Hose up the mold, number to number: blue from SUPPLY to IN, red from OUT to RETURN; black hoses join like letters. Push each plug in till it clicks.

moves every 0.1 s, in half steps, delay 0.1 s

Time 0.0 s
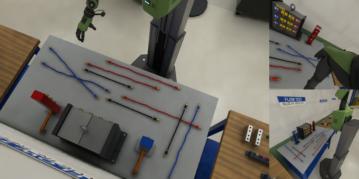C570 R421802454500600500433500426096t515488623i521606624m504606625r487607622e416693508

hold
Rm500498500
Ri498500500m500481499r500489501
Ri496500500m500456485r500458494
Ri495500500m502446462r502437467
Rm502461457r503451448
Ri498500500m502484471r502480459
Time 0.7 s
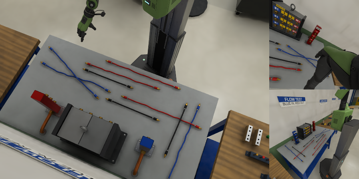C570 R421802454500600500433500426079t515488623i517606624m504559608r488560612e416693508

Rr501497481
Rm500499494r500499493
Rt500501500i500499500m500500495r500500495
R492500503500500504500t500509501i500491501
R482498508502500512500t500514501i500488501r500501498
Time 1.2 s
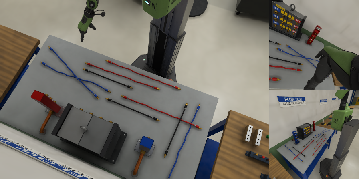C570 R421802454500600500433500426069t515489623i515604624m506544575r490539567e416693508

R468494515503500519500t500514499i500485495
R459490523507498526500t500512493i500486489
R455486527507498531500t500513485i500487484
R457480526509500532500t501510485i501490488
R461480521509500527500t501511489i501491494
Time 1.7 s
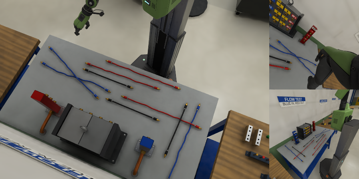C570 R410800459479598505435489425033t516513613i516579611m506544574r490540566e416696516

R468484515507500520500t500503498i500499500
R479490511506502513500t501513496i502488496m500500497r500500498
Rt500503499i501496499m501500500r500501500
Rt501512496i502488495m500500498r500500499
Rt500498501i499504502m500500502r500500501
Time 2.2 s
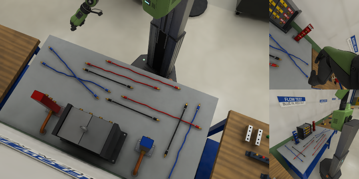C570 R404796463466594509436484425015t517525606i518567606m506544573r490540565e417698521

Rt500497501
R500500500 B500500503
B500500510
B500500521
B500500533
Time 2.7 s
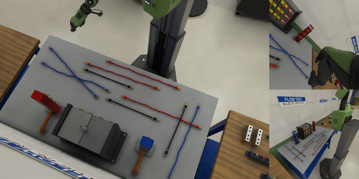C570 R404797460466594509437484424019t517523606i517571608m506544575r490540566e417698520

R500500494 B500500543
R502500494502498501500 B500500552
B500500559
R503498499500500500500 B500500566
B500500572
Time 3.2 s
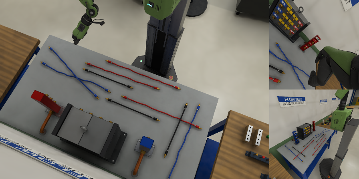C570 R411797436464593503453485413019t517523606i517571608m506544575r490540566e412698498

B500500576
R501500498 B500500579
B500500581
B500500581
B500500579
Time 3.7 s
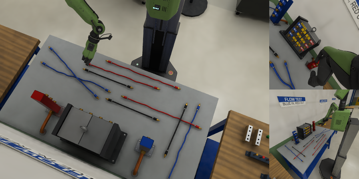C570 R429796400465593492480485403019t517523606i517571608m506544575r490540566e413697461

B500500576
B500500572
B500500566
B500500559
B500500551
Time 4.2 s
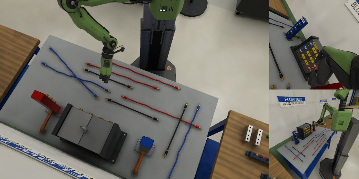C570 R455797374469593483506485401019t517523606i517571608m506544575r490540566e424697427

B500500542
R499500502 B500500532
B500500522
R497500501 B500500511
R497498503
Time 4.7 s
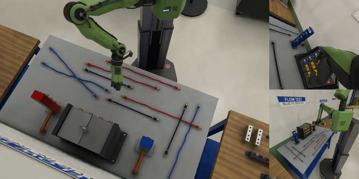C570 R470797364471593480519485403019t517523606i517571608m506544575r490540566e433697411

hold
hold
R501500498
hold
hold
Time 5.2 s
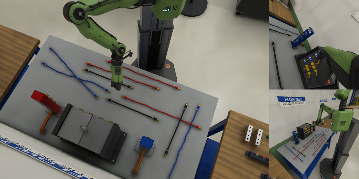C570 R469797364471593479519484403019t517523606i517571608m506544575r490540566e432698411

hold
hold
R500502500
R500512500e500512500
R502528501e497530503
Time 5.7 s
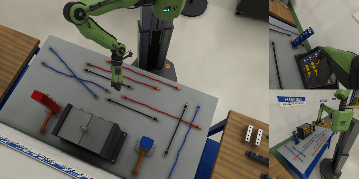C570 R469797364471593480519485403019t517523606i517571608m506544575r490540566e433698411

R502542501e501540498
R500550500e509540488
R500552500e508542490
R502546501e499546502
R502530501e491540512
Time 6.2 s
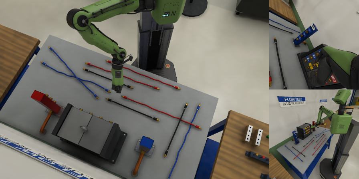C570 R469809364471594480519485403019t517523606i517571608m506544575r490540566e433708410

R500514500e493522508
Re497504503
R500498500
hold
hold
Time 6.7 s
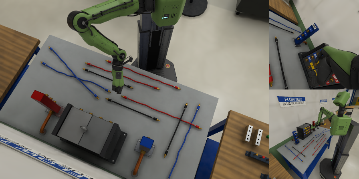C570 R469812364471593479519484403019t517523606i517571608m506544575r490540566e432713411

R489486489495500507500
R475472475489500513500
R460456465484500519500
R450444459479500526500
R443438460480502529500
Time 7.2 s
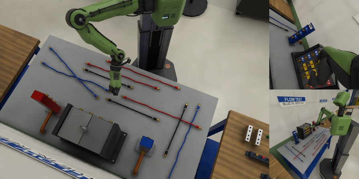C570 R463805358461587471521478405019t517523606i517571608m506544575r490540566e429714416

R441440464482504529500
R451448472485504526500
R464460482490504520500
R480476490496504511500
hold
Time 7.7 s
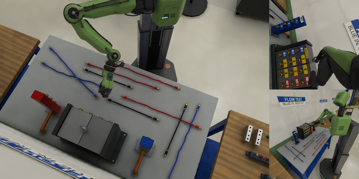C570 R449791350442572462524471407019t517523606i517571608m506544575r490540566e421723429

hold
R503498499500500500500
hold
hold
R504514512501502492500
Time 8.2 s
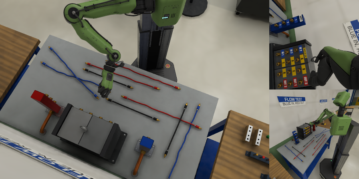C570 R449791350441572462524471407019t517523606i517571608m506544575r490540566e421722429

R508532524504504484500
R513548537505508476500
R518560548507510471500e485578548
R525568551508510469500e488602564
R528570550508510469500e495606567
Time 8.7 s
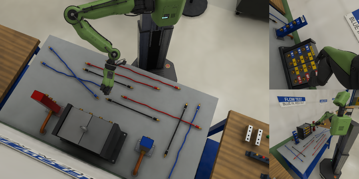C570 R452801357452582468514471405019t517523606i517571608m506544575r490540566e418735437

R530570550508510469500e505600564
R532572549508510469500
R535572548508510469500
R534574545508510469500
R534578544508512469500
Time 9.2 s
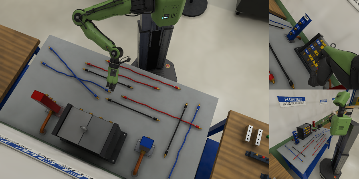C570 R462822372478595479496477403019t517523606i517571608m506544575r490540566e420762455

R533578541506512468500
R532580538506512468500
R530582538505514470500
R531584536505514470500
R532584534504514469500
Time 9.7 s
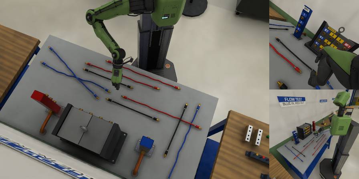C570 R472844383504599485478486403019t517523606i517571608m506544575r490540566e434784474

R530586533502516468500
R530582533501516470500
R525568529501514477500
R520550521502512484500
R511528511501506492500
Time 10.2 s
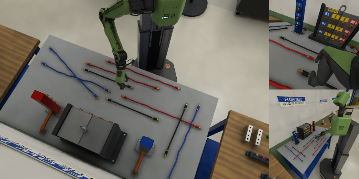C570 R480864391526595484463495407019t517523606i517571608m506544575r490540566e451796487

hold
hold
hold
R504510500500502500500
R512522498
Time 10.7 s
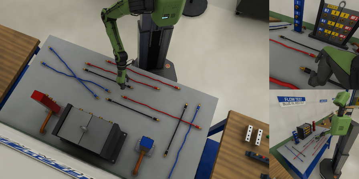C570 R481867391528595484461496408019t517523606i517571608m506544575r490540566e454798488

R517532496503502499500
R515538495
R510538497
R504530500
R502516501
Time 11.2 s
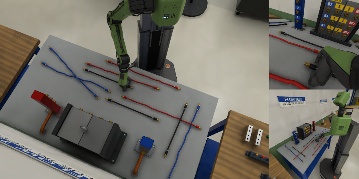C570 R484875391528595485460497408019t517523606i517571608m506544575r490540566e462804488

hold
hold
hold
R498504499t500499501
Rt500501501i500497500
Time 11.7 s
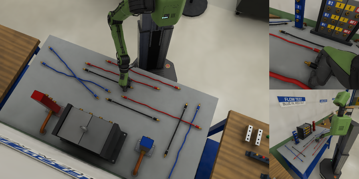C570 R485876391529595485460497408019t517523606i517571608m506544574r490540566e463805487

Rt501504501i501495500
Ri500495500
Ri501495500
Rt500502500i501495500
Rt500502500i501495500
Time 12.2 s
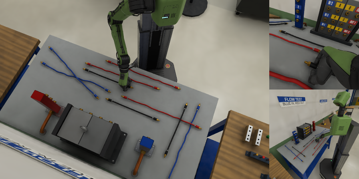C570 R485877391529595485460497408012t518527606i518565608m506544574r490540566e463804487

Rt499503500i500495500
Rt499504500i500495500
Rt499504500i500500499
hold
Rt500506497i502491495m500500499r500500499
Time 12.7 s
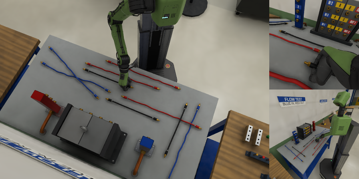C570 R485877391529595485460497408006t518531606i518560608m506544574r490540566e463805487

Rt502516492i504482490m500500497r500500497
Rt503524486i505476484m500500497
Rm500500497r500500497
Rt502525485i505477484m500500497r500500497
Rm500500497
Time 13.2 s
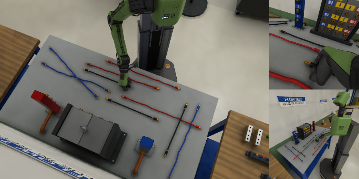C570 R485877391529595485460497408002t519533605i519558607m506544571r490540563e464805487

Rm500500497r500500497
R500500500
R498482499498504495500t503523485m500500497r500501497
R498458499494506487500t503522486m500500497
R499428502490508481500t502518489i504479486m500500497r500501498
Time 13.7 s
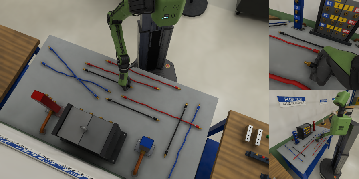C570 R484874391531594483458497409002t518534606i519558608m506544566r490541558e463804488

R502406501489508474500t501514492i503483489m500500497r500501498
R504398500490508470500t501511494i503485492r500501498
R507400498494504472500t501513493i503483490m500501499r500501499
R511402494498500473500t501516490i504481487r500501500
R517406490500496472500t502519488i505479484m500501500
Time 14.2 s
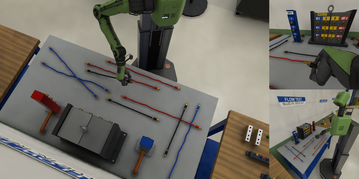C570 R486849390550583474453501412003t518534606i518559608m506544562r490543555e443789488

R527408485502492473500t503521487i506477483
R540408481503488471500t503523485i506475481
R549412480505484472500
R554416483507482471500
R558420484507482471500
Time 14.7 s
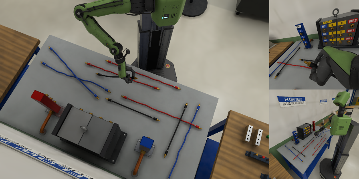C570 R496824386572568483465515408002t518534605i518558608m506545562r490543555e421764466

R559422487508480469500
R556422488510480469500
R553422491512480470500
R549418489510480469500
R546414488509482471500
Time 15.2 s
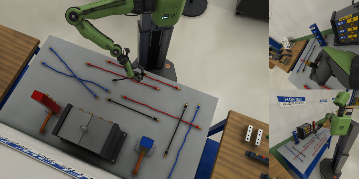C570 R510804384588548501486529405002t518534605i518559608m506545562r490543555e417742443

R532418474505494476500
R516426459502508479500
R493456452498522488500
R473492455497532497500
R461520463497536503500
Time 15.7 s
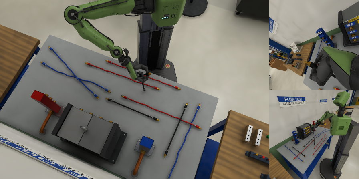C570 R516785374595530500489533406002t518534605i518559608m506545562r490543555e418734436

R456532470500538506500
R454538475502538507500
R452540481503536510500
R449542487505536510500
R446542490505536510500
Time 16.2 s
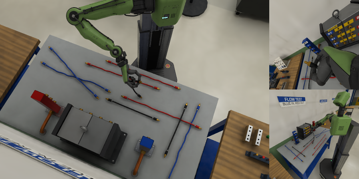C570 R503794366588536469457532416002t518534605i518559608m506545562r490543555e417746444

R444546495506536511500
R443546497506536511500t502520489i505477483
R441548498506536511500t502516492i505480487m500501499r500501499
R441550498509534510500t501511495i503484490
R439554496507534509500t501509495i503486491
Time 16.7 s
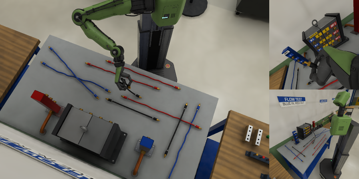C570 R487807364570546445429531437003t518534606i518558608m506546562r490544555e420762455

R436556488507536509500m500500501
R433558478508538507500t501511494i502485490m500499501r500499501
R433558469508536507500
R430558464510534506500
R428556463512534507500t502514493i502483488
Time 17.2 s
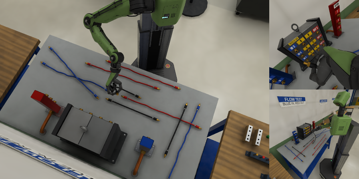C570 R468823358545555430411529465003t518533606i521558608m506545562r490543555e431782464

R429554468516534508500t503517491i502481486
R432550476518532509500t503519489i503479484
R438548482520530508500t503522487i506477483
R443548486523528507500t503524485i506476481
R453548488528526507500
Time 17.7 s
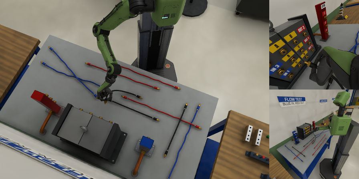C570 R450838351520569430403526497003t518533606i518558608m506545562r490543556e443796457

R461550489530524505500
R469550486530522501500
R475552482531520497500
R482550476532518495500
R484546470531518493500
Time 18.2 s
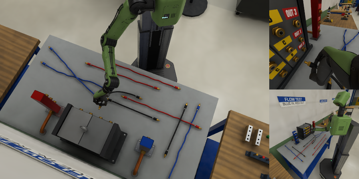C570 R440853348507586449405522523003t518534606i518558608m506545562r490543556e455804443

R488534471525516491500
R492522477518512492500
R494510487510506495500
Rt503523486
Rt502519489i505479485r500501499
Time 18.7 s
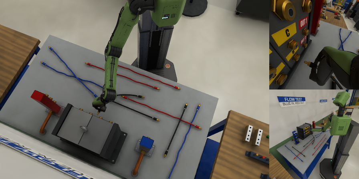C570 R438860342509593464410523537003t518534606i518558608m506545562r490543556e463802424

Rt501514493i504483489m500501498r500501498
Rt501510495i503486492
R499500497500502500500i503487492m500500499r499500500
R494500489503502499500m500499501r500500501
R490498481505502498500
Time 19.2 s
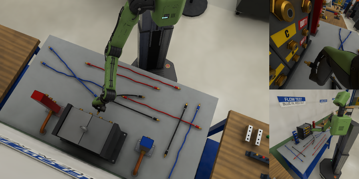C570 R438860342509593464410523538004t519533607i518558608m506546561r489544554e463802424

R491498479505502498500
R496498483503500497500
R498498493503500499500
hold
hold
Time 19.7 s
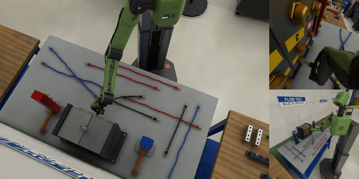C570 R436860338510594468411523539004t519533606i518558608m506545562r490544555e465799417

hold
R499498497
R500498496
R500498494
R500500496
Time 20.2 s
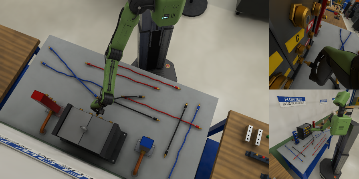C570 R436860338510594468411523539004t519533606i518558608m506545562r490544555e465799417

R498500495500500500500
R498498493
R499498491
R498500493500500500500
hold
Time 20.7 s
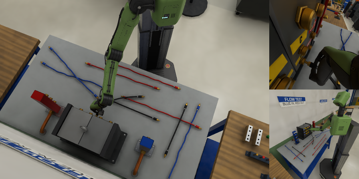C570 R436860337511594468411524539004t519533606i518558608m506545562r490544555e465798415

Rt500513493i503484489m500500501r500499501
Rt501516492i504482488
Rt501518490i504480486
Rt502521488i504478484
R498498495497498501500t503524485i506476481
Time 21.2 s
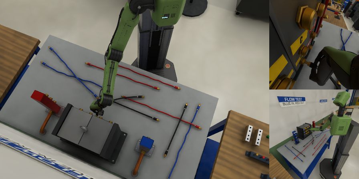C570 R435860336511594467411524539003t518533606i519558608m506545562r490543556e465798415

R494498487493496502500
R493498480488494502500
R492498476488496502500
R491496473489498500500
R492494467489500500500
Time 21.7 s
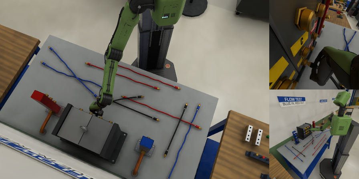C570 R434860334511592462410525536003t517534606i518558608m506545562r490543556e465798416

R492492465t505524484i506476482
R493496474
R495494479
R498496488502498501500
R498498495506498500500
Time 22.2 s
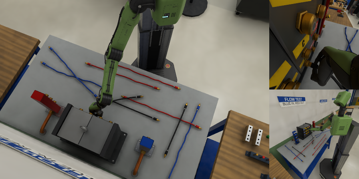C570 R434860333511591459410527536002t515534605i518559608m506545563r490543556e465798415

R498498495
hold
R498496493500498500500
hold
R500498494
R504498501
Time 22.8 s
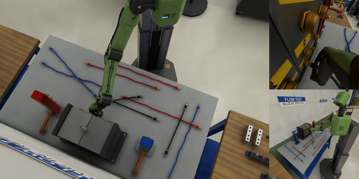C570 R434860333511592462410526536002t516534606i518558608m506545563r490543556e465798415

R505498504
R503498503502498501500
Rt503523485
R503498503500500500500t503522485i506476483
Rt503523484i506475482
hold
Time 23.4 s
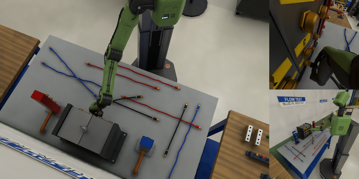C570 R434860333511592462410525535002t517534606i518558608m506545563r490543556e465798416

Rt502515492i504483490
Rt500503499i500496499
Rt500499500i500501500
Rt500497500i500501499
Rt500496499i500502499
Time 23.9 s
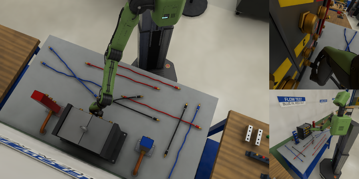C570 R434860333511592462410525535005t517532607i518561609m506545563r490543556e465798416

Rt500495500i500506499m500499502r500499502
Rt499490500i499512499m500499506r500499505
Rt500494500i499509499m500498507r500499505
Ri499504500m500499507r500499506
Rm500500505r500499505
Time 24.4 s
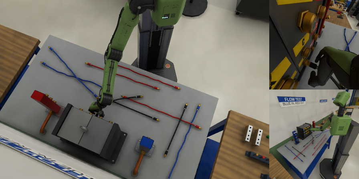C570 R435860334511592462410525535019t517523607i517571608m506543568r490542560e465798416

R499492504499500502500m500501504r500499504
R499472508500500504500
R506450513502496505500
R526432515503488508500
R551428513504478506500
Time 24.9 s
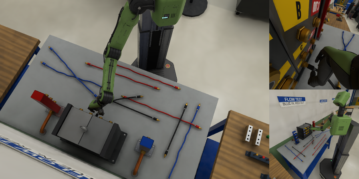C570 R435852336508593463408522533020t517523606i517572608m506544574r490540566e463799418

R569438510503472503500
R583454509502468501500
R590468507501466498500
R592478506500464496500
R595484505498466493500
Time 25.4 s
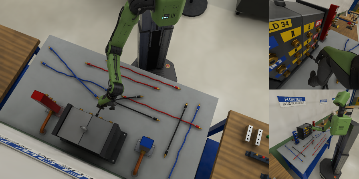C570 R455839339517593468402520507020t517523606i517572608m506544574r490540566e464803425

R597488504499466491500
R599488500499466491500
R600488498499466491500
R600484498499466491500
R598478498501466492500
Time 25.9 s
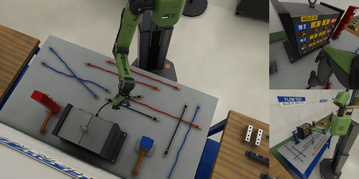C570 R479835340532591474406527479020t517523606i517572608m506544574r490540566e474809427

R594472496505466493500
R583468496507468494500
R565470498506474496500
R543478500503482497500
R522488500
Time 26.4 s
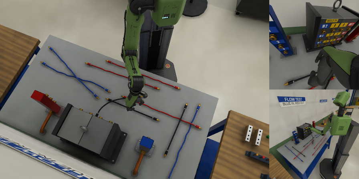C570 R502827340543590489419534453020t517523606i517571608m506544574r490540566e488810422

hold
hold
hold
B497500500
B487500500
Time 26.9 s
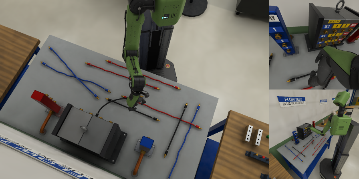C570 R504826340544589490420534451020t517523606i517572608m506544574r490540566e490810421

B473500499
B464500499
B466500499
B479500500
hold
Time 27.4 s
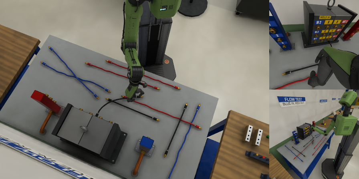C570 R501826354544589490420534451020t517523606i517572608m506544574r490540566e488810435

hold
hold
hold
hold
hold
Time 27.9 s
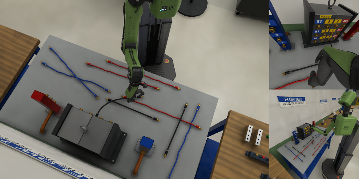C570 R501826354544589490420534451020t517523606i517571608m506544574r490540566e488810436

hold
hold
hold
R502502501
R507516492498492499500
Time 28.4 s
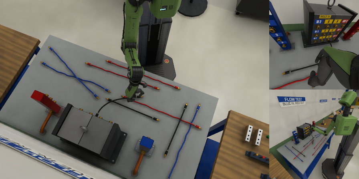C570 R501827354544589490420534451020t517523606i517572608m506544574r490540566e488810436

R518536477496484500500
R530556462493476502500
R538568453491472501500
R544568448488470502500
R546566447486468503500
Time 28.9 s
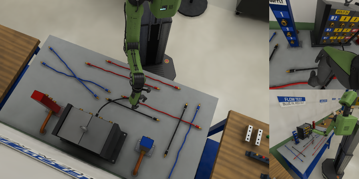C570 R508839346545589494430531435020t517523606i517572608m506544574r490540566e492810436

R548566450485468505500
R551568453485468505500
R553572465487468506500
R550574477486470508500
R541564488489474506500
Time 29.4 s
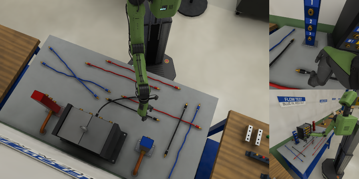C570 R522858334542591497452519415020t517523606i517572608m506544574r490540566e501808431

R530546495491482505500
R516526498497490503500
hold
R500500500
hold
R502502501
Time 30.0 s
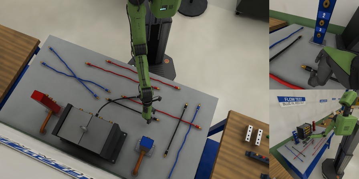C570 R527867333540592497461514409020t517523606i517572608m506544574r490540566e504806429

R508508497
R513518494501498498500
R518530492
R517538494501498498500
R510536495
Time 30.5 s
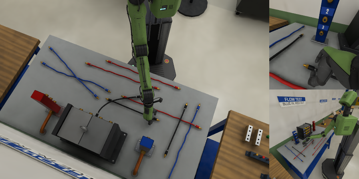C570 R530871332541591498462515409020t517523606i517572608m506544574r490540566e506805426

R503530499
R500516500
hold
hold
Rt500504500i500496501
Rt500505500
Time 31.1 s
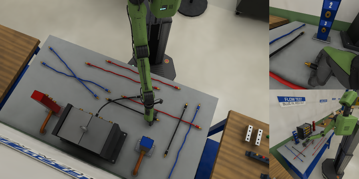C570 R531876331541591498463514408019t517523606i517571607m506544574r490540566e507802423

Ri500495500
Ri500495500
Rt500502500i500495500
Ri500496501
Rt500503500i500496501
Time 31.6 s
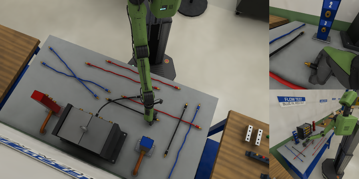C570 R531876331541591498463514408010t517528606i518563607m506544574r490540566e507802423

Rt500503500i500496501
Rt500504500i500495500
Rt501504498i501496498
Rt502514493i503487492m500500497r500500498
Rt503522486i505480485r500500497
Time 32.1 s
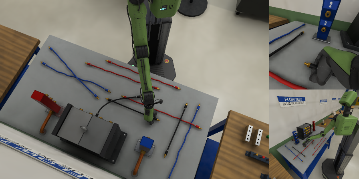C570 R531876332541591498463514408005t517531607i518559608m507544574r490540566e507802423

Rt503520488i503480487m500500497r500500497
R500500500t502518490i501482489m500500497r500500497
Rt502513494i502486493m500500497r500500497
Rt502515492i503484491m500500497r500500497
Rt502518489i503482488m500500497r500501497
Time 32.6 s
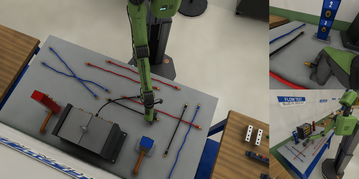C570 R531876332541591498463515408003t518533606i519559608m507544569r490540561e507802423

R500498500t502522487i503478485m500500497r500501497
R501482498501502498500t503524485i505477483m500500497
R501458498499504497500m500500497r500501498
R498426499498506495500t503519488i504480487m500500497r500501498
R495406502498508495500t502515491i503484490m500501497r500501498
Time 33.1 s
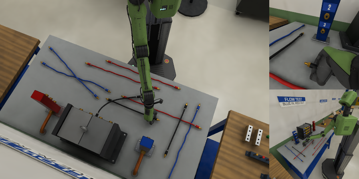C570 R531872331542591497462515409002t517534606i518559608m507544564r490542557e507804425

R488398508496510494500t502512493i503486492r500501498
R482398512495510496500t502515492i503484490r500501499
R473398513497510497500t502518490i503482488m500501501r500501500
R467398513496512499500t503520488i505480486m500500501
R461402511494512500500t503523485i505478483r500500501
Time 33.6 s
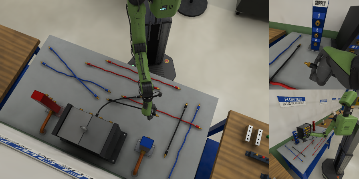C570 R527846333545589490454514412003t518534606i518559608m507545561r490543555e503809433

R459402505493512502500t503525483i505476481
R460402499493510502500
R457402494490510503500
R456404491490510505500
R457406489490510505500
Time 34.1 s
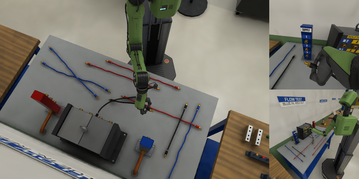C570 R515819334543588479445507417003t518534606i519559608m507545562r490543556e496808431

R455404489487510506500
R455404493487510506500
R456404498487510506500
R455404506485510505500
R456410524486512503500
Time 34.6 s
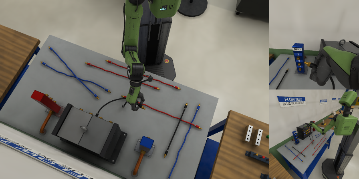C570 R503794332536587466438495422003t518534606i519559608m507545562r490543556e488802423

R460422542488514502500
R461460562494516500500
R463502573500520496500
R476544566507522488500
R492568553513522479500
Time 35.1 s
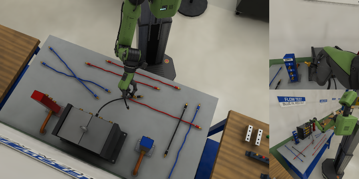C570 R492779344530583454427489432003t518534606i519559608m507545562r490543556e477801425

R504576545516524476500
R509574542517524474500
R507570542516524476500
R504566540517526479500t503522485i505477482
R494568532518528481500t502520487i504478484
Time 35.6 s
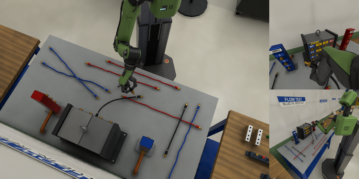C570 R492796355538582456415511448003t518534606i519559608m507545562r490543556e475808439

R482570519517528485500t501516490i503482488m500501499r500501499
R460568504514530492500t501512493i503486491
R436562492511530500500t501510494i502487492r500500499
R417542487504528506500r500499500
R403522483496526511500t501512493i503485491m500499501
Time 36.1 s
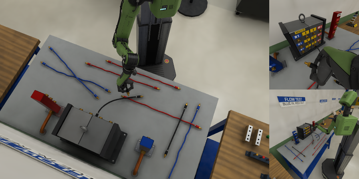C570 R485816360536583457407528477003t518534606i518559608m507546561r490544555e471810446

R400510480493524512500t501512494i503486492
R401510474498526510500t500511494i502487492
R407522470506530507500t501514492i503485490r500500501
R412538467512532503500t501512493i503486491
R421554471516532498500t502515492i504483490
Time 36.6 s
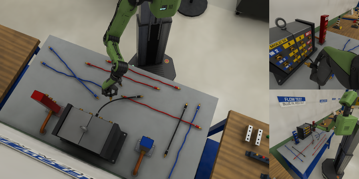C570 R458822354517585450402520501003t517534606i518559608m507545562r490543555e458803444

R430562475519530495500t502518490i504481488
R443566475521528491500t503520488i505479486
R455564472517524490500t503522486i505477483
R470550471511520489500t504525484i506476481
R484532476506514491500
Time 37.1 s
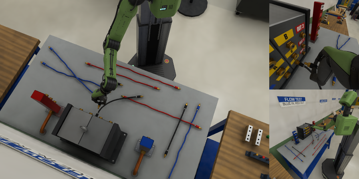C570 R442837347511591461407523528003t517534606i518559608m507545562r490543556e461798431

R494514489501508496500
R498502499
Rt503523485i506477482
R500498500t502519489i505480486m500501499r500501499
Rt501515491i503483489m500501498r500501498
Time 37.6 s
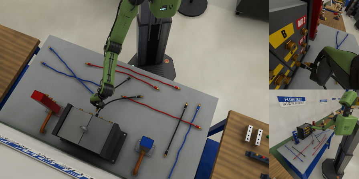C570 R438843343512592463411526537003t517534606i518559608m507545562r490543556e463795426

Rt501511494i503487492
Rm500500501r499500500
Rr500500501
hold
hold
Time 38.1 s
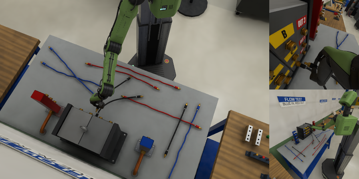C570 R438843343512592463411526537004t517533606i518559608m507546562r489544555e463795426

hold
hold
hold
R494498487496502500500
R490496477492504499500
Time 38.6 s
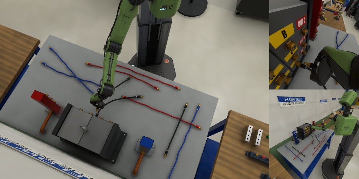C570 R438843343512592463411526537004t517533606i518559608m507546562r490544555e463795426

R490496477492504499500
R491498484494504500500
R495498491
hold
R500498500
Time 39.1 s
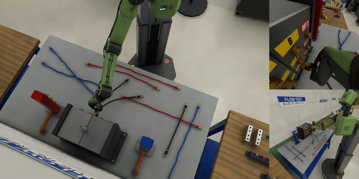C570 R436842338511590457412529538004t517533606i518559608m507546562r490544555e464793423

hold
hold
R501502498
R499504497500500500500
R500502496
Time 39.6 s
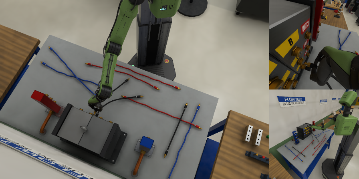C570 R436842338511590457412529538004t517533606i518559608m507546562r490544555e464793423

R498500495
R498500493500500500500
R498500493
R498498493500500500500
R498498493
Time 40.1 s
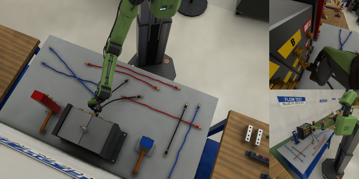C570 R435843336512589457412530538004t517533606i518559608m507546562r490544555e464792421

R498500495500500500500
Rt501514493i503484490r500499500
Rt502516491i504482488m500499501
Rt502519489i504480486
Rt503521487i504478484
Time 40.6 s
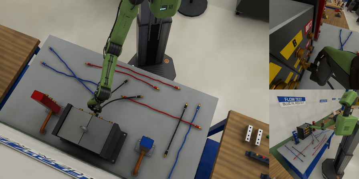C570 R435843336513589457413530538004t517534606i519559608m507546562r490543555e464791420

R500498496t504524484i506476481
R496496488501502496500
R495494479502504494500
R493496474500502496500
R493496474494500498500
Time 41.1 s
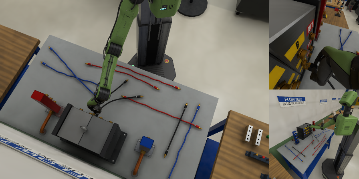C570 R435842335513590458413531539003t516534606i518559608m507545563r490543555e465789417

R490494470492500499500
R491494468
R493496474496498499500
R494498478
R496498488500498500500
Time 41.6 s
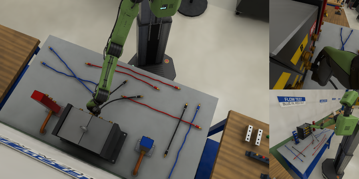C570 R434842332515588456415534539002t513535605i518560608m507545563r490543555e466787415

R498500495504498500500
R500500496
hold
hold
R502500501500500500500
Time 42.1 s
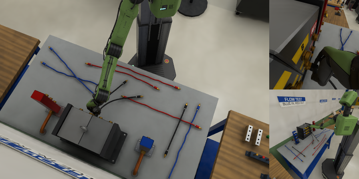C570 R434842332515589458414533540002t514535605i518559608m507545563r490543555e465787415

R504500506501500503500
R504500506
R504500506t505520487i505478485m500500499
Rt504519488i505479486
Rt504521486i505477484
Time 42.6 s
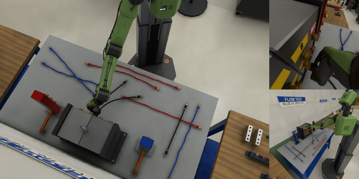C570 R434842333514590458414532539002t516535606i518559608m507545563r490543555e465788416

Rt503518490i504481488
R505500504500500500500t501506497i501493497
Rt500499500i500501500
Rt500498500i500502500
Rt500496501i500502499
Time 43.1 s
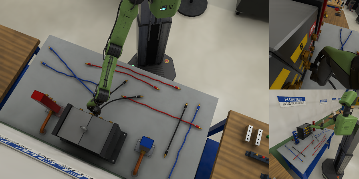C570 R434842333514589458414532539004t516533606i518561609m507545562r490543555e465788417

R501502503t500496500i500503499
Rt499489501i498511499m500499505r500498505
Rt500492501m500499508r500499505
Rt501495500i499505500m500499509r500499505
Rm500500506r500499506
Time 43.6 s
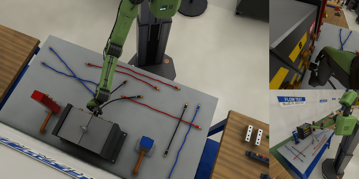C570 R435842333514590458414532539020t516523607i517572608m507544568r490542560e465789417

R499494502i500499500m500500504
R496476509501500503500r500499504
R493458519502498507500
R493446534501492513500
R497446546502484518500
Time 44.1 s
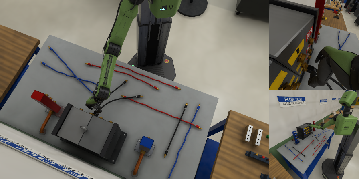C570 R434836336511590458412528539020t517522607i517571608m507543574r490540566e463790419

R506462556501476520500
R516484558499470519500
R525504562499468519500
R531518564500466515500
R536530568499466513500
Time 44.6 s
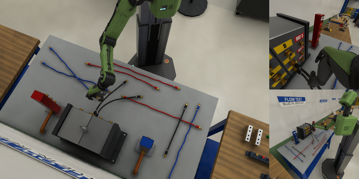C570 R437830352505592460402512515020t517522607i517571608m507543574r490540566e454797438

R538540568498464510500
R539546571500464506500
R539546571500464504500
R539536569500464504500
R537526564502464505500
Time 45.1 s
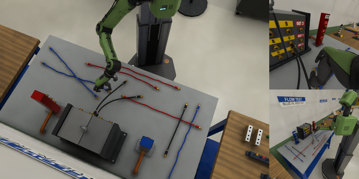C570 R446841371510592462402504483020t517522607i517571608m507543574r490540566e447801463

R530512548502470505500
R524504533501478503500
R513502516501488503500
R505502504
hold
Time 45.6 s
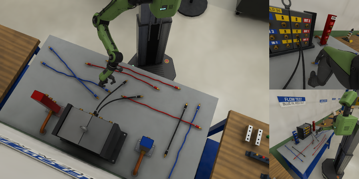C570 R452843381515593466407501463020t517522607i517571608m507543574r490540566e441797476

hold
hold
B500500506
B500500517
B500500530
R503500497500500500500 B500500542
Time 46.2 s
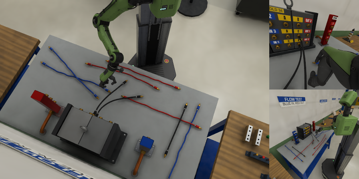C570 R454843379515593466408501461020t517522607i517571608m507543574r490540566e442797474

B500500552
B500500561
R503500499 B500500568
B500500574
B500500577
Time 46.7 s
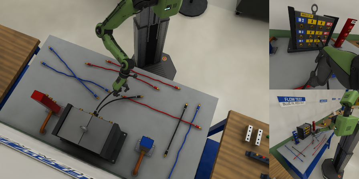C570 R480843365522593470418501443020t517522607i517571608m507543574r490540566e448797456

B500500579
R502498501 B500500579
B500500577
B500500572
B500500565
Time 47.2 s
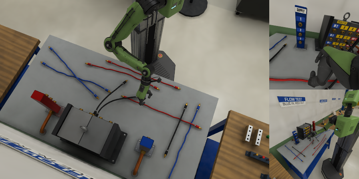C570 R520843354530593478437501422020t517522607i517571608m507543574r490540566e464797432

B500500558
R497500501 B500500549
B500500538
B500500526
B500500514
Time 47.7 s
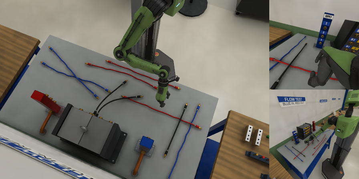C570 R549843353533593484454501411020t517522607i517571608m507543574r490540566e478797418

R497500501 B496500504
B484500499
B467500499
B455500500
B451500500
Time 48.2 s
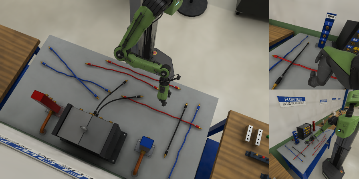C570 R548844357533593485456501410020t517522607i517571608m507543574r490540566e475797421

B456500500
B468500500
B485500500
hold
hold
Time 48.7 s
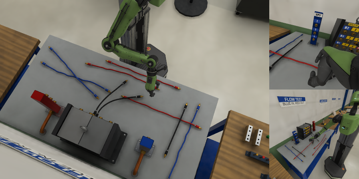C570 R531843371534593485456501410020t517522607i517571608m507543574r490540566e460797433

hold
hold
hold
hold
hold
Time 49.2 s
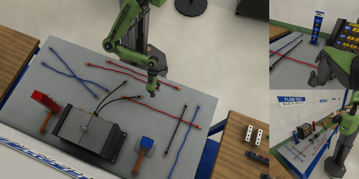C570 R532843370534593485456501410020t517522607i517571608m507543574r490540566e460797433

R485510488497494501500
R465520480492488503500
R444526472490480505500
R432530465490474505500
R427530463494472504500
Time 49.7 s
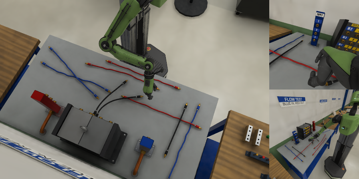C570 R526847366533593484464496407020t517522607i517571608m507543574r490540566e453790430

R425526462496472505500
R426522464500470506500
R425522466502470507500
R423520466503470508500
R423516467503470508500
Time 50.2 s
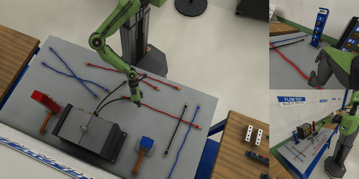C570 R508853357532594489488493401020t517522607i517571608m507543574r490540566e443768420

R435510474503474508500
R452504481502482505500
R473500492501490503500
hold
hold
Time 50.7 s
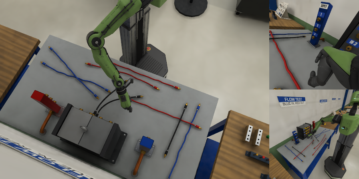C570 R490856350528596500511496401020t517522607i517571608m507543574r490540566e443759416

R502500501
R503502503
R507512520499498502500
R514524540501494503500
R525534563501490503500
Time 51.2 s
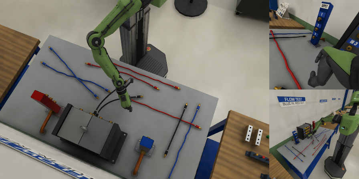C570 R491858352527596500512496401020t517522607i517571608m507543574r490540566e442760417

R532540577501488503500
R533534569502488501500
R527524551500492500500
R515512527500496500500
R505504510
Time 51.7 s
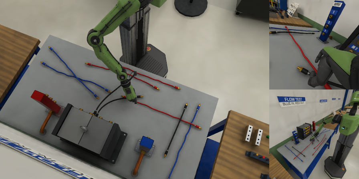C570 R497866368526597503521497402020t517522607i517571608m507543574r490540566e440771427

hold
hold
R504508501498504499500
R512518503498508499500
R516530504499512497500
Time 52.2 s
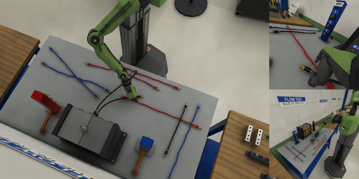C570 R499868370526597502521497402020t517522607i517571608m507543574r490540566e440773429

R516538504499514497500
R511536504500512500500
R506528502
R502516501500502500500
hold
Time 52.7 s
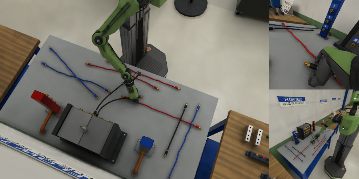C570 R502876371527596499511496401020t517522607i517571608m507543574r490540566e445786437

hold
Rt500504500i500496500
Rt500505500i500495500
hold
Ri501495500
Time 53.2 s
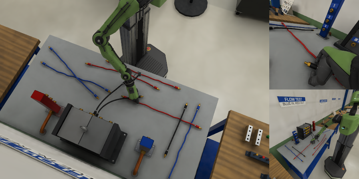C570 R502876370527596498511495401017t517524606i517570608m507543574r490540566e446786437

Rt501502500i501495500
Ri501495500
Rt500502500i500495500
Rt500503500i501495500
Rt500503500i500500499
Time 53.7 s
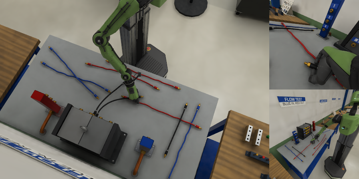C570 R502876370527596498511495401011t518529607i517566608m507543574r490540566e446786437

Rt500503500i500500499
Rt500501499i501496499
Rt501509495i502488495m500500498r500501498
Rt502518490i504480489m500500497r500500497
Rt503523486i505477485m500500497r500500497
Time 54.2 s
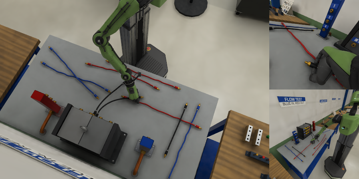C570 R502876370527596498511495401005t518533605i518563607m507543573r490540566e446786437

Ri505478487m500500497r500500497
Rm500500497r500500497
Rt503521487i505477486m500500497r500500497
Rt503522486i505476485m500500497r500500497
Rt503522485m500500497r500501497
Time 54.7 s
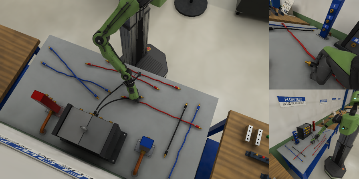C570 R503876370527596498511495401001t518536605i518561607m507544568r490540560e446786437

hold
Ri505475483m500500497r500501498
hold
hold
Rt503523484m500501499r500501499
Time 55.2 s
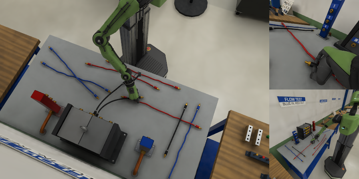C570 R502876370527596498511495401001t518536605i518561607m507544563r490542557e446786437

hold
R496490505502502501500
R496468500504502501500
R499444491503510503500
R504428480500520506500
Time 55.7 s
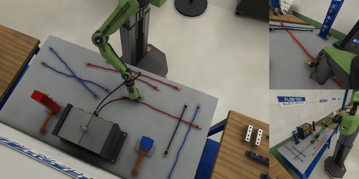C570 R502873370526596499510496401002t518536605i519561607m507545562r490543556e444783435

R504430478497528507500
R504442480494530509500
R500454483493532508500
R499462487493532508500
R497468492493532508500
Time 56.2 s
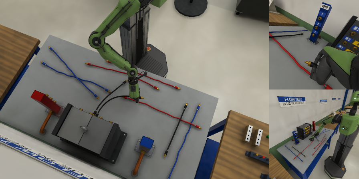C570 R502857364519598490486493401001t518536606i519561607m507545562r490543556e442773425

R494472498494534509500
R496470500494534509500
R497468501494532509500
R496462500496532511500
R495454502496532511500
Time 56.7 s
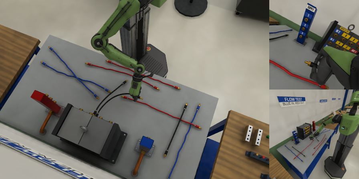C570 R501849363507598481457486411001t518536606i519561607m507545562r490543556e446778425

R494448504494532510500
R493442508494532510500
R493446508494528509500
R493456508495522507500
R496472505498514506500
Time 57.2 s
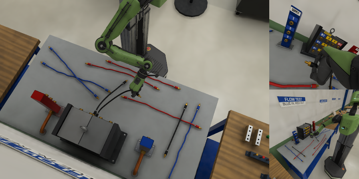C570 R499835364492597476436477427001t517536606i519561607m507545562r490543556e451782423

R499486504
R499496502
hold
hold
R502496501
R502486501e500488500
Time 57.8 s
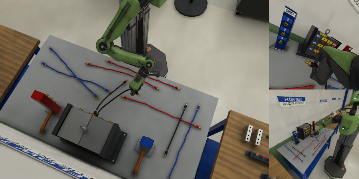C570 R498832364489596475432474431001t517536606i519561608m507545562r490543556e453783422

R500470500e500472500
R499462502e500462500
R501464503e500466500
R501476503e500480500
hold
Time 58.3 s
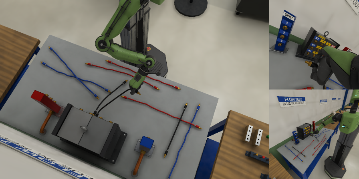C570 R498825364489596476432474431001t516537606i519561608m507545562r490543556e453776422

Rt506522484i505474481r500501500
hold
hold
hold
hold
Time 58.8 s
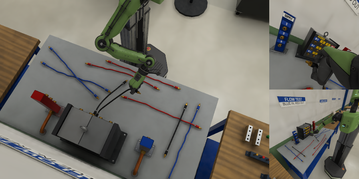C570 R498825364489596476432474431001t515537605i518562608m507545562r490544556e453775422

hold
R488502493497510501500
R468508483495520502500
R449514476493528506500
R436518473493534508500
R430518475491536507500
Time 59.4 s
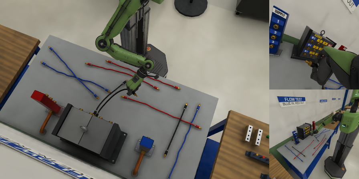C570 R491826361484595474425471441001t516537605i518561608m507545562r490544556e453775422

R430516481491536507500
R433512484490536509500
R436508481490536509500
R439502476488536508500
R437498469490536509500
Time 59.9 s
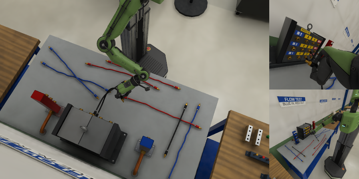C570 R473831355469591474412462471001t518536605i518561608m507545562r490544556e456777420

R434494465490536509500
R432490465490536509500
R431486468492536510500
R429484474493534508500
R426484481493534508500
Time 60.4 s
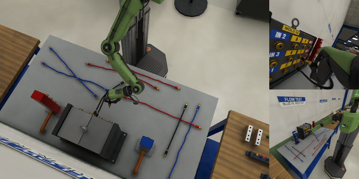C570 R455829347454586480411454505001t518536605i518561608m507545562r490544556e462777415

R426484490493534506500
R439486497496530505500
R456488502496522505500
R475492503499512504500
R492496503499504502500
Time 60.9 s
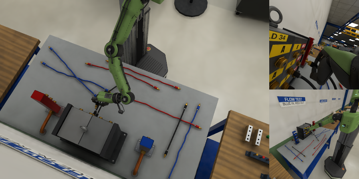C570 R438826344446583490419450530001t518536605i518561608m507545562r490544556e468774409

hold
hold
R493504484502502494500t505523485
R488504471503504486500
R488504471502504484500
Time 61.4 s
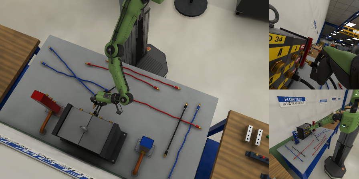C570 R436825344446584492420451534001t519536606i518561608m507545562r490544556e469774407

R490502481501502487500
R494502493500500494500
R498502499501500498500
hold
hold
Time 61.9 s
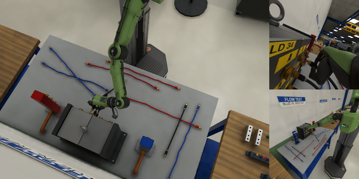C570 R434826340453588494416458535002t521536606i518560608m507545562r490544556e474771403

R506498496500500500500
R509496493499500497500
R507496492t501524484
R502498494499500497500
R498500495499500497500
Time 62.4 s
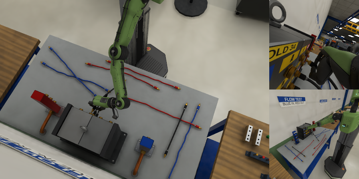C570 R435826338455589494416459535002t520536606i518560608m507545562r490544556e474771403

R496498494497500497500
R496498494498500495500
R498498493
hold
R499502497
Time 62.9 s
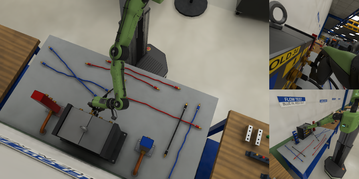C570 R435826337457590493414463536001t520536606i518560608m507545562r490544556e476769401

hold
hold
R493494491511492494500
R488490482522486487500
R488490476514488486500
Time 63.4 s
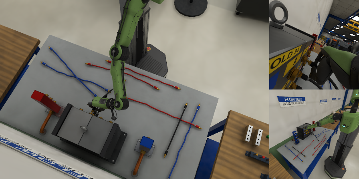C570 R434826336459591495413463533002t519536606i518560608m507545562r490544556e476769401

R491498475500494489500
R491500468491496490500
R490502466491498490500
hold
hold
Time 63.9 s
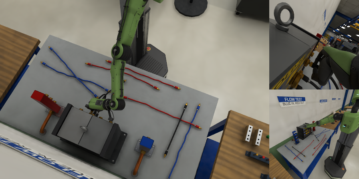C570 R433824334468595496409470529001t513536605i518560608m507545562r490544556e478765397

R497504486504496501500
R500504494509496504500
R500504496
hold
hold
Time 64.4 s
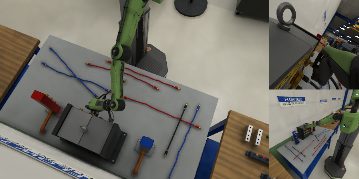C570 R433824334466594498409468527002t514536605i518560608m507545562r490544556e478766398

hold
R500504494493500506500t505518488i504480487
R500504496485502511500t502507497i502492497
R499506497480504513500t500499500i499500500
R500506500480504512500t500498500i499502500
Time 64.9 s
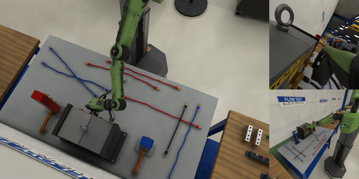C570 R433824334462592494411465530002t514535605i519560608m507545562r490544556e476767399

R499504502488502508500t500496501i499502499
R502502507498500506500t501497500i500502499
R507500520503500508500
R511498532505500510500
R511500528503500510500
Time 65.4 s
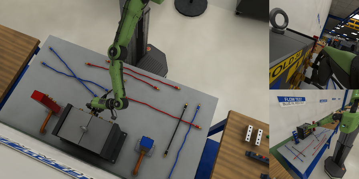C570 R433825335454588487415461535008t514531606i518564608m507545562r490544556e473770403

R505502515502500505500
R502504505
hold
hold
hold
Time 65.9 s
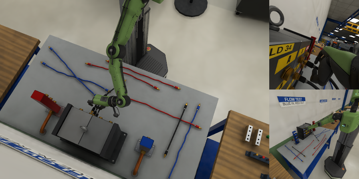C570 R434825339450586489417456534008t514531605i518564608m507545562r490544556e471771405

R506498500t503503501i500495500m499499512r500497510
R511500500t503504501i501495500
Ri501495500m500500509r500498508
R503500499498500499500i501494499
R499496497t500501500i500494500
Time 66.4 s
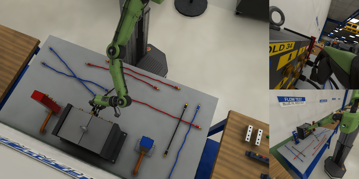C570 R435825339450586489417456534002t517534606i518560608m506543574r490540565e471773405

R496498499t500498500i500499499
R493498495t501510495i502489494m500500498r500500498
R488494491t503520488i504481486m500500497r500500497
R489496485499500497500t505526482i506476481m500500497r500500497
R488498476498500493500m500500497r500500497
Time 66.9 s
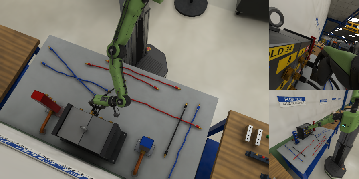C570 R434824339451586488417457534000t517535605i519556608m507544572r490540564e471771405

R488498470497500492500t505524484i506477482m500500497r500500497
R489498463495500491500m500500497r500500497
R488498465t506523485i506476482m500500497r500500497
R489498468m500500497r500501497
hold
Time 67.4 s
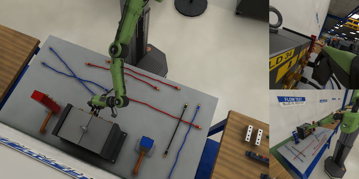C570 R433824338455588487415462537000t514538604i518557608m507544568r490540559e474770403

R489500468501496498500m500500497r500501498
R491498473502496501500
R494498478
R494500478502498501500i506475481m500501498r500501499
hold
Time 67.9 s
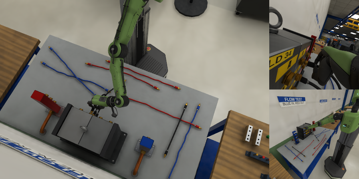C570 R433824338454588486415461536000t514538604i518557608m507544564r490542557e473770403

hold
R497492481504496501500r500501500
R498486484507496505500t506516491i504482488m500500503r500500502
R499486487505496504500t504503498i501495495m500499506r500498506
R498488488t504494503i500506499m500499510r500499507
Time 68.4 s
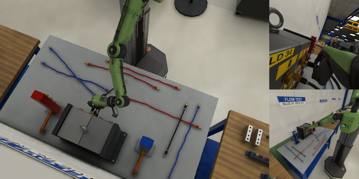C570 R433824338452587488416458535000t514538604i518557608m507545563r490543556e472771404

Rt504492503i499507499r500499506
Rt505492503i499506500m499500505r500499505
R500502500502500501500t503495500
R502500507501500503500t501499499i500501500m500500501
R503500508t499502498i500499500
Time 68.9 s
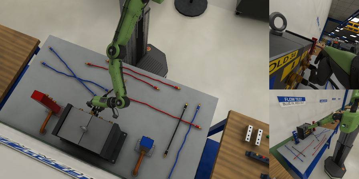C570 R433823336451586488416457533011t518528608i517565608m506544574r490540566e471770404

hold
Rt499502499
Rt500502500
R499500502t499500500i501496500
R503504508502502501500t500499500i501495500
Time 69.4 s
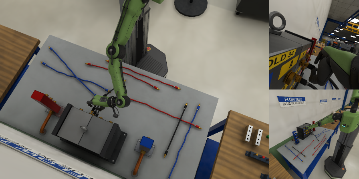C570 R434823337451586488416457533010t517529606i518564608m506544574r490540566e471770404

R505510515501504503500i500495500
R505508510i500495500
Ri500495500
R501500498500500500500i501495500
R500500496i501495500
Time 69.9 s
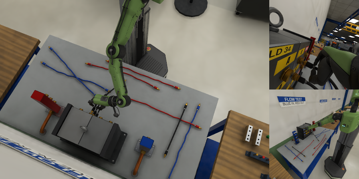C570 R434824339450586489417456534007t517528606i518557608m506544574r490540566e471771405

R497496492t500503499i500498498
R495492490499500497500t501512496i502491494m500500498r500500498
R493492484498500495500t503521490i504483487m500500497r500500497
R490496477497500492500t504527484i505476480m500500497r500500497
R487498467495498490500t504526483i503474479m500500497r500500497
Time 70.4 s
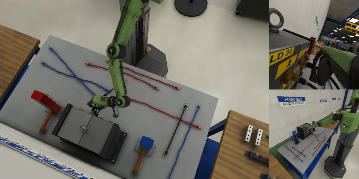C570 R434823338450586489417456535003t517531606i522555608m506544573r490540565e471771404

R486500460494498487500m500500497r500500497
Rm500500497r500500497
R488502470t510524483m500500497r500500497
hold
Rt512524483i507472478m500500497r500501497
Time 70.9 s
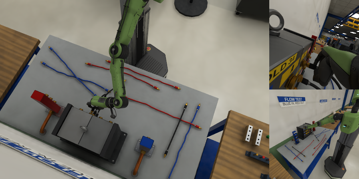C570 R433823336456589487415463537000t509535606i518556609m507544567r490540560e474769401

R491502479500496500500
R492502482502496501500
R493502484m500501498r500501499
R493502484501498498500
hold
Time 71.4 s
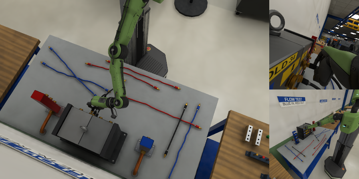C570 R433823336455588487415462536000t509535606i518557609m507544564r490542556e473769402

hold
R495504490504498501500t511524484i506473480r500501500
R499504497504498506500t511518489i505479485m500500502r500500502
R501506498t508506498i501494495m500498507r500499505
R502504501t506496500i499506499m500499507r500499505
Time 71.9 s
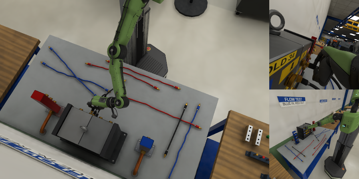C570 R433823336452587488416459536001t511535606i518557609m507545564r490542557e472770403

R502500505501498503500t506495500i499507499m500500505r500499506
R503500510502500505500t507495500i499507499m500500503r500499505
R503502510t506497500i500503500m500500502r500499504
R503500508503500503500t502499500m500500504
Rt499501500i500499500
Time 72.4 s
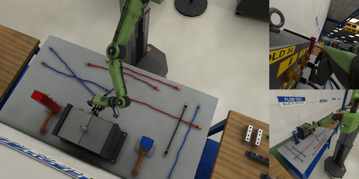C570 R434824338450586489417456535010t519529606i518565607m507543572r490540566e471772404

R502500505i500499500
hold
hold
Rt500504500i500496500
R502502501
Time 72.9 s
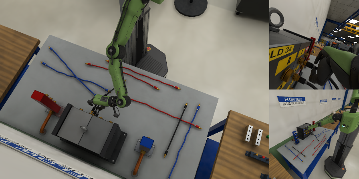C570 R434824339449586489417455534009t518530606i518564608m507543575r490540566e470772405

Rt499500500i501495500
Rt500497500i501495500
R500498500t500497500i501495500
R499498497499500497500i500495500
R497496492i500495500
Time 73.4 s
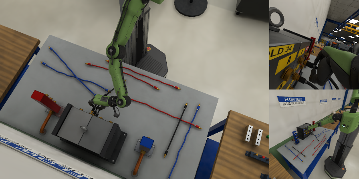C570 R434824339449586489417455534005t517530606i519557608m507543575r490540566e470772405

R495494491499500497500t500502499i500498499
R493494484499500497500t501512495i502491493m500500497r500500498
R492496477496500494500t502521489i504483487r500500497
R485500466494500489500t504527483i506476481m500500497r500500497
R482498459493498484500t505526483m500500497r500500497
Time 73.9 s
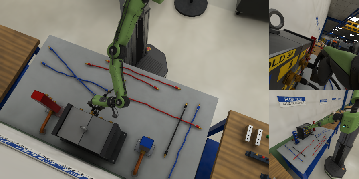C570 R434823337452587489416458535002t515532607i519556608m507544572r490540564e472771403

R484500464m500500497r500500497
R486500469498498495500i506474479m500500497r500500497
Rt512525483m500500497r500500497
R488502471
R490500477500498500500i507473479m500500497r500501498
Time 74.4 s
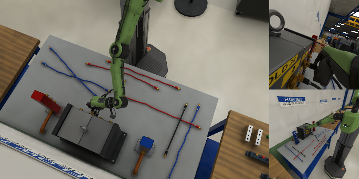C570 R433823335457589486414465537000t508535606i518557609m507544567r490540559e475768401

R492500482501498503500
Rm500500497r500501498
hold
R492500482
Ri507472478m500501499r499502499
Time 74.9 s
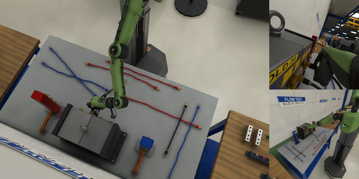C570 R433823335456589486415463537000t508535606i518557609m507544563r490542556e474769402

R493500484503498499500t513524484i507473479
R495502490504498501500t512518490i505479485m500500502r500500502
R499504497502498505500t509506498i502494495m500499507r500499505
R500504500502498505500t508496500i499505498m499500508r501497509
R500504500t507495501i499507499m499501507
R502502505503500503500t508495501i498506500m500500505r500499505
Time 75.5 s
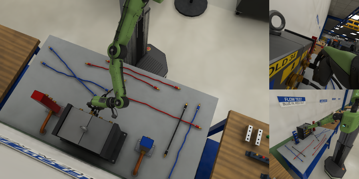C570 R433823336454588487415460536001t510535606i519558609m507543568r490542559e472770403

R505500515504502506500t506497500i499504500m500500502
R506500517504502506500i500501500m500500501
R504500512502500505500t500500499i500499500m500500501
R502500505t498501500
hold
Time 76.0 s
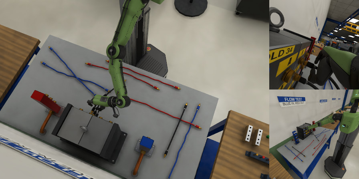C570 R434824338450586489417456534011t520529606i517565608m506544574r490540566e471772405

hold
hold
hold
hold
hold
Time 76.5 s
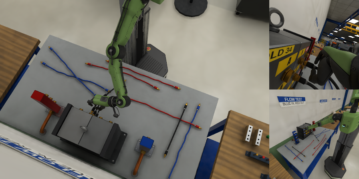C570 R434824338449586489417456534009t518530606i518564608m506544574r490540566e470772405

R502498501
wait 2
R499500502
R502500501t500504500i501495500
R506498502
R506498500i501495500
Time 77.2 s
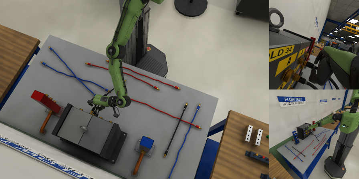C570 R434824339449586489417455534008t518530606i518563608m506544574r490540566e470772405

Rt500502500i501495500
Rt500502500i500495500
R498498499t500501500i500497500
R495498496501500498500t501509495i502490494m500500499r500500499
R492496493499500497500t502518489i504483488m500500497r500500497
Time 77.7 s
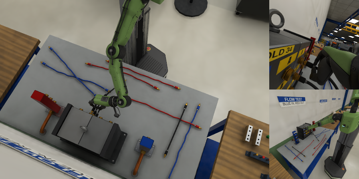C570 R435824338450586489417456534002t518534607i518557609m506544574r490540566e471772405

R491496486497500497500t503522486i505479484
R489496479496500494500t504523484i505477482m500500497r500500497
R487498467495498490500t505525483i506475480m500500497r500500497
R482500454493498484500m500500497
R479500449492496486500m500500497r500500497
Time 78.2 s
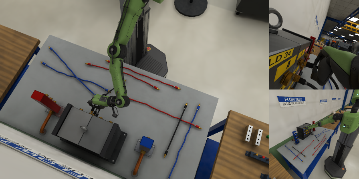C570 R434823338452587489417458536000t516536605i518556608m506544571r490540562e472771403

Rt506525482i507474479m500500497
R484498464i507472477m500500497r500501497
hold
R489500472t513525483i507471476m500500497r500501498
R493500480500496500500
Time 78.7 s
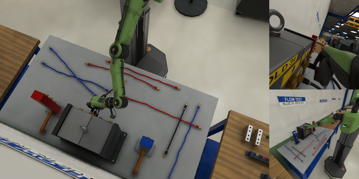C570 R433823335457589487414464537000t507537605i518558610m507544565r490541557e475769401

R494500483502496501500
R494500483502498501500m500501499r500502499
hold
hold
hold
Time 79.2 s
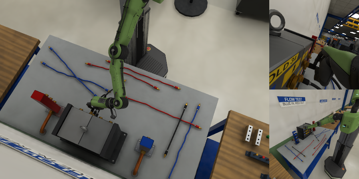C570 R433823335455589487415462537000t507537605i518558610m507545563r490543556e474769402

R498500488501494503500
R501502496502492505500
R501502496502494505500
hold
hold
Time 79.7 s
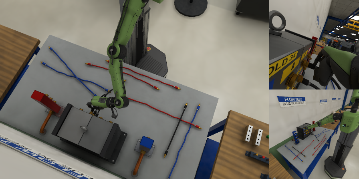C570 R433823336453587486415459534000t509537605i518558610m507545563r490544556e472770403

hold
Ri507472477
Rt511518489i505479483m500499503r500499502
Rt508505498i501494493m500498507r500497506
Rt506494501i499506497m500500508r500498506
Rt506492503i499507498m500499504r500498507
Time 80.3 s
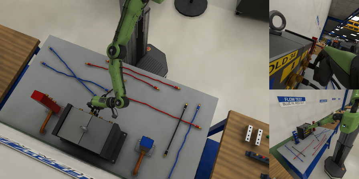C570 R433823336452587487415459534000t509536605i518558609m507544566r490542558e472770403

Rt508492502i499507499m500500502r500499505
Rt505496500i500503500m500500502
Rt502500499m500500504
Ri500499501
Rt499501500
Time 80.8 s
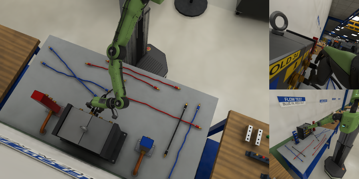C570 R433823335453587486415459534011t518528606i518566607m507543572r490540566e472770403

hold
hold
hold
R502502505500502500500t499496500i499504500
R505502509500504500500t499494500i499506499
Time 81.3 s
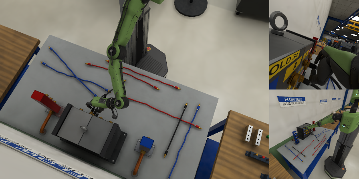C570 R433823335453587487415459534010t517529606i517565608m507543574r490540566e472770403

R517484507502504501500
R532466502504500501500
R553466497508488501500i500501500
R572482496512478496500
R577500496516472493500
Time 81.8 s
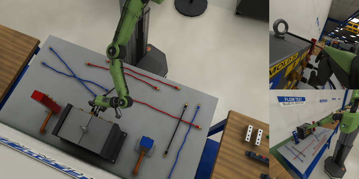C570 R440819335452587489415457531019t517523606i517571607m507543574r490540566e471770403

R574512497516468491500
R572518498514466491500
R569518499512466492500
R568516503512466492500
R566514507514466492500
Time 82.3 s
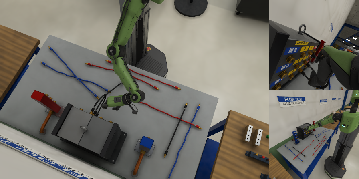C570 R460821335462592488408461500019t517523606i517571607m507543574r490540566e470774407

R563514510513466494500
R562514512511466494500
R559512513510466495500
R556512516510464495500
R551512518508464497500
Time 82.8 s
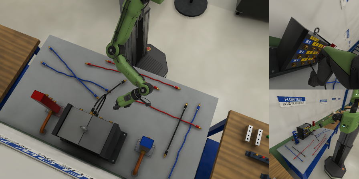C570 R475825337469594488411467470019t517523606i517571607m507543574r490540566e469778411

R548512519508464497500
R546514520508464497500
R541516521507464498500
R534516522505464498500
R530516522504464500500
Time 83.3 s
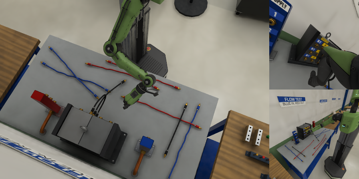C570 R489828342476596486426472439019t517523606i517571607m507543574r490540566e464779415

R524518522504464500500
R520522521503464499500
R513526520503464499500
R506528517504464500500
R500530517504464500500
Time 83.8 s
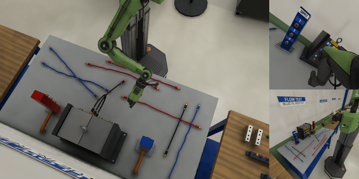C570 R495833347482597482450475417019t517523606i517571607m507543574r490540566e456777420

R495532517505462498500
R489534517505462498500
R483536515507464498500
R477538515509466499500
R474538516512464498500
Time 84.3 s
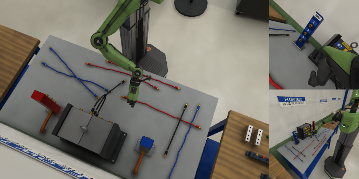C570 R494841352489597481481479404019t517523606i517571607m507543574r490540566e446767421

R474534516512464498500
R472532517513466499500
R472528517513466499500
R473522519513466499500
R477518521514466497500
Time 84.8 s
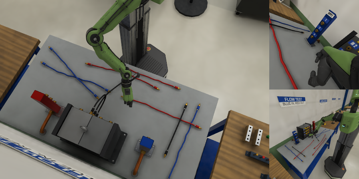C570 R487852356495599490516491402019t517523606i517571607m507543574r490540566e442756419

R478516524514466497500
R480512524513466499500
R483508526513466499500
R488504525513466499500
R490502524512466496500
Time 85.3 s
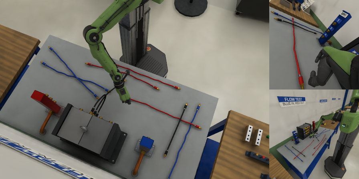C570 R481855362498600500543501410019t517523606i517571607m507543574r490540566e441749417

R494498526510464495500
R495496528509464495500
R499494530507464494500
R501494530505466493500
R503494525505472493500
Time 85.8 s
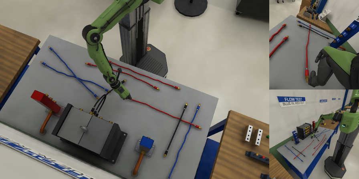C570 R479855370500599510573507432019t517523606i517571607m507543574r490540566e441745414

R503494519502480494500
R503496510501488498500
hold
hold
hold
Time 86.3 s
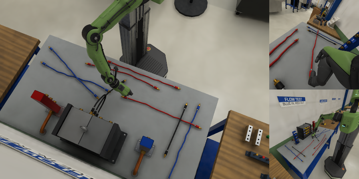C570 R480854375501599512583505445019t517523606i517571607m507543574r490540566e442744414

R492510520
R481524542
R471538564498502499500
R466544577
R470538572
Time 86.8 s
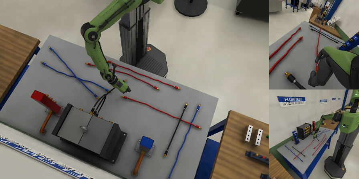C570 R476860384502599512583505444019t517523606i517571607m507543574r490540566e438747420

R478528556498500499500
R490516531
hold
hold
hold
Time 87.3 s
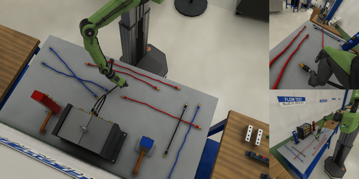C570 R472866394502599510583504444019t517523606i517571607m507543574r490540566e434753430

hold
hold
R500498500
hold
hold
R498500499
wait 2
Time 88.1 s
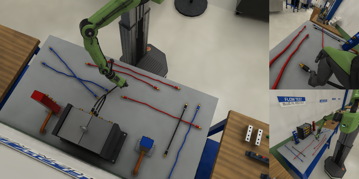C570 R472866394502599511583504444019t517523606i517571607m507543574r490540566e434753429

R504506506498504506500
R506514511493506512500
R508520518492510516500
R506520522493514519500
R503522514495522513500
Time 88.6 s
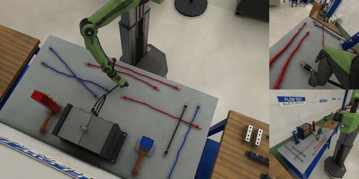C570 R472868396495600507580508440019t517523606i517571607m507543574r490540566e433754432

R500526504496528505500
R500524500498526499500
R499516502501520498500
R499508502500510500500
hold
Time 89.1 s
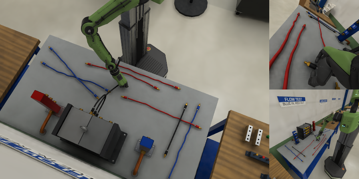C570 R472874398491599507565511425019t517523606i517571607m507543574r490540566e433762440

R503500499
hold
hold
hold
Rt501505500i501495500
hold
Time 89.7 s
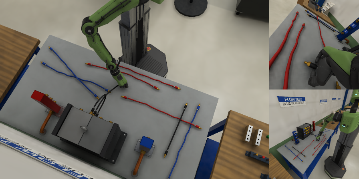C570 R472874398491599506564511424019t517523606i517571607m507543574r490540566e433762440

Ri500495500
Ri500496501
Rt500501500i500496501
Rt500502500i501495500
Rt500503500i501494500
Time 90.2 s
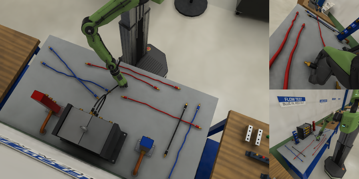C570 R472874398491599507564511424010t518528606i518563608m507543574r490540566e433762440

Rt500504500i501495500
Rt500504500i500495500
Rt501504498i501495497m500500499
Rt502514492i503486490m500500497r500501498
Rt503523485i505479483r500500497
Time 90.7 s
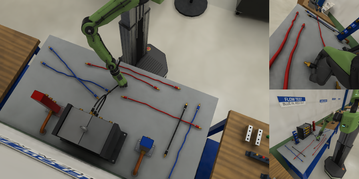C570 R472874398491599507564511424005t517531607i518559609m507543574r490540566e433762440

Rt503524485i505478483m500500497r500500497
Rt503525485i506476483m500500497r500500497
Rm500500497r500500497
Rm500500497r500500497
Ri506475481m500500497r500501497
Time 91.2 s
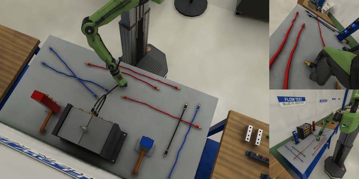C570 R472874398491599506564511424002t518534606i518558608m507543569r490540561e433762440

R501490498502502501500
R503470493507502505500m500500497r500501498
R517454483509508506500
R539448472506518507500m500501498r500501498
R554450467500528504500
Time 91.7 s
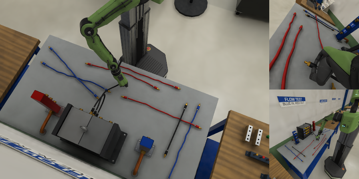C570 R475868395489599511560516422002t518534606i518558608m507543564r490542557e433756433

R556456468495534502500
R550460470491536501500
R546460475490536498500
R541458482488534497500
R536458486488534497500
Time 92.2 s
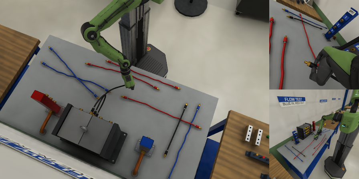C570 R487857388491599509536512407002t518534606i518558608m507544564r490542556e437750422

R529460492488534497500
R521462495488536497500
R515464495487536499500
R514464492486534499500
R513464490486534499500
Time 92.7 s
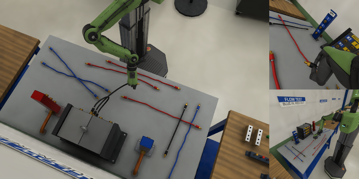C570 R495846385494600499501499400002t518534606i518558608m507544564r490542556e439752421

R514462486486534499500
R515460482485534500500
R515456482485534500500
R515454484486534499500
R515450484486534497500
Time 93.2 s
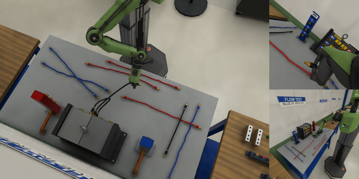C570 R498835380493599488469486406002t517534606i518559608m507544564r490542556e441762425

R514448486486534497500
R514444491486534497500
R513448494489532496500
R512456498491526496500
R508468501494516498500
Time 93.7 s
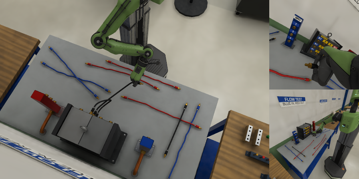C570 R500823377492597479442478421001t512535606i519559609m507544564r490542556e447771425

hold
R506490502499502502500t511522485i506474478m500501499r500501500
hold
hold
hold
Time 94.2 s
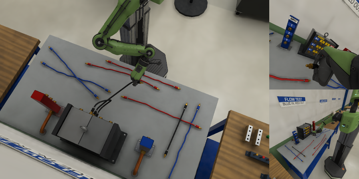C570 R501820377491597478438477425001t510536605i519559609m507545563r490543556e449773424

B500500492
B500500476
B500500462
Rt511522485 B500500461
B500500474
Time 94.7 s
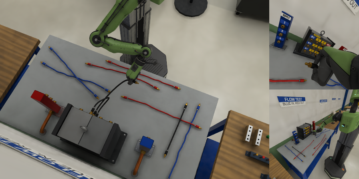C570 R492820379490597478433477430002t514535606i518559609m507545563r490543556e444774428

hold
hold
hold
hold
hold
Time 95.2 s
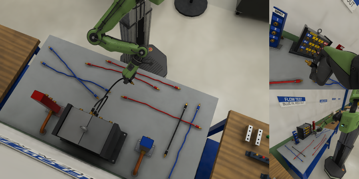C570 R488820379489597479431477432002t518534606i518559609m507545563r490543556e440773432

Rt504523486
hold
hold
R502500501
R502506501e500508500
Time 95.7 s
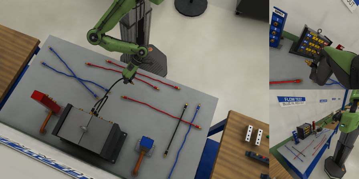C570 R487820379489597479431477432002t518534606i518559609m507545563r490543556e441773432

R499520502e500520500
R499534502e500534500
R502546501e499544502
R502556501e500550504
R502554501e500550504
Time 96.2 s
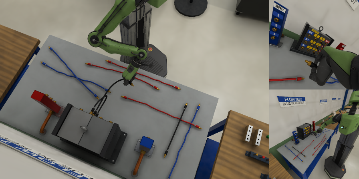C570 R487827379489597479431477431003t519534606i518559608m507545563r490543556e440780432

R502548501e501546503
R502546501e500546500
R502544501e500546500
R502546501e500546500
R502546501e500546500
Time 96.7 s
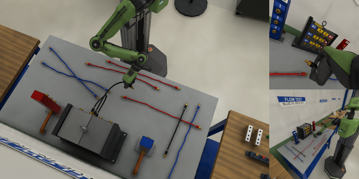C570 R487842379489597479431478431003t519534606i518559608m507545563r490543556e440793432

R501542503e500544500
R501534503e501542496
R502520501e501528496
hold
hold
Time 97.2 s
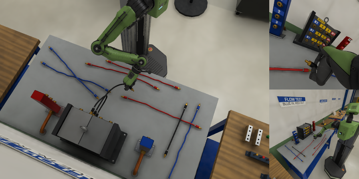C570 R487850379489597479431477432003t519534606i518559608m507545563r490543556e440804432

hold
Rt503523487i507475478
hold
R494504493500504500500
R481514482497512501500
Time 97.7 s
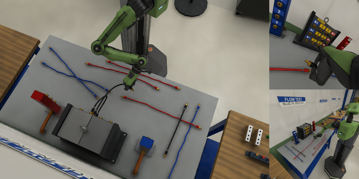C570 R487850379489597479431477432003t519534606i518558608m507545563r490543556e440804432

R466522465493522502500
R453530451491530501500
R447530443490534503500
R450524442491536501500
R458518443491538501500
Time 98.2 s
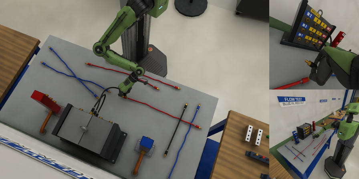C570 R476857368482595476417472452003t519534606i518558608m507545563r490543556e443806430

R464512443490538498500
R471506443491536496500
R474502445491536494500
R478500446491536494500
R477498448492536493500
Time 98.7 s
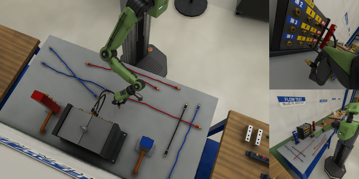C570 R468860352476594477405472485003t519534606i518558608m507545563r490543556e454811424

R474496451492536493500
R470498456491536494500
R464498460491536494500
R459500467491536494500
R458500475491534496500
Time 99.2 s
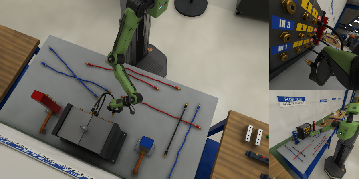C570 R459859340474594478404479520003t520534606i518558608m507545563r490543556e467811414

R463502485493526497500
R474500494496518499500
Rt501523487
R497498501
hold
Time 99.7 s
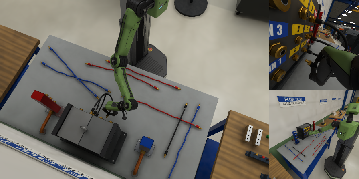C570 R453860337472594479409482538003t520534606i518558608m507545563r490543556e472807408

hold
R494504487501500496500
R488506476506500491500
R488506476506500490500
R492506482506498491500
hold
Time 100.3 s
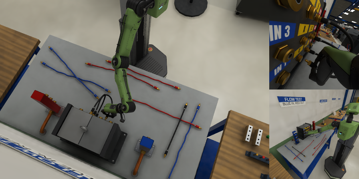C570 R451861334476595482408485537003t519534606i518558608m507545563r490543556e475805405

hold
hold
R498500499
hold
R500500496499500497500
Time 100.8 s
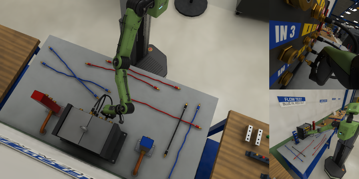C570 R450862332479596483408487536003t519534606i518558608m507545563r490543556e476804404

R498500495
R498498495
R498498495499500497500
R498500493
R498500493499500497500
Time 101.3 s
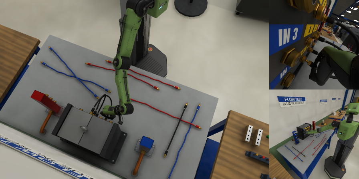C570 R450862331481597483407488536003t519534606i518558608m507545563r490543556e477803403

R498498495t500523488i506475478
hold
hold
hold
hold
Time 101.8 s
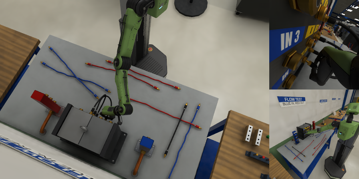C570 R449862330482597482407490536003t518534606i519558608m507545563r490543556e477802402

hold
hold
R497492490503498497500
R496484483505496493500
R494484476497496497500
R493492474487496499500
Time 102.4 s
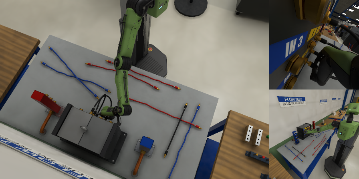C570 R449860329485597484407492535003t516534606i518558608m507545563r490543556e478800401

R494496472486498499500
R495496470486498497500t507524484i506475481
R495496474
hold
R500502496507498498500
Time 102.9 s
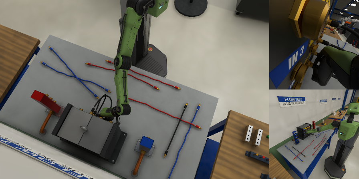C570 R448859325485596475407495535002t512535605i518559608m507545563r490543556e478800400

R502500505511498500500
R502500505
hold
R500500504506500500500
hold
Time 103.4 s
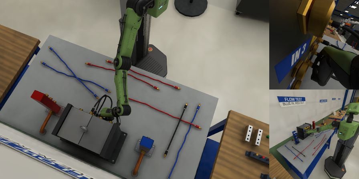C570 R448860326485596478406494534002t515535605i518559608m507545563r490543556e478800400

hold
R502500505
R503500508506502502500
hold
R503500508
hold
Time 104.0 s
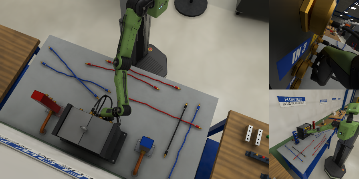C570 R448860326485597479406493534002t515535606i518559608m507545563r490543556e477800401

hold
Rt504519489i505480486
Rt501507497i501492497
Rt500499500i500501500
Rt500498500i500502500
Rt500497500i500502499
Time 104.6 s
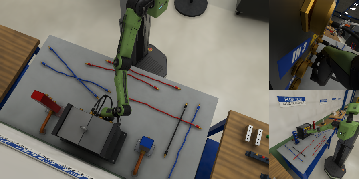C570 R448859327485597480406492534005t516533606i518561609m507545563r490543556e478800400

Rt500496499i500503499
Rt500489500i499511499m500499505r500498504
Rt500491500i499509499m500498507r500499505
Rt500495501m500498507r500499505
Rt501500500m500500506r500499505
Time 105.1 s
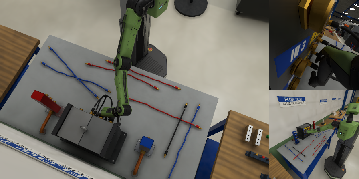C570 R449860327485597481406492534019t516523606i517571608m507544567r490542559e478800401

R502496501r500499505
R506476500501502503500m499500503r500499504
R517454500503502503500
R548448499500500500500m500500501
R577452496498496495500i500499500
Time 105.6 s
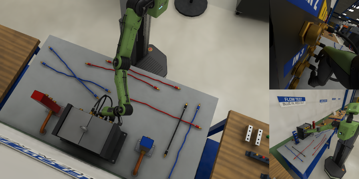C570 R450855327483597482407491535019t517523606i517572607m506543574r490540566e477799400

R594460492493494491500
R599464488489490489500
R596458486487488490500
R588446489482486491500
R575432491479482494500
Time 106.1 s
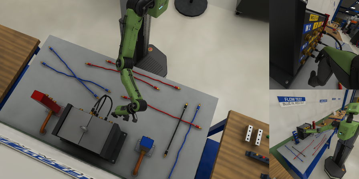C570 R476842324493596472404501527019t517523606i517571607m506543574r490540566e481802401

R557422492475478499500
R532418495474476505500
R514416497475474509500
R497418497479474515500
R486418497482474519500
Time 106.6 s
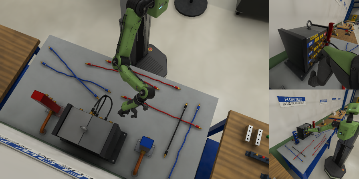C570 R487820322498587450400501506019t517523606i517571607m506543574r490540566e475802402

R474418494489476523500
R463418490493480528500
R446422483502488527500
R435428481510498523500
R436446483513504516500
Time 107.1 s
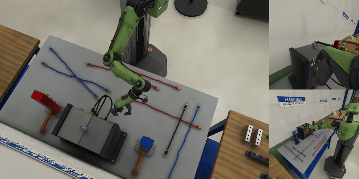C570 R476798319488583445403478489019t517523606i517571607m506543574r490540566e463792402

R446464490514506508500
R469484496509506504500
hold
R499500502
hold
B500500501
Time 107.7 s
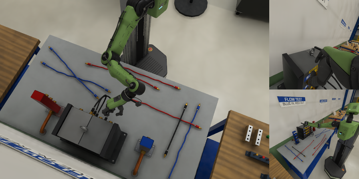C570 R467792317481586452404474491019t517523606i517571607m506543574r490540566e462785400

B500500510
B500500526
R504500500 B500500545
R508500501 B500500557
B500500564
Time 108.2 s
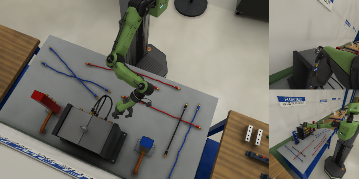C570 R485792313486586451405474482019t517523606i517571607m506543574r490540566e469785396

R504498501500500500500 B500500562
B500500555
B500500541
R497500501 B500500525
R496500499 B502500508
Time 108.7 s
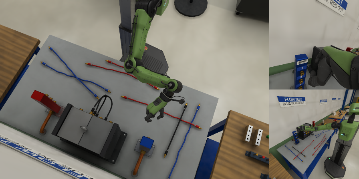C570 R525792311496586449411474463019t517523606i517571607m506543574r490540566e495785389

R494500498500500500500 B507500499
B515500498
B524500499
B534500500
B541500500
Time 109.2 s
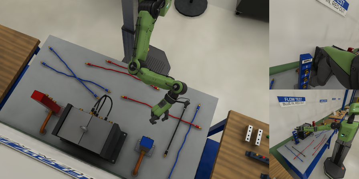C570 R529792308496586449411474463019t517523606i517571607m506543574r490540566e502785386

B548500501
B554500501
B560500501
B564500501
R504500500 B568500501
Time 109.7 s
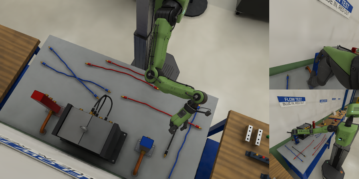C570 R557792294496586449411474463019t517523606i517571607m506543574r490540566e525785373

B570500501
B571500500
B571500500
B570500500
B568500501
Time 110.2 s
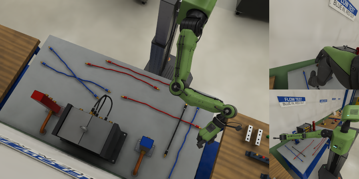C570 R588792278496586449411474463019t517523606i517571607m506543574r490540566e559785356

B565500501
B560500501
B555500500
B549500500
B543500500
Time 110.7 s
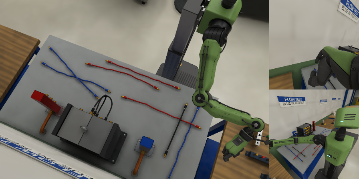C570 R621792261496586449411474463019t517523606i517571607m506543574r490540566e589785340

B535500501
B526500500
B518500500
B509500500
B502500495
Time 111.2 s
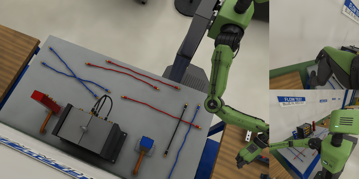C570 R634792254496586449411473463019t517523606i517571607m506543574r490540566e604785332

B500500483
B500500465
R496500499 B500500450
B500500439
R496500500500500500500 B500500433
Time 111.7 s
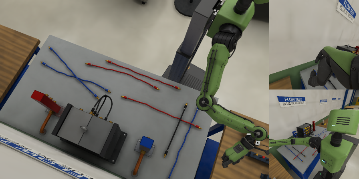C570 R616792254491586449408473471019t517523606i517571607m506543574r490540566e594785334

B500500430
B500500433
B500500441
B500500453
B500500468
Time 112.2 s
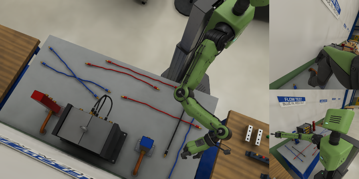C570 R563792263478586454404473496019t517523606i517571607m506543574r490540566e565785345

R504500501 B500500485
R506500500
hold
hold
hold
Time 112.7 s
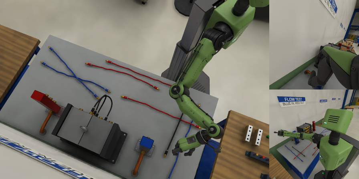C570 R556792266477586454404474500019t517523606i517571607m506543574r490540566e558785349

hold
R497522501503504499500
R497548503506508496500
R493574506509512493500
R490588509511514494500
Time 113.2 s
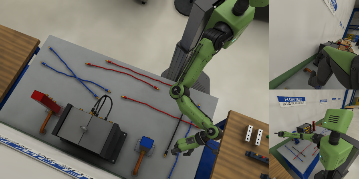C570 R555797266477587457403475502019t517523606i517571607m506543574r490540566e559787349

R490594515511516494500
R491594518509518493500
R492596520507520492500
R493596519506520491500
R493596519504520491500
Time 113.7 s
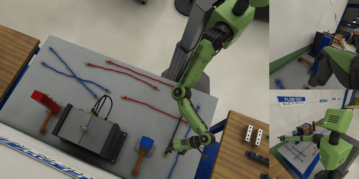C570 R552825271477592469403482517019t517523606i517571607m506543574r490540566e564796351

R492596516501518492500
R490596515498518493500
R490596515497516492500
R490594515497516492500
R489592517496514494500
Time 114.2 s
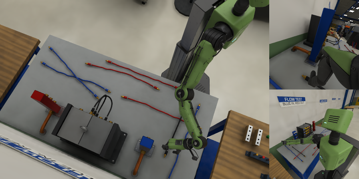C570 R550851276479594473406489533019t517523606i517571607m506543574r490540566e570804353

R491576518496512494500
R492556516497508497500
R494528509
R499510504
hold
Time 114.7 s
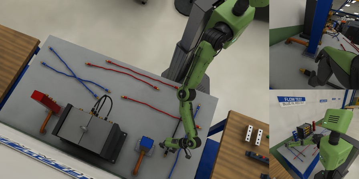C570 R548866279480594472409493540019t517523606i517571607m506543574r490540566e573808355

hold
R501508492498506495500
R501518486495512490500
R505530483492512486500
R508538486492508486500
R507538492495500490500
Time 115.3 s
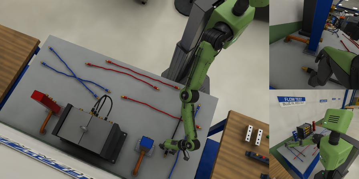C570 R548870277485594470411500546019t517523606i517571607m506543574r490540566e578806351

R503530499500492496500
R499516502
R500504500500496500500
hold
Ri500501501
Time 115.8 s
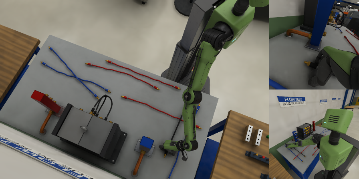C570 R549877276490594468410505543019t517523606i517571607m506543574r490540566e581806350

hold
hold
hold
Rt500504500i500495500
hold
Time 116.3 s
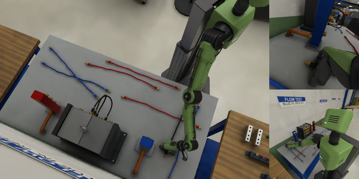C570 R549876276490594468410505543019t517523606i517571607m506543574r490540566e581806350

Rt501504500i501495500
Ri501495500
Rt500502500i500495500
Rt500502500i500495500
Rt500503500i500495500
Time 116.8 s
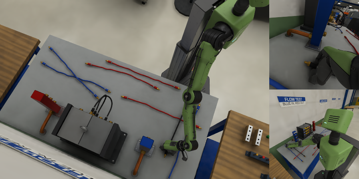C570 R549877276490594468410505543009t517528606i518562607m506543574r490540566e581806350

Rt500504500i500501500
Rt500504500
Rt501505498i501494498r500500499
Rt502514492i503483491m500500497r500500497
Rt502517490i504481489
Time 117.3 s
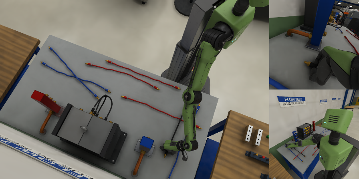C570 R549877276490594468410505543004t518533606i518560607m506544574r490540565e581806350

Rt501516492i502484491m500500497r500500497
Rt501511495i501488494m500500497r500500497
Rm500500497
Rm500500497r500500497
Rm500500497
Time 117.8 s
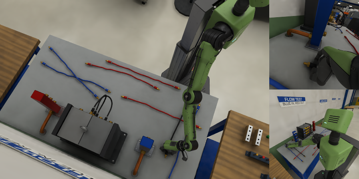C570 R549877276490594468410505543003t518533606i521559608m507544569r490540561e581806350

Rm500500497r500501497
hold
R498490499501496503500m500500497r500501498
R498474499502490507500
R498454499504482512500
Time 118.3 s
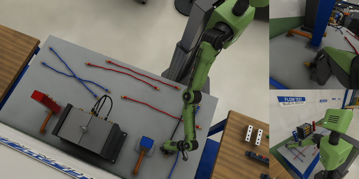C570 R549875275489594469409503541003t517533606i521559608m507544564r490542557e581806350

R499438502506476517500m500501499r500501499
R502428507505472521500
R503428510505470521500t502513493i501485491
R504430512504468523500t502516491i501483489
R506432513502468522500t502518489i503480487
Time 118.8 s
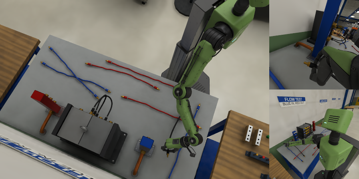C570 R549858277480593469403485518003t518534606i518559608m507545563r490543556e567808358

R507436516502470522500t503521487i505479485
R508438518502472522500t503523485i505477483
R509440521501472524500t503524485i505476483
R511442521503472525500
R510442523502474527500
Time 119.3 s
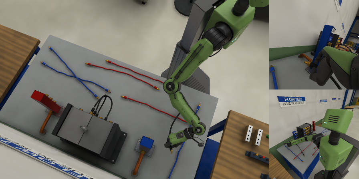C570 R550841281469588463407464491002t518534605i519559608m507545563r490543556e552801364

R510442523502474527500
R510444523504476529500
R510446523504478529500
R512446520505480530500
R513448516505480530500
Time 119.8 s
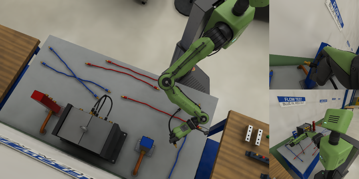C570 R552827287458580458422444472002t518534606i519559608m507545563r490543556e541785365

R516452508507480531500
R519456501507478531500
R524454492510478530500
R531450486512480529500
R544442487514480525500t502522486i505477484r500501500
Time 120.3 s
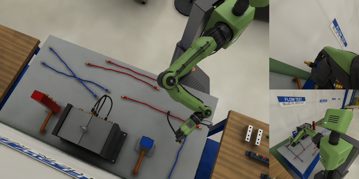C570 R557812288444568453451427453002t518534606i519558608m507545563r490543556e540767359

R559436491515478521500i505477483
R575436500510476513500t502523485i505476482
R587446513506472500500
R589458524501472487500
R580470531498474478500
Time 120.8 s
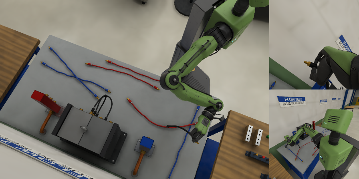C570 R576797288448567446471428437002t518534606i519559608m507545563r490544556e543759356

R569480532495480470500
R558486527494484465500
R550490520495490464500e499548508
R544494513497494464500
R539498509499498463500
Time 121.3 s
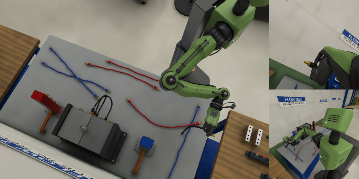C570 R594793294478575438460435436002t518534606i519559608m507545563r490544556e542766357

R536496508499502463500
R531498510500504468500
R522498509499504474500
R513498505500504485500
R506500502500502494500
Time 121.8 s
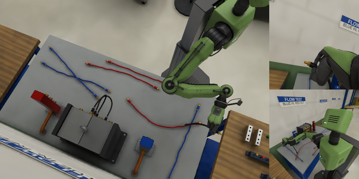C570 R603792296499578437442449437002t518534606i519559608m507545563r490544556e547786358

hold
hold
hold
B500500499
B500500493
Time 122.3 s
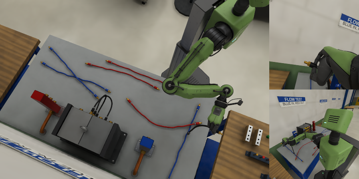C570 R603792296500578438441450437002t518534606i519559608m507545563r490544556e548787358

B500500481
R497498501 B500500467
B500500455
B500500445
R499500502 B500500436
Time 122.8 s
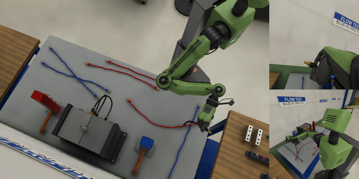C570 R589792299494578438435449443002t517534606i519559608m507545563r490544556e540787365

R499500502500500500500 B500500429
B500500425
B500500423
B500500424
B500500428
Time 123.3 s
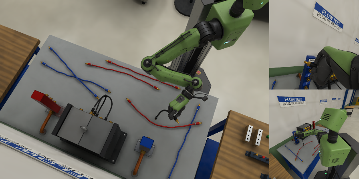C570 R545792316476578442422449464002t517534606i519559608m507545563r490544556e519787391

B500500434
Rt501523485i505476481 B500500442
B500500452
B500500464
R503498499 B500500476
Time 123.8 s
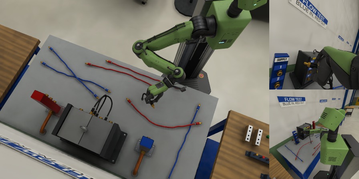C570 R517792337464578448416449482002t515535606i519559608m507545563r490544556e507787417

B500500489
hold
R503500499
hold
hold
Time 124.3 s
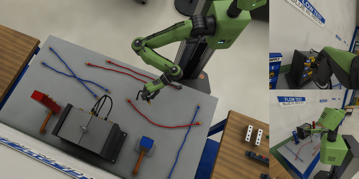C570 R513792340463578450415450484002t514535606i519559608m507545563r490544556e505787422

hold
hold
hold
hold
hold
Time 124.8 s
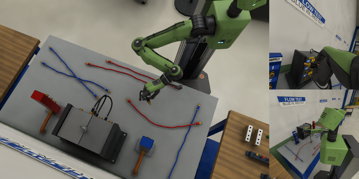C570 R513792340463578450415450484002t514535606i519559608m507545563r490544556e505787422

hold
hold
hold
hold
hold
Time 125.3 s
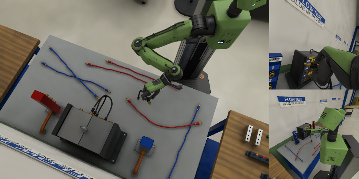C570 R513792340463578450415450484002t514535606i519559608m507545563r490544556e505787422

hold
hold
Rt505523485
hold
hold
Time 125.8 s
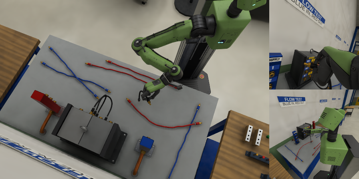C570 R513792340463578450415450484002t514535606i519559608m507545563r490544556e505787422

hold
hold
hold
hold
hold
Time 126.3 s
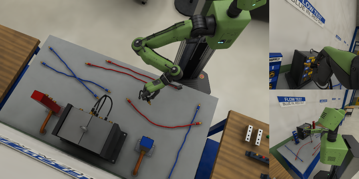C570 R513792340463578450415450484002t514535606i519559608m507545563r490544556e505787422

hold
hold
hold
hold
hold
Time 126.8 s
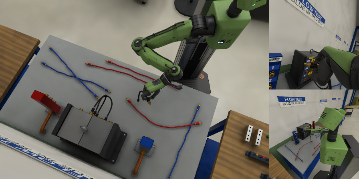C570 R513792340463578450415450484002t514535606i519559608m507545563r490544556e505787422

Rt506523485
hold
hold
hold
hold
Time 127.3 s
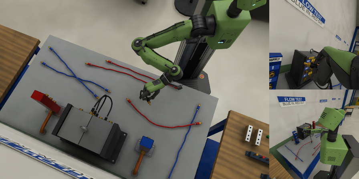C570 R513792340463578450415450484002t515534606i519559608m507545563r490544556e505787422

R488520502500502500500
R474542505502506501500
R461564521503516497500
R454574536504526495500
R443580536503530493500
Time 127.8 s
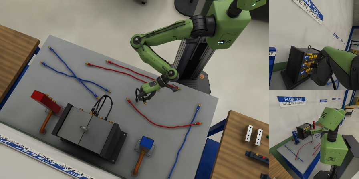C570 R507803343460579454413451491002t515534606i519559608m507545563r490544556e504783426

R436578526503530493500
R423568515507528494500
R412554506510526497500
R403540501511524500500
R399528501512524503500
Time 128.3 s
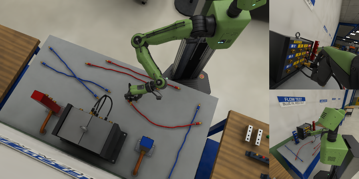C570 R486821349453583470412454511002t515534606i519559608m507545563r490544556e505787430

R396522507511526500500
R398524507506528496500
R408536494501526487500
R420548473494520476500
R443556449490512470500
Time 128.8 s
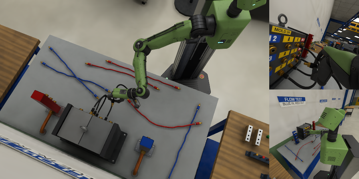C570 R460830349454588485413460529002t515534606i519559608m507545563r490544556e508794424

R464556434486506469500
R479544438486502475500
R489530453490500483500
R495512474493498491500
hold
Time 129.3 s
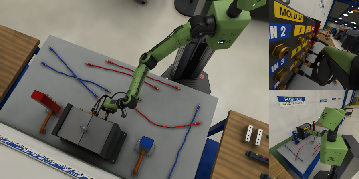C570 R453842336474594479409482536002t515534606i519559608m507545563r490544556e518801406

R501496498t505522486i505477484
Rt505518489i504480487m500501499r500500499
Rt504514492i503484490m500501498r500501498
Rt503510495i503487493
Rm500499500r499500500
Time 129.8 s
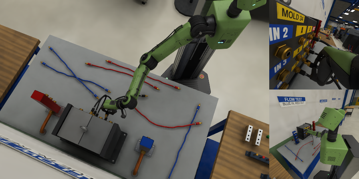C570 R453843334475594478408484536003t517534606i519559608m506546561r490544555e518801405

Rt501510494m500500501r500499501
hold
hold
Rt504511493i493490493m500500501
hold
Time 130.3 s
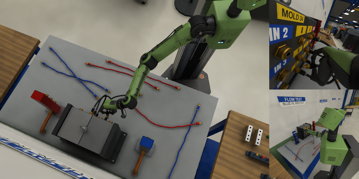C570 R453842334475594477408484536002t516534606i527557608m506546562r490543555e518801405

hold
hold
Rt502510495
hold
hold
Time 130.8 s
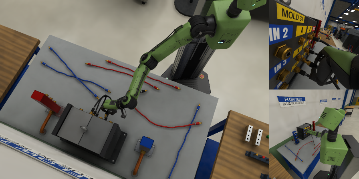C570 R453842334475594477408484536003t519534605i519559608m506545563r490543555e518801405

hold
hold
hold
hold
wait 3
R495500496501500496500
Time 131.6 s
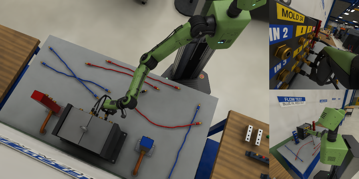C570 R453842334475594477408484536003t519534606i519559608m506545563r490543555e518801405

R488500491504500491500
R489500489504500491500
R495500491502500494500t500510495i502487492
hold
hold
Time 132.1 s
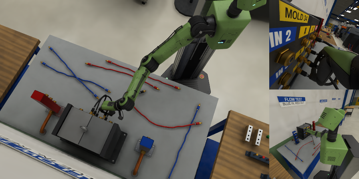C570 R451843333480596479407488536003t519534606i519559608m506545563r490543555e519799400

hold
hold
hold
R499498497501500498500
R498496495
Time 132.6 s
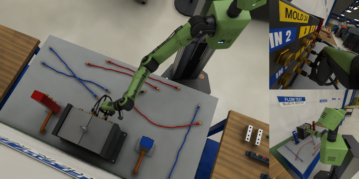C570 R451843333480596480407488536003t519534605i518559608m506545563r490543555e519799400

R500498496499500497500
R500500496
R498500493499500497500t499510496i503486492
R497498492499500497500
R497498492499500497500
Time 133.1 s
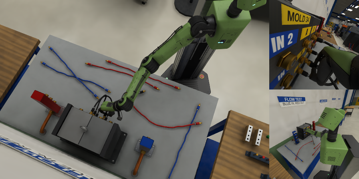C570 R450843331482596479407491536003t518534606i518559608m506545563r490543555e520798397

R498498493500500496500
hold
Rt501513493i503484490
R501500496t502516491i504482488
Rt502518490i504480486
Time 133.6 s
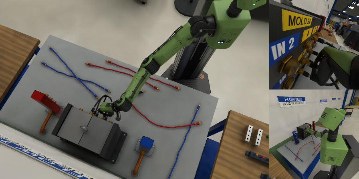C570 R450842331485596479407493536004t517533606i518559608m506545563r490543555e520796395

Rt502520488i504478484
Rt503522486i505476482
R500500494497498501500t504523486i506475481
R497500486492496503500
R496498477490496505500
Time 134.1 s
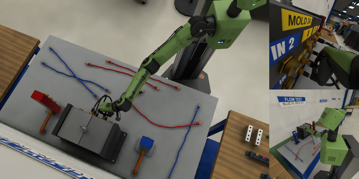C570 R449842330485596478407493536003t516534605i518559608m506545563r490543555e520796395

R498498473489498500500
R496498471490498498500
R496498466490498498500t506523485i506476482
R496498466491498496500
hold
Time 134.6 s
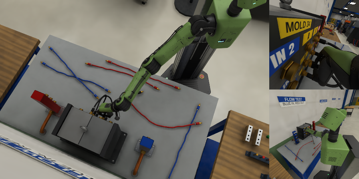C570 R448842327485594470407496536002t512535605i518559608m506545563r490543555e521795393

R499502480500496500500
R504500491506496502500
R504500495508496501500
R504500495
hold
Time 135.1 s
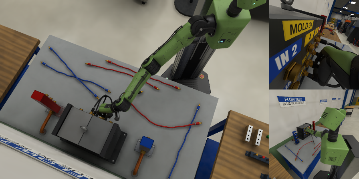C570 R448842327485595471407496536002t512535605i518559608m506545563r490543555e521795393

R503500493
hold
R503500493
R502500494501500498500t504513493i503485491
R501502496501504496500t500501500i500498500
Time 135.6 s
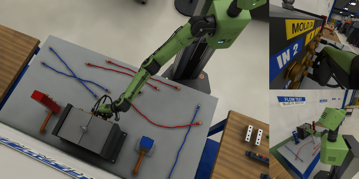C570 R448842327485595472407496536002t513535605i518559608m506545563r490543555e521795393

R501502498502504494500t500499500i500501500
R502502501t500497501i499501500
R505502509503502503500t501496500i500502499
R510502523504500512500
R512500530505500515500t500498499
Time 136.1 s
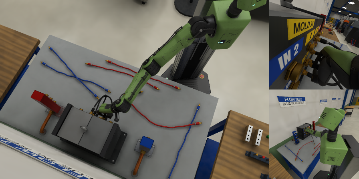C570 R449842327486595474408497538007t512532606i518562608m506545563r490543555e521795392

R510500523505500510500t501500500i500501500m500500501r500499501
R506500511t502500500m500499505r500498504
Rt503500501m500498507r500499505
Rt503500501m500498508r500499505
R501500498t503500501m500500506r500499506
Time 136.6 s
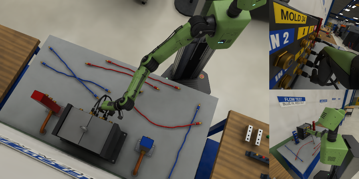C570 R450843332478595476408489538008t515530606i518564608m506544569r490541560e519799400

Rm500500504r500499505
Rt501505500i500495500
R502498501r500500502
Ri500495500
Ri501495500
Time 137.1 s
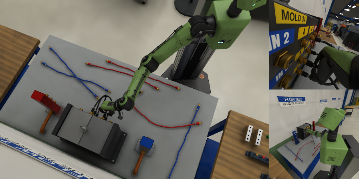C570 R450843332479595477408489538002t517534606i518560608m507543574r490540566e519799400

R500498500t500501500i501495500
R499498497t501501498i501495497
R498498493t502513492i503486491m500500498r500500497
R497496490499500497500t503523485i505478483m500500497
R495494485498500495500t504525483i506476481m500500497r500500497
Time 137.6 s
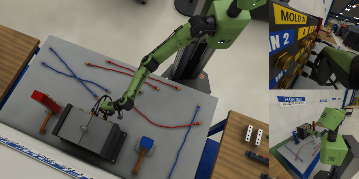C570 R450843332479595476408489538000t517535605i519556607m507543573r490540565e519799400

R492496477496500494500i506477482m500500497r500500497
R490496470495498491500m500500497r500500497
R490496466493498491500t505524484m500500497r500500497
R491496462492498493500i506476481m500500497r500501497
R495510491503498503500t506525483m500500497 B500500500
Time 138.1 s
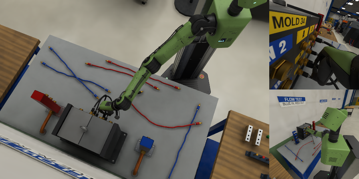C570 R449842332486596475408497540000t515537605i518556608m507543568r490540560e521795394

R496510494504498506500i506475480m500500497r500501497
hold
Rm500501498r500501498
hold
R497506490
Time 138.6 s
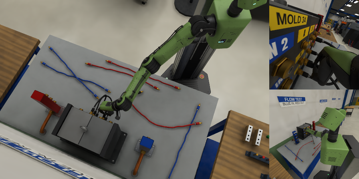C570 R449843332483596476408494540000t515537605i519556608m507544564r490542556e520797395

R500500489501496503500
R504494491500494506500
R501494486499494504500
R498494478497496497500
R493494467494498489500
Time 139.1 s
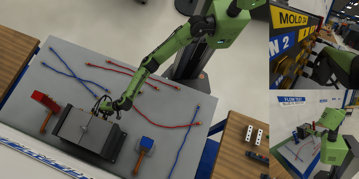C570 R449842332482596476408492538000t515537605i518556608m507544563r490542556e520798397

R488496459491498486500
R490496455491496490500
hold
R492514486503500499500 B500500500
R492514488503500499500
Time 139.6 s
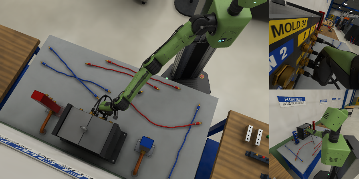C570 R449842331490596474409501540000t512537604i518557609m507544563r490542556e522792390

R491512486
hold
hold
R498502488503492510500t509524485m500501499r500501500
R504498495503488520500t508521489i505479485m500500501r500500501
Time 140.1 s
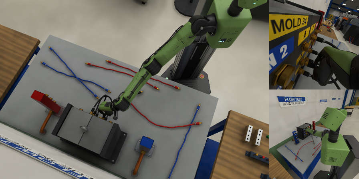C570 R449843331489596475409500541000t512537604i519556608m507544563r490543556e521793391

R505498498502490516500t506508497i502491493m500499505r500499505
R505498498t505496503i500504498m500499510r500500507
R505498498t504493502i499507499m499500509r500498508
R503500499t504492502i499507499
R500504504501500503500i499506500m500500502
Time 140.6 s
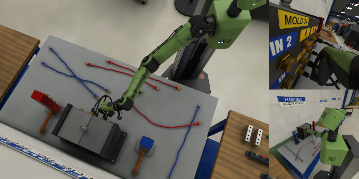C570 R450842331481595475407491537005t517532606i518562608m506544573r490541564e520798398

R501504509501500503500t500499500i500502500
Ri500499500
hold
R504500500
R503500499
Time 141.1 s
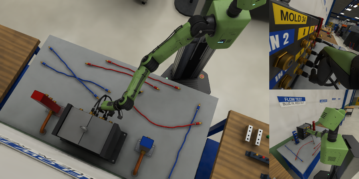C570 R450843332480595476408489537009t518530606i518564608m506543574r490540566e519799400

Rt500504500i501496500
Ri501495500
R500498500t500504500
Ri500495500
Rt500502500i500495500
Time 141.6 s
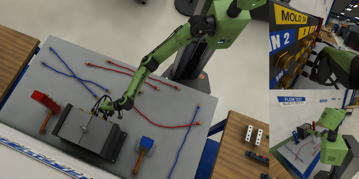C570 R450843332480595476408490537003t518533606i519560608m506543574r490540566e519799400

R499500497t500502500i499500500
Rt501508495i502491495m500500499r500500499
R498498493501500498500t502518488i504482488m500500497r500500497
R497494490499500497500t504525482i506476481
R495494485498500495500i505477482m500500497r500500497
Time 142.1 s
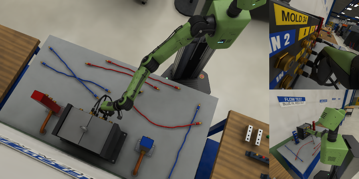C570 R450843332481595476408491537000t518536605i519556607m507544572r490540564e520799399

R492496476497498492500i506477483m500500497r500500497
R487496463492498486500m500500497
R485496457490500483500m500500497r500500497
R487492456490498487500t505524483m500500497
R494512489502500501500i506476482m500500497r500501497 B500500500
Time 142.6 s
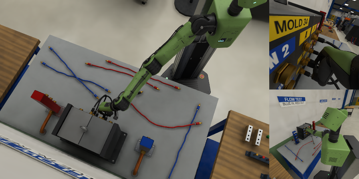C570 R449843330491596473408502539000t513536604i519556607m507544567r490540559e522793391

R492514488504500501500
Rm500501498
Rt507524485i505477484m500501498r500501499
hold
hold
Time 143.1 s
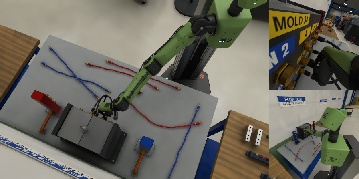C570 R449844330490596474409501540000t514537604i519555606m507544564r490542557e522793390

R493508495503498503500
R494506510506498511500
R496506516506498511500
R495506513
R496506511
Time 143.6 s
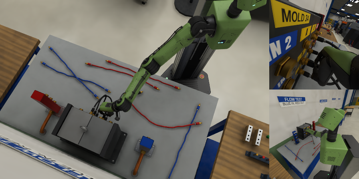C570 R449844331484596476408494539000t514537604i519555607m507545563r490542556e520797396

R496506511
R494506510503502499500r500501499
Rt506521488i504481486m500500501r500500501
Rt504509496i501494495m500499506r500499505
Rt504496502i499507500m499501508
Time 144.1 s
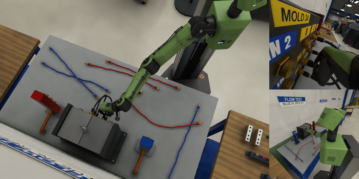C570 R449844331484596477408494540000t514536604i519554607m507544564r490542557e520797396

Rt503493502i498510501m499500509r500497507
R493506508500500500500t501492502i499510501r500499506
Ri499505501m500499503
R500502496t499498500
R505500493
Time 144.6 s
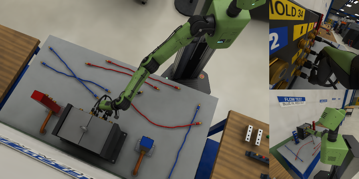C570 R448844333484596477409494540013t518527607i517566608m506544574r490540566e520797397

hold
R503500499500500500500t500502500
hold
R500500500
hold
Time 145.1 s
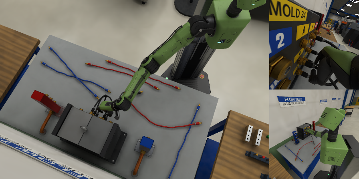C570 R448844332484596477408495540011t518528607i517566608m506544574r490540566e520797396

R499500502
Rt499495500i499505500
Rt499494500i499506500
hold
hold
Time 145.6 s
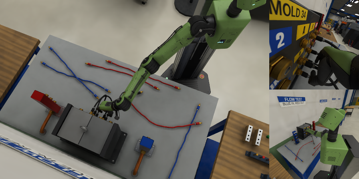C570 R448845332484596477408494540018t517524607i517570608m506544574r490540566e520797396

R502494501
R504474501502502501500
R509450506505500504500
R521428506508494512500
R536420508510488517500
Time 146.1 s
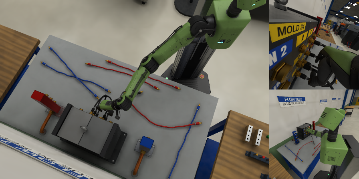C570 R450837333482596480409491540020t517523607i517571608m506544574r490540566e519796397

R550428509512482520500
R563438510513476522500
R575450510513474520500
R584458516514474518500
R593464521515472517500
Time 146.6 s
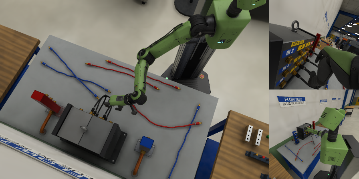C570 R465820336467593485407470519020t517523607i517571608m506544574r490540566e514797410

R591472525514472514500
R577480524513478511500
R557488520510484508500
R531496510
hold
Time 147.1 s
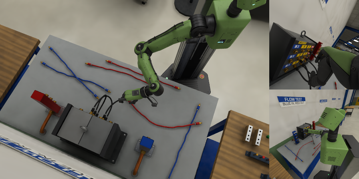C570 R484814342459590487409458497020t517523607i517571608m506544574r490540566e510796420

R501502498501500498500
hold
hold
R502490501e500490500
R502474501e500474500
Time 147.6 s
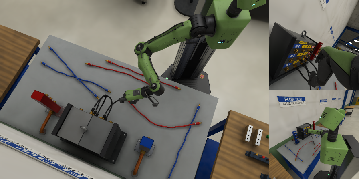C570 R484814342460591487409459497020t517523607i517571608m506544574r490540566e510796420

R500458500e500458500
R500448500e498452499
R500440500e499450497
R500446500e498452499
R500452500e500454500
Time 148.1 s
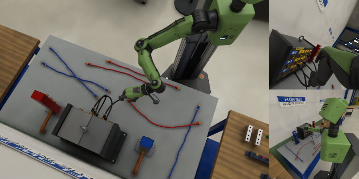C570 R484801342459590487409459497020t517523607i517571608m506544574r490540566e510786420

R499456502e499454502
R499460502e499456504
R501474503e500464506
R502490501
hold
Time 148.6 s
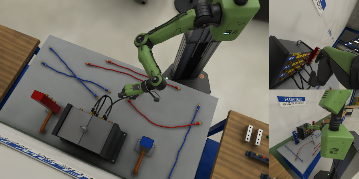C570 R484792342460591487409459497020t517523607i517571608m506544574r490540566e510774420

hold
hold
hold
hold
B500500505
B500500514
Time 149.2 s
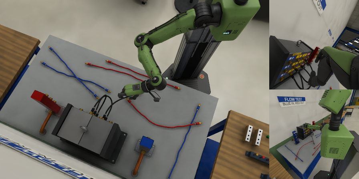C570 R484792342460591487409459497020t517523607i517571608m506544574r490540566e510773420

B500500524
B500500533
R503498497 B500500542
B500500550
B500500557
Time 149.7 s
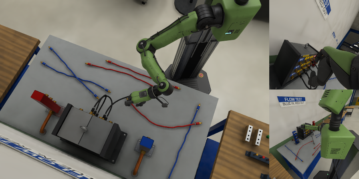C570 R494792331461591484409459489020t517523607i517571608m506544574r490540566e514773409

B500500564
B500500569
R503500499500498500500 B500500573
B500500577
R502498501 B500500580
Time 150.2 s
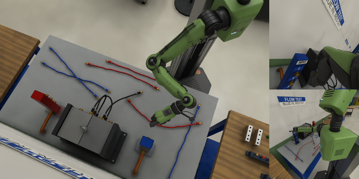C570 R530792302467591475415459466020t517523607i517571608m506544574r490540566e529774384

B500500583
B500500583
B500500583
B500500580
B500500578
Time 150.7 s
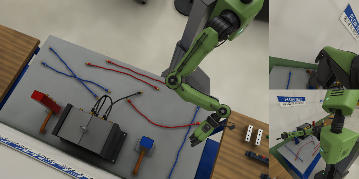C570 R581792280476591466430459442020t517523607i517571608m506544574r490540566e555773358

B500500574
B500500569
B500500564
R499500502500500500500 B500500557
B500500549
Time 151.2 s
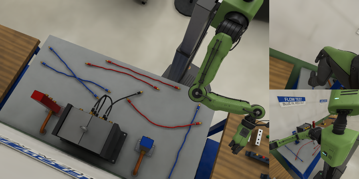C570 R630792275486591460448459425020t517523607i517571608m506544574r490540566e583773343

B500500541
B500500533
R498500499 B500500524
B500500514
R498500499
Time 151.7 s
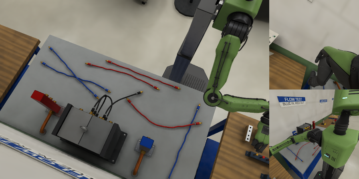C570 R656792278491591459459459419020t517523607i517571608m506544574r490540566e600773338

B496500501
B488500500
B480500500
B472500499
B465500499
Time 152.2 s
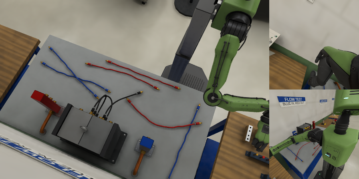C570 R654792280491591459460459418020t517523607i517571608m506544574r490540566e597773340

B458500500
B452500500
B446500500
B441500500
B437500500
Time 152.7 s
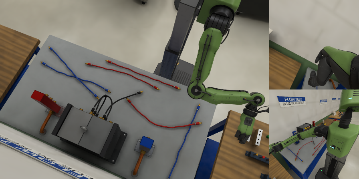C570 R633792290492591459460459418020t517523607i517571608m506544574r490540566e576773350

B434500500
B431500500
R499500502500500500500 B429500500
R497498501 B428500500
B428500500
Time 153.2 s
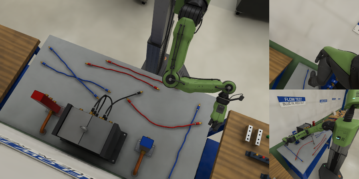C570 R603792304492591458460459418020t517523607i517571608m506544574r490540566e543773366

B428500500
B429500500
B432500500
B436500500
B440500500
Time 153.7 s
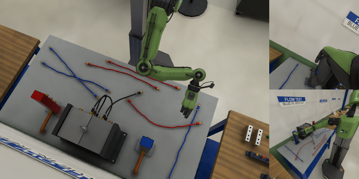C570 R565791322492591458460459418020t517523607i517571608m506544574r490540566e509773382

R504502500500500500500 B445500500
B450500500
B457500500
B463500500
B471500500
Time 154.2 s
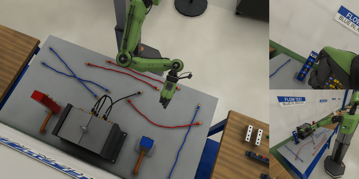C570 R539791334492591458459459418020t517523607i517571608m506544574r490540566e483773394

B478500500
B486500500
B493500500
R503500499
hold
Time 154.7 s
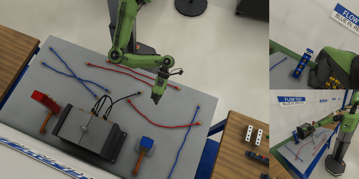C570 R530792339492591458459459418020t517523607i517571608m506544574r490540566e473773399

hold
hold
hold
R501522498498492499500
R506548496496484499500
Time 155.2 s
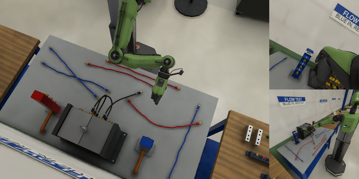C570 R530792339492591458459459418020t517523607i517571608m506544574r490540566e474773399

R505572498498474499500
R502588501499468497500
R496596505501466496500
R490598509506466496500
R485596511510466495500
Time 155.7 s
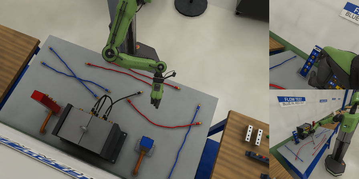C570 R531808338501590456476458413020t517523607i517571608m506544574r490540566e462771402

R480592513514468497500
R474586518516470498500
R467582519519470497500
R460576519520472497500
R456568519522474498500
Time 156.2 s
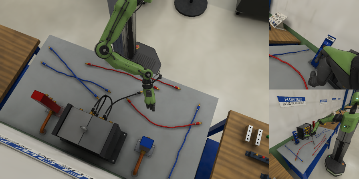C570 R525833342515594469502468405020t517523607i517571608m506544574r490540566e453762403

R451560521524474499500
R446552522525474501500
R446542524525476503500
R445536526526476504500
R448530529527476502500
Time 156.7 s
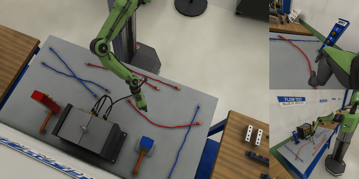C570 R513850348520598494526489404020t517523607i517571608m506544574r490540566e451753401

R450524530527478502500
R457516528523482502500
R467510524516488502500
R483504515510494502500
hold
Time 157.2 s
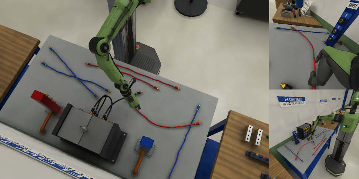C570 R499857357517596521544512411020t517523607i517571608m506544574r490540566e452748399

hold
hold
hold
R514502514497496503500
R530502533493494506500
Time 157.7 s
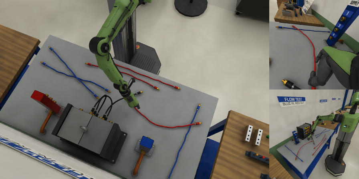C570 R498857358516596523545514412020t517523607i517571608m506544574r490540566e452747399

R544500552493490508500
R551496567492488510500
R550492575491488512500
R544488575491488512500
R533486564493490508500
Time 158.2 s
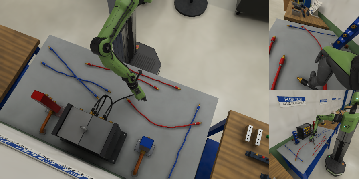C570 R509856371507598517551511415020t517523607i517571608m506544574r490540566e454745397

R521486549495492507500
R511492528
hold
hold
hold
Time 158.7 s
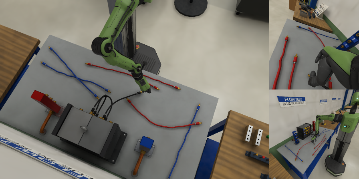C570 R514854382501599513556511418020t517523607i517571608m506544574r490540566e456744396

B500500498
B500500490
B500500479
B500500468
B500500458
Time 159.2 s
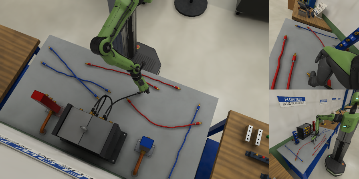C570 R510854382501599514553511416020t517523607i517571608m506544574r490540566e453744397

R498500499 B500500449
B500500441
R499500502 B500500434
R499500502 B500500428
B500500424
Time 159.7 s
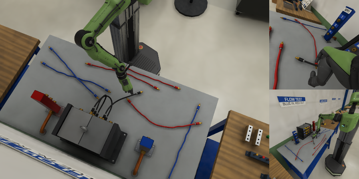C570 R483854382504599513536511407020t517523607i517571608m506544574r490540566e430744408

B500500421
R500500500 B500500419
B500500419
B500500421
B500500425
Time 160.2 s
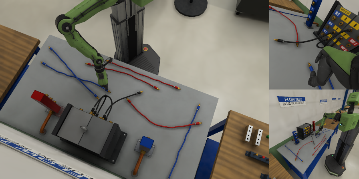C570 R448854390507599512510511401020t517523607i517571608m506544574r490540566e402744433

B500500430
B500500435
B500500442
B500500451
B500500461
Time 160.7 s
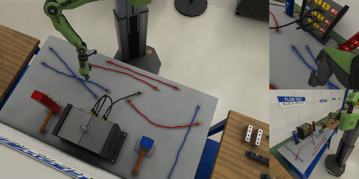C570 R414854410510599509482511402020t517523607i517571608m506544574r490540566e383744460

R503498499 B500500470
B500500481
B500500492
R503500499 B505500499
B512500501
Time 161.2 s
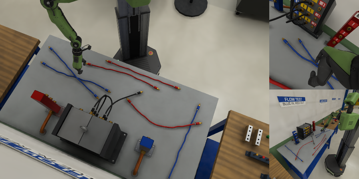C570 R404854418511599508473511404020t517523607i517571608m506544574r490540566e378744471

B513500500
B507500501
B502500507
B500500517
B499500528
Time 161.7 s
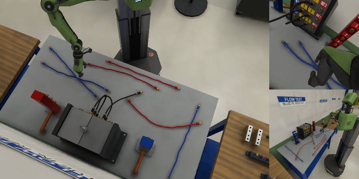C570 R406854413511599509473511404020t517523607i517571608m506544574r490540566e380744466

B499500538
R505500493499498502500 B500500548
B500500556
R503498499500500500500 B500500563
B500500569
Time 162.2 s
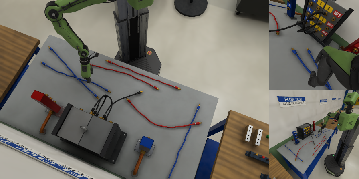C570 R422854400509599509489510401020t517523607i517571608m506544574r490540566e388744450

B500500575
B500500578
B500500580
B500500581
B500500580
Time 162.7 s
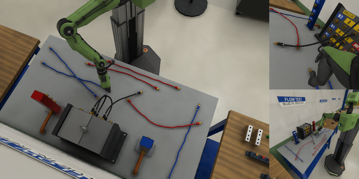C570 R452854385507599511513510401020t517523607i517571608m506544574r490540566e410744421

B500500578
B500500576
B500500571
B500500564
B500500556
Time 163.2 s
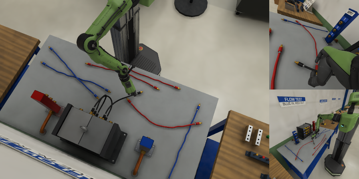C570 R495854377503599513543510410020t517523607i517571608m506544574r490540566e440744400

B500500548
R497500501 B500500539
B500500529
B500500518
R498500499 B500500508
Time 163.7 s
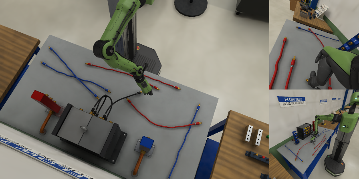C570 R517854378500599513558510419020t517523607i517571608m506544574r490540566e459744392

hold
hold
hold
hold
R487510489501506496500
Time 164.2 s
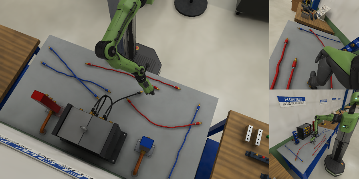C570 R519854378500599513559510420020t517523607i517571608m506544574r490540566e461744391

R471524476504514491500
R449540471507522488500
R439550474508524486500
R445550482508522486500
R460540493506518490500
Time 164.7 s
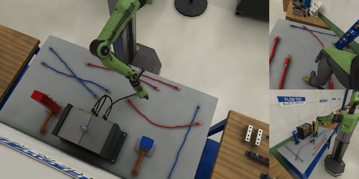C570 R510861373510598517548510413020t517523607i517571608m506544574r490540566e450754399

R479522498502510494500
hold
R501500498500500500500
hold
hold
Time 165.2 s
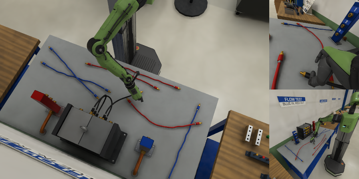C570 R505867372517597518541510409020t517523607i517571608m506544574r490540566e445760406

R498504506496500505500
R496510511489502511500
R493512519485504518500
R490514524485504522500
R491520522487502521500
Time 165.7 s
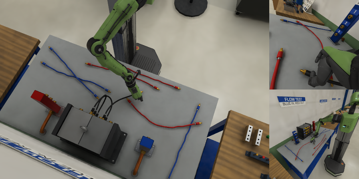C570 R504868373512598513540508409020t517523607i517571608m506544574r490540566e444764409

R493524517492500516500
R496526509494496509500
R499524504
R499514502500496500500
hold
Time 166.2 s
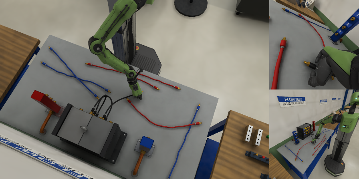C570 R501874377498600504539505408020t517523607i517571608m506544574r490540566e442775417

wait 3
R502500501
hold
R502500501
hold
hold
Rt501505500i501495500
hold
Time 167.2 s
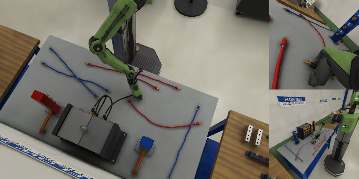C570 R501875377498600504540505409020t517523607i517571608m506544574r490540566e442775418

Ri501494500
Ri500494500
Rt500501500i501494500
Rt500502500i501494500
Rt500503499i501494499
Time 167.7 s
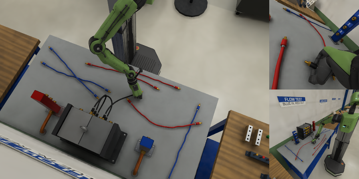C570 R501875377499600504540505409011t518528607i518564608m506543574r490540566e442775418

Rt500504499i500494499
Rt500500499i500499499
Rt501509495i502491494m500500499r500500499
Rt502520490i504482488m500500497r500500497
Rt503525485i505478483m500500497
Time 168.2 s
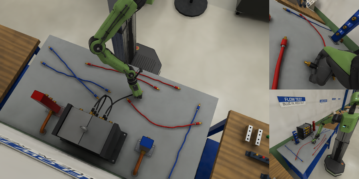C570 R501875377498600504540505409005t518530606i519558607m506543574r490540566e442775418

Rm500500497r500500497
Rt503525485i505476483m500500497r500500497
Rt503524486m500500497
Rm500500497r500500497
hold
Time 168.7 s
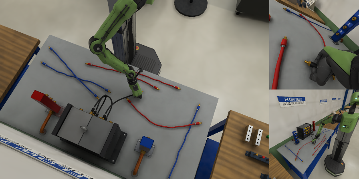C570 R501876377498600504540505409002t518534606i519558608m506544568r490541561e442775418

R501488498500502500500t503523485m500500497r500501497
R500468496
R505450493500508500500
R516442493498518499500m500501498r500501499
R520446493495528496500
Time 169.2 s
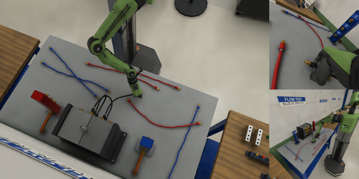C570 R502871377498600505539505408002t518534606i519558608m506544565r490541557e443768412

R521456491494532493500
R516466493492534493500
R515470495490534494500
R513474499490534494500
R512476503491534494500
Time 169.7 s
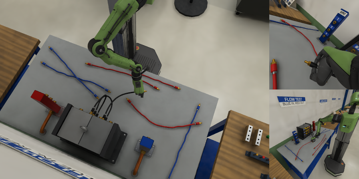C570 R507858374504600498510497400002t517534606i519558608m506545563r490542557e446763407

R512478503491534494500
R515476500491534496500
R518474498491534496500
R520472497491534494500
R521468495491534494500t504523485i505475480r500501499
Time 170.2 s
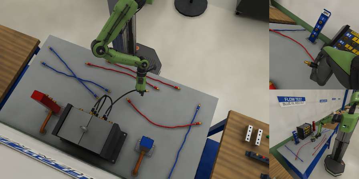C570 R511852374507599488478489403002t517534606i519558608m506545563r490542557e447774412

R521464495491534494500
R519460497491534494500
R517458500491534494500
R514460501493532495500
R513466501493526495500
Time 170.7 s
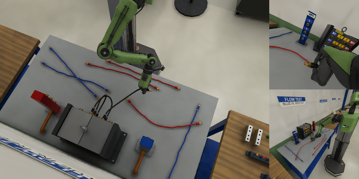C570 R516843373507597478448485416001t514535605i519558608m506545563r490543556e454784414

R510476502495516496500t509521487i505475480
R506486502
hold
Rt511520489
hold
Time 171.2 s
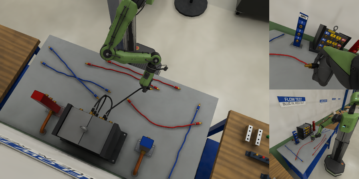C570 R517838372506596474437484424000t511537604i519559608m506545563r490543556e458787414

R504496501499500502500 B500500497
B500500487
B500500471
R499498502 B500500454
R496500500 B500500442
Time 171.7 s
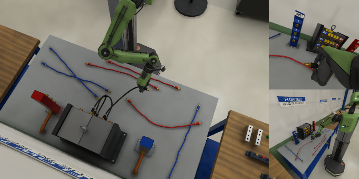C570 R510837372504596474433483428001t515535605i519558608m506545563r490543556e454787416

B500500433
R496500499500502500500 B500500429
B500500427
B500500430
B500500435
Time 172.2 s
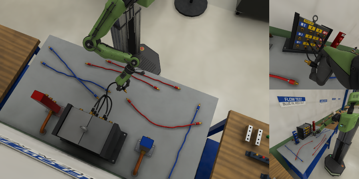C570 R473838374497596474417483448002t519534605i518558608m506545563r490543556e432787429

B500500444
B500500457
B500500472
B500500487
R504498500
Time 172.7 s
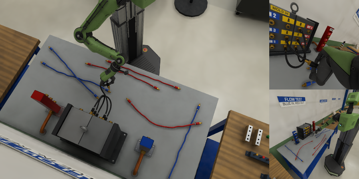C570 R451838380493596474409483462002t519534605i519558608m506545563r490543556e417787443

hold
hold
hold
hold
R510496491497506497500
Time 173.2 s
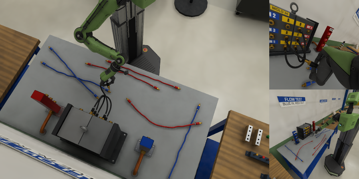C570 R451837380493596475409483462002t519534605i519558608m506545563r490543556e417787444

R523492479495512491500
R539490466493518484500
R551492458491522479500
R555494447492522477500
R553496437492522477500
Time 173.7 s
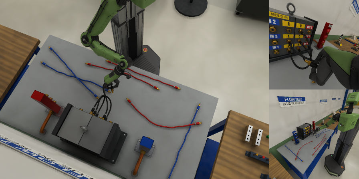C570 R460835372501595470403493476002t519534605i518558608m506545563r490543556e426794440

R543496429491524479500
R531494422494526483500
R512490421496530488500
R495484425498532493500
R481478434501532496500
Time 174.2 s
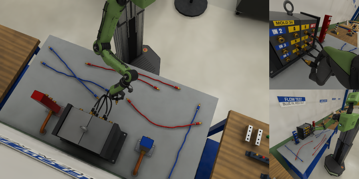C570 R469834353507593464400507498002t520534605i518558608m506545563r490543556e445799428

R468476444503532499500i506475479
R460474454504532501500
R456472463506532502500
R460474476506526502500
R471480486504520501500
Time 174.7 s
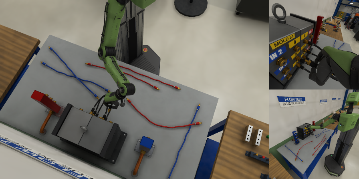C570 R459827338497594467405508531002t520534606i519558607m506545563r490543556e455791414

R483490493502510501500
R494496500
hold
hold
R487498489509496499500
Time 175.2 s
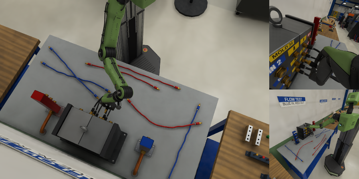C570 R456825337495595469407507537002t520534606i519558607m506545563r490543556e456788411

R477498476518492498500
R477498476519490497500t501522488
R482500485514492497500
R490500492
hold
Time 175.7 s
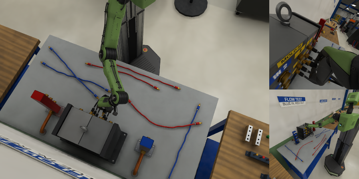C570 R451826333499598481405505532002t519534606i519558607m506545563r490543556e458783406

hold
R497498501
R494498500
R494498498
R497500497
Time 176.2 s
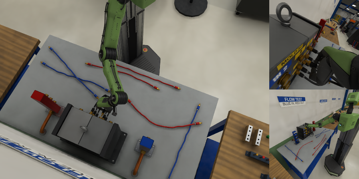C570 R451825333498598481405505532002t519534606i519558607m506545563r490543556e458783406

R498500495
R496500494
R497498492498500499500
R498498493
R500500496
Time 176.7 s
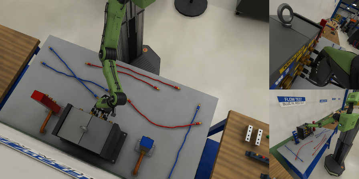C570 R450825331499598480405506532002t519534606i519558607m506545563r490543556e458782405

hold
hold
R498500488499504497500
R497498481495506496500
R496498477493504495500
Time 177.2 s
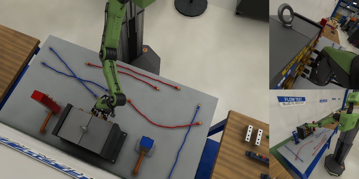C570 R450825330500598479406507533002t518534606i519558607m506545563r490543556e459781404

R495500474493502495500
R492500471493500495500
R491498468493500497500t504524484i506475482
R491498468494498498500
R492500476
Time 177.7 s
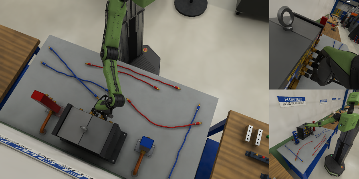C570 R449825327502597475407511535002t514534605i518559608m506545563r490543556e460779402

R494500487502498501500
R497500497506498500500t507522486
R497500497
hold
hold
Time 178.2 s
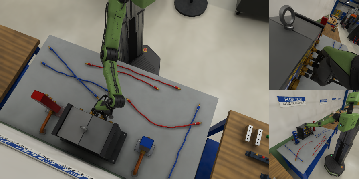C570 R449825327502597476407510535001t514536604i518559609m506545563r490543556e460779402

R498498499492502503500t505517492i505479486
R499498504484506507500t502506497i502492496
R499498504487506506500t500499500i500501500
R502498507t500498500i500501500
R507498516501500503500t500497500i499502499
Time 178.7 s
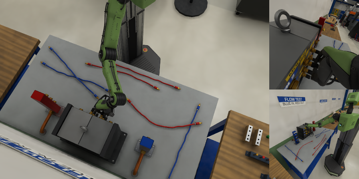C570 R449825327498595469408510538003t514534605i518561610m506545563r490543556e458782405

R509500525502498505500t499496501i499502499
R508502523t499497500
R506502513501500503500t500499499i500502500m500500501
R504502506t501501499m500499503r500499502
Rt502501500i500501499m500499506r500499505
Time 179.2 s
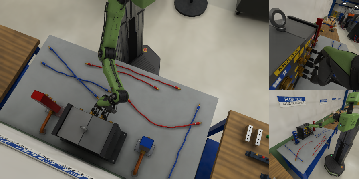C570 R451825332495595470407507537009t514530605i517564609m506545564r490543556e456784408

Rt503500501i500500499m500499507r500499505
R500498500m500500506r500499505
Rt502499501m500500506r500499505
Rt501499501r500499504
Rm500501503r500499502
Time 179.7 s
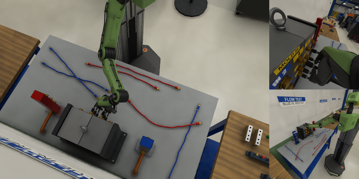C570 R451825332495595470407507537008t517530606i518565608m506543573r490541564e456784408

R499500497m500501500
Rm500500499
hold
hold
R502498501500500500500t501505500i501495500m500500501r500500501
R504498500t500505500
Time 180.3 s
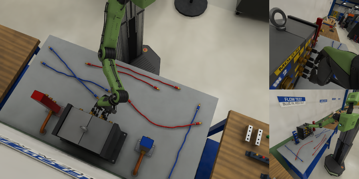C570 R451825332495595470407507537009t517530607i518564608m506543574r490540565e456784407

Rt500499500i500495500
Rt500498500i500495500
R501500498i500495500
R499498497i501494500
R496496494500500500500i501494499
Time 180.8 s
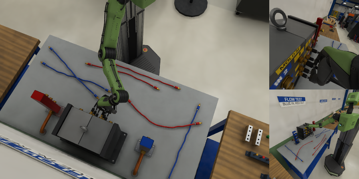C570 R451825332496595470407508537004t517530607i518556608m506544574r490540566e456784407

R494496493t500501499i500499499
R492496486499500497500t501510495i502492494m500500498r500500499
R491498479t502520490i504483488m500500497r500500497
R489498474497500497500t504527484i505475480m500500497
R486500469497500497500i505475480m500500497r500500497
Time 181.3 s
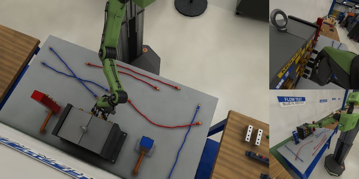C570 R450824331496595470408508538002t516533606i520555608m506544573r490540565e457783406

R486500469t505525484m500500497r500500497
Rm500500497
R487498473499498497500m500500497r500500497
R488498476
R490498481500498500500m500500497r500501497
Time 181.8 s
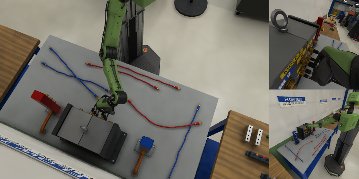C570 R450825330497595469408510538001t513535604i518556609m506546570r490540560e458782405

R491498486i507473478
R491498486
Rm500500497r500501499
hold
hold
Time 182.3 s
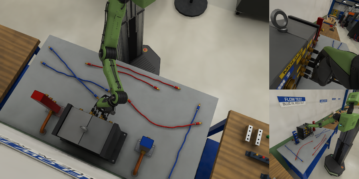C570 R450825330497595469408509538000t514536604i518556609m506547567r490542557e457783406

Rm500499498r500501499
R492496486
R497498492500498500500t506518490i505479484m500499500r500500501
R498500499t505506499i502493494m500498504r500498506
R499500502502498501500t503495503i499506498m500498508r500499507
R501500503t503493503i499508498m500500506r500499506
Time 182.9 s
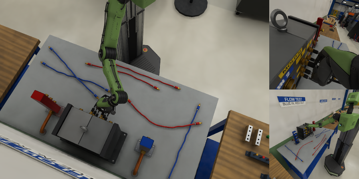C570 R450825330496595469408508538000t515536605i519557609m506545566r490542558e457783406

R501500503t503493503i499507499m500500507r500499506
R501502503500500500500t501497500m500500504r500499504
R502502505t500500499i500500501r500499502
R503502508i500499500
R503500508502500501500
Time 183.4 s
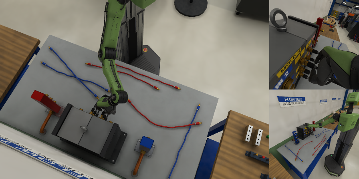C570 R450825331496595470408508538011t518529607i518565608m506544575r490540567e456784407

Rt500501500
R500500500500500500500
hold
Rt500503500i500497500
R502498501t500505499i501495500
R504498500t500500499
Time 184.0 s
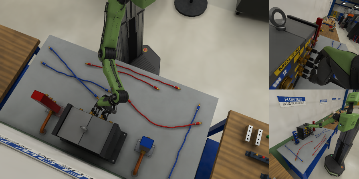C570 R451825332495595470408507538009t518530607i518564608m506544575r490540567e456784407

Ri501495500m500500499
Rt500498500i500495500
R500500500t500499500i500495500
R499500497i500495500
R498496495i501495500
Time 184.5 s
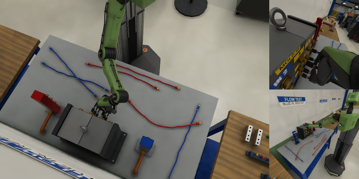C570 R451825332496595470408507538005t517530606i519556608m506544574r490540567e457784407

R495494491498500499500i500499500
R492494486t501508497i502493495m500500499r500501498
R491496479499500497500t502518492i504484488m500500497r500500497
R489498474500500496500t504527484i506476479r500500497
R485498466496500494500t505526484i505474478m500500497r500500497
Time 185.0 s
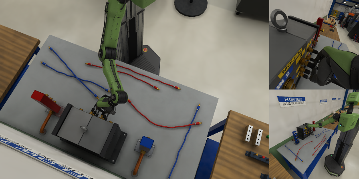C570 R450825330497595470408509538002t516532606i519555609m507544573r490540565e457783406

R485498466m500500497r500500497
Ri507473478m500500497r500500497
Rm500500497r500500497
R487500473
R489500479m500500497r500501497
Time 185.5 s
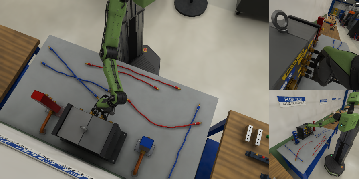C570 R450824329498595469408511538000t511536604i518558609m507544568r490540560e458781405

R491500484500496500500
Rm500500497
R490498483m500501498r500501499
hold
hold
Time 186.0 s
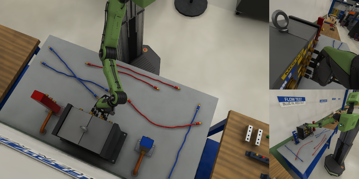C570 R450825329497595469408510538000t512536604i518558609m507544564r490541557e458782405

R495500491502498501500m500500499r500501499
R498502499t508517490i505477483m500500502r500500501
R499502502502500501500t506506497i502492493m500500506r500499505
R499502502502500501500t505496502i500505498m500497509r500498508
R502500505t504494502i499507498m500499508r500498508
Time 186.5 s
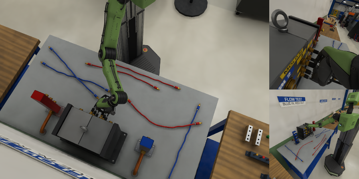C570 R450825330496595469408509538001t514536604i518559609m507544567r490541560e457783406

R503500510501500503500t504493502i499506499m499500506r500499505
R501502509t503495501
R503504510t501499500i500501500
Rt499501500i500499500
hold
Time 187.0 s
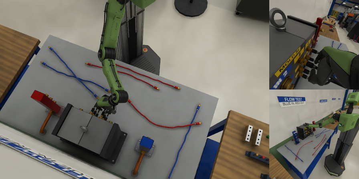C570 R450825332495595470408507538011t519529607i518565608m506544575r490540566e456784407

hold
hold
Rt500504500i500495500
R502498501
Rt500503500i501495500
Rt500498500i501495500
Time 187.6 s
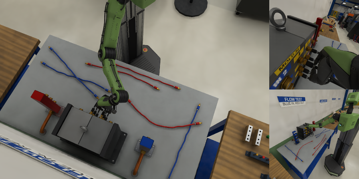C570 R451825332495595470408507538005t517532607i518561608m506544575r490540566e456784407

R500500500i501495500m500500499
R499500497i500495500
R498496495i500495500
R495494491i500495500
R494496487499500497500t500503498i500497498
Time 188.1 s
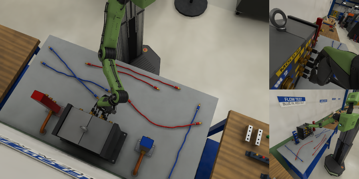C570 R450825331496595470408508538004t517530607i519555609m506543574r490540566e456784407

R493498480t501512494i502490492m500500498r500500498
R488498470498498495500t503522488i505480484m500500497r500500497
R485498462496498494500t506527484i505474479m500500497r500500497
R486498464t507525485i503474479m500500497r500500497
R486500469m500500497r500500497
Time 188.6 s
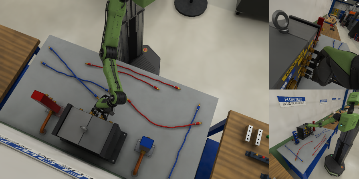C570 R450824329498595469408511538001t511534605i518557609m506543571r490540563e458781405

Rt510524484i507473479m500500497r500500497
Rm500500497r500500497
R494500483
R496498488500498500500i507472478m500500497r500501498
hold
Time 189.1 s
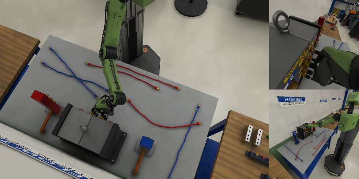C570 R449825328498595468408511538000t510536605i518557609m506543566r490540559e458781405

hold
Rm500501498r500501499
hold
R496498488
R500498496502500501500t510524484m500501500r500501499
R504498506501500503500
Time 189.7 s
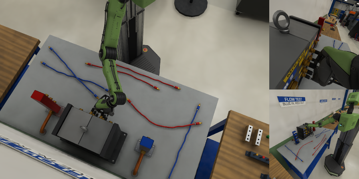C570 R449825328498595469408510538000t511536605i518557609m506544563r490542557e458781405

R504498506
R502498505502498501500
Rt508523485i506473480
Rt507519488i505476484m500500499r499501499
Rt507520488i505476483
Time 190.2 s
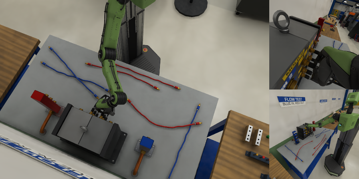C570 R449825329497595469408509537001t513535606i519557609m506545563r490543556e457782406

R503498503t506514493i504483488m500499502r500499502
Rt505504497i501496495m500498507r501497506
Rt504495501i499507498m500500508r500499507
Rt503494501i499508498m500500509r500499508
Rt502494502i499507499
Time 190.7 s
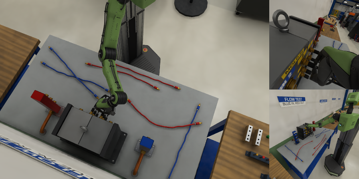C570 R450825329497595469408509537005t516532606i518561608m506544570r490541562e457783406

Rt501497500i500503500r500499503
Rt500500499
Ri500499501
hold
Ri500499500
hold
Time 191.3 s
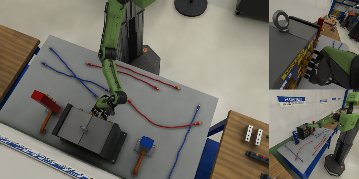C570 R450824329497595469408509537011t517528606i518565608m506544574r490540566e457782406

hold
Rt499494501i499506500
hold
Rt499495500
hold
R499488502499500502500t500500499
R500466506499498504500
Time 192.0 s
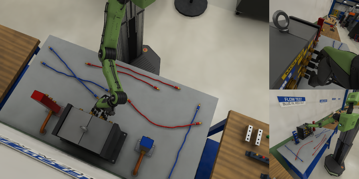C570 R450824329497595469408509537019t516523607i517571608m506544574r490540566e457782406

R500452511493496508500
R500454517485490511500
R500464522480484513500
R501480526479480515500
R500492532479478515500
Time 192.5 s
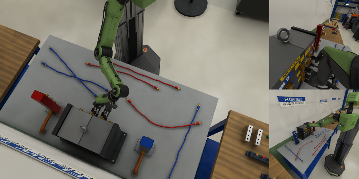C570 R450814332492591460405505530019t516523606i517571608m506544574r490540566e449784410

R501500541482476514500
R501506552485474516500
R498514566489474517500
R492522576493474517500
R485530582500476517500
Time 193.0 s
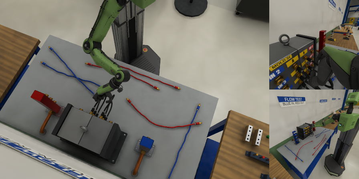C570 R449814344490582444401493507019t516523606i517571608m506544574r490540566e431785423

R480538584507480516500
R478542584514486514500
R485544582516490508500
R500544582518494503500
R514540574518496498500
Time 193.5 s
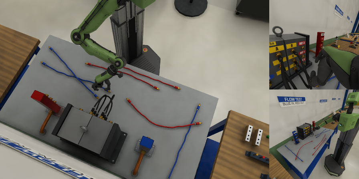C570 R444824366489584447402481490019t516523606i517571608m506544574r490540566e415779436

R523528556515496495500
R523516535509498493500
R514508514
hold
hold
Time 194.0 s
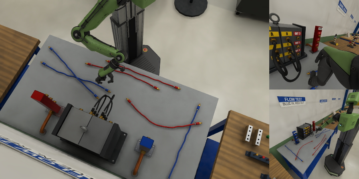C570 R448830380494589456402486485019t516523606i517571608m506544574r490540566e414783442

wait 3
R499500502
hold
R499500502
hold
hold
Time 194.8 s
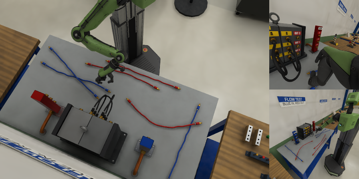C570 R448831380494589456402486485019t516523606i517571608m506544574r490540566e414783442

B501500500
B510500500
B524500500
B536500500
B536500500
B526500500
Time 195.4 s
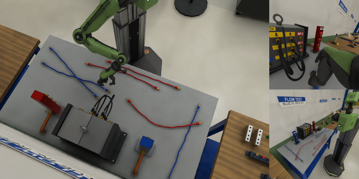C570 R453830374494589455402486485019t516523606i517571608m506544574r490540566e420783436

hold
hold
hold
hold
hold
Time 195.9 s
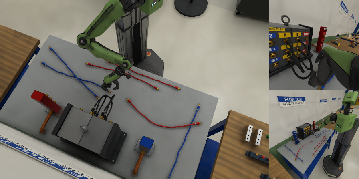C570 R457830369494589456402486485019t516523606i517571608m506544574r490540566e424783431

hold
hold
hold
hold
hold
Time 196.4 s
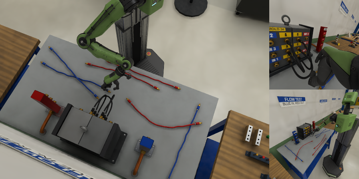C570 R458831368494589456402486485019t516523606i517571608m506544574r490540566e424783431

R497520512501492498500
R487540527502484494500
R471560542506478491500
R459572544508474490500
R449574527510472491500
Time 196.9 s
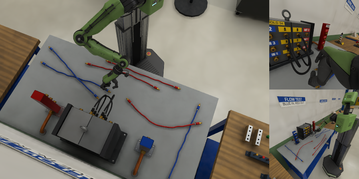C570 R455838373501590457404490475019t516523606i517571608m506544574r490540566e418777434

R443570503513472494500
R438564488512472496500
R438558484514472497500
R439552487515472495500
R440546494516472493500
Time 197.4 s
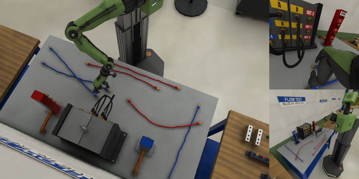C570 R439856374516594470413499451019t516523606i517571608m506544574r490540566e411760431

R440538500518472492500
R444532506518472492500
R453522510516478493500
R466512510513484494500
R482504508508490497500
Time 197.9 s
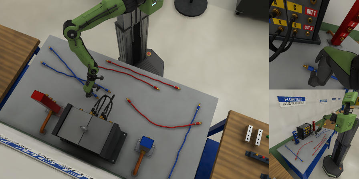C570 R426866375526596488427512433019t516523606i517571608m506544574r490540566e410753428

hold
R502500501500500500500
hold
hold
hold
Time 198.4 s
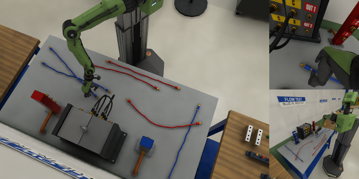C570 R422867376529595494431517429019t516523606i517571608m506544574r490540566e410752427

hold
R503498499
hold
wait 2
R502506494494506500500
R506516490490510498500
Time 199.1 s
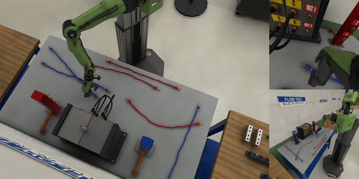C570 R423867376529595494431517429019t516523606i517571608m506544574r490540566e410752427

R513530490488510497500
R516538491490508498500
R513538494
R507530498498498499500
R503516499500496500500
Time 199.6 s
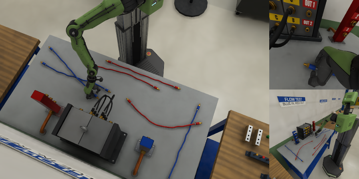C570 R425874374530594484426512433019t516523606i517571608m506544574r490540566e412768439

hold
R500502500
hold
Rt501504500i500497501
Rt501505500i501496501
hold
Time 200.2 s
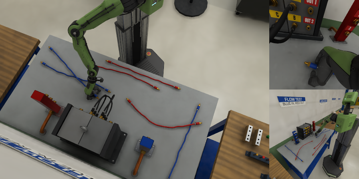C570 R425876373530594484427512432018t517524606i517570607m506544574r490540566e413771441

Ri500496500
Rt500502500i500496500
Rt500502500i500496500
Rt500503500i500496501
Rt500503500i500496501
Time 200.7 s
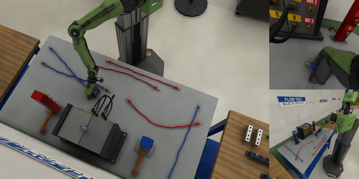C570 R425876373530594484428512432010t517529606i518564607m506544574r490540566e413771441

Rt500503500i500496500
Rt500501500i500499500
Rt501508496i502491495m500500499r500500499
Rt503518490i504483489m500500497r500500497
Rt503521487i505480486m500500497
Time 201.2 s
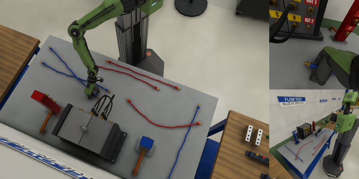C570 R425876374530594484428512432004t517532606i518560607m506544574r490540566e413771441

Rt502516491i503484491m500500497r500500497
Rt501513493i503487493m500500497r500500497
Rt500511495i502488494m500500497
Rm500500497r500500497
Rm500500497
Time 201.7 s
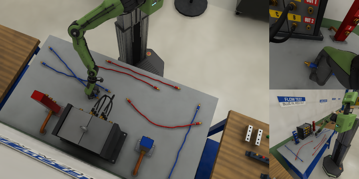C570 R425876374530594484428512432003t518534606i518559607m506544569r490540561e413771441

R500496500499502502500m500500497r500501497
R500482496499506508500
R500464494498510516500m500501497r500501498
R503446493497512525500
R505432493493514528500t501512494i503487493r500501499
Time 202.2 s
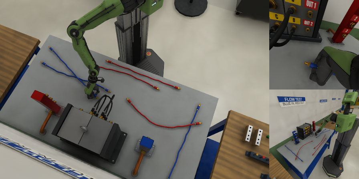C570 R425874373526595483425509434003t518534606i518559607m506544565r490541557e412768438

R506424496489516528500t501515492i503484491
R510420497486516529500t502518490i502482489r500501499
R512414496482514529500t504520487i500481487
R513410494480512529500t505522485i503478484
R514406491478512528500t504524484i505477483
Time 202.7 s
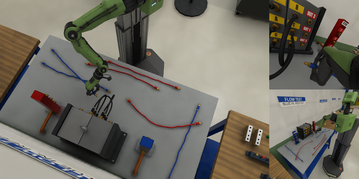C570 R426852371495596471418480447003t517534606i519559608m506545563r490543556e412755426

R516404487475512527500
R519404479472510523500
R522404470470506521500
R526406461470504516500
R531414450470504510500
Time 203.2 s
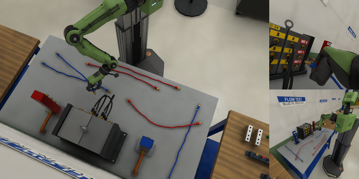C570 R430827366472583451421451462002t518534606i518559608m506545563r490543556e416747415

R535422439471502502500
R535430432473498498500
R533430431474498494500
R533430431473498492500
R535426434474498490500
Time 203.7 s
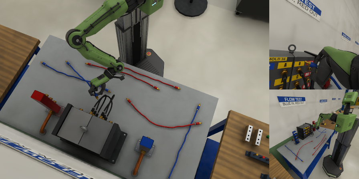C570 R438807351469569434422442476002t518534606i518559608m506545563r490543556e421743407

R533424438475498488500
R533420444475498486500
R533416449475498486500
R534414453475496486500
R533412459476496484500
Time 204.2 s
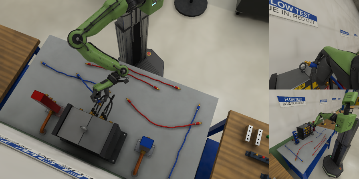C570 R447786333476554420416447488002t518534606i518559608m506545563r490543556e424739404

R537410465476494484500i506476482
R541408473479492483500
R544406481479490483500
R547410490481486482500
R555414498483482483500
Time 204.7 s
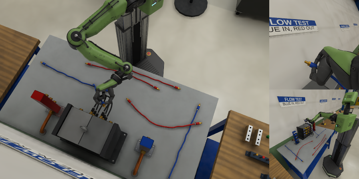C570 R458759323490538408409460494002t518534606i518559608m506545563r490543556e425735402

R561422509487478480500
R568432518489474479500
R573444522492472477500
R571458522494470476500
R571470517497472475500
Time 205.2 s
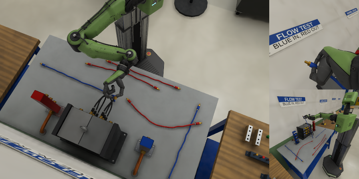C570 R476739325515527405405476478002t518534606i518559608m506545563r490543556e426742402

R573476511499472476500
R578480505499472474500
R582484500502474473500
R587484498501474475500
R596482497501472477500
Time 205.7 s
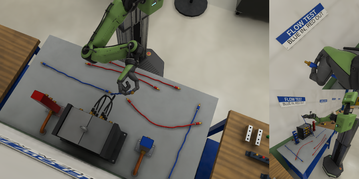C570 R497733328544520412411499455002t518534606i518559608m506545563r490543556e441766397

R600482498501472477500
R601480501502472479500
R603478502501472481500
R603478502503474482500
R603480502505476483500
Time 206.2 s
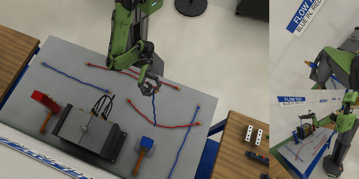C570 R524727328568510427427517434002t518534606i518559608m506545563r490543556e473781391

R603480500506476485500
R603482500505476487500
R604484498506478490500t502523485i506476481
R604488498508478490500
R607490501510478491500
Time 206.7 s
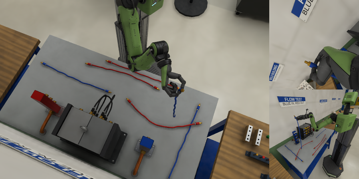C570 R552722328583503444446529421002t518534606i518559608m506545563r490543556e502781392

R600500507512480492500
R590522512514484492500
R561550513517490490500
R515576517520500487500
R471590519519508484500
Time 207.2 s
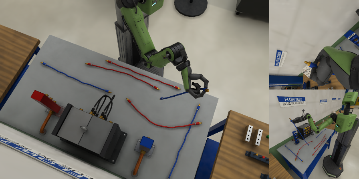C570 R576724330591502458461541417002t518534606i518559608m506545563r490543556e521780398

R446590522517512485500
R438584527514514486500
R436580531513514488500
R439580534514512491500
R439578536513512494500
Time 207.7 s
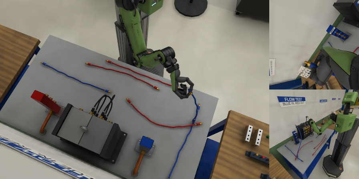C570 R564749336585496448460559430002t518534606i518559608m506545563r490543556e505797408

R437576535512512498500
R436576533513512501500t502522486
R440578528514510508500t502522487i506477482
R443580520514508518500t501519489i505479484
R444580512515508527500t501517491i504480486
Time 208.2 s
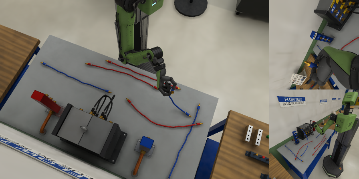C570 R547770345579502439454567442002t518534606i518559608m506545563r490543556e483807418

R447576509515506532500
R452570507515502534500
R457564507514500536500t502520488i504479484
R457558507516500536500t503523486i505477482
R457558507517500534500i505477481
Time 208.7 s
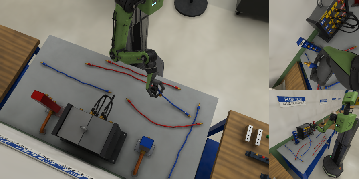C570 R533791347572532438434558453003t517534606i519559608m506545563r490543556e469807422

R455560504517500533500t502519489i504480485m500501499r500501499
R451562504519502533500t502514493i504483489m500501498r500501498
R447560505519502533500t501510496i503487492r500501499
R446560507520502531500
R442562505521504530500m500500501r500500501
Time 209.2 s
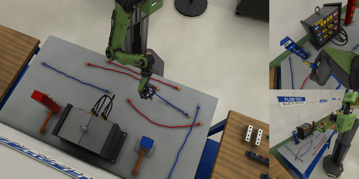C570 R521807349559559445419544461003t517534606i518559608m506546561r490544554e463806423

R438568499522510526500
R434572493523516524500
R429572489521522519500t501512494i503487491m500499501
R429570485518526515500t501515492i503484489
R430568481516530513500t502518490i504482487
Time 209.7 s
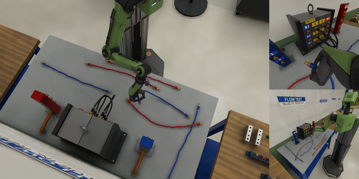C570 R502828349535582455406528478004t517533607i518559608m506546562r490544555e458805424

R443554482513526511500t502520489i504480485
R469526490507514505500t503522487i504478483
Rt503524485i505476481
R499498502500502500500i505477482
Rt502519489i504480485m500501499
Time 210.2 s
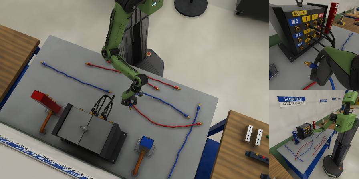C570 R490839346521589458402522497003t517534606i519558608m506545563r490544555e458804422

R500498500t502515493i504483489m500501498r500500499
Rt501510496i503487492
hold
R501500498m500500501r500500501
hold
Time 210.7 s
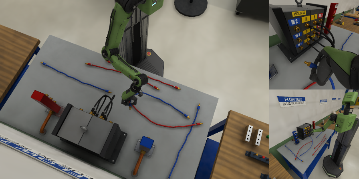C570 R490839346521589458402522498004t518533607i518558608m506546561r490544554e458804422

hold
R473528487507514505500
R446554474512528509500
R436562466513534510500
R437558462510532506500t501514493i503485490m500499501
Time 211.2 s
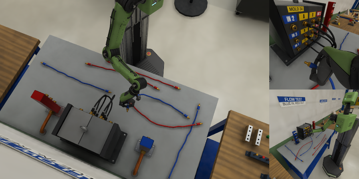C570 R484845343514591461402519508004t518533607i518558608m506546562r490544555e460803419

R445552459509530504500t502517491i504483488
R452544458508528501500t502519489i504481486
R465532465504520500500t503521487i505479484
R475522475503512499500t503523486i506477482
R485510488t503524485i506477481
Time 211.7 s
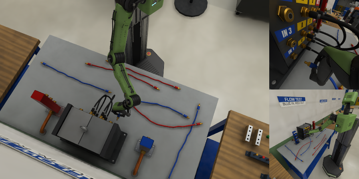C570 R470859332502594467407514535003t518533606i518558608m506545563r490544555e469798408

R494502498500502500500
R499498502t502522487i505478483
Rt501518490i504481486m500501499r500500499
R501498498t501514493i504484489m500501498
R496498488503498499500t500510496i502488492
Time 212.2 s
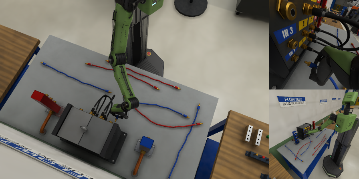C570 R468860331502594467408515537003t518534606i519558608m506545563r490544555e470797407

R492498477503496497500
R491498475503496497500m500499501r500500501
R495498481503496499500
R497498492503498499500
hold
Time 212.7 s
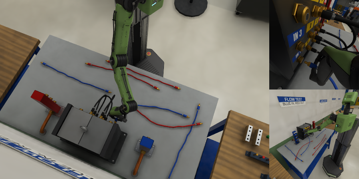C570 R467860326504595469408515535004t518533607i518558608m506545562r490544555e473794402

hold
hold
hold
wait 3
R498502499
R496502499
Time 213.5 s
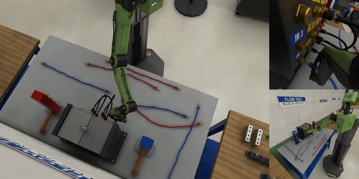C570 R466860326504595470408515535004t518533607i518558608m506545562r490544555e473793402

R497500497
R498498495
R498498495
R498500493498500499500
R498500493
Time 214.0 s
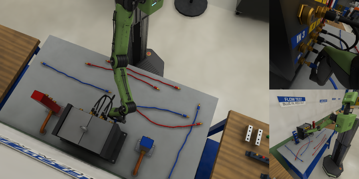C570 R465860325504595470408515535004t518533607i518558608m506545562r490544555e473793401

R498500493
R498500495500500500500
hold
R501498498500500500500t501514492i503486490m500500501
Rt502517491i504483489
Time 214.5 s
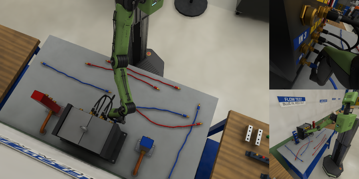C570 R465860324505595469408516535004t518533607i518558608m506545562r490544555e474792400

Rt502519489i504481487
R500500500t503521487i505479484
Rt503524485i506477482
Rt502520488i505480485m500500499
R498500495498502499500t501516492i504483488m500501498r500500499
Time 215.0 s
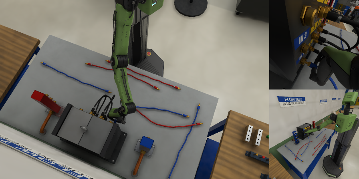C570 R465860324505595469408516535003t518534606i518558608m506545563r490544555e474792400

R496498488494504498500t501512495i503487492
R495496479489504496500i503486491
R495496474488504497500t502514493i504484489m500500501
R493498474489502496500t502517490i504482487r500500501
R491496468491500496500t504519489i505480485
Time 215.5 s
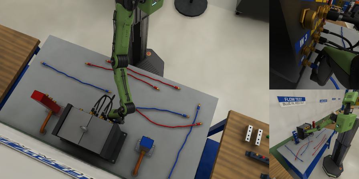C570 R465860321506593463409520537003t516534606i518559608m506546562r490544555e474791399

R491496468493498497500t505521488i505478483
Rt506524485i506476483
R496498483500498500500
R498498493506498500500
R499500497508498501500i506476482
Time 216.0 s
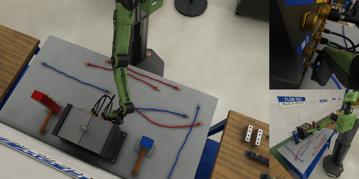C570 R464860320506592460409522536003t514535605i518559608m506546562r490544555e474790399

R501500498
hold
R499500497
hold
R501500498500500500500
R501500503
R503500503
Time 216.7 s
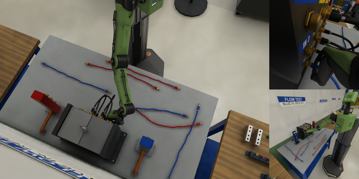C570 R464860320506593464409520537003t515535605i518559608m506546562r490544555e474790399

Rt504522486i505477484
Rt503518489i504481487m500500499r500500499
R501500503t503514492i503484490m500500498
Rt503513493i503485491m500500499
R501500503500500500500t501507497i501492496
Rt499500500i500499500m500500501r500500501
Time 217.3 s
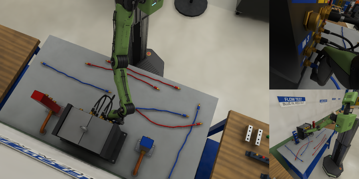C570 R464860320506593464409520537003t516534606i518559608m506546561r490544555e474791399

Rt500499500i501501500
Rt500497500i500502499
Rt500496499i500503499
Rt500492501i499508499m500499503r500499502
Rt500490502i498509500m500499506r500497506
Rt500494501r500497506
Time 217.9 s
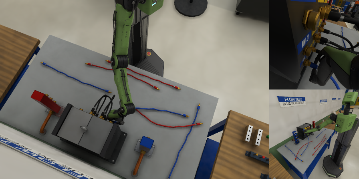C570 R465860321506593464409520537011t516529606i518565608m506545562r490544556e474791399

Rm500500506r500498506
Rt501500499m500500506r500499505
R499488502499500502500m500499505
R500470506500500504500m500499504
R510452513498498506500
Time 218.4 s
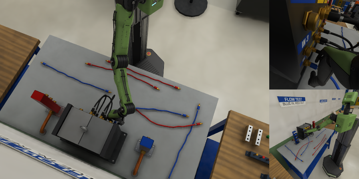C570 R465859321505593464409519537020t517523606i517571608m506544572r490540565e474791400

R526436517495492507500m500500501
R544434526491486505500
R558442533488480502500
R563454546487474499500
R561460558488472497500
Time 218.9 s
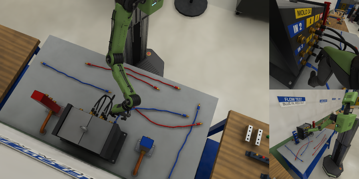C570 R473844326505591459405517527020t517523606i517571608m506544574r490540566e466796407

R551470574490468498500
R539480586494464500500
R527492595495462502500
R513502598499462504500
R501510597500462504500
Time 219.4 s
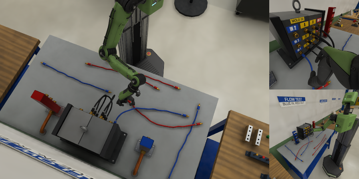C570 R485836346518587454402518496020t517523606i517571608m506544574r490540566e452802423

R490518591502462505500
R482526583504464506500
R473532573506464507500
R465540566508464507500
R458546559508464507500
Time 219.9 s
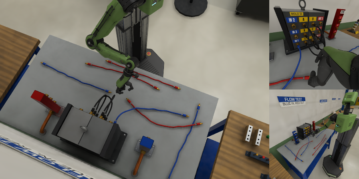C570 R481841370527589464408513463020t517523606i517571608m506544574r490540566e432795439

R448550550510464508500
R439554545512464509500
R430556537512464507500
R419558531513466505500
R412552521515468506500
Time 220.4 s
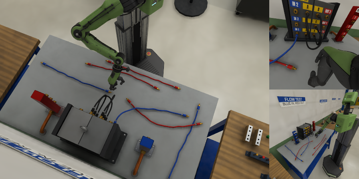C570 R469853383529593480423511438020t517523606i517571608m506544574r490540566e414775442

R407546513516468504500
R412536506516472504500
R428524502512480503500
R453512499508486501500
R480502501
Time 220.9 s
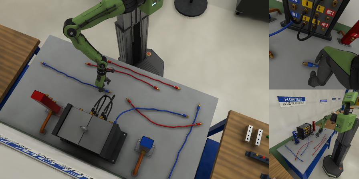C570 R444866387528596502443518420020t517523606i517571608m506544574r490540566e409756432

hold
hold
R500500500
hold
hold
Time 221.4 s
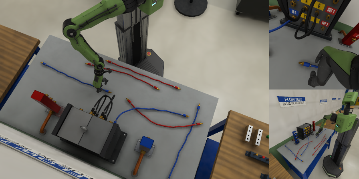C570 R441867387528596505446520418020t517523606i517571608m506544574r490540566e410754430

hold
hold
R499498502
hold
R499498502500500500500
hold
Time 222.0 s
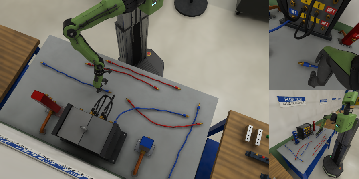C570 R441867388528596505446520419020t517523606i517571608m506544574r490540566e410754430

hold
R505504493498496499500
R508510486494492500500
R514518480492490499500
R519522479493488497500
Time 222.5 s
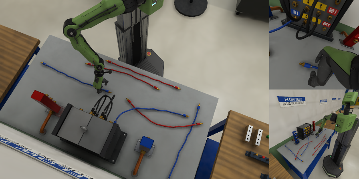C570 R442868386528596504449518416020t517523606i517571608m506544574r490540566e409756432

R517528483493482497500
R511532487494480498500
R507530492496480499500
R503522497496484500500
R501512498497490501500
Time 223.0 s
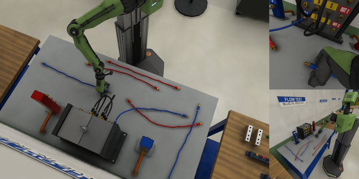C570 R445875382529596503463514408020t517523606i517571608m506544574r490540566e411769442

R500504500
hold
hold
Rt500505500i500496501
hold
Ri500496501
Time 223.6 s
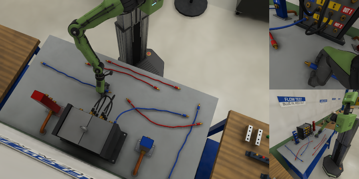C570 R445876382528596503466513407018t517524606i517569607m506544574r490540566e412771443

Rt500502500i500496501
Ri500496501
Rt500502500i500496501
Rt501503500i501496501
Rt501504500i501496501
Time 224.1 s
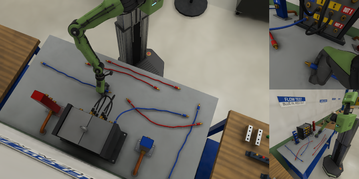C570 R445876382528596503466513407010t517528606i518563607m506544574r490540566e412771443

Rt500504500i500496500
Rt500503498i500497498
Rt501513493i502488493m500500497r500501498
Rt503522487i505480486r500500497
Rt503519490i504482489m500500497r500500497
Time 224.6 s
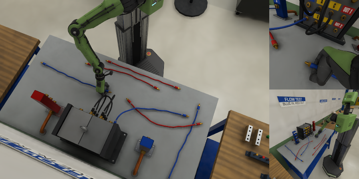C570 R445876382529596504466514407004t517532605i518559607m506544573r490540565e412771443

Rm500500497r500500497
Rt502520489i504480487m500500497r500500497
Rt503522486i505478484m500500497r500500497
Rm500500497r500501497
R500494500501502503500m500500497r500501497
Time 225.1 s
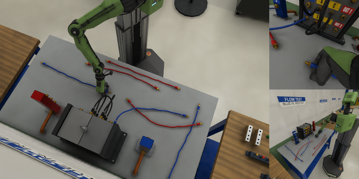C570 R445876382529596503466514407002t518534605i519559607m506544568r490540560e412771443

R501482496501506509500m500500497
R505464493500508517500t502520488i505479485m500500497r500501498
R506446496499510523500t501516491i504482488m500500497r500501498
R507434498497512529500t500511494i503486491m500500497r500501498
R509428499493512529500t500510494i503487492m500501498r500501499
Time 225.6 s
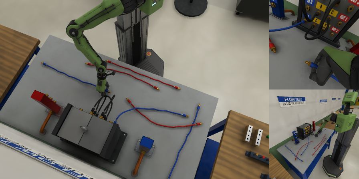C570 R445871381520598502461510409002t518534605i518559607m506544564r490542556e411765437

R511422500491510529500t501513493i503484490m500502499
R513418501488510530500t501515491i504482488m500501500
R514412501485508528500t502518489i504480486m500500501
R514406501483506528500t502520487i504478484
R519402497480504529500t503521487i505477483
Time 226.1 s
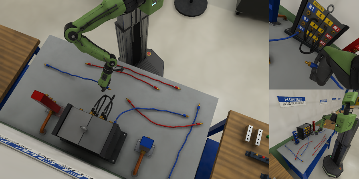C570 R448848380491599492451489414003t518534605i519559607m506545562r490543555e413753423

R521402489480500529500r500500501
R523400479480496529500
R523402468483492528500
R528408457483490526500
R534418447487486523500
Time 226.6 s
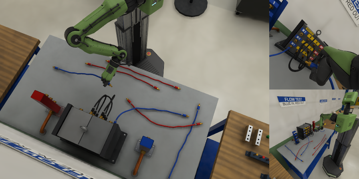C570 R453822376467591474459462417003t518534605i518559607m506545562r490543556e418745411

R541424439487484521500
R545428436489482517500
R542426437490484513500
R539422440489486511500
R535418445488490508500
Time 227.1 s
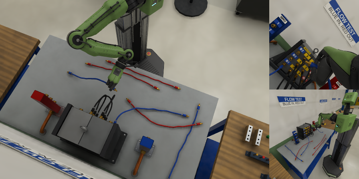C570 R463801359457581460478448417003t518534605i518559607m506545562r490543556e422742405

R532412450487492506500
R528410455484494502500
R525406458484496502500
R522404461483496500500
R519402467484498496500
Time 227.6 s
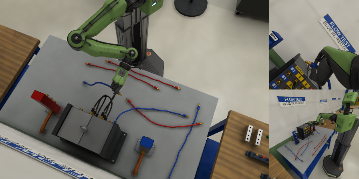C570 R470779347456574449486438423003t519534605i518559607m506545562r490543556e424742404

R520400471483498493500
R520398476485498488500
R523404479486496482500
R530416484487494473500
R539434488491492468500
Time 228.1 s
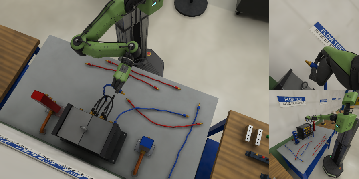C570 R477750338465570438481430432003t519534605i518559607m506545562r490543556e428751401

R553452491496488466500
R564466495498484467500
R574472497500480468500
R579478501501480470500t500521487i505478482
R585482503501478470500
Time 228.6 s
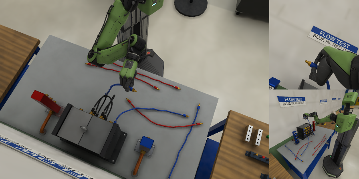C570 R493738335495574433468435431003t519534605i518559607m506545562r490543556e449768392

R591482510501478470500
R596480514503476471500
R597476517504476474500
R599474522504476474500
R597474527504476474500
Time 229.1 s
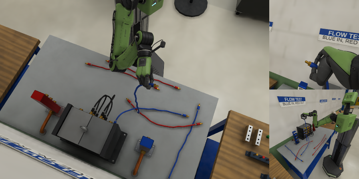C570 R518733337528573438468446422002t518534605i519559607m506545562r490543556e477776387

R595474531504476474500
R592472534506478474500
R590472538506478474500
R591472542508478473500
R588472545510478474500
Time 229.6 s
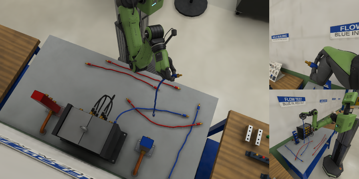C570 R544725346558565450474457413002t518534605i519559607m506545562r490543556e505776389

R586472544513480473500
R587476541515480472500
R584486531519484473500
R577498524523488475500
R556522511524494482500
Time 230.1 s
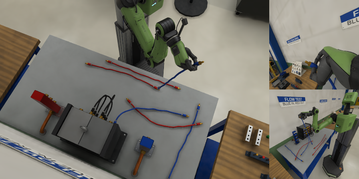C570 R568719357580553471481475405002t518534605i519559607m506545562r490543556e526773397

R523560496523502492500
R491588484518508503500
R467594481510510513500
R453590482505508519500
R448588486504508523500
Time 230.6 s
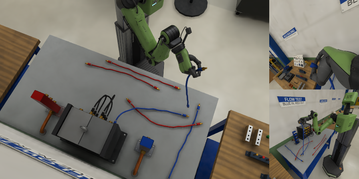C570 R574732357583552479479493402002t518534605i519559607m506545562r490543556e525783403

R445586491505510521500
R443586493505510519500
R440584494505510519500
R437582497507512520500
R434582498509514516500t502520488i505477481
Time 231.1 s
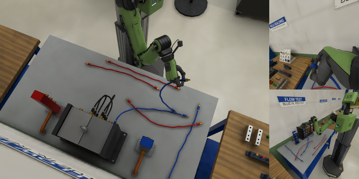C570 R558759353568568474471493405002t517534605i519559607m506545562r490543556e507796406

R432580499510518513500
R430576498512522509500
R425572499513526505500
R421570499514530503500
R418566502512532503500t501517491i504480484r500500499
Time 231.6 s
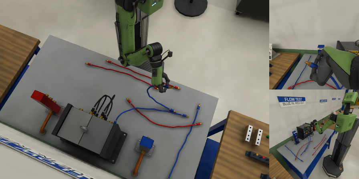C570 R539780353556577470455498411003t517534605i519559607m506545562r490543556e484803411

R415560503510534502500t501513494i504483488m500501498r500501498
R412556506508536501500t500508496i503487490
R410554505507536503500t500509496i503486490m500500499
R411552503507536505500t500507497i503488492m500500501r500500501
R415550499507538505500t500509496i503487491
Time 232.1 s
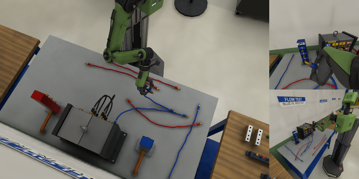C570 R515797354544581461429504430004t517533606i518559607m506546561r490544554e459801417

R418550496505538504500t500508496i501489492m500500501
R425552490505538504500t501509496i499488492
R429554483507536503500t501508496
R436556477507536503500
R440560472509536504500
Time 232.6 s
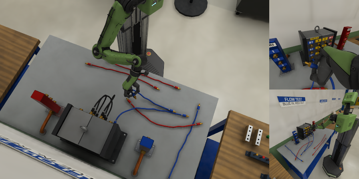C570 R495810352528584454411505455004t516533606i518559607m506546562r490544555e445796420

R443560469510536502500t501511495i503486491m500500501
R451558466511536500500t502513493i504484489
R456556463511536500500t502516491i504482487
R460554465512536498500t503519489i505480485
R472540474509528499500t502521488i505478483
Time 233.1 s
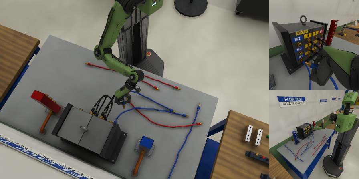C570 R478828343510589455401506491004t517533606i518559607m506546563r490544555e448797418

R485518488504514500500t503522488i506477482
hold
R499498504t502518490i505480485m500500499
Rt501514493i504484488m500500498r500500499
Rt501509496i503487491
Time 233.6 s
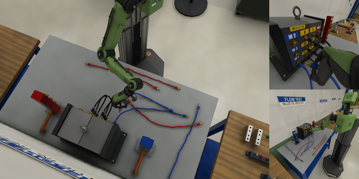C570 R474833339505591458400507504003t517534606i518559607m506546563r490544555e453798416

R495512490504508500500t500507497i502489492
R484530474510522497500m500500501
R481536467512532496500
R481532467512536496500t502513493i503486493r500500501
R482524474510532495500t502516491i503484491
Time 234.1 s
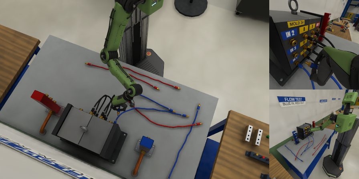C570 R471838335501593463402508518004t517533606i518559607m506546562r490544554e459798411

R487516484508524497500t503518489i504482489
R490508492505516498500t503520488i504480487
Rt502516491i503483490
Rt501511494i502487493
hold
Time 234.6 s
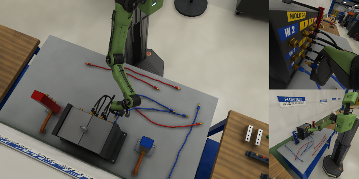C570 R468843331496595470408508538003t517534606i518559608m506546562r490544555e467795404

hold
R494498487503500499500
R491498473508502497500
R492498471509502495500
R495498479508500497500t502512494i503486492
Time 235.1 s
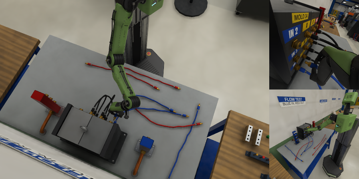C570 R467842329497596472408508538003t517534606i518559608m506546562r490544555e469793402

R495496490t501511495i502487493
hold
Rt501511494
hold
hold
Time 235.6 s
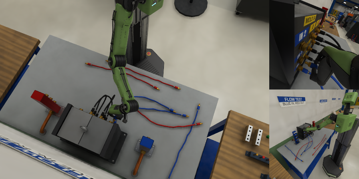C570 R466842326499597475408509539003t517534606i518559608m506546562r490544555e471790399

hold
R502500501
R502500501
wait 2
R501498496501502498500
R500496494
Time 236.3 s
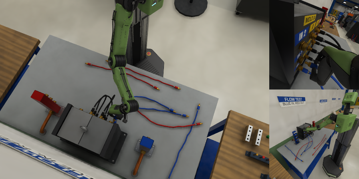C570 R466842326499597475408509539003t517534606i518559608m506546562r490544555e471790399

R500496496
R497498497
R498498495
R497498492498500499500
R497498492
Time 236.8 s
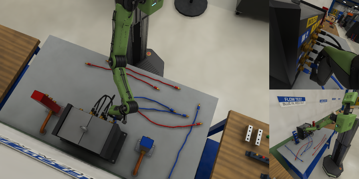C570 R466842324499597476409509540003t517534606i518559608m506546562r490544555e472789397

R498500493
R498498493t502514493i503484490
Rt503516491i504482488
Rt503519489i504480486
Rt504521487i504478484
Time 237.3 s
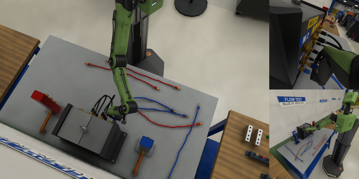C570 R465841324500597475409510540003t516534606i519559608m506546562r490544555e472788397

R500500496t505524484i506475481
R505500509
R510500523503498503500
R508502523t503522486i505477483
Rt502518489i504480486r500500499
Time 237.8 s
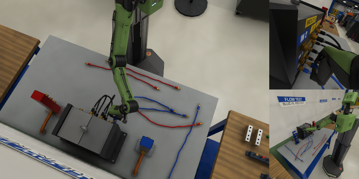C570 R467842326499597475408509539003t517534606i518559608m506546562r490544555e471790399

R501498503t502514492i504483489m500500498
Rt501510495i502487492m500500499
hold
Rm500500501r500500501
R499500497
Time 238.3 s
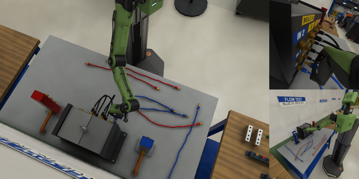C570 R467842327498597476408508539003t517534606i518559608m506546561r490544554e471791399

R495502491
R494502487499500497500
R496500488
R498500493
R498500495498500499500
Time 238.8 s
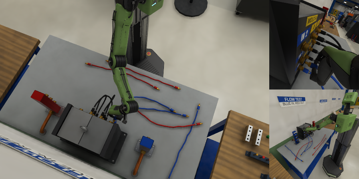C570 R466842325499597476408509539003t517534606i518559608m506546562r490544555e471789398

R498498495
R496498494
R498500495
R500500496
Rt502514493i503484490m500499501
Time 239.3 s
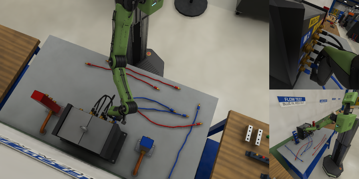C570 R465842324500597475408510539003t517534606i518559608m506546562r490544555e472788397

R501500496500500500500t502516491i504482488
Rt503519489i504480486
R501498492496502499500t504522486i505477483
R500496485492506499500t504524485i506475481
R496496477486506497500
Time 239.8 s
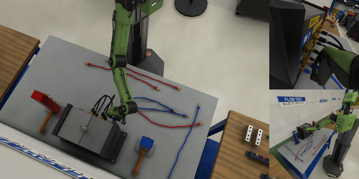C570 R465842323500597474409511540003t517534606i518559608m506545563r490544555e472788397

R493496474484504498500
R494496472486502499500
R492496467486500497500
R492496467
R494498472494498498500
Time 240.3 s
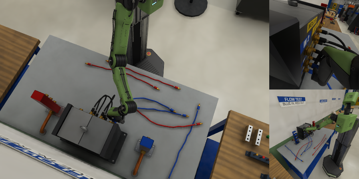C570 R464842320500593464411516542002t513535605i518560609m506545563r490544555e471788397

R498496482498498499500
R501496492506498500500
R501498496511498500500
R501498496
hold
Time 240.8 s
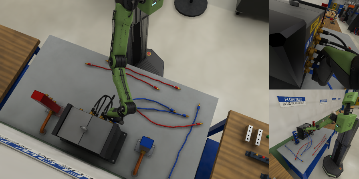C570 R464842319500594466411515542002t513536605i518560609m506545563r490544555e472787396

hold
R504498501500498500500
R506498507
R506498507
R507498505502500501500t506523484i506475481
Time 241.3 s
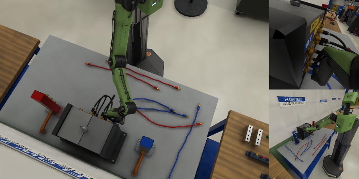C570 R464842320500594467410514542002t514535605i518560609m506545563r490544555e471788397

hold
R505498504500500500500
Rt504518490i504480487
Rt501507497i501492497
Rt500499500i500501500
Rt500498500i500502500
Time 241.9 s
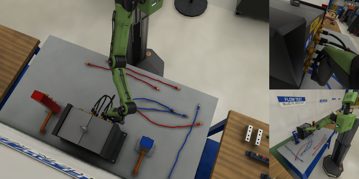C570 R464842320500594467410514542003t515535606i518560609m506545563r490544555e471788397

R505500504t500496501i500502499
Rt500495501i500503499
Rt500490501i498510498m500499505r500498504
Rt501492501i498510498m500498507r500499505
Rt502495500i499506499m500499507r500499505
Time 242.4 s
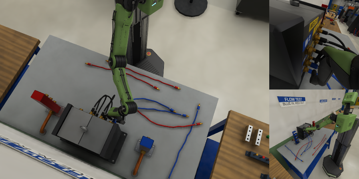C570 R465842320500594467410514542016t515525607i517569608m506544566r490542558e471788397

Ri500500501m500500506r500499505
R499496502i500498500m500501504r500499505
R502476505501500503500m500501503r500498504
R509456510500498504500
R534442511497490501500
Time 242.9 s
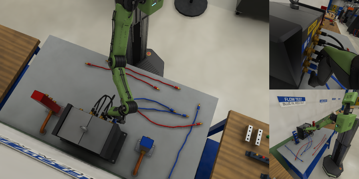C570 R465838321499595467410513542020t517523607i517571607m506544574r490540565e471788397

R558438512496482499500
R575442512496474494500
R579454512494470493500
R571462515491466494500
R556468522491466496500
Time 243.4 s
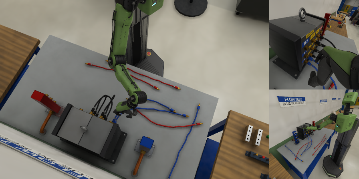C570 R482824324509593464404518521020t517523607i517571607m506544574r490540566e470791400

R539476526491466501500
R525486529492466503500
R509492532493466508500
R496496531493468512500
R493496529495468513500
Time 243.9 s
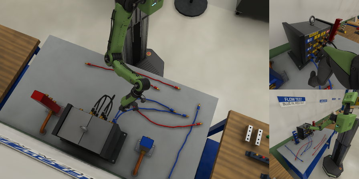C570 R490819332517590461402514489020t517523607i517571607m506544574r490540566e464796407

R496492526499468514500
R509480521500474511500
R520474514500480504500
R517482507501488503500
hold
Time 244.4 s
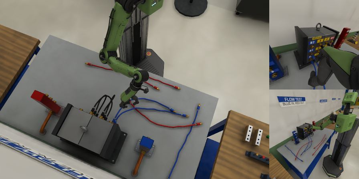C570 R491815337518591463406505466020t517523607i517571607m506544574r490540566e456796411

R502498501
R500500500
B500500501
B500500509
B500500523
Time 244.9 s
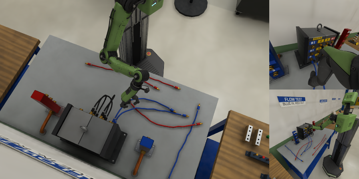C570 R492814337518592464407505465020t517523607i517571607m506544574r490540566e457796411

B500500540
R504500500 B500500553
B500500563
R504498501500500500500 B500500569
B500500571
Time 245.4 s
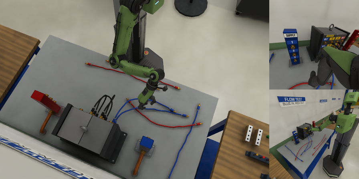C570 R521815337524592468414505449020t517523607i517571607m506544574r490540566e471796404

B500500568
B500500561
B500500549
R498500499 B500500535
B500500519
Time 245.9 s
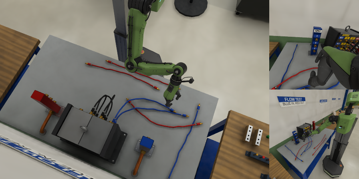C570 R556814343530592474427505432020t517523607i517571607m506544574r490540566e495796398

hold
R496500500
hold
R500500500
hold
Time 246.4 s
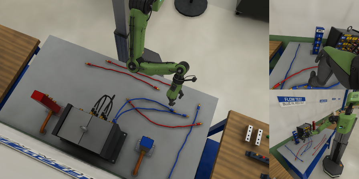C570 R560814345531592474429504430020t517523607i517571607m506544574r490540566e498796398

hold
hold
R500500500500500500500
R500506500e500506500
R500518500e500518500
R500532500e500532500
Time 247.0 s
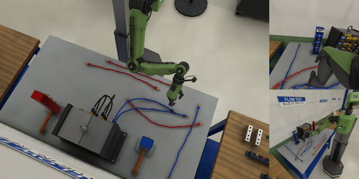C570 R560815345531591474429505430020t517523607i517571607m506544574r490540566e498797398

R500544500e499542502
R500552500e497546503
R501552503e499546504
R501548503e499546502
R502542501e500544500
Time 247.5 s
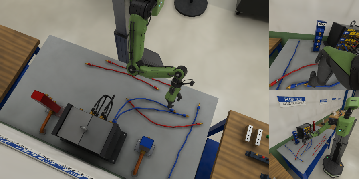C570 R560828345531592475429505430020t517523607i517571607m506544574r490540566e498807398

R502544501e500544500
R500544500e500544500
R500544500e500544500
R500544500e500544500
R502544501e500544500
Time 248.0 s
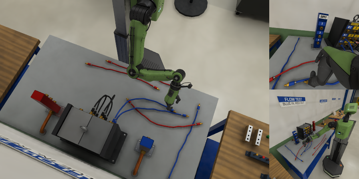C570 R560840345531592475429505430020t517523607i517571607m506544574r490540566e498820398

R502544501e500544500
R502542501e500544500
R500536500e503542499
R500526500e503534497
hold
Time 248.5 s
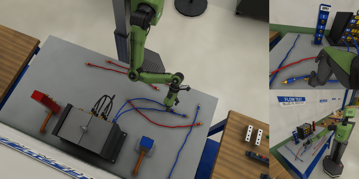C570 R560850345531591475429505430020t517523607i517571607m506544574r490540566e498832398

hold
hold
hold
hold
R496516505501496503500
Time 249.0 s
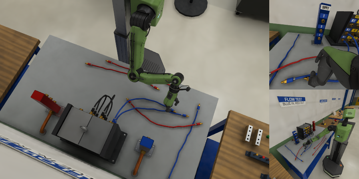C570 R560852345531591474429504430020t517523607i517571607m506544574r490540566e498834398

R489534511502490505500
R483548517501486509500
R479554522503482510500
R479550520503484510500
R485538516502488507500
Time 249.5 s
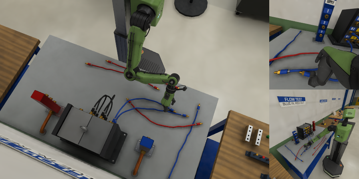C570 R557861348528594479436502423020t517523607i517571607m506544574r490540566e492836401

R493520508501494503500
R499508504
hold
hold
R502476501499500502500
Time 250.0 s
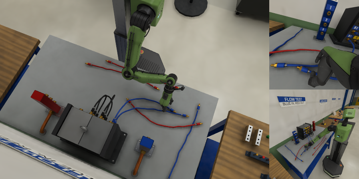C570 R555866350526595481440501420020t517523607i517571607m506544574r490540566e488836403

R502450501497500503500
R498438506491494505500
R488444515489488506500
R473476524487480506500
R463510528485472505500
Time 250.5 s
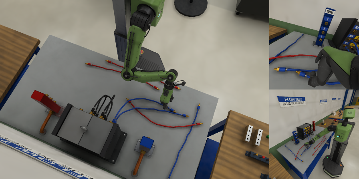C570 R553854352524594476445493417020t517523607i517571607m506544574r490540566e487833400

R456520530485466505500
R456512530485466505500
R464506527488464504500
R474506522492466503500
R486510514497470503500
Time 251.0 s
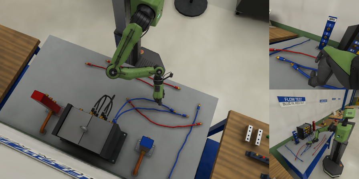C570 R543857359528592472474479406020t517523607i517571607m506544574r490540566e463815395

R495514507500478504500
R499512502501488503500
R499506502
hold
hold
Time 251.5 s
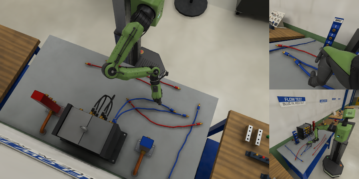C570 R541859360530592476488479403020t517523607i517571607m506544574r490540566e460797388

hold
hold
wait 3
R501500496501508498500
R505502493501516496500
R513504494504526495500
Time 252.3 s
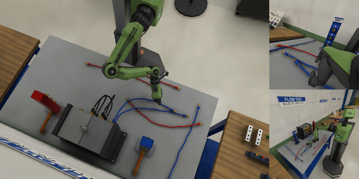C570 R541859360530592476485479403020t517523607i517571607m506544574r490540566e460800389

R521504495509532495500
R530508488513532494500
R536514475513532494500
R540518464515532495500
R543522461517530496500
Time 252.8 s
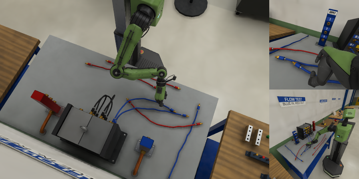C570 R548862357528593476459489410020t517523607i517571607m506544574r490540566e471828401

R543520467516522498500
R534516479514516497500
R517508490
hold
R498498499
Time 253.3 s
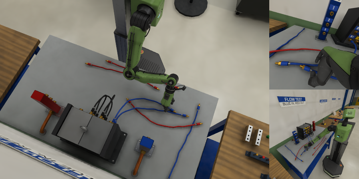C570 R557867350527595483442502418020t517523607i517571607m506544574r490540566e490837403

hold
R503500499
R510502497501496503500
R519506495504488506500
R529510492507482509500
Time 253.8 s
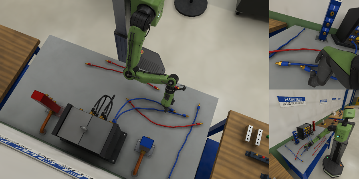C570 R557866350527595483443502418020t517523607i517571607m506544574r490540566e491837403

R538512491507476509500
R542512493507474509500
R542510493507474509500
R541510495506474511500
R543510495507472509500
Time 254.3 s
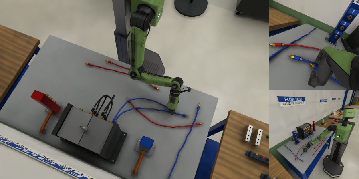C570 R566869348521598494460503409020t517523607i517571607m506544574r490540566e501839404

R534516496503476508500
R524522499502482505500
R511526500501488503500
R502522501500494500500
R499514502
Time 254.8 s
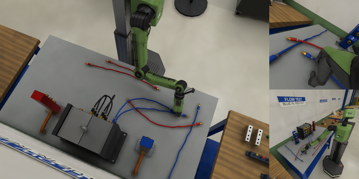C570 R575875347514599503480505402020t517523607i517571607m506544574r490540566e508840405

Ri500500501
hold
hold
hold
R502508501502500501500
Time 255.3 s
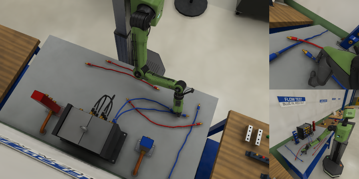C570 R574875347514599502481505402020t516523607i517571607m506544574r490540566e507840406

R499510497502502501500i499500502
R489510479502512501500
R476510456502524501500
R467508446502530501500i499504502
R467508448502528501500
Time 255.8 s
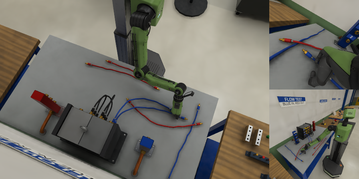C570 R571876341514599500471505404018t516523607i517567607m506544574r490540566e508839404

R479508466502518501500i499506503
R493508491502506501500i499506503
R510508519502492501500i499507503
R518508537502484501500
R504510540503492499500i499503501
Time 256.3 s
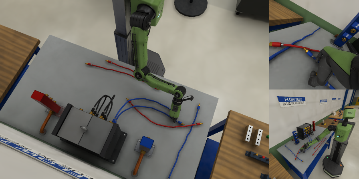C570 R569875338514599499466504406022t516523607i516575609m506544574r490540566e508837401

R483512532501508498500i500498500
R471512525498520493500i500496500
R467512524495526485500i500496500
R464512525492526477500i500496499
R467512524490522477500
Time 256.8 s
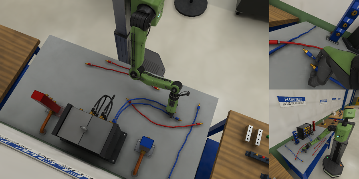C570 R564875345522597493457503410021t517522607i517573608m506544574r490540566e500839404

R479510515495514485500i499498500
R493510508
hold
hold
Rt501504500i500496501
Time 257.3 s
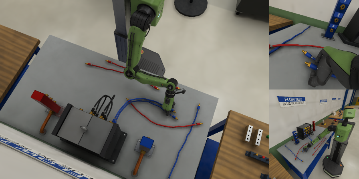C570 R561876347530595487450503413019t516523607i517570607m506544574r490540566e491839405

hold
Rt501504499i500498500
Rt500503500i500501500
Rt500502500
Rt500502500
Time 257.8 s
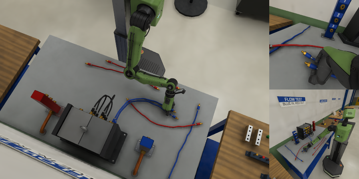C570 R560875347529595487450503413014t517527606i517569607m506544574r490540566e491839405

Rt500502500
Rt500502500
Rt500502500
Rt500502500
hold
hold
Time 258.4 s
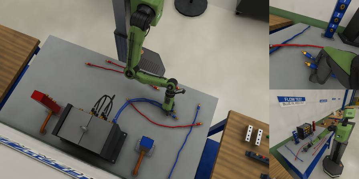C570 R561876347529595487450504413011t517531607i517570607m506544574r490540566e491839405

Rt500499499i500499500
Rt501507496i501490497m500500498r500501498
Rt500501500i500496501m500499500r500500501
Rt500500501i500497502m500500501r500500501
Rt500495502i500498503
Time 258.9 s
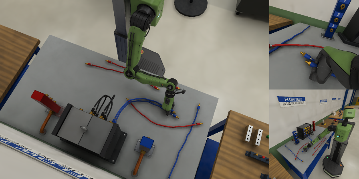C570 R560876347529595487450504413004t518535605i518564605m506544573r490540565e491839405

Rt500495501i500497502
Ri500496501
Rt501510496i501492497m500500498r500500499
Rt500503500i500501501m500499500r501500500
Rt499502500i499503501r500500501
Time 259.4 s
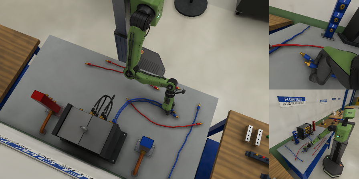C570 R560876347529595487450504413004t518533606i518561606m506544573r490540566e491839405

Rt500501499i500497500m500500499r500500499
Rt500502498r500500498
Rt501503498i501495499m500500497r500500497
Rt501504499i501494499
Rm500500498r500501498
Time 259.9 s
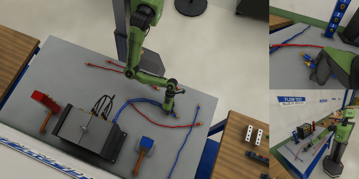C570 R560876347529595487450504413004t518533605i519561606m507543572r490540564e491839405

Rt500506498i501493499
Rt500507497i501493498m500500499
Rt500508496i501492497m500500499r500500499
Rt501509496i501491497
R504506506500498500500m500500499
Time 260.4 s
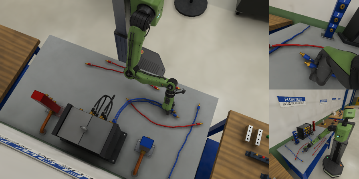C570 R560876347529595487450504413004t518533606i519560607m507543570r490541562e491839406

R506504511500494500500t501510495i502490496r500500499
R510500517500488500500
R514496525499484502500t501512494i502489494m500500499
R517498528500482500500
R517504528500482500500t501513493i501488493
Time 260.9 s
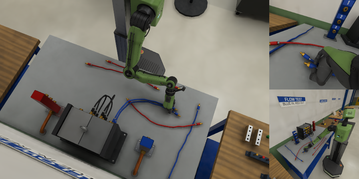C570 R563875351530595489459503409003t518533606i520560607m507543568r490541561e490840407

R515508523502486501500
R512508520502488501500t501515493i501486493m500501499r500501499
R508506512500492500500
Rt502516491i503485492
hold
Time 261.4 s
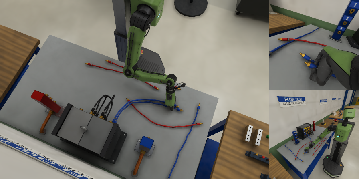C570 R566875356531595493469503405004t518533607i518560607m507544567r490542560e489841409

Rt502517490i503484491m500500499r500500499
R502506501
Rt502514492i502487493m500499500r500499500
Rt500503497i500498497m500499504r500499504
Rt499493500i497508500m500500506r500499506
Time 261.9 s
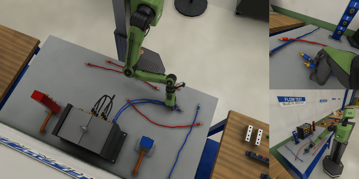C570 R565875356531595493469503405003t518533607i521560608m507544567r490541559e489841409

Rt499490501i496512500m500500506r500499506
Rt499489502i496513502
Rt500494500i497511502
Rt500498499
Rt500500499i498505501
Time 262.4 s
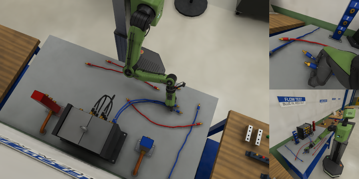C570 R566875356531595493470503405021t517522607i517572607m507543574r490540566e489841409

Ri498504502
Ri498503502
hold
Ri499501501
Ri499500501
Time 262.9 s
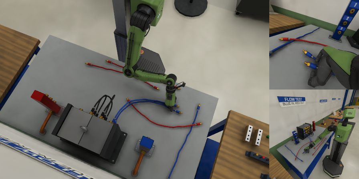C570 R566875356531595493470503405021t517522606i516574608m507543574r490540566e489841409

R500494500
R503476499499502502500i499500501
R502452501497504501500i499499501
R496434505495506502500i500498499
R486456508496506500500
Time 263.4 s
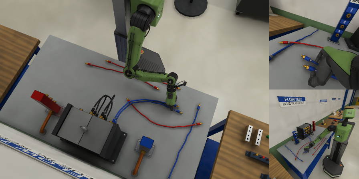C570 R566868356530595491468501405021t517522606i516573609m507543574r490540566e490840408

R477496508498508499500
R479514505i500499500
R490510503
R499502502
hold
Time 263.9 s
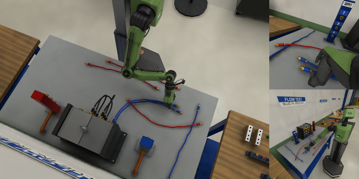C570 R562866357530595488464500407020t517522606i517571608m507543574r490540566e487838406

hold
R503504499501502498500
R508512497503502499500
R516520498505502498500
R520524497505502498500
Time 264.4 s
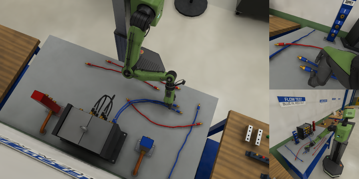C570 R563868357530595489463501407020t517522606i517571608m507543574r490540566e488839407

R518528498505498498500
R513532499503496499500
R506530500503494499500
R502524501500494500500
R500516500500496500500
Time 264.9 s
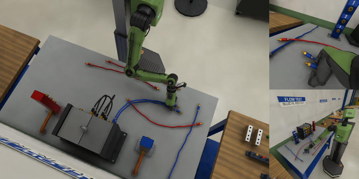C570 R567875357532595494466505406020t517522606i517571608m507543574r490540566e491842410

hold
hold
hold
Rt500501500i500499501
Rt500505500i500496501
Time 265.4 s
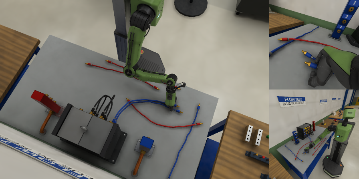C570 R566876356532594493467505406019t517522606i517570607m507543574r490540566e490842410

hold
Ri500496501
Rt501502500i500501500
Rt501502500
hold
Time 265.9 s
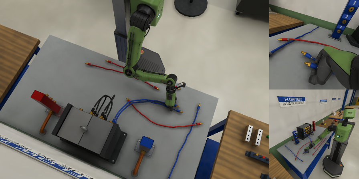C570 R566876356532594493467505406013t517528606i517569607m507543574r490540566e490842410

Rt500502500
R501510503t500503500i500501501
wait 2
Ri499501501
hold
Rt500497500
Rt500505497i501493499m500500499r500500498
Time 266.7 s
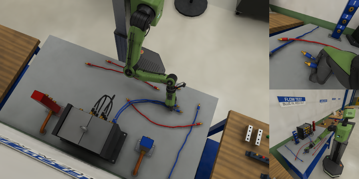C570 R566876356532594493467505406010t518532606i517570606m507543574r490540566e490842410

Rt500502500i500497501m500500501r499500500
Ri500501502r500500501
Rr500500501
Ri499503501
Rt500501500
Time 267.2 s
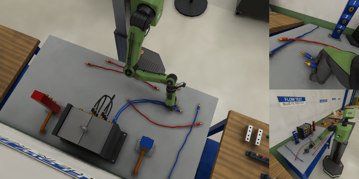C570 R566876357532594493467505406007t518533606i518568607m507543575r490540566e490842410

Rt500502500
hold
hold
hold
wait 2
Rt501504497i501494499m500500499r500500499
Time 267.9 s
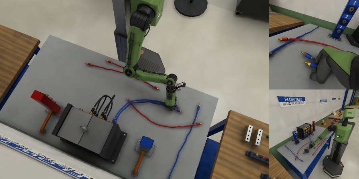C570 R566876357532594493467505406005t518535606i517568606m507543575r490540566e490842410

Rt500496500i500501502
Rt500500501i500497502m499500500r500501500
Ri499503502r500500501
hold
hold
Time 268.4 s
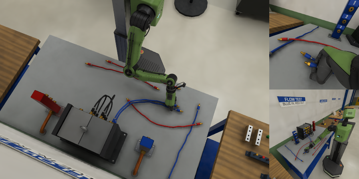C570 R566876356532594493467505406005t518535607i518567607m506543574r490541566e490842410

hold
Rt500498499i500500501
Rt501509494i502490497m501500498r500500498
Rt500501500i500497502m501500500r500500499
Rt499498501i499500502
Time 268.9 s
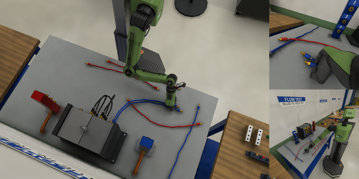C570 R566876356532594493467505406002t518537605i518565606m506543573r490540565e490842410

Rt500505497i500493498m500500499r500500499
Rt502516489i503483491m500500497r500500497
Rt503522484i505477486m500500497
Rm500500497r500500497
Ri505478487m500500497r500500497
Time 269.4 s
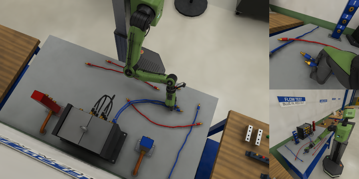C570 R566876356532594493467505406002t519537605i518565606m507543571r490540563e490842410

Rt503522484i505478487m500500497
Rm500500497r500501497
Rt503523483m500500497
hold
R502506507502498501500i505477487m500500497r500501498
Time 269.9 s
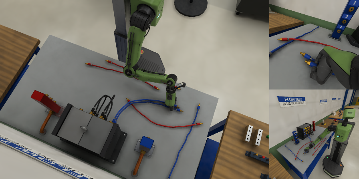C570 R566876356532594493467505406001t519538606i518564606m507544566r490541558e490842410

R505502510502496501500
R507502516500492500500
R509502521500488500500i505477486m500501499r500501499
R506504522500488500500
R506508517502492501500
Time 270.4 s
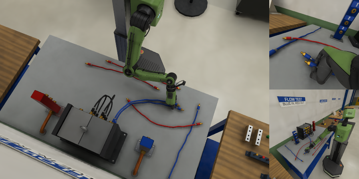C570 R567875359532595495472504404001t519537606i518564607m507544563r490542556e489842411

R504508512502494501500
hold
hold
hold
hold
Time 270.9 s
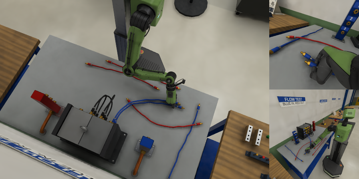C570 R568875361532595496477504403002t519537606i518564607m507545563r490543556e489843412

Rt501516490i503483491m500500502r500499502
Rt499500497i500496498m500499507r500498506
Rt499488500i499506500m500499509r500498506
Rt498486501i498508501r500499506
Rt499486502i499510502m499500505r500499505
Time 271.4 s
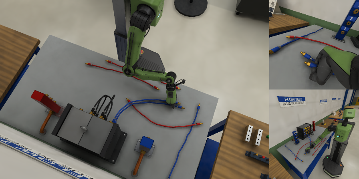C570 R568876361532595496477504403008t518531606i518565605m507543571r490541562e489843412

Rt499494500i498508502
R500506500i499506502
Rt500501499i499505502
Rt500501500
Ri499503502
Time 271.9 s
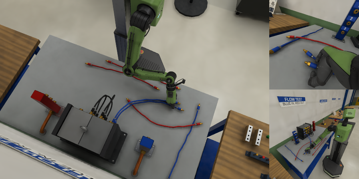C570 R568875362532595496477504403021t517522606i517572607m506543574r490540566e489843412

hold
Ri499501502
hold
R500500500
R503484499499502502500i499501501
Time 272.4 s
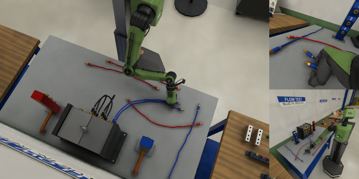C570 R568875361532595496477504403020t517523606i516573608m506543574r490540566e489843412

R502462501497502503500
R497440503492500503500i500499499
R488444504490498503500i500498499
R480480503490492503500
R477510499493490502500
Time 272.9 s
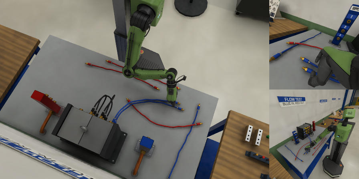C570 R567865361530595492477499403020t517523606i516573608m506543574r490540566e488840408

R486512499496494500500i500499499
R496504500
hold
hold
R504508500502500501500
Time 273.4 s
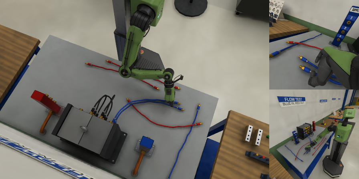C570 R564866361530595490481495402019t517523606i517571607m506543574r490540566e483838408

R512514498504502500500
R518522498505502498500
R520526497507502498500
R515532500505498498500
R511532500503496499500
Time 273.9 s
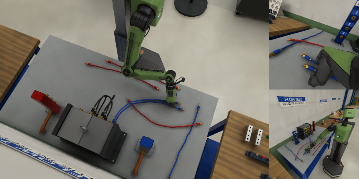C570 R567872361531595494480500402019t517523606i517571607m506543574r490540566e487841410

R504528501502494501500
R502520501500494500500
R500514500
Ri500500501
R500510500
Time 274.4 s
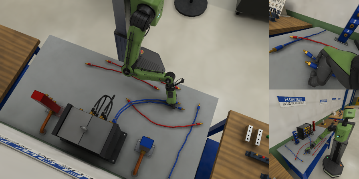C570 R568876361532595496485500401019t517523606i517571607m506543574r490540566e487842412

hold
Rt501504500i500497502
Rt501505500i500496501
hold
Ri500500501
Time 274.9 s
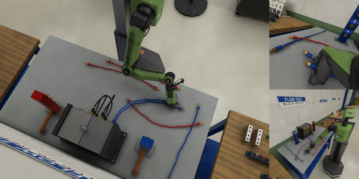C570 R568876361532595495485500401014t517527606i517569607m506543574r490540566e487842412

Rt500502500i500501500
hold
Rt500502500
Rt500502500
Rt500502500i499501501
Rt500502500
hold
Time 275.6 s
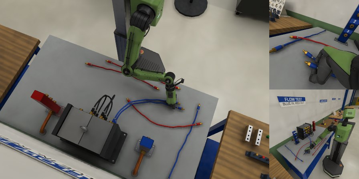C570 R568876361532595495485500401011t517531606i517570606m506543574r490540566e487842412

Ri500501501
Rt500499500
Rt501503498i501495499m501500499r500501499
Rt500499500i500498501m501500500r500501500
Rt500501500i500497501
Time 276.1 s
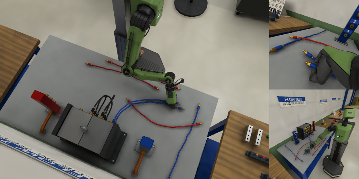C570 R568876361532595495485500401009t518532606i517570606m506543574r490540566e487842412

Ri499502502r500500501
hold
Rt500501500
Rt500501500
Rt500502498i500496499r500500499
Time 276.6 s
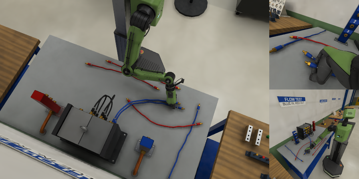C570 R568876361532595495485500401008t518533606i517569607m507543574r490541566e487842412

Rt501512494i502487495m500500497r500500497
Rt499501501i500496501m499500500r500499500
Rt500496502i500502502r500500501
Rt501505497i501492498m500500499r500500499
Rt502516490i503483492m500500497r500500497
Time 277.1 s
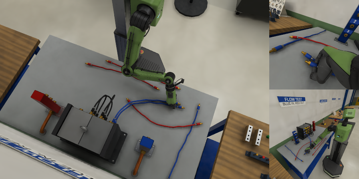C570 R568876361532595495485500401004t518535606i518565606m506543574r490540566e487842412

Rt503522486i504477488r500500497
Rt503522486m500500497r500500497
Rm500500497r500500497
Rt503523484i504478487m500500497
Rm500500497r500501497
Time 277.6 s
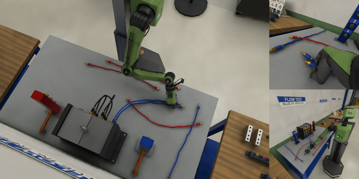C570 R568876361532595495485500401001t518537606i519563606m506543569r490540561e487842412

Rm500500497
hold
R500508504t503523483i505477487m500501497r500501498
R501504509502498501500
R502502516502494501500
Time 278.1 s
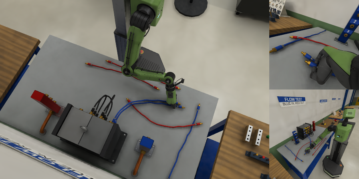C570 R568876361532595495485500401001t518537606i518563606m506544565r490542558e487842412

R504502523499490502500t503524482i505476485m500501499r500501499
R502502527499490502500
R504506523502490501500
R504510517
R503508510502496501500
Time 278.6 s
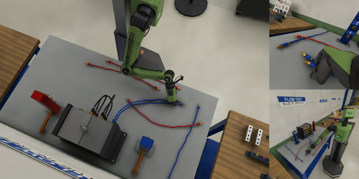C570 R569875366531595497493500400002t518537606i518563607m506545563r490543556e485843414

hold
hold
Ri505476484
Rt502519487i503481488m500499502r500500501
Rt500505497i501493496m500499507r500499505
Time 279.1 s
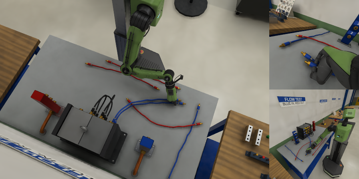C570 R569876366531595498494500400002t518537606i518563607m506545563r490543556e485843414

Rt499490500i499506500m500499507r500496507
Rt498486501i498508500m500500506r500497507
Rt499485501i498510501m500500506r500499505
Rt499492500i497509502r500501503
Rt500498500
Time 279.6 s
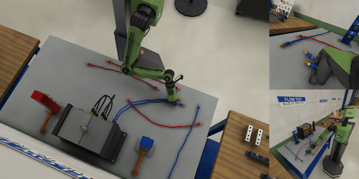C570 R569876367531595498494500400017t517524607i518569606m506544572r490540564e485843414

Rt500501500
hold
hold
Ri499502502
Ri499501502
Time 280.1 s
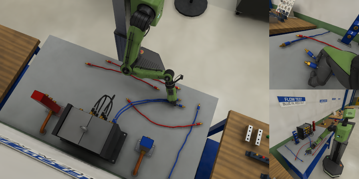C570 R569876367531595498494500400021t517522607i517573607m506544574r490540566e485843414

hold
hold
Ri499500501
R500498500500502500500
R502480501
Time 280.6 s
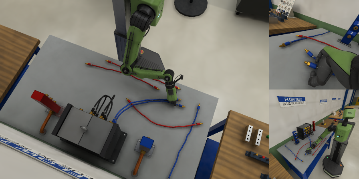C570 R569876367531595498494500400020t517523607i516572608m506544574r490540566e485843414

R501458503497504501500i499500500
R499436504495506502500i500499499
R488448504496508500500
R478486502498510499500i500499499
R477512499501508498500
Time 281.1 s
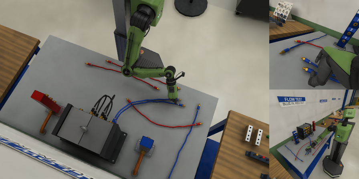C570 R569866367531595494491497400020t517523607i516572608m506544574r490540566e486841411

R487510499
hold
hold
R506506500502502501500
R512514498504502500500
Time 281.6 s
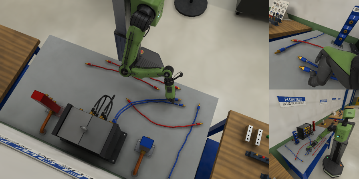C570 R565866367531595493486497401020t517523607i517571608m506544574r490540566e483840410

R516522498505502498500
R520526497505500498500
R517530500504498500500
R511532500504496500500
R504528500502494501500
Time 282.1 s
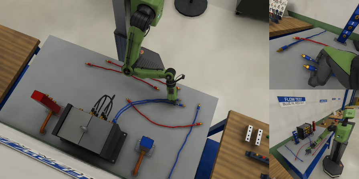C570 R569872367532595497486502401020t517523607i517571608m506544574r490540566e487843413

R500522500
R497514501500498500500
hold
hold
hold
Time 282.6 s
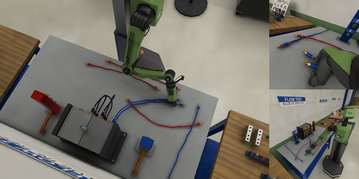C570 R570876366532595499489502401020t517523607i517571607m506544574r490540566e487844414

Rt501502500i500499502
Rt501504500i500496501
Rt500504500
R501510503t500503499i500495500
Ri499501500
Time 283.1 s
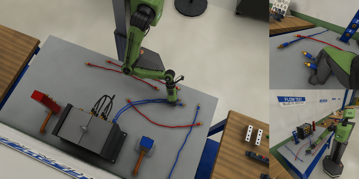C570 R570876366532595498489502401015t517526607i517569607m506544574r490540566e486843414

Rt500502500
Rt500498500i500499500
Rt500506498i501491498m500500498r500500498
Rt500503500i500496501m500499500r500500501
Ri499502502r500500501
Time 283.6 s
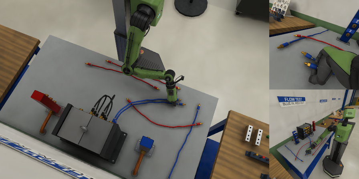C570 R570876366532595498489502401010t517530605i518566606m506544573r490540565e487844414

Rt500500501i499505502m500500501
hold
Rt500502500
Rt500503500
hold
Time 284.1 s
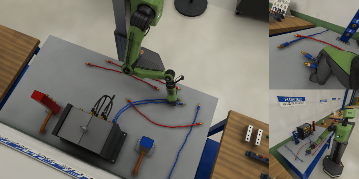C570 R570876366532595498489502401008t517532606i517568606m506543574r490540566e487844414

hold
hold
hold
Rt500501500
Rt501499499i500499501
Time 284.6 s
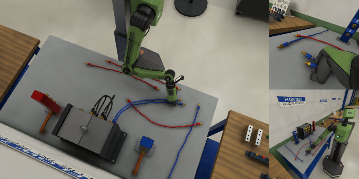C570 R570876366532595498489502401006t517534606i517568606m506543574r490540566e487844414

Rt502509494i502489496m500500498r500500498
Rt500501501i500497502m500501500r500499500
Rt499499502i499503502m500500501
Rt500504498i500494499m500500499r500500499
Rt502515490i503484493m500500497r500500497
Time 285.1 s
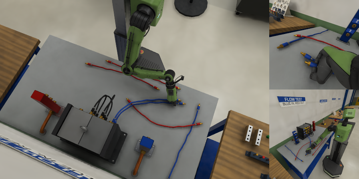C570 R570876366532595498489502401004t518536606i518565606m506544574r490540566e487844414

Rt503522484i504477487
Ri504478487m500500497r500500497
Rm500500497r500500497
Ri503478487m500500497r500500497
Rt503522485m500500497r500500497
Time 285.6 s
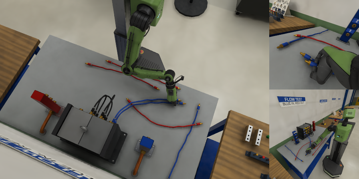C570 R569876366532595498489502401001t518538605i519564606m506544569r490540561e487844414

Ri504477487m500500497r500501497
hold
Rm500500497r500501498
hold
hold
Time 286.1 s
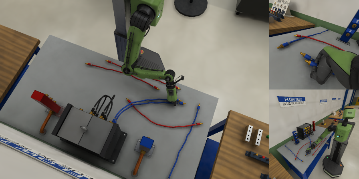C570 R570876366532595498489502401000t518538605i518564606m506544565r490541557e487844414

R502506507502498501500t503522484i505477486m500501499r500501499
R501502513500496500500
R501500520500492500500
R502500522499490502500
R505504521501490503500
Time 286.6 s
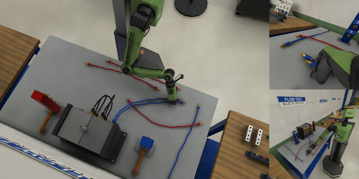C570 R570875369532595499494501400001t518538605i518564607m506545563r490542556e486844415

R504508517502494501500
R503508510
R500506504500498500500
hold
hold
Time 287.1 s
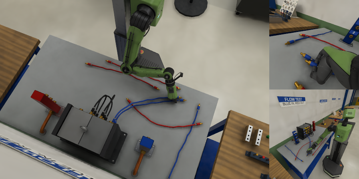C570 R570875371532595500498501400001t518538605i518564607m506545563r490542556e485844417

hold
Rt503521485i505478487r500501500
Rt501510493i503487493m500499503r500500503
Rt499494500i500500499m500500506r500499505
Rt499486502i499507501m500498508r500497507
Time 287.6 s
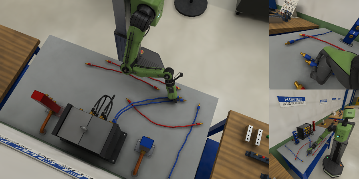C570 R570876371532595500498501400001t518537605i519563606m506544565r490542558e485844417

Rt499486502i498509501m500499508r500498507
Rt499488502i498510502m500500505
Rt499496500i498507502
R500506500i498505502
Rt500501499
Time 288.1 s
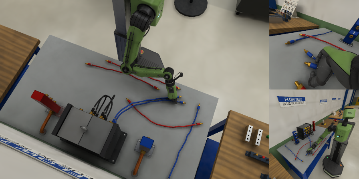C570 R570876371532595500499501400021t517522607i517572607m506544574r490540566e485844417

Ri499503502
Ri499502502
hold
Ri499501501
R500506500
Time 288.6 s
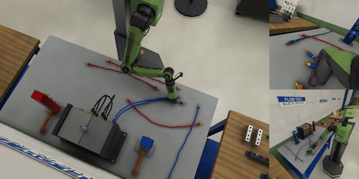C570 R570876372532595500499501400020t517523606i516573608m506544574r490540566e485844417

R502494501i499501501
R502476501499502502500
R500452500497504501500i500500501
R495434502493504502500i500498499
R484456502493504502500
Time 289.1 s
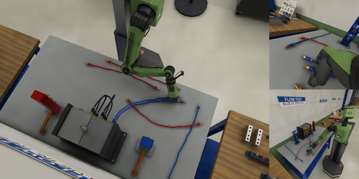C570 R570868371531595498497499400021t517523606i516573609m506544574r490540566e486844415

R474496501496502500500
R477514499
hold
hold
hold
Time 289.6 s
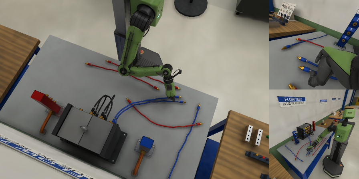C570 R565866371531595495496496400020t517523606i517572608m506544574r490540566e481841412

hold
R504506500501500498500
R512514498503500497500
R518522498505500498500
R520526499506500500500
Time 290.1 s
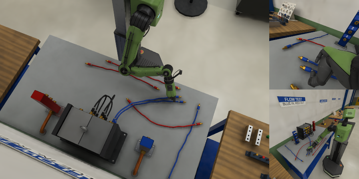C570 R567868371532595496495498400020t517523606i517572608m506544574r490540566e482841413

R515530500504498500500
R509532499503496499500
R503530499501496498500
R500522500500496500500
hold
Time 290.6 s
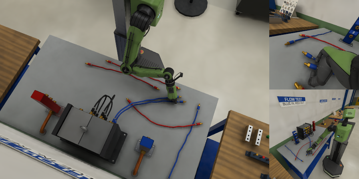C570 R570875371532595500498501400020t517523606i517571608m506544574r490540566e485844416

R502510501i500499500
R502510501502500501500
Ri500499501
Rt500504500i500497501
Rt500505500i500496501
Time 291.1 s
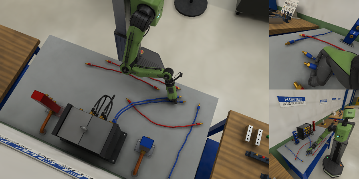C570 R570876371533595500499500400019t517523606i517571607m506544574r490540566e484844416

hold
R501510503i500498500
Ri500501500
Rt501501500
Rt501502500
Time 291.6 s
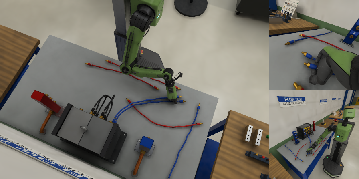C570 R570876371533595500499500400014t517528606i517570607m506544574r490540566e484844416

Rt501503500
Ri500501501
Rt500502500
hold
hold
hold
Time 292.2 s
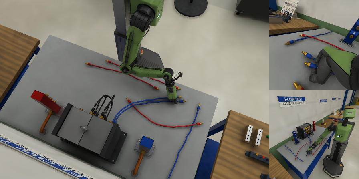C570 R570876371532595500499500400011t518531606i517570606m506544574r490540566e484844416

Rt500502498i500495499m500500499r500500499
Rt500499500i500498501m500500501r500500501
Rt500501501i500497502m500500501r500500501
Ri500502502
Rt500501500
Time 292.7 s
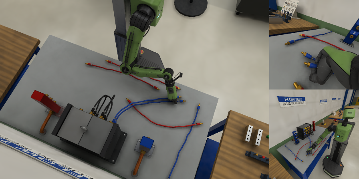C570 R570876371532595500499500400009t518532606i517569606m506544574r490540566e484844416

Rt500501500
hold
Rt500501498i500496499m500500499r500500499
Rt501511493i502486495m500500497r500500497
Rt500501500i500496501m500500499r500501500
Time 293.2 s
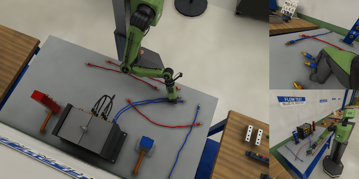C570 R570876371533595500499500400008t518534606i517569607m506544575r490540566e484844416

Rt499497502i499505502m500500501r500500501
Rt500504499i501493499m500499500r500501500
Rt502515491i503483493m500500497r500500497
Rt504522485i505477487m500500497
Ri505478488m500500497r500500497
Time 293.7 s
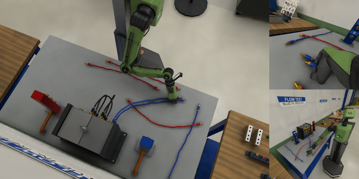C570 R570876371532595500499500400002t518537605i518565606m506543573r490541565e484844416

Rm500500497r500500497
Rt502522485m500500497
Ri505478487m500500497r500500497
Ri505477487m500500497
Rt503522484m500500497r500501497
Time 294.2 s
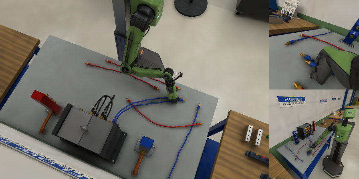C570 R570876371533595500499500400001t519537606i518564606m506543567r490541560e484844416

R500508504
R501502509501498503500t503523483i505477486m500501498r500501498
R500498515501494503500
R501502520499492502500
R501508520500492500500i505476485m500501499r500501499
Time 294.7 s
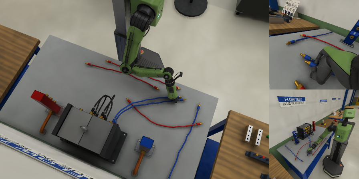C570 R570875372532595500501500400001t519537606i518563607m506544564r490542556e484844417

hold
hold
hold
R501506503
Rt502522483i504477485r500500501
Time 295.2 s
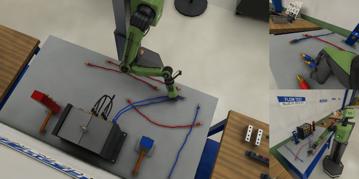C570 R570876374532595501505500400002t519537606i518563607m506545563r490543555e483844418

Rt501512492i503486492m500499504r500499504
Rt499494499i500500499m500499506r500498508
Rt498486500i498508500m500498508r500500507
Rt498487500i497510501m500500506r500499506
Rt499490502i497510502m500500505
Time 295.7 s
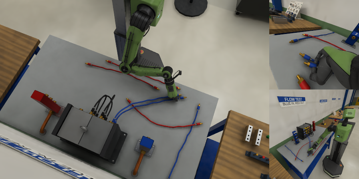C570 R570876374532595501505500400007t518531605i519564606m506544569r490541563e483845418

Rt500496501i497507502m500500503
Rt500499500
Ri498503501
hold
hold
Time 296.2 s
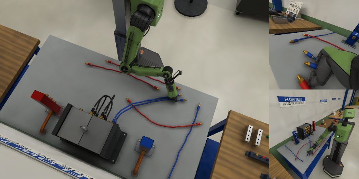C570 R570876374532595501505500400021t517522606i517573607m506543574r490540566e483845418

Ri499501501
hold
R500496500i499500501
R502484501502504501500
R506474496502508501500
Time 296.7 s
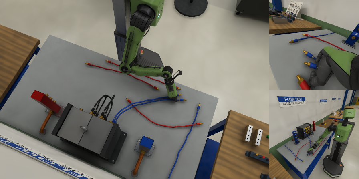C570 R570876374532595501505500400021t517522606i516573608m506543574r490540566e483844418

R513466490500510500500i500499500
R521474478500508500500i500498499
R532490468
R537500461500502500500
R539502462500502500500
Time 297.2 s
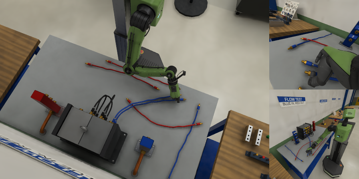C570 R574869371532595500498500400020t517522606i517572608m506543574r490540566e491845415

R528516472500500500500
R512538485500496500500
R503538482
R503522465498504499500
R506508451500510500500
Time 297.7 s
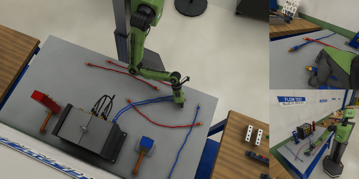C570 R581875363531595501500501400020t517522606i517572608m506543574r490540566e497846415

R509504445500512500500
R507500445498512499500
R502498445498512499500
R500498444500512500500
R499498444500512500500
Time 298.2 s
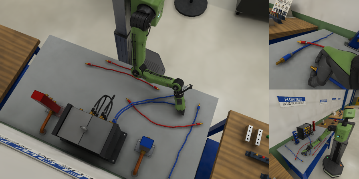C570 R583877351532595498491501400020t517522606i517571607m506543574r490540566e504843409

R497484458500512500500
R497464475500512500500
R497456490500508500500
R498462499500506500500
R500476500
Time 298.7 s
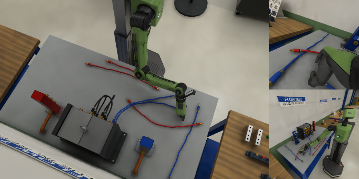C570 R582871340531595494479500402020t517522606i517571607m506543574r490540566e509839404

hold
R500498500500500500500
hold
hold
R500488500
R502468501497500501500
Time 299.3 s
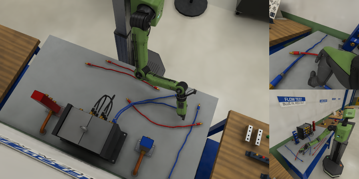C570 R582868340531595493478500403020t517522606i517571607m506543574r490540566e509838403

R502444505497500503500
R504428512497500503500
R504436534497492503500
R504460560498484506500
R502482567499482504500
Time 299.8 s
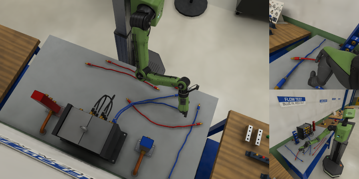C570 R583854343529595491480497402020t517522606i517571608m506543574r490540566e510836401

R501494558499484502500
R501500537501490503500
R503500514
R503500503500498500500
hold
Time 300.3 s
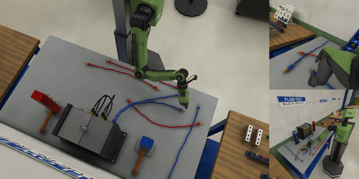C570 R583852355527596494491496400020t517522606i517571608m506543574r490540566e508839404

R500500500
B500500493
B500500478
B500500459
R496500499 B500500447
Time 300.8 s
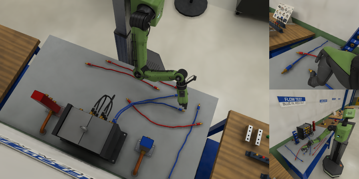C570 R581852354528596493490496401020t517522606i517571608m506543574r490540566e506839404

R496500499500502500500 B500500444
B500500451
R502500501500500500500 B500500465
B500500485
R504500501
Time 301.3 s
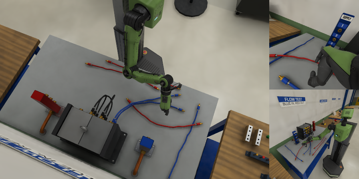C570 R553852343526596488472496404020t517522606i517571608m506543574r490540566e489839406

hold
hold
hold
hold
R507510516502494501500
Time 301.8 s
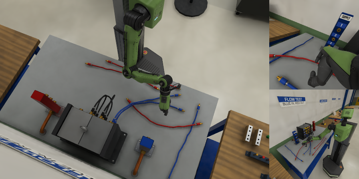C570 R552852343526596488471496404020t517522606i517571608m506543574r490540566e488839407

R514522531501486503500
R520530553501478503500
R526532566502472501500
R532532573501470498500
R538530573501470496500
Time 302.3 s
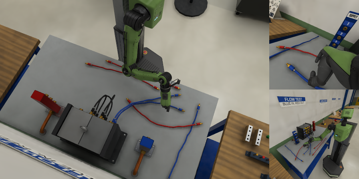C570 R555857353526596493486497401020t517522606i517571608m506543574r490540566e487844413

R542530573501470496500
R542530568503470497500
R536526557503476497500
R529520541501482498500
R516510524501490498500
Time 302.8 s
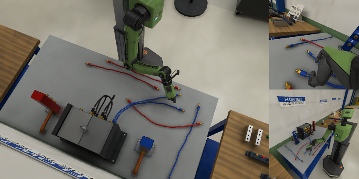C570 R565865371529596502512499401020t517522606i517571608m506543574r490540566e489851428

hold
hold
R502500501
hold
hold
R506510500500498500500
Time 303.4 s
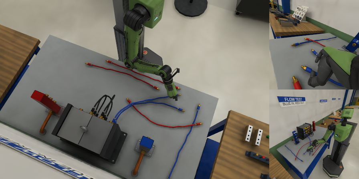C570 R567866374530595504516499401020t517522606i517571608m506543574r490540566e491852431

R511522500501498498500
R513536501501498496500
R513542501501496496500
R508538501
R502530501500498500500
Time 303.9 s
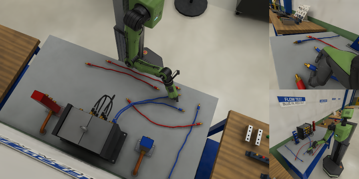C570 R570874374531595506519500402020t517522606i517571608m506543574r490540566e491853433

R500516500
R500506500
hold
hold
Rt500504500i500495500
hold
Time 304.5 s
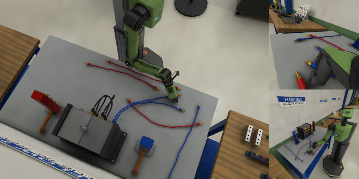C570 R570877374532595506520500402020t517522606i517571607m506543574r490540566e491853435

Ri500495500
Rt500503500i500495500
Rt500502501i500495500
Rt500502501i500495500
Rt500503501i500495500
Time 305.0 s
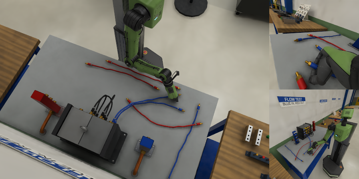C570 R570877374532595506519500402010t517527606i518563608m506543573r490540566e491853435

Rt500504500i500495500
Rt500504500i501495500
Rt500499500i500499500
Rt501509496i502491494m500500499r500500499
Rt502519490i504483488m500500497r500500497
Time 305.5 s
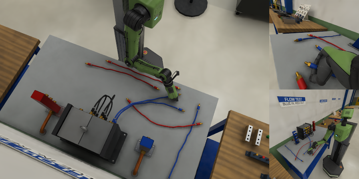C570 R570877374532595506519500402006t518530606i518558608m506543574r490540566e491853435

Rt503526485i505478483m500500497
Rm500500497r500500497
Rt502521489i504479487m500500497r500500497
Rt502516492i504482490m500500497
Rm500500497r500500497
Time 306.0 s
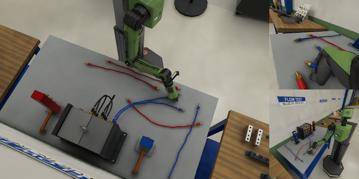C570 R570877374531595506519500402002t518533606i519558607m506543569r490541561e491853435

R500502500t502519489i504479486m500500497
Rt502522487i505477484m500500497r500501497
R501490498t503524484i506475481m500500497
R501466496500504500500m500501498r500501498
R498446482502512501500t503522486i505477483r500501499
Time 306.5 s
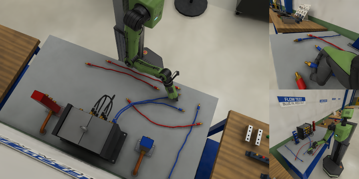C570 R570876374531595506519500402002t518534606i519558608m507543564r490541557e491853434

R489442461506522502500t502518490i504480487m500501498r500501498
R483448444507532503500t501513493i503483490m500501498
R482460437508536501500t501510495i503487493r500501499
R478470436508536501500i502486492
R475472437506536500500
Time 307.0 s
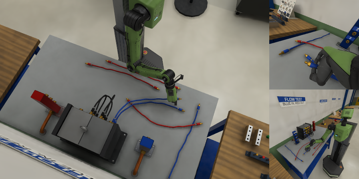C570 R567863361532595503494505400003t518533606i518559609m507545561r490543555e495849422

R475474438507536498500
R474476440505536498500
R472480440505538498500
R471484441505538498500
R471486443505536498500
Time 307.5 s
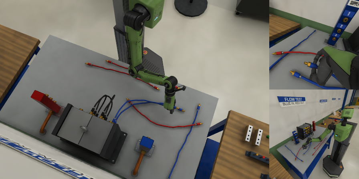C570 R560857345533594498461512409003t517533606i521558609m507545561r490543555e499842409

R470490445505536498500
R470494445505536498500
R469498447506536496500
R468500451504536495500
R467502453504536495500
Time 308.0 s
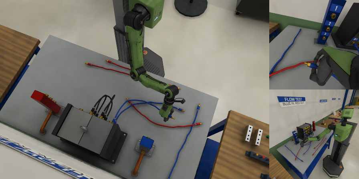C570 R554855332534594492436517425003t517533606i521558609m507545561r490543555e502834400

R467504457504536495500
R469506460504538495500
R469508464504538495500t502510495i500486491m500500501r500500501
R468508466502536494500t503510495
R468508468502536494500
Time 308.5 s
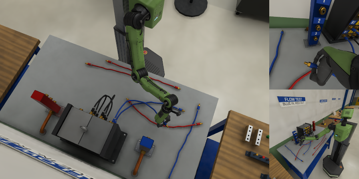C570 R545857319534592483414524455003t518533606i520558609m506545562r490543555e504828394

R468508472502536494500
R468508477502536494500
R469508479502536494500
R471506482501538496500
R470504484501538496500
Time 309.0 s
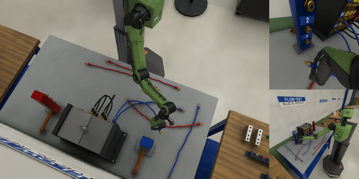C570 R537859312532591475406529483004t519533606i520558609m506545562r490543556e506822390

R471502486500536496500
R470502488499536497500
R471502493501538498500
R472498493501538498500
R476498495499534497500
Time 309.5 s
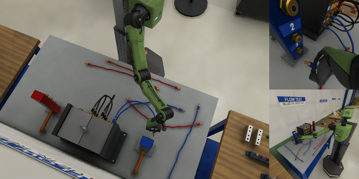C570 R529860308525590465407532517004t519533606i520558609m506545562r490543556e508816386

R481498499498526499500
R487498499500516500500
hold
R497498501500502500500
R499500502
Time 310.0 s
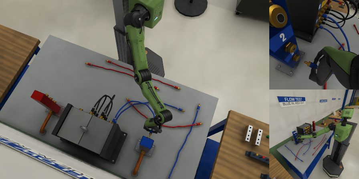C570 R525860307519590460413534535004t519533606i520558609m506545562r490543556e509813384

hold
R498500495503500499500
R492500482504500495500
R490498477504502495500
R490498481504502495500t502512494i502485490
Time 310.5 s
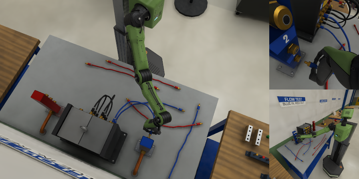C570 R524860305520590462413534536004t519533606i520558609m506545562r490543556e510811383

R493498491503500497500t502511494
R497498497t501510495i502486491
Ri503487492
hold
hold
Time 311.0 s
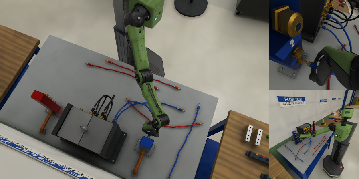C570 R522860303522591463414536537004t520533606i519558608m506545562r490543556e511806381

hold
hold
hold
hold
hold
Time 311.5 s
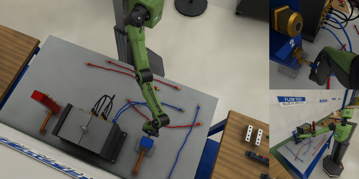C570 R522860303522591463414535537004t520533606i518558608m506545562r490543556e511806381

R506498496499500497500
R509498493500500496500
R506498491500500496500
R500498494
R498498495498500499500
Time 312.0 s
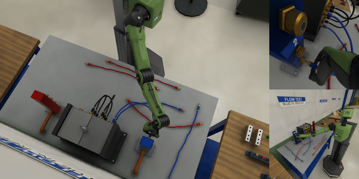C570 R524860302524590463415538537004t520533606i518558608m506545562r490543556e512803380

R498498495498500499500
R497498492499500497500
R497498492
hold
Rt500512494i503485490
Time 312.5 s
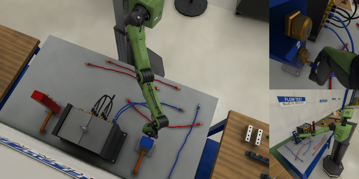C570 R523859300525589462416539537004t520533606i518558608m506545562r490543556e512801379

Rt500514492i504483488
Rt500517490i504481486
R500500496497498501500t501521488i505478483
R493502491490490505500t502523486i506476481
R489502485484482509500t502524486i506475481
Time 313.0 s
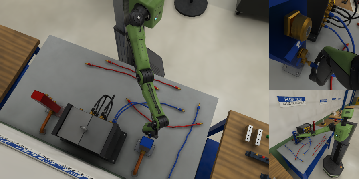C570 R523860300525589461415539535003t519533606i518558608m506545562r490543556e512802379

R488500480483486504500
R491498475487496499500
R492494471489500496500
R491492468491498496500t503524484i506475482
R491494468493498497500
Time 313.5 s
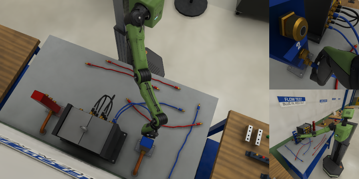C570 R521860297525585454412540526003t517534605i518559608m506545562r490543556e508808382

R495496479
R497496490502498501500t506522487
R500498500508498501500
R500498500
hold
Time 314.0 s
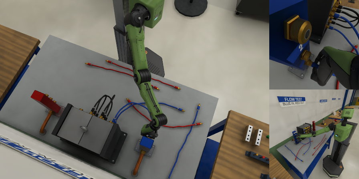C570 R521860296525586455412540526002t516536604i518560608m506545562r490543556e508808381

hold
R499498497500498500500
hold
R501498503
R503498508501500503500
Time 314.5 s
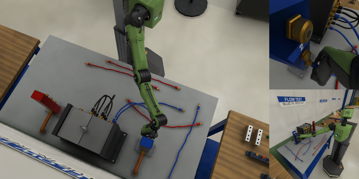C570 R521860296525586456412539526002t516535604i518560608m506545562r490543556e508808381

hold
hold
hold
Rt502513493i503483491
Rt500501499i500498499
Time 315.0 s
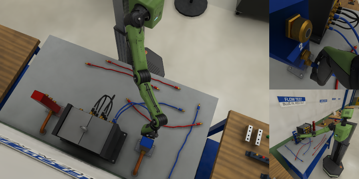C570 R521860297525586456412539526002t517535605i518560609m506545562r490543556e508808381

Rt500499500i499501500
Rt499497500i499502499
R503500503t500496501i500502499
Rt499493500i499506498m500499502r500499502
Rt500491500i499510498m500499507r500499505
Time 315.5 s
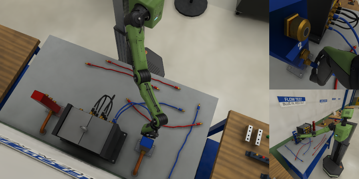C570 R521860297525586456411539526009t517531606i518564609m506545562r490543556e508809382

Ri499508499m500498507r500499505
Rt500496501i500503500m500499507r500499505
Rt500499501i500499500m500500505r500499505
R499490504r500499504
R496468511500500504500m500500502
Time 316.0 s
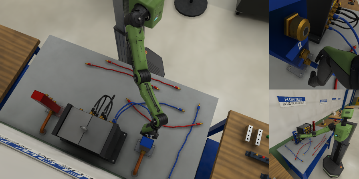C570 R521859297525586456411539526020t517523606i517572608m506543573r490541564e508809382

R502444516502494507500m500500501r500499501
R524428520502482505500
R544426519501470503500
R556436516502464501500
R559448515500464500500
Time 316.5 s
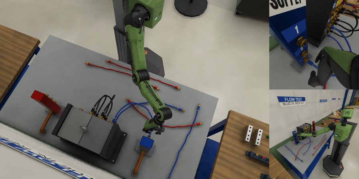C570 R526845301527588460408535515019t517523606i517571608m506543574r490540566e506810382

R556454516498462499500
R553460519497462501500
R552468520497462501500
R551476524497462503500
R548482525496462505500
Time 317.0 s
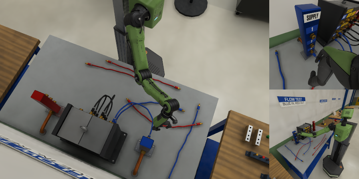C570 R542833307539588471408534479019t517523606i517571608m506543574r490540566e510812383

R545488526496464505500
R545494528496464505500
R543502532495464507500
R543508534495464507500
R542514536495462507500
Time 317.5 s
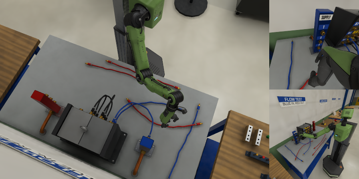C570 R554831315542589482419527447019t517523606i517571608m506543574r490540566e512817387

R539520537495462507500
R538528541495464507500
R537534542495464507500
R537540542495464507500
R536544544493464506500
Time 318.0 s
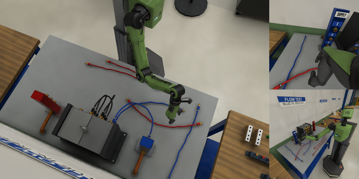C570 R563837325541591491438520424019t517523606i517571608m506543574r490540566e512826394

R535546548493462506500
R534550550495462507500
R535552548496464505500
R537554549494464504500
R539550548494464504500
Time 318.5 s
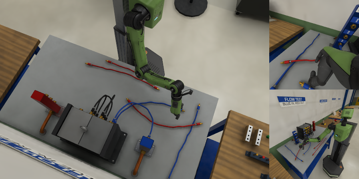C570 R572852339537593500470512406019t517523606i517571608m506543574r490540566e510836404

R541546542494464504500
R546538535492464503500
R553528529490464503500
R556514522490466503500
R549504513493474502500
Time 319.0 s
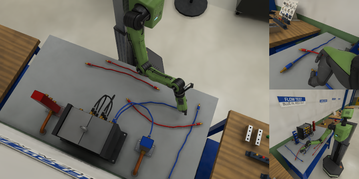C570 R584862349532594505503505400019t517523606i517571608m506543574r490540566e512842413

R535498505494484500500
R516498502496492500500
hold
hold
R510500480497498501500
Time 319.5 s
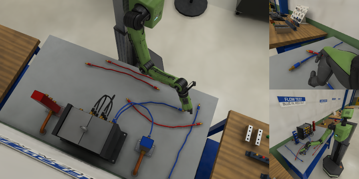C570 R590862350531595505514501401019t517523606i517571608m506543574r490540566e517842415

R519500456494494504500
R529500432488490504500
R534504419484488502500
R534512413483490500500
R529518415483494495500
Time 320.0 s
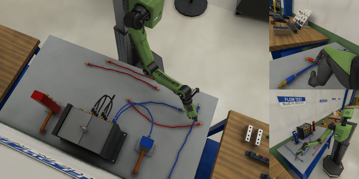C570 R597863334528596499522493403019t517523606i517571608m506543574r490540566e523836409

R519518430486498492500
R507514449490502492500
R500508472
hold
hold
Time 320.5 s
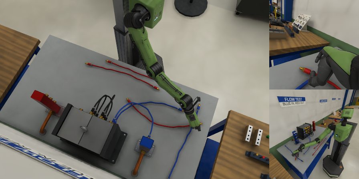C570 R601866321533594491522484404019t517523606i517571608m506543574r490540566e528828402

hold
R506508500498498499500
R513518501497496497500
R519530501498496495500
R516536502498496495500
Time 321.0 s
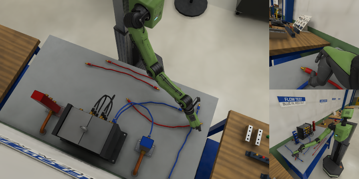C570 R602868320534594491523482404019t517523606i517571608m506543574r490540566e529827403

R510534502
R504526501
R499516502
hold
R498516499
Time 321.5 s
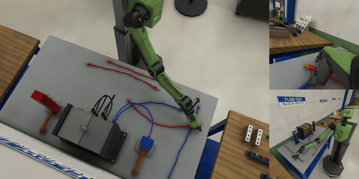C570 R604874321537593490524480405018t516524606i517571608m506543574r490540566e531826403

Rt501499501
hold
Rt502498501
hold
hold
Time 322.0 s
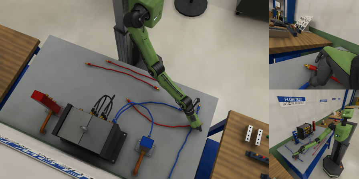C570 R605874321536593490524481405019t516524606i517571608m506543574r490540566e532826403

Rt503498501
Rt502504500i500495500
hold
R494516498i501495500
Rt501503500i501495500
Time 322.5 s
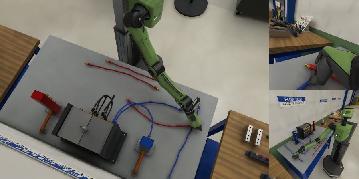C570 R605874321536593491525481405015t517525606i517568608m506543574r490540566e532826403

Ri501495500
Rt500503501i500495500
Rt500504501i500495500
Rt500504501i501495500
Rt500505500i501495500
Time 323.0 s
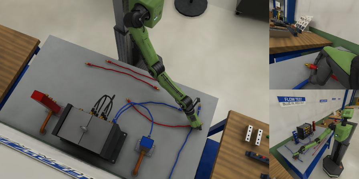C570 R605874321536593491525481405008t518528606i518559608m507543574r490540566e532826403

Rt499505500i500495500
Rt499503500i500498499
Rt500513494i503487492m500500498r500500498
Rt501523487i505478484m500500497r500500497
Rt502527482i507474479m500500497r500500497
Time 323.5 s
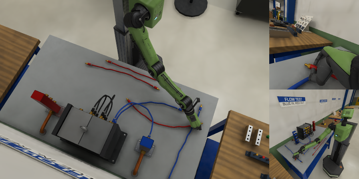C570 R605874321537593490524480405004t519531607i518558609m507543573r490540565e532826403

Rt502527482m500500497r500500497
Rm500500497r500500497
Rm500500497r500500497
Rt501527481i507473478m500500497r500501497
hold
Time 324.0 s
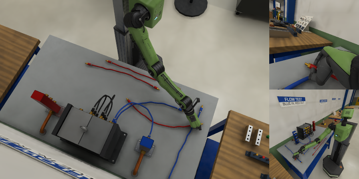C570 R605874321537593490524480405004t520532607i518559609m507544568r490540560e532826403

Ri507472478m500500497r500501498
R494510498
R497490497497500501500
R498466495496500500500m500501498r500501499
R499428497492500499500
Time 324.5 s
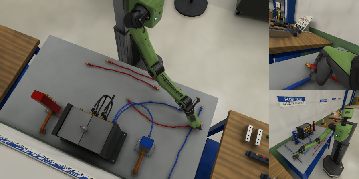C570 R604874321536593490525480405003t520533608i518559610m507544564r490541557e531827403

R497400503490498498500
R491390507488498497500
R487392506488500497500
R484394507488500497500
R482396508488500497500
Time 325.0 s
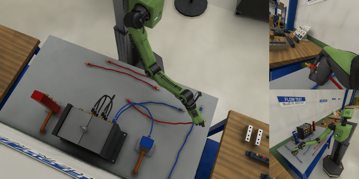C570 R602846321538590481525470408004t520533608i518559610m507545563r490542556e526829403

R479394509486500499500
R477392508486500499500
R477394510486500497500
R477396508486500497500
R477394508486500499500
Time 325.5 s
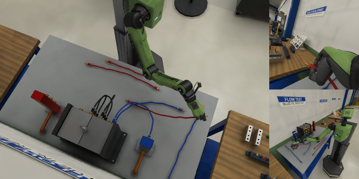C570 R597821323540587470524459412004t520533608i518559610m507545563r490542556e523828399

R477394510486502499500
R477394510486502497500
R477394508486502497500
R477394508486502497500
R476396508486502497500
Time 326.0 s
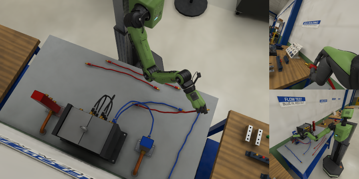C570 R590789325542580458521446419004t520533608i518559610m507545563r490542556e523820393

R476396508486502497500
R477396508484502496500
R477394510484500496500
R475396514484500496500
R477400525484500496500
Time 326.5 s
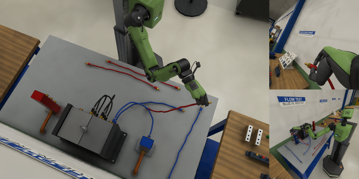C570 R584761327544572447518434427004t520533608i518559610m507545563r490542556e527809387

R482406540484496496500
R494420564486492497500
R503438585486488497500
R511458597488484497500
R515470603490482498500
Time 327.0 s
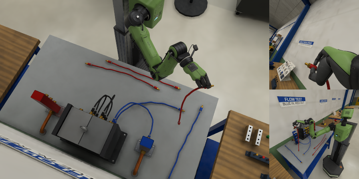C570 R582739342551563441520424438004t520533608i518558610m507545563r490542556e533799386

R517476605491480496500
R517480605491480496500
R517480605491478496500
R517480605491476496500
R518480606491476494500t501528479r500501499
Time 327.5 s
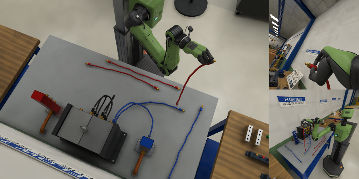C570 R586734367562556445527419448004t520532608i518558610m507545563r490542556e547799395

R517480605491474494500
R514482589493478497500
R512486569494482498500
R507492542496488499500
hold
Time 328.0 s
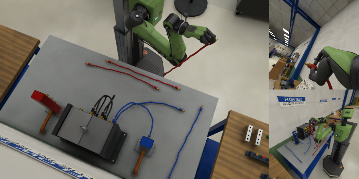C570 R590729392574549455533414461004t520533608i518559610m507545563r490543556e561795408

hold
hold
hold
hold
B500500505
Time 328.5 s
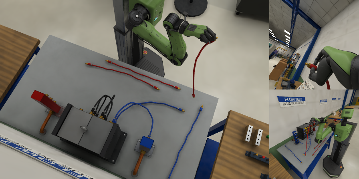C570 R590728394576549456533414462004t520533608i518559610m507545563r490543556e562795410

B500500509
B500500509
B494500504
B481500500
R494496504500500500500 B465500498
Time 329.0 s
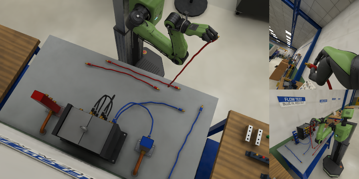C570 R592729396576549458535414462004t520533608i518559610m507545563r490543556e564795411

B453500498
R487494510 B448500498
B451500499
B461500499
B477500499
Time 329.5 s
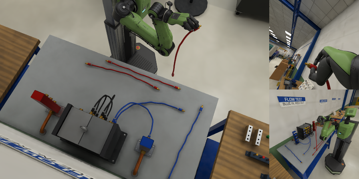C570 R572728411576549457534414462004t520533608i518559610m507545563r490543556e545795425

B493500497
B501500490
B501500478
B500500465
R490496505 B500500454
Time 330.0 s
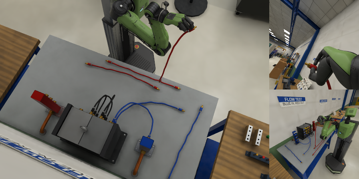C570 R565729409574549454533414460004t520533608i518559610m507545563r490543556e537795427

R490496503 B500500443
B500500435
R501500496500500500500 B500500429
B500500425
B500500423
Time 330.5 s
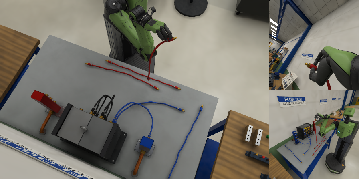C570 R536729394561549438522414454004t520533608i518559610m507545563r490543556e516795418

B500500423
B500500424
B500500428
B500500434
B500500442
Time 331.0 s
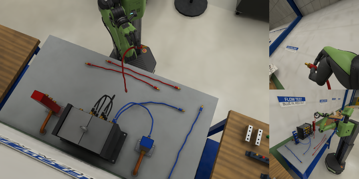C570 R499728385542549424509414450004t520533608i518559610m507545563r490543556e486795413

B500500452
R502500501 B500500463
B500500474
R504500500 B500500486
hold
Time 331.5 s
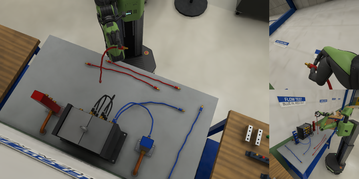C570 R480728384530549418501414449004t520533608i518559610m507545563r490543556e469795414

hold
hold
hold
hold
hold
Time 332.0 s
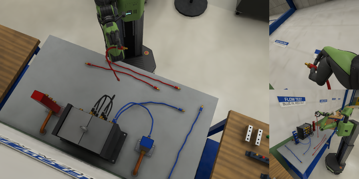C570 R480728384530549418501414449004t520533608i518559610m507545563r490543556e468795414

hold
hold
hold
hold
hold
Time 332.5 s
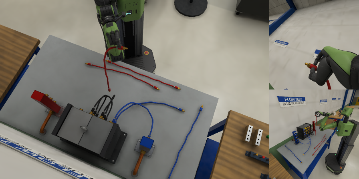C570 R480729384530549418501414449004t520533608i518559610m507545563r490543556e468795414

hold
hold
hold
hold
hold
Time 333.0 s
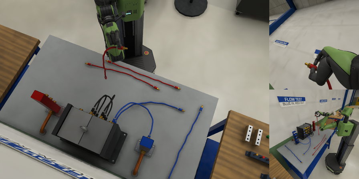C570 R480728384530549418501414449004t520533608i518559610m507545563r490543556e468795414

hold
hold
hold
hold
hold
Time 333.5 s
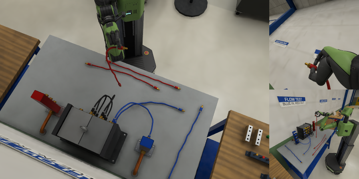C570 R480728384530549418501414449004t520533608i518559610m507545563r490543556e468795414

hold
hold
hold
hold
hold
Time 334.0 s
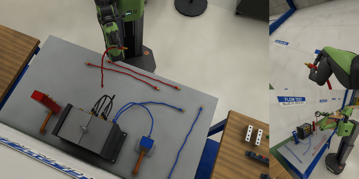C570 R480728384530549418501414449004t520533608i518559610m507545563r490543556e468795414

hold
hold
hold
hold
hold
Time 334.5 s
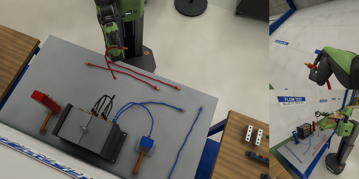C570 R480728384530549418501414449004t520533608i518559610m507545563r490543556e468795414

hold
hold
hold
R491516512500502500500
R479536515501504498500
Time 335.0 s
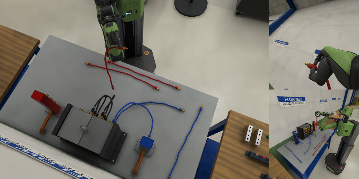C570 R480729384530549418501414449004t520533608i518559610m507545563r490543556e468795414

R464550488509510495500
R454558454518516492500
R447564438525520491500
R444564439523520490500
R441564447521522489500
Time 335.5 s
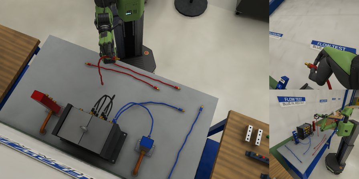C570 R468744377524558422489422438004t520533608i518559610m507545563r490543556e456806416

R437566454521522489500
R433570463519522490500
R431572468518524492500
R431574479517524494500
R432576488517524496500
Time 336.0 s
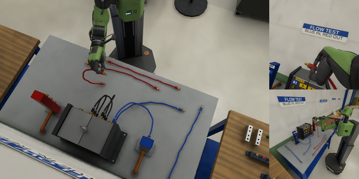C570 R453761367515569429470435430004t520533608i518559610m507545563r490543556e437816422

R431576494515524495500
R432576497514524492500
R434578500513524490500
R434582500511526487500
R437584503508526484500
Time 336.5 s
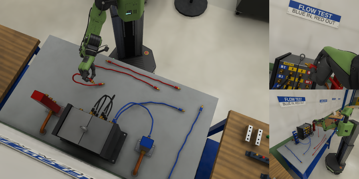C570 R432785365505578437448448432004t520533608i518559610m507545563r490543556e417824434

R439584506507528481500
R441584509506528479500
R442584511504528478500
R443584519502530479500
R444580523500530478500
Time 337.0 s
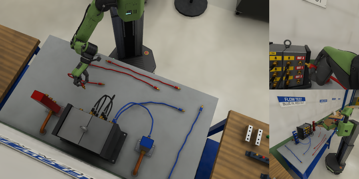C570 R416808367504580440424463446004t520533608i518559610m507545563r490543556e399828451

R444576523502532479500
R443572520503532482500
R440570515506534485500t502528478i507472479
R438570514508534486500
R438568516511534489500
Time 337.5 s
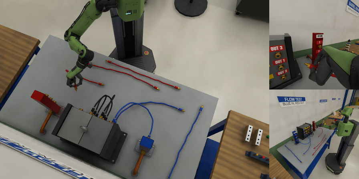C570 R400828373500581442407479470004t520533608i518559610m507545563r490543556e387825465

R437564518516534493500
R439560519517532496500t501526480i507470476
R441556518519532497500
R443550514519532495500t501524482i508469474
R446544507517532494500
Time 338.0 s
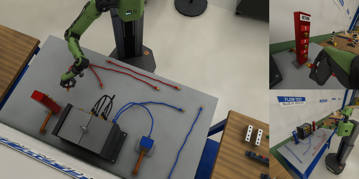C570 R383845378490589455401487498002t520535606i518560612m507545563r490543556e387826467

R452540496516532491500
R456536487513532488500
R463534475508532484500
R468532466505530483500
R481528467502524484500
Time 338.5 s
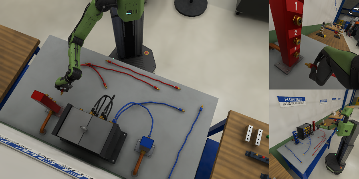C570 R372856375490595469403498526002t520535606i517560612m507545563r490543556e394827457

R489520474501518487500
R494510487498510493500
Rt501524484i508469473
R502498501
hold
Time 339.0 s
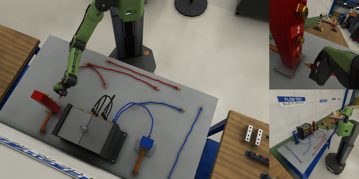C570 R370860370495595470407506536002t520535606i518560612m507545563r490543556e399826448

hold
hold
R487498495494502504500
R474494490488502504500
R473494487488502504500
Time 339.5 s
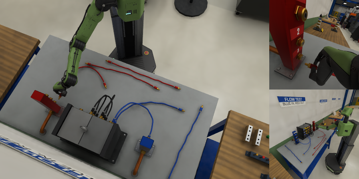C570 R368859369493594467407506537003t520535606i518560612m507545563r490543556e399825449

R480494490490502503500
R491496496495502502500i508469472
hold
hold
R500500500
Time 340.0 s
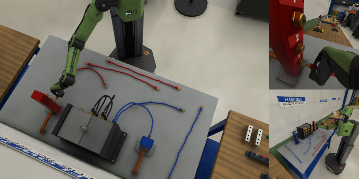C570 R364859367491592462407506537003t520534606i518560612m507545563r490543556e397824449

hold
R503494497
R506488496t501524485i508469471
R504492495500500500500
R500498496
R498500495500500500500
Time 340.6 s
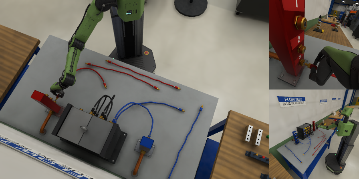C570 R365857366492592462407507537004t520533608i518559610m507545563r490543556e397824449

R497498492499500497500t502527481i507472475
R498498493t502529479i507474479
R498498493t502530478i506475481
hold
hold
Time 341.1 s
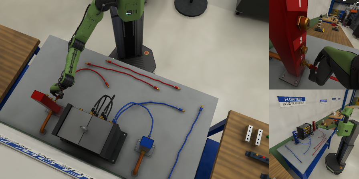C570 R364857365493592462408508537004t520531610i519556607m507545563r490543556e398823447

hold
hold
hold
R497498490499500497500t502530476i506475482
R495496481497502497500
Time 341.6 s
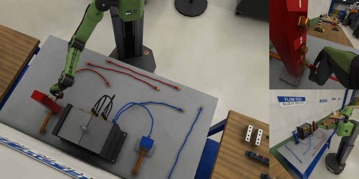C570 R364857365493592462408508537004t520531610i519556607m507545563r490543556e398823447

R492496476495500496500
R491498475494500498500t503531475i505477486
R493502480494500498500t502521485i504481487m500501500
R496498483494500498500t502521486
Rt502523484i504481485
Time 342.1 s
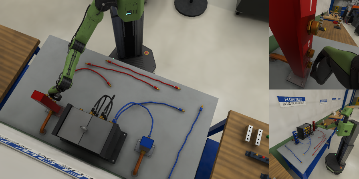C570 R362857359495591459408512537000t519540604i520548605m507545563r490543556e400821443

Rt503524483i505481484
R500502500t503524482
Rt503522484i505482485m500500499
Rt502517487i504486489m500501497r499501498
Rt501513491i503490492
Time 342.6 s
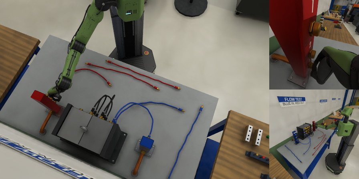C570 R362857358496590457408513537000t519540605i520548606m507545562r490543555e400821442

Rt500508493i502494495m500501498r500501498
R502500505t500505495i501497497m500500498
R508500523503502503500t499498499i500505500m500500502r500499502
R508504544503506508500t499488500i498518503m500498506r500499506
R490514565506510511500t499483501i498525504m499498513r500498509
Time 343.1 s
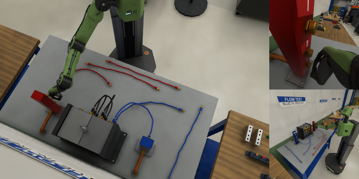C570 R363857361494591459408511538000t518538604i520552605m507546561r490543555e399822444

R466526575513514511500t499484502i497519502m500499508
R445532569513518510500i498508500m500500506r500499505
R434532558514520508500i499501500m500499504r500499504
R441528546514516503500t500500501i500499500r500499503
R457520533510512502500t500501500m500500502
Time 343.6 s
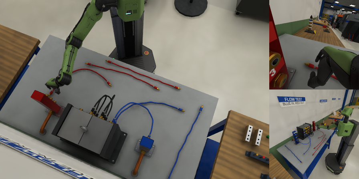C570 R351864379480594471414498552023t517520606i517574608m506543573r490541565e393824454

R478510517506506500500i500499500
R493502508i500499500
Rt500501500i500499500
Ri500499500
R501502498t500501500i500499500
R498510493499500497500i500499500
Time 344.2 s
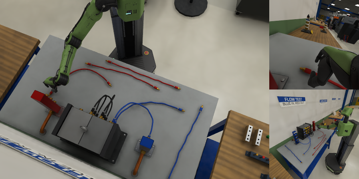C570 R346866383479595475416496555021t517522606i517572608m506544574r490540566e392823454

R495522490497500497500
R496534488495498496500
R496542488495494496500
R497536492497492497500
R499528497501492498500
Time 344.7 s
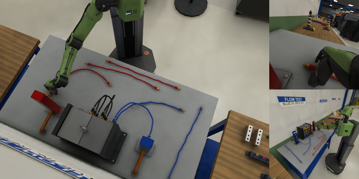C570 R345874380483594472415500553020t517523606i517571608m506544574r490540566e394823452

hold
R502504501
hold
hold
R501484498499500502500
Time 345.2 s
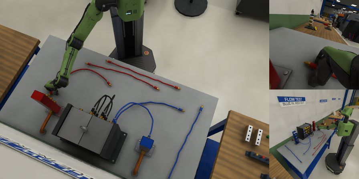C570 R345877380484595472414501550020t517523606i517571608m506544574r490540566e395824452

R501466498501502503500
R500444500502502505500
R506436502502502505500
R510462513504502506500
R513498522
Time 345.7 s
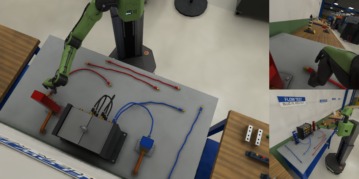C570 R346867380481594473414497551020t517523606i517571608m506544574r490540566e392822452

R509510516503500503500
R502504505
hold
hold
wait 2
R496510494497502497500
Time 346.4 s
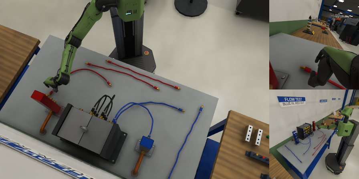C570 R347866383479594475414495551020t517523606i517571608m506544574r490540566e391823455

R492520488496504494500
R490532487496504494500
R492540488496502494500
R497538492498498495500
R499530497499494497500
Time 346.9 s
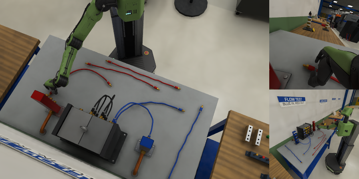C570 R346872380482595473415499553020t517523606i517571608m506544574r490540566e394823452

hold
hold
R500502500
hold
hold
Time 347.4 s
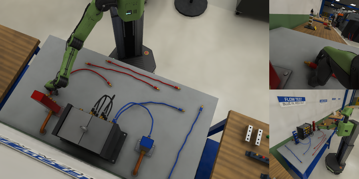C570 R345877380484595472414501551020t517523606i517571607m506544574r490540566e395824452

R501486498499500502500
R501466496501502503500
R501444498503502503500
R505436504504502506500
R509462514504502506500
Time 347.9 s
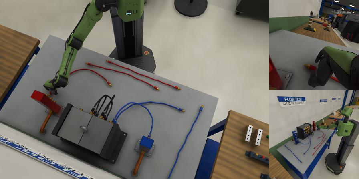C570 R346870379483595473414499552020t517523606i517571608m506544574r490540566e393823452

R511496521502502505500
R507510516
hold
R502500501
hold
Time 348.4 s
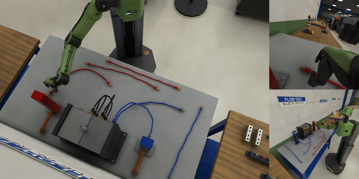C570 R347866383479594474415495553020t517523606i517571608m506544574r490540566e391823455

R501502498
R496510494499500497500
R494520489498502495500
R492532486496502494500
R494540487496500494500
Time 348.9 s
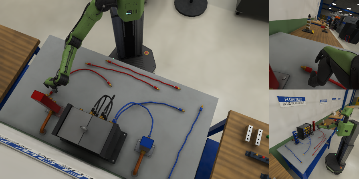C570 R346869381480595474416497553020t517523606i517571608m506544574r490540566e393823453

R497538492497496497500
R499528497498494499500
R500516500500496500500
R500504500500498500500
hold
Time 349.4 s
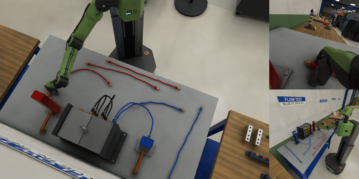C570 R346877380484594471414501551020t517523606i517571608m506544574r490540566e395824452

hold
R501484498
R501466498501500503500
R501444498503502503500
R503438503504504506500
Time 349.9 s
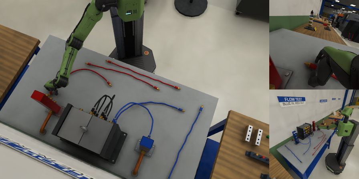C570 R346873379483594472414500551020t517523606i517571608m506544574r490540566e394824452

R508462514
R511498521502502505500
R509508516
R502504507
hold
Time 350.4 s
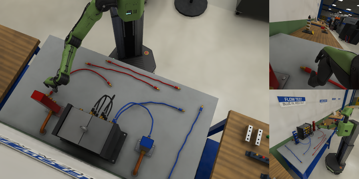C570 R347866382479594474415495553020t517523606i517571608m506544574r490540566e392823455

hold
R498508495499502497500
R494520489498502495500
R492534486497500492500
R493542484496498494500
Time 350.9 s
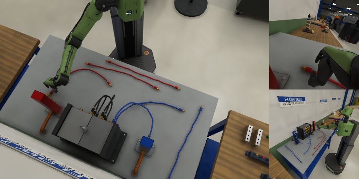C570 R347868382480594474416496554020t517523606i517571608m506544574r490540566e392823453

R495538491497496497500
R499528497498494499500
R500516500
hold
hold
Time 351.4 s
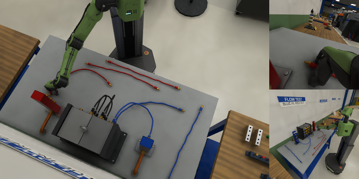C570 R345877379484594471414501551020t517523606i517571607m506544574r490540566e395824452

hold
R501486498
R501466496501500503500
R501444498503502503500
R503436503505504504500
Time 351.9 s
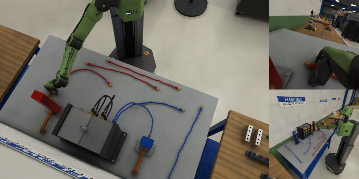C570 R345875379484594471414500551020t517523606i517571608m506544574r490540566e394823452

R508462514504504506500
R513496522502502505500
R509510516
hold
hold
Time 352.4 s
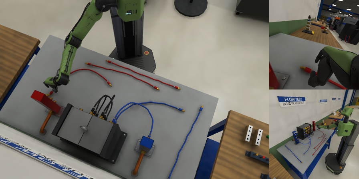C570 R347866382479594474415495553020t517523606i517571608m506544574r490540566e392823454

hold
R502500501
hold
R499504497
R495514491497502497500
R492526488496504494500
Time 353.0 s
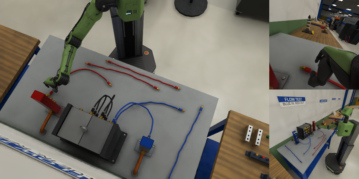C570 R347867382479594474415496553020t517523606i517571608m506544574r490540566e392823454

R492538486497502492500
R494540489498498495500
R496534494499494497500
R500522500500494500500
hold
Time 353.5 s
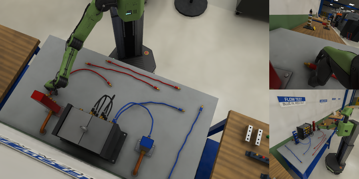C570 R345876379484595472415501552020t517523606i517571608m506544574r490540566e395824451

R500502500
hold
hold
R501484498
R499466497501500503500
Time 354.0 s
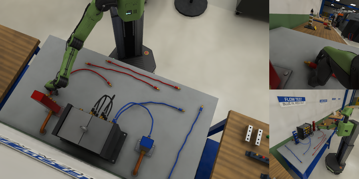C570 R345877380484595472414501551020t517523606i517571607m506544574r490540566e395824451

R501444498502502505500
R505438504502502505500
R509462514502502505500
R511496521502502505500
R507508516
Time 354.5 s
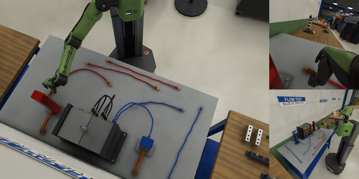C570 R346865380480594474415497552020t517523606i517571608m506544574r490540566e392822453

R502504505
hold
hold
hold
R498510495499502497500
R494522489498502495500
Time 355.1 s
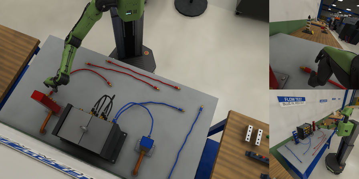C570 R347866382479594474415495553020t517523606i517571608m506544574r490540566e392823455

R492534486496502494500
R492540486496500494500
R495538491497496497500
R499528497498492499500
R502518501
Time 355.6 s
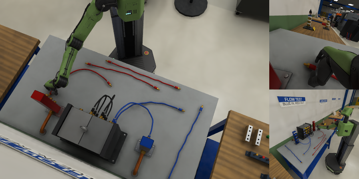C570 R345875379483594472415501553020t517523606i517571608m506544574r490540566e395823451

hold
hold
hold
R500502500
Rt500504500i500495500
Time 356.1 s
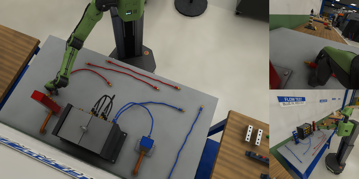C570 R345877379484594471414501551020t517523606i517571607m506544574r490540566e395824452

hold
Ri500495500
Rt500503500i500495500
hold
Rt501502500i501495500
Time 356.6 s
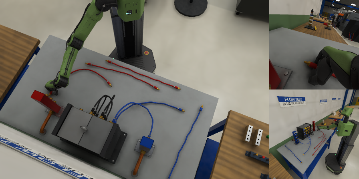C570 R345877379484594471414501551012t517527606i518565607m506544574r490540566e395824452

Rt500503500i500495500
Rt500503500
Rt500504500i500501500
Rt500499500i500499500
Rt501509496i502490495m500500499r500500498
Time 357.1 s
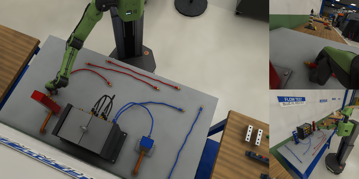C570 R345877379484594471414501551006t517531606i518560608m507544574r490540566e395824452

R500502500t502519490i504481489m500500497r500500497
Rt503522487i505479486m500500497r500500497
Rt502519490i504482489m500500497r500500497
Rt502515493i503485492m500500497r500500497
Rt501511496i502488495m500500497r500500497
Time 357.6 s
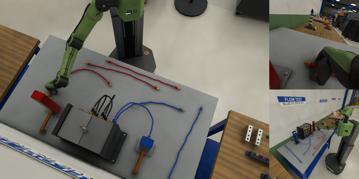C570 R345877379484594471414501551002t518533605i518558607m507544571r490540562e395824452

Rt501512494i502487493m500500497r500501497
Rt502515492i504484491m500500497r500501497
Ri501484490m500500497r500501497
Rt502512494i497487492m500500497
Rt503515492i503484490r500501498
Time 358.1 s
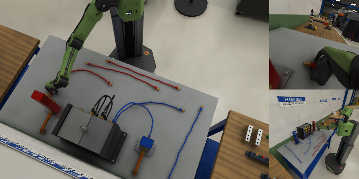C570 R345877379484594471414501551002t517534606i519559608m507544566r490542557e395824452

Rm500501498
Rt502512494i497487492r500501499
hold
Rt503514492i503484490
Rt503517490i504482488
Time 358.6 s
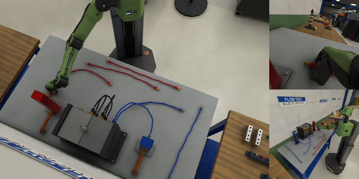C570 R345877379484594471414501551003t518534606i518559608m507545563r490543555e395824452

R503490499t503520488i505480486
R505470498502500501500t502522487i505478485
R519452495503496503500
R544444492500488504500t502517491i504482489m500501499r500501499
R565450487499484502500t501513494i503485492m500501498
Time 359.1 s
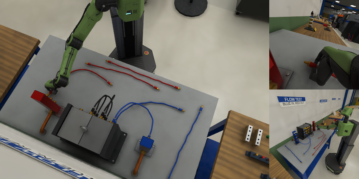C570 R347871379483595472413499550003t518534606i518558608m507545563r490543555e394824452

R578462481500482496500t501512494i503487492m500500499
R575472478501486492500t502515492i504484490
R558476478504492491500t502517490i504482488m500500501r500500501
R533480481503496493500t502520488i505480486m500500501
R514490491t502516491i504483489
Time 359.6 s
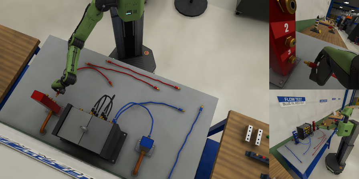C570 R365861374490595471408502539003t518534606i518559608m507545562r490544555e396826452

Rt501511494i503487492m500500499r500500499
R500500500t501510495i503487493
Rm500500501r500499500
Ri501487492m500500501
hold
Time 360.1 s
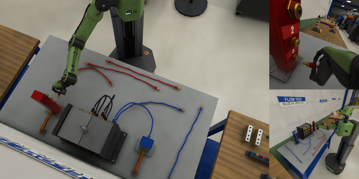C570 R367860373492595471407503538003t518534606i524558608m507545562r490544555e397826451

hold
R503500499
hold
hold
Rt503510495
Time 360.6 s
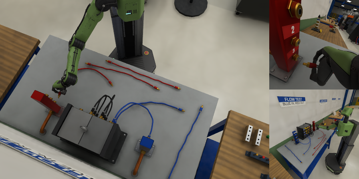C570 R367860373492595471407503538003t517534606i523559608m507545562r490543555e397826450

R498498499500502500500
R494500493500512496500
R490500487500522489500
R491500484501526487500
R495498485501524487500t504510495i499486491
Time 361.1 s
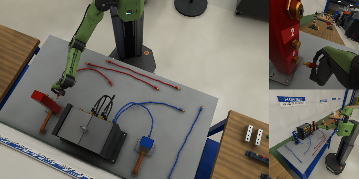C570 R365860371494596472412508547003t518534606i523559608m507545562r490543555e399824447

R500498489500520489500
R500498494498514493500i501487492
R499498497500508496500
hold
hold
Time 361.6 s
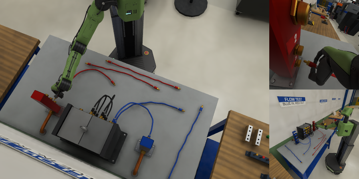C570 R365860369497596473420514559004t521533606i521559608m507545562r490543555e402819439

R502500501
hold
hold
hold
R505498498499486504500
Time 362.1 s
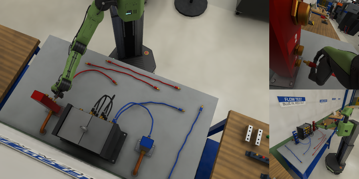C570 R365860369497596473420514559004t521533606i522559608m507545562r490543555e402819439

R509498495500474506500
R506498496500480504500
R500498494
R498498493498500499500
R499500491
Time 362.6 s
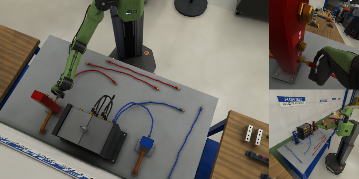C570 R366860367498596472413512548004t521533606i522559608m507545562r490543555e402821441

R498500493499500497500
R498498493
R498498495
Rt500513494i500484489
Rt501516492i501482487r500500501
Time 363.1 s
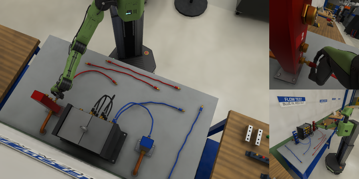C570 R366860366499596472414513548004t521533606i521559608m507545562r490543555e402820440

Rt501518490i502480485
Rt502521488i504479484
Rt502517492i504483489r500501499
Rt502512494i503487492m500500499
R498500499499496502500t501510495i502488493
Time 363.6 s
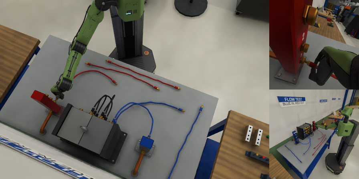C570 R366860366499596471413513548003t520533606i518558607m507545562r490544555e402820440

R490500492494482509500
R486500486491476512500t501513494i503486492m500500501
R487498480491484507500t502516492i504483489r500499501
R491500475491494501500t502518490i504481487
R493498469492498499500t504521488i505479485
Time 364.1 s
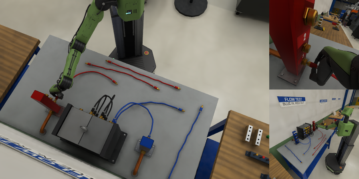C570 R363860364497594467408510537003t518534606i518559607m507545562r490543555e400822443

R495498470493500497500t504523486i505477484
R495500474t505524485i506476483
R501500487501498498500
R503498499504496500500t506523486
R505500504506498500500
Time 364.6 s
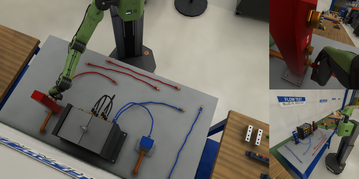C570 R363860362498593464408512537002t515535605i518559607m507545563r490543556e401821442

hold
R504500501
hold
hold
R505500504502498501500
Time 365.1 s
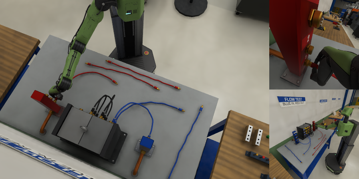C570 R363860362498594466408511537002t517535605i518559607m507545563r490543556e401821442

R506500507
R506500507502500501500
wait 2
Rt501513493i503486492
Rt499500500i500499500
Rt500498500i500501500
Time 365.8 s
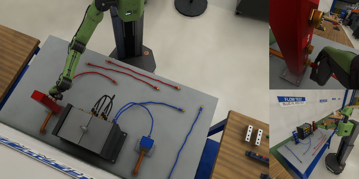C570 R363860362497594467407510537003t517534606i518559608m507545563r490543556e400821442

Rt500497500i500502499
Rt500496500i500502499
Rt499492499i499507499m500499503r500499502
Rt499491501i499510500m500499506r500499505
Rt499494500i499507500m500500506r500499505
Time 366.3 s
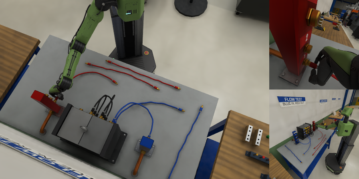C570 R363860363497594467408510537014t517526606i517566607m507545564r490542557e400821443

Rm500500506r500499506
Rm500499505r500499505
R501488503m500499504r500499504
R501468509501500503500
R505452521503496508500
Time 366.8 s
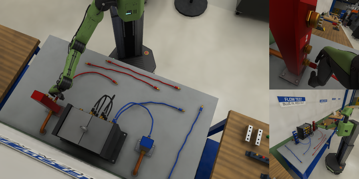C570 R364858364497594467408510537020t516522606i517571607m507544573r490540565e400821443

R513446537503490514500m500500501
R523456550503484520500
R534474556503480520500
R545492561501478520500
R554504564497476518500
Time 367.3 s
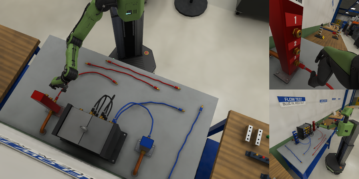C570 R368848374487594469404496527020t516522606i517571607m507544574r490540566e393824453

R559514568493478512500
R561520569489482506500
R563520570487486501500
R562514572484490496500
R553504566485494494500
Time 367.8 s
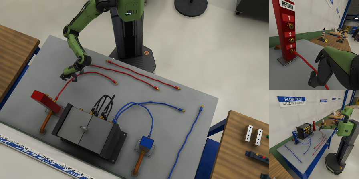C570 R385851393485589457401487509020t516522606i517571607m507544574r490540566e384826474

R543494554491496496500
R527492534496496499500
R512496513
R504500501
hold
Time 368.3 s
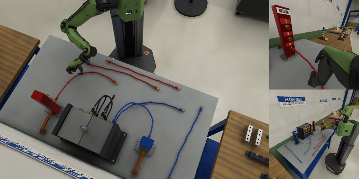C570 R392850403488586451401490506020t516522606i517571607m507544574r490540566e380823483

hold
B500500503
B500500508
B500500512
B499500509
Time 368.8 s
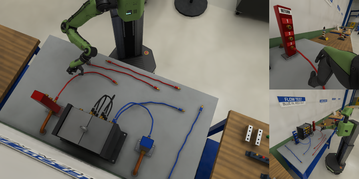C570 R394850402489586451401490505020t516522606i517571607m507544574r490540566e380823482

B491500504
B478500500
B466500500
B464500500
B474500500
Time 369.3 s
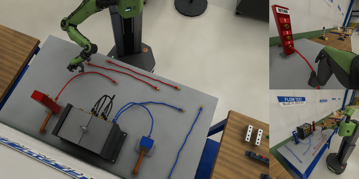C570 R393850410489587451401490504020t516522606i517571607m507544574r490540566e379823488

B490500501
B500500506
B502500515
B501500524
B500500533
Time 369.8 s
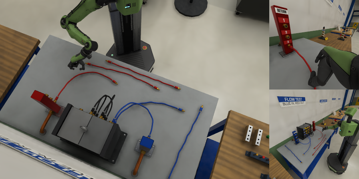C570 R396850412491587451400490501020t516522606i517571607m507544574r490540566e379823493

R501498503 B499500541
B499500549
B500500556
R503500499 B501500562
R502498501500500500500 B500500567
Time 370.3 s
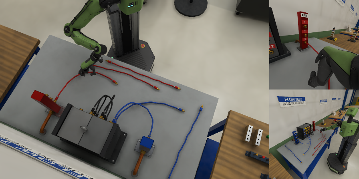C570 R418850399500587450402490484020t516522606i517571607m507544574r490540566e386823477

B500500572
R502500501 B500500576
B500500580
R503500499 B500500582
B500500583
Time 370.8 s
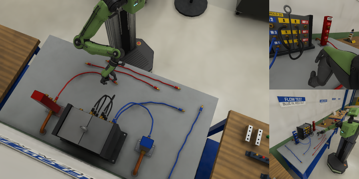C570 R458850387514587452410490457020t516522606i517571607m507544574r490540566e406824453

B500500583
B500500583
B500500581
B500500579
B500500575
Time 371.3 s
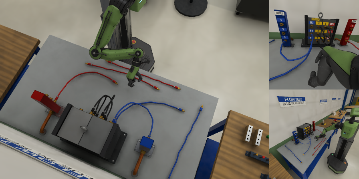C570 R503850386528587458427490432020t516522606i517571607m507544574r490540566e434824434

B500500570
B500500564
B500500559
B500500553
R497500501 B500500545
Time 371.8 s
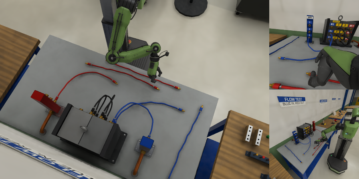C570 R539850396537587466446490416020t516522606i517571607m507544574r490540566e460824425

B500500536
B500500528
B500500519
B500500511
R498500499
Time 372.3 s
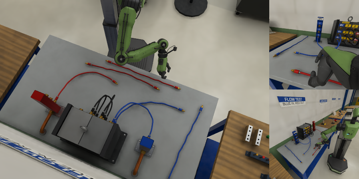C570 R553850404540587470456490411020t516522606i517571607m507544574r490540566e474823423

hold
hold
hold
hold
R508510490501500503500
R518522477502500505500
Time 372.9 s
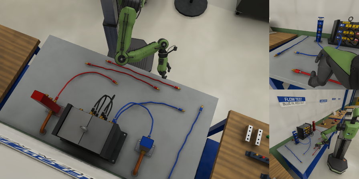C570 R553850404541586470456490411020t516522606i517571607m507544574r490540566e475823423

R527536465505500509500
R532544457508498512500
R535548454510498513500
R533546455510500513500
R527538463509500510500
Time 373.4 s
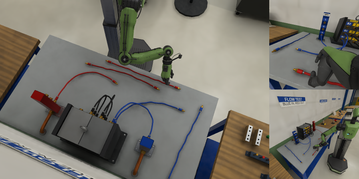C570 R560860394533591476458491410020t516522606i517571607m507544574r490540566e482829427

R521530474508500507500
R511516487
hold
hold
hold
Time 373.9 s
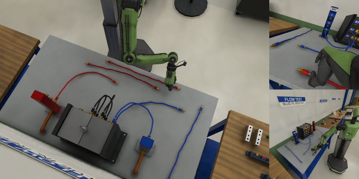C570 R565867389527594481458494410020t516522606i517571607m507544574r490540566e489832429

hold
hold
R506506500503500499500
R515512500505502498500
R522518500508502497500
R525524503508502497500
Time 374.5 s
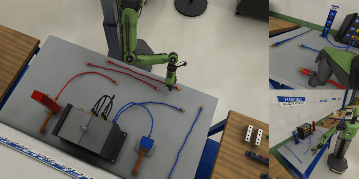C570 R565867389528594482458495410020t516522606i517571607m507544574r490540566e490833430

R521528502507498498500
R514532501505494498500
R506528500503494499500
R501522503500494500500
R499512502500496500500
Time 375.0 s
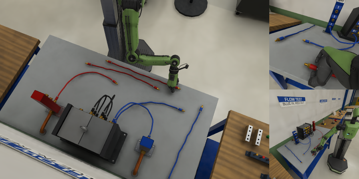C570 R571875389530595488459501409020t516522606i517571607m507544574r490540566e494836433

R499504502500498500500
R500502500
hold
Rt501504500i501496500
hold
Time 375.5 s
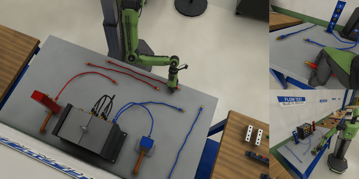C570 R571877389530595489461502408020t516522606i517571607m507544574r490540566e493836434

Ri501496500
Rt500503500i500496500
Ri500496501
Rt500502501i500496501
Rt500503500i500495500
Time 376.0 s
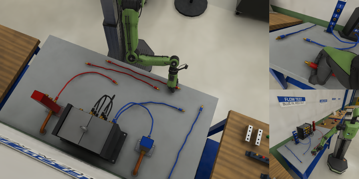C570 R571877389530595489461502408011t517528606i518564608m507544574r490540566e493836434

Rt500503500i500495500
Rt501504500i501495500
Ri500501500
Rt501508496i502491495m500500499r500500499
Rt502518490i504483489m500500497r500500497
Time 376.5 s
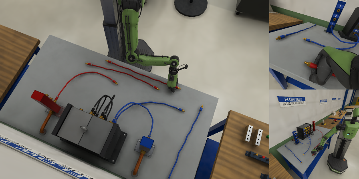C570 R570877389530595489461502408005t518531607i518560608m507544574r490540566e493836434

Rt502521487i504479486
Rt502516491i504484490m500500497r500500497
Rt501515492i503484491m500500497r500500497
Rt501511495i502488494m500500497
Rm500500497r500501497
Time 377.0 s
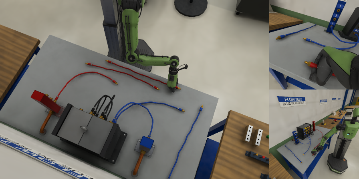C570 R571877389530595489461502408002t518533605i518558607m507544569r490540561e493836434

R500496500m500500497
R500478500496498500500m500500497r500501497
R502452501492494499500
R500424500487492499500m500501498r500501498
R500406500485492500500
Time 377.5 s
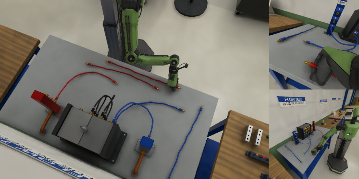C570 R571872389531594487463499407003t518533606i518559608m507544565r490542557e492835432

R502398501482492502500
R503396499483490500500t501513493i503485491m500500499r500501499
R503398499481490499500t502516491i504482489
R504396500482490497500t502518489i504480487
R505396498480490496500t502521487i504479485
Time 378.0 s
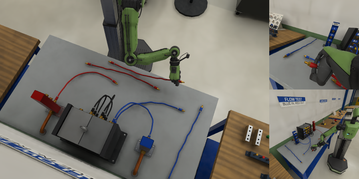C570 R571845389532591474471484406003t517534606i519559608m507545563r490543556e491826423

R505398498480490496500t503523486i505477483
R503400497479492494500t503524485i505476482
R503398497479490494500
R505398498477490493500
R505400498478490491500
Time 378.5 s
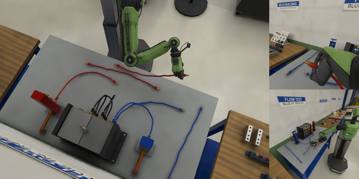C570 R573818387539583461478467408002t517534605i519559608m507545563r490543555e492814415

R505400498480492492500
R505398498482494491500
R507398498483494489500
R505400498483494489500
R504400500487496489500
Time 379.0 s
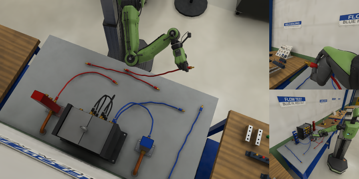C570 R575790386548571449481452414002t517534605i519559608m507545563r490543555e495803410

R503398499491496486500
R505398498493496484500
R505398498494496483500
R506400502497494481500
R510400506499490480500
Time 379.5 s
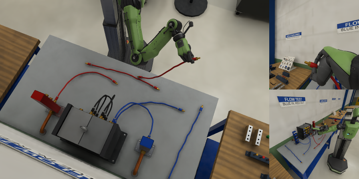C570 R576762386559560446478448417002t517534605i519559608m507545563r490543555e505798409

R520406514505486483500
R527412524508484484500
R525430529510484487500
R518452526511488489500
R509476516509494495500
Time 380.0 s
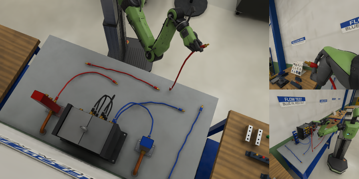C570 R582740390573553456480455413002t517534605i519559608m507545563r490543555e527792414

hold
hold
hold
hold
B500500499
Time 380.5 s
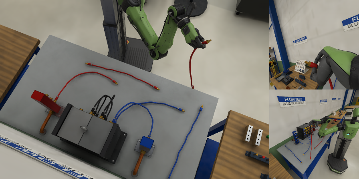C570 R584735393576552462482460410002t517534605i519559608m507545563r490543555e532790416

B500500494
B500500485
B500500475
R496498499 B500500466
B500500458
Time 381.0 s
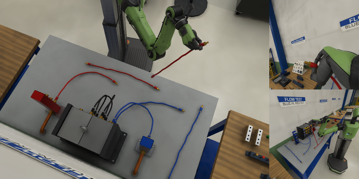C570 R580735390575552459480460411002t517534605i519559608m507545563r490543555e527790414

B500500451
B500500444
B500500437
R497500501t504523486 B500500431
B500500427
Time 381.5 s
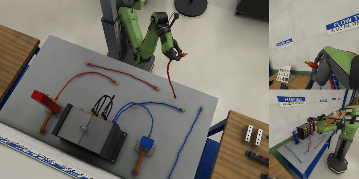C570 R549735373565553445462460417002t517534605i519559608m507545563r490543555e504790408

B500500423
B500500420
R499498502 B500500418
B500500417
B500500417
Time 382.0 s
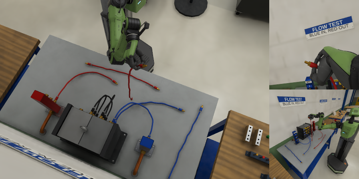C570 R505735361549553430442460429002t517534606i519559608m507545563r490543555e467790407

B500500418
B500500419
B500500422
B500500427
B500500432
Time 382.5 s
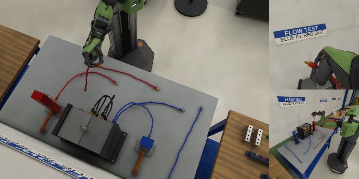C570 R447735363523553418422460452002t517534606i519559608m507545563r490543555e430790417

B500500437
B500500443
B500500451
R502500501 B500500459
B500500467
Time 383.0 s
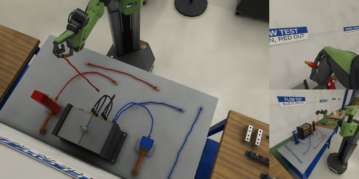C570 R409735375504552415413460471002t517534606i519559608m507545563r490543555e405790432

B500500475
B500500484
R503500499
hold
hold
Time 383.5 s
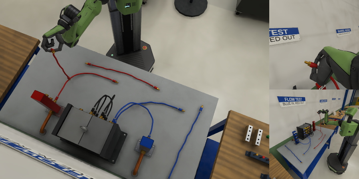C570 R397735382497552415411460478002t517534606i519559608m507545563r490543555e397790438

hold
hold
hold
hold
hold
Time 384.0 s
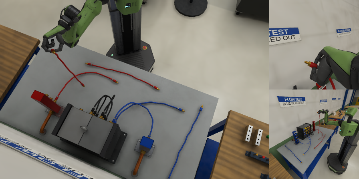C570 R397735381498552415411460478002t517534606i519559608m507545563r490543555e397790438

hold
hold
hold
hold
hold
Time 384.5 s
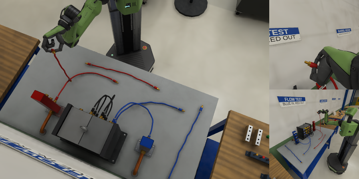C570 R397735381498552415411460478002t517534606i519559608m507545563r490543555e397790438

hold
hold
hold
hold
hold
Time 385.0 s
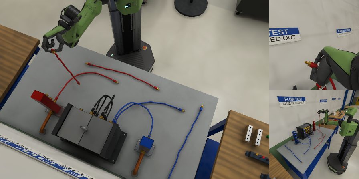C570 R397735381498552415411460478002t517534606i519559608m507545563r490543555e397790438

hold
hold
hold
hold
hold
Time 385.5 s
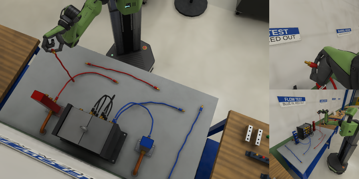C570 R397735381498552415411460478002t517534606i519559608m507545563r490543555e397790438

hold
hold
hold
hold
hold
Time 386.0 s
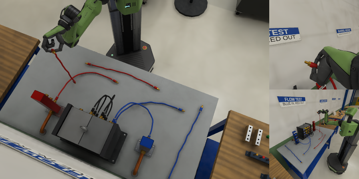C570 R397735381498552415411460478002t517534606i519559608m507545563r490543555e397790438

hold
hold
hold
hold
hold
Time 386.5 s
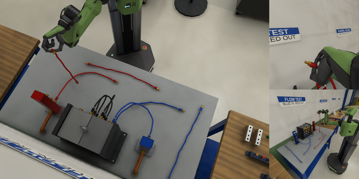C570 R397735381498552415411460478002t517534606i519559608m507545563r490543555e397790438

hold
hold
R524500492499494497500
R549500485496486494500
R575498474493480491500
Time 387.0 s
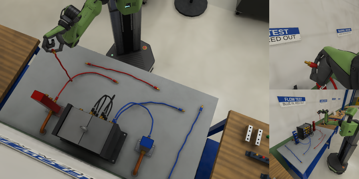C570 R399736381499552415411461476002t517534606i519559608m507545563r490543555e398790437

R590494467492476486500
R597490465491474484500
R597488465490474481500
R597486465490474481500
R599482466491474479500
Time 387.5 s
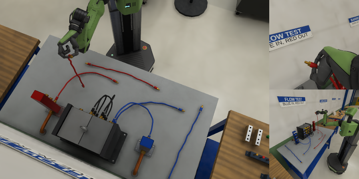C570 R420734373521545413413468462002t517534606i519559608m507545563r490543555e416793429

R600480470491476479500
R601480473493476480500
R600480475494476478500
R601480479494476478500
R601478484494476478500
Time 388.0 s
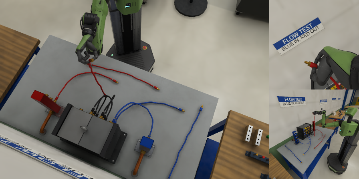C570 R450729364551531419420482443002t517534606i519559608m507545563r490543555e437792424

R602478486495478481500t505523486i506476481
R604482492495478481500
R605486496497478480500
R603500502500478478500
R588518505501482481500
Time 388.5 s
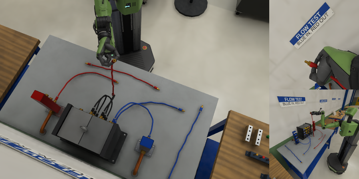C570 R478723361571516431431494428002t519534606i518558607m507545563r490543555e457791424

R537550504503492493500
R481576503505504504500
R445588504506510513500
R436586505506512517500
R437582507506514522500
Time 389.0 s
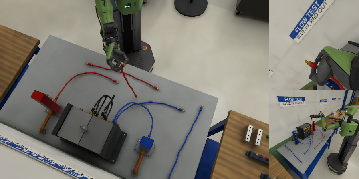C570 R484737362574515434434499425002t519534606i518558607m507545563r490543555e459804428

R438580510508514523500
R437578514508514523500
R434578515508514523500
R433580517509514521500t502520489i505479484m500501499
R435578517510514519500t501515493i504482488
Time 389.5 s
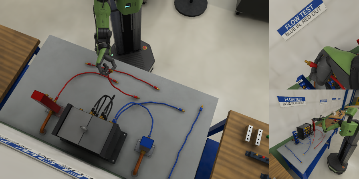C570 R466760365561533428426490433002t519534606i518558607m507545563r490543555e443818435

R435576517511514515500t500511495i503485491m500501499r500501499
R431576516513516511500t500509496i503487492
R428576515515520506500
R424570513514522501500t501510495r500499501
R421566510515524500500t501512494i503486491m500499501
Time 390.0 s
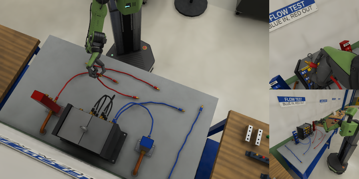C570 R449779369546546424420486442004t519533607i518558607m507546562r490544555e422828446

R418562506516528498500
R415560508517530496500t501511495i503487492
R413558509517532496500t501512494i503486491
R413556509516532498500
R413556509516532498500
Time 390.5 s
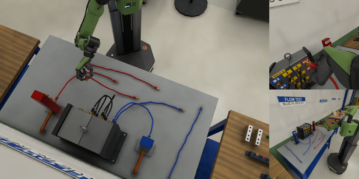C570 R424799372526557422406496465004t519533606i518558607m507545563r490543556e404827457

R416558510516532498500
R418560511517530500500t500511495i503487492
R418564511519528501500
R421568510521526502500
R425566511522524504500t501512494i503486491
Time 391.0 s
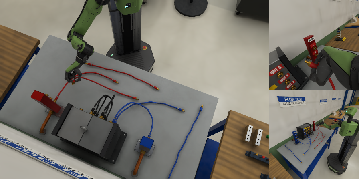C570 R401816374505569428400500493004t518533607i518558607m507545563r490543556e393824464

R426564514526524504500t501515492i504484489
R430558509530524501500t501518490i504482487
R435550500531522497500t502520489i505480486
R446542490527522491500t502522486i505478484
R456536481526522484500t503525484i506477482
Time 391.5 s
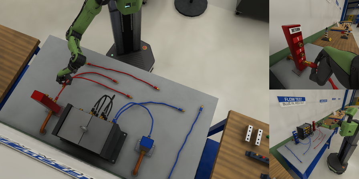C570 R381833377491584447401498514003t518533606i518558607m507545563r490543556e391823464

R468532472523520479500
R478526468520518478500t503524485
R488522470513516477500
R494516476508510484500
R498508488504504491500
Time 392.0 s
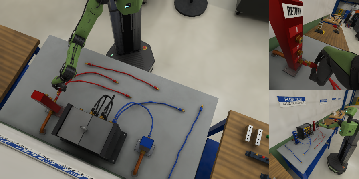C570 R374842370500594466406512532003t518533606i518558607m507545563r490543556e401817449

R499502497
Rt502521488i505479486m500500499
Rt501516491i504483489m500501498r500501498
Rt500512494i503486492
Rt500510495i503488493r500501499
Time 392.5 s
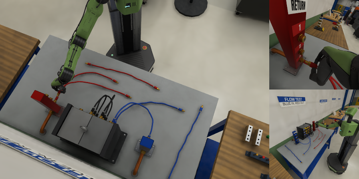C570 R373843369503594467407515534003t518533606i518558607m507546561r490544555e402815447

R501498503500500500500m500500501r500500501
hold
hold
Rt504511494
R500500500
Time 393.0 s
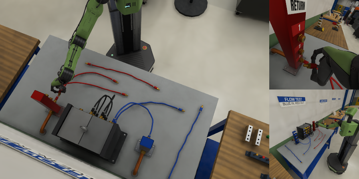C570 R373843369503594467407515534002t515534606i528556607m507546562r490544555e402815447

hold
Rt505510494i493488492m500499501
R489500500501504498500
R473500498501508498500
R463502496501510496500t505511494
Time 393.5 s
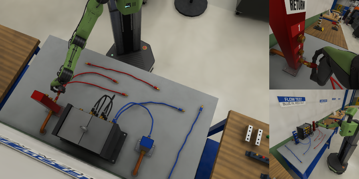C570 R372843369503595468408516536002t517534606i524558608m507545563r490544555e402815447

R460502497501510496500
R465502501501508498500
R471502502501506498500
R484500502501504498500
R493500502
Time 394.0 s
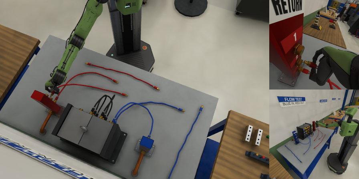C570 R363844368504595468412518543003t519533607i524558608m507545563r490544555e401810444

hold
hold
R502500501
R512506498
R521514495499500497500t504512494i497487492
hold
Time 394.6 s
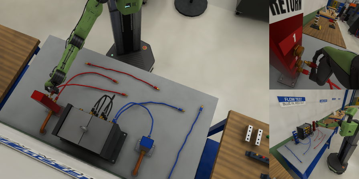C570 R362844369504595468412518544003t519533607i524558608m507545563r490544555e401809444

R504504495
R498500495499500497500
R498498493i500488493
R498498493499500497500
R498498493499500497500
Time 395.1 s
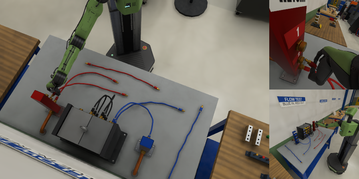C570 R365846367506594468412520544004t522533607i521558608m507545563r490544555e402809443

R498498493t502515492i500485491
Rt502517490i500483489
Rt502520488i502481487
Rt502522486i505480487
Rt502524485i505479485
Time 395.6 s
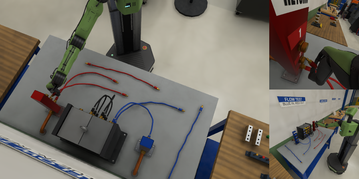C570 R365846366507594467413521543003t522533606i518558607m507545563r490544555e403808442

R499498504499500502500t502525484i506478484
R504500517502500505500
R507500526503500508500t501524485
R507498520502500505500t500520489i504481488m500501499
Rt500516492i504484491m500501498r500500499
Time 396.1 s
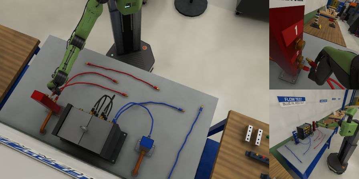C570 R365846368504595468412519544003t522534606i518558607m507545563r490544555e402811445

Rt499511494i502488494
Ri502489494
R501500498503498499500m500500501r500500501
R503494493506492496500
R507490488507486492500
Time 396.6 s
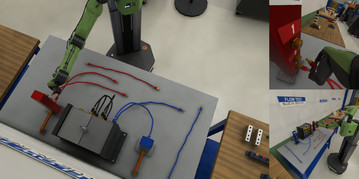C570 R366846370503595469412517544004t521533606i518559608m507546561r490544555e401812445

R508490486510484491500
R507492488508486490500t500510495i503487493
R504494491
R500496494501498498500
R498498495499500497500t500510495i498486491m500499501
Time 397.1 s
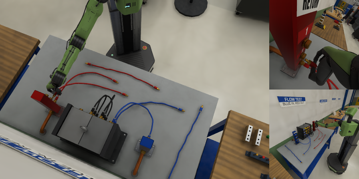C570 R367844367513596476409521535004t520533606i523559609m507546562r490544555e403807440

R498498493499500497500
R498500493499500497500
R498500495499500497500i503487492
R498498495t501512494i503486491r500499500
Rt502515493i504483489
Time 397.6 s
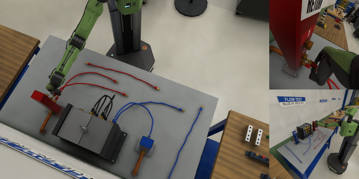C570 R367844366515596476409523535003t519533606i518559608m507545563r490544555e404804439

Rt502518490i503480486
Rt503520488i505479484
R500500500499498502500t504524485i506476481
R506500513502498507500
R509500525505500510500t503523486
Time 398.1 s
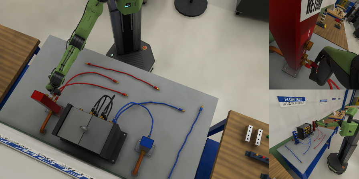C570 R367844366515596476409523534003t519534605i518559608m507545563r490543555e404805439

Rt502521488i506478484m500500499
R503498510t501517491i504481487m500501498r500501499
Rt500513494i503485490
Rt500510496i503487492
hold
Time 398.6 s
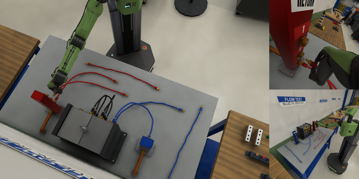C570 R368844369510597477408518535003t520534606i519559608m507546561r490544555e403809442

Rm500500501r500500501
hold
R500498500
R491500494499500497500
R483500489
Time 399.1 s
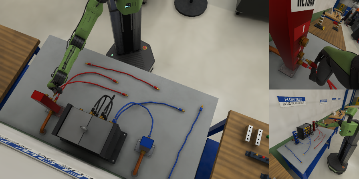C570 R368844369511597477408518535004t519533607i518558608m507546562r490544555e403809442

R487500490499500497500
R493500495
R498500495499500497500
R498498493
R498498493499500497500
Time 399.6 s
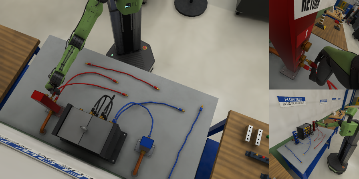C570 R365844367513596477409521535004t519533607i518558608m507546562r490544555e403806440

R498500493499500497500
hold
R501498498
Rt500512493i503486491m500499501r500499500
Rt500511494i503487492
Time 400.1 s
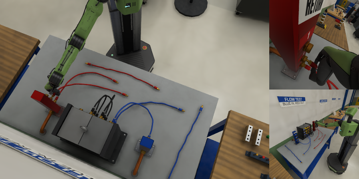C570 R365844366515596476409523534004t519533607i518558608m507546562r490544555e403804439

R499498497500498500500t501515492i504484489
R494494493501494496500t501518490i504482487
R488488487501490492500t502520488i505480485
R488488480494492498500t502522486i505478483
R492494477488498504500t503524485i506476481
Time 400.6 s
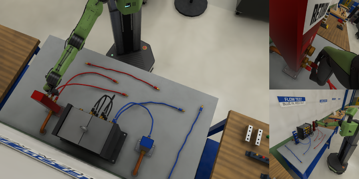C570 R364843364519595477408526531003t517534606i518558608m507545563r490543555e403800437

R493496474486500503500
R494496472488500502500t506524484i506476482
R494498476
R496496483496498500500
R498498493503496499500
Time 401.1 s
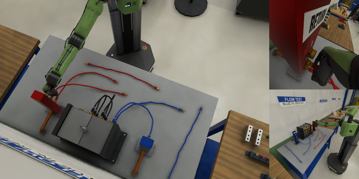C570 R363842362517594470408526530002t513534606i518559608m507545563r490543555e404800437

R500500500508496497500
R500500500
R501498498503498499500
R501498498
hold
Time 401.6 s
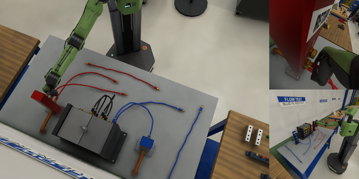C570 R363842362518595474408526530002t515534606i518559608m507545563r490543555e404799437

hold
R504498501501498503500
R506498507502498505500
R506498507
hold
hold
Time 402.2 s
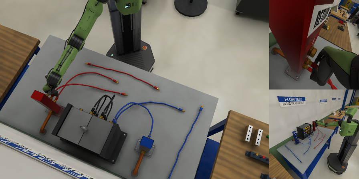C570 R363843363517595475407524529002t517534606i518559608m507545563r490543555e403801438

Rt502519489i504480487
R502498505t500507497i501492497
Rt500499500i499500500
Rt500498500i500501500
Rt500497501i500502499
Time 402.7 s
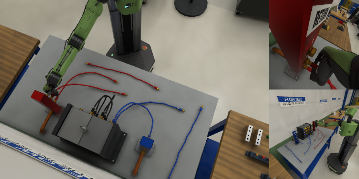C570 R364842363517595475407524529005t518533607i518560609m507545563r490543555e403801438

Rt499496501i500503499
Rt498489500i498511498m500499505r500498504
Rt499491500i499510499m500498507r500499505
Rt500496499i499506500m500499507r500500506
Rm499500506r500499506
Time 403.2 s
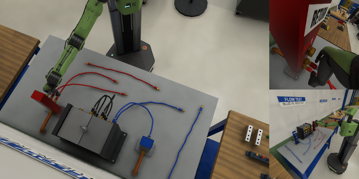C570 R364842364517596475407524530020t516522607i517571607m507543569r490542560e403802438

R499496502
R496476505m500500503r500499503
R492452510499500504500
R493434517497496512500r500500501
R501430524497490518500
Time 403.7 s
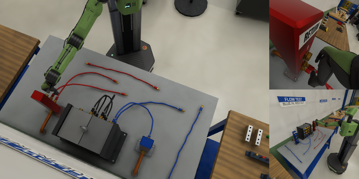C570 R362836365514596475407522529020t517523607i517572608m506543574r490540565e402801439

R518442524495484524500
R538466519492480525500
R556490516493474523500
R568506512495470519500
R579520512497466514500
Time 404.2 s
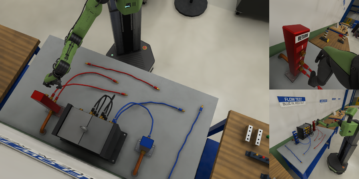C570 R371826370499596470401502510020t517523607i517572608m506543574r490540566e397811448

R586528510498464510500
R592536512500464506500
R594542513499464504500
R595544516499464502500
R594540518501466498500
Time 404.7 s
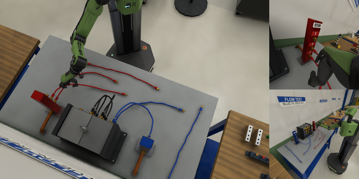C570 R391834373500595469402494481020t517523607i517572608m506543574r490540566e399824457

R596538523501466496500
R597536525501466496500
R597530527502466494500
R598522530502466494500
R598512534502466494500
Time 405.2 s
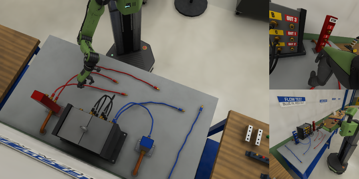C570 R419844381513595472414497449020t517523607i517572608m506543574r490540566e407836465

R596500540501466496500
R592484545503466497500
R587474547504466500500
R570470540504470501500
R548472532504478501500
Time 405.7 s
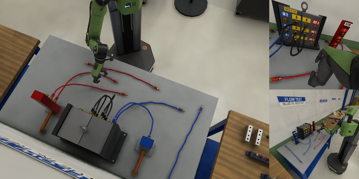C570 R443841392523595480434500425020t517523607i517572608m506543574r490540566e420844469

R525482518502488501500
hold
hold
hold
hold
hold
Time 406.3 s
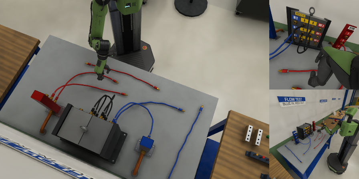C570 R448838396523596482440500420020t517523607i517572608m506543574r490540566e425845468

hold
R501500498
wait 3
B500500497
B500500490
B500500486
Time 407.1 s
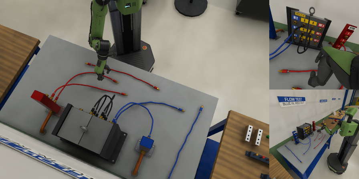C570 R448838396523596482440500420020t517523607i517572608m506543574r490540566e425845468

B501500490
B509500497
B522500500
B535500500
B537500500
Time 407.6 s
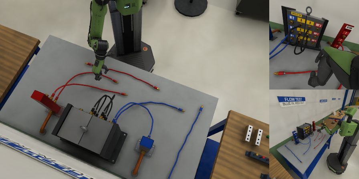C570 R444837394523595481438500422020t517523607i517572608m506543574r490540566e424845466

B529500501
hold
B502500507
B498500513
B499500513
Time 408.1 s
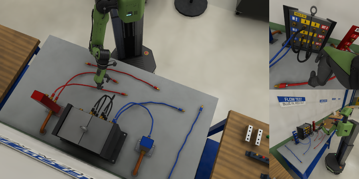C570 R448838381523596482438500421020t517523607i517572608m506543574r490540566e427845454

hold
hold
hold
hold
hold
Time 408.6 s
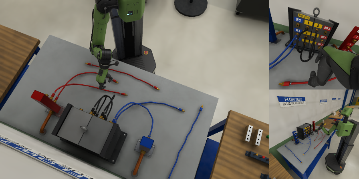C570 R451838380523596483440500420020t517523607i517572608m506543574r490540566e428845453

hold
hold
hold
R503516508496496500500
R509536516490490498500
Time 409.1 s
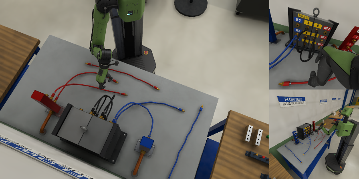C570 R451838380523596482440500420020t517523607i517572608m506543574r490540566e428845453

R516554526486486497500
R526564527484480496500
R537570515488474497500
R548572497494472500500
R558568478500472504500
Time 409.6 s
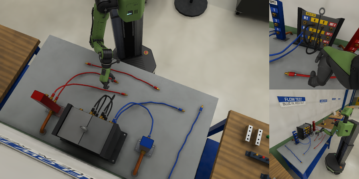C570 R457852385528593476453492412020t517523607i517572608m506543574r490540566e426851473

R561558466503472508500
R556540466503476508500
R544526474502482505500
R525514486501490503500
hold
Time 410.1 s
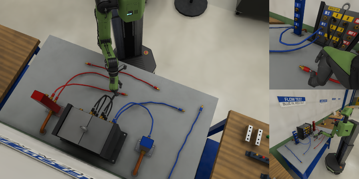C570 R470865379528595484473492404020t517523607i517572608m506543574r490540566e441854473

hold
hold
R503510497505504498500
R509522495511508494500
R512534492516510493500
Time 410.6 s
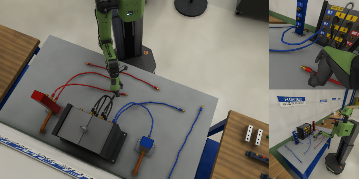C570 R472867378528595486475493403020t517523607i517572608m506543574r490540566e442854472

R512540492516510493500
R506538496510506495500
R503530499
R500516500
hold
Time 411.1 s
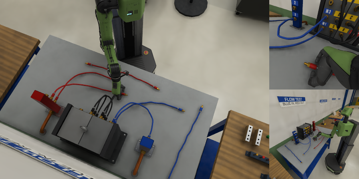C570 R474876376532594494469505405020t517523607i517572608m506543574r490540566e445854470

hold
R500502500
Rm499501500
Rt500502500i500498500
Rt501505500i501495500
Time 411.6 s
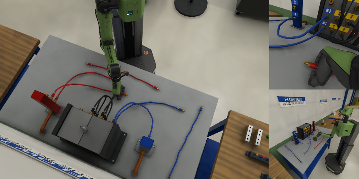C570 R474876376532594494469504405020t517523607i517571608m506543574r490540566e445854470

hold
Ri500495501m501500501
Rt500502500i500495500
Ri500495500
Rt500502500i501495500
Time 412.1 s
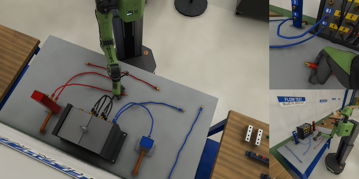C570 R474876376532594494469504405011t518528607i517565608m506544574r490540566e445854470

Rt500503500i500495500
Rt500504500i500495500
Rt500504500i500501500
Rt501507496i502493496m500500499r500500499
Rt502516490i503484489m500500497r500500497
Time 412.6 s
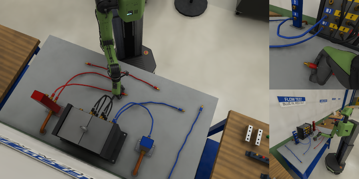C570 R474877376532594494469504405005t517531607i518560608m507544575r490540566e445854470

Rt503523486i505477485
Rt502519490i502481489m500500497r500500497
Rt502515493i502485492m500500497r500500497
Rt502511495i502488494m500500497
R500500500m500500497r500500497
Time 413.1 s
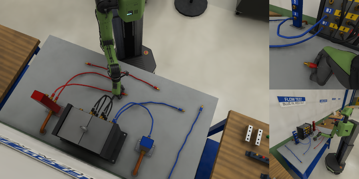C570 R474877376532594494469504405003t517533606i519558607m507544570r490541562e445854470

Rm500500497
Rm500500497r500501497
hold
Rt502512493i496488493m500500497r500501498
R499492502
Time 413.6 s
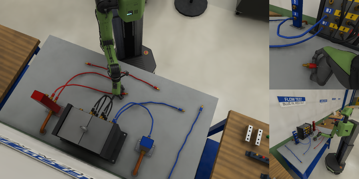C570 R474877376532594494469504405002t517533606i525558608m507544566r490541557e445854470

R499470504500502500500
R495448513499506497500i498487493m500501499r500501499
R484434535497516490500
R469434557497526486500
R456442569497530486500t503514492i493487492
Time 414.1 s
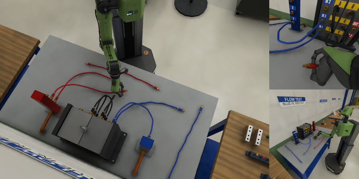C570 R473867380535593491464504407002t516534606i528557608m507545563r490543556e443854471

R445456564498534488500t505517490i494485490
R436470548499536491500t505519488i496481487
R430480526502536494500t505521487i502477483
R425494499503536499500t504523485i505474480
R427504473504536501500t504524484i505474479
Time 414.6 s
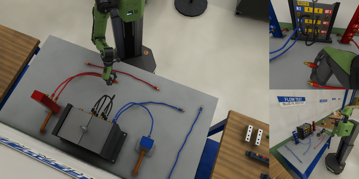C570 R457856393539589478438507422002t517534606i519559609m507545563r490543556e426853479

R430510455506536500500t503522486i505476482m500500499r500501500
R434510444506538500500t502517490i504479486m500501498r500501499
R439510442505536498500t502513493i503483489
R443508443505536498500t502516492i504480487
R446506446504536495500t502518489i504478484m500499501
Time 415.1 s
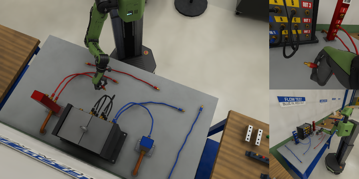C570 R439858381531590470415511448003t516534606i519559609m507546561r490544555e416847468

R452506447505536493500t503521487i505476482r500500501
R458506449506536491500t504523485i506475480
R463504453504534491500t504524484i505474479
R467502457502534490500i506474479
R473500459504534489500t504524485
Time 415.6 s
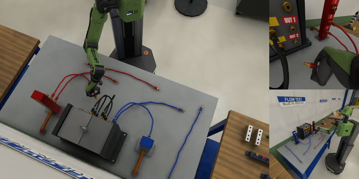C570 R427860367526590465404520479002t515534605i519558608m507545562r490544556e417842455

R479500461505534487500t504521487i505475481
R485500462503534486500t504522487
R491500464503534486500t504519488i505477483
R495498468505534487500t504519489
R501496470505532487500t506521487i505476481
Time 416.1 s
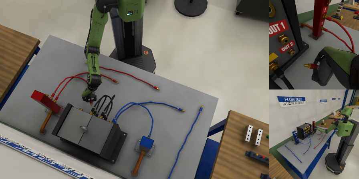C570 R423861357525588460405530507002t512535606i519558608m507545562r490544556e423836442

R507496472505530487500i505475481
R509496478504526489500t506519488i505477483
R508496486503518493500t504515492i503481487m500501499r500500499
R505496493t504510495i503484491
Rt503510495i502485491
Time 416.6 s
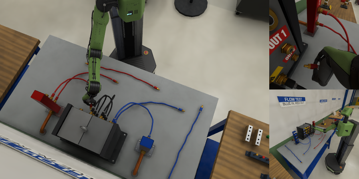C570 R424860350524587458415540534002t512535606i519558608m507545562r490544556e429829432

Rm500500501
hold
hold
hold
Ri501487492r500500501
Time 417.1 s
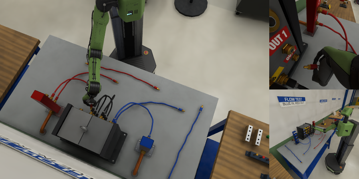C570 R424860349524587458416540535002t511534606i521558608m507546562r490544555e429829431

hold
Ri503485491
hold
hold
hold
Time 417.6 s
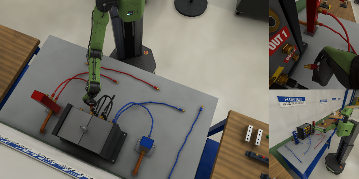C570 R424860349524587458416540535003t511534606i518558608m507546562r490544556e429829431

hold
hold
R498500499503502499500
R495500491503512497500
R490500483502522494500
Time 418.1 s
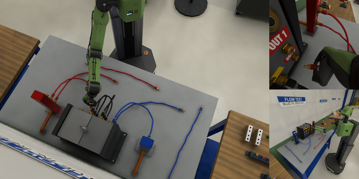C570 R424860349524587458416540536003t511534606i518558608m507546562r490544556e429829431

R488500482502528494500
R489498485505528493500
R492498488504524495500
R495498491503518497500
R497498497501510498500
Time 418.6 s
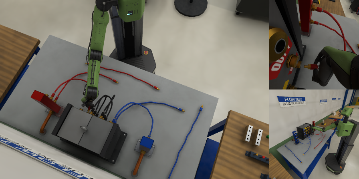C570 R421860345519588456428543555003t511534606i518558608m507546562r490544556e431822424

R498498499
hold
hold
R499500497
R498502495
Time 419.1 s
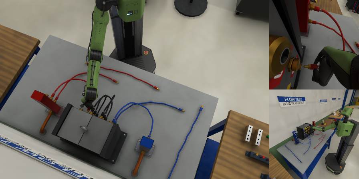C570 R420860344518588455431543558003t511534606i518558608m507546562r490544556e431820423

R498500495
R500500496
R498498495
R498498493500500500500
R497500492
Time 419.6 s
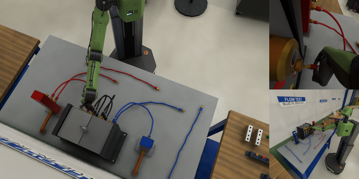C570 R420860343518588455431544558003t511534606i518558608m507546562r490544556e431819422

R498500493500500500500
hold
R499498497500500500500t504512493i503484490
Rt509517490i504483489
Rt509519488i504480487
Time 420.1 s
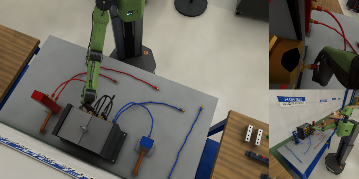C570 R419860342519588455431544558003t510534606i519558608m507546562r490544556e432818421

R500498496t509522486i504477484
R500498489498500499500t509525484i505475482
R499494480496500499500t510526482i506475480
R495494474494500498500
R493494474494498498500
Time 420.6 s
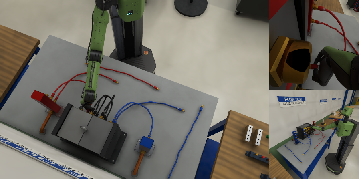C570 R419860340519587455432545558002t511535606i518558608m507546562r490544556e432816420

R491494468494498498500
R488492465492500499500
R488494471
R489496479t510523484
R492498488505498498500
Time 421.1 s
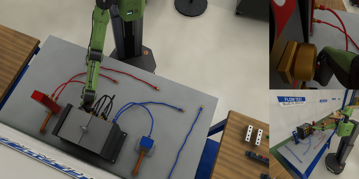C570 R419859338519585450432548555001t510537604i518560608m507546562r490544556e432815420

R495498496510498497500
R495498496
R495498496
hold
hold
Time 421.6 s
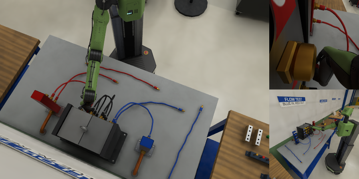C570 R419859338519585451432548556001t510537605i518560608m507546562r490544556e432816420

R495500496504496501500
R498500499499492502500
R500500500496492505500
R504500501494492504500
hold
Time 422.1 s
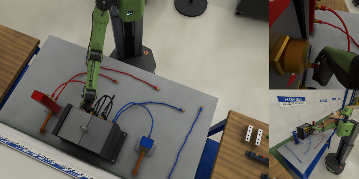C570 R419860338519584449429548552001t511536605i518560608m507546562r490544555e431819422

R504500500
R504500500500498500500
hold
hold
hold
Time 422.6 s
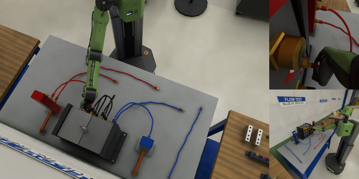C570 R420860338520583448427548549001t512536605i518560608m507546562r490544556e431820423

hold
R503500503
R504500506
hold
R504498506500500500500
hold
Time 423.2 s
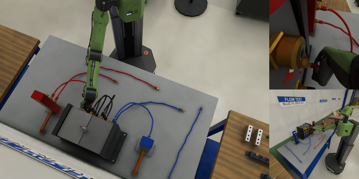C570 R420860338520583448427548549001t513536605i518559608m507546562r490544556e431821424

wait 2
R505500504t508524485i506473481m500499501
Rt506517491i504481487m500499503r500498502
Rt504500498i500497496m500499506r500499505
R505500504t503489501i499510499m500498508r500498508
Rt502488502i498512499m500499508r500499505
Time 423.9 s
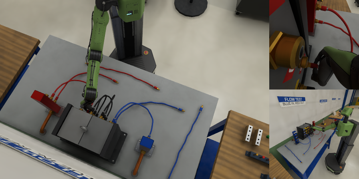C570 R420860339520583448427548549002t514535605i518560608m507544566r490542558e431821424

Rt502487503i498512500m500500506r500499505
Rt501495500i499505500r500499505
Rt501499499i500500501
R499498502i500498500m499500502r500499503
R494482510499500502500t500501500
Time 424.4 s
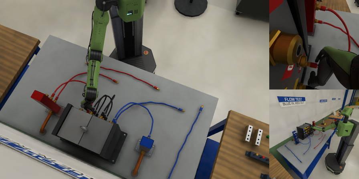C570 R420859339520583448427548549021t517522606i517572608m507543574r490540567e431821424

R489464522498500506500
R485448533494496510500r500500499
R483444543490490513500m500500499r500501498
R487456551487484516500
R493474555485480518500
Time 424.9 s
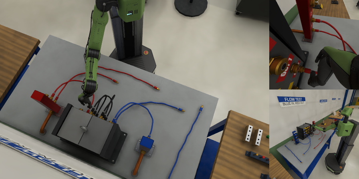C570 R417848347515582445421544543019t517523607i517571607m506543575r490540567e426825429

R499492562486478518500
R505504569488474519500
R512520578493472517500
R517532582498472516500
R519540583501472513500
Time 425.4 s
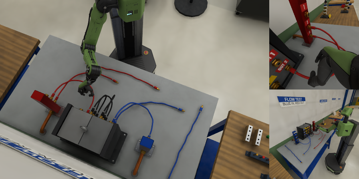C570 R417848363514579440408533522019t517523607i517571607m506543574r490541566e414837449

R522538582506472513500
R526522581508470512500
R530504576508470512500
R529488563505474509500
R524478544504482506500
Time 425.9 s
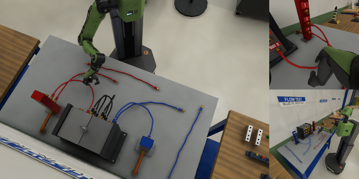C570 R423855386520583448402522497019t517523607i517571607m506543574r490541566e406842469

R513484522503490503500
hold
hold
R503500499
B499500500
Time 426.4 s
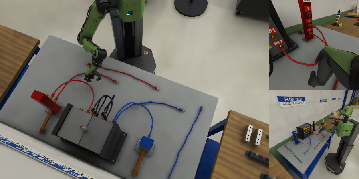C570 R427852392522584451402519489019t517523607i517571607m506543574r490541566e405842472

B491500500
B476500500
B460500500
B450500500
B448500500
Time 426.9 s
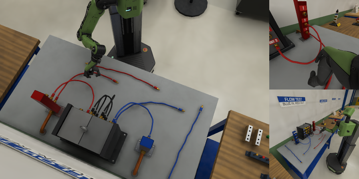C570 R424852402522585451402519489019t517523607i517571607m506543574r490541566e403842481

B454500500
B467500500
B484500500
B497500504
B502500514
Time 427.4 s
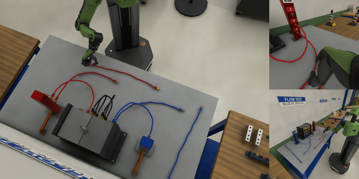C570 R419852421522584451402519489019t517523607i517571607m506543574r490541566e398842501

B501500527
B500500538
B500500548
B500500558
R503500497 B500500566
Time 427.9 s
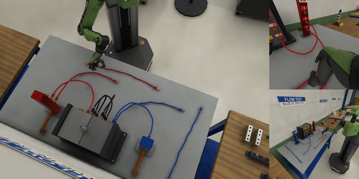C570 R436852414528584454405519476019t517523607i517571607m506543574r490541566e403842492

R503500497 B500500572
B500500576
B500500578
B500500579
B500500578
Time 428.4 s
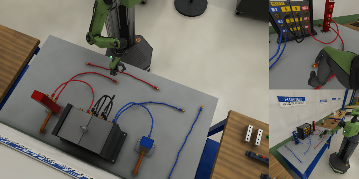C570 R474852407540584464415519451019t517523607i517571607m506543574r490541566e421842474

B500500576
B500500571
B500500563
B500500555
B500500546
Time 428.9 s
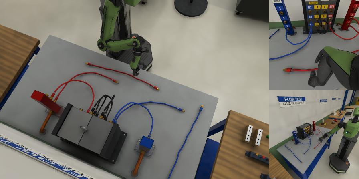C570 R511852411548584475430519431019t517523607i517571607m506543574r490541566e442842461

B500500536
R497500501 B500500525
B500500513
hold
hold
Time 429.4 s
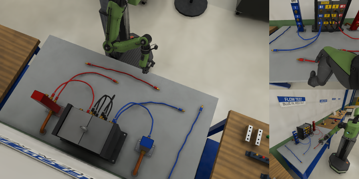C570 R524852415550584480438519424019t517523607i517571607m506543574r490541566e453842458

R500500500
hold
R500500500
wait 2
R507510481498494506500
R515520463497486512500
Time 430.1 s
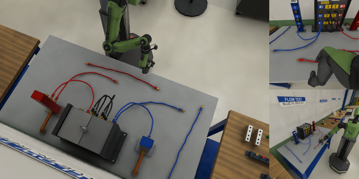C570 R524852415550584480438519424019t517523607i517571607m506543574r490541566e452842458

R519530441497480518500
R520538426496476522500
R516542420495474524500
R511540423495474524500
R505532433495478519500
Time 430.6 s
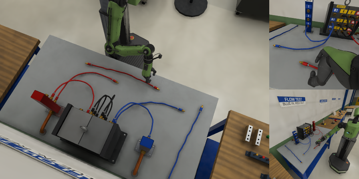C570 R528861399538591486450507413019t517523607i517571607m506543574r490541566e457841454

R500524451497484514500
R499512474497492507500
hold
R498498499
hold
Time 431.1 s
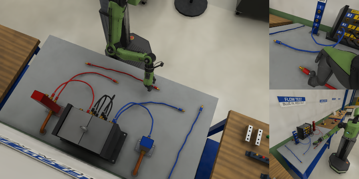C570 R528867389529595488461500408019t517523607i517571607m506543574r490541566e459839451

R500500500500500500500
hold
R503504499503504499500
R506508500506508496500
R513514501509514495500
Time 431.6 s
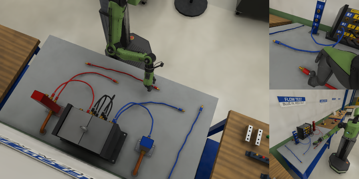C570 R528867388530595488459501409019t517523607i517571607m506543574r490541566e460839451

R521520502514520492500
R523526502514520492500
R518530503511516494500
R509530504508508497500
R503526503503500499500
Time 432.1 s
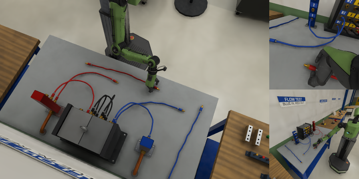C570 R533873389534594493447513417019t517523607i517571607m506543574r490541566e468841452

R500518500
R500510500500498500500
hold
Ri500501501
hold
Rt500505500i500496501
hold
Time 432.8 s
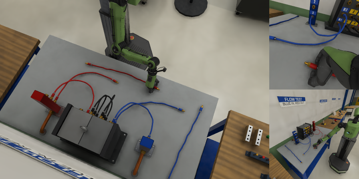C570 R533876389534594494448514416019t517523607i517571607m506543574r490541566e468842453

Ri500496501
Rt500502500i500496501
Ri500496501
Rt500502500i500496501
Rt500503500i500496501
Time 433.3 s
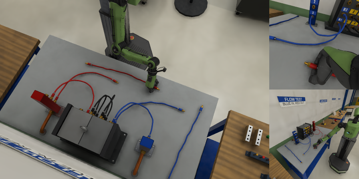C570 R533876389534594494448514416010t517528607i518564607m506543574r490541566e468842453

Rt500503500i500496501
Rt500503500i500496501
Ri501495501
Rt501508496i501492496m500501499r500500498
Rt503518489i504484489m500500497r500500497
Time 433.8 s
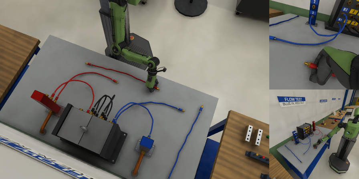C570 R533876389534594494448514416005t517531607i518559608m506543574r490541566e468842453

Rt504525483i505478482r500500497
Rt503524485i505479484m500500497r500500497
Rt503525485i506477484m500500497r500500497
Rm500500497r500500497
Ri506476483m500500497r500500497
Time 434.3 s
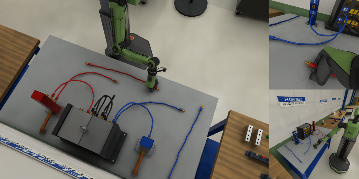C570 R533876389534594494448514416002t518534606i518559607m506543570r490541562e468842453

hold
Rt503524484i506476482m500500497r500501497
R500492500500500500500
R500468500496498500500m500500497r500501498
R503438499491496501500t502523485i505477483m500501498r500501499
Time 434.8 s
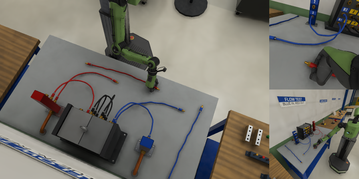C570 R533876389534594494448514416002t518534606i518559608m506543565r490541557e468842453

R504412500489494500500t502518489i505480487m500501498r500501498
R504400500487494499500t501514492i503484490m500501498r500501498
R505398498486494499500t501513493i503485491r500501499
R507400498486494497500t502516491i504483489m500501499
R510398497484494496500t502519489i503480486m500501500
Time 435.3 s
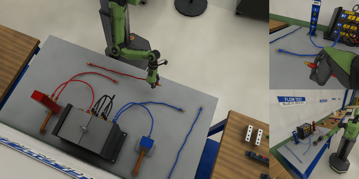C570 R534854389535593486452505413003t518534606i519559608m506545562r490543555e468837448

R512398496485494494500t502521487i504479484
R513400494483494493500t503523485i506477482
R513402494484494492500t503524484i505476481m500500501r500500501
R513400494484494492500
R515400495482494491500
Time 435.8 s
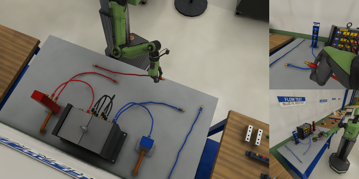C570 R537826387541588475456494410003t518534606i518559608m506546562r490543555e472831440

R515400495483494489500
R515400495484494487500
R513402494482494486500
R513402494484494487500
R513400494484496485500
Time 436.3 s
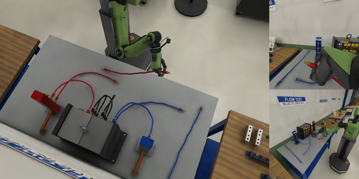C570 R541802385550579465460486409003t518534606i519559608m506546563r490543556e478822433

R512400496487496484500
R512402496487496484500
R513402494487496484500
R513402494488496482500
R514402492488496482500
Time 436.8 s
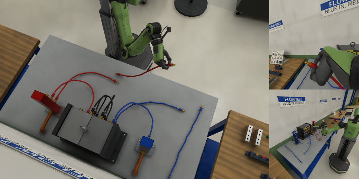C570 R545772383563565457461478410003t518534606i519559608m506546563r490543556e488812428

R516404491488494482500
R520406487490494483500
R526408478490494481500
R528420472491494484500
R527438474494494487500
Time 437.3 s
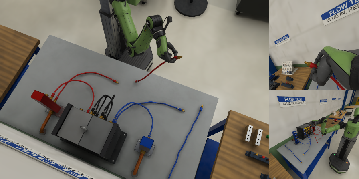C570 R551746379575549455462476411003t518534606i519559608m506546563r490543556e499799426

R518462481497496492500
R507482492498498495500
hold
hold
hold
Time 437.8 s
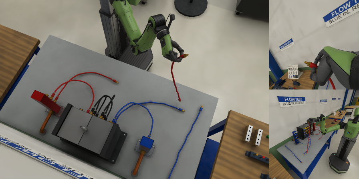C570 R555737375579543456463476410003t518534606i519559608m506546563r490543556e504793426

hold
hold
R499500502 B500500498
B500500490
B500500476
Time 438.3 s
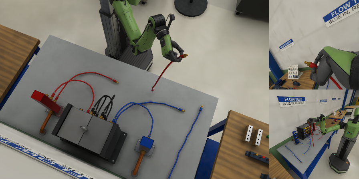C570 R555737375579542456463476410003t518534606i519559608m506546563r490543556e503793426

R496500499t503524485i506476480 B500500460
R494498498500500500500 B500500447
B500500438
R497498501 B500500431
B500500427
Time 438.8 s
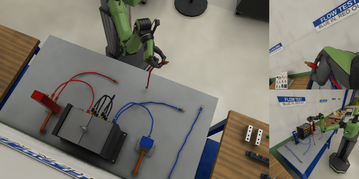C570 R527737365571543444450476417003t518534606i518559608m506546563r490543556e484793423

B500500427
R499500502500500500500 B500500431
B500500437
B500500447
B500500459
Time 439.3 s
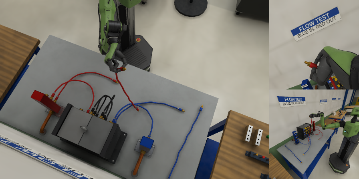C570 R483737359556542429431476432003t518534606i518559608m506546563r490543556e452793426

B500500474
R504498501 B500500489
R506500500
R504500500
hold
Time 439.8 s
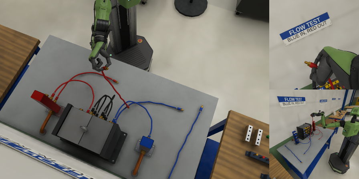C570 R463737359548542423424476439003t518534606i518559608m506546563r490543556e442793428

hold
Rt503523486
hold
hold
R497520514499502504500
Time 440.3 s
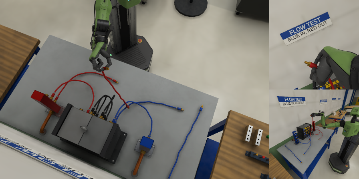C570 R463737359548542423425476439003t518534606i518559608m506546563r490543556e442794428

R490544526499504508500
R474566533502508518500
R458576535502510527500
R450578534505512532500
R444574532508512535500
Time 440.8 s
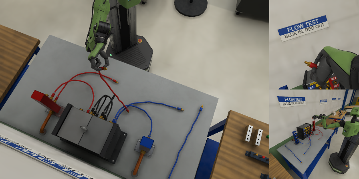C570 R456752366536549421425464444003t518534606i518559608m506546563r490543556e431803434

R443570531509514536500
R440568532510514534500
R437568535508518529500
R434568536508520523500
R432570536506524517500i506475479
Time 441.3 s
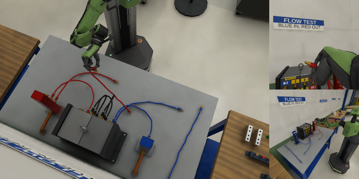C570 R438771375509562422431447451003t518534606i518559608m506546563r490543556e405807447

R432570531506526513500
R430568526505530509500
R426568518503532508500
R423568510502532507500
R422568506502534507500
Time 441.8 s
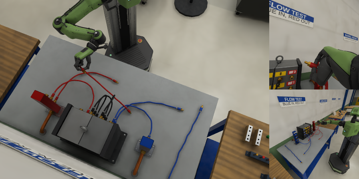C570 R420788382485564424427441466003t518534606i519559608m506546563r490543556e382789461

R420564501503532508500e491472507
R415562497506530507500e493480506
R412556495506530507500e495490507
R413556498509532504500
R415548497510532495500
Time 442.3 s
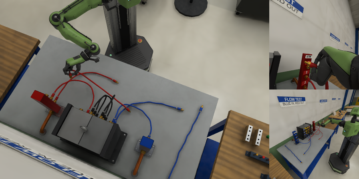C570 R395807382457563436424436488003t518534606i519559608m506546563r490543556e379780464

R421540493511534489500
R433532489508532484500
R448526486506530479500
R460524482506526474500t502523487
R467522481507524472500
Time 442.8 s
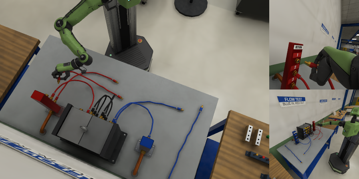C570 R376817380452575455414449507003t518534606i519559608m506546563r490543556e382795464

R474518479505524472500
R476516478503524471500
R483514478503522471500
R487514480503520471500
R490514483505520470500
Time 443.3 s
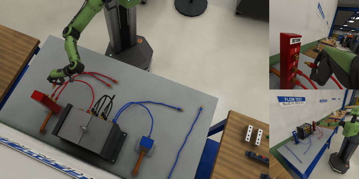C570 R370823375466588468407473525003t518534606i519558608m506546563r490543556e393804456

R491512486505520470500
R496508488503516475500t502521489i505477480
R501506492503510482500t502523487i506475478
R503502497502506490500t502520490i505478482m500500499r500500499
R502500501t501516493i504481485m500500498r500501498
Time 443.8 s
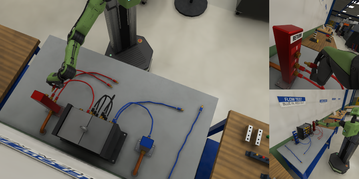C570 R369826372483595475407493537003t517534606i519558608m506546563r490543556e402802446

Rt500511496i503485489
Rt500510497i503486490
Rt501510496m500500501r500500501
hold
hold
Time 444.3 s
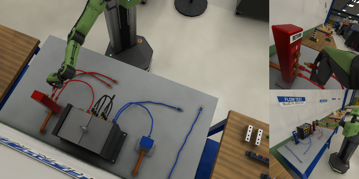C570 R370826372483595475408494538004t516532607i518558608m506546561r490544555e403802446

hold
hold
R484494492498506488500
R470492484495510479500
R471492482495510479500t502513494r500499500
R481498488496506483500t502516492i504484487
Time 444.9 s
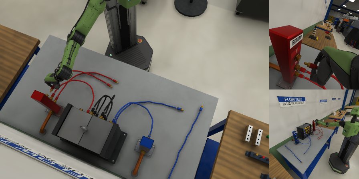C570 R366825370490596474409501541004t517532607i518558607m506546562r490544555e404798443

R491498496497504490500t502515493i504484488
Rt501511495i503487490
R502498501i503487491
hold
hold
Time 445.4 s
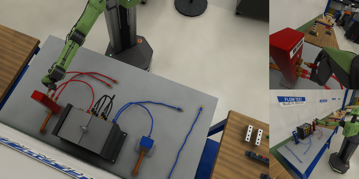C570 R364825368497596472411510544004t517532607i519558607m506546562r490543555e406794441

hold
R503500499
R503500497499500497500
R502500494500500496500
R500500496500500496500
R498500495498500495500
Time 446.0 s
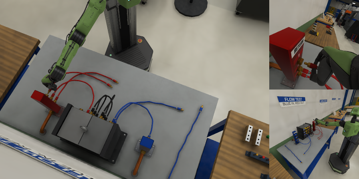C570 R365825368498596472411511544004t517532607i518558607m506546562r490543555e406793440

R496498494498500495500
R496498494496500494500
R497498492496500494500
hold
Rt502513494i503486490
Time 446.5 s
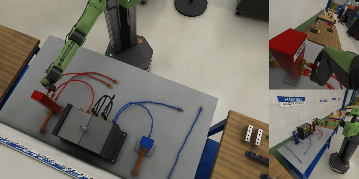C570 R364825366503595470412517544004t516532607i518558607m506546562r490543555e407790439

Rt503516492i504484488
Rt502513494i503486490
Rt502516492i503484488
Rt503518491i504482487
R499502497499500497500t504521489i505480485
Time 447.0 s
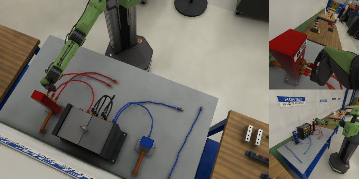C570 R364825366504595469412517544004t517532607i519558607m506546562r490543555e407790439

R496502488495500496500t504523486i505478482
R495500481490500492500t504525485i506476480
R492500477490500487500
R491500475488500482500
R489502472484500474500t506524487
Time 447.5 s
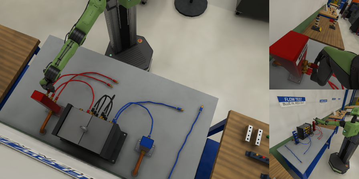C570 R363824363509593465413525543003t515534606i518558607m506546562r490543555e408786437

R492502476484500474500t506525484i505477483
hold
R495500485499498502500
R500500496509496516500
R502502501513496520500
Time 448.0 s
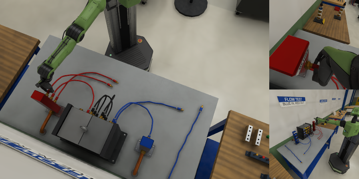C570 R363824361521588457418540541002t511535605i518559608m506546562r490543555e408777436

R502502501
R502502501503498503500
hold
hold
R504500501504500506500
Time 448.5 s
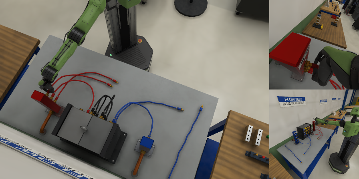C570 R363825362513592463414529542002t513535605i519559608m506546562r490543555e408783437

R506500507506500513500
Rt507522486i505477483
Rt506518489i504480487
Rt505520487i504479485
R502500505502500501500t506523485i505477483
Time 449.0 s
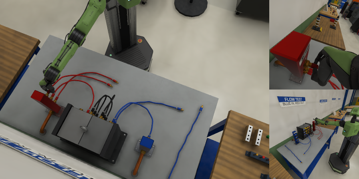C570 R363825362508593465413524543002t514535605i518559608m506546562r490543555e408787437

Rt506524484i506476481
hold
Rt504519489i504481487
Rt501507497i501492497
Rt500499500i501500500
Rt500498500i500502500
Rt500496500i500503499
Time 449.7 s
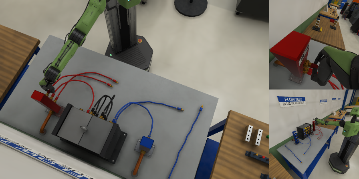C570 R363825362508593465412523542003t514534606i518560609m506546562r490543555e408787438

Rt499496500i499503499
Rt500489501i499511499m500499505r500498504
Rt501492501i498509500m500499506r500499505
Rt502496500m500500506r500499505
Rm500500506r500499506
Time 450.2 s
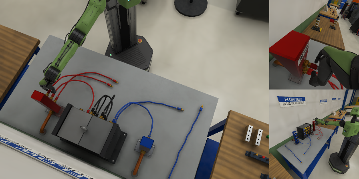C570 R363825363508594465413523543019t515523607i517570608m506545566r490542559e408787438

R500494500m500499505r500499505
R500476504m500499504r500499504
R500454511501498503500
R513436511502494512500
R532430511501488520500m500500501
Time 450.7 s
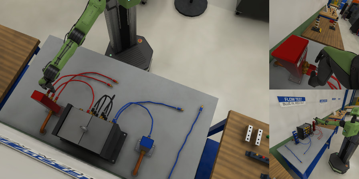C570 R363820364507594466412522542020t516523607i517572608m506544573r490540566e407787438

R554448504499482523500
R568470501499478525500
R578492498499476523500
R582504500498472521500
R583516502499470519500
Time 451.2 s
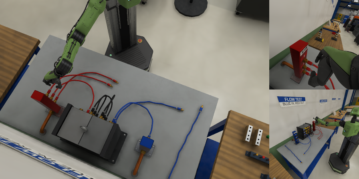C570 R377809365493593465404503527020t516523607i517572608m506544574r490540566e405796442

R584526505500468517500
R585536508501468513500
R584542511500468511500
R585548514501466509500
R585550518503464508500
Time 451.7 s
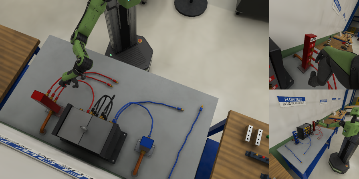C570 R399816367490592462401488498020t516523607i517572608m506544574r490540566e405809448

R583552524504466506500
R583552530503466503500
R581552534506468500500
R580550538506468500500
R578548542509468499500
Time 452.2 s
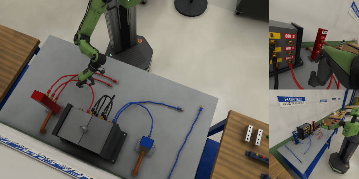C570 R421830374497593462407484467020t516523607i517572608m506544574r490540566e407821456

R579544546509468499500
R577534550511466500500
R573526555514468501500
R561516548514474501500
R546508537513482501500
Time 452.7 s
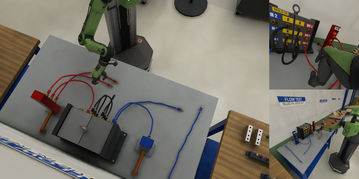C570 R441841388507596472422488439020t516523607i517572608m506544574r490540566e411832464

R525502518506490500500
R509500506
hold
hold
hold
hold
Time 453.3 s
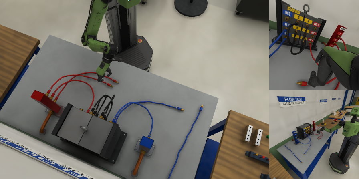C570 R447842393508597478427491432020t516523607i517572608m506544574r490540566e415835465

R501500498
hold
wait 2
B500500498
B500500494
B500500491
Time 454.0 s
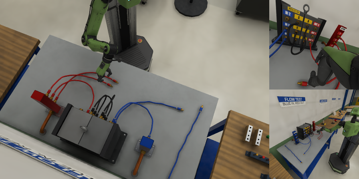C570 R447842392509597478427491432020t516523607i517572608m506544574r490540566e415835465

R500500500 B502500493
B511500498
B525500501
B536500501
B535500501
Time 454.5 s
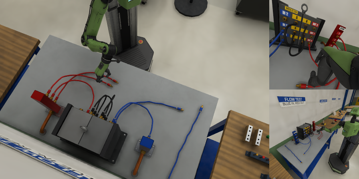C570 R446841390509597477426491433020t516523607i517572608m506544574r490540566e416835462

B524500501
B509500496
B500500482
B498500465
B499500454
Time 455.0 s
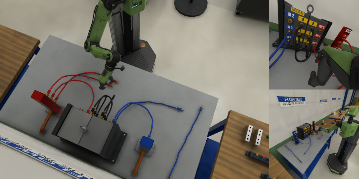C570 R449842380508597478425491434020t516523607i517572608m506544574r490540566e419835454

R500504496 B500500456
B500500469
R501498503
R504498501
hold
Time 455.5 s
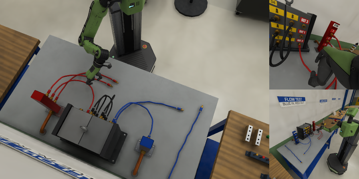C570 R430842386505597477417491444020t516523607i517572608m506544574r490540566e410835463

hold
hold
hold
hold
hold
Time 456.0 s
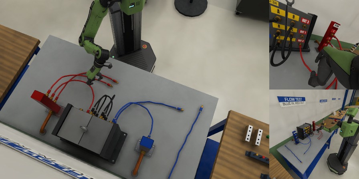C570 R431842386505597477418491444020t516523607i517572608m506544574r490540566e410835463

R510518502498492499500
R521538506498484499500
R533558515496474499500
R542570523493468495500
R548574532494466493500
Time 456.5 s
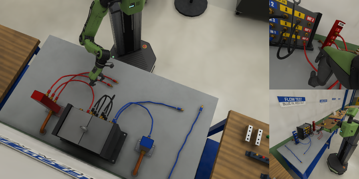C570 R435849387508597476424491435020t516523607i517572608m506544574r490540566e410838469

R548570536495468491500
R542558536495474491500
R531542531496480494500
R519522518497488497500
hold
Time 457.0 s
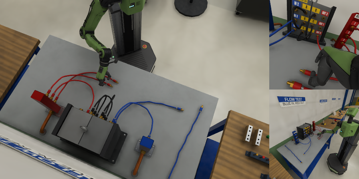C570 R445864395520595475442491419020t516523607i517572608m506544574r490540566e407843486

hold
hold
R501512496501502498500
R503524493503502497500
R504534489503498497500
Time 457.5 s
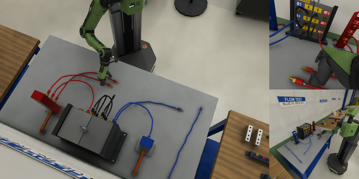C570 R447866396522594475445491417020t516523607i517572608m506544574r490540566e408843488

R505540487
R503538493501496498500
R501530498501496498500
R499518502
Rt501499500
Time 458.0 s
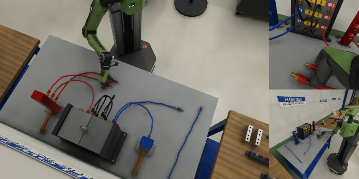C570 R449875394525594477447494416019t516523606i517572608m506544574r490540566e411845489

hold
Rt501496501
Rt501495501
hold
Rt500494502
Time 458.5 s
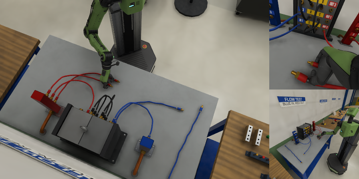C570 R451876395526594479447495415017t517526605i517572608m506544574r490540566e414847489

Rt500494502
hold
Rt499494501
hold
hold
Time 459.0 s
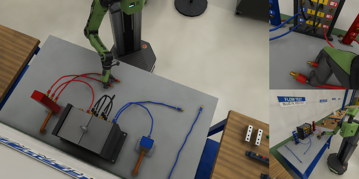C570 R452876395527594479447496415019t518523607i517572608m506544574r490540566e414847489

R459494490494502509500
R449476488494504510500t497496500
R451448494491506512500
R467426508491506507500t496501500
R476434540492506503500t500504500
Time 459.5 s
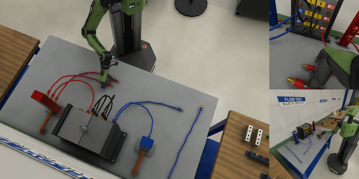C570 R446871394522595476446492416024t516518607i517572608m506544574r490540566e408844488

R474458565496506500500t501504499
R470478576498506499500
R470488576
R480494563504500501500
R490498548
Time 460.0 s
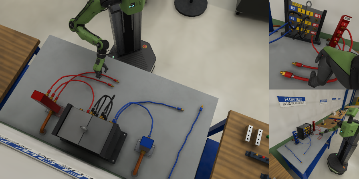C570 R439861410520594472442488420020t516522606i517572608m506544574r490540566e389828494

R498500527
R500502511502500501500
hold
hold
hold
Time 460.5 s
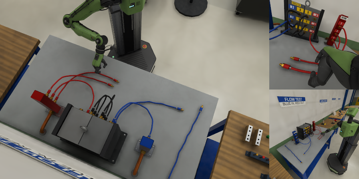C570 R437860417519595474442489419020t516522606i517572608m506544574r490540566e383822495

hold
hold
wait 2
R514504480499500497500
R526508455498498495500
R532516431497494497500
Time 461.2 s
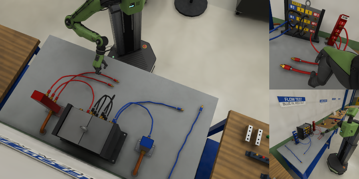C570 R439861414520594473442490419020t516522606i517572608m506544574r490540566e385825495

R527522416497490501500
R521524424497490503500
R518518445499490504500
R509510471
R502502490
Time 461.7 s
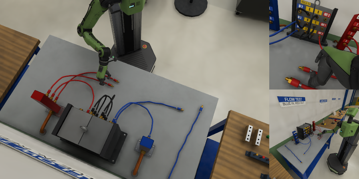C570 R446867396521594473449487415020t516522606i517572608m506544574r490540566e403841489

hold
hold
hold
hold
R509504495501494503500
R518510488503490508500
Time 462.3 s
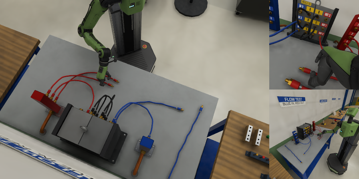C570 R446867396521594473449487415020t516522606i517572608m506544574r490540566e404841489

R527512481506484511500
R534514479508480514500
R539514479509480514500
R538512480508480512500
R534516485505482509500
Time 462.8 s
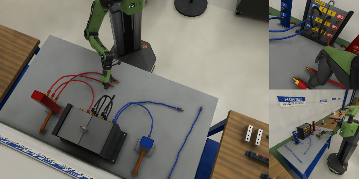C570 R452870392515597481463488408020t516522606i517572608m506544574r490540566e416847484

R526524489504484506500
R513526494503490503500
R504526500502494501500
R496522500
R496506499498500499500
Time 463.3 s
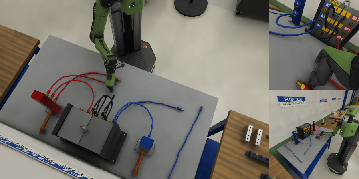C570 R458875389511599487475490404020t516522606i517572608m506544574r490540566e425850483

R496500500
Rt500501501
hold
R498502499
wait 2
R497502501
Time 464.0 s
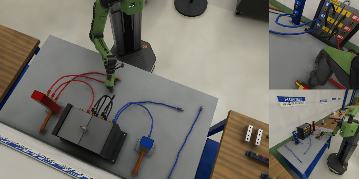C570 R458876389512598486475489404019t517523606i517572608m506544574r490540566e424850483

R487504506500504500500
R476504512500508500500t500499501
R473504513498510495500
R479504509495514490500
R482504508496516488500t499498501
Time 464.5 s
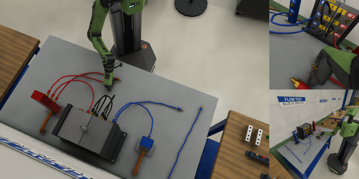C570 R454876391513598484469489405018t518524606i517572608m506544574r490540566e420849485

R482506508495516485500t498497501
R476506512491516484500
R471506514492516482500
R479506511496512488500t497497501
hold
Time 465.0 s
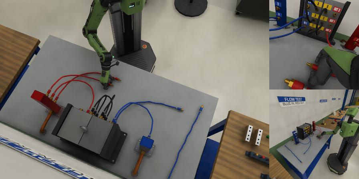C570 R450876394524594476455489411019t518523606i517572608m506544574r490540566e412846490

hold
R496504500500500500500
Rt499503501i501495500
Rt500503501
Ri501495500
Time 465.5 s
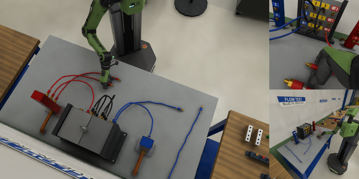C570 R450876394525594476454489412017t518524606i517569608m506544574r490540566e410845491

Rt499503500i500495500
Ri500495500
Rt499502501i500495500
Rt500503501i501494500
R496504499t500503501i501494500
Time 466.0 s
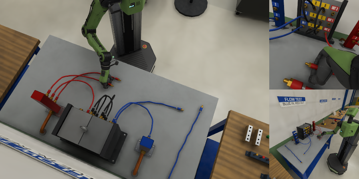C570 R449876394525594476454489412010t518528606i518562608m506544574r490540566e410845491

Rt500504500i501494499
Rt500502499i501496498
Rt500513494i502487491m500500498r500500498
Rt502522488i505480484m500500497r500500497
Rt502524486i501477482m500500497r500500497
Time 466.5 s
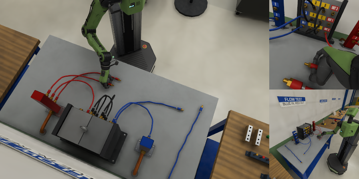C570 R449876394525594476454489412003t518532606i525557608m506544573r490540565e410845491

Rt503525485i499477483m500500497r500500497
Rt504524485i504476483m500500497r500500497
Rm500500497r500500497
Rm500500497r500501497
hold
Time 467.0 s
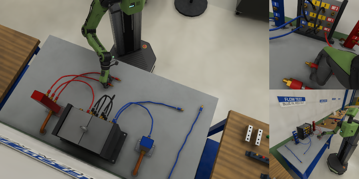C570 R449876394525594476454489412002t518534606i519558607m506544568r490540560e410845491

Rm500500497r500501498
R499500497
R499482497500502500500m500500497r500501498
R500460496497506501500m500501498
R497444492499514497500t503519488i505479486m500501498r500501498
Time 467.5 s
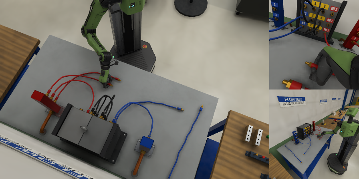C570 R449875394524594476453489412002t518534606i518558608m506544564r490542557e410845490

R493440491502526494500t502515492i504482490m500501498r500501498
R488446487504532491500t501511493i503485492
R484458485504534489500t501514492i504483490r500501500
R478464485504534489500t501517490i504480487
R474468485504534491500t502519488i505478485m500500501
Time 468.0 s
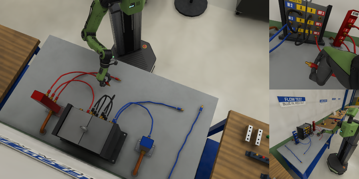C570 R446861391524593471432495427003t519533606i518558609m506545561r490543555e411843481

R467472481501536492500t501516490i504481487
R463474475501536492500t501512494i503484491m500501500
R459478469500536494500t501510495i503486492
R456482463498534493500
R457484457498534493500m500499500
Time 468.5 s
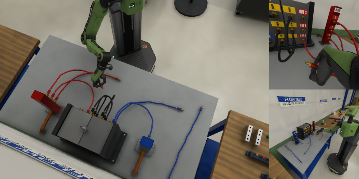C570 R438854385521591465413501450004t519533606i518558609m506546562r490544555e412840471

R456484455499536491500
R457486451499536491500
R460488450500534489500
R464488449500534489500
R468488451501534487500t500511493m500500501
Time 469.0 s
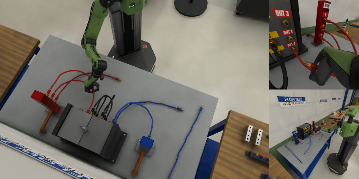C570 R426851372517590459402509481004t519533606i518558609m506545562r490544555e415835459

R471488452501534486500t500511494
R479488455504532484500t500513493i503484490r500500501
R487486456504530484500t501516491i504481488
R493484457505530483500t501518489i504479485
R503482460505530481500t502521487i504477483
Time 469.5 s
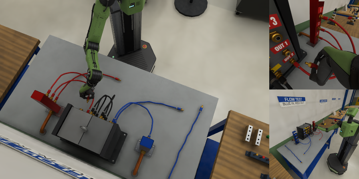C570 R420848359516588456403523511003t518533606i519558609m506545563r490544556e422827445

R510480463508528480500t503523485i505476481
R514480469507522481500i505475481
R517482479506516485500t502519488i504479484m500500499r500500499
R511488489504510491500t502518489i504479485
Rt501514492i503483489m500501499
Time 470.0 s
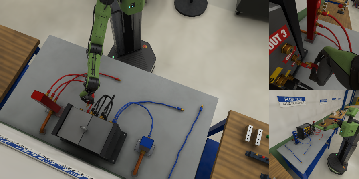C570 R423843349522588458414538535003t518534606i519558609m506545562r490544555e432815432

R500500500500500500500t501510495i502486492
hold
Rt501510494m500500501
hold
hold
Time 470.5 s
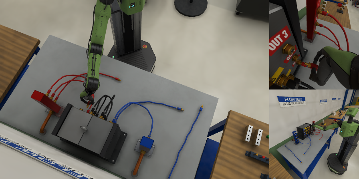C570 R423843349522588458415538536004t518533606i521558609m506546562r490544555e432814431

R499498502
hold
R500498500
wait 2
R492500486501504496500
R487500473503508493500
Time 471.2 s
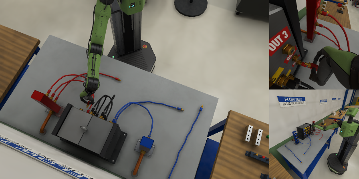C570 R423842349522588458415538536004t518533606i521558609m506546562r490544555e432814431

R487500473503508493500t503512493i501484490m500499500r500500501
R491502484502506494500t503515492i501482488
R496500494t503514492i502483489
Rt501511494i503487492
R500498500500500500500
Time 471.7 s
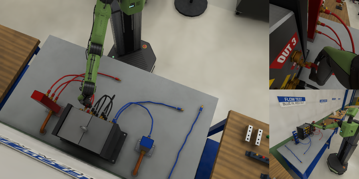C570 R421843344525588458419542541003t519533606i518558609m506545563r490544556e434806426

hold
Ri503486492
hold
hold
hold
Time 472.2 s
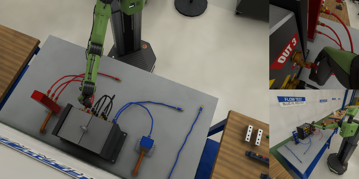C570 R421843344525588458419542541003t519533606i518558609m506545563r490544556e434806426

hold
R503498497
R507498494499500497500
R507498494
R502498494
R498498495501500498500
R496498494
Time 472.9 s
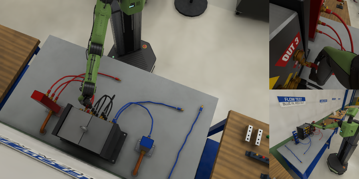C570 R422842343526587458420543541003t519533606i518558609m506545563r490544556e435804425

R496500494499500497500
R498498493
hold
R499500497t500512494i503485490
Rt501514492i504482488
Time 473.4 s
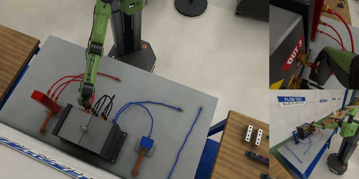C570 R421842341527587458420545541003t519533606i518558609m506545563r490544556e435802424

Rt501517490i504480486
Rt502519488i504478484
Rt502522487i505476482
R497498497497496501500t503524485i506475480
R493498491494490504500
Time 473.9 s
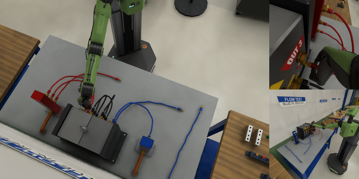C570 R421842341527587458420545541003t519533606i519558609m506545563r490544556e435802424

R490498483491486505500
R489496479488492504500
R491496475488498502500
R490494470487500499500
R489496468490500498500
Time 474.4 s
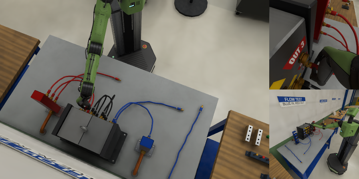C570 R419842339527585454417544533002t517534605i518559609m506545563r490544556e434803425

hold
R495496485498498499500
R498498495504498500500
R497498501506498500500
R498498499
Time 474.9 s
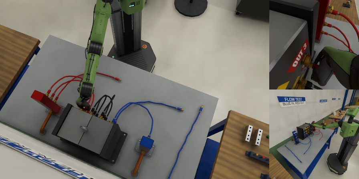C570 R419842337527584452417546533002t515535605i518559609m506545563r490544556e434802424

R498498499502498501500
hold
R499498497
R500498500
R503498503
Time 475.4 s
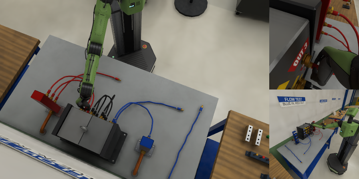C570 R419842338528585454417545533002t516535605i518559609m506545563r490544556e434802424

R503498508501500503500t504523485
hold
hold
hold
Rt503515492i504482489
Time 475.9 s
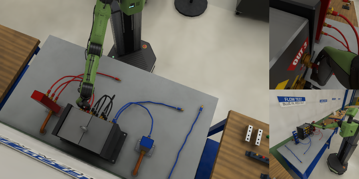C570 R419842338527585454416544533002t516535605i518559609m506545563r490544556e434804425

Rt500503499i500496499
Rt500499500i500501500
Rt500497500i500502499
R503500503500500500500t499497500i500502499
Rt499494500i499506499m500500502r500499501
R500500500t500490500i499511498m500499506r500498505
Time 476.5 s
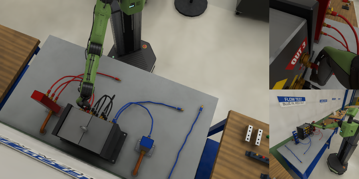C570 R419842339527585455416544533007t516531606i518562609m506545563r490544556e434804425

Rt501493500i499509498m500498507r500499505
Ri500504499m500499507r500499505
Rm500500505r500499505
R497492503i500499500m500501504
R491474512501500503500r500499503
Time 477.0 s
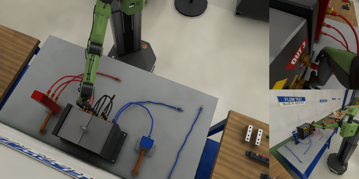C570 R419842339527585455416544533020t517523606i517572607m506543572r490541563e434804425

R487456521500498506500m500500501
R489446528497490512500
R498448533493484517500
R507462537490478520500
R515478538490476520500
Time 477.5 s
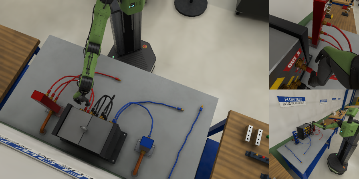C570 R417831344523586454411538526020t517523606i517572607m506544574r490540566e429808429

R521488540490474520500
R526496543490472520500
R531506547493472519500
R536514551493472517500
R541522555495470517500
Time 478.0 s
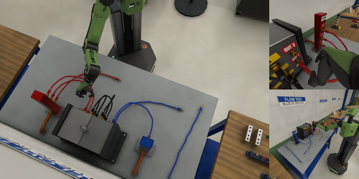C570 R422828356518585451402521501020t517523606i517572607m506544574r490540566e422822440

R544532558496468516500
R547544561499468513500
R549554560503470508500
R550562554507474505500
R553564546511476500500
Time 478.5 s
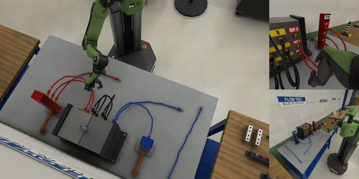C570 R432837370520586454404509475020t517523606i517572607m506544574r490540566e417834455

R560560532519480495500
R564546519523486492500
R559520504521490491500
R543504500517494494500
R522498498
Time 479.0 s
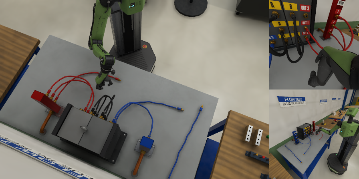C570 R449851380530591472410517459020t517523606i517572607m506544574r490540566e427841460

hold
hold
hold
hold
hold
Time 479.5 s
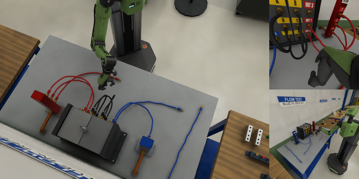C570 R452851380532592477411520459020t517523606i517571607m506544574r490540566e430841458

hold
R500500500
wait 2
R501498498
R500488500e500488500
R500472500e500470500
R500456500e500458500
R500446500e500454496
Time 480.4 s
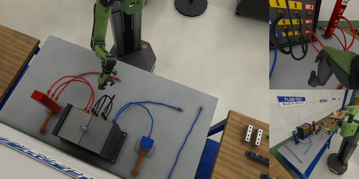C570 R452848380532592477411520459020t517523606i517571607m506544574r490540566e430838458

R500448500e500456496
R500458500e500458500
R500458500e500458500
R502458501e500458500
R502458501e500458500
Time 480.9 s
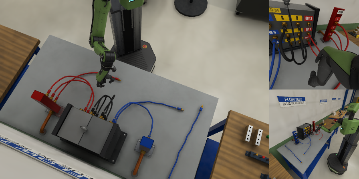C570 R451835380532592476411520459020t517523606i517571607m506544574r490540566e430826457

R500468500e500462506
R500484500e497474507
hold
hold
hold
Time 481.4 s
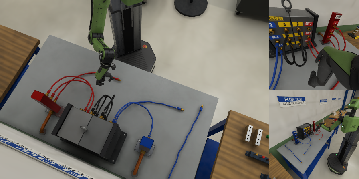C570 R452829380532592476411520459020t517523606i517571607m506544574r490540566e430819458

hold
R504512506499492502500
R506530511499484504500
R510548517498476506500
R512560524497470507500
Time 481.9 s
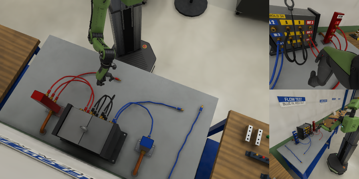C570 R452832381532592478413519454020t517523606i517571607m506544574r490540566e430820461

R514564529495468507500
R515562534495468507500
R513560537495468507500
R514560542495468507500
R515556544495468507500
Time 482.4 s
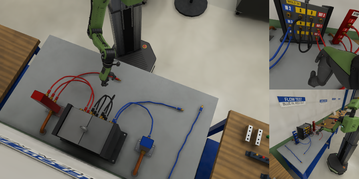C570 R455848389531594484429511431020t517523606i517571607m506544574r490540566e426826477

R513554548494470504500
R514552553494470504500
R512550556493468506500
R511538549494474504500
R509528538497482503500
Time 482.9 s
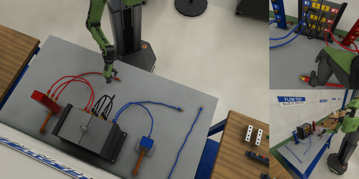C570 R459863402530595488452504412020t517523606i517571607m506544574r490540566e421828495

R506514522497490501500
hold
hold
R501500498
R501502498
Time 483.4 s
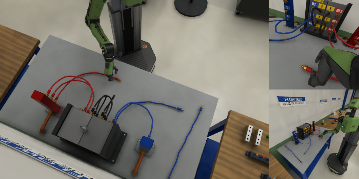C570 R460866408530595488460502408020t517523606i517571607m506544574r490540566e419828501

R503510497503504497500
R509520495507508494500
R512532492509510493500
R512542492509508495500
R507538494506504496500
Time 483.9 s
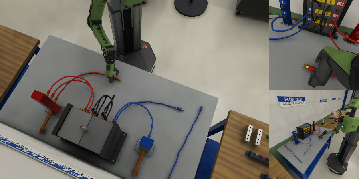C570 R462872406533594491455508411020t517523606i517571607m506544574r490540566e423829500

R503530499503500499500
R500514500
hold
Ri500500501
hold
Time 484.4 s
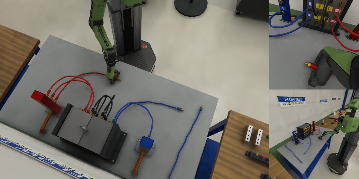C570 R462876406534594492454509411019t517523606i517571607m506543574r490540566e426830499

R499504502
Ri499501502
Rt501505500i500496501
hold
Ri501495500
Rt500502500i500496500
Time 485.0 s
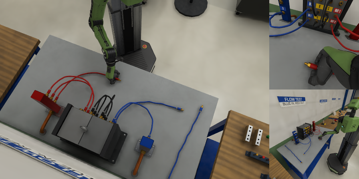C570 R462876406534594492454509411014t517526606i517568607m506543574r490540566e426830499

Ri500496500
Rt500502500i500496501
Rt500503500i500496501
Rt500504500i500496501
Ri500496500
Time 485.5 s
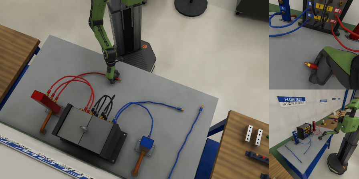C570 R462876406534594492454509411008t517530606i518562607m506543574r490540566e426830499

Rt500498500i500498500
Rt501507497i501493497m500500499r500500499
Rt502517491i503485491m500500497r500500497
Rt503526484i505479484m500500497
Rt503524485m500500497r500500497
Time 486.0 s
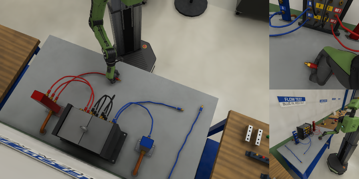C570 R462877406534594493454509411003t518532606i519558607m506543572r490540565e426830499

Rt503523487i504479486m500500497r500500497
Rt503524485i505477484m500500497
Rm500500497r500500497
Rm500500497
Rm500500497r500501497
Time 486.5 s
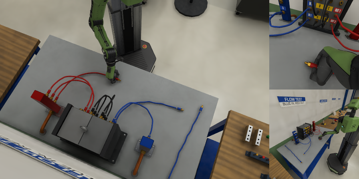C570 R462877406534594493454509411002t518534606i518559607m506543568r490540561e426830499

R500494500
R498472499500502500500m500501498r500501498
R493450495500508500500t503521487i505478485m500501498r500501498
R485436488503520499500t502517490i504482489m500501498r500501498
R477434482503528497500t502513493i503485492m500501498r500501498
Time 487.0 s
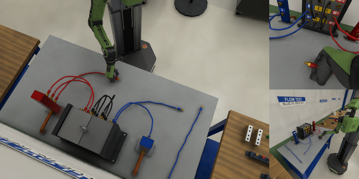C570 R461871406533594492452509413002t517534606i518559607m506544563r490542556e424830498

R469440479502534494500t502511494i503487493r500501499
R468450479502534494500t502510494
R466452476501534496500t502513493i501485491r500501501
R465450473500536496500t502514492m500500501
R466450472500536496500t502511494i497488493
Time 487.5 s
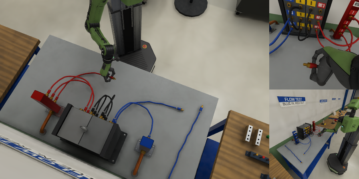C570 R454856400533593484429513431003t517534606i523558608m506545561r490543555e420827489

R466452467497534497500t502512494i503487493
R464452460497534497500t502515492i503485491
R462454455495534496500i503484490
R461454446495536496500t502511494i499488492
R460458439495534496500
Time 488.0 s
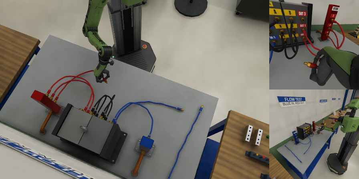C570 R444843390530591470411515457003t517534606i520559608m506545562r490544556e418823475

R461462431498534495500t502512494i503487493
R459468428498534493500t501511494i502488493
R460470426499534491500i502487492
R461474429502534490500t502515492i502484490
R464476432503534488500t502517490i504482488
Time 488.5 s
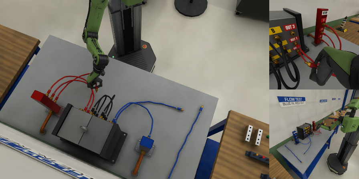C570 R434834371524589460403520487003t518534606i518559608m506545562r490544556e422815457

R468478438503532488500t503520489i505480487
R472478446505532487500t503522487i505478485
R473480453508532486500t503524484i506477482
R479482460508530486500
R485482468508528486500
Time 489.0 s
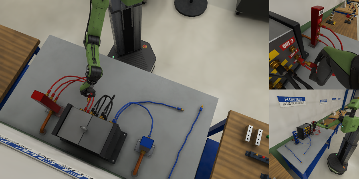C570 R426828355521588458407531518003t519534606i518558607m506545562r490544556e429803440

R489484479506524490500t503523486i506477483
R494488487505516493500t502519489i505480486m500500499r500500499
Rt501515492i503484490m500501498r500501498
R500498500500502500500t501510495i503488493
Ri502488493m501500500r499500500
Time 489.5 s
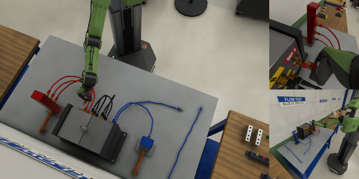C570 R423825349522588458415538535003t519534606i519559608m506546561r490544555e433793431

Rm500499501
hold
hold
R499498502m500500501r501499501
hold
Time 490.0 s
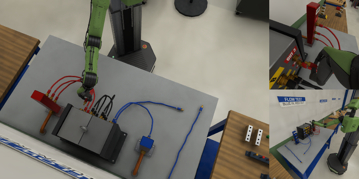C570 R423825349522588458415538535003t518533606i518559608m506545562r489544555e433793432

hold
hold
R496500488503500497500
R490502477504498495500
R490500477504498495500t501512494i503487492
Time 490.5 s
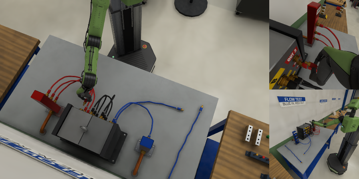C570 R423825347523588459415539536004t518533606i518559608m506545562r490543556e433792431

R491500484503498497500
Rt501511495i503488493
hold
hold
hold
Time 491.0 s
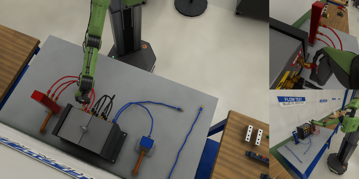C570 R421825345525588461415540535003t517533606i524558608m506545562r490543556e434786427

R501500498500500500500
R496502499
R487504501
R482504502501500503500t503511494i496488492
R487502499
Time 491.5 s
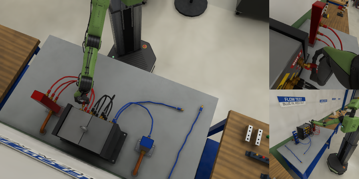C570 R419825344525589461415540535003t517533607i525558608m506545562r490543556e433786427

R495500496500500500500
R498500493t505512494
R498500493498500499500
R497498492i494488491
R497498492499500497500t506514492i495485490
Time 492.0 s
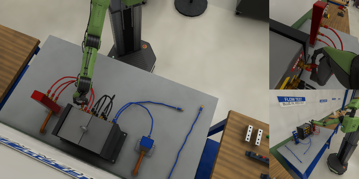C570 R418826343526588461415540535002t516534607i527557607m506545562r490543556e433785427

Rt507517490i497483488
Rt509519488i502481486
Rt508521487i504479485
Rt508524485i505478483
Rt508525484i506477482
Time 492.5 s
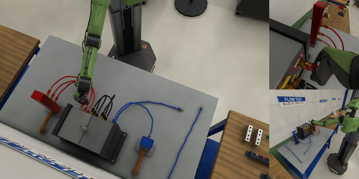C570 R419826343526588461415541535003t516534606i519559608m506545562r490543556e433784426

R500500506501502503500
R505500521502502505500
R505502521
R504500512t502521488i505479485
Rt501516492i504483489
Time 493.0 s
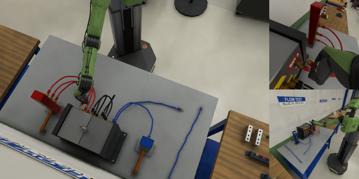C570 R419826346523589461415538536002t522535606i518559608m506545562r490543556e432788429

Rt500512494i503486491m500500499r500501499
Rt499509496i502489494
R504498495503496499500i502488493
R516494487503484497500t499510495r500500501
R523490481504478495500
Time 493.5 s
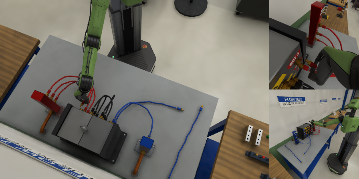C570 R420826346525589463414538534004t522533606i518558608m506545562r490544555e433788428

R515494484
R504498491501496498500
R498500495
R496498494
R497498492499500497500
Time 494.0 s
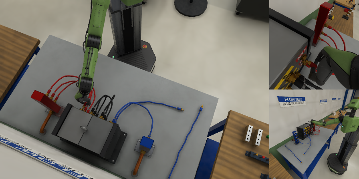C570 R422825343530589466412540527004t521533606i518558608m506545562r490544556e435783426

R498498493t500511495m500500501
R498498493t501514493i503485490
Rt502517491i504483488
Rt502519489i504481486
Rt503522487i505479484
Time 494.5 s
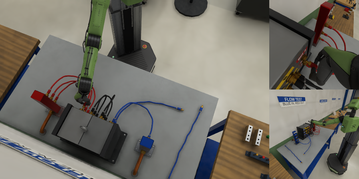C570 R422825342531589466413541527003t519534606i519559607m506545562r490544556e435782425

Rt503524485i506477482
R501500503499500502500
R506500517502500505500t503524486
R509502525
R507500516501500503500t502521488i505479484
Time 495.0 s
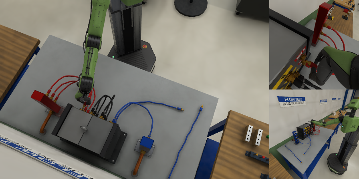C570 R423825344529590467412539527003t520534606i518559607m506545562r490544556e435785426

Rt502523486i506477482
hold
R500500500
R494504498
R485508494
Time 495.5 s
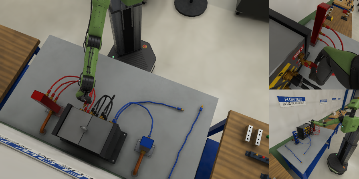C570 R423825345529590467412538527003t520534606i518559607m506545562r490544556e434787428

R482506491
R490502494
R496502494
R498500493501500498500
R498498493
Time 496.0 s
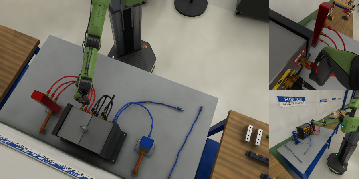C570 R420826344529590467412539527003t520534606i518559607m506545562r490544556e434785427

R498498493498500499500
R497498492498500499500
hold
R498500493
hold
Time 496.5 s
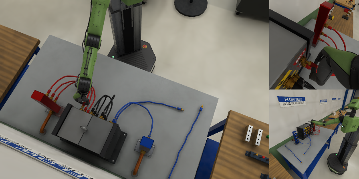C570 R420826343530589467412540527003t519534606i518559607m506545562r490544556e434782426

R498500493
Rt502523486i506476481
R502500505501500503500
R510500519502500505500
R509502521502500505500
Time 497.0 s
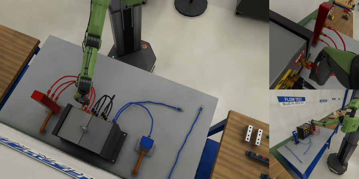C570 R421826344529590467412539528003t520534606i518559607m506545562r490544556e434783426

R506498513
hold
hold
hold
hold
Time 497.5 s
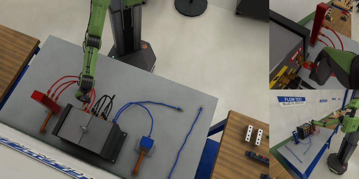C570 R422826346527590467411537528003t520534606i518559607m506545562r490544556e433787428

hold
hold
R500498500
R499494491499500497500
R500490485t501523486i506476480
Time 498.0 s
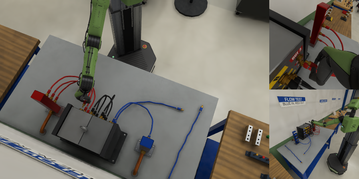C570 R422826346528590467411537528003t520534606i518559607m506545562r490544556e433787428

R501492487499500497500
R500498494
R498498493499500497500
R497498492
R497500492
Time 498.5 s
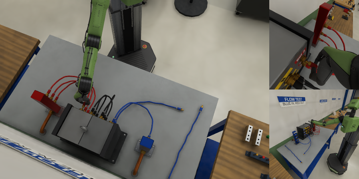C570 R421825343530589466412540527003t519534606i518559607m506545562r490544556e434783426

R497498492
hold
R498500495500500500500
hold
R498500495
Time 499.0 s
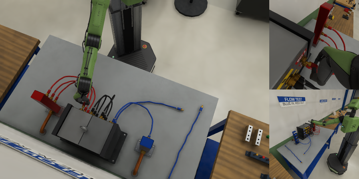C570 R421825343531589466413540527003t517534605i518559608m506545562r490544556e434782425

hold
R502500501
R507500516500500504500
R510502523502500505500
R508500518
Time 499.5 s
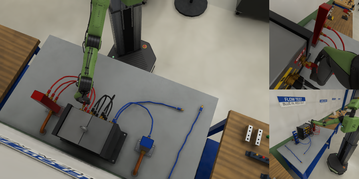C570 R422825344529590466412538527003t518534606i518559608m506545562r490544556e434784426

Rt503522487
hold
Rt502519490i505478482
R495502496t501515493i504481486m500501498r500501498
R487502490t500511496i503485489
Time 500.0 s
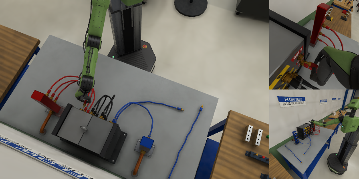C570 R422825346528590467412538528003t517534606i519559608m506545562r490544556e434787428

R485502490t501509497i503487490m500500499r500500499
R490502492m500499501
R496500494500500500500
R498498495500500500500
R498500493499500497500t501511495i503487491m500500501r500499501
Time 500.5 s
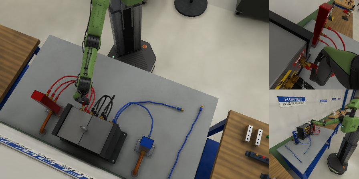C570 R420825343529590467412539527004t517532607i518558607m506545562r490544554e434784426

R497500492
R498500495
Rt501512495i503486491
Rt502515493i504484489
Rt502518491i504482487
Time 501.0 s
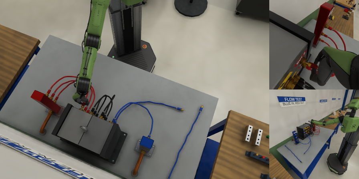C570 R419825342530589466412540527004t517533607i518558607m506545563r490543555e434782425

Rt503520489i505480484
R501498492499504497500t504524486i506477481
R502498484494516493500i506476480
R501496475493520491500
R498496473492512493500
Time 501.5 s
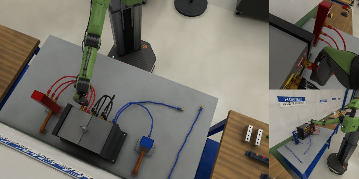C570 R419825341530588462416543533003t516534605i518559607m506545563r490543555e434780424

R495494470491504494500
R492494467491500494500t506523485i505476483
R492496467491498494500
R493498474494498498500
R495500485497498501500
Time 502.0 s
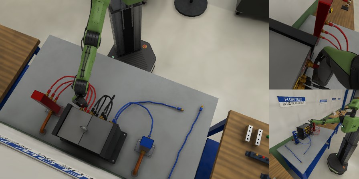C570 R419825337533584457420549534002t511535604i518560608m506545563r490543555e436771421

R498502495503498503500
R500502500506498502500
hold
R501502498
hold
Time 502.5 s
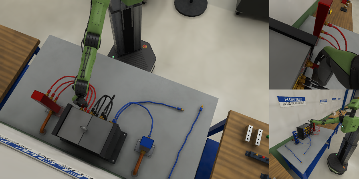C570 R419825338532586459419547535002t513535605i519560608m506545563r490543555e435774422

hold
R502502501501498503500
R505502504
R505502504
Rt505519488i504479485
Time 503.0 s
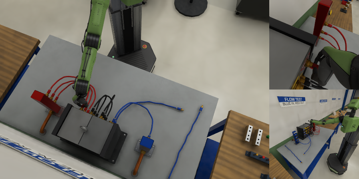C570 R419825338531586460418546535002t514535605i519559608m506545563r490543555e435776423

Rt505518489i504480486
Rt505521487i504478484
Rt504517491i503481488
Rt501506497i501493497
Rt500499500i499500500
R503502503t500498500i499501500
Rt500497500i500502499
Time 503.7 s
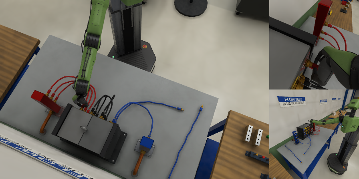C570 R419824338531586460418546535004t514534605i518561609m506545563r490543555e435776423

Rt500495501i500503499
R502500501500500500500t500489502i499511499m500499505r500498505
Rt502491502i499509500m500498507r500499505
Rt502495500i499505500m500498508r500499505
R500500500m500500506r500499506
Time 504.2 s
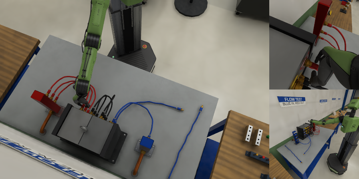C570 R420825339531586460418545535016t514525607i518569608m506544566r490542558e435776423

R499496502t501500499m500500504
R493480508501500503500r500499504
R486460514502498505500m500500501
R484448524501492509500
R488448532499486514500
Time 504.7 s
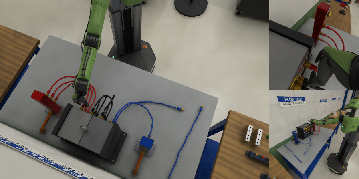C570 R418821340530587461417544535020t517523606i517571608m506543573r490540566e434777424

R499460536497480518500m500500501
R507472537495474519500
R511482539492474520500
R511488543490476520500
R515492544487476521500
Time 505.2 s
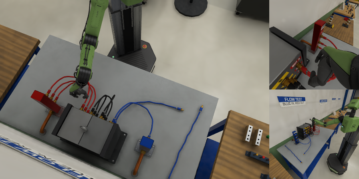C570 R417811350522590462406530516020t517523606i517571608m506543574r490540566e427790432

R514494546486476520500
R513494544482480519500
R514492542478480517500
R514486540476482516500
R514478542477482515500
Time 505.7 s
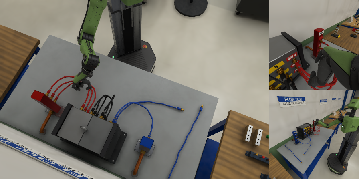C570 R420809360514588454401514496020t517523606i517571608m506543575r490540566e417803446

R511458547479482515500
R511444554482484519500
R509446549489488517500
R507458537495492513500
R505476519
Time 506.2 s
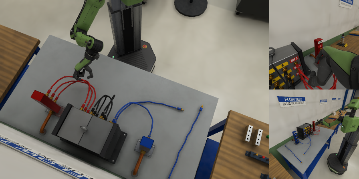C570 R423798374509579439403494478020t517523606i517571608m506543575r490540566e404803456

R502494505501498503500
hold
hold
hold
hold
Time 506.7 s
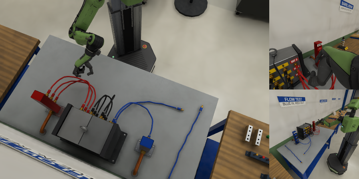C570 R423795376508579439403491476020t517523606i517571608m506543575r490540566e403802457

B500500504
B500500514
B500500529
R503498499 B500500543
B500500556
R504500500 B500500565
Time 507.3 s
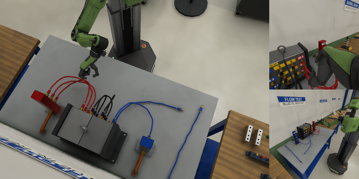C570 R435795372513579440405491469020t517523606i517571608m506543575r490540566e409802450

B500500571
B500500573
B500500572
B500500568
B500500561
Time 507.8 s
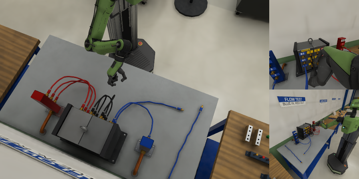C570 R474795365526579445415491448020t517523606i517571608m506543575r490540566e433802434

B500500550
B500500538
B500500524
R498500499 B501500509
R496500499 B507500500
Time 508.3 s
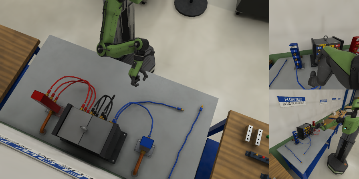C570 R506795366536579451427491432020t517523606i517571608m506543575r490540566e451802426

R498500499 B517500498
B529500499
B540500499
B549500499
B556500499
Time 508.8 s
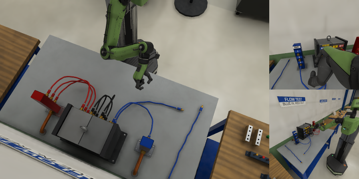C570 R515795359536579450427491432020t517523606i517571608m506543575r490540566e459802419

B561500499
B565500499
B567500499
B566500499
B563500499
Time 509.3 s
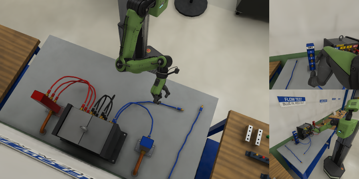C570 R540795337536579450427491432020t517523606i517571608m506543575r490540566e484802398

B559500499
B552500499
B543500500
B533500500
B522500500
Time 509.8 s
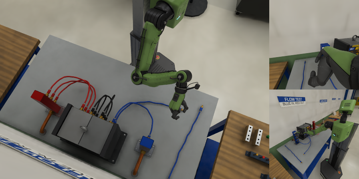C570 R563795317536579450427491433020t517523606i517571608m506543575r490540566e506802379

B511500500
B502500504
B499500515
B500500530
R504500500 B500500544
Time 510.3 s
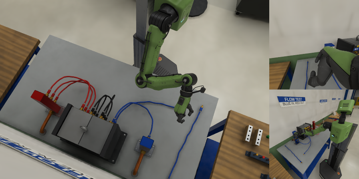C570 R568795314536579451427491432020t517523606i517571608m506543575r490540566e512802374

B500500555
R504500500 B500500564
B500500571
B500500575
R501500503 B500500576
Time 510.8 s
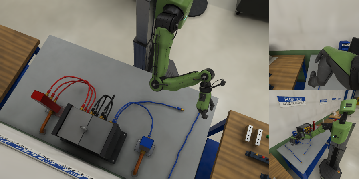C570 R604795323546579460444491418020t517523606i517571608m506543575r490540566e536802370

B500500573
B500500569
B500500562
B500500552
B500500541
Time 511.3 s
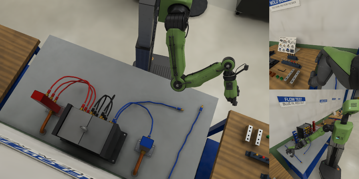C570 R644795344555579473467491406020t517523606i517571608m506543575r490540566e565802371

R498500499 B500500528
B500500513
R496500499
hold
hold
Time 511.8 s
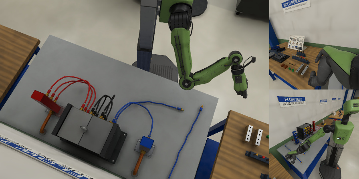C570 R655795353557579478476491403020t517523606i517571608m506543575r490540566e575802373

R502500501
hold
hold
hold
R478504491496504500500
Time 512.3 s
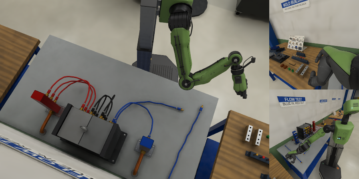C570 R655795353557579478475491403020t517523606i517571608m506543575r490540566e575802373

R453510482489508500500
R430512475480510501500
R417514476474508501500
R423516489473498502500
R441522507476486506500
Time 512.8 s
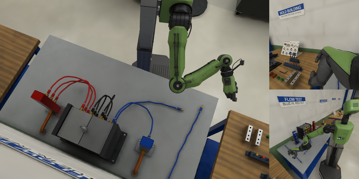C570 R639798347555574462470475408020t517523606i517571608m506543575r490540566e558792364

R464536525486476509500
R482552536496470511500
R490566537503468514500
R494576536510468517500
R496582533514470518500
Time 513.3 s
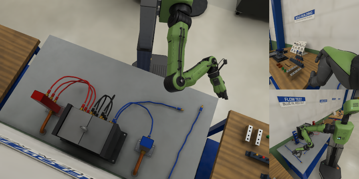C570 R632810355557576470495466406020t517523606i517571608m506543575r490540566e548760353

R494580526516474519500e523470496
R493564517513480516500e520482499
R494544510509488510500e515488500
R495534507508492507500e517488500
R495532507506492507500e511492500
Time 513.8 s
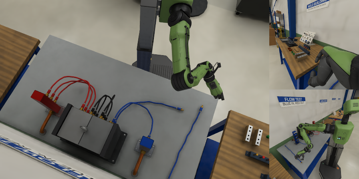C570 R631826360551585488516477404020t517523606i517571608m506543575r490540566e556750352

R495530502505492509500e467532502
R495536502507490509500e419580509
R492556503513482511500e438560510
R488574497516474515500
R487580490516472515500
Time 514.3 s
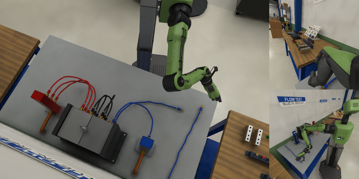C570 R629837361545589500527486405020t517523606i517571608m506543575r490540566e547759353

R485580483516472515500
R477572476515470512500
R472562467511468511500
R469556464508468507500
R466548461507468505500
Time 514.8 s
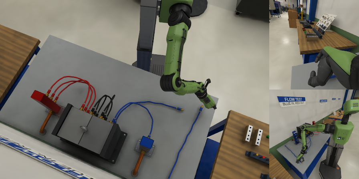C570 R622858356529593523556504417020t517523606i517571608m506543575r490540566e543761354

R462542459506468502500
R457534457504466501500
R451528455501464498500
R448520458499466497500
R455510467496472499500
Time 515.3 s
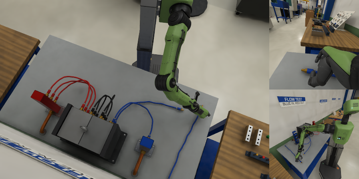C570 R610868344519592534578506438020t517523606i517571608m506543575r490540566e537767356

R468504477496480499500
R483502489498488499500
hold
hold
R502498501
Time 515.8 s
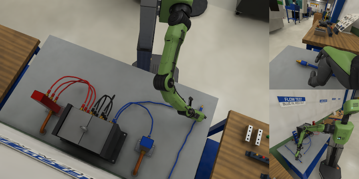C570 R604869340515593534586505449020t517523606i517571608m506543575r490540566e535768357

R503496499502500501500
R504486495506496500500
R507474492513492499500
R511458489520486499500
R510452491520484499500
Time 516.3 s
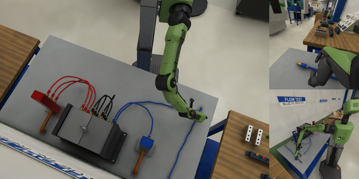C570 R605865339514590541588507453020t517523606i517571608m506543575r490540566e538766356

R513476499505488493500
R515506510489494485500
R516526519479498481500
R519534523474502483500
R520530521477504487500
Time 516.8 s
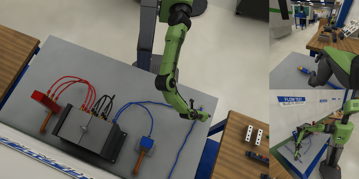C570 R609863340519590540592499460020t517523606i517571608m506543575r490540566e537767357

R517522517484502492500
R511512511491502496500
hold
hold
hold
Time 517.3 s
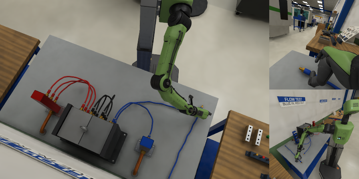C570 R612868343525593528590488459020t517523606i517571608m506543575r490540566e532775360

hold
R499506508497496497500
R498514516494494493500
R498524521492498493500
R501530520491506494500
R501530513495512496500
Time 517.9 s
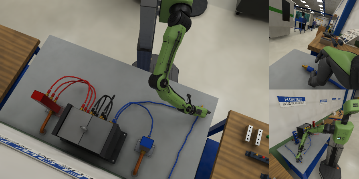C570 R612872346529593524590482461020t517523606i517571608m506543575r490540566e530780363

R500526506498514499500
R500516500
R500506500500504500500
Rt500499501
hold
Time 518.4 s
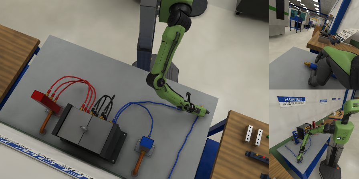C570 R612876347531593521587481455019t517523605i517571608m506543575r490540566e527786367

Rt500503501i500496500
Rt500504501i500495500
Ri500495500
Ri501495500
Rt500503501i501495500
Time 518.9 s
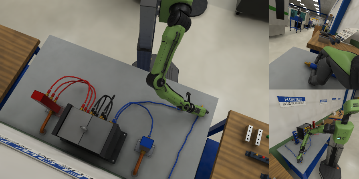C570 R612876347531593521587481455014t517526606i517567608m506543575r490540566e527786367

Ri501495500
Rt500503501i500495500
Rt500503500i500495500
Rt500504500i501495500
Rt499504500i500500499
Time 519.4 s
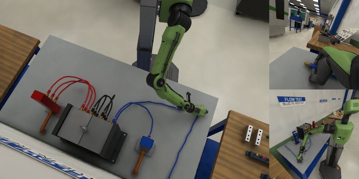C570 R612876347531593521587481455006t518530606i518559608m506543575r490540566e527787367

Rt500509497i502491495m500500498r500500499
Rt501518491i503482488m500500497r500500497
Rt503524485i506476482m500500497
Rm500500497r500500497
Rt503525484i505475481m500500497r500500497
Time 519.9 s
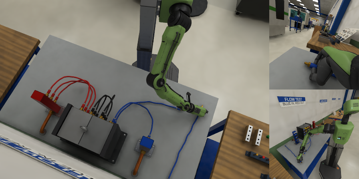C570 R612876347531593521587481455003t518533606i518558608m506543571r490540563e527787367

Rm500500497r500500497
Rm500500497r500500497
hold
Ri506474480m500500497r500501497
hold
Rm500500497
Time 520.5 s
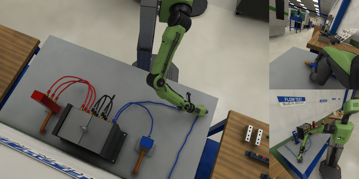C570 R613876347531593520587481455002t519534606i518559608m507543566r490541558e527787367

Ri506474481m500501498r500501499
hold
hold
R501496498500506506500i506474480m500501499r500501499
R503490497499512513500
R507482498499520519500t502522485i506475481r500501499
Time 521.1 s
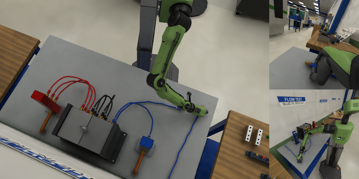C570 R613876347529594519586483452003t519534606i518559608m507545563r490542556e528786367

R507474498496528520500t501518489i505478485m500500499r499501499
R508468501495530519500t500514492i504482489m500501498
R505464504492532516500m500500499
R502462505488534515500t501517490i505480486
R500458504487534510500t501519488i505478484m500500501
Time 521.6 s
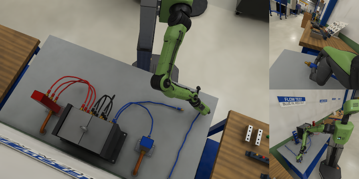C570 R614869347518598511575494434003t518534606i518559609m507546561r489543555e532774360

R499454504485534505500t502522486i506476482m500500501
R496450505484534502500t502524484i506474480r501500501
R494448504483532500500
R494446504482530497500
R494450504484524496500
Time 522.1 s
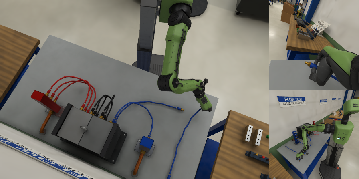C570 R614857347514599492551486415003t518534606i518558609m507545562r490543556e541764355

R492458499487518495500e567440483
R494464500488514493500e574440486
R498464506488514493500e520486497
R497448507482518491500
R494426509477522487500
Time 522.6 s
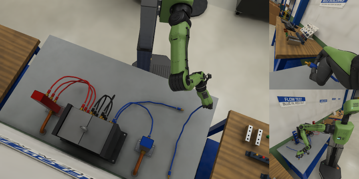C570 R613844347517595475533471410003t518534606i518558609m507545562r490544556e552754352

R499408508473520487500
R506400507471516491500
R516398502471510497500
R526400495471504504500
R539404489472494511500
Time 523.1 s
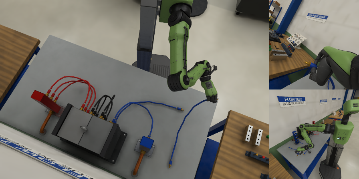C570 R615819348520585451517447417003t518534606i518558609m507545562r490544556e552754352

R552408488474488516500
R553410491477486519500
R549408491477486519500
R542404493476486518500
R535400492474488516500
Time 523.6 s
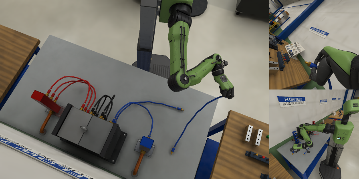C570 R626796345514576436533436431003t518534606i518558609m507545562r490544556e552754352

R528398494475492514500
R522398494479494511500
R517398496481496505500
R512396496481496499500
R507394498483498493500
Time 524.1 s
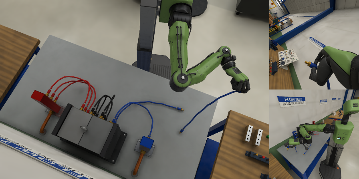C570 R633766342511562423545427448003t518534606i518558609m507545562r490544556e554753352

R502394501488500487500
R499396504494498478500
R498404506498498471500
R499422508506496468500
R505440510511494466500
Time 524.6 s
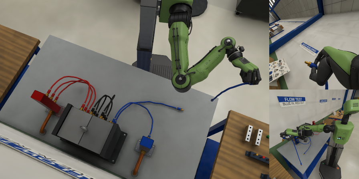C570 R634739343523555420532418453003t518534606i518558609m507545562r490544556e556755352

R507456516513492466500
R508468518512492468500
R503478520512494475500
R499486519512496481500
R499492513506498490500
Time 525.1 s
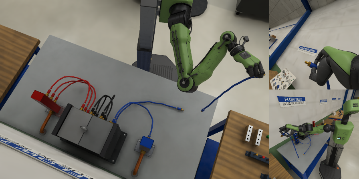C570 R636729347544555429512418444003t518534606i518558609m507545562r490544556e566765354

hold
hold
hold
hold
R499492502e500492500
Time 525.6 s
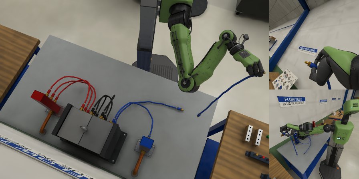C570 R636729348546555430510419443003t518534606i518558609m507545562r490544556e568766354

R499478502e500478500
R499462502e500464500
R499452502e506460502
R499448502e510460502
R502452501e506460502
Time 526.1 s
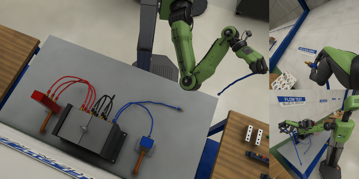C570 R636720348546555430510419443003t518534606i518558609m507545562r490544556e568759354

R502464501e492454499
R500480500e486466497
R499494502
hold
hold
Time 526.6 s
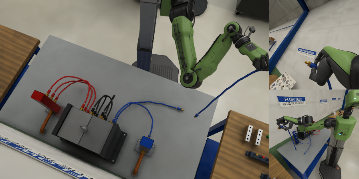C570 R636714348546555430510419443003t518534606i518558609m507545562r490544556e567750354

hold
hold
B500500499
B500500494
B500500486
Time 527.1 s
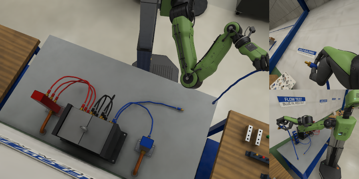C570 R636714348546555430510419443003t518534606i518558609m507545562r490544556e568751354

B500500475
R498498499 B500500466
B500500457
R496498500 B500500449
B500500441
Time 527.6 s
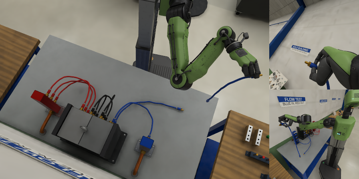C570 R622714340538555426505419442003t518534606i518558609m507545562r490544556e555751353

B500500435
B500500430
B500500425
B500500422
B500500419
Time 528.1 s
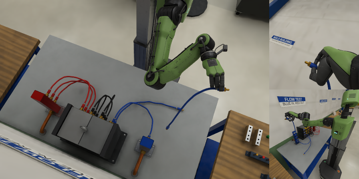C570 R580714324516555418488419443003t518534606i518558609m507545562r490544556e523751354

B500500418
B500500418
B500500419
B500500421
B500500425
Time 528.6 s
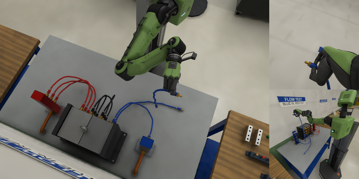C570 R532714321491555417472419449003t518534606i518558609m507545562r490544556e486751367

B500500430
B500500435
B500500442
B500500449
B500500458
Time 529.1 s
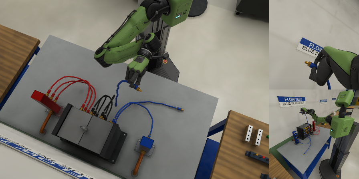C570 R493714329471555421460419457003t518534606i518558609m507545562r490544556e459751386

B500500467
R503500499 B500500477
B500500486
R503500499 B498500495
B488500500
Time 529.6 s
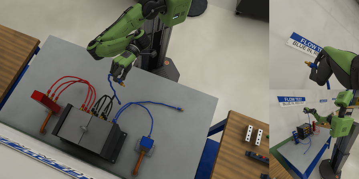C570 R479714335464555424457419461003t518534606i518558609m507545562r490544556e449751396

B473500501
B458500500
B451500500
B453500500
Ri506474479 B462500500
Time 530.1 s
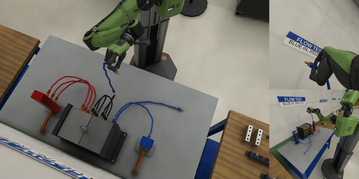C570 R471714352464555424456419462003t518534606i518558609m507545562r490544556e442751411

B477500500
hold
R508504486
hold
hold
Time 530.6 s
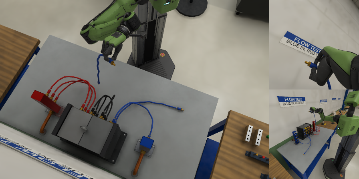C570 R469714358464555425457419461003t518534606i518558608m507545562r490544556e438751421

hold
hold
hold
hold
hold
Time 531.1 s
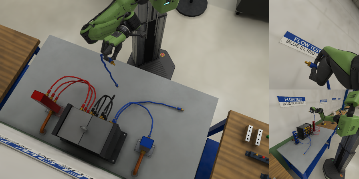C570 R468714359464555424457419461003t518534606i518558608m507545562r490544556e438751420

hold
hold
hold
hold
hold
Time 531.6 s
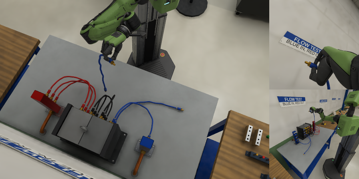C570 R468714359464555424457419461003t518534606i518558608m507545562r490544556e438751420

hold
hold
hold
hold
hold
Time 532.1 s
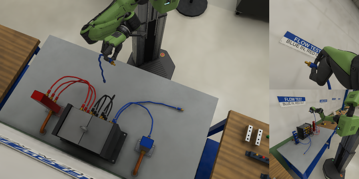C570 R468714359464555424457419461003t518534606i518558608m507545562r490544556e438751420

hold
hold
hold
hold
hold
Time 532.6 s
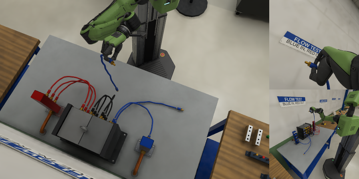C570 R469714359464555424457419461003t518534606i518558608m507545562r490544556e438751420

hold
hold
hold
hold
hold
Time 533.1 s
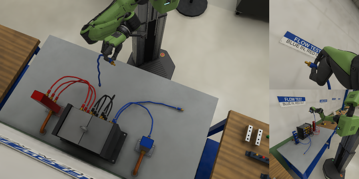C570 R469714359464555424457419461003t518534606i518558608m507545562r490544556e438751420

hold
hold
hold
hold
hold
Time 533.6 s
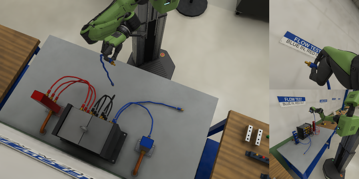C570 R469714359464555424457419461003t518534606i518558608m507545562r490544556e438751420

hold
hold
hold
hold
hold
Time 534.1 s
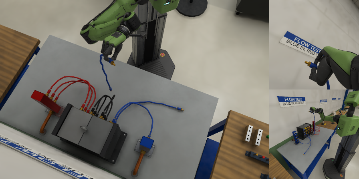C570 R469714359464555424457419461003t518534606i518558608m507545562r490544556e438751420

R516500487504492500500
R535502471507484498500
R561504460511474500500
R584504456512468503500
R598504459511464504500
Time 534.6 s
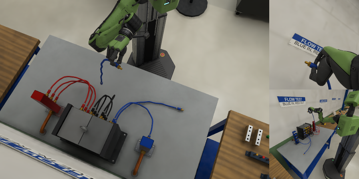C570 R478715353475560424463422450003t518534606i518558608m507545562r490544556e448759413

R601506462512466509500
R599508466511466511500
R599510466509468510500
R600514469507468509500
R602516471506470507500
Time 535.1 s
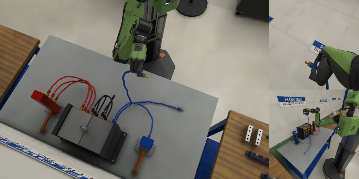C570 R505717343494567426486426434003t518534606i518558608m507545562r490544556e479770399

R603518474506470507500
R605518479506470507500
R604520487505472504500
R604520493504474501500
R605522501504474500500
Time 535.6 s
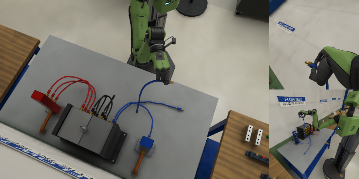C570 R533723337510571430508429430003t518534606i518558608m507545562r490544556e505775398

R606524505507474498500
R601532512508476497500
R590542516510480495500
R549566517517490494500
R505586519523502490500
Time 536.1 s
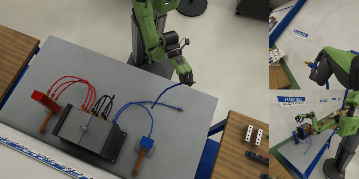C570 R559732339526575440522434428003t518534606i518558608m507545562r490544556e525780404

R466590517524512488500
R442586516523520490500
R432580520521524489500
R430576526521526489500
R429574528521528489500
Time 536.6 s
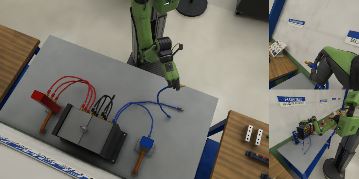C570 R547756345527584452503450414003t518534606i518558608m507545562r490544556e515793412

R427572527520528488500
R427568527517530490500
R427566527518532488500t502522486i506475480
R427562521515532489500t501518490i505478484r500500499
R427560516513534490500t501517490
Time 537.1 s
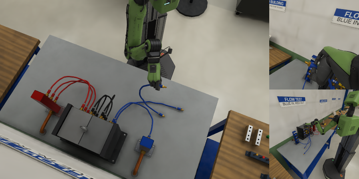C570 R528775352524588460473466410003t518534606i518558608m507545562r490544556e493801421

R423552515511536489500t500514492i504481487
R421544516508536490500t499510495i503485490
R418534517505536493500t500511494i504484489
R419524515502538494500t500510495i503485491
R424520507503538493500i503485490r500500501
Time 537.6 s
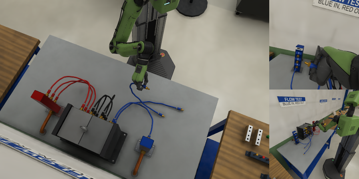C570 R509787356520589459445475420004t518533607i519558609m507545562r490543555e470800430

R430520498503538493500t501512494i504484490
R437524490501536492500
R442528484502536490500t500511494i503485490
R447530481503536488500
R450534478503536488500
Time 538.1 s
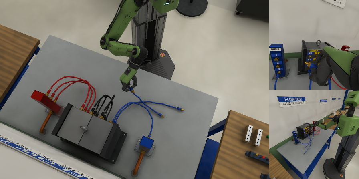C570 R489794355512588455418483446004t518533607i519558609m507545562r490544556e457793433

R451538477503536488500
R454540475503536486500t501512494i502484490
R457542472503536486500t501511494i502485490
R460544471505534487500t501513493i503483489
R462544470505534487500t501516491i504481487
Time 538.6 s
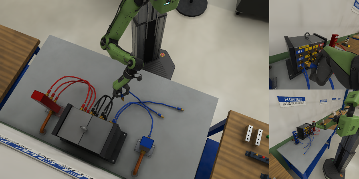C570 R477805348508589454403496476004t518533607i518558608m507545562r490544556e457793432

R467546470508534486500t502519489i505479484
R472542467508534486500t502521487i505477482
R476540467508534486500t503523485i506475480
R481538467508532486500t503525484i506474479
R483536467508532484500
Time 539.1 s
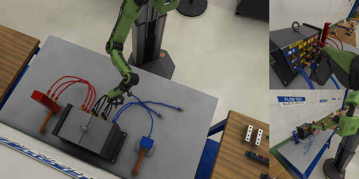C570 R469817339506591459401510507003t518533606i518558608m507545562r490544556e465793425

R487530467508534484500
R491526468508532484500
R492520476507526488500
R495514485506520491500
R497506492502512494500i506475481
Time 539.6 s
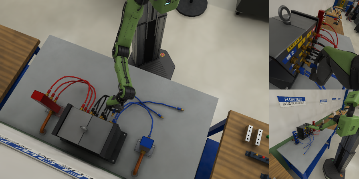C570 R466824331508593463409522535003t518533606i518558609m507545562r490544556e476789413

Rt502521487i505478485r500500499
Rt501517491i504481489m500500499
Rt501513493i503485491
hold
Rm500500501
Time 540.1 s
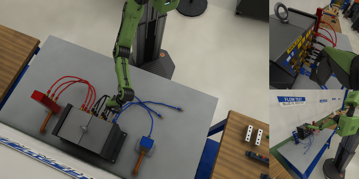C570 R466825331508593464411523538003t518533607i518558609m507545561r490543555e477787411

hold
R499500497
hold
hold
hold
R503500486501500496500
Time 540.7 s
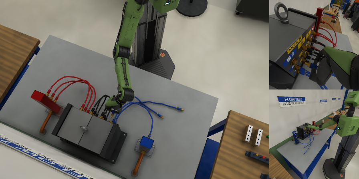C570 R466825331508593464411523538004t518533607i519558609m507545562r490543555e477787411

R504498474503502493500
R505498472504504491500
R504498480503502493500
R502498490
hold
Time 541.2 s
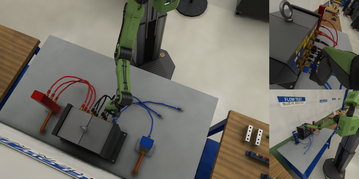C570 R466825326512593465413527540004t518533607i519558609m507545562r490543555e481782406

hold
hold
hold
hold
R502498501
hold
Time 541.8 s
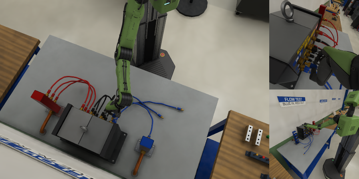C570 R466825325513593466413527540004t518533607i519558609m507545562r490543555e481781405

hold
R502500501
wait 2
R497504501
R496506500
R494504498
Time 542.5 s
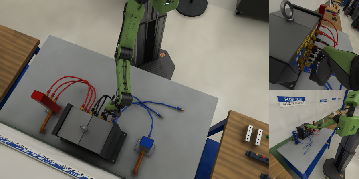C570 R466825325513593466413527540004t518533607i519558609m507545562r490543555e481782405

R497500497
R498500495
R498500495501502498500
R498498493
R499498491498500499500
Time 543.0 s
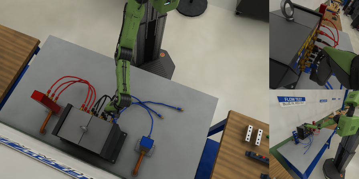C570 R465826324514593466413528541003t517533607i519558609m507545562r490543555e481780404

Rt502516491i503482489r500500501
Rt503518489i504480486
Rt504521487i505477484
Rt504523485i506475482
R497500497t505527482i507473478
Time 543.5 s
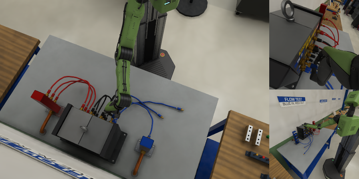C570 R465825324514593465413529541003t517533607i518558609m507545562r490544556e482780404

R503500510501500503500
R508502523502500505500
R509502521t503525483i506474480
Rt502521487i505477484m500500499r499500499
Rt502517490i504481487m500500498r499501498
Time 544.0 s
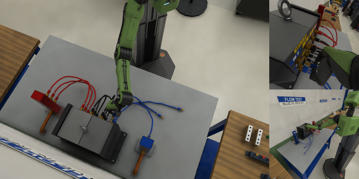C570 R466826327512593466413526541003t518534607i518558609m507545562r490544556e480783407

Rt501513493i503484491m500500499
Rr501500500
Rm500500501r500500501
hold
hold
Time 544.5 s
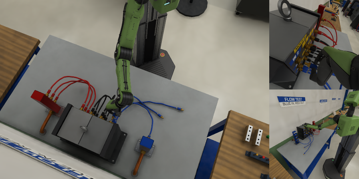C570 R467826327512593466413526541004t518533607i519558609m507545562r490544555e480783407

R500492494501500498500
R497486486499500497500
R497488486499500497500
R499494491
R498498493
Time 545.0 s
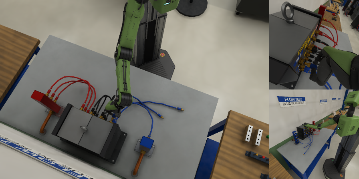C570 R466824325514593466413528541004t518533607i519558609m507545562r489544555e481781405

R498498495498500499500
R496500494
R497500492
R498498495501500498500
R500498496t502516491i503482488m500500501r500499500
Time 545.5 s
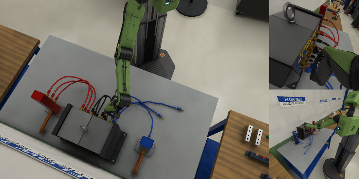C570 R465824323514593465413529541004t517533607i519558610m507545562r489544555e481779404

Rt503519489i504480486
Rt503521487i504478484
Rt503524484i505476481
Rt504525483i506474480
R500500496497500501500t504527481i506473477
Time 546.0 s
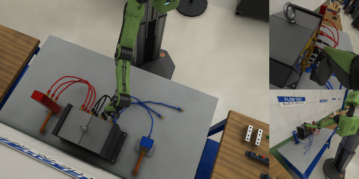C570 R465824323515593465413529541003t517533607i518558609m507545563r489543555e482779403

R497500490496498500500
R494498483491498501500i507473478
R492496476492498499500t504526482
R491498473493498497500
R491496468493498497500
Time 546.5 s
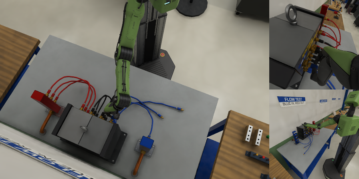C570 R465824321515591462413531539003t516534606i518559610m507545563r489543555e482778403

R492498467493500497500
R493496474494500498500
R495494481
R497496492500498500500
R498496499504498501500
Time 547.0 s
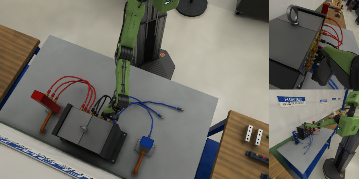C570 R464824319516590459414533538002t513535606i518560610m507545563r489543555e482777402

R500496500
R500496500502498501500
hold
hold
R502496501
R502496505
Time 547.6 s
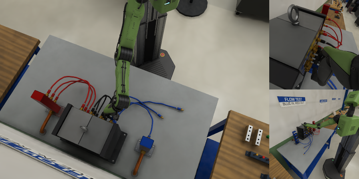C570 R464824319516591461413531538002t515535606i518560610m507545563r489543555e482777402

R504496506502500501500
hold
hold
Rt504520487i505477484
Rt501507496i502491496
R503498503t500499500i500501500
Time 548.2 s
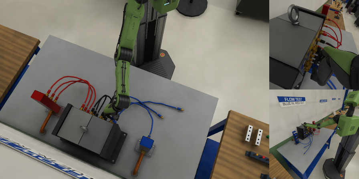C570 R464824320515591462413531538003t516534606i518559610m507545563r489543555e482778403

Rt500498500i499502500
Rt500496500i499503499
Rt500496499i500503499
Rt500490500i499512498m500499505r500498504
Rt501492501i499510498m500498507r501497506
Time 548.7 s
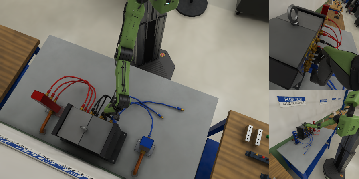C570 R465823320515591462413531538008t516531606i517563610m507545563r489543555e482778403

Rt501495500i499505498m500498507r501498508
Rm500500506
R499496502m500500504r500500504
R496478509499500502500
R495456517500500506500m500500501
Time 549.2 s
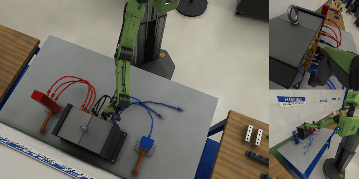C570 R465823320515591462413530538020t517523606i517571607m507544573r490540564e482778403

R499448530496498509500r500500501
R507452543492494514500m500500501
R514468553489490517500
R519486557486486518500
R523504563483480517500
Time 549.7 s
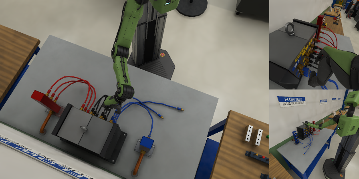C570 R465812329507590458409523533020t517523606i517572607m507543574r490540566e474785411

R525516568483476517500
R531528574484474513500
R535540580490472509500
R534552582500476504500
R530556576508484501500
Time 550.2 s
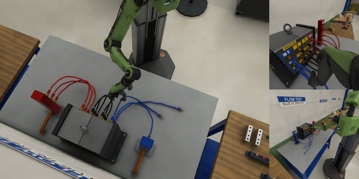C570 R472817348506584447401513510020t517523606i517572607m506543574r490540566e461796433

R524554559513492499500
R516544541515498500500
R508526523511500500500
hold
hold
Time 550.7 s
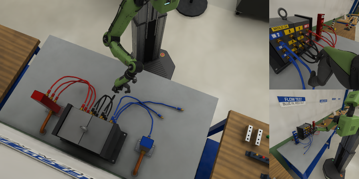C570 R477829362510589455401513503020t517523606i517572607m506543574r490540566e459801444

hold
B500500497
B500500490
B500500484
B500500488
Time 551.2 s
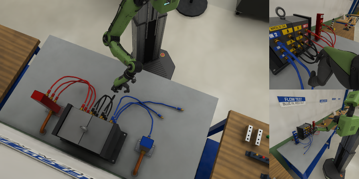C570 R475829363509589455401513505020t517523606i517572607m506543574r490540566e459801444

B508500495
B521500500
B534500501
B538500501
B530500501
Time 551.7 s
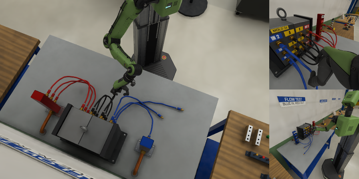C570 R476829356508589455401513507020t517523606i517571607m506543574r490540566e460801439

Ri500500501 B513500502
B501500509
B498500522
R500496504 B499500537
Ri500501500 B500500551
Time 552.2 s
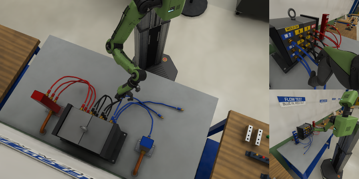C570 R481829350510589455401513504019t517523606i517570608m506543574r490540566e465801430

R509504488502500501500 B500500562
B500500570
B500500573
B500500573
B500500570
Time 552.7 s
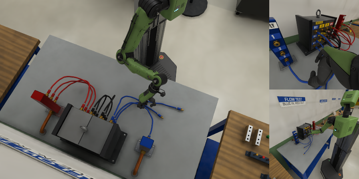C570 R521829339521589460403513479020t517523606i517571608m506543574r490540566e481801414

B500500564
B500500555
B500500543
B500500529
R497500501 B500500514
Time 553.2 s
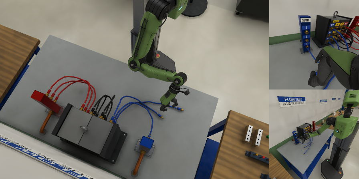C570 R553829338528589465410513459020t517523606i517571608m506543574r490540566e500801403

hold
hold
hold
hold
hold
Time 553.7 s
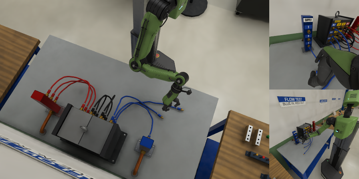C570 R555829338529589465410513458020t517523606i517571608m506543574r490540566e502801402

R500500500
hold
hold
hold
R491518512499494502500
R480538522500486504500
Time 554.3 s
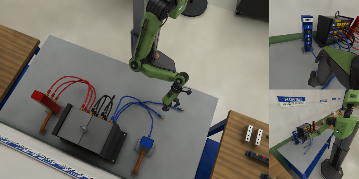C570 R554829338529589465410513458020t517523606i517571608m506543574r490540566e502801402

R466556538500476506500
R458564548502470507500
R452568552503470508500
R451566554506470507500
R449566553508474507500
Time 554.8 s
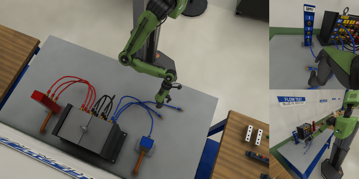C570 R545844348531591473420509440020t517523606i517571608m506543574r490540566e485798411

R450564551509480506500
R456552545509486504500
R469538535506492500500
R484520519
R495508507502500501500
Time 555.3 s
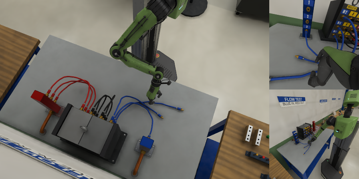C570 R533858360531594484431511428020t517523606i517571608m506543574r490540566e472792419

hold
R502500501
R501500496
R504508480
R509516456497498501500
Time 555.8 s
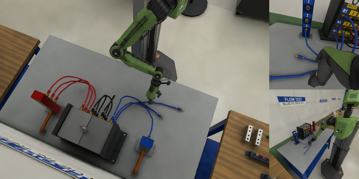C570 R533859361531594485431511428020t517523606i517571608m506543574r490540566e472792419

R514524432495498502500
R516528416
R515524424496500500500
R510516442
R504506467497498501500
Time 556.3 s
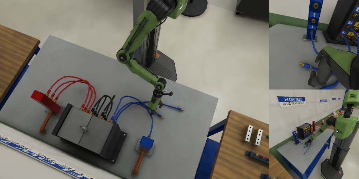C570 R536866344530594483432508427020t517523606i517571608m506543574r490540566e482798415

R500500489
hold
hold
hold
hold
R504508495503506499500
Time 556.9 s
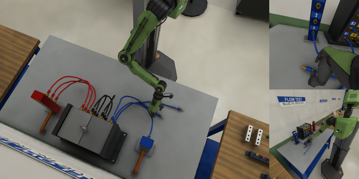C570 R536867340530594482433507426020t517523606i517571608m506543574r490540566e484799413

R508520490503510497500
R513532490505506498500
R513538490505502498500
R507536494504496500500
R501528498502490501500
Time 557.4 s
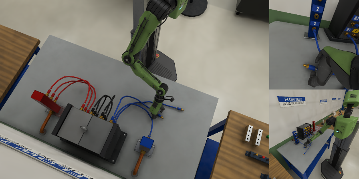C570 R539873338531594484430511430020t517523606i517571608m506543574r490540566e491803413

R498514499500490500500
hold
hold
hold
hold
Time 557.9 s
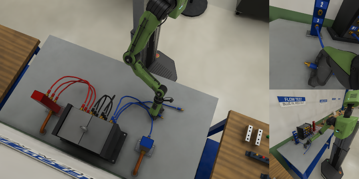C570 R539876338531594486433511426019t517523606i517570607m506543574r490540566e492804414

hold
Ri499501501
Rt500503500i500498501
Rt500505500i500496501
Rt501504500
Rt501503500i501495500
Ri500495500
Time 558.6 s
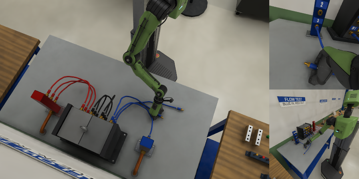C570 R539876337531594486433511426013t517527606i517567607m507543574r490540566e492803414

Rt500502500
Rt500503500i500496501
Rt500503500i500496501
Rt500503500i500496500
Rt500501500i500499500
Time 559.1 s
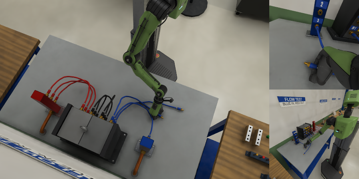C570 R539876338531594486433511426006t518531606i518560608m507543574r490540566e492804414

R502502501t501509496i502491496m500500498r500500499
Rt502519490i504482489m500500497r500500497
Rt503526484i505476483m500500497
Rt503525485i505478484m500500497r500500497
Rt502521489i504481488m500500497r500500497
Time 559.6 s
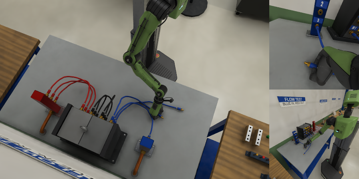C570 R539876338531594486433511426002t518533606i519558607m507543571r490540563e492804414

Rt502520489i504481488m500500497r500500497
Rt502515492i503485491m500500497r500500497
R500498500t502518490i504482489m500500497r500501497
R500480500497502501500t502521488i504480487m500500497r500501497
R501456498496506500500m500500497
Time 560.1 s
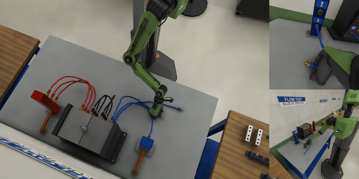C570 R539876338531594486433511426002t518534606i518558608m507544566r490541558e492804414

R502448494496518500500t502516491i504483490m500500497r500501498
R501454492498530499500t502513493i503486492r500501498
R501464486500536500500t502516491i503484490m500501498
R504472480501538498500t502518489i504482488m500502499r500501499
R503476475501538498500t503521487i505480486
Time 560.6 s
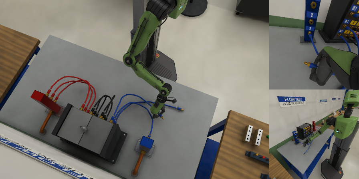C570 R539864335527594477418510443003t518533606i519558608m507544562r490542555e492802410

R502476473501538498500t503523485i504478484
R502474468500538500500t504525483i506476482
R501470464500538500500t503524485i505477483
R499468459500538500500t502520488i504480486r500501500
R496468455500538500500t501515491i503483490m500500498r499501499
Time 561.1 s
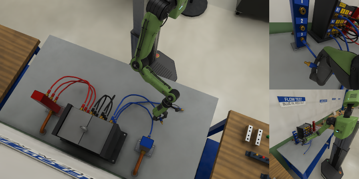C570 R539858327520593470405511472003t518534606i518559608m507545562r490543555e504803403

R490468453502538501500t501511494i502487493m500500499
R484466453502538501500
R477466454502538501500m500500501r500500501
R469466458504538501500
R461468463505538504500
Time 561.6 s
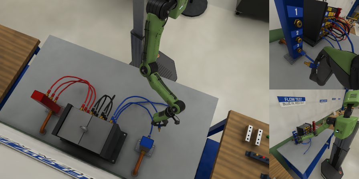C570 R535849313506594466401510511003t518533606i518559608m507545561r489544555e518797391

R454470469505536504500
R458476477504530501500
R465482486504524501500
R480488496502514501500
hold
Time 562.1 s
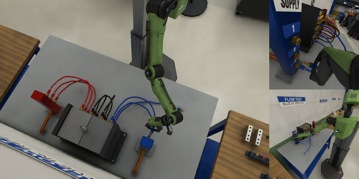C570 R524843307495595470408508538004t518533606i518559608m507546562r489544555e525786380

R499500502
hold
R498500499
R495498491498500499500
R490496481497502497500
R488496480
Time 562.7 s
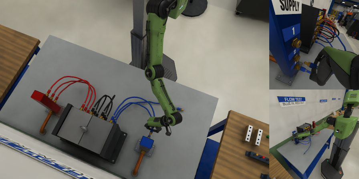C570 R523843306495595469408508539004t518533606i518559608m507546562r489544555e525785380

R489496485499502497500
R495498491
hold
hold
R501498498
R501498496498500499500
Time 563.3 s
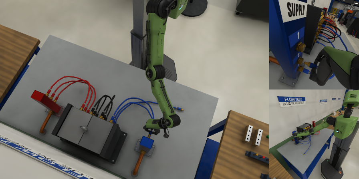C570 R522842303497595468409510540004t518533606i518559608m507546562r489544555e526783378

R500498496
R500500496501500498500
R498500495501500498500
R498498493
R497498492499500497500
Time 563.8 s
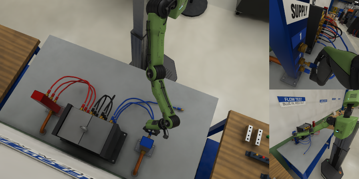C570 R521842301498595468409512540004t518533606i518559608m507546562r489544555e527781377

hold
R497500497
Rt501514492i503485490m500500501
Rt502517491i504482488
Rt502519489i504480486
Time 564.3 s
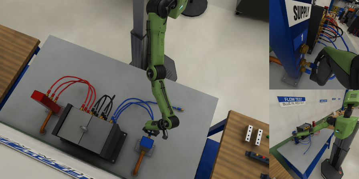C570 R521842301499595468409513540003t517534606i519559608m507546562r489544555e527780376

R501498496498500499500t503523486i505477483
R499498491494500498500t504525484i506476481
R496500483493500497500
R492500476491500496500
R493498474491500494500
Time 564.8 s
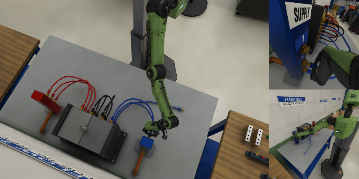C570 R521842299500593464409515540003t517534606i518559608m507546563r489544555e527780376

R492496471491500494500
R490498470493500495500
R493498474
R494498478
R496498488502498501500
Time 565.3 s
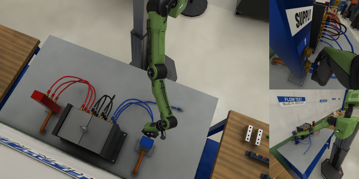C570 R520842296502592460410519540002t514535605i518560608m507546563r489544555e528778375

R498500495506498502500
R499500497
hold
R498500495502498501500
hold
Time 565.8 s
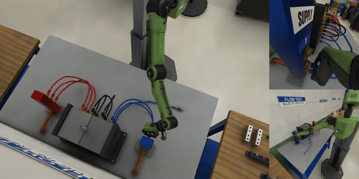C570 R520842297501593462410517540002t515535605i518560608m507546563r489544555e527779375

R498500495
hold
R500500500
R502500505501500503500
hold
Rt504522485i505476483
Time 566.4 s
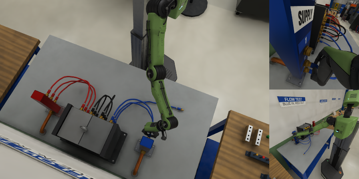C570 R520842297500593463409516539002t516535605i518559608m507546563r489544555e527779375

Rt503518489i504480487m500500499
Rt503516491i504482489
Rt502513493i502485492
Rt501505498i501494498m500500501
Rt500499500i499500500m500500501
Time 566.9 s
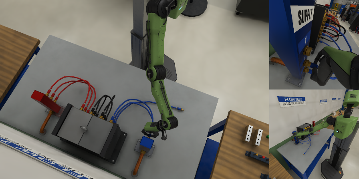C570 R520842298500593463410516540003t516535605i521560609m507546562r489544555e527779376

Rt500498500i498501499
Rt499497500i499502499
Rt500496499i500503499
Rt499489500i498511499m500499505r500498504
Rt500492500m500498507r500499505
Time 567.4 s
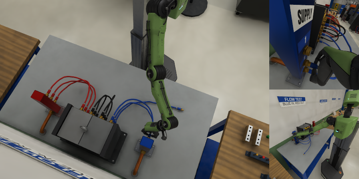C570 R520842297500593463409516539010t516530605i518564608m507545563r489544556e527780376

Rt501495501i499506500m500498507r500499505
Ri500501500m500500506r500499505
R502496501i500499500r501499505
R502476505503500503500m500500503r501499504
R506452513503498508500r500499502
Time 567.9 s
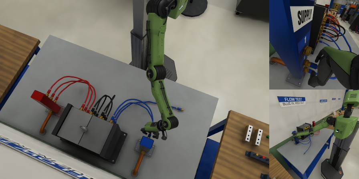C570 R520841298500593464409515539020t517522606i517572608m507544573r490541564e527780376

R522436521505488510500r500499501
R537434527507478509500
R546448531508470507500
R550468531505466504500
R550486531503464503500
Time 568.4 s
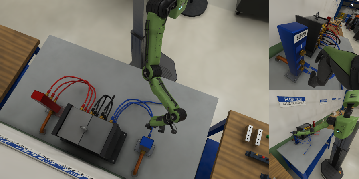C570 R528827304499595468403507523020t517522606i517571608m507543574r490540566e521784379

R550496532501462503500
R549506534500462500500
R550512537498462499500
R553518540497464497500
R554520543498464495500
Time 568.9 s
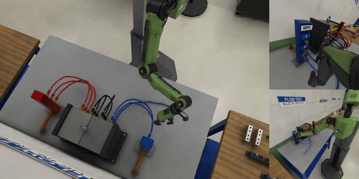C570 R542827313509595469401506488020t517522606i517571608m507543574r490540566e516792386

R555516545500464496500
R556512548500464494500
R548506542501470496500
R538500534503478497500
R522498520503488499500
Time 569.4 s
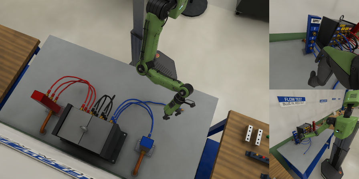C570 R555830325522594474409510459020t517522606i517571608m507543574r490540566e513799394

hold
hold
hold
B500500501
B500500511
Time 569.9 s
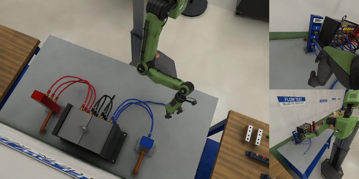C570 R557830327523594475411510456020t517522606i517571608m507543574r490540566e513800395

B500500527
R504498501 B500500539
B500500537
B500500522
R498500499
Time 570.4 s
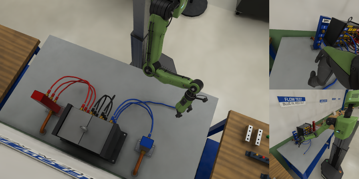C570 R573830329525594478415511448020t517522606i517571608m507543574r490540566e522800393

hold
hold
R500500500
hold
hold
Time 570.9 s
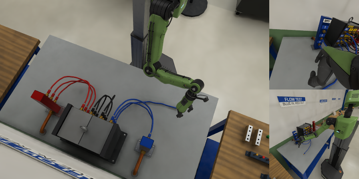C570 R575830329526594478416510447020t517522606i517571608m507543574r490540566e523800393

hold
R502516507500492500500
R505534515500484500500
R505552526500478500500
R502562533501472498500
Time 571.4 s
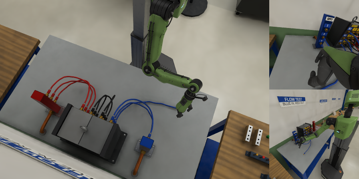C570 R575835332527594480420511441020t517522606i517571608m507543574r490540566e522801395

R499568536499468497500
R492568536499468497500
R491568535501468498500
R491566535501468498500
R489566534501468498500
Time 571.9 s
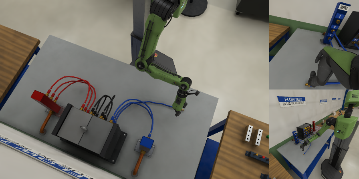C570 R574851340533594488438511422020t517522606i517571608m507543574r490540566e510805405

R489562534500470500500
R489552532502474501500
R492538527500480500500
R496520516
R500506504500498500500
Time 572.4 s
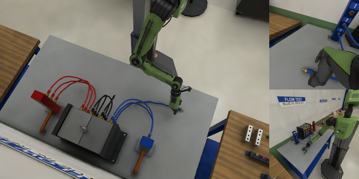C570 R571865349535594497460512409020t517522606i517571608m507543574r490540566e502806412

hold
R500500500
R500502500500500500500
R504510501
R508520501503498499500
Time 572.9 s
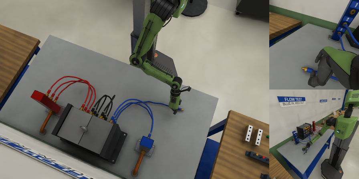C570 R571867349535594498461512409020t517522606i517571608m507543574r490540566e502806413

R511532500503494499500
R509540499503492499500
R504538501501492498500
R500526500500492500500
R500514500
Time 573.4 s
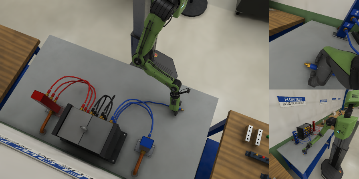C570 R573876350536593501466514407020t517522606i517571608m507543574r490540566e506808415

hold
hold
Rt500504500i500497501
Rt500505500i500496501
Ri500496501
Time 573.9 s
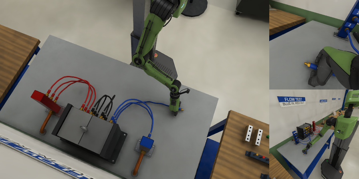C570 R573876349535593502468514406018t517523606i517570607m507543574r490540566e506809415

Rt501503500i501496501
R500504504i501496501
Rt500502500i500496501
Rt500503500i500496501
Rt500503500i500496501
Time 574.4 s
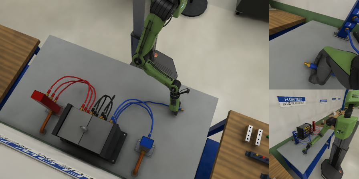C570 R573876349536593502468514406009t517529607i518562607m507543574r490540566e506809415

Rt500503500i500496501
Rt500503498i500497498
Rt502514492i503488492m500500498r500500498
Rt503523486i505480486m500500497r500500497
Rt503522487i504480486m500500497r500500497
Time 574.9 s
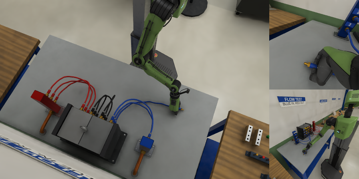C570 R573876350535593502468514406004t518532606i520559607m507543574r490540565e506809415

Rt503519490i502481489m500500497r500500497
Rt502516492i503484491m500500497r500500497
Rt502518490i504482489m500500497r500500497
Rt502521487i504479486m500500497r500500497
R500498500t503524484i506477483m500500497r500501497
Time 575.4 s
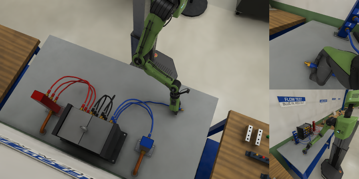C570 R573876350536593502468514406002t518533606i518558607m507543568r490540560e506809415

R500480500498502499500i505477483m500500497
R499456502497504501500t502523486i505478484m500500497r500501498
R495428507497512501500t501518489i504481487m500500497r500501498
R490410513496522499500t501514492i503484490m500500497r500501498
R487404523497528497500t501511494i503486492m500501498
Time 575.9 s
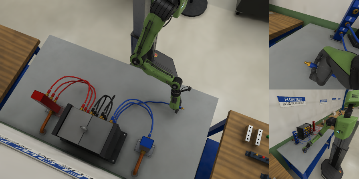C570 R572867350535594499463512408002t518534606i518559608m507544563r490542556e503807413

R483408532499532497500t501514492i503484490m500502499r500502499
R483412538501536498500t502517490i504482488
R484418541501536498500t502519488i505480486m500501501r500501500
R487432534501530498500t502522486i505478484
R492450525500522500500t503524485i506476482r500499501
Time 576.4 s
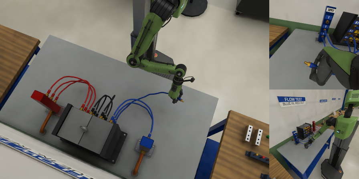C570 R568841359536592486436513424003t518534606i518559608m507546562r490544555e497803410

R497472514
hold
hold
hold
B500500499
B500500491
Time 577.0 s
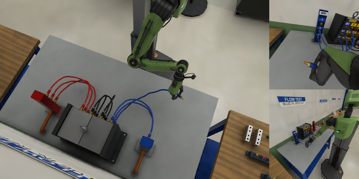C570 R567836361534592484431513429003t518534606i518558608m507546562r490543556e499803409

R500500500500502500500 B500500476
B500500458
R496500500 B500500444
Rt502522486i505477483 B500500435
Rt501518489i504481486m500500499r499501499 B500500432
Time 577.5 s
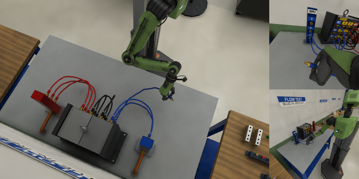C570 R549836358532593479422513439003t518534606i518558608m507546562r490543556e490803414

Rt500514493i503484490m500500498 B500500433
Rt500510495i502487492m500500499 B500500440
B500500452
Rm500500501 B500500468
R503500499 B500500485
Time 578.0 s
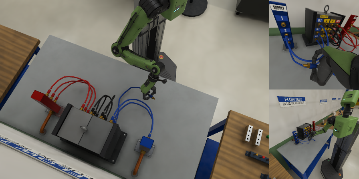C570 R520836360527592473411513457003t516533607i526557607m507546561r489544555e473803428

hold
Rt505511494i495489493r501499501
hold
hold
hold
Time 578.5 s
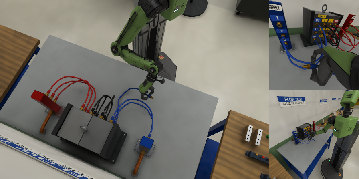C570 R518836360526592472410513459002t516533607i528556607m507546562r490543556e472803430

R498494488500508500500t505511493i493489492
R498490473498518499500
R500486455497528497500t506511493i494488491
R504484439498534495500
R514486426499536491500
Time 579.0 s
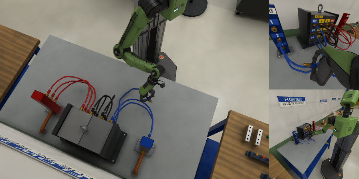C570 R518834353523592468405515473003t518533607i521558608m507546562r490543556e476804425

R523488419500534489500t503514492i502486491m500499501
R530488413501534486500t501517491i503484490
R532488407501534486500t501519489i504482488
R530486402504534484500t501521488i504480486
R523482404503534486500t502523486i505478484
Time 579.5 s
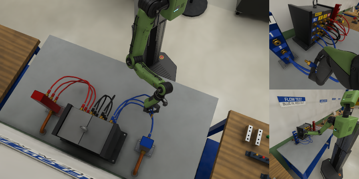C570 R525831329523589462404527504003t521533606i519558607m507545563r490543556e497803407

R512478410505534487500t502524485i505477483
R504476420504532489500
R496476438504528491500
R492482460502522494500
R493490480501512496500t501522487i505478484
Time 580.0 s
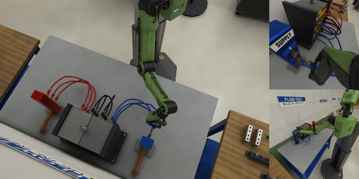C570 R527826308521589460412535532002t521534606i518558608m507545563r490543556e514790388

Rt501518490i505481487m500501499r499501499
Rt500514493i503485490m500501498
Rt500510495i503488493
hold
Ri499487492m500500501
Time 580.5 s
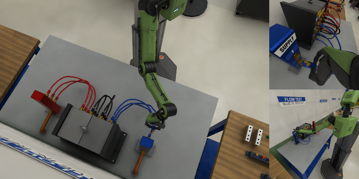C570 R526825307521589459414536535004t520533606i524558608m507546561r489544555e515787385

R500498500500500500500i496487491r500500501
hold
hold
Ri503489493
R500500500
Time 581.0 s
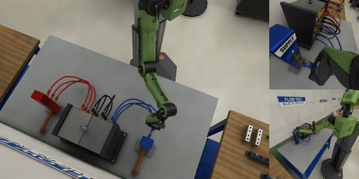C570 R526825307521589459414536535004t520533607i518558608m507546562r489544556e515787385

hold
Ri500487492
hold
hold
hold
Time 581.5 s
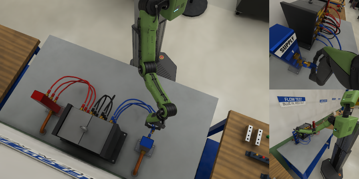C570 R526825307521589459414536535004t519533606i522558608m507546562r489544556e515787385

hold
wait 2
R487502489509504499500
R476504478518508498500
R478502480520508497500t503512494i499486490
R485500490516504498500t503515492i499484488
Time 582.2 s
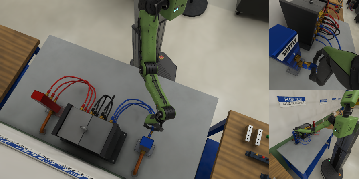C570 R524825304520591464415534540004t519533606i523558608m507546562r489544556e517782382

R491498496507502498500i500484489
Rt502511495i501488493
R499500502500500500500
hold
hold
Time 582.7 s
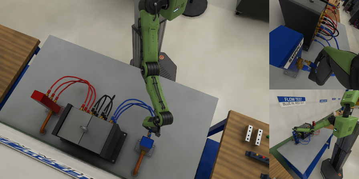C570 R522826303521593471416533544004t521533606i518558607m507546562r489544556e518776378

hold
R503492497497488501500
R507488494496480500500
R505492493496484500500
R500496494t500511495
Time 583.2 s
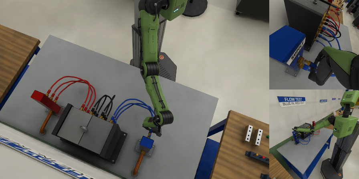C570 R522825303522593471414533539004t521533606i518558607m507546562r489544556e518777379

R498498493
R499500491
R498500493501500498500t500511495
R497498492
R498498495498500499500t501512494i503487492
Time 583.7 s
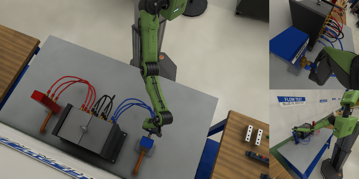C570 R522824301524592471412534534004t520533606i518558608m507546562r489544556e518776378

Rt501515493i503485490
Rt501517491i504482488
Rt502520489i505480486
Rt502522487i505478484
R496500494498496499500t503524485i506477481
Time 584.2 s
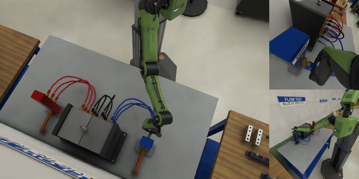C570 R522824300524592470412534534004t519533606i518558608m507546562r489544556e518776378

R489500489495486502500
R485500483490480503500
R486498475491486501500
R489496472492496499500
R489496468493500497500t503524484i506477482
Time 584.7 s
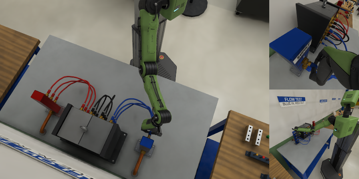C570 R520825299526591469409534524003t518534606i518559608m507546562r489544556e516778380

R488498465493500497500
R489498468
R491498475498498499500
R493498484503498499500
R495498491506498500500
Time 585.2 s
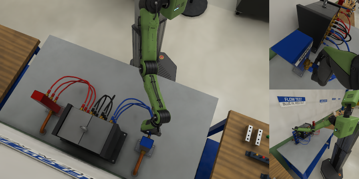C570 R520824297526590466409535523003t514535605i518560608m507546562r489544556e516777379

R496500494
hold
hold
hold
R494500489496508499500
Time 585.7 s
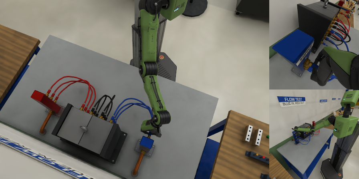C570 R520824297526591468409534523003t516534606i518559608m507546562r489544556e516777379

R493502484493518497500
R492502482490524494500
R491502479490522494500
R491502475493514495500
R487502473
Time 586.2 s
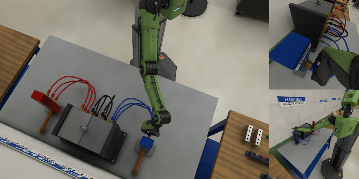C570 R520825296523588459414538534002t514535605i518559608m507546562r489544556e516777379

R487500473
hold
R491502484
R494502493499500502500
R496502494
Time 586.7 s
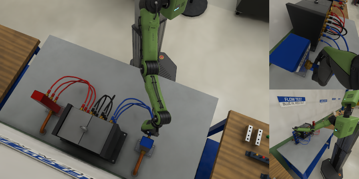C570 R520825296523588458416540536002t512535605i518560608m507546562r489544556e517776378

R494502493
hold
hold
R496502499
R499502502502500501500
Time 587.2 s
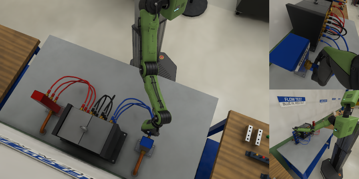C570 R520825296522588458415539536002t514535605i518559608m507546562r489544556e516778379

R499502502
hold
hold
Rt503512493i503486492
Rt499500500i500499500
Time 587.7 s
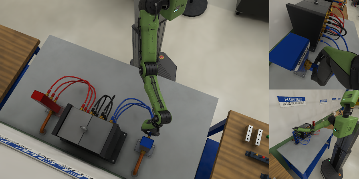C570 R520825297522588458415538536002t515535605i518559608m507546562r489544556e516778379

R497502501500500500500t500498500i500501500
Rt501497500i500502500
Rt501496501i500503499
R500502500t500493500i499508499m500499503r500499502
Rt501488500i499509499m500498507r501497506
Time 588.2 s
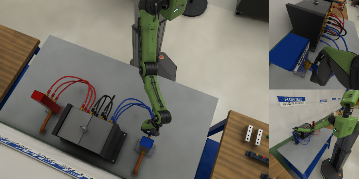C570 R520825297522588458415538536009t514530606i518563608m507546562r489544556e516778380

Rt502492500i499507500m500498507r501497506
Rt502497500m500499507r500498506
Rt501501500i500501500m499500505r500499504
R498486506499500502500m499500504r500500503
R493466512499500504500r500500502
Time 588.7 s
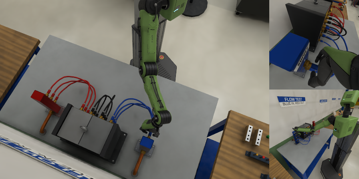C570 R520825297522588458415538536020t516522606i517571608m506543573r490540564e516778380

R487450521495498507500m500500501
R488444532489494511500
R490454541483492510500
R494472549479490511500
R496492559474488511500
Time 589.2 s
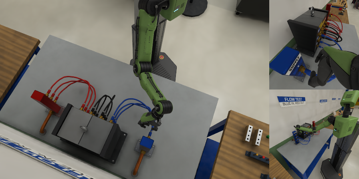C570 R517812304516585450410534529020t516522606i517571607m506543574r490540566e508785385

R496510569471488508500
R494524581470488505500
R491532593470488501500
R493528600470488495500
R495518606471484491500
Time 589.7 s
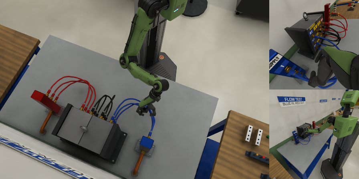C570 R515816325519570431407534509020t516522606i517571607m506543574r490540566e487798404

R499500594477482489500
R506484571482484491500
R509482542491488494500
R509492516496494499500
hold
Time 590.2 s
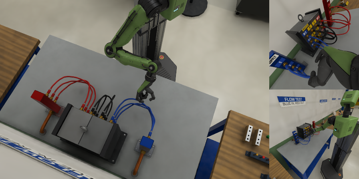C570 R516814344533555423409541491020t516522606i517571607m506543574r490540566e465793420

hold
R500500500
hold
hold
hold
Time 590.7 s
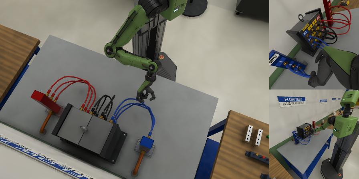C570 R516814343533555423409541491020t516522606i517571607m506543574r490540566e464793420

hold
hold
hold
hold
hold
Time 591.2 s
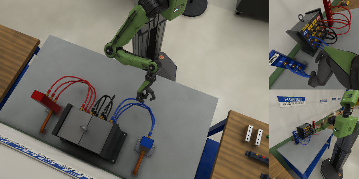C570 R516814343533555423409541491020t516522606i517571607m506543574r490540566e464793420

hold
hold
hold
hold
hold
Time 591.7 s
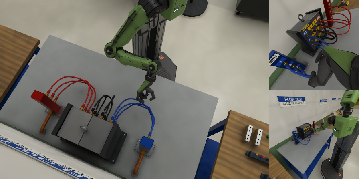C570 R516814343533555423409541491020t516522606i517571607m506543574r490540566e464793420

done
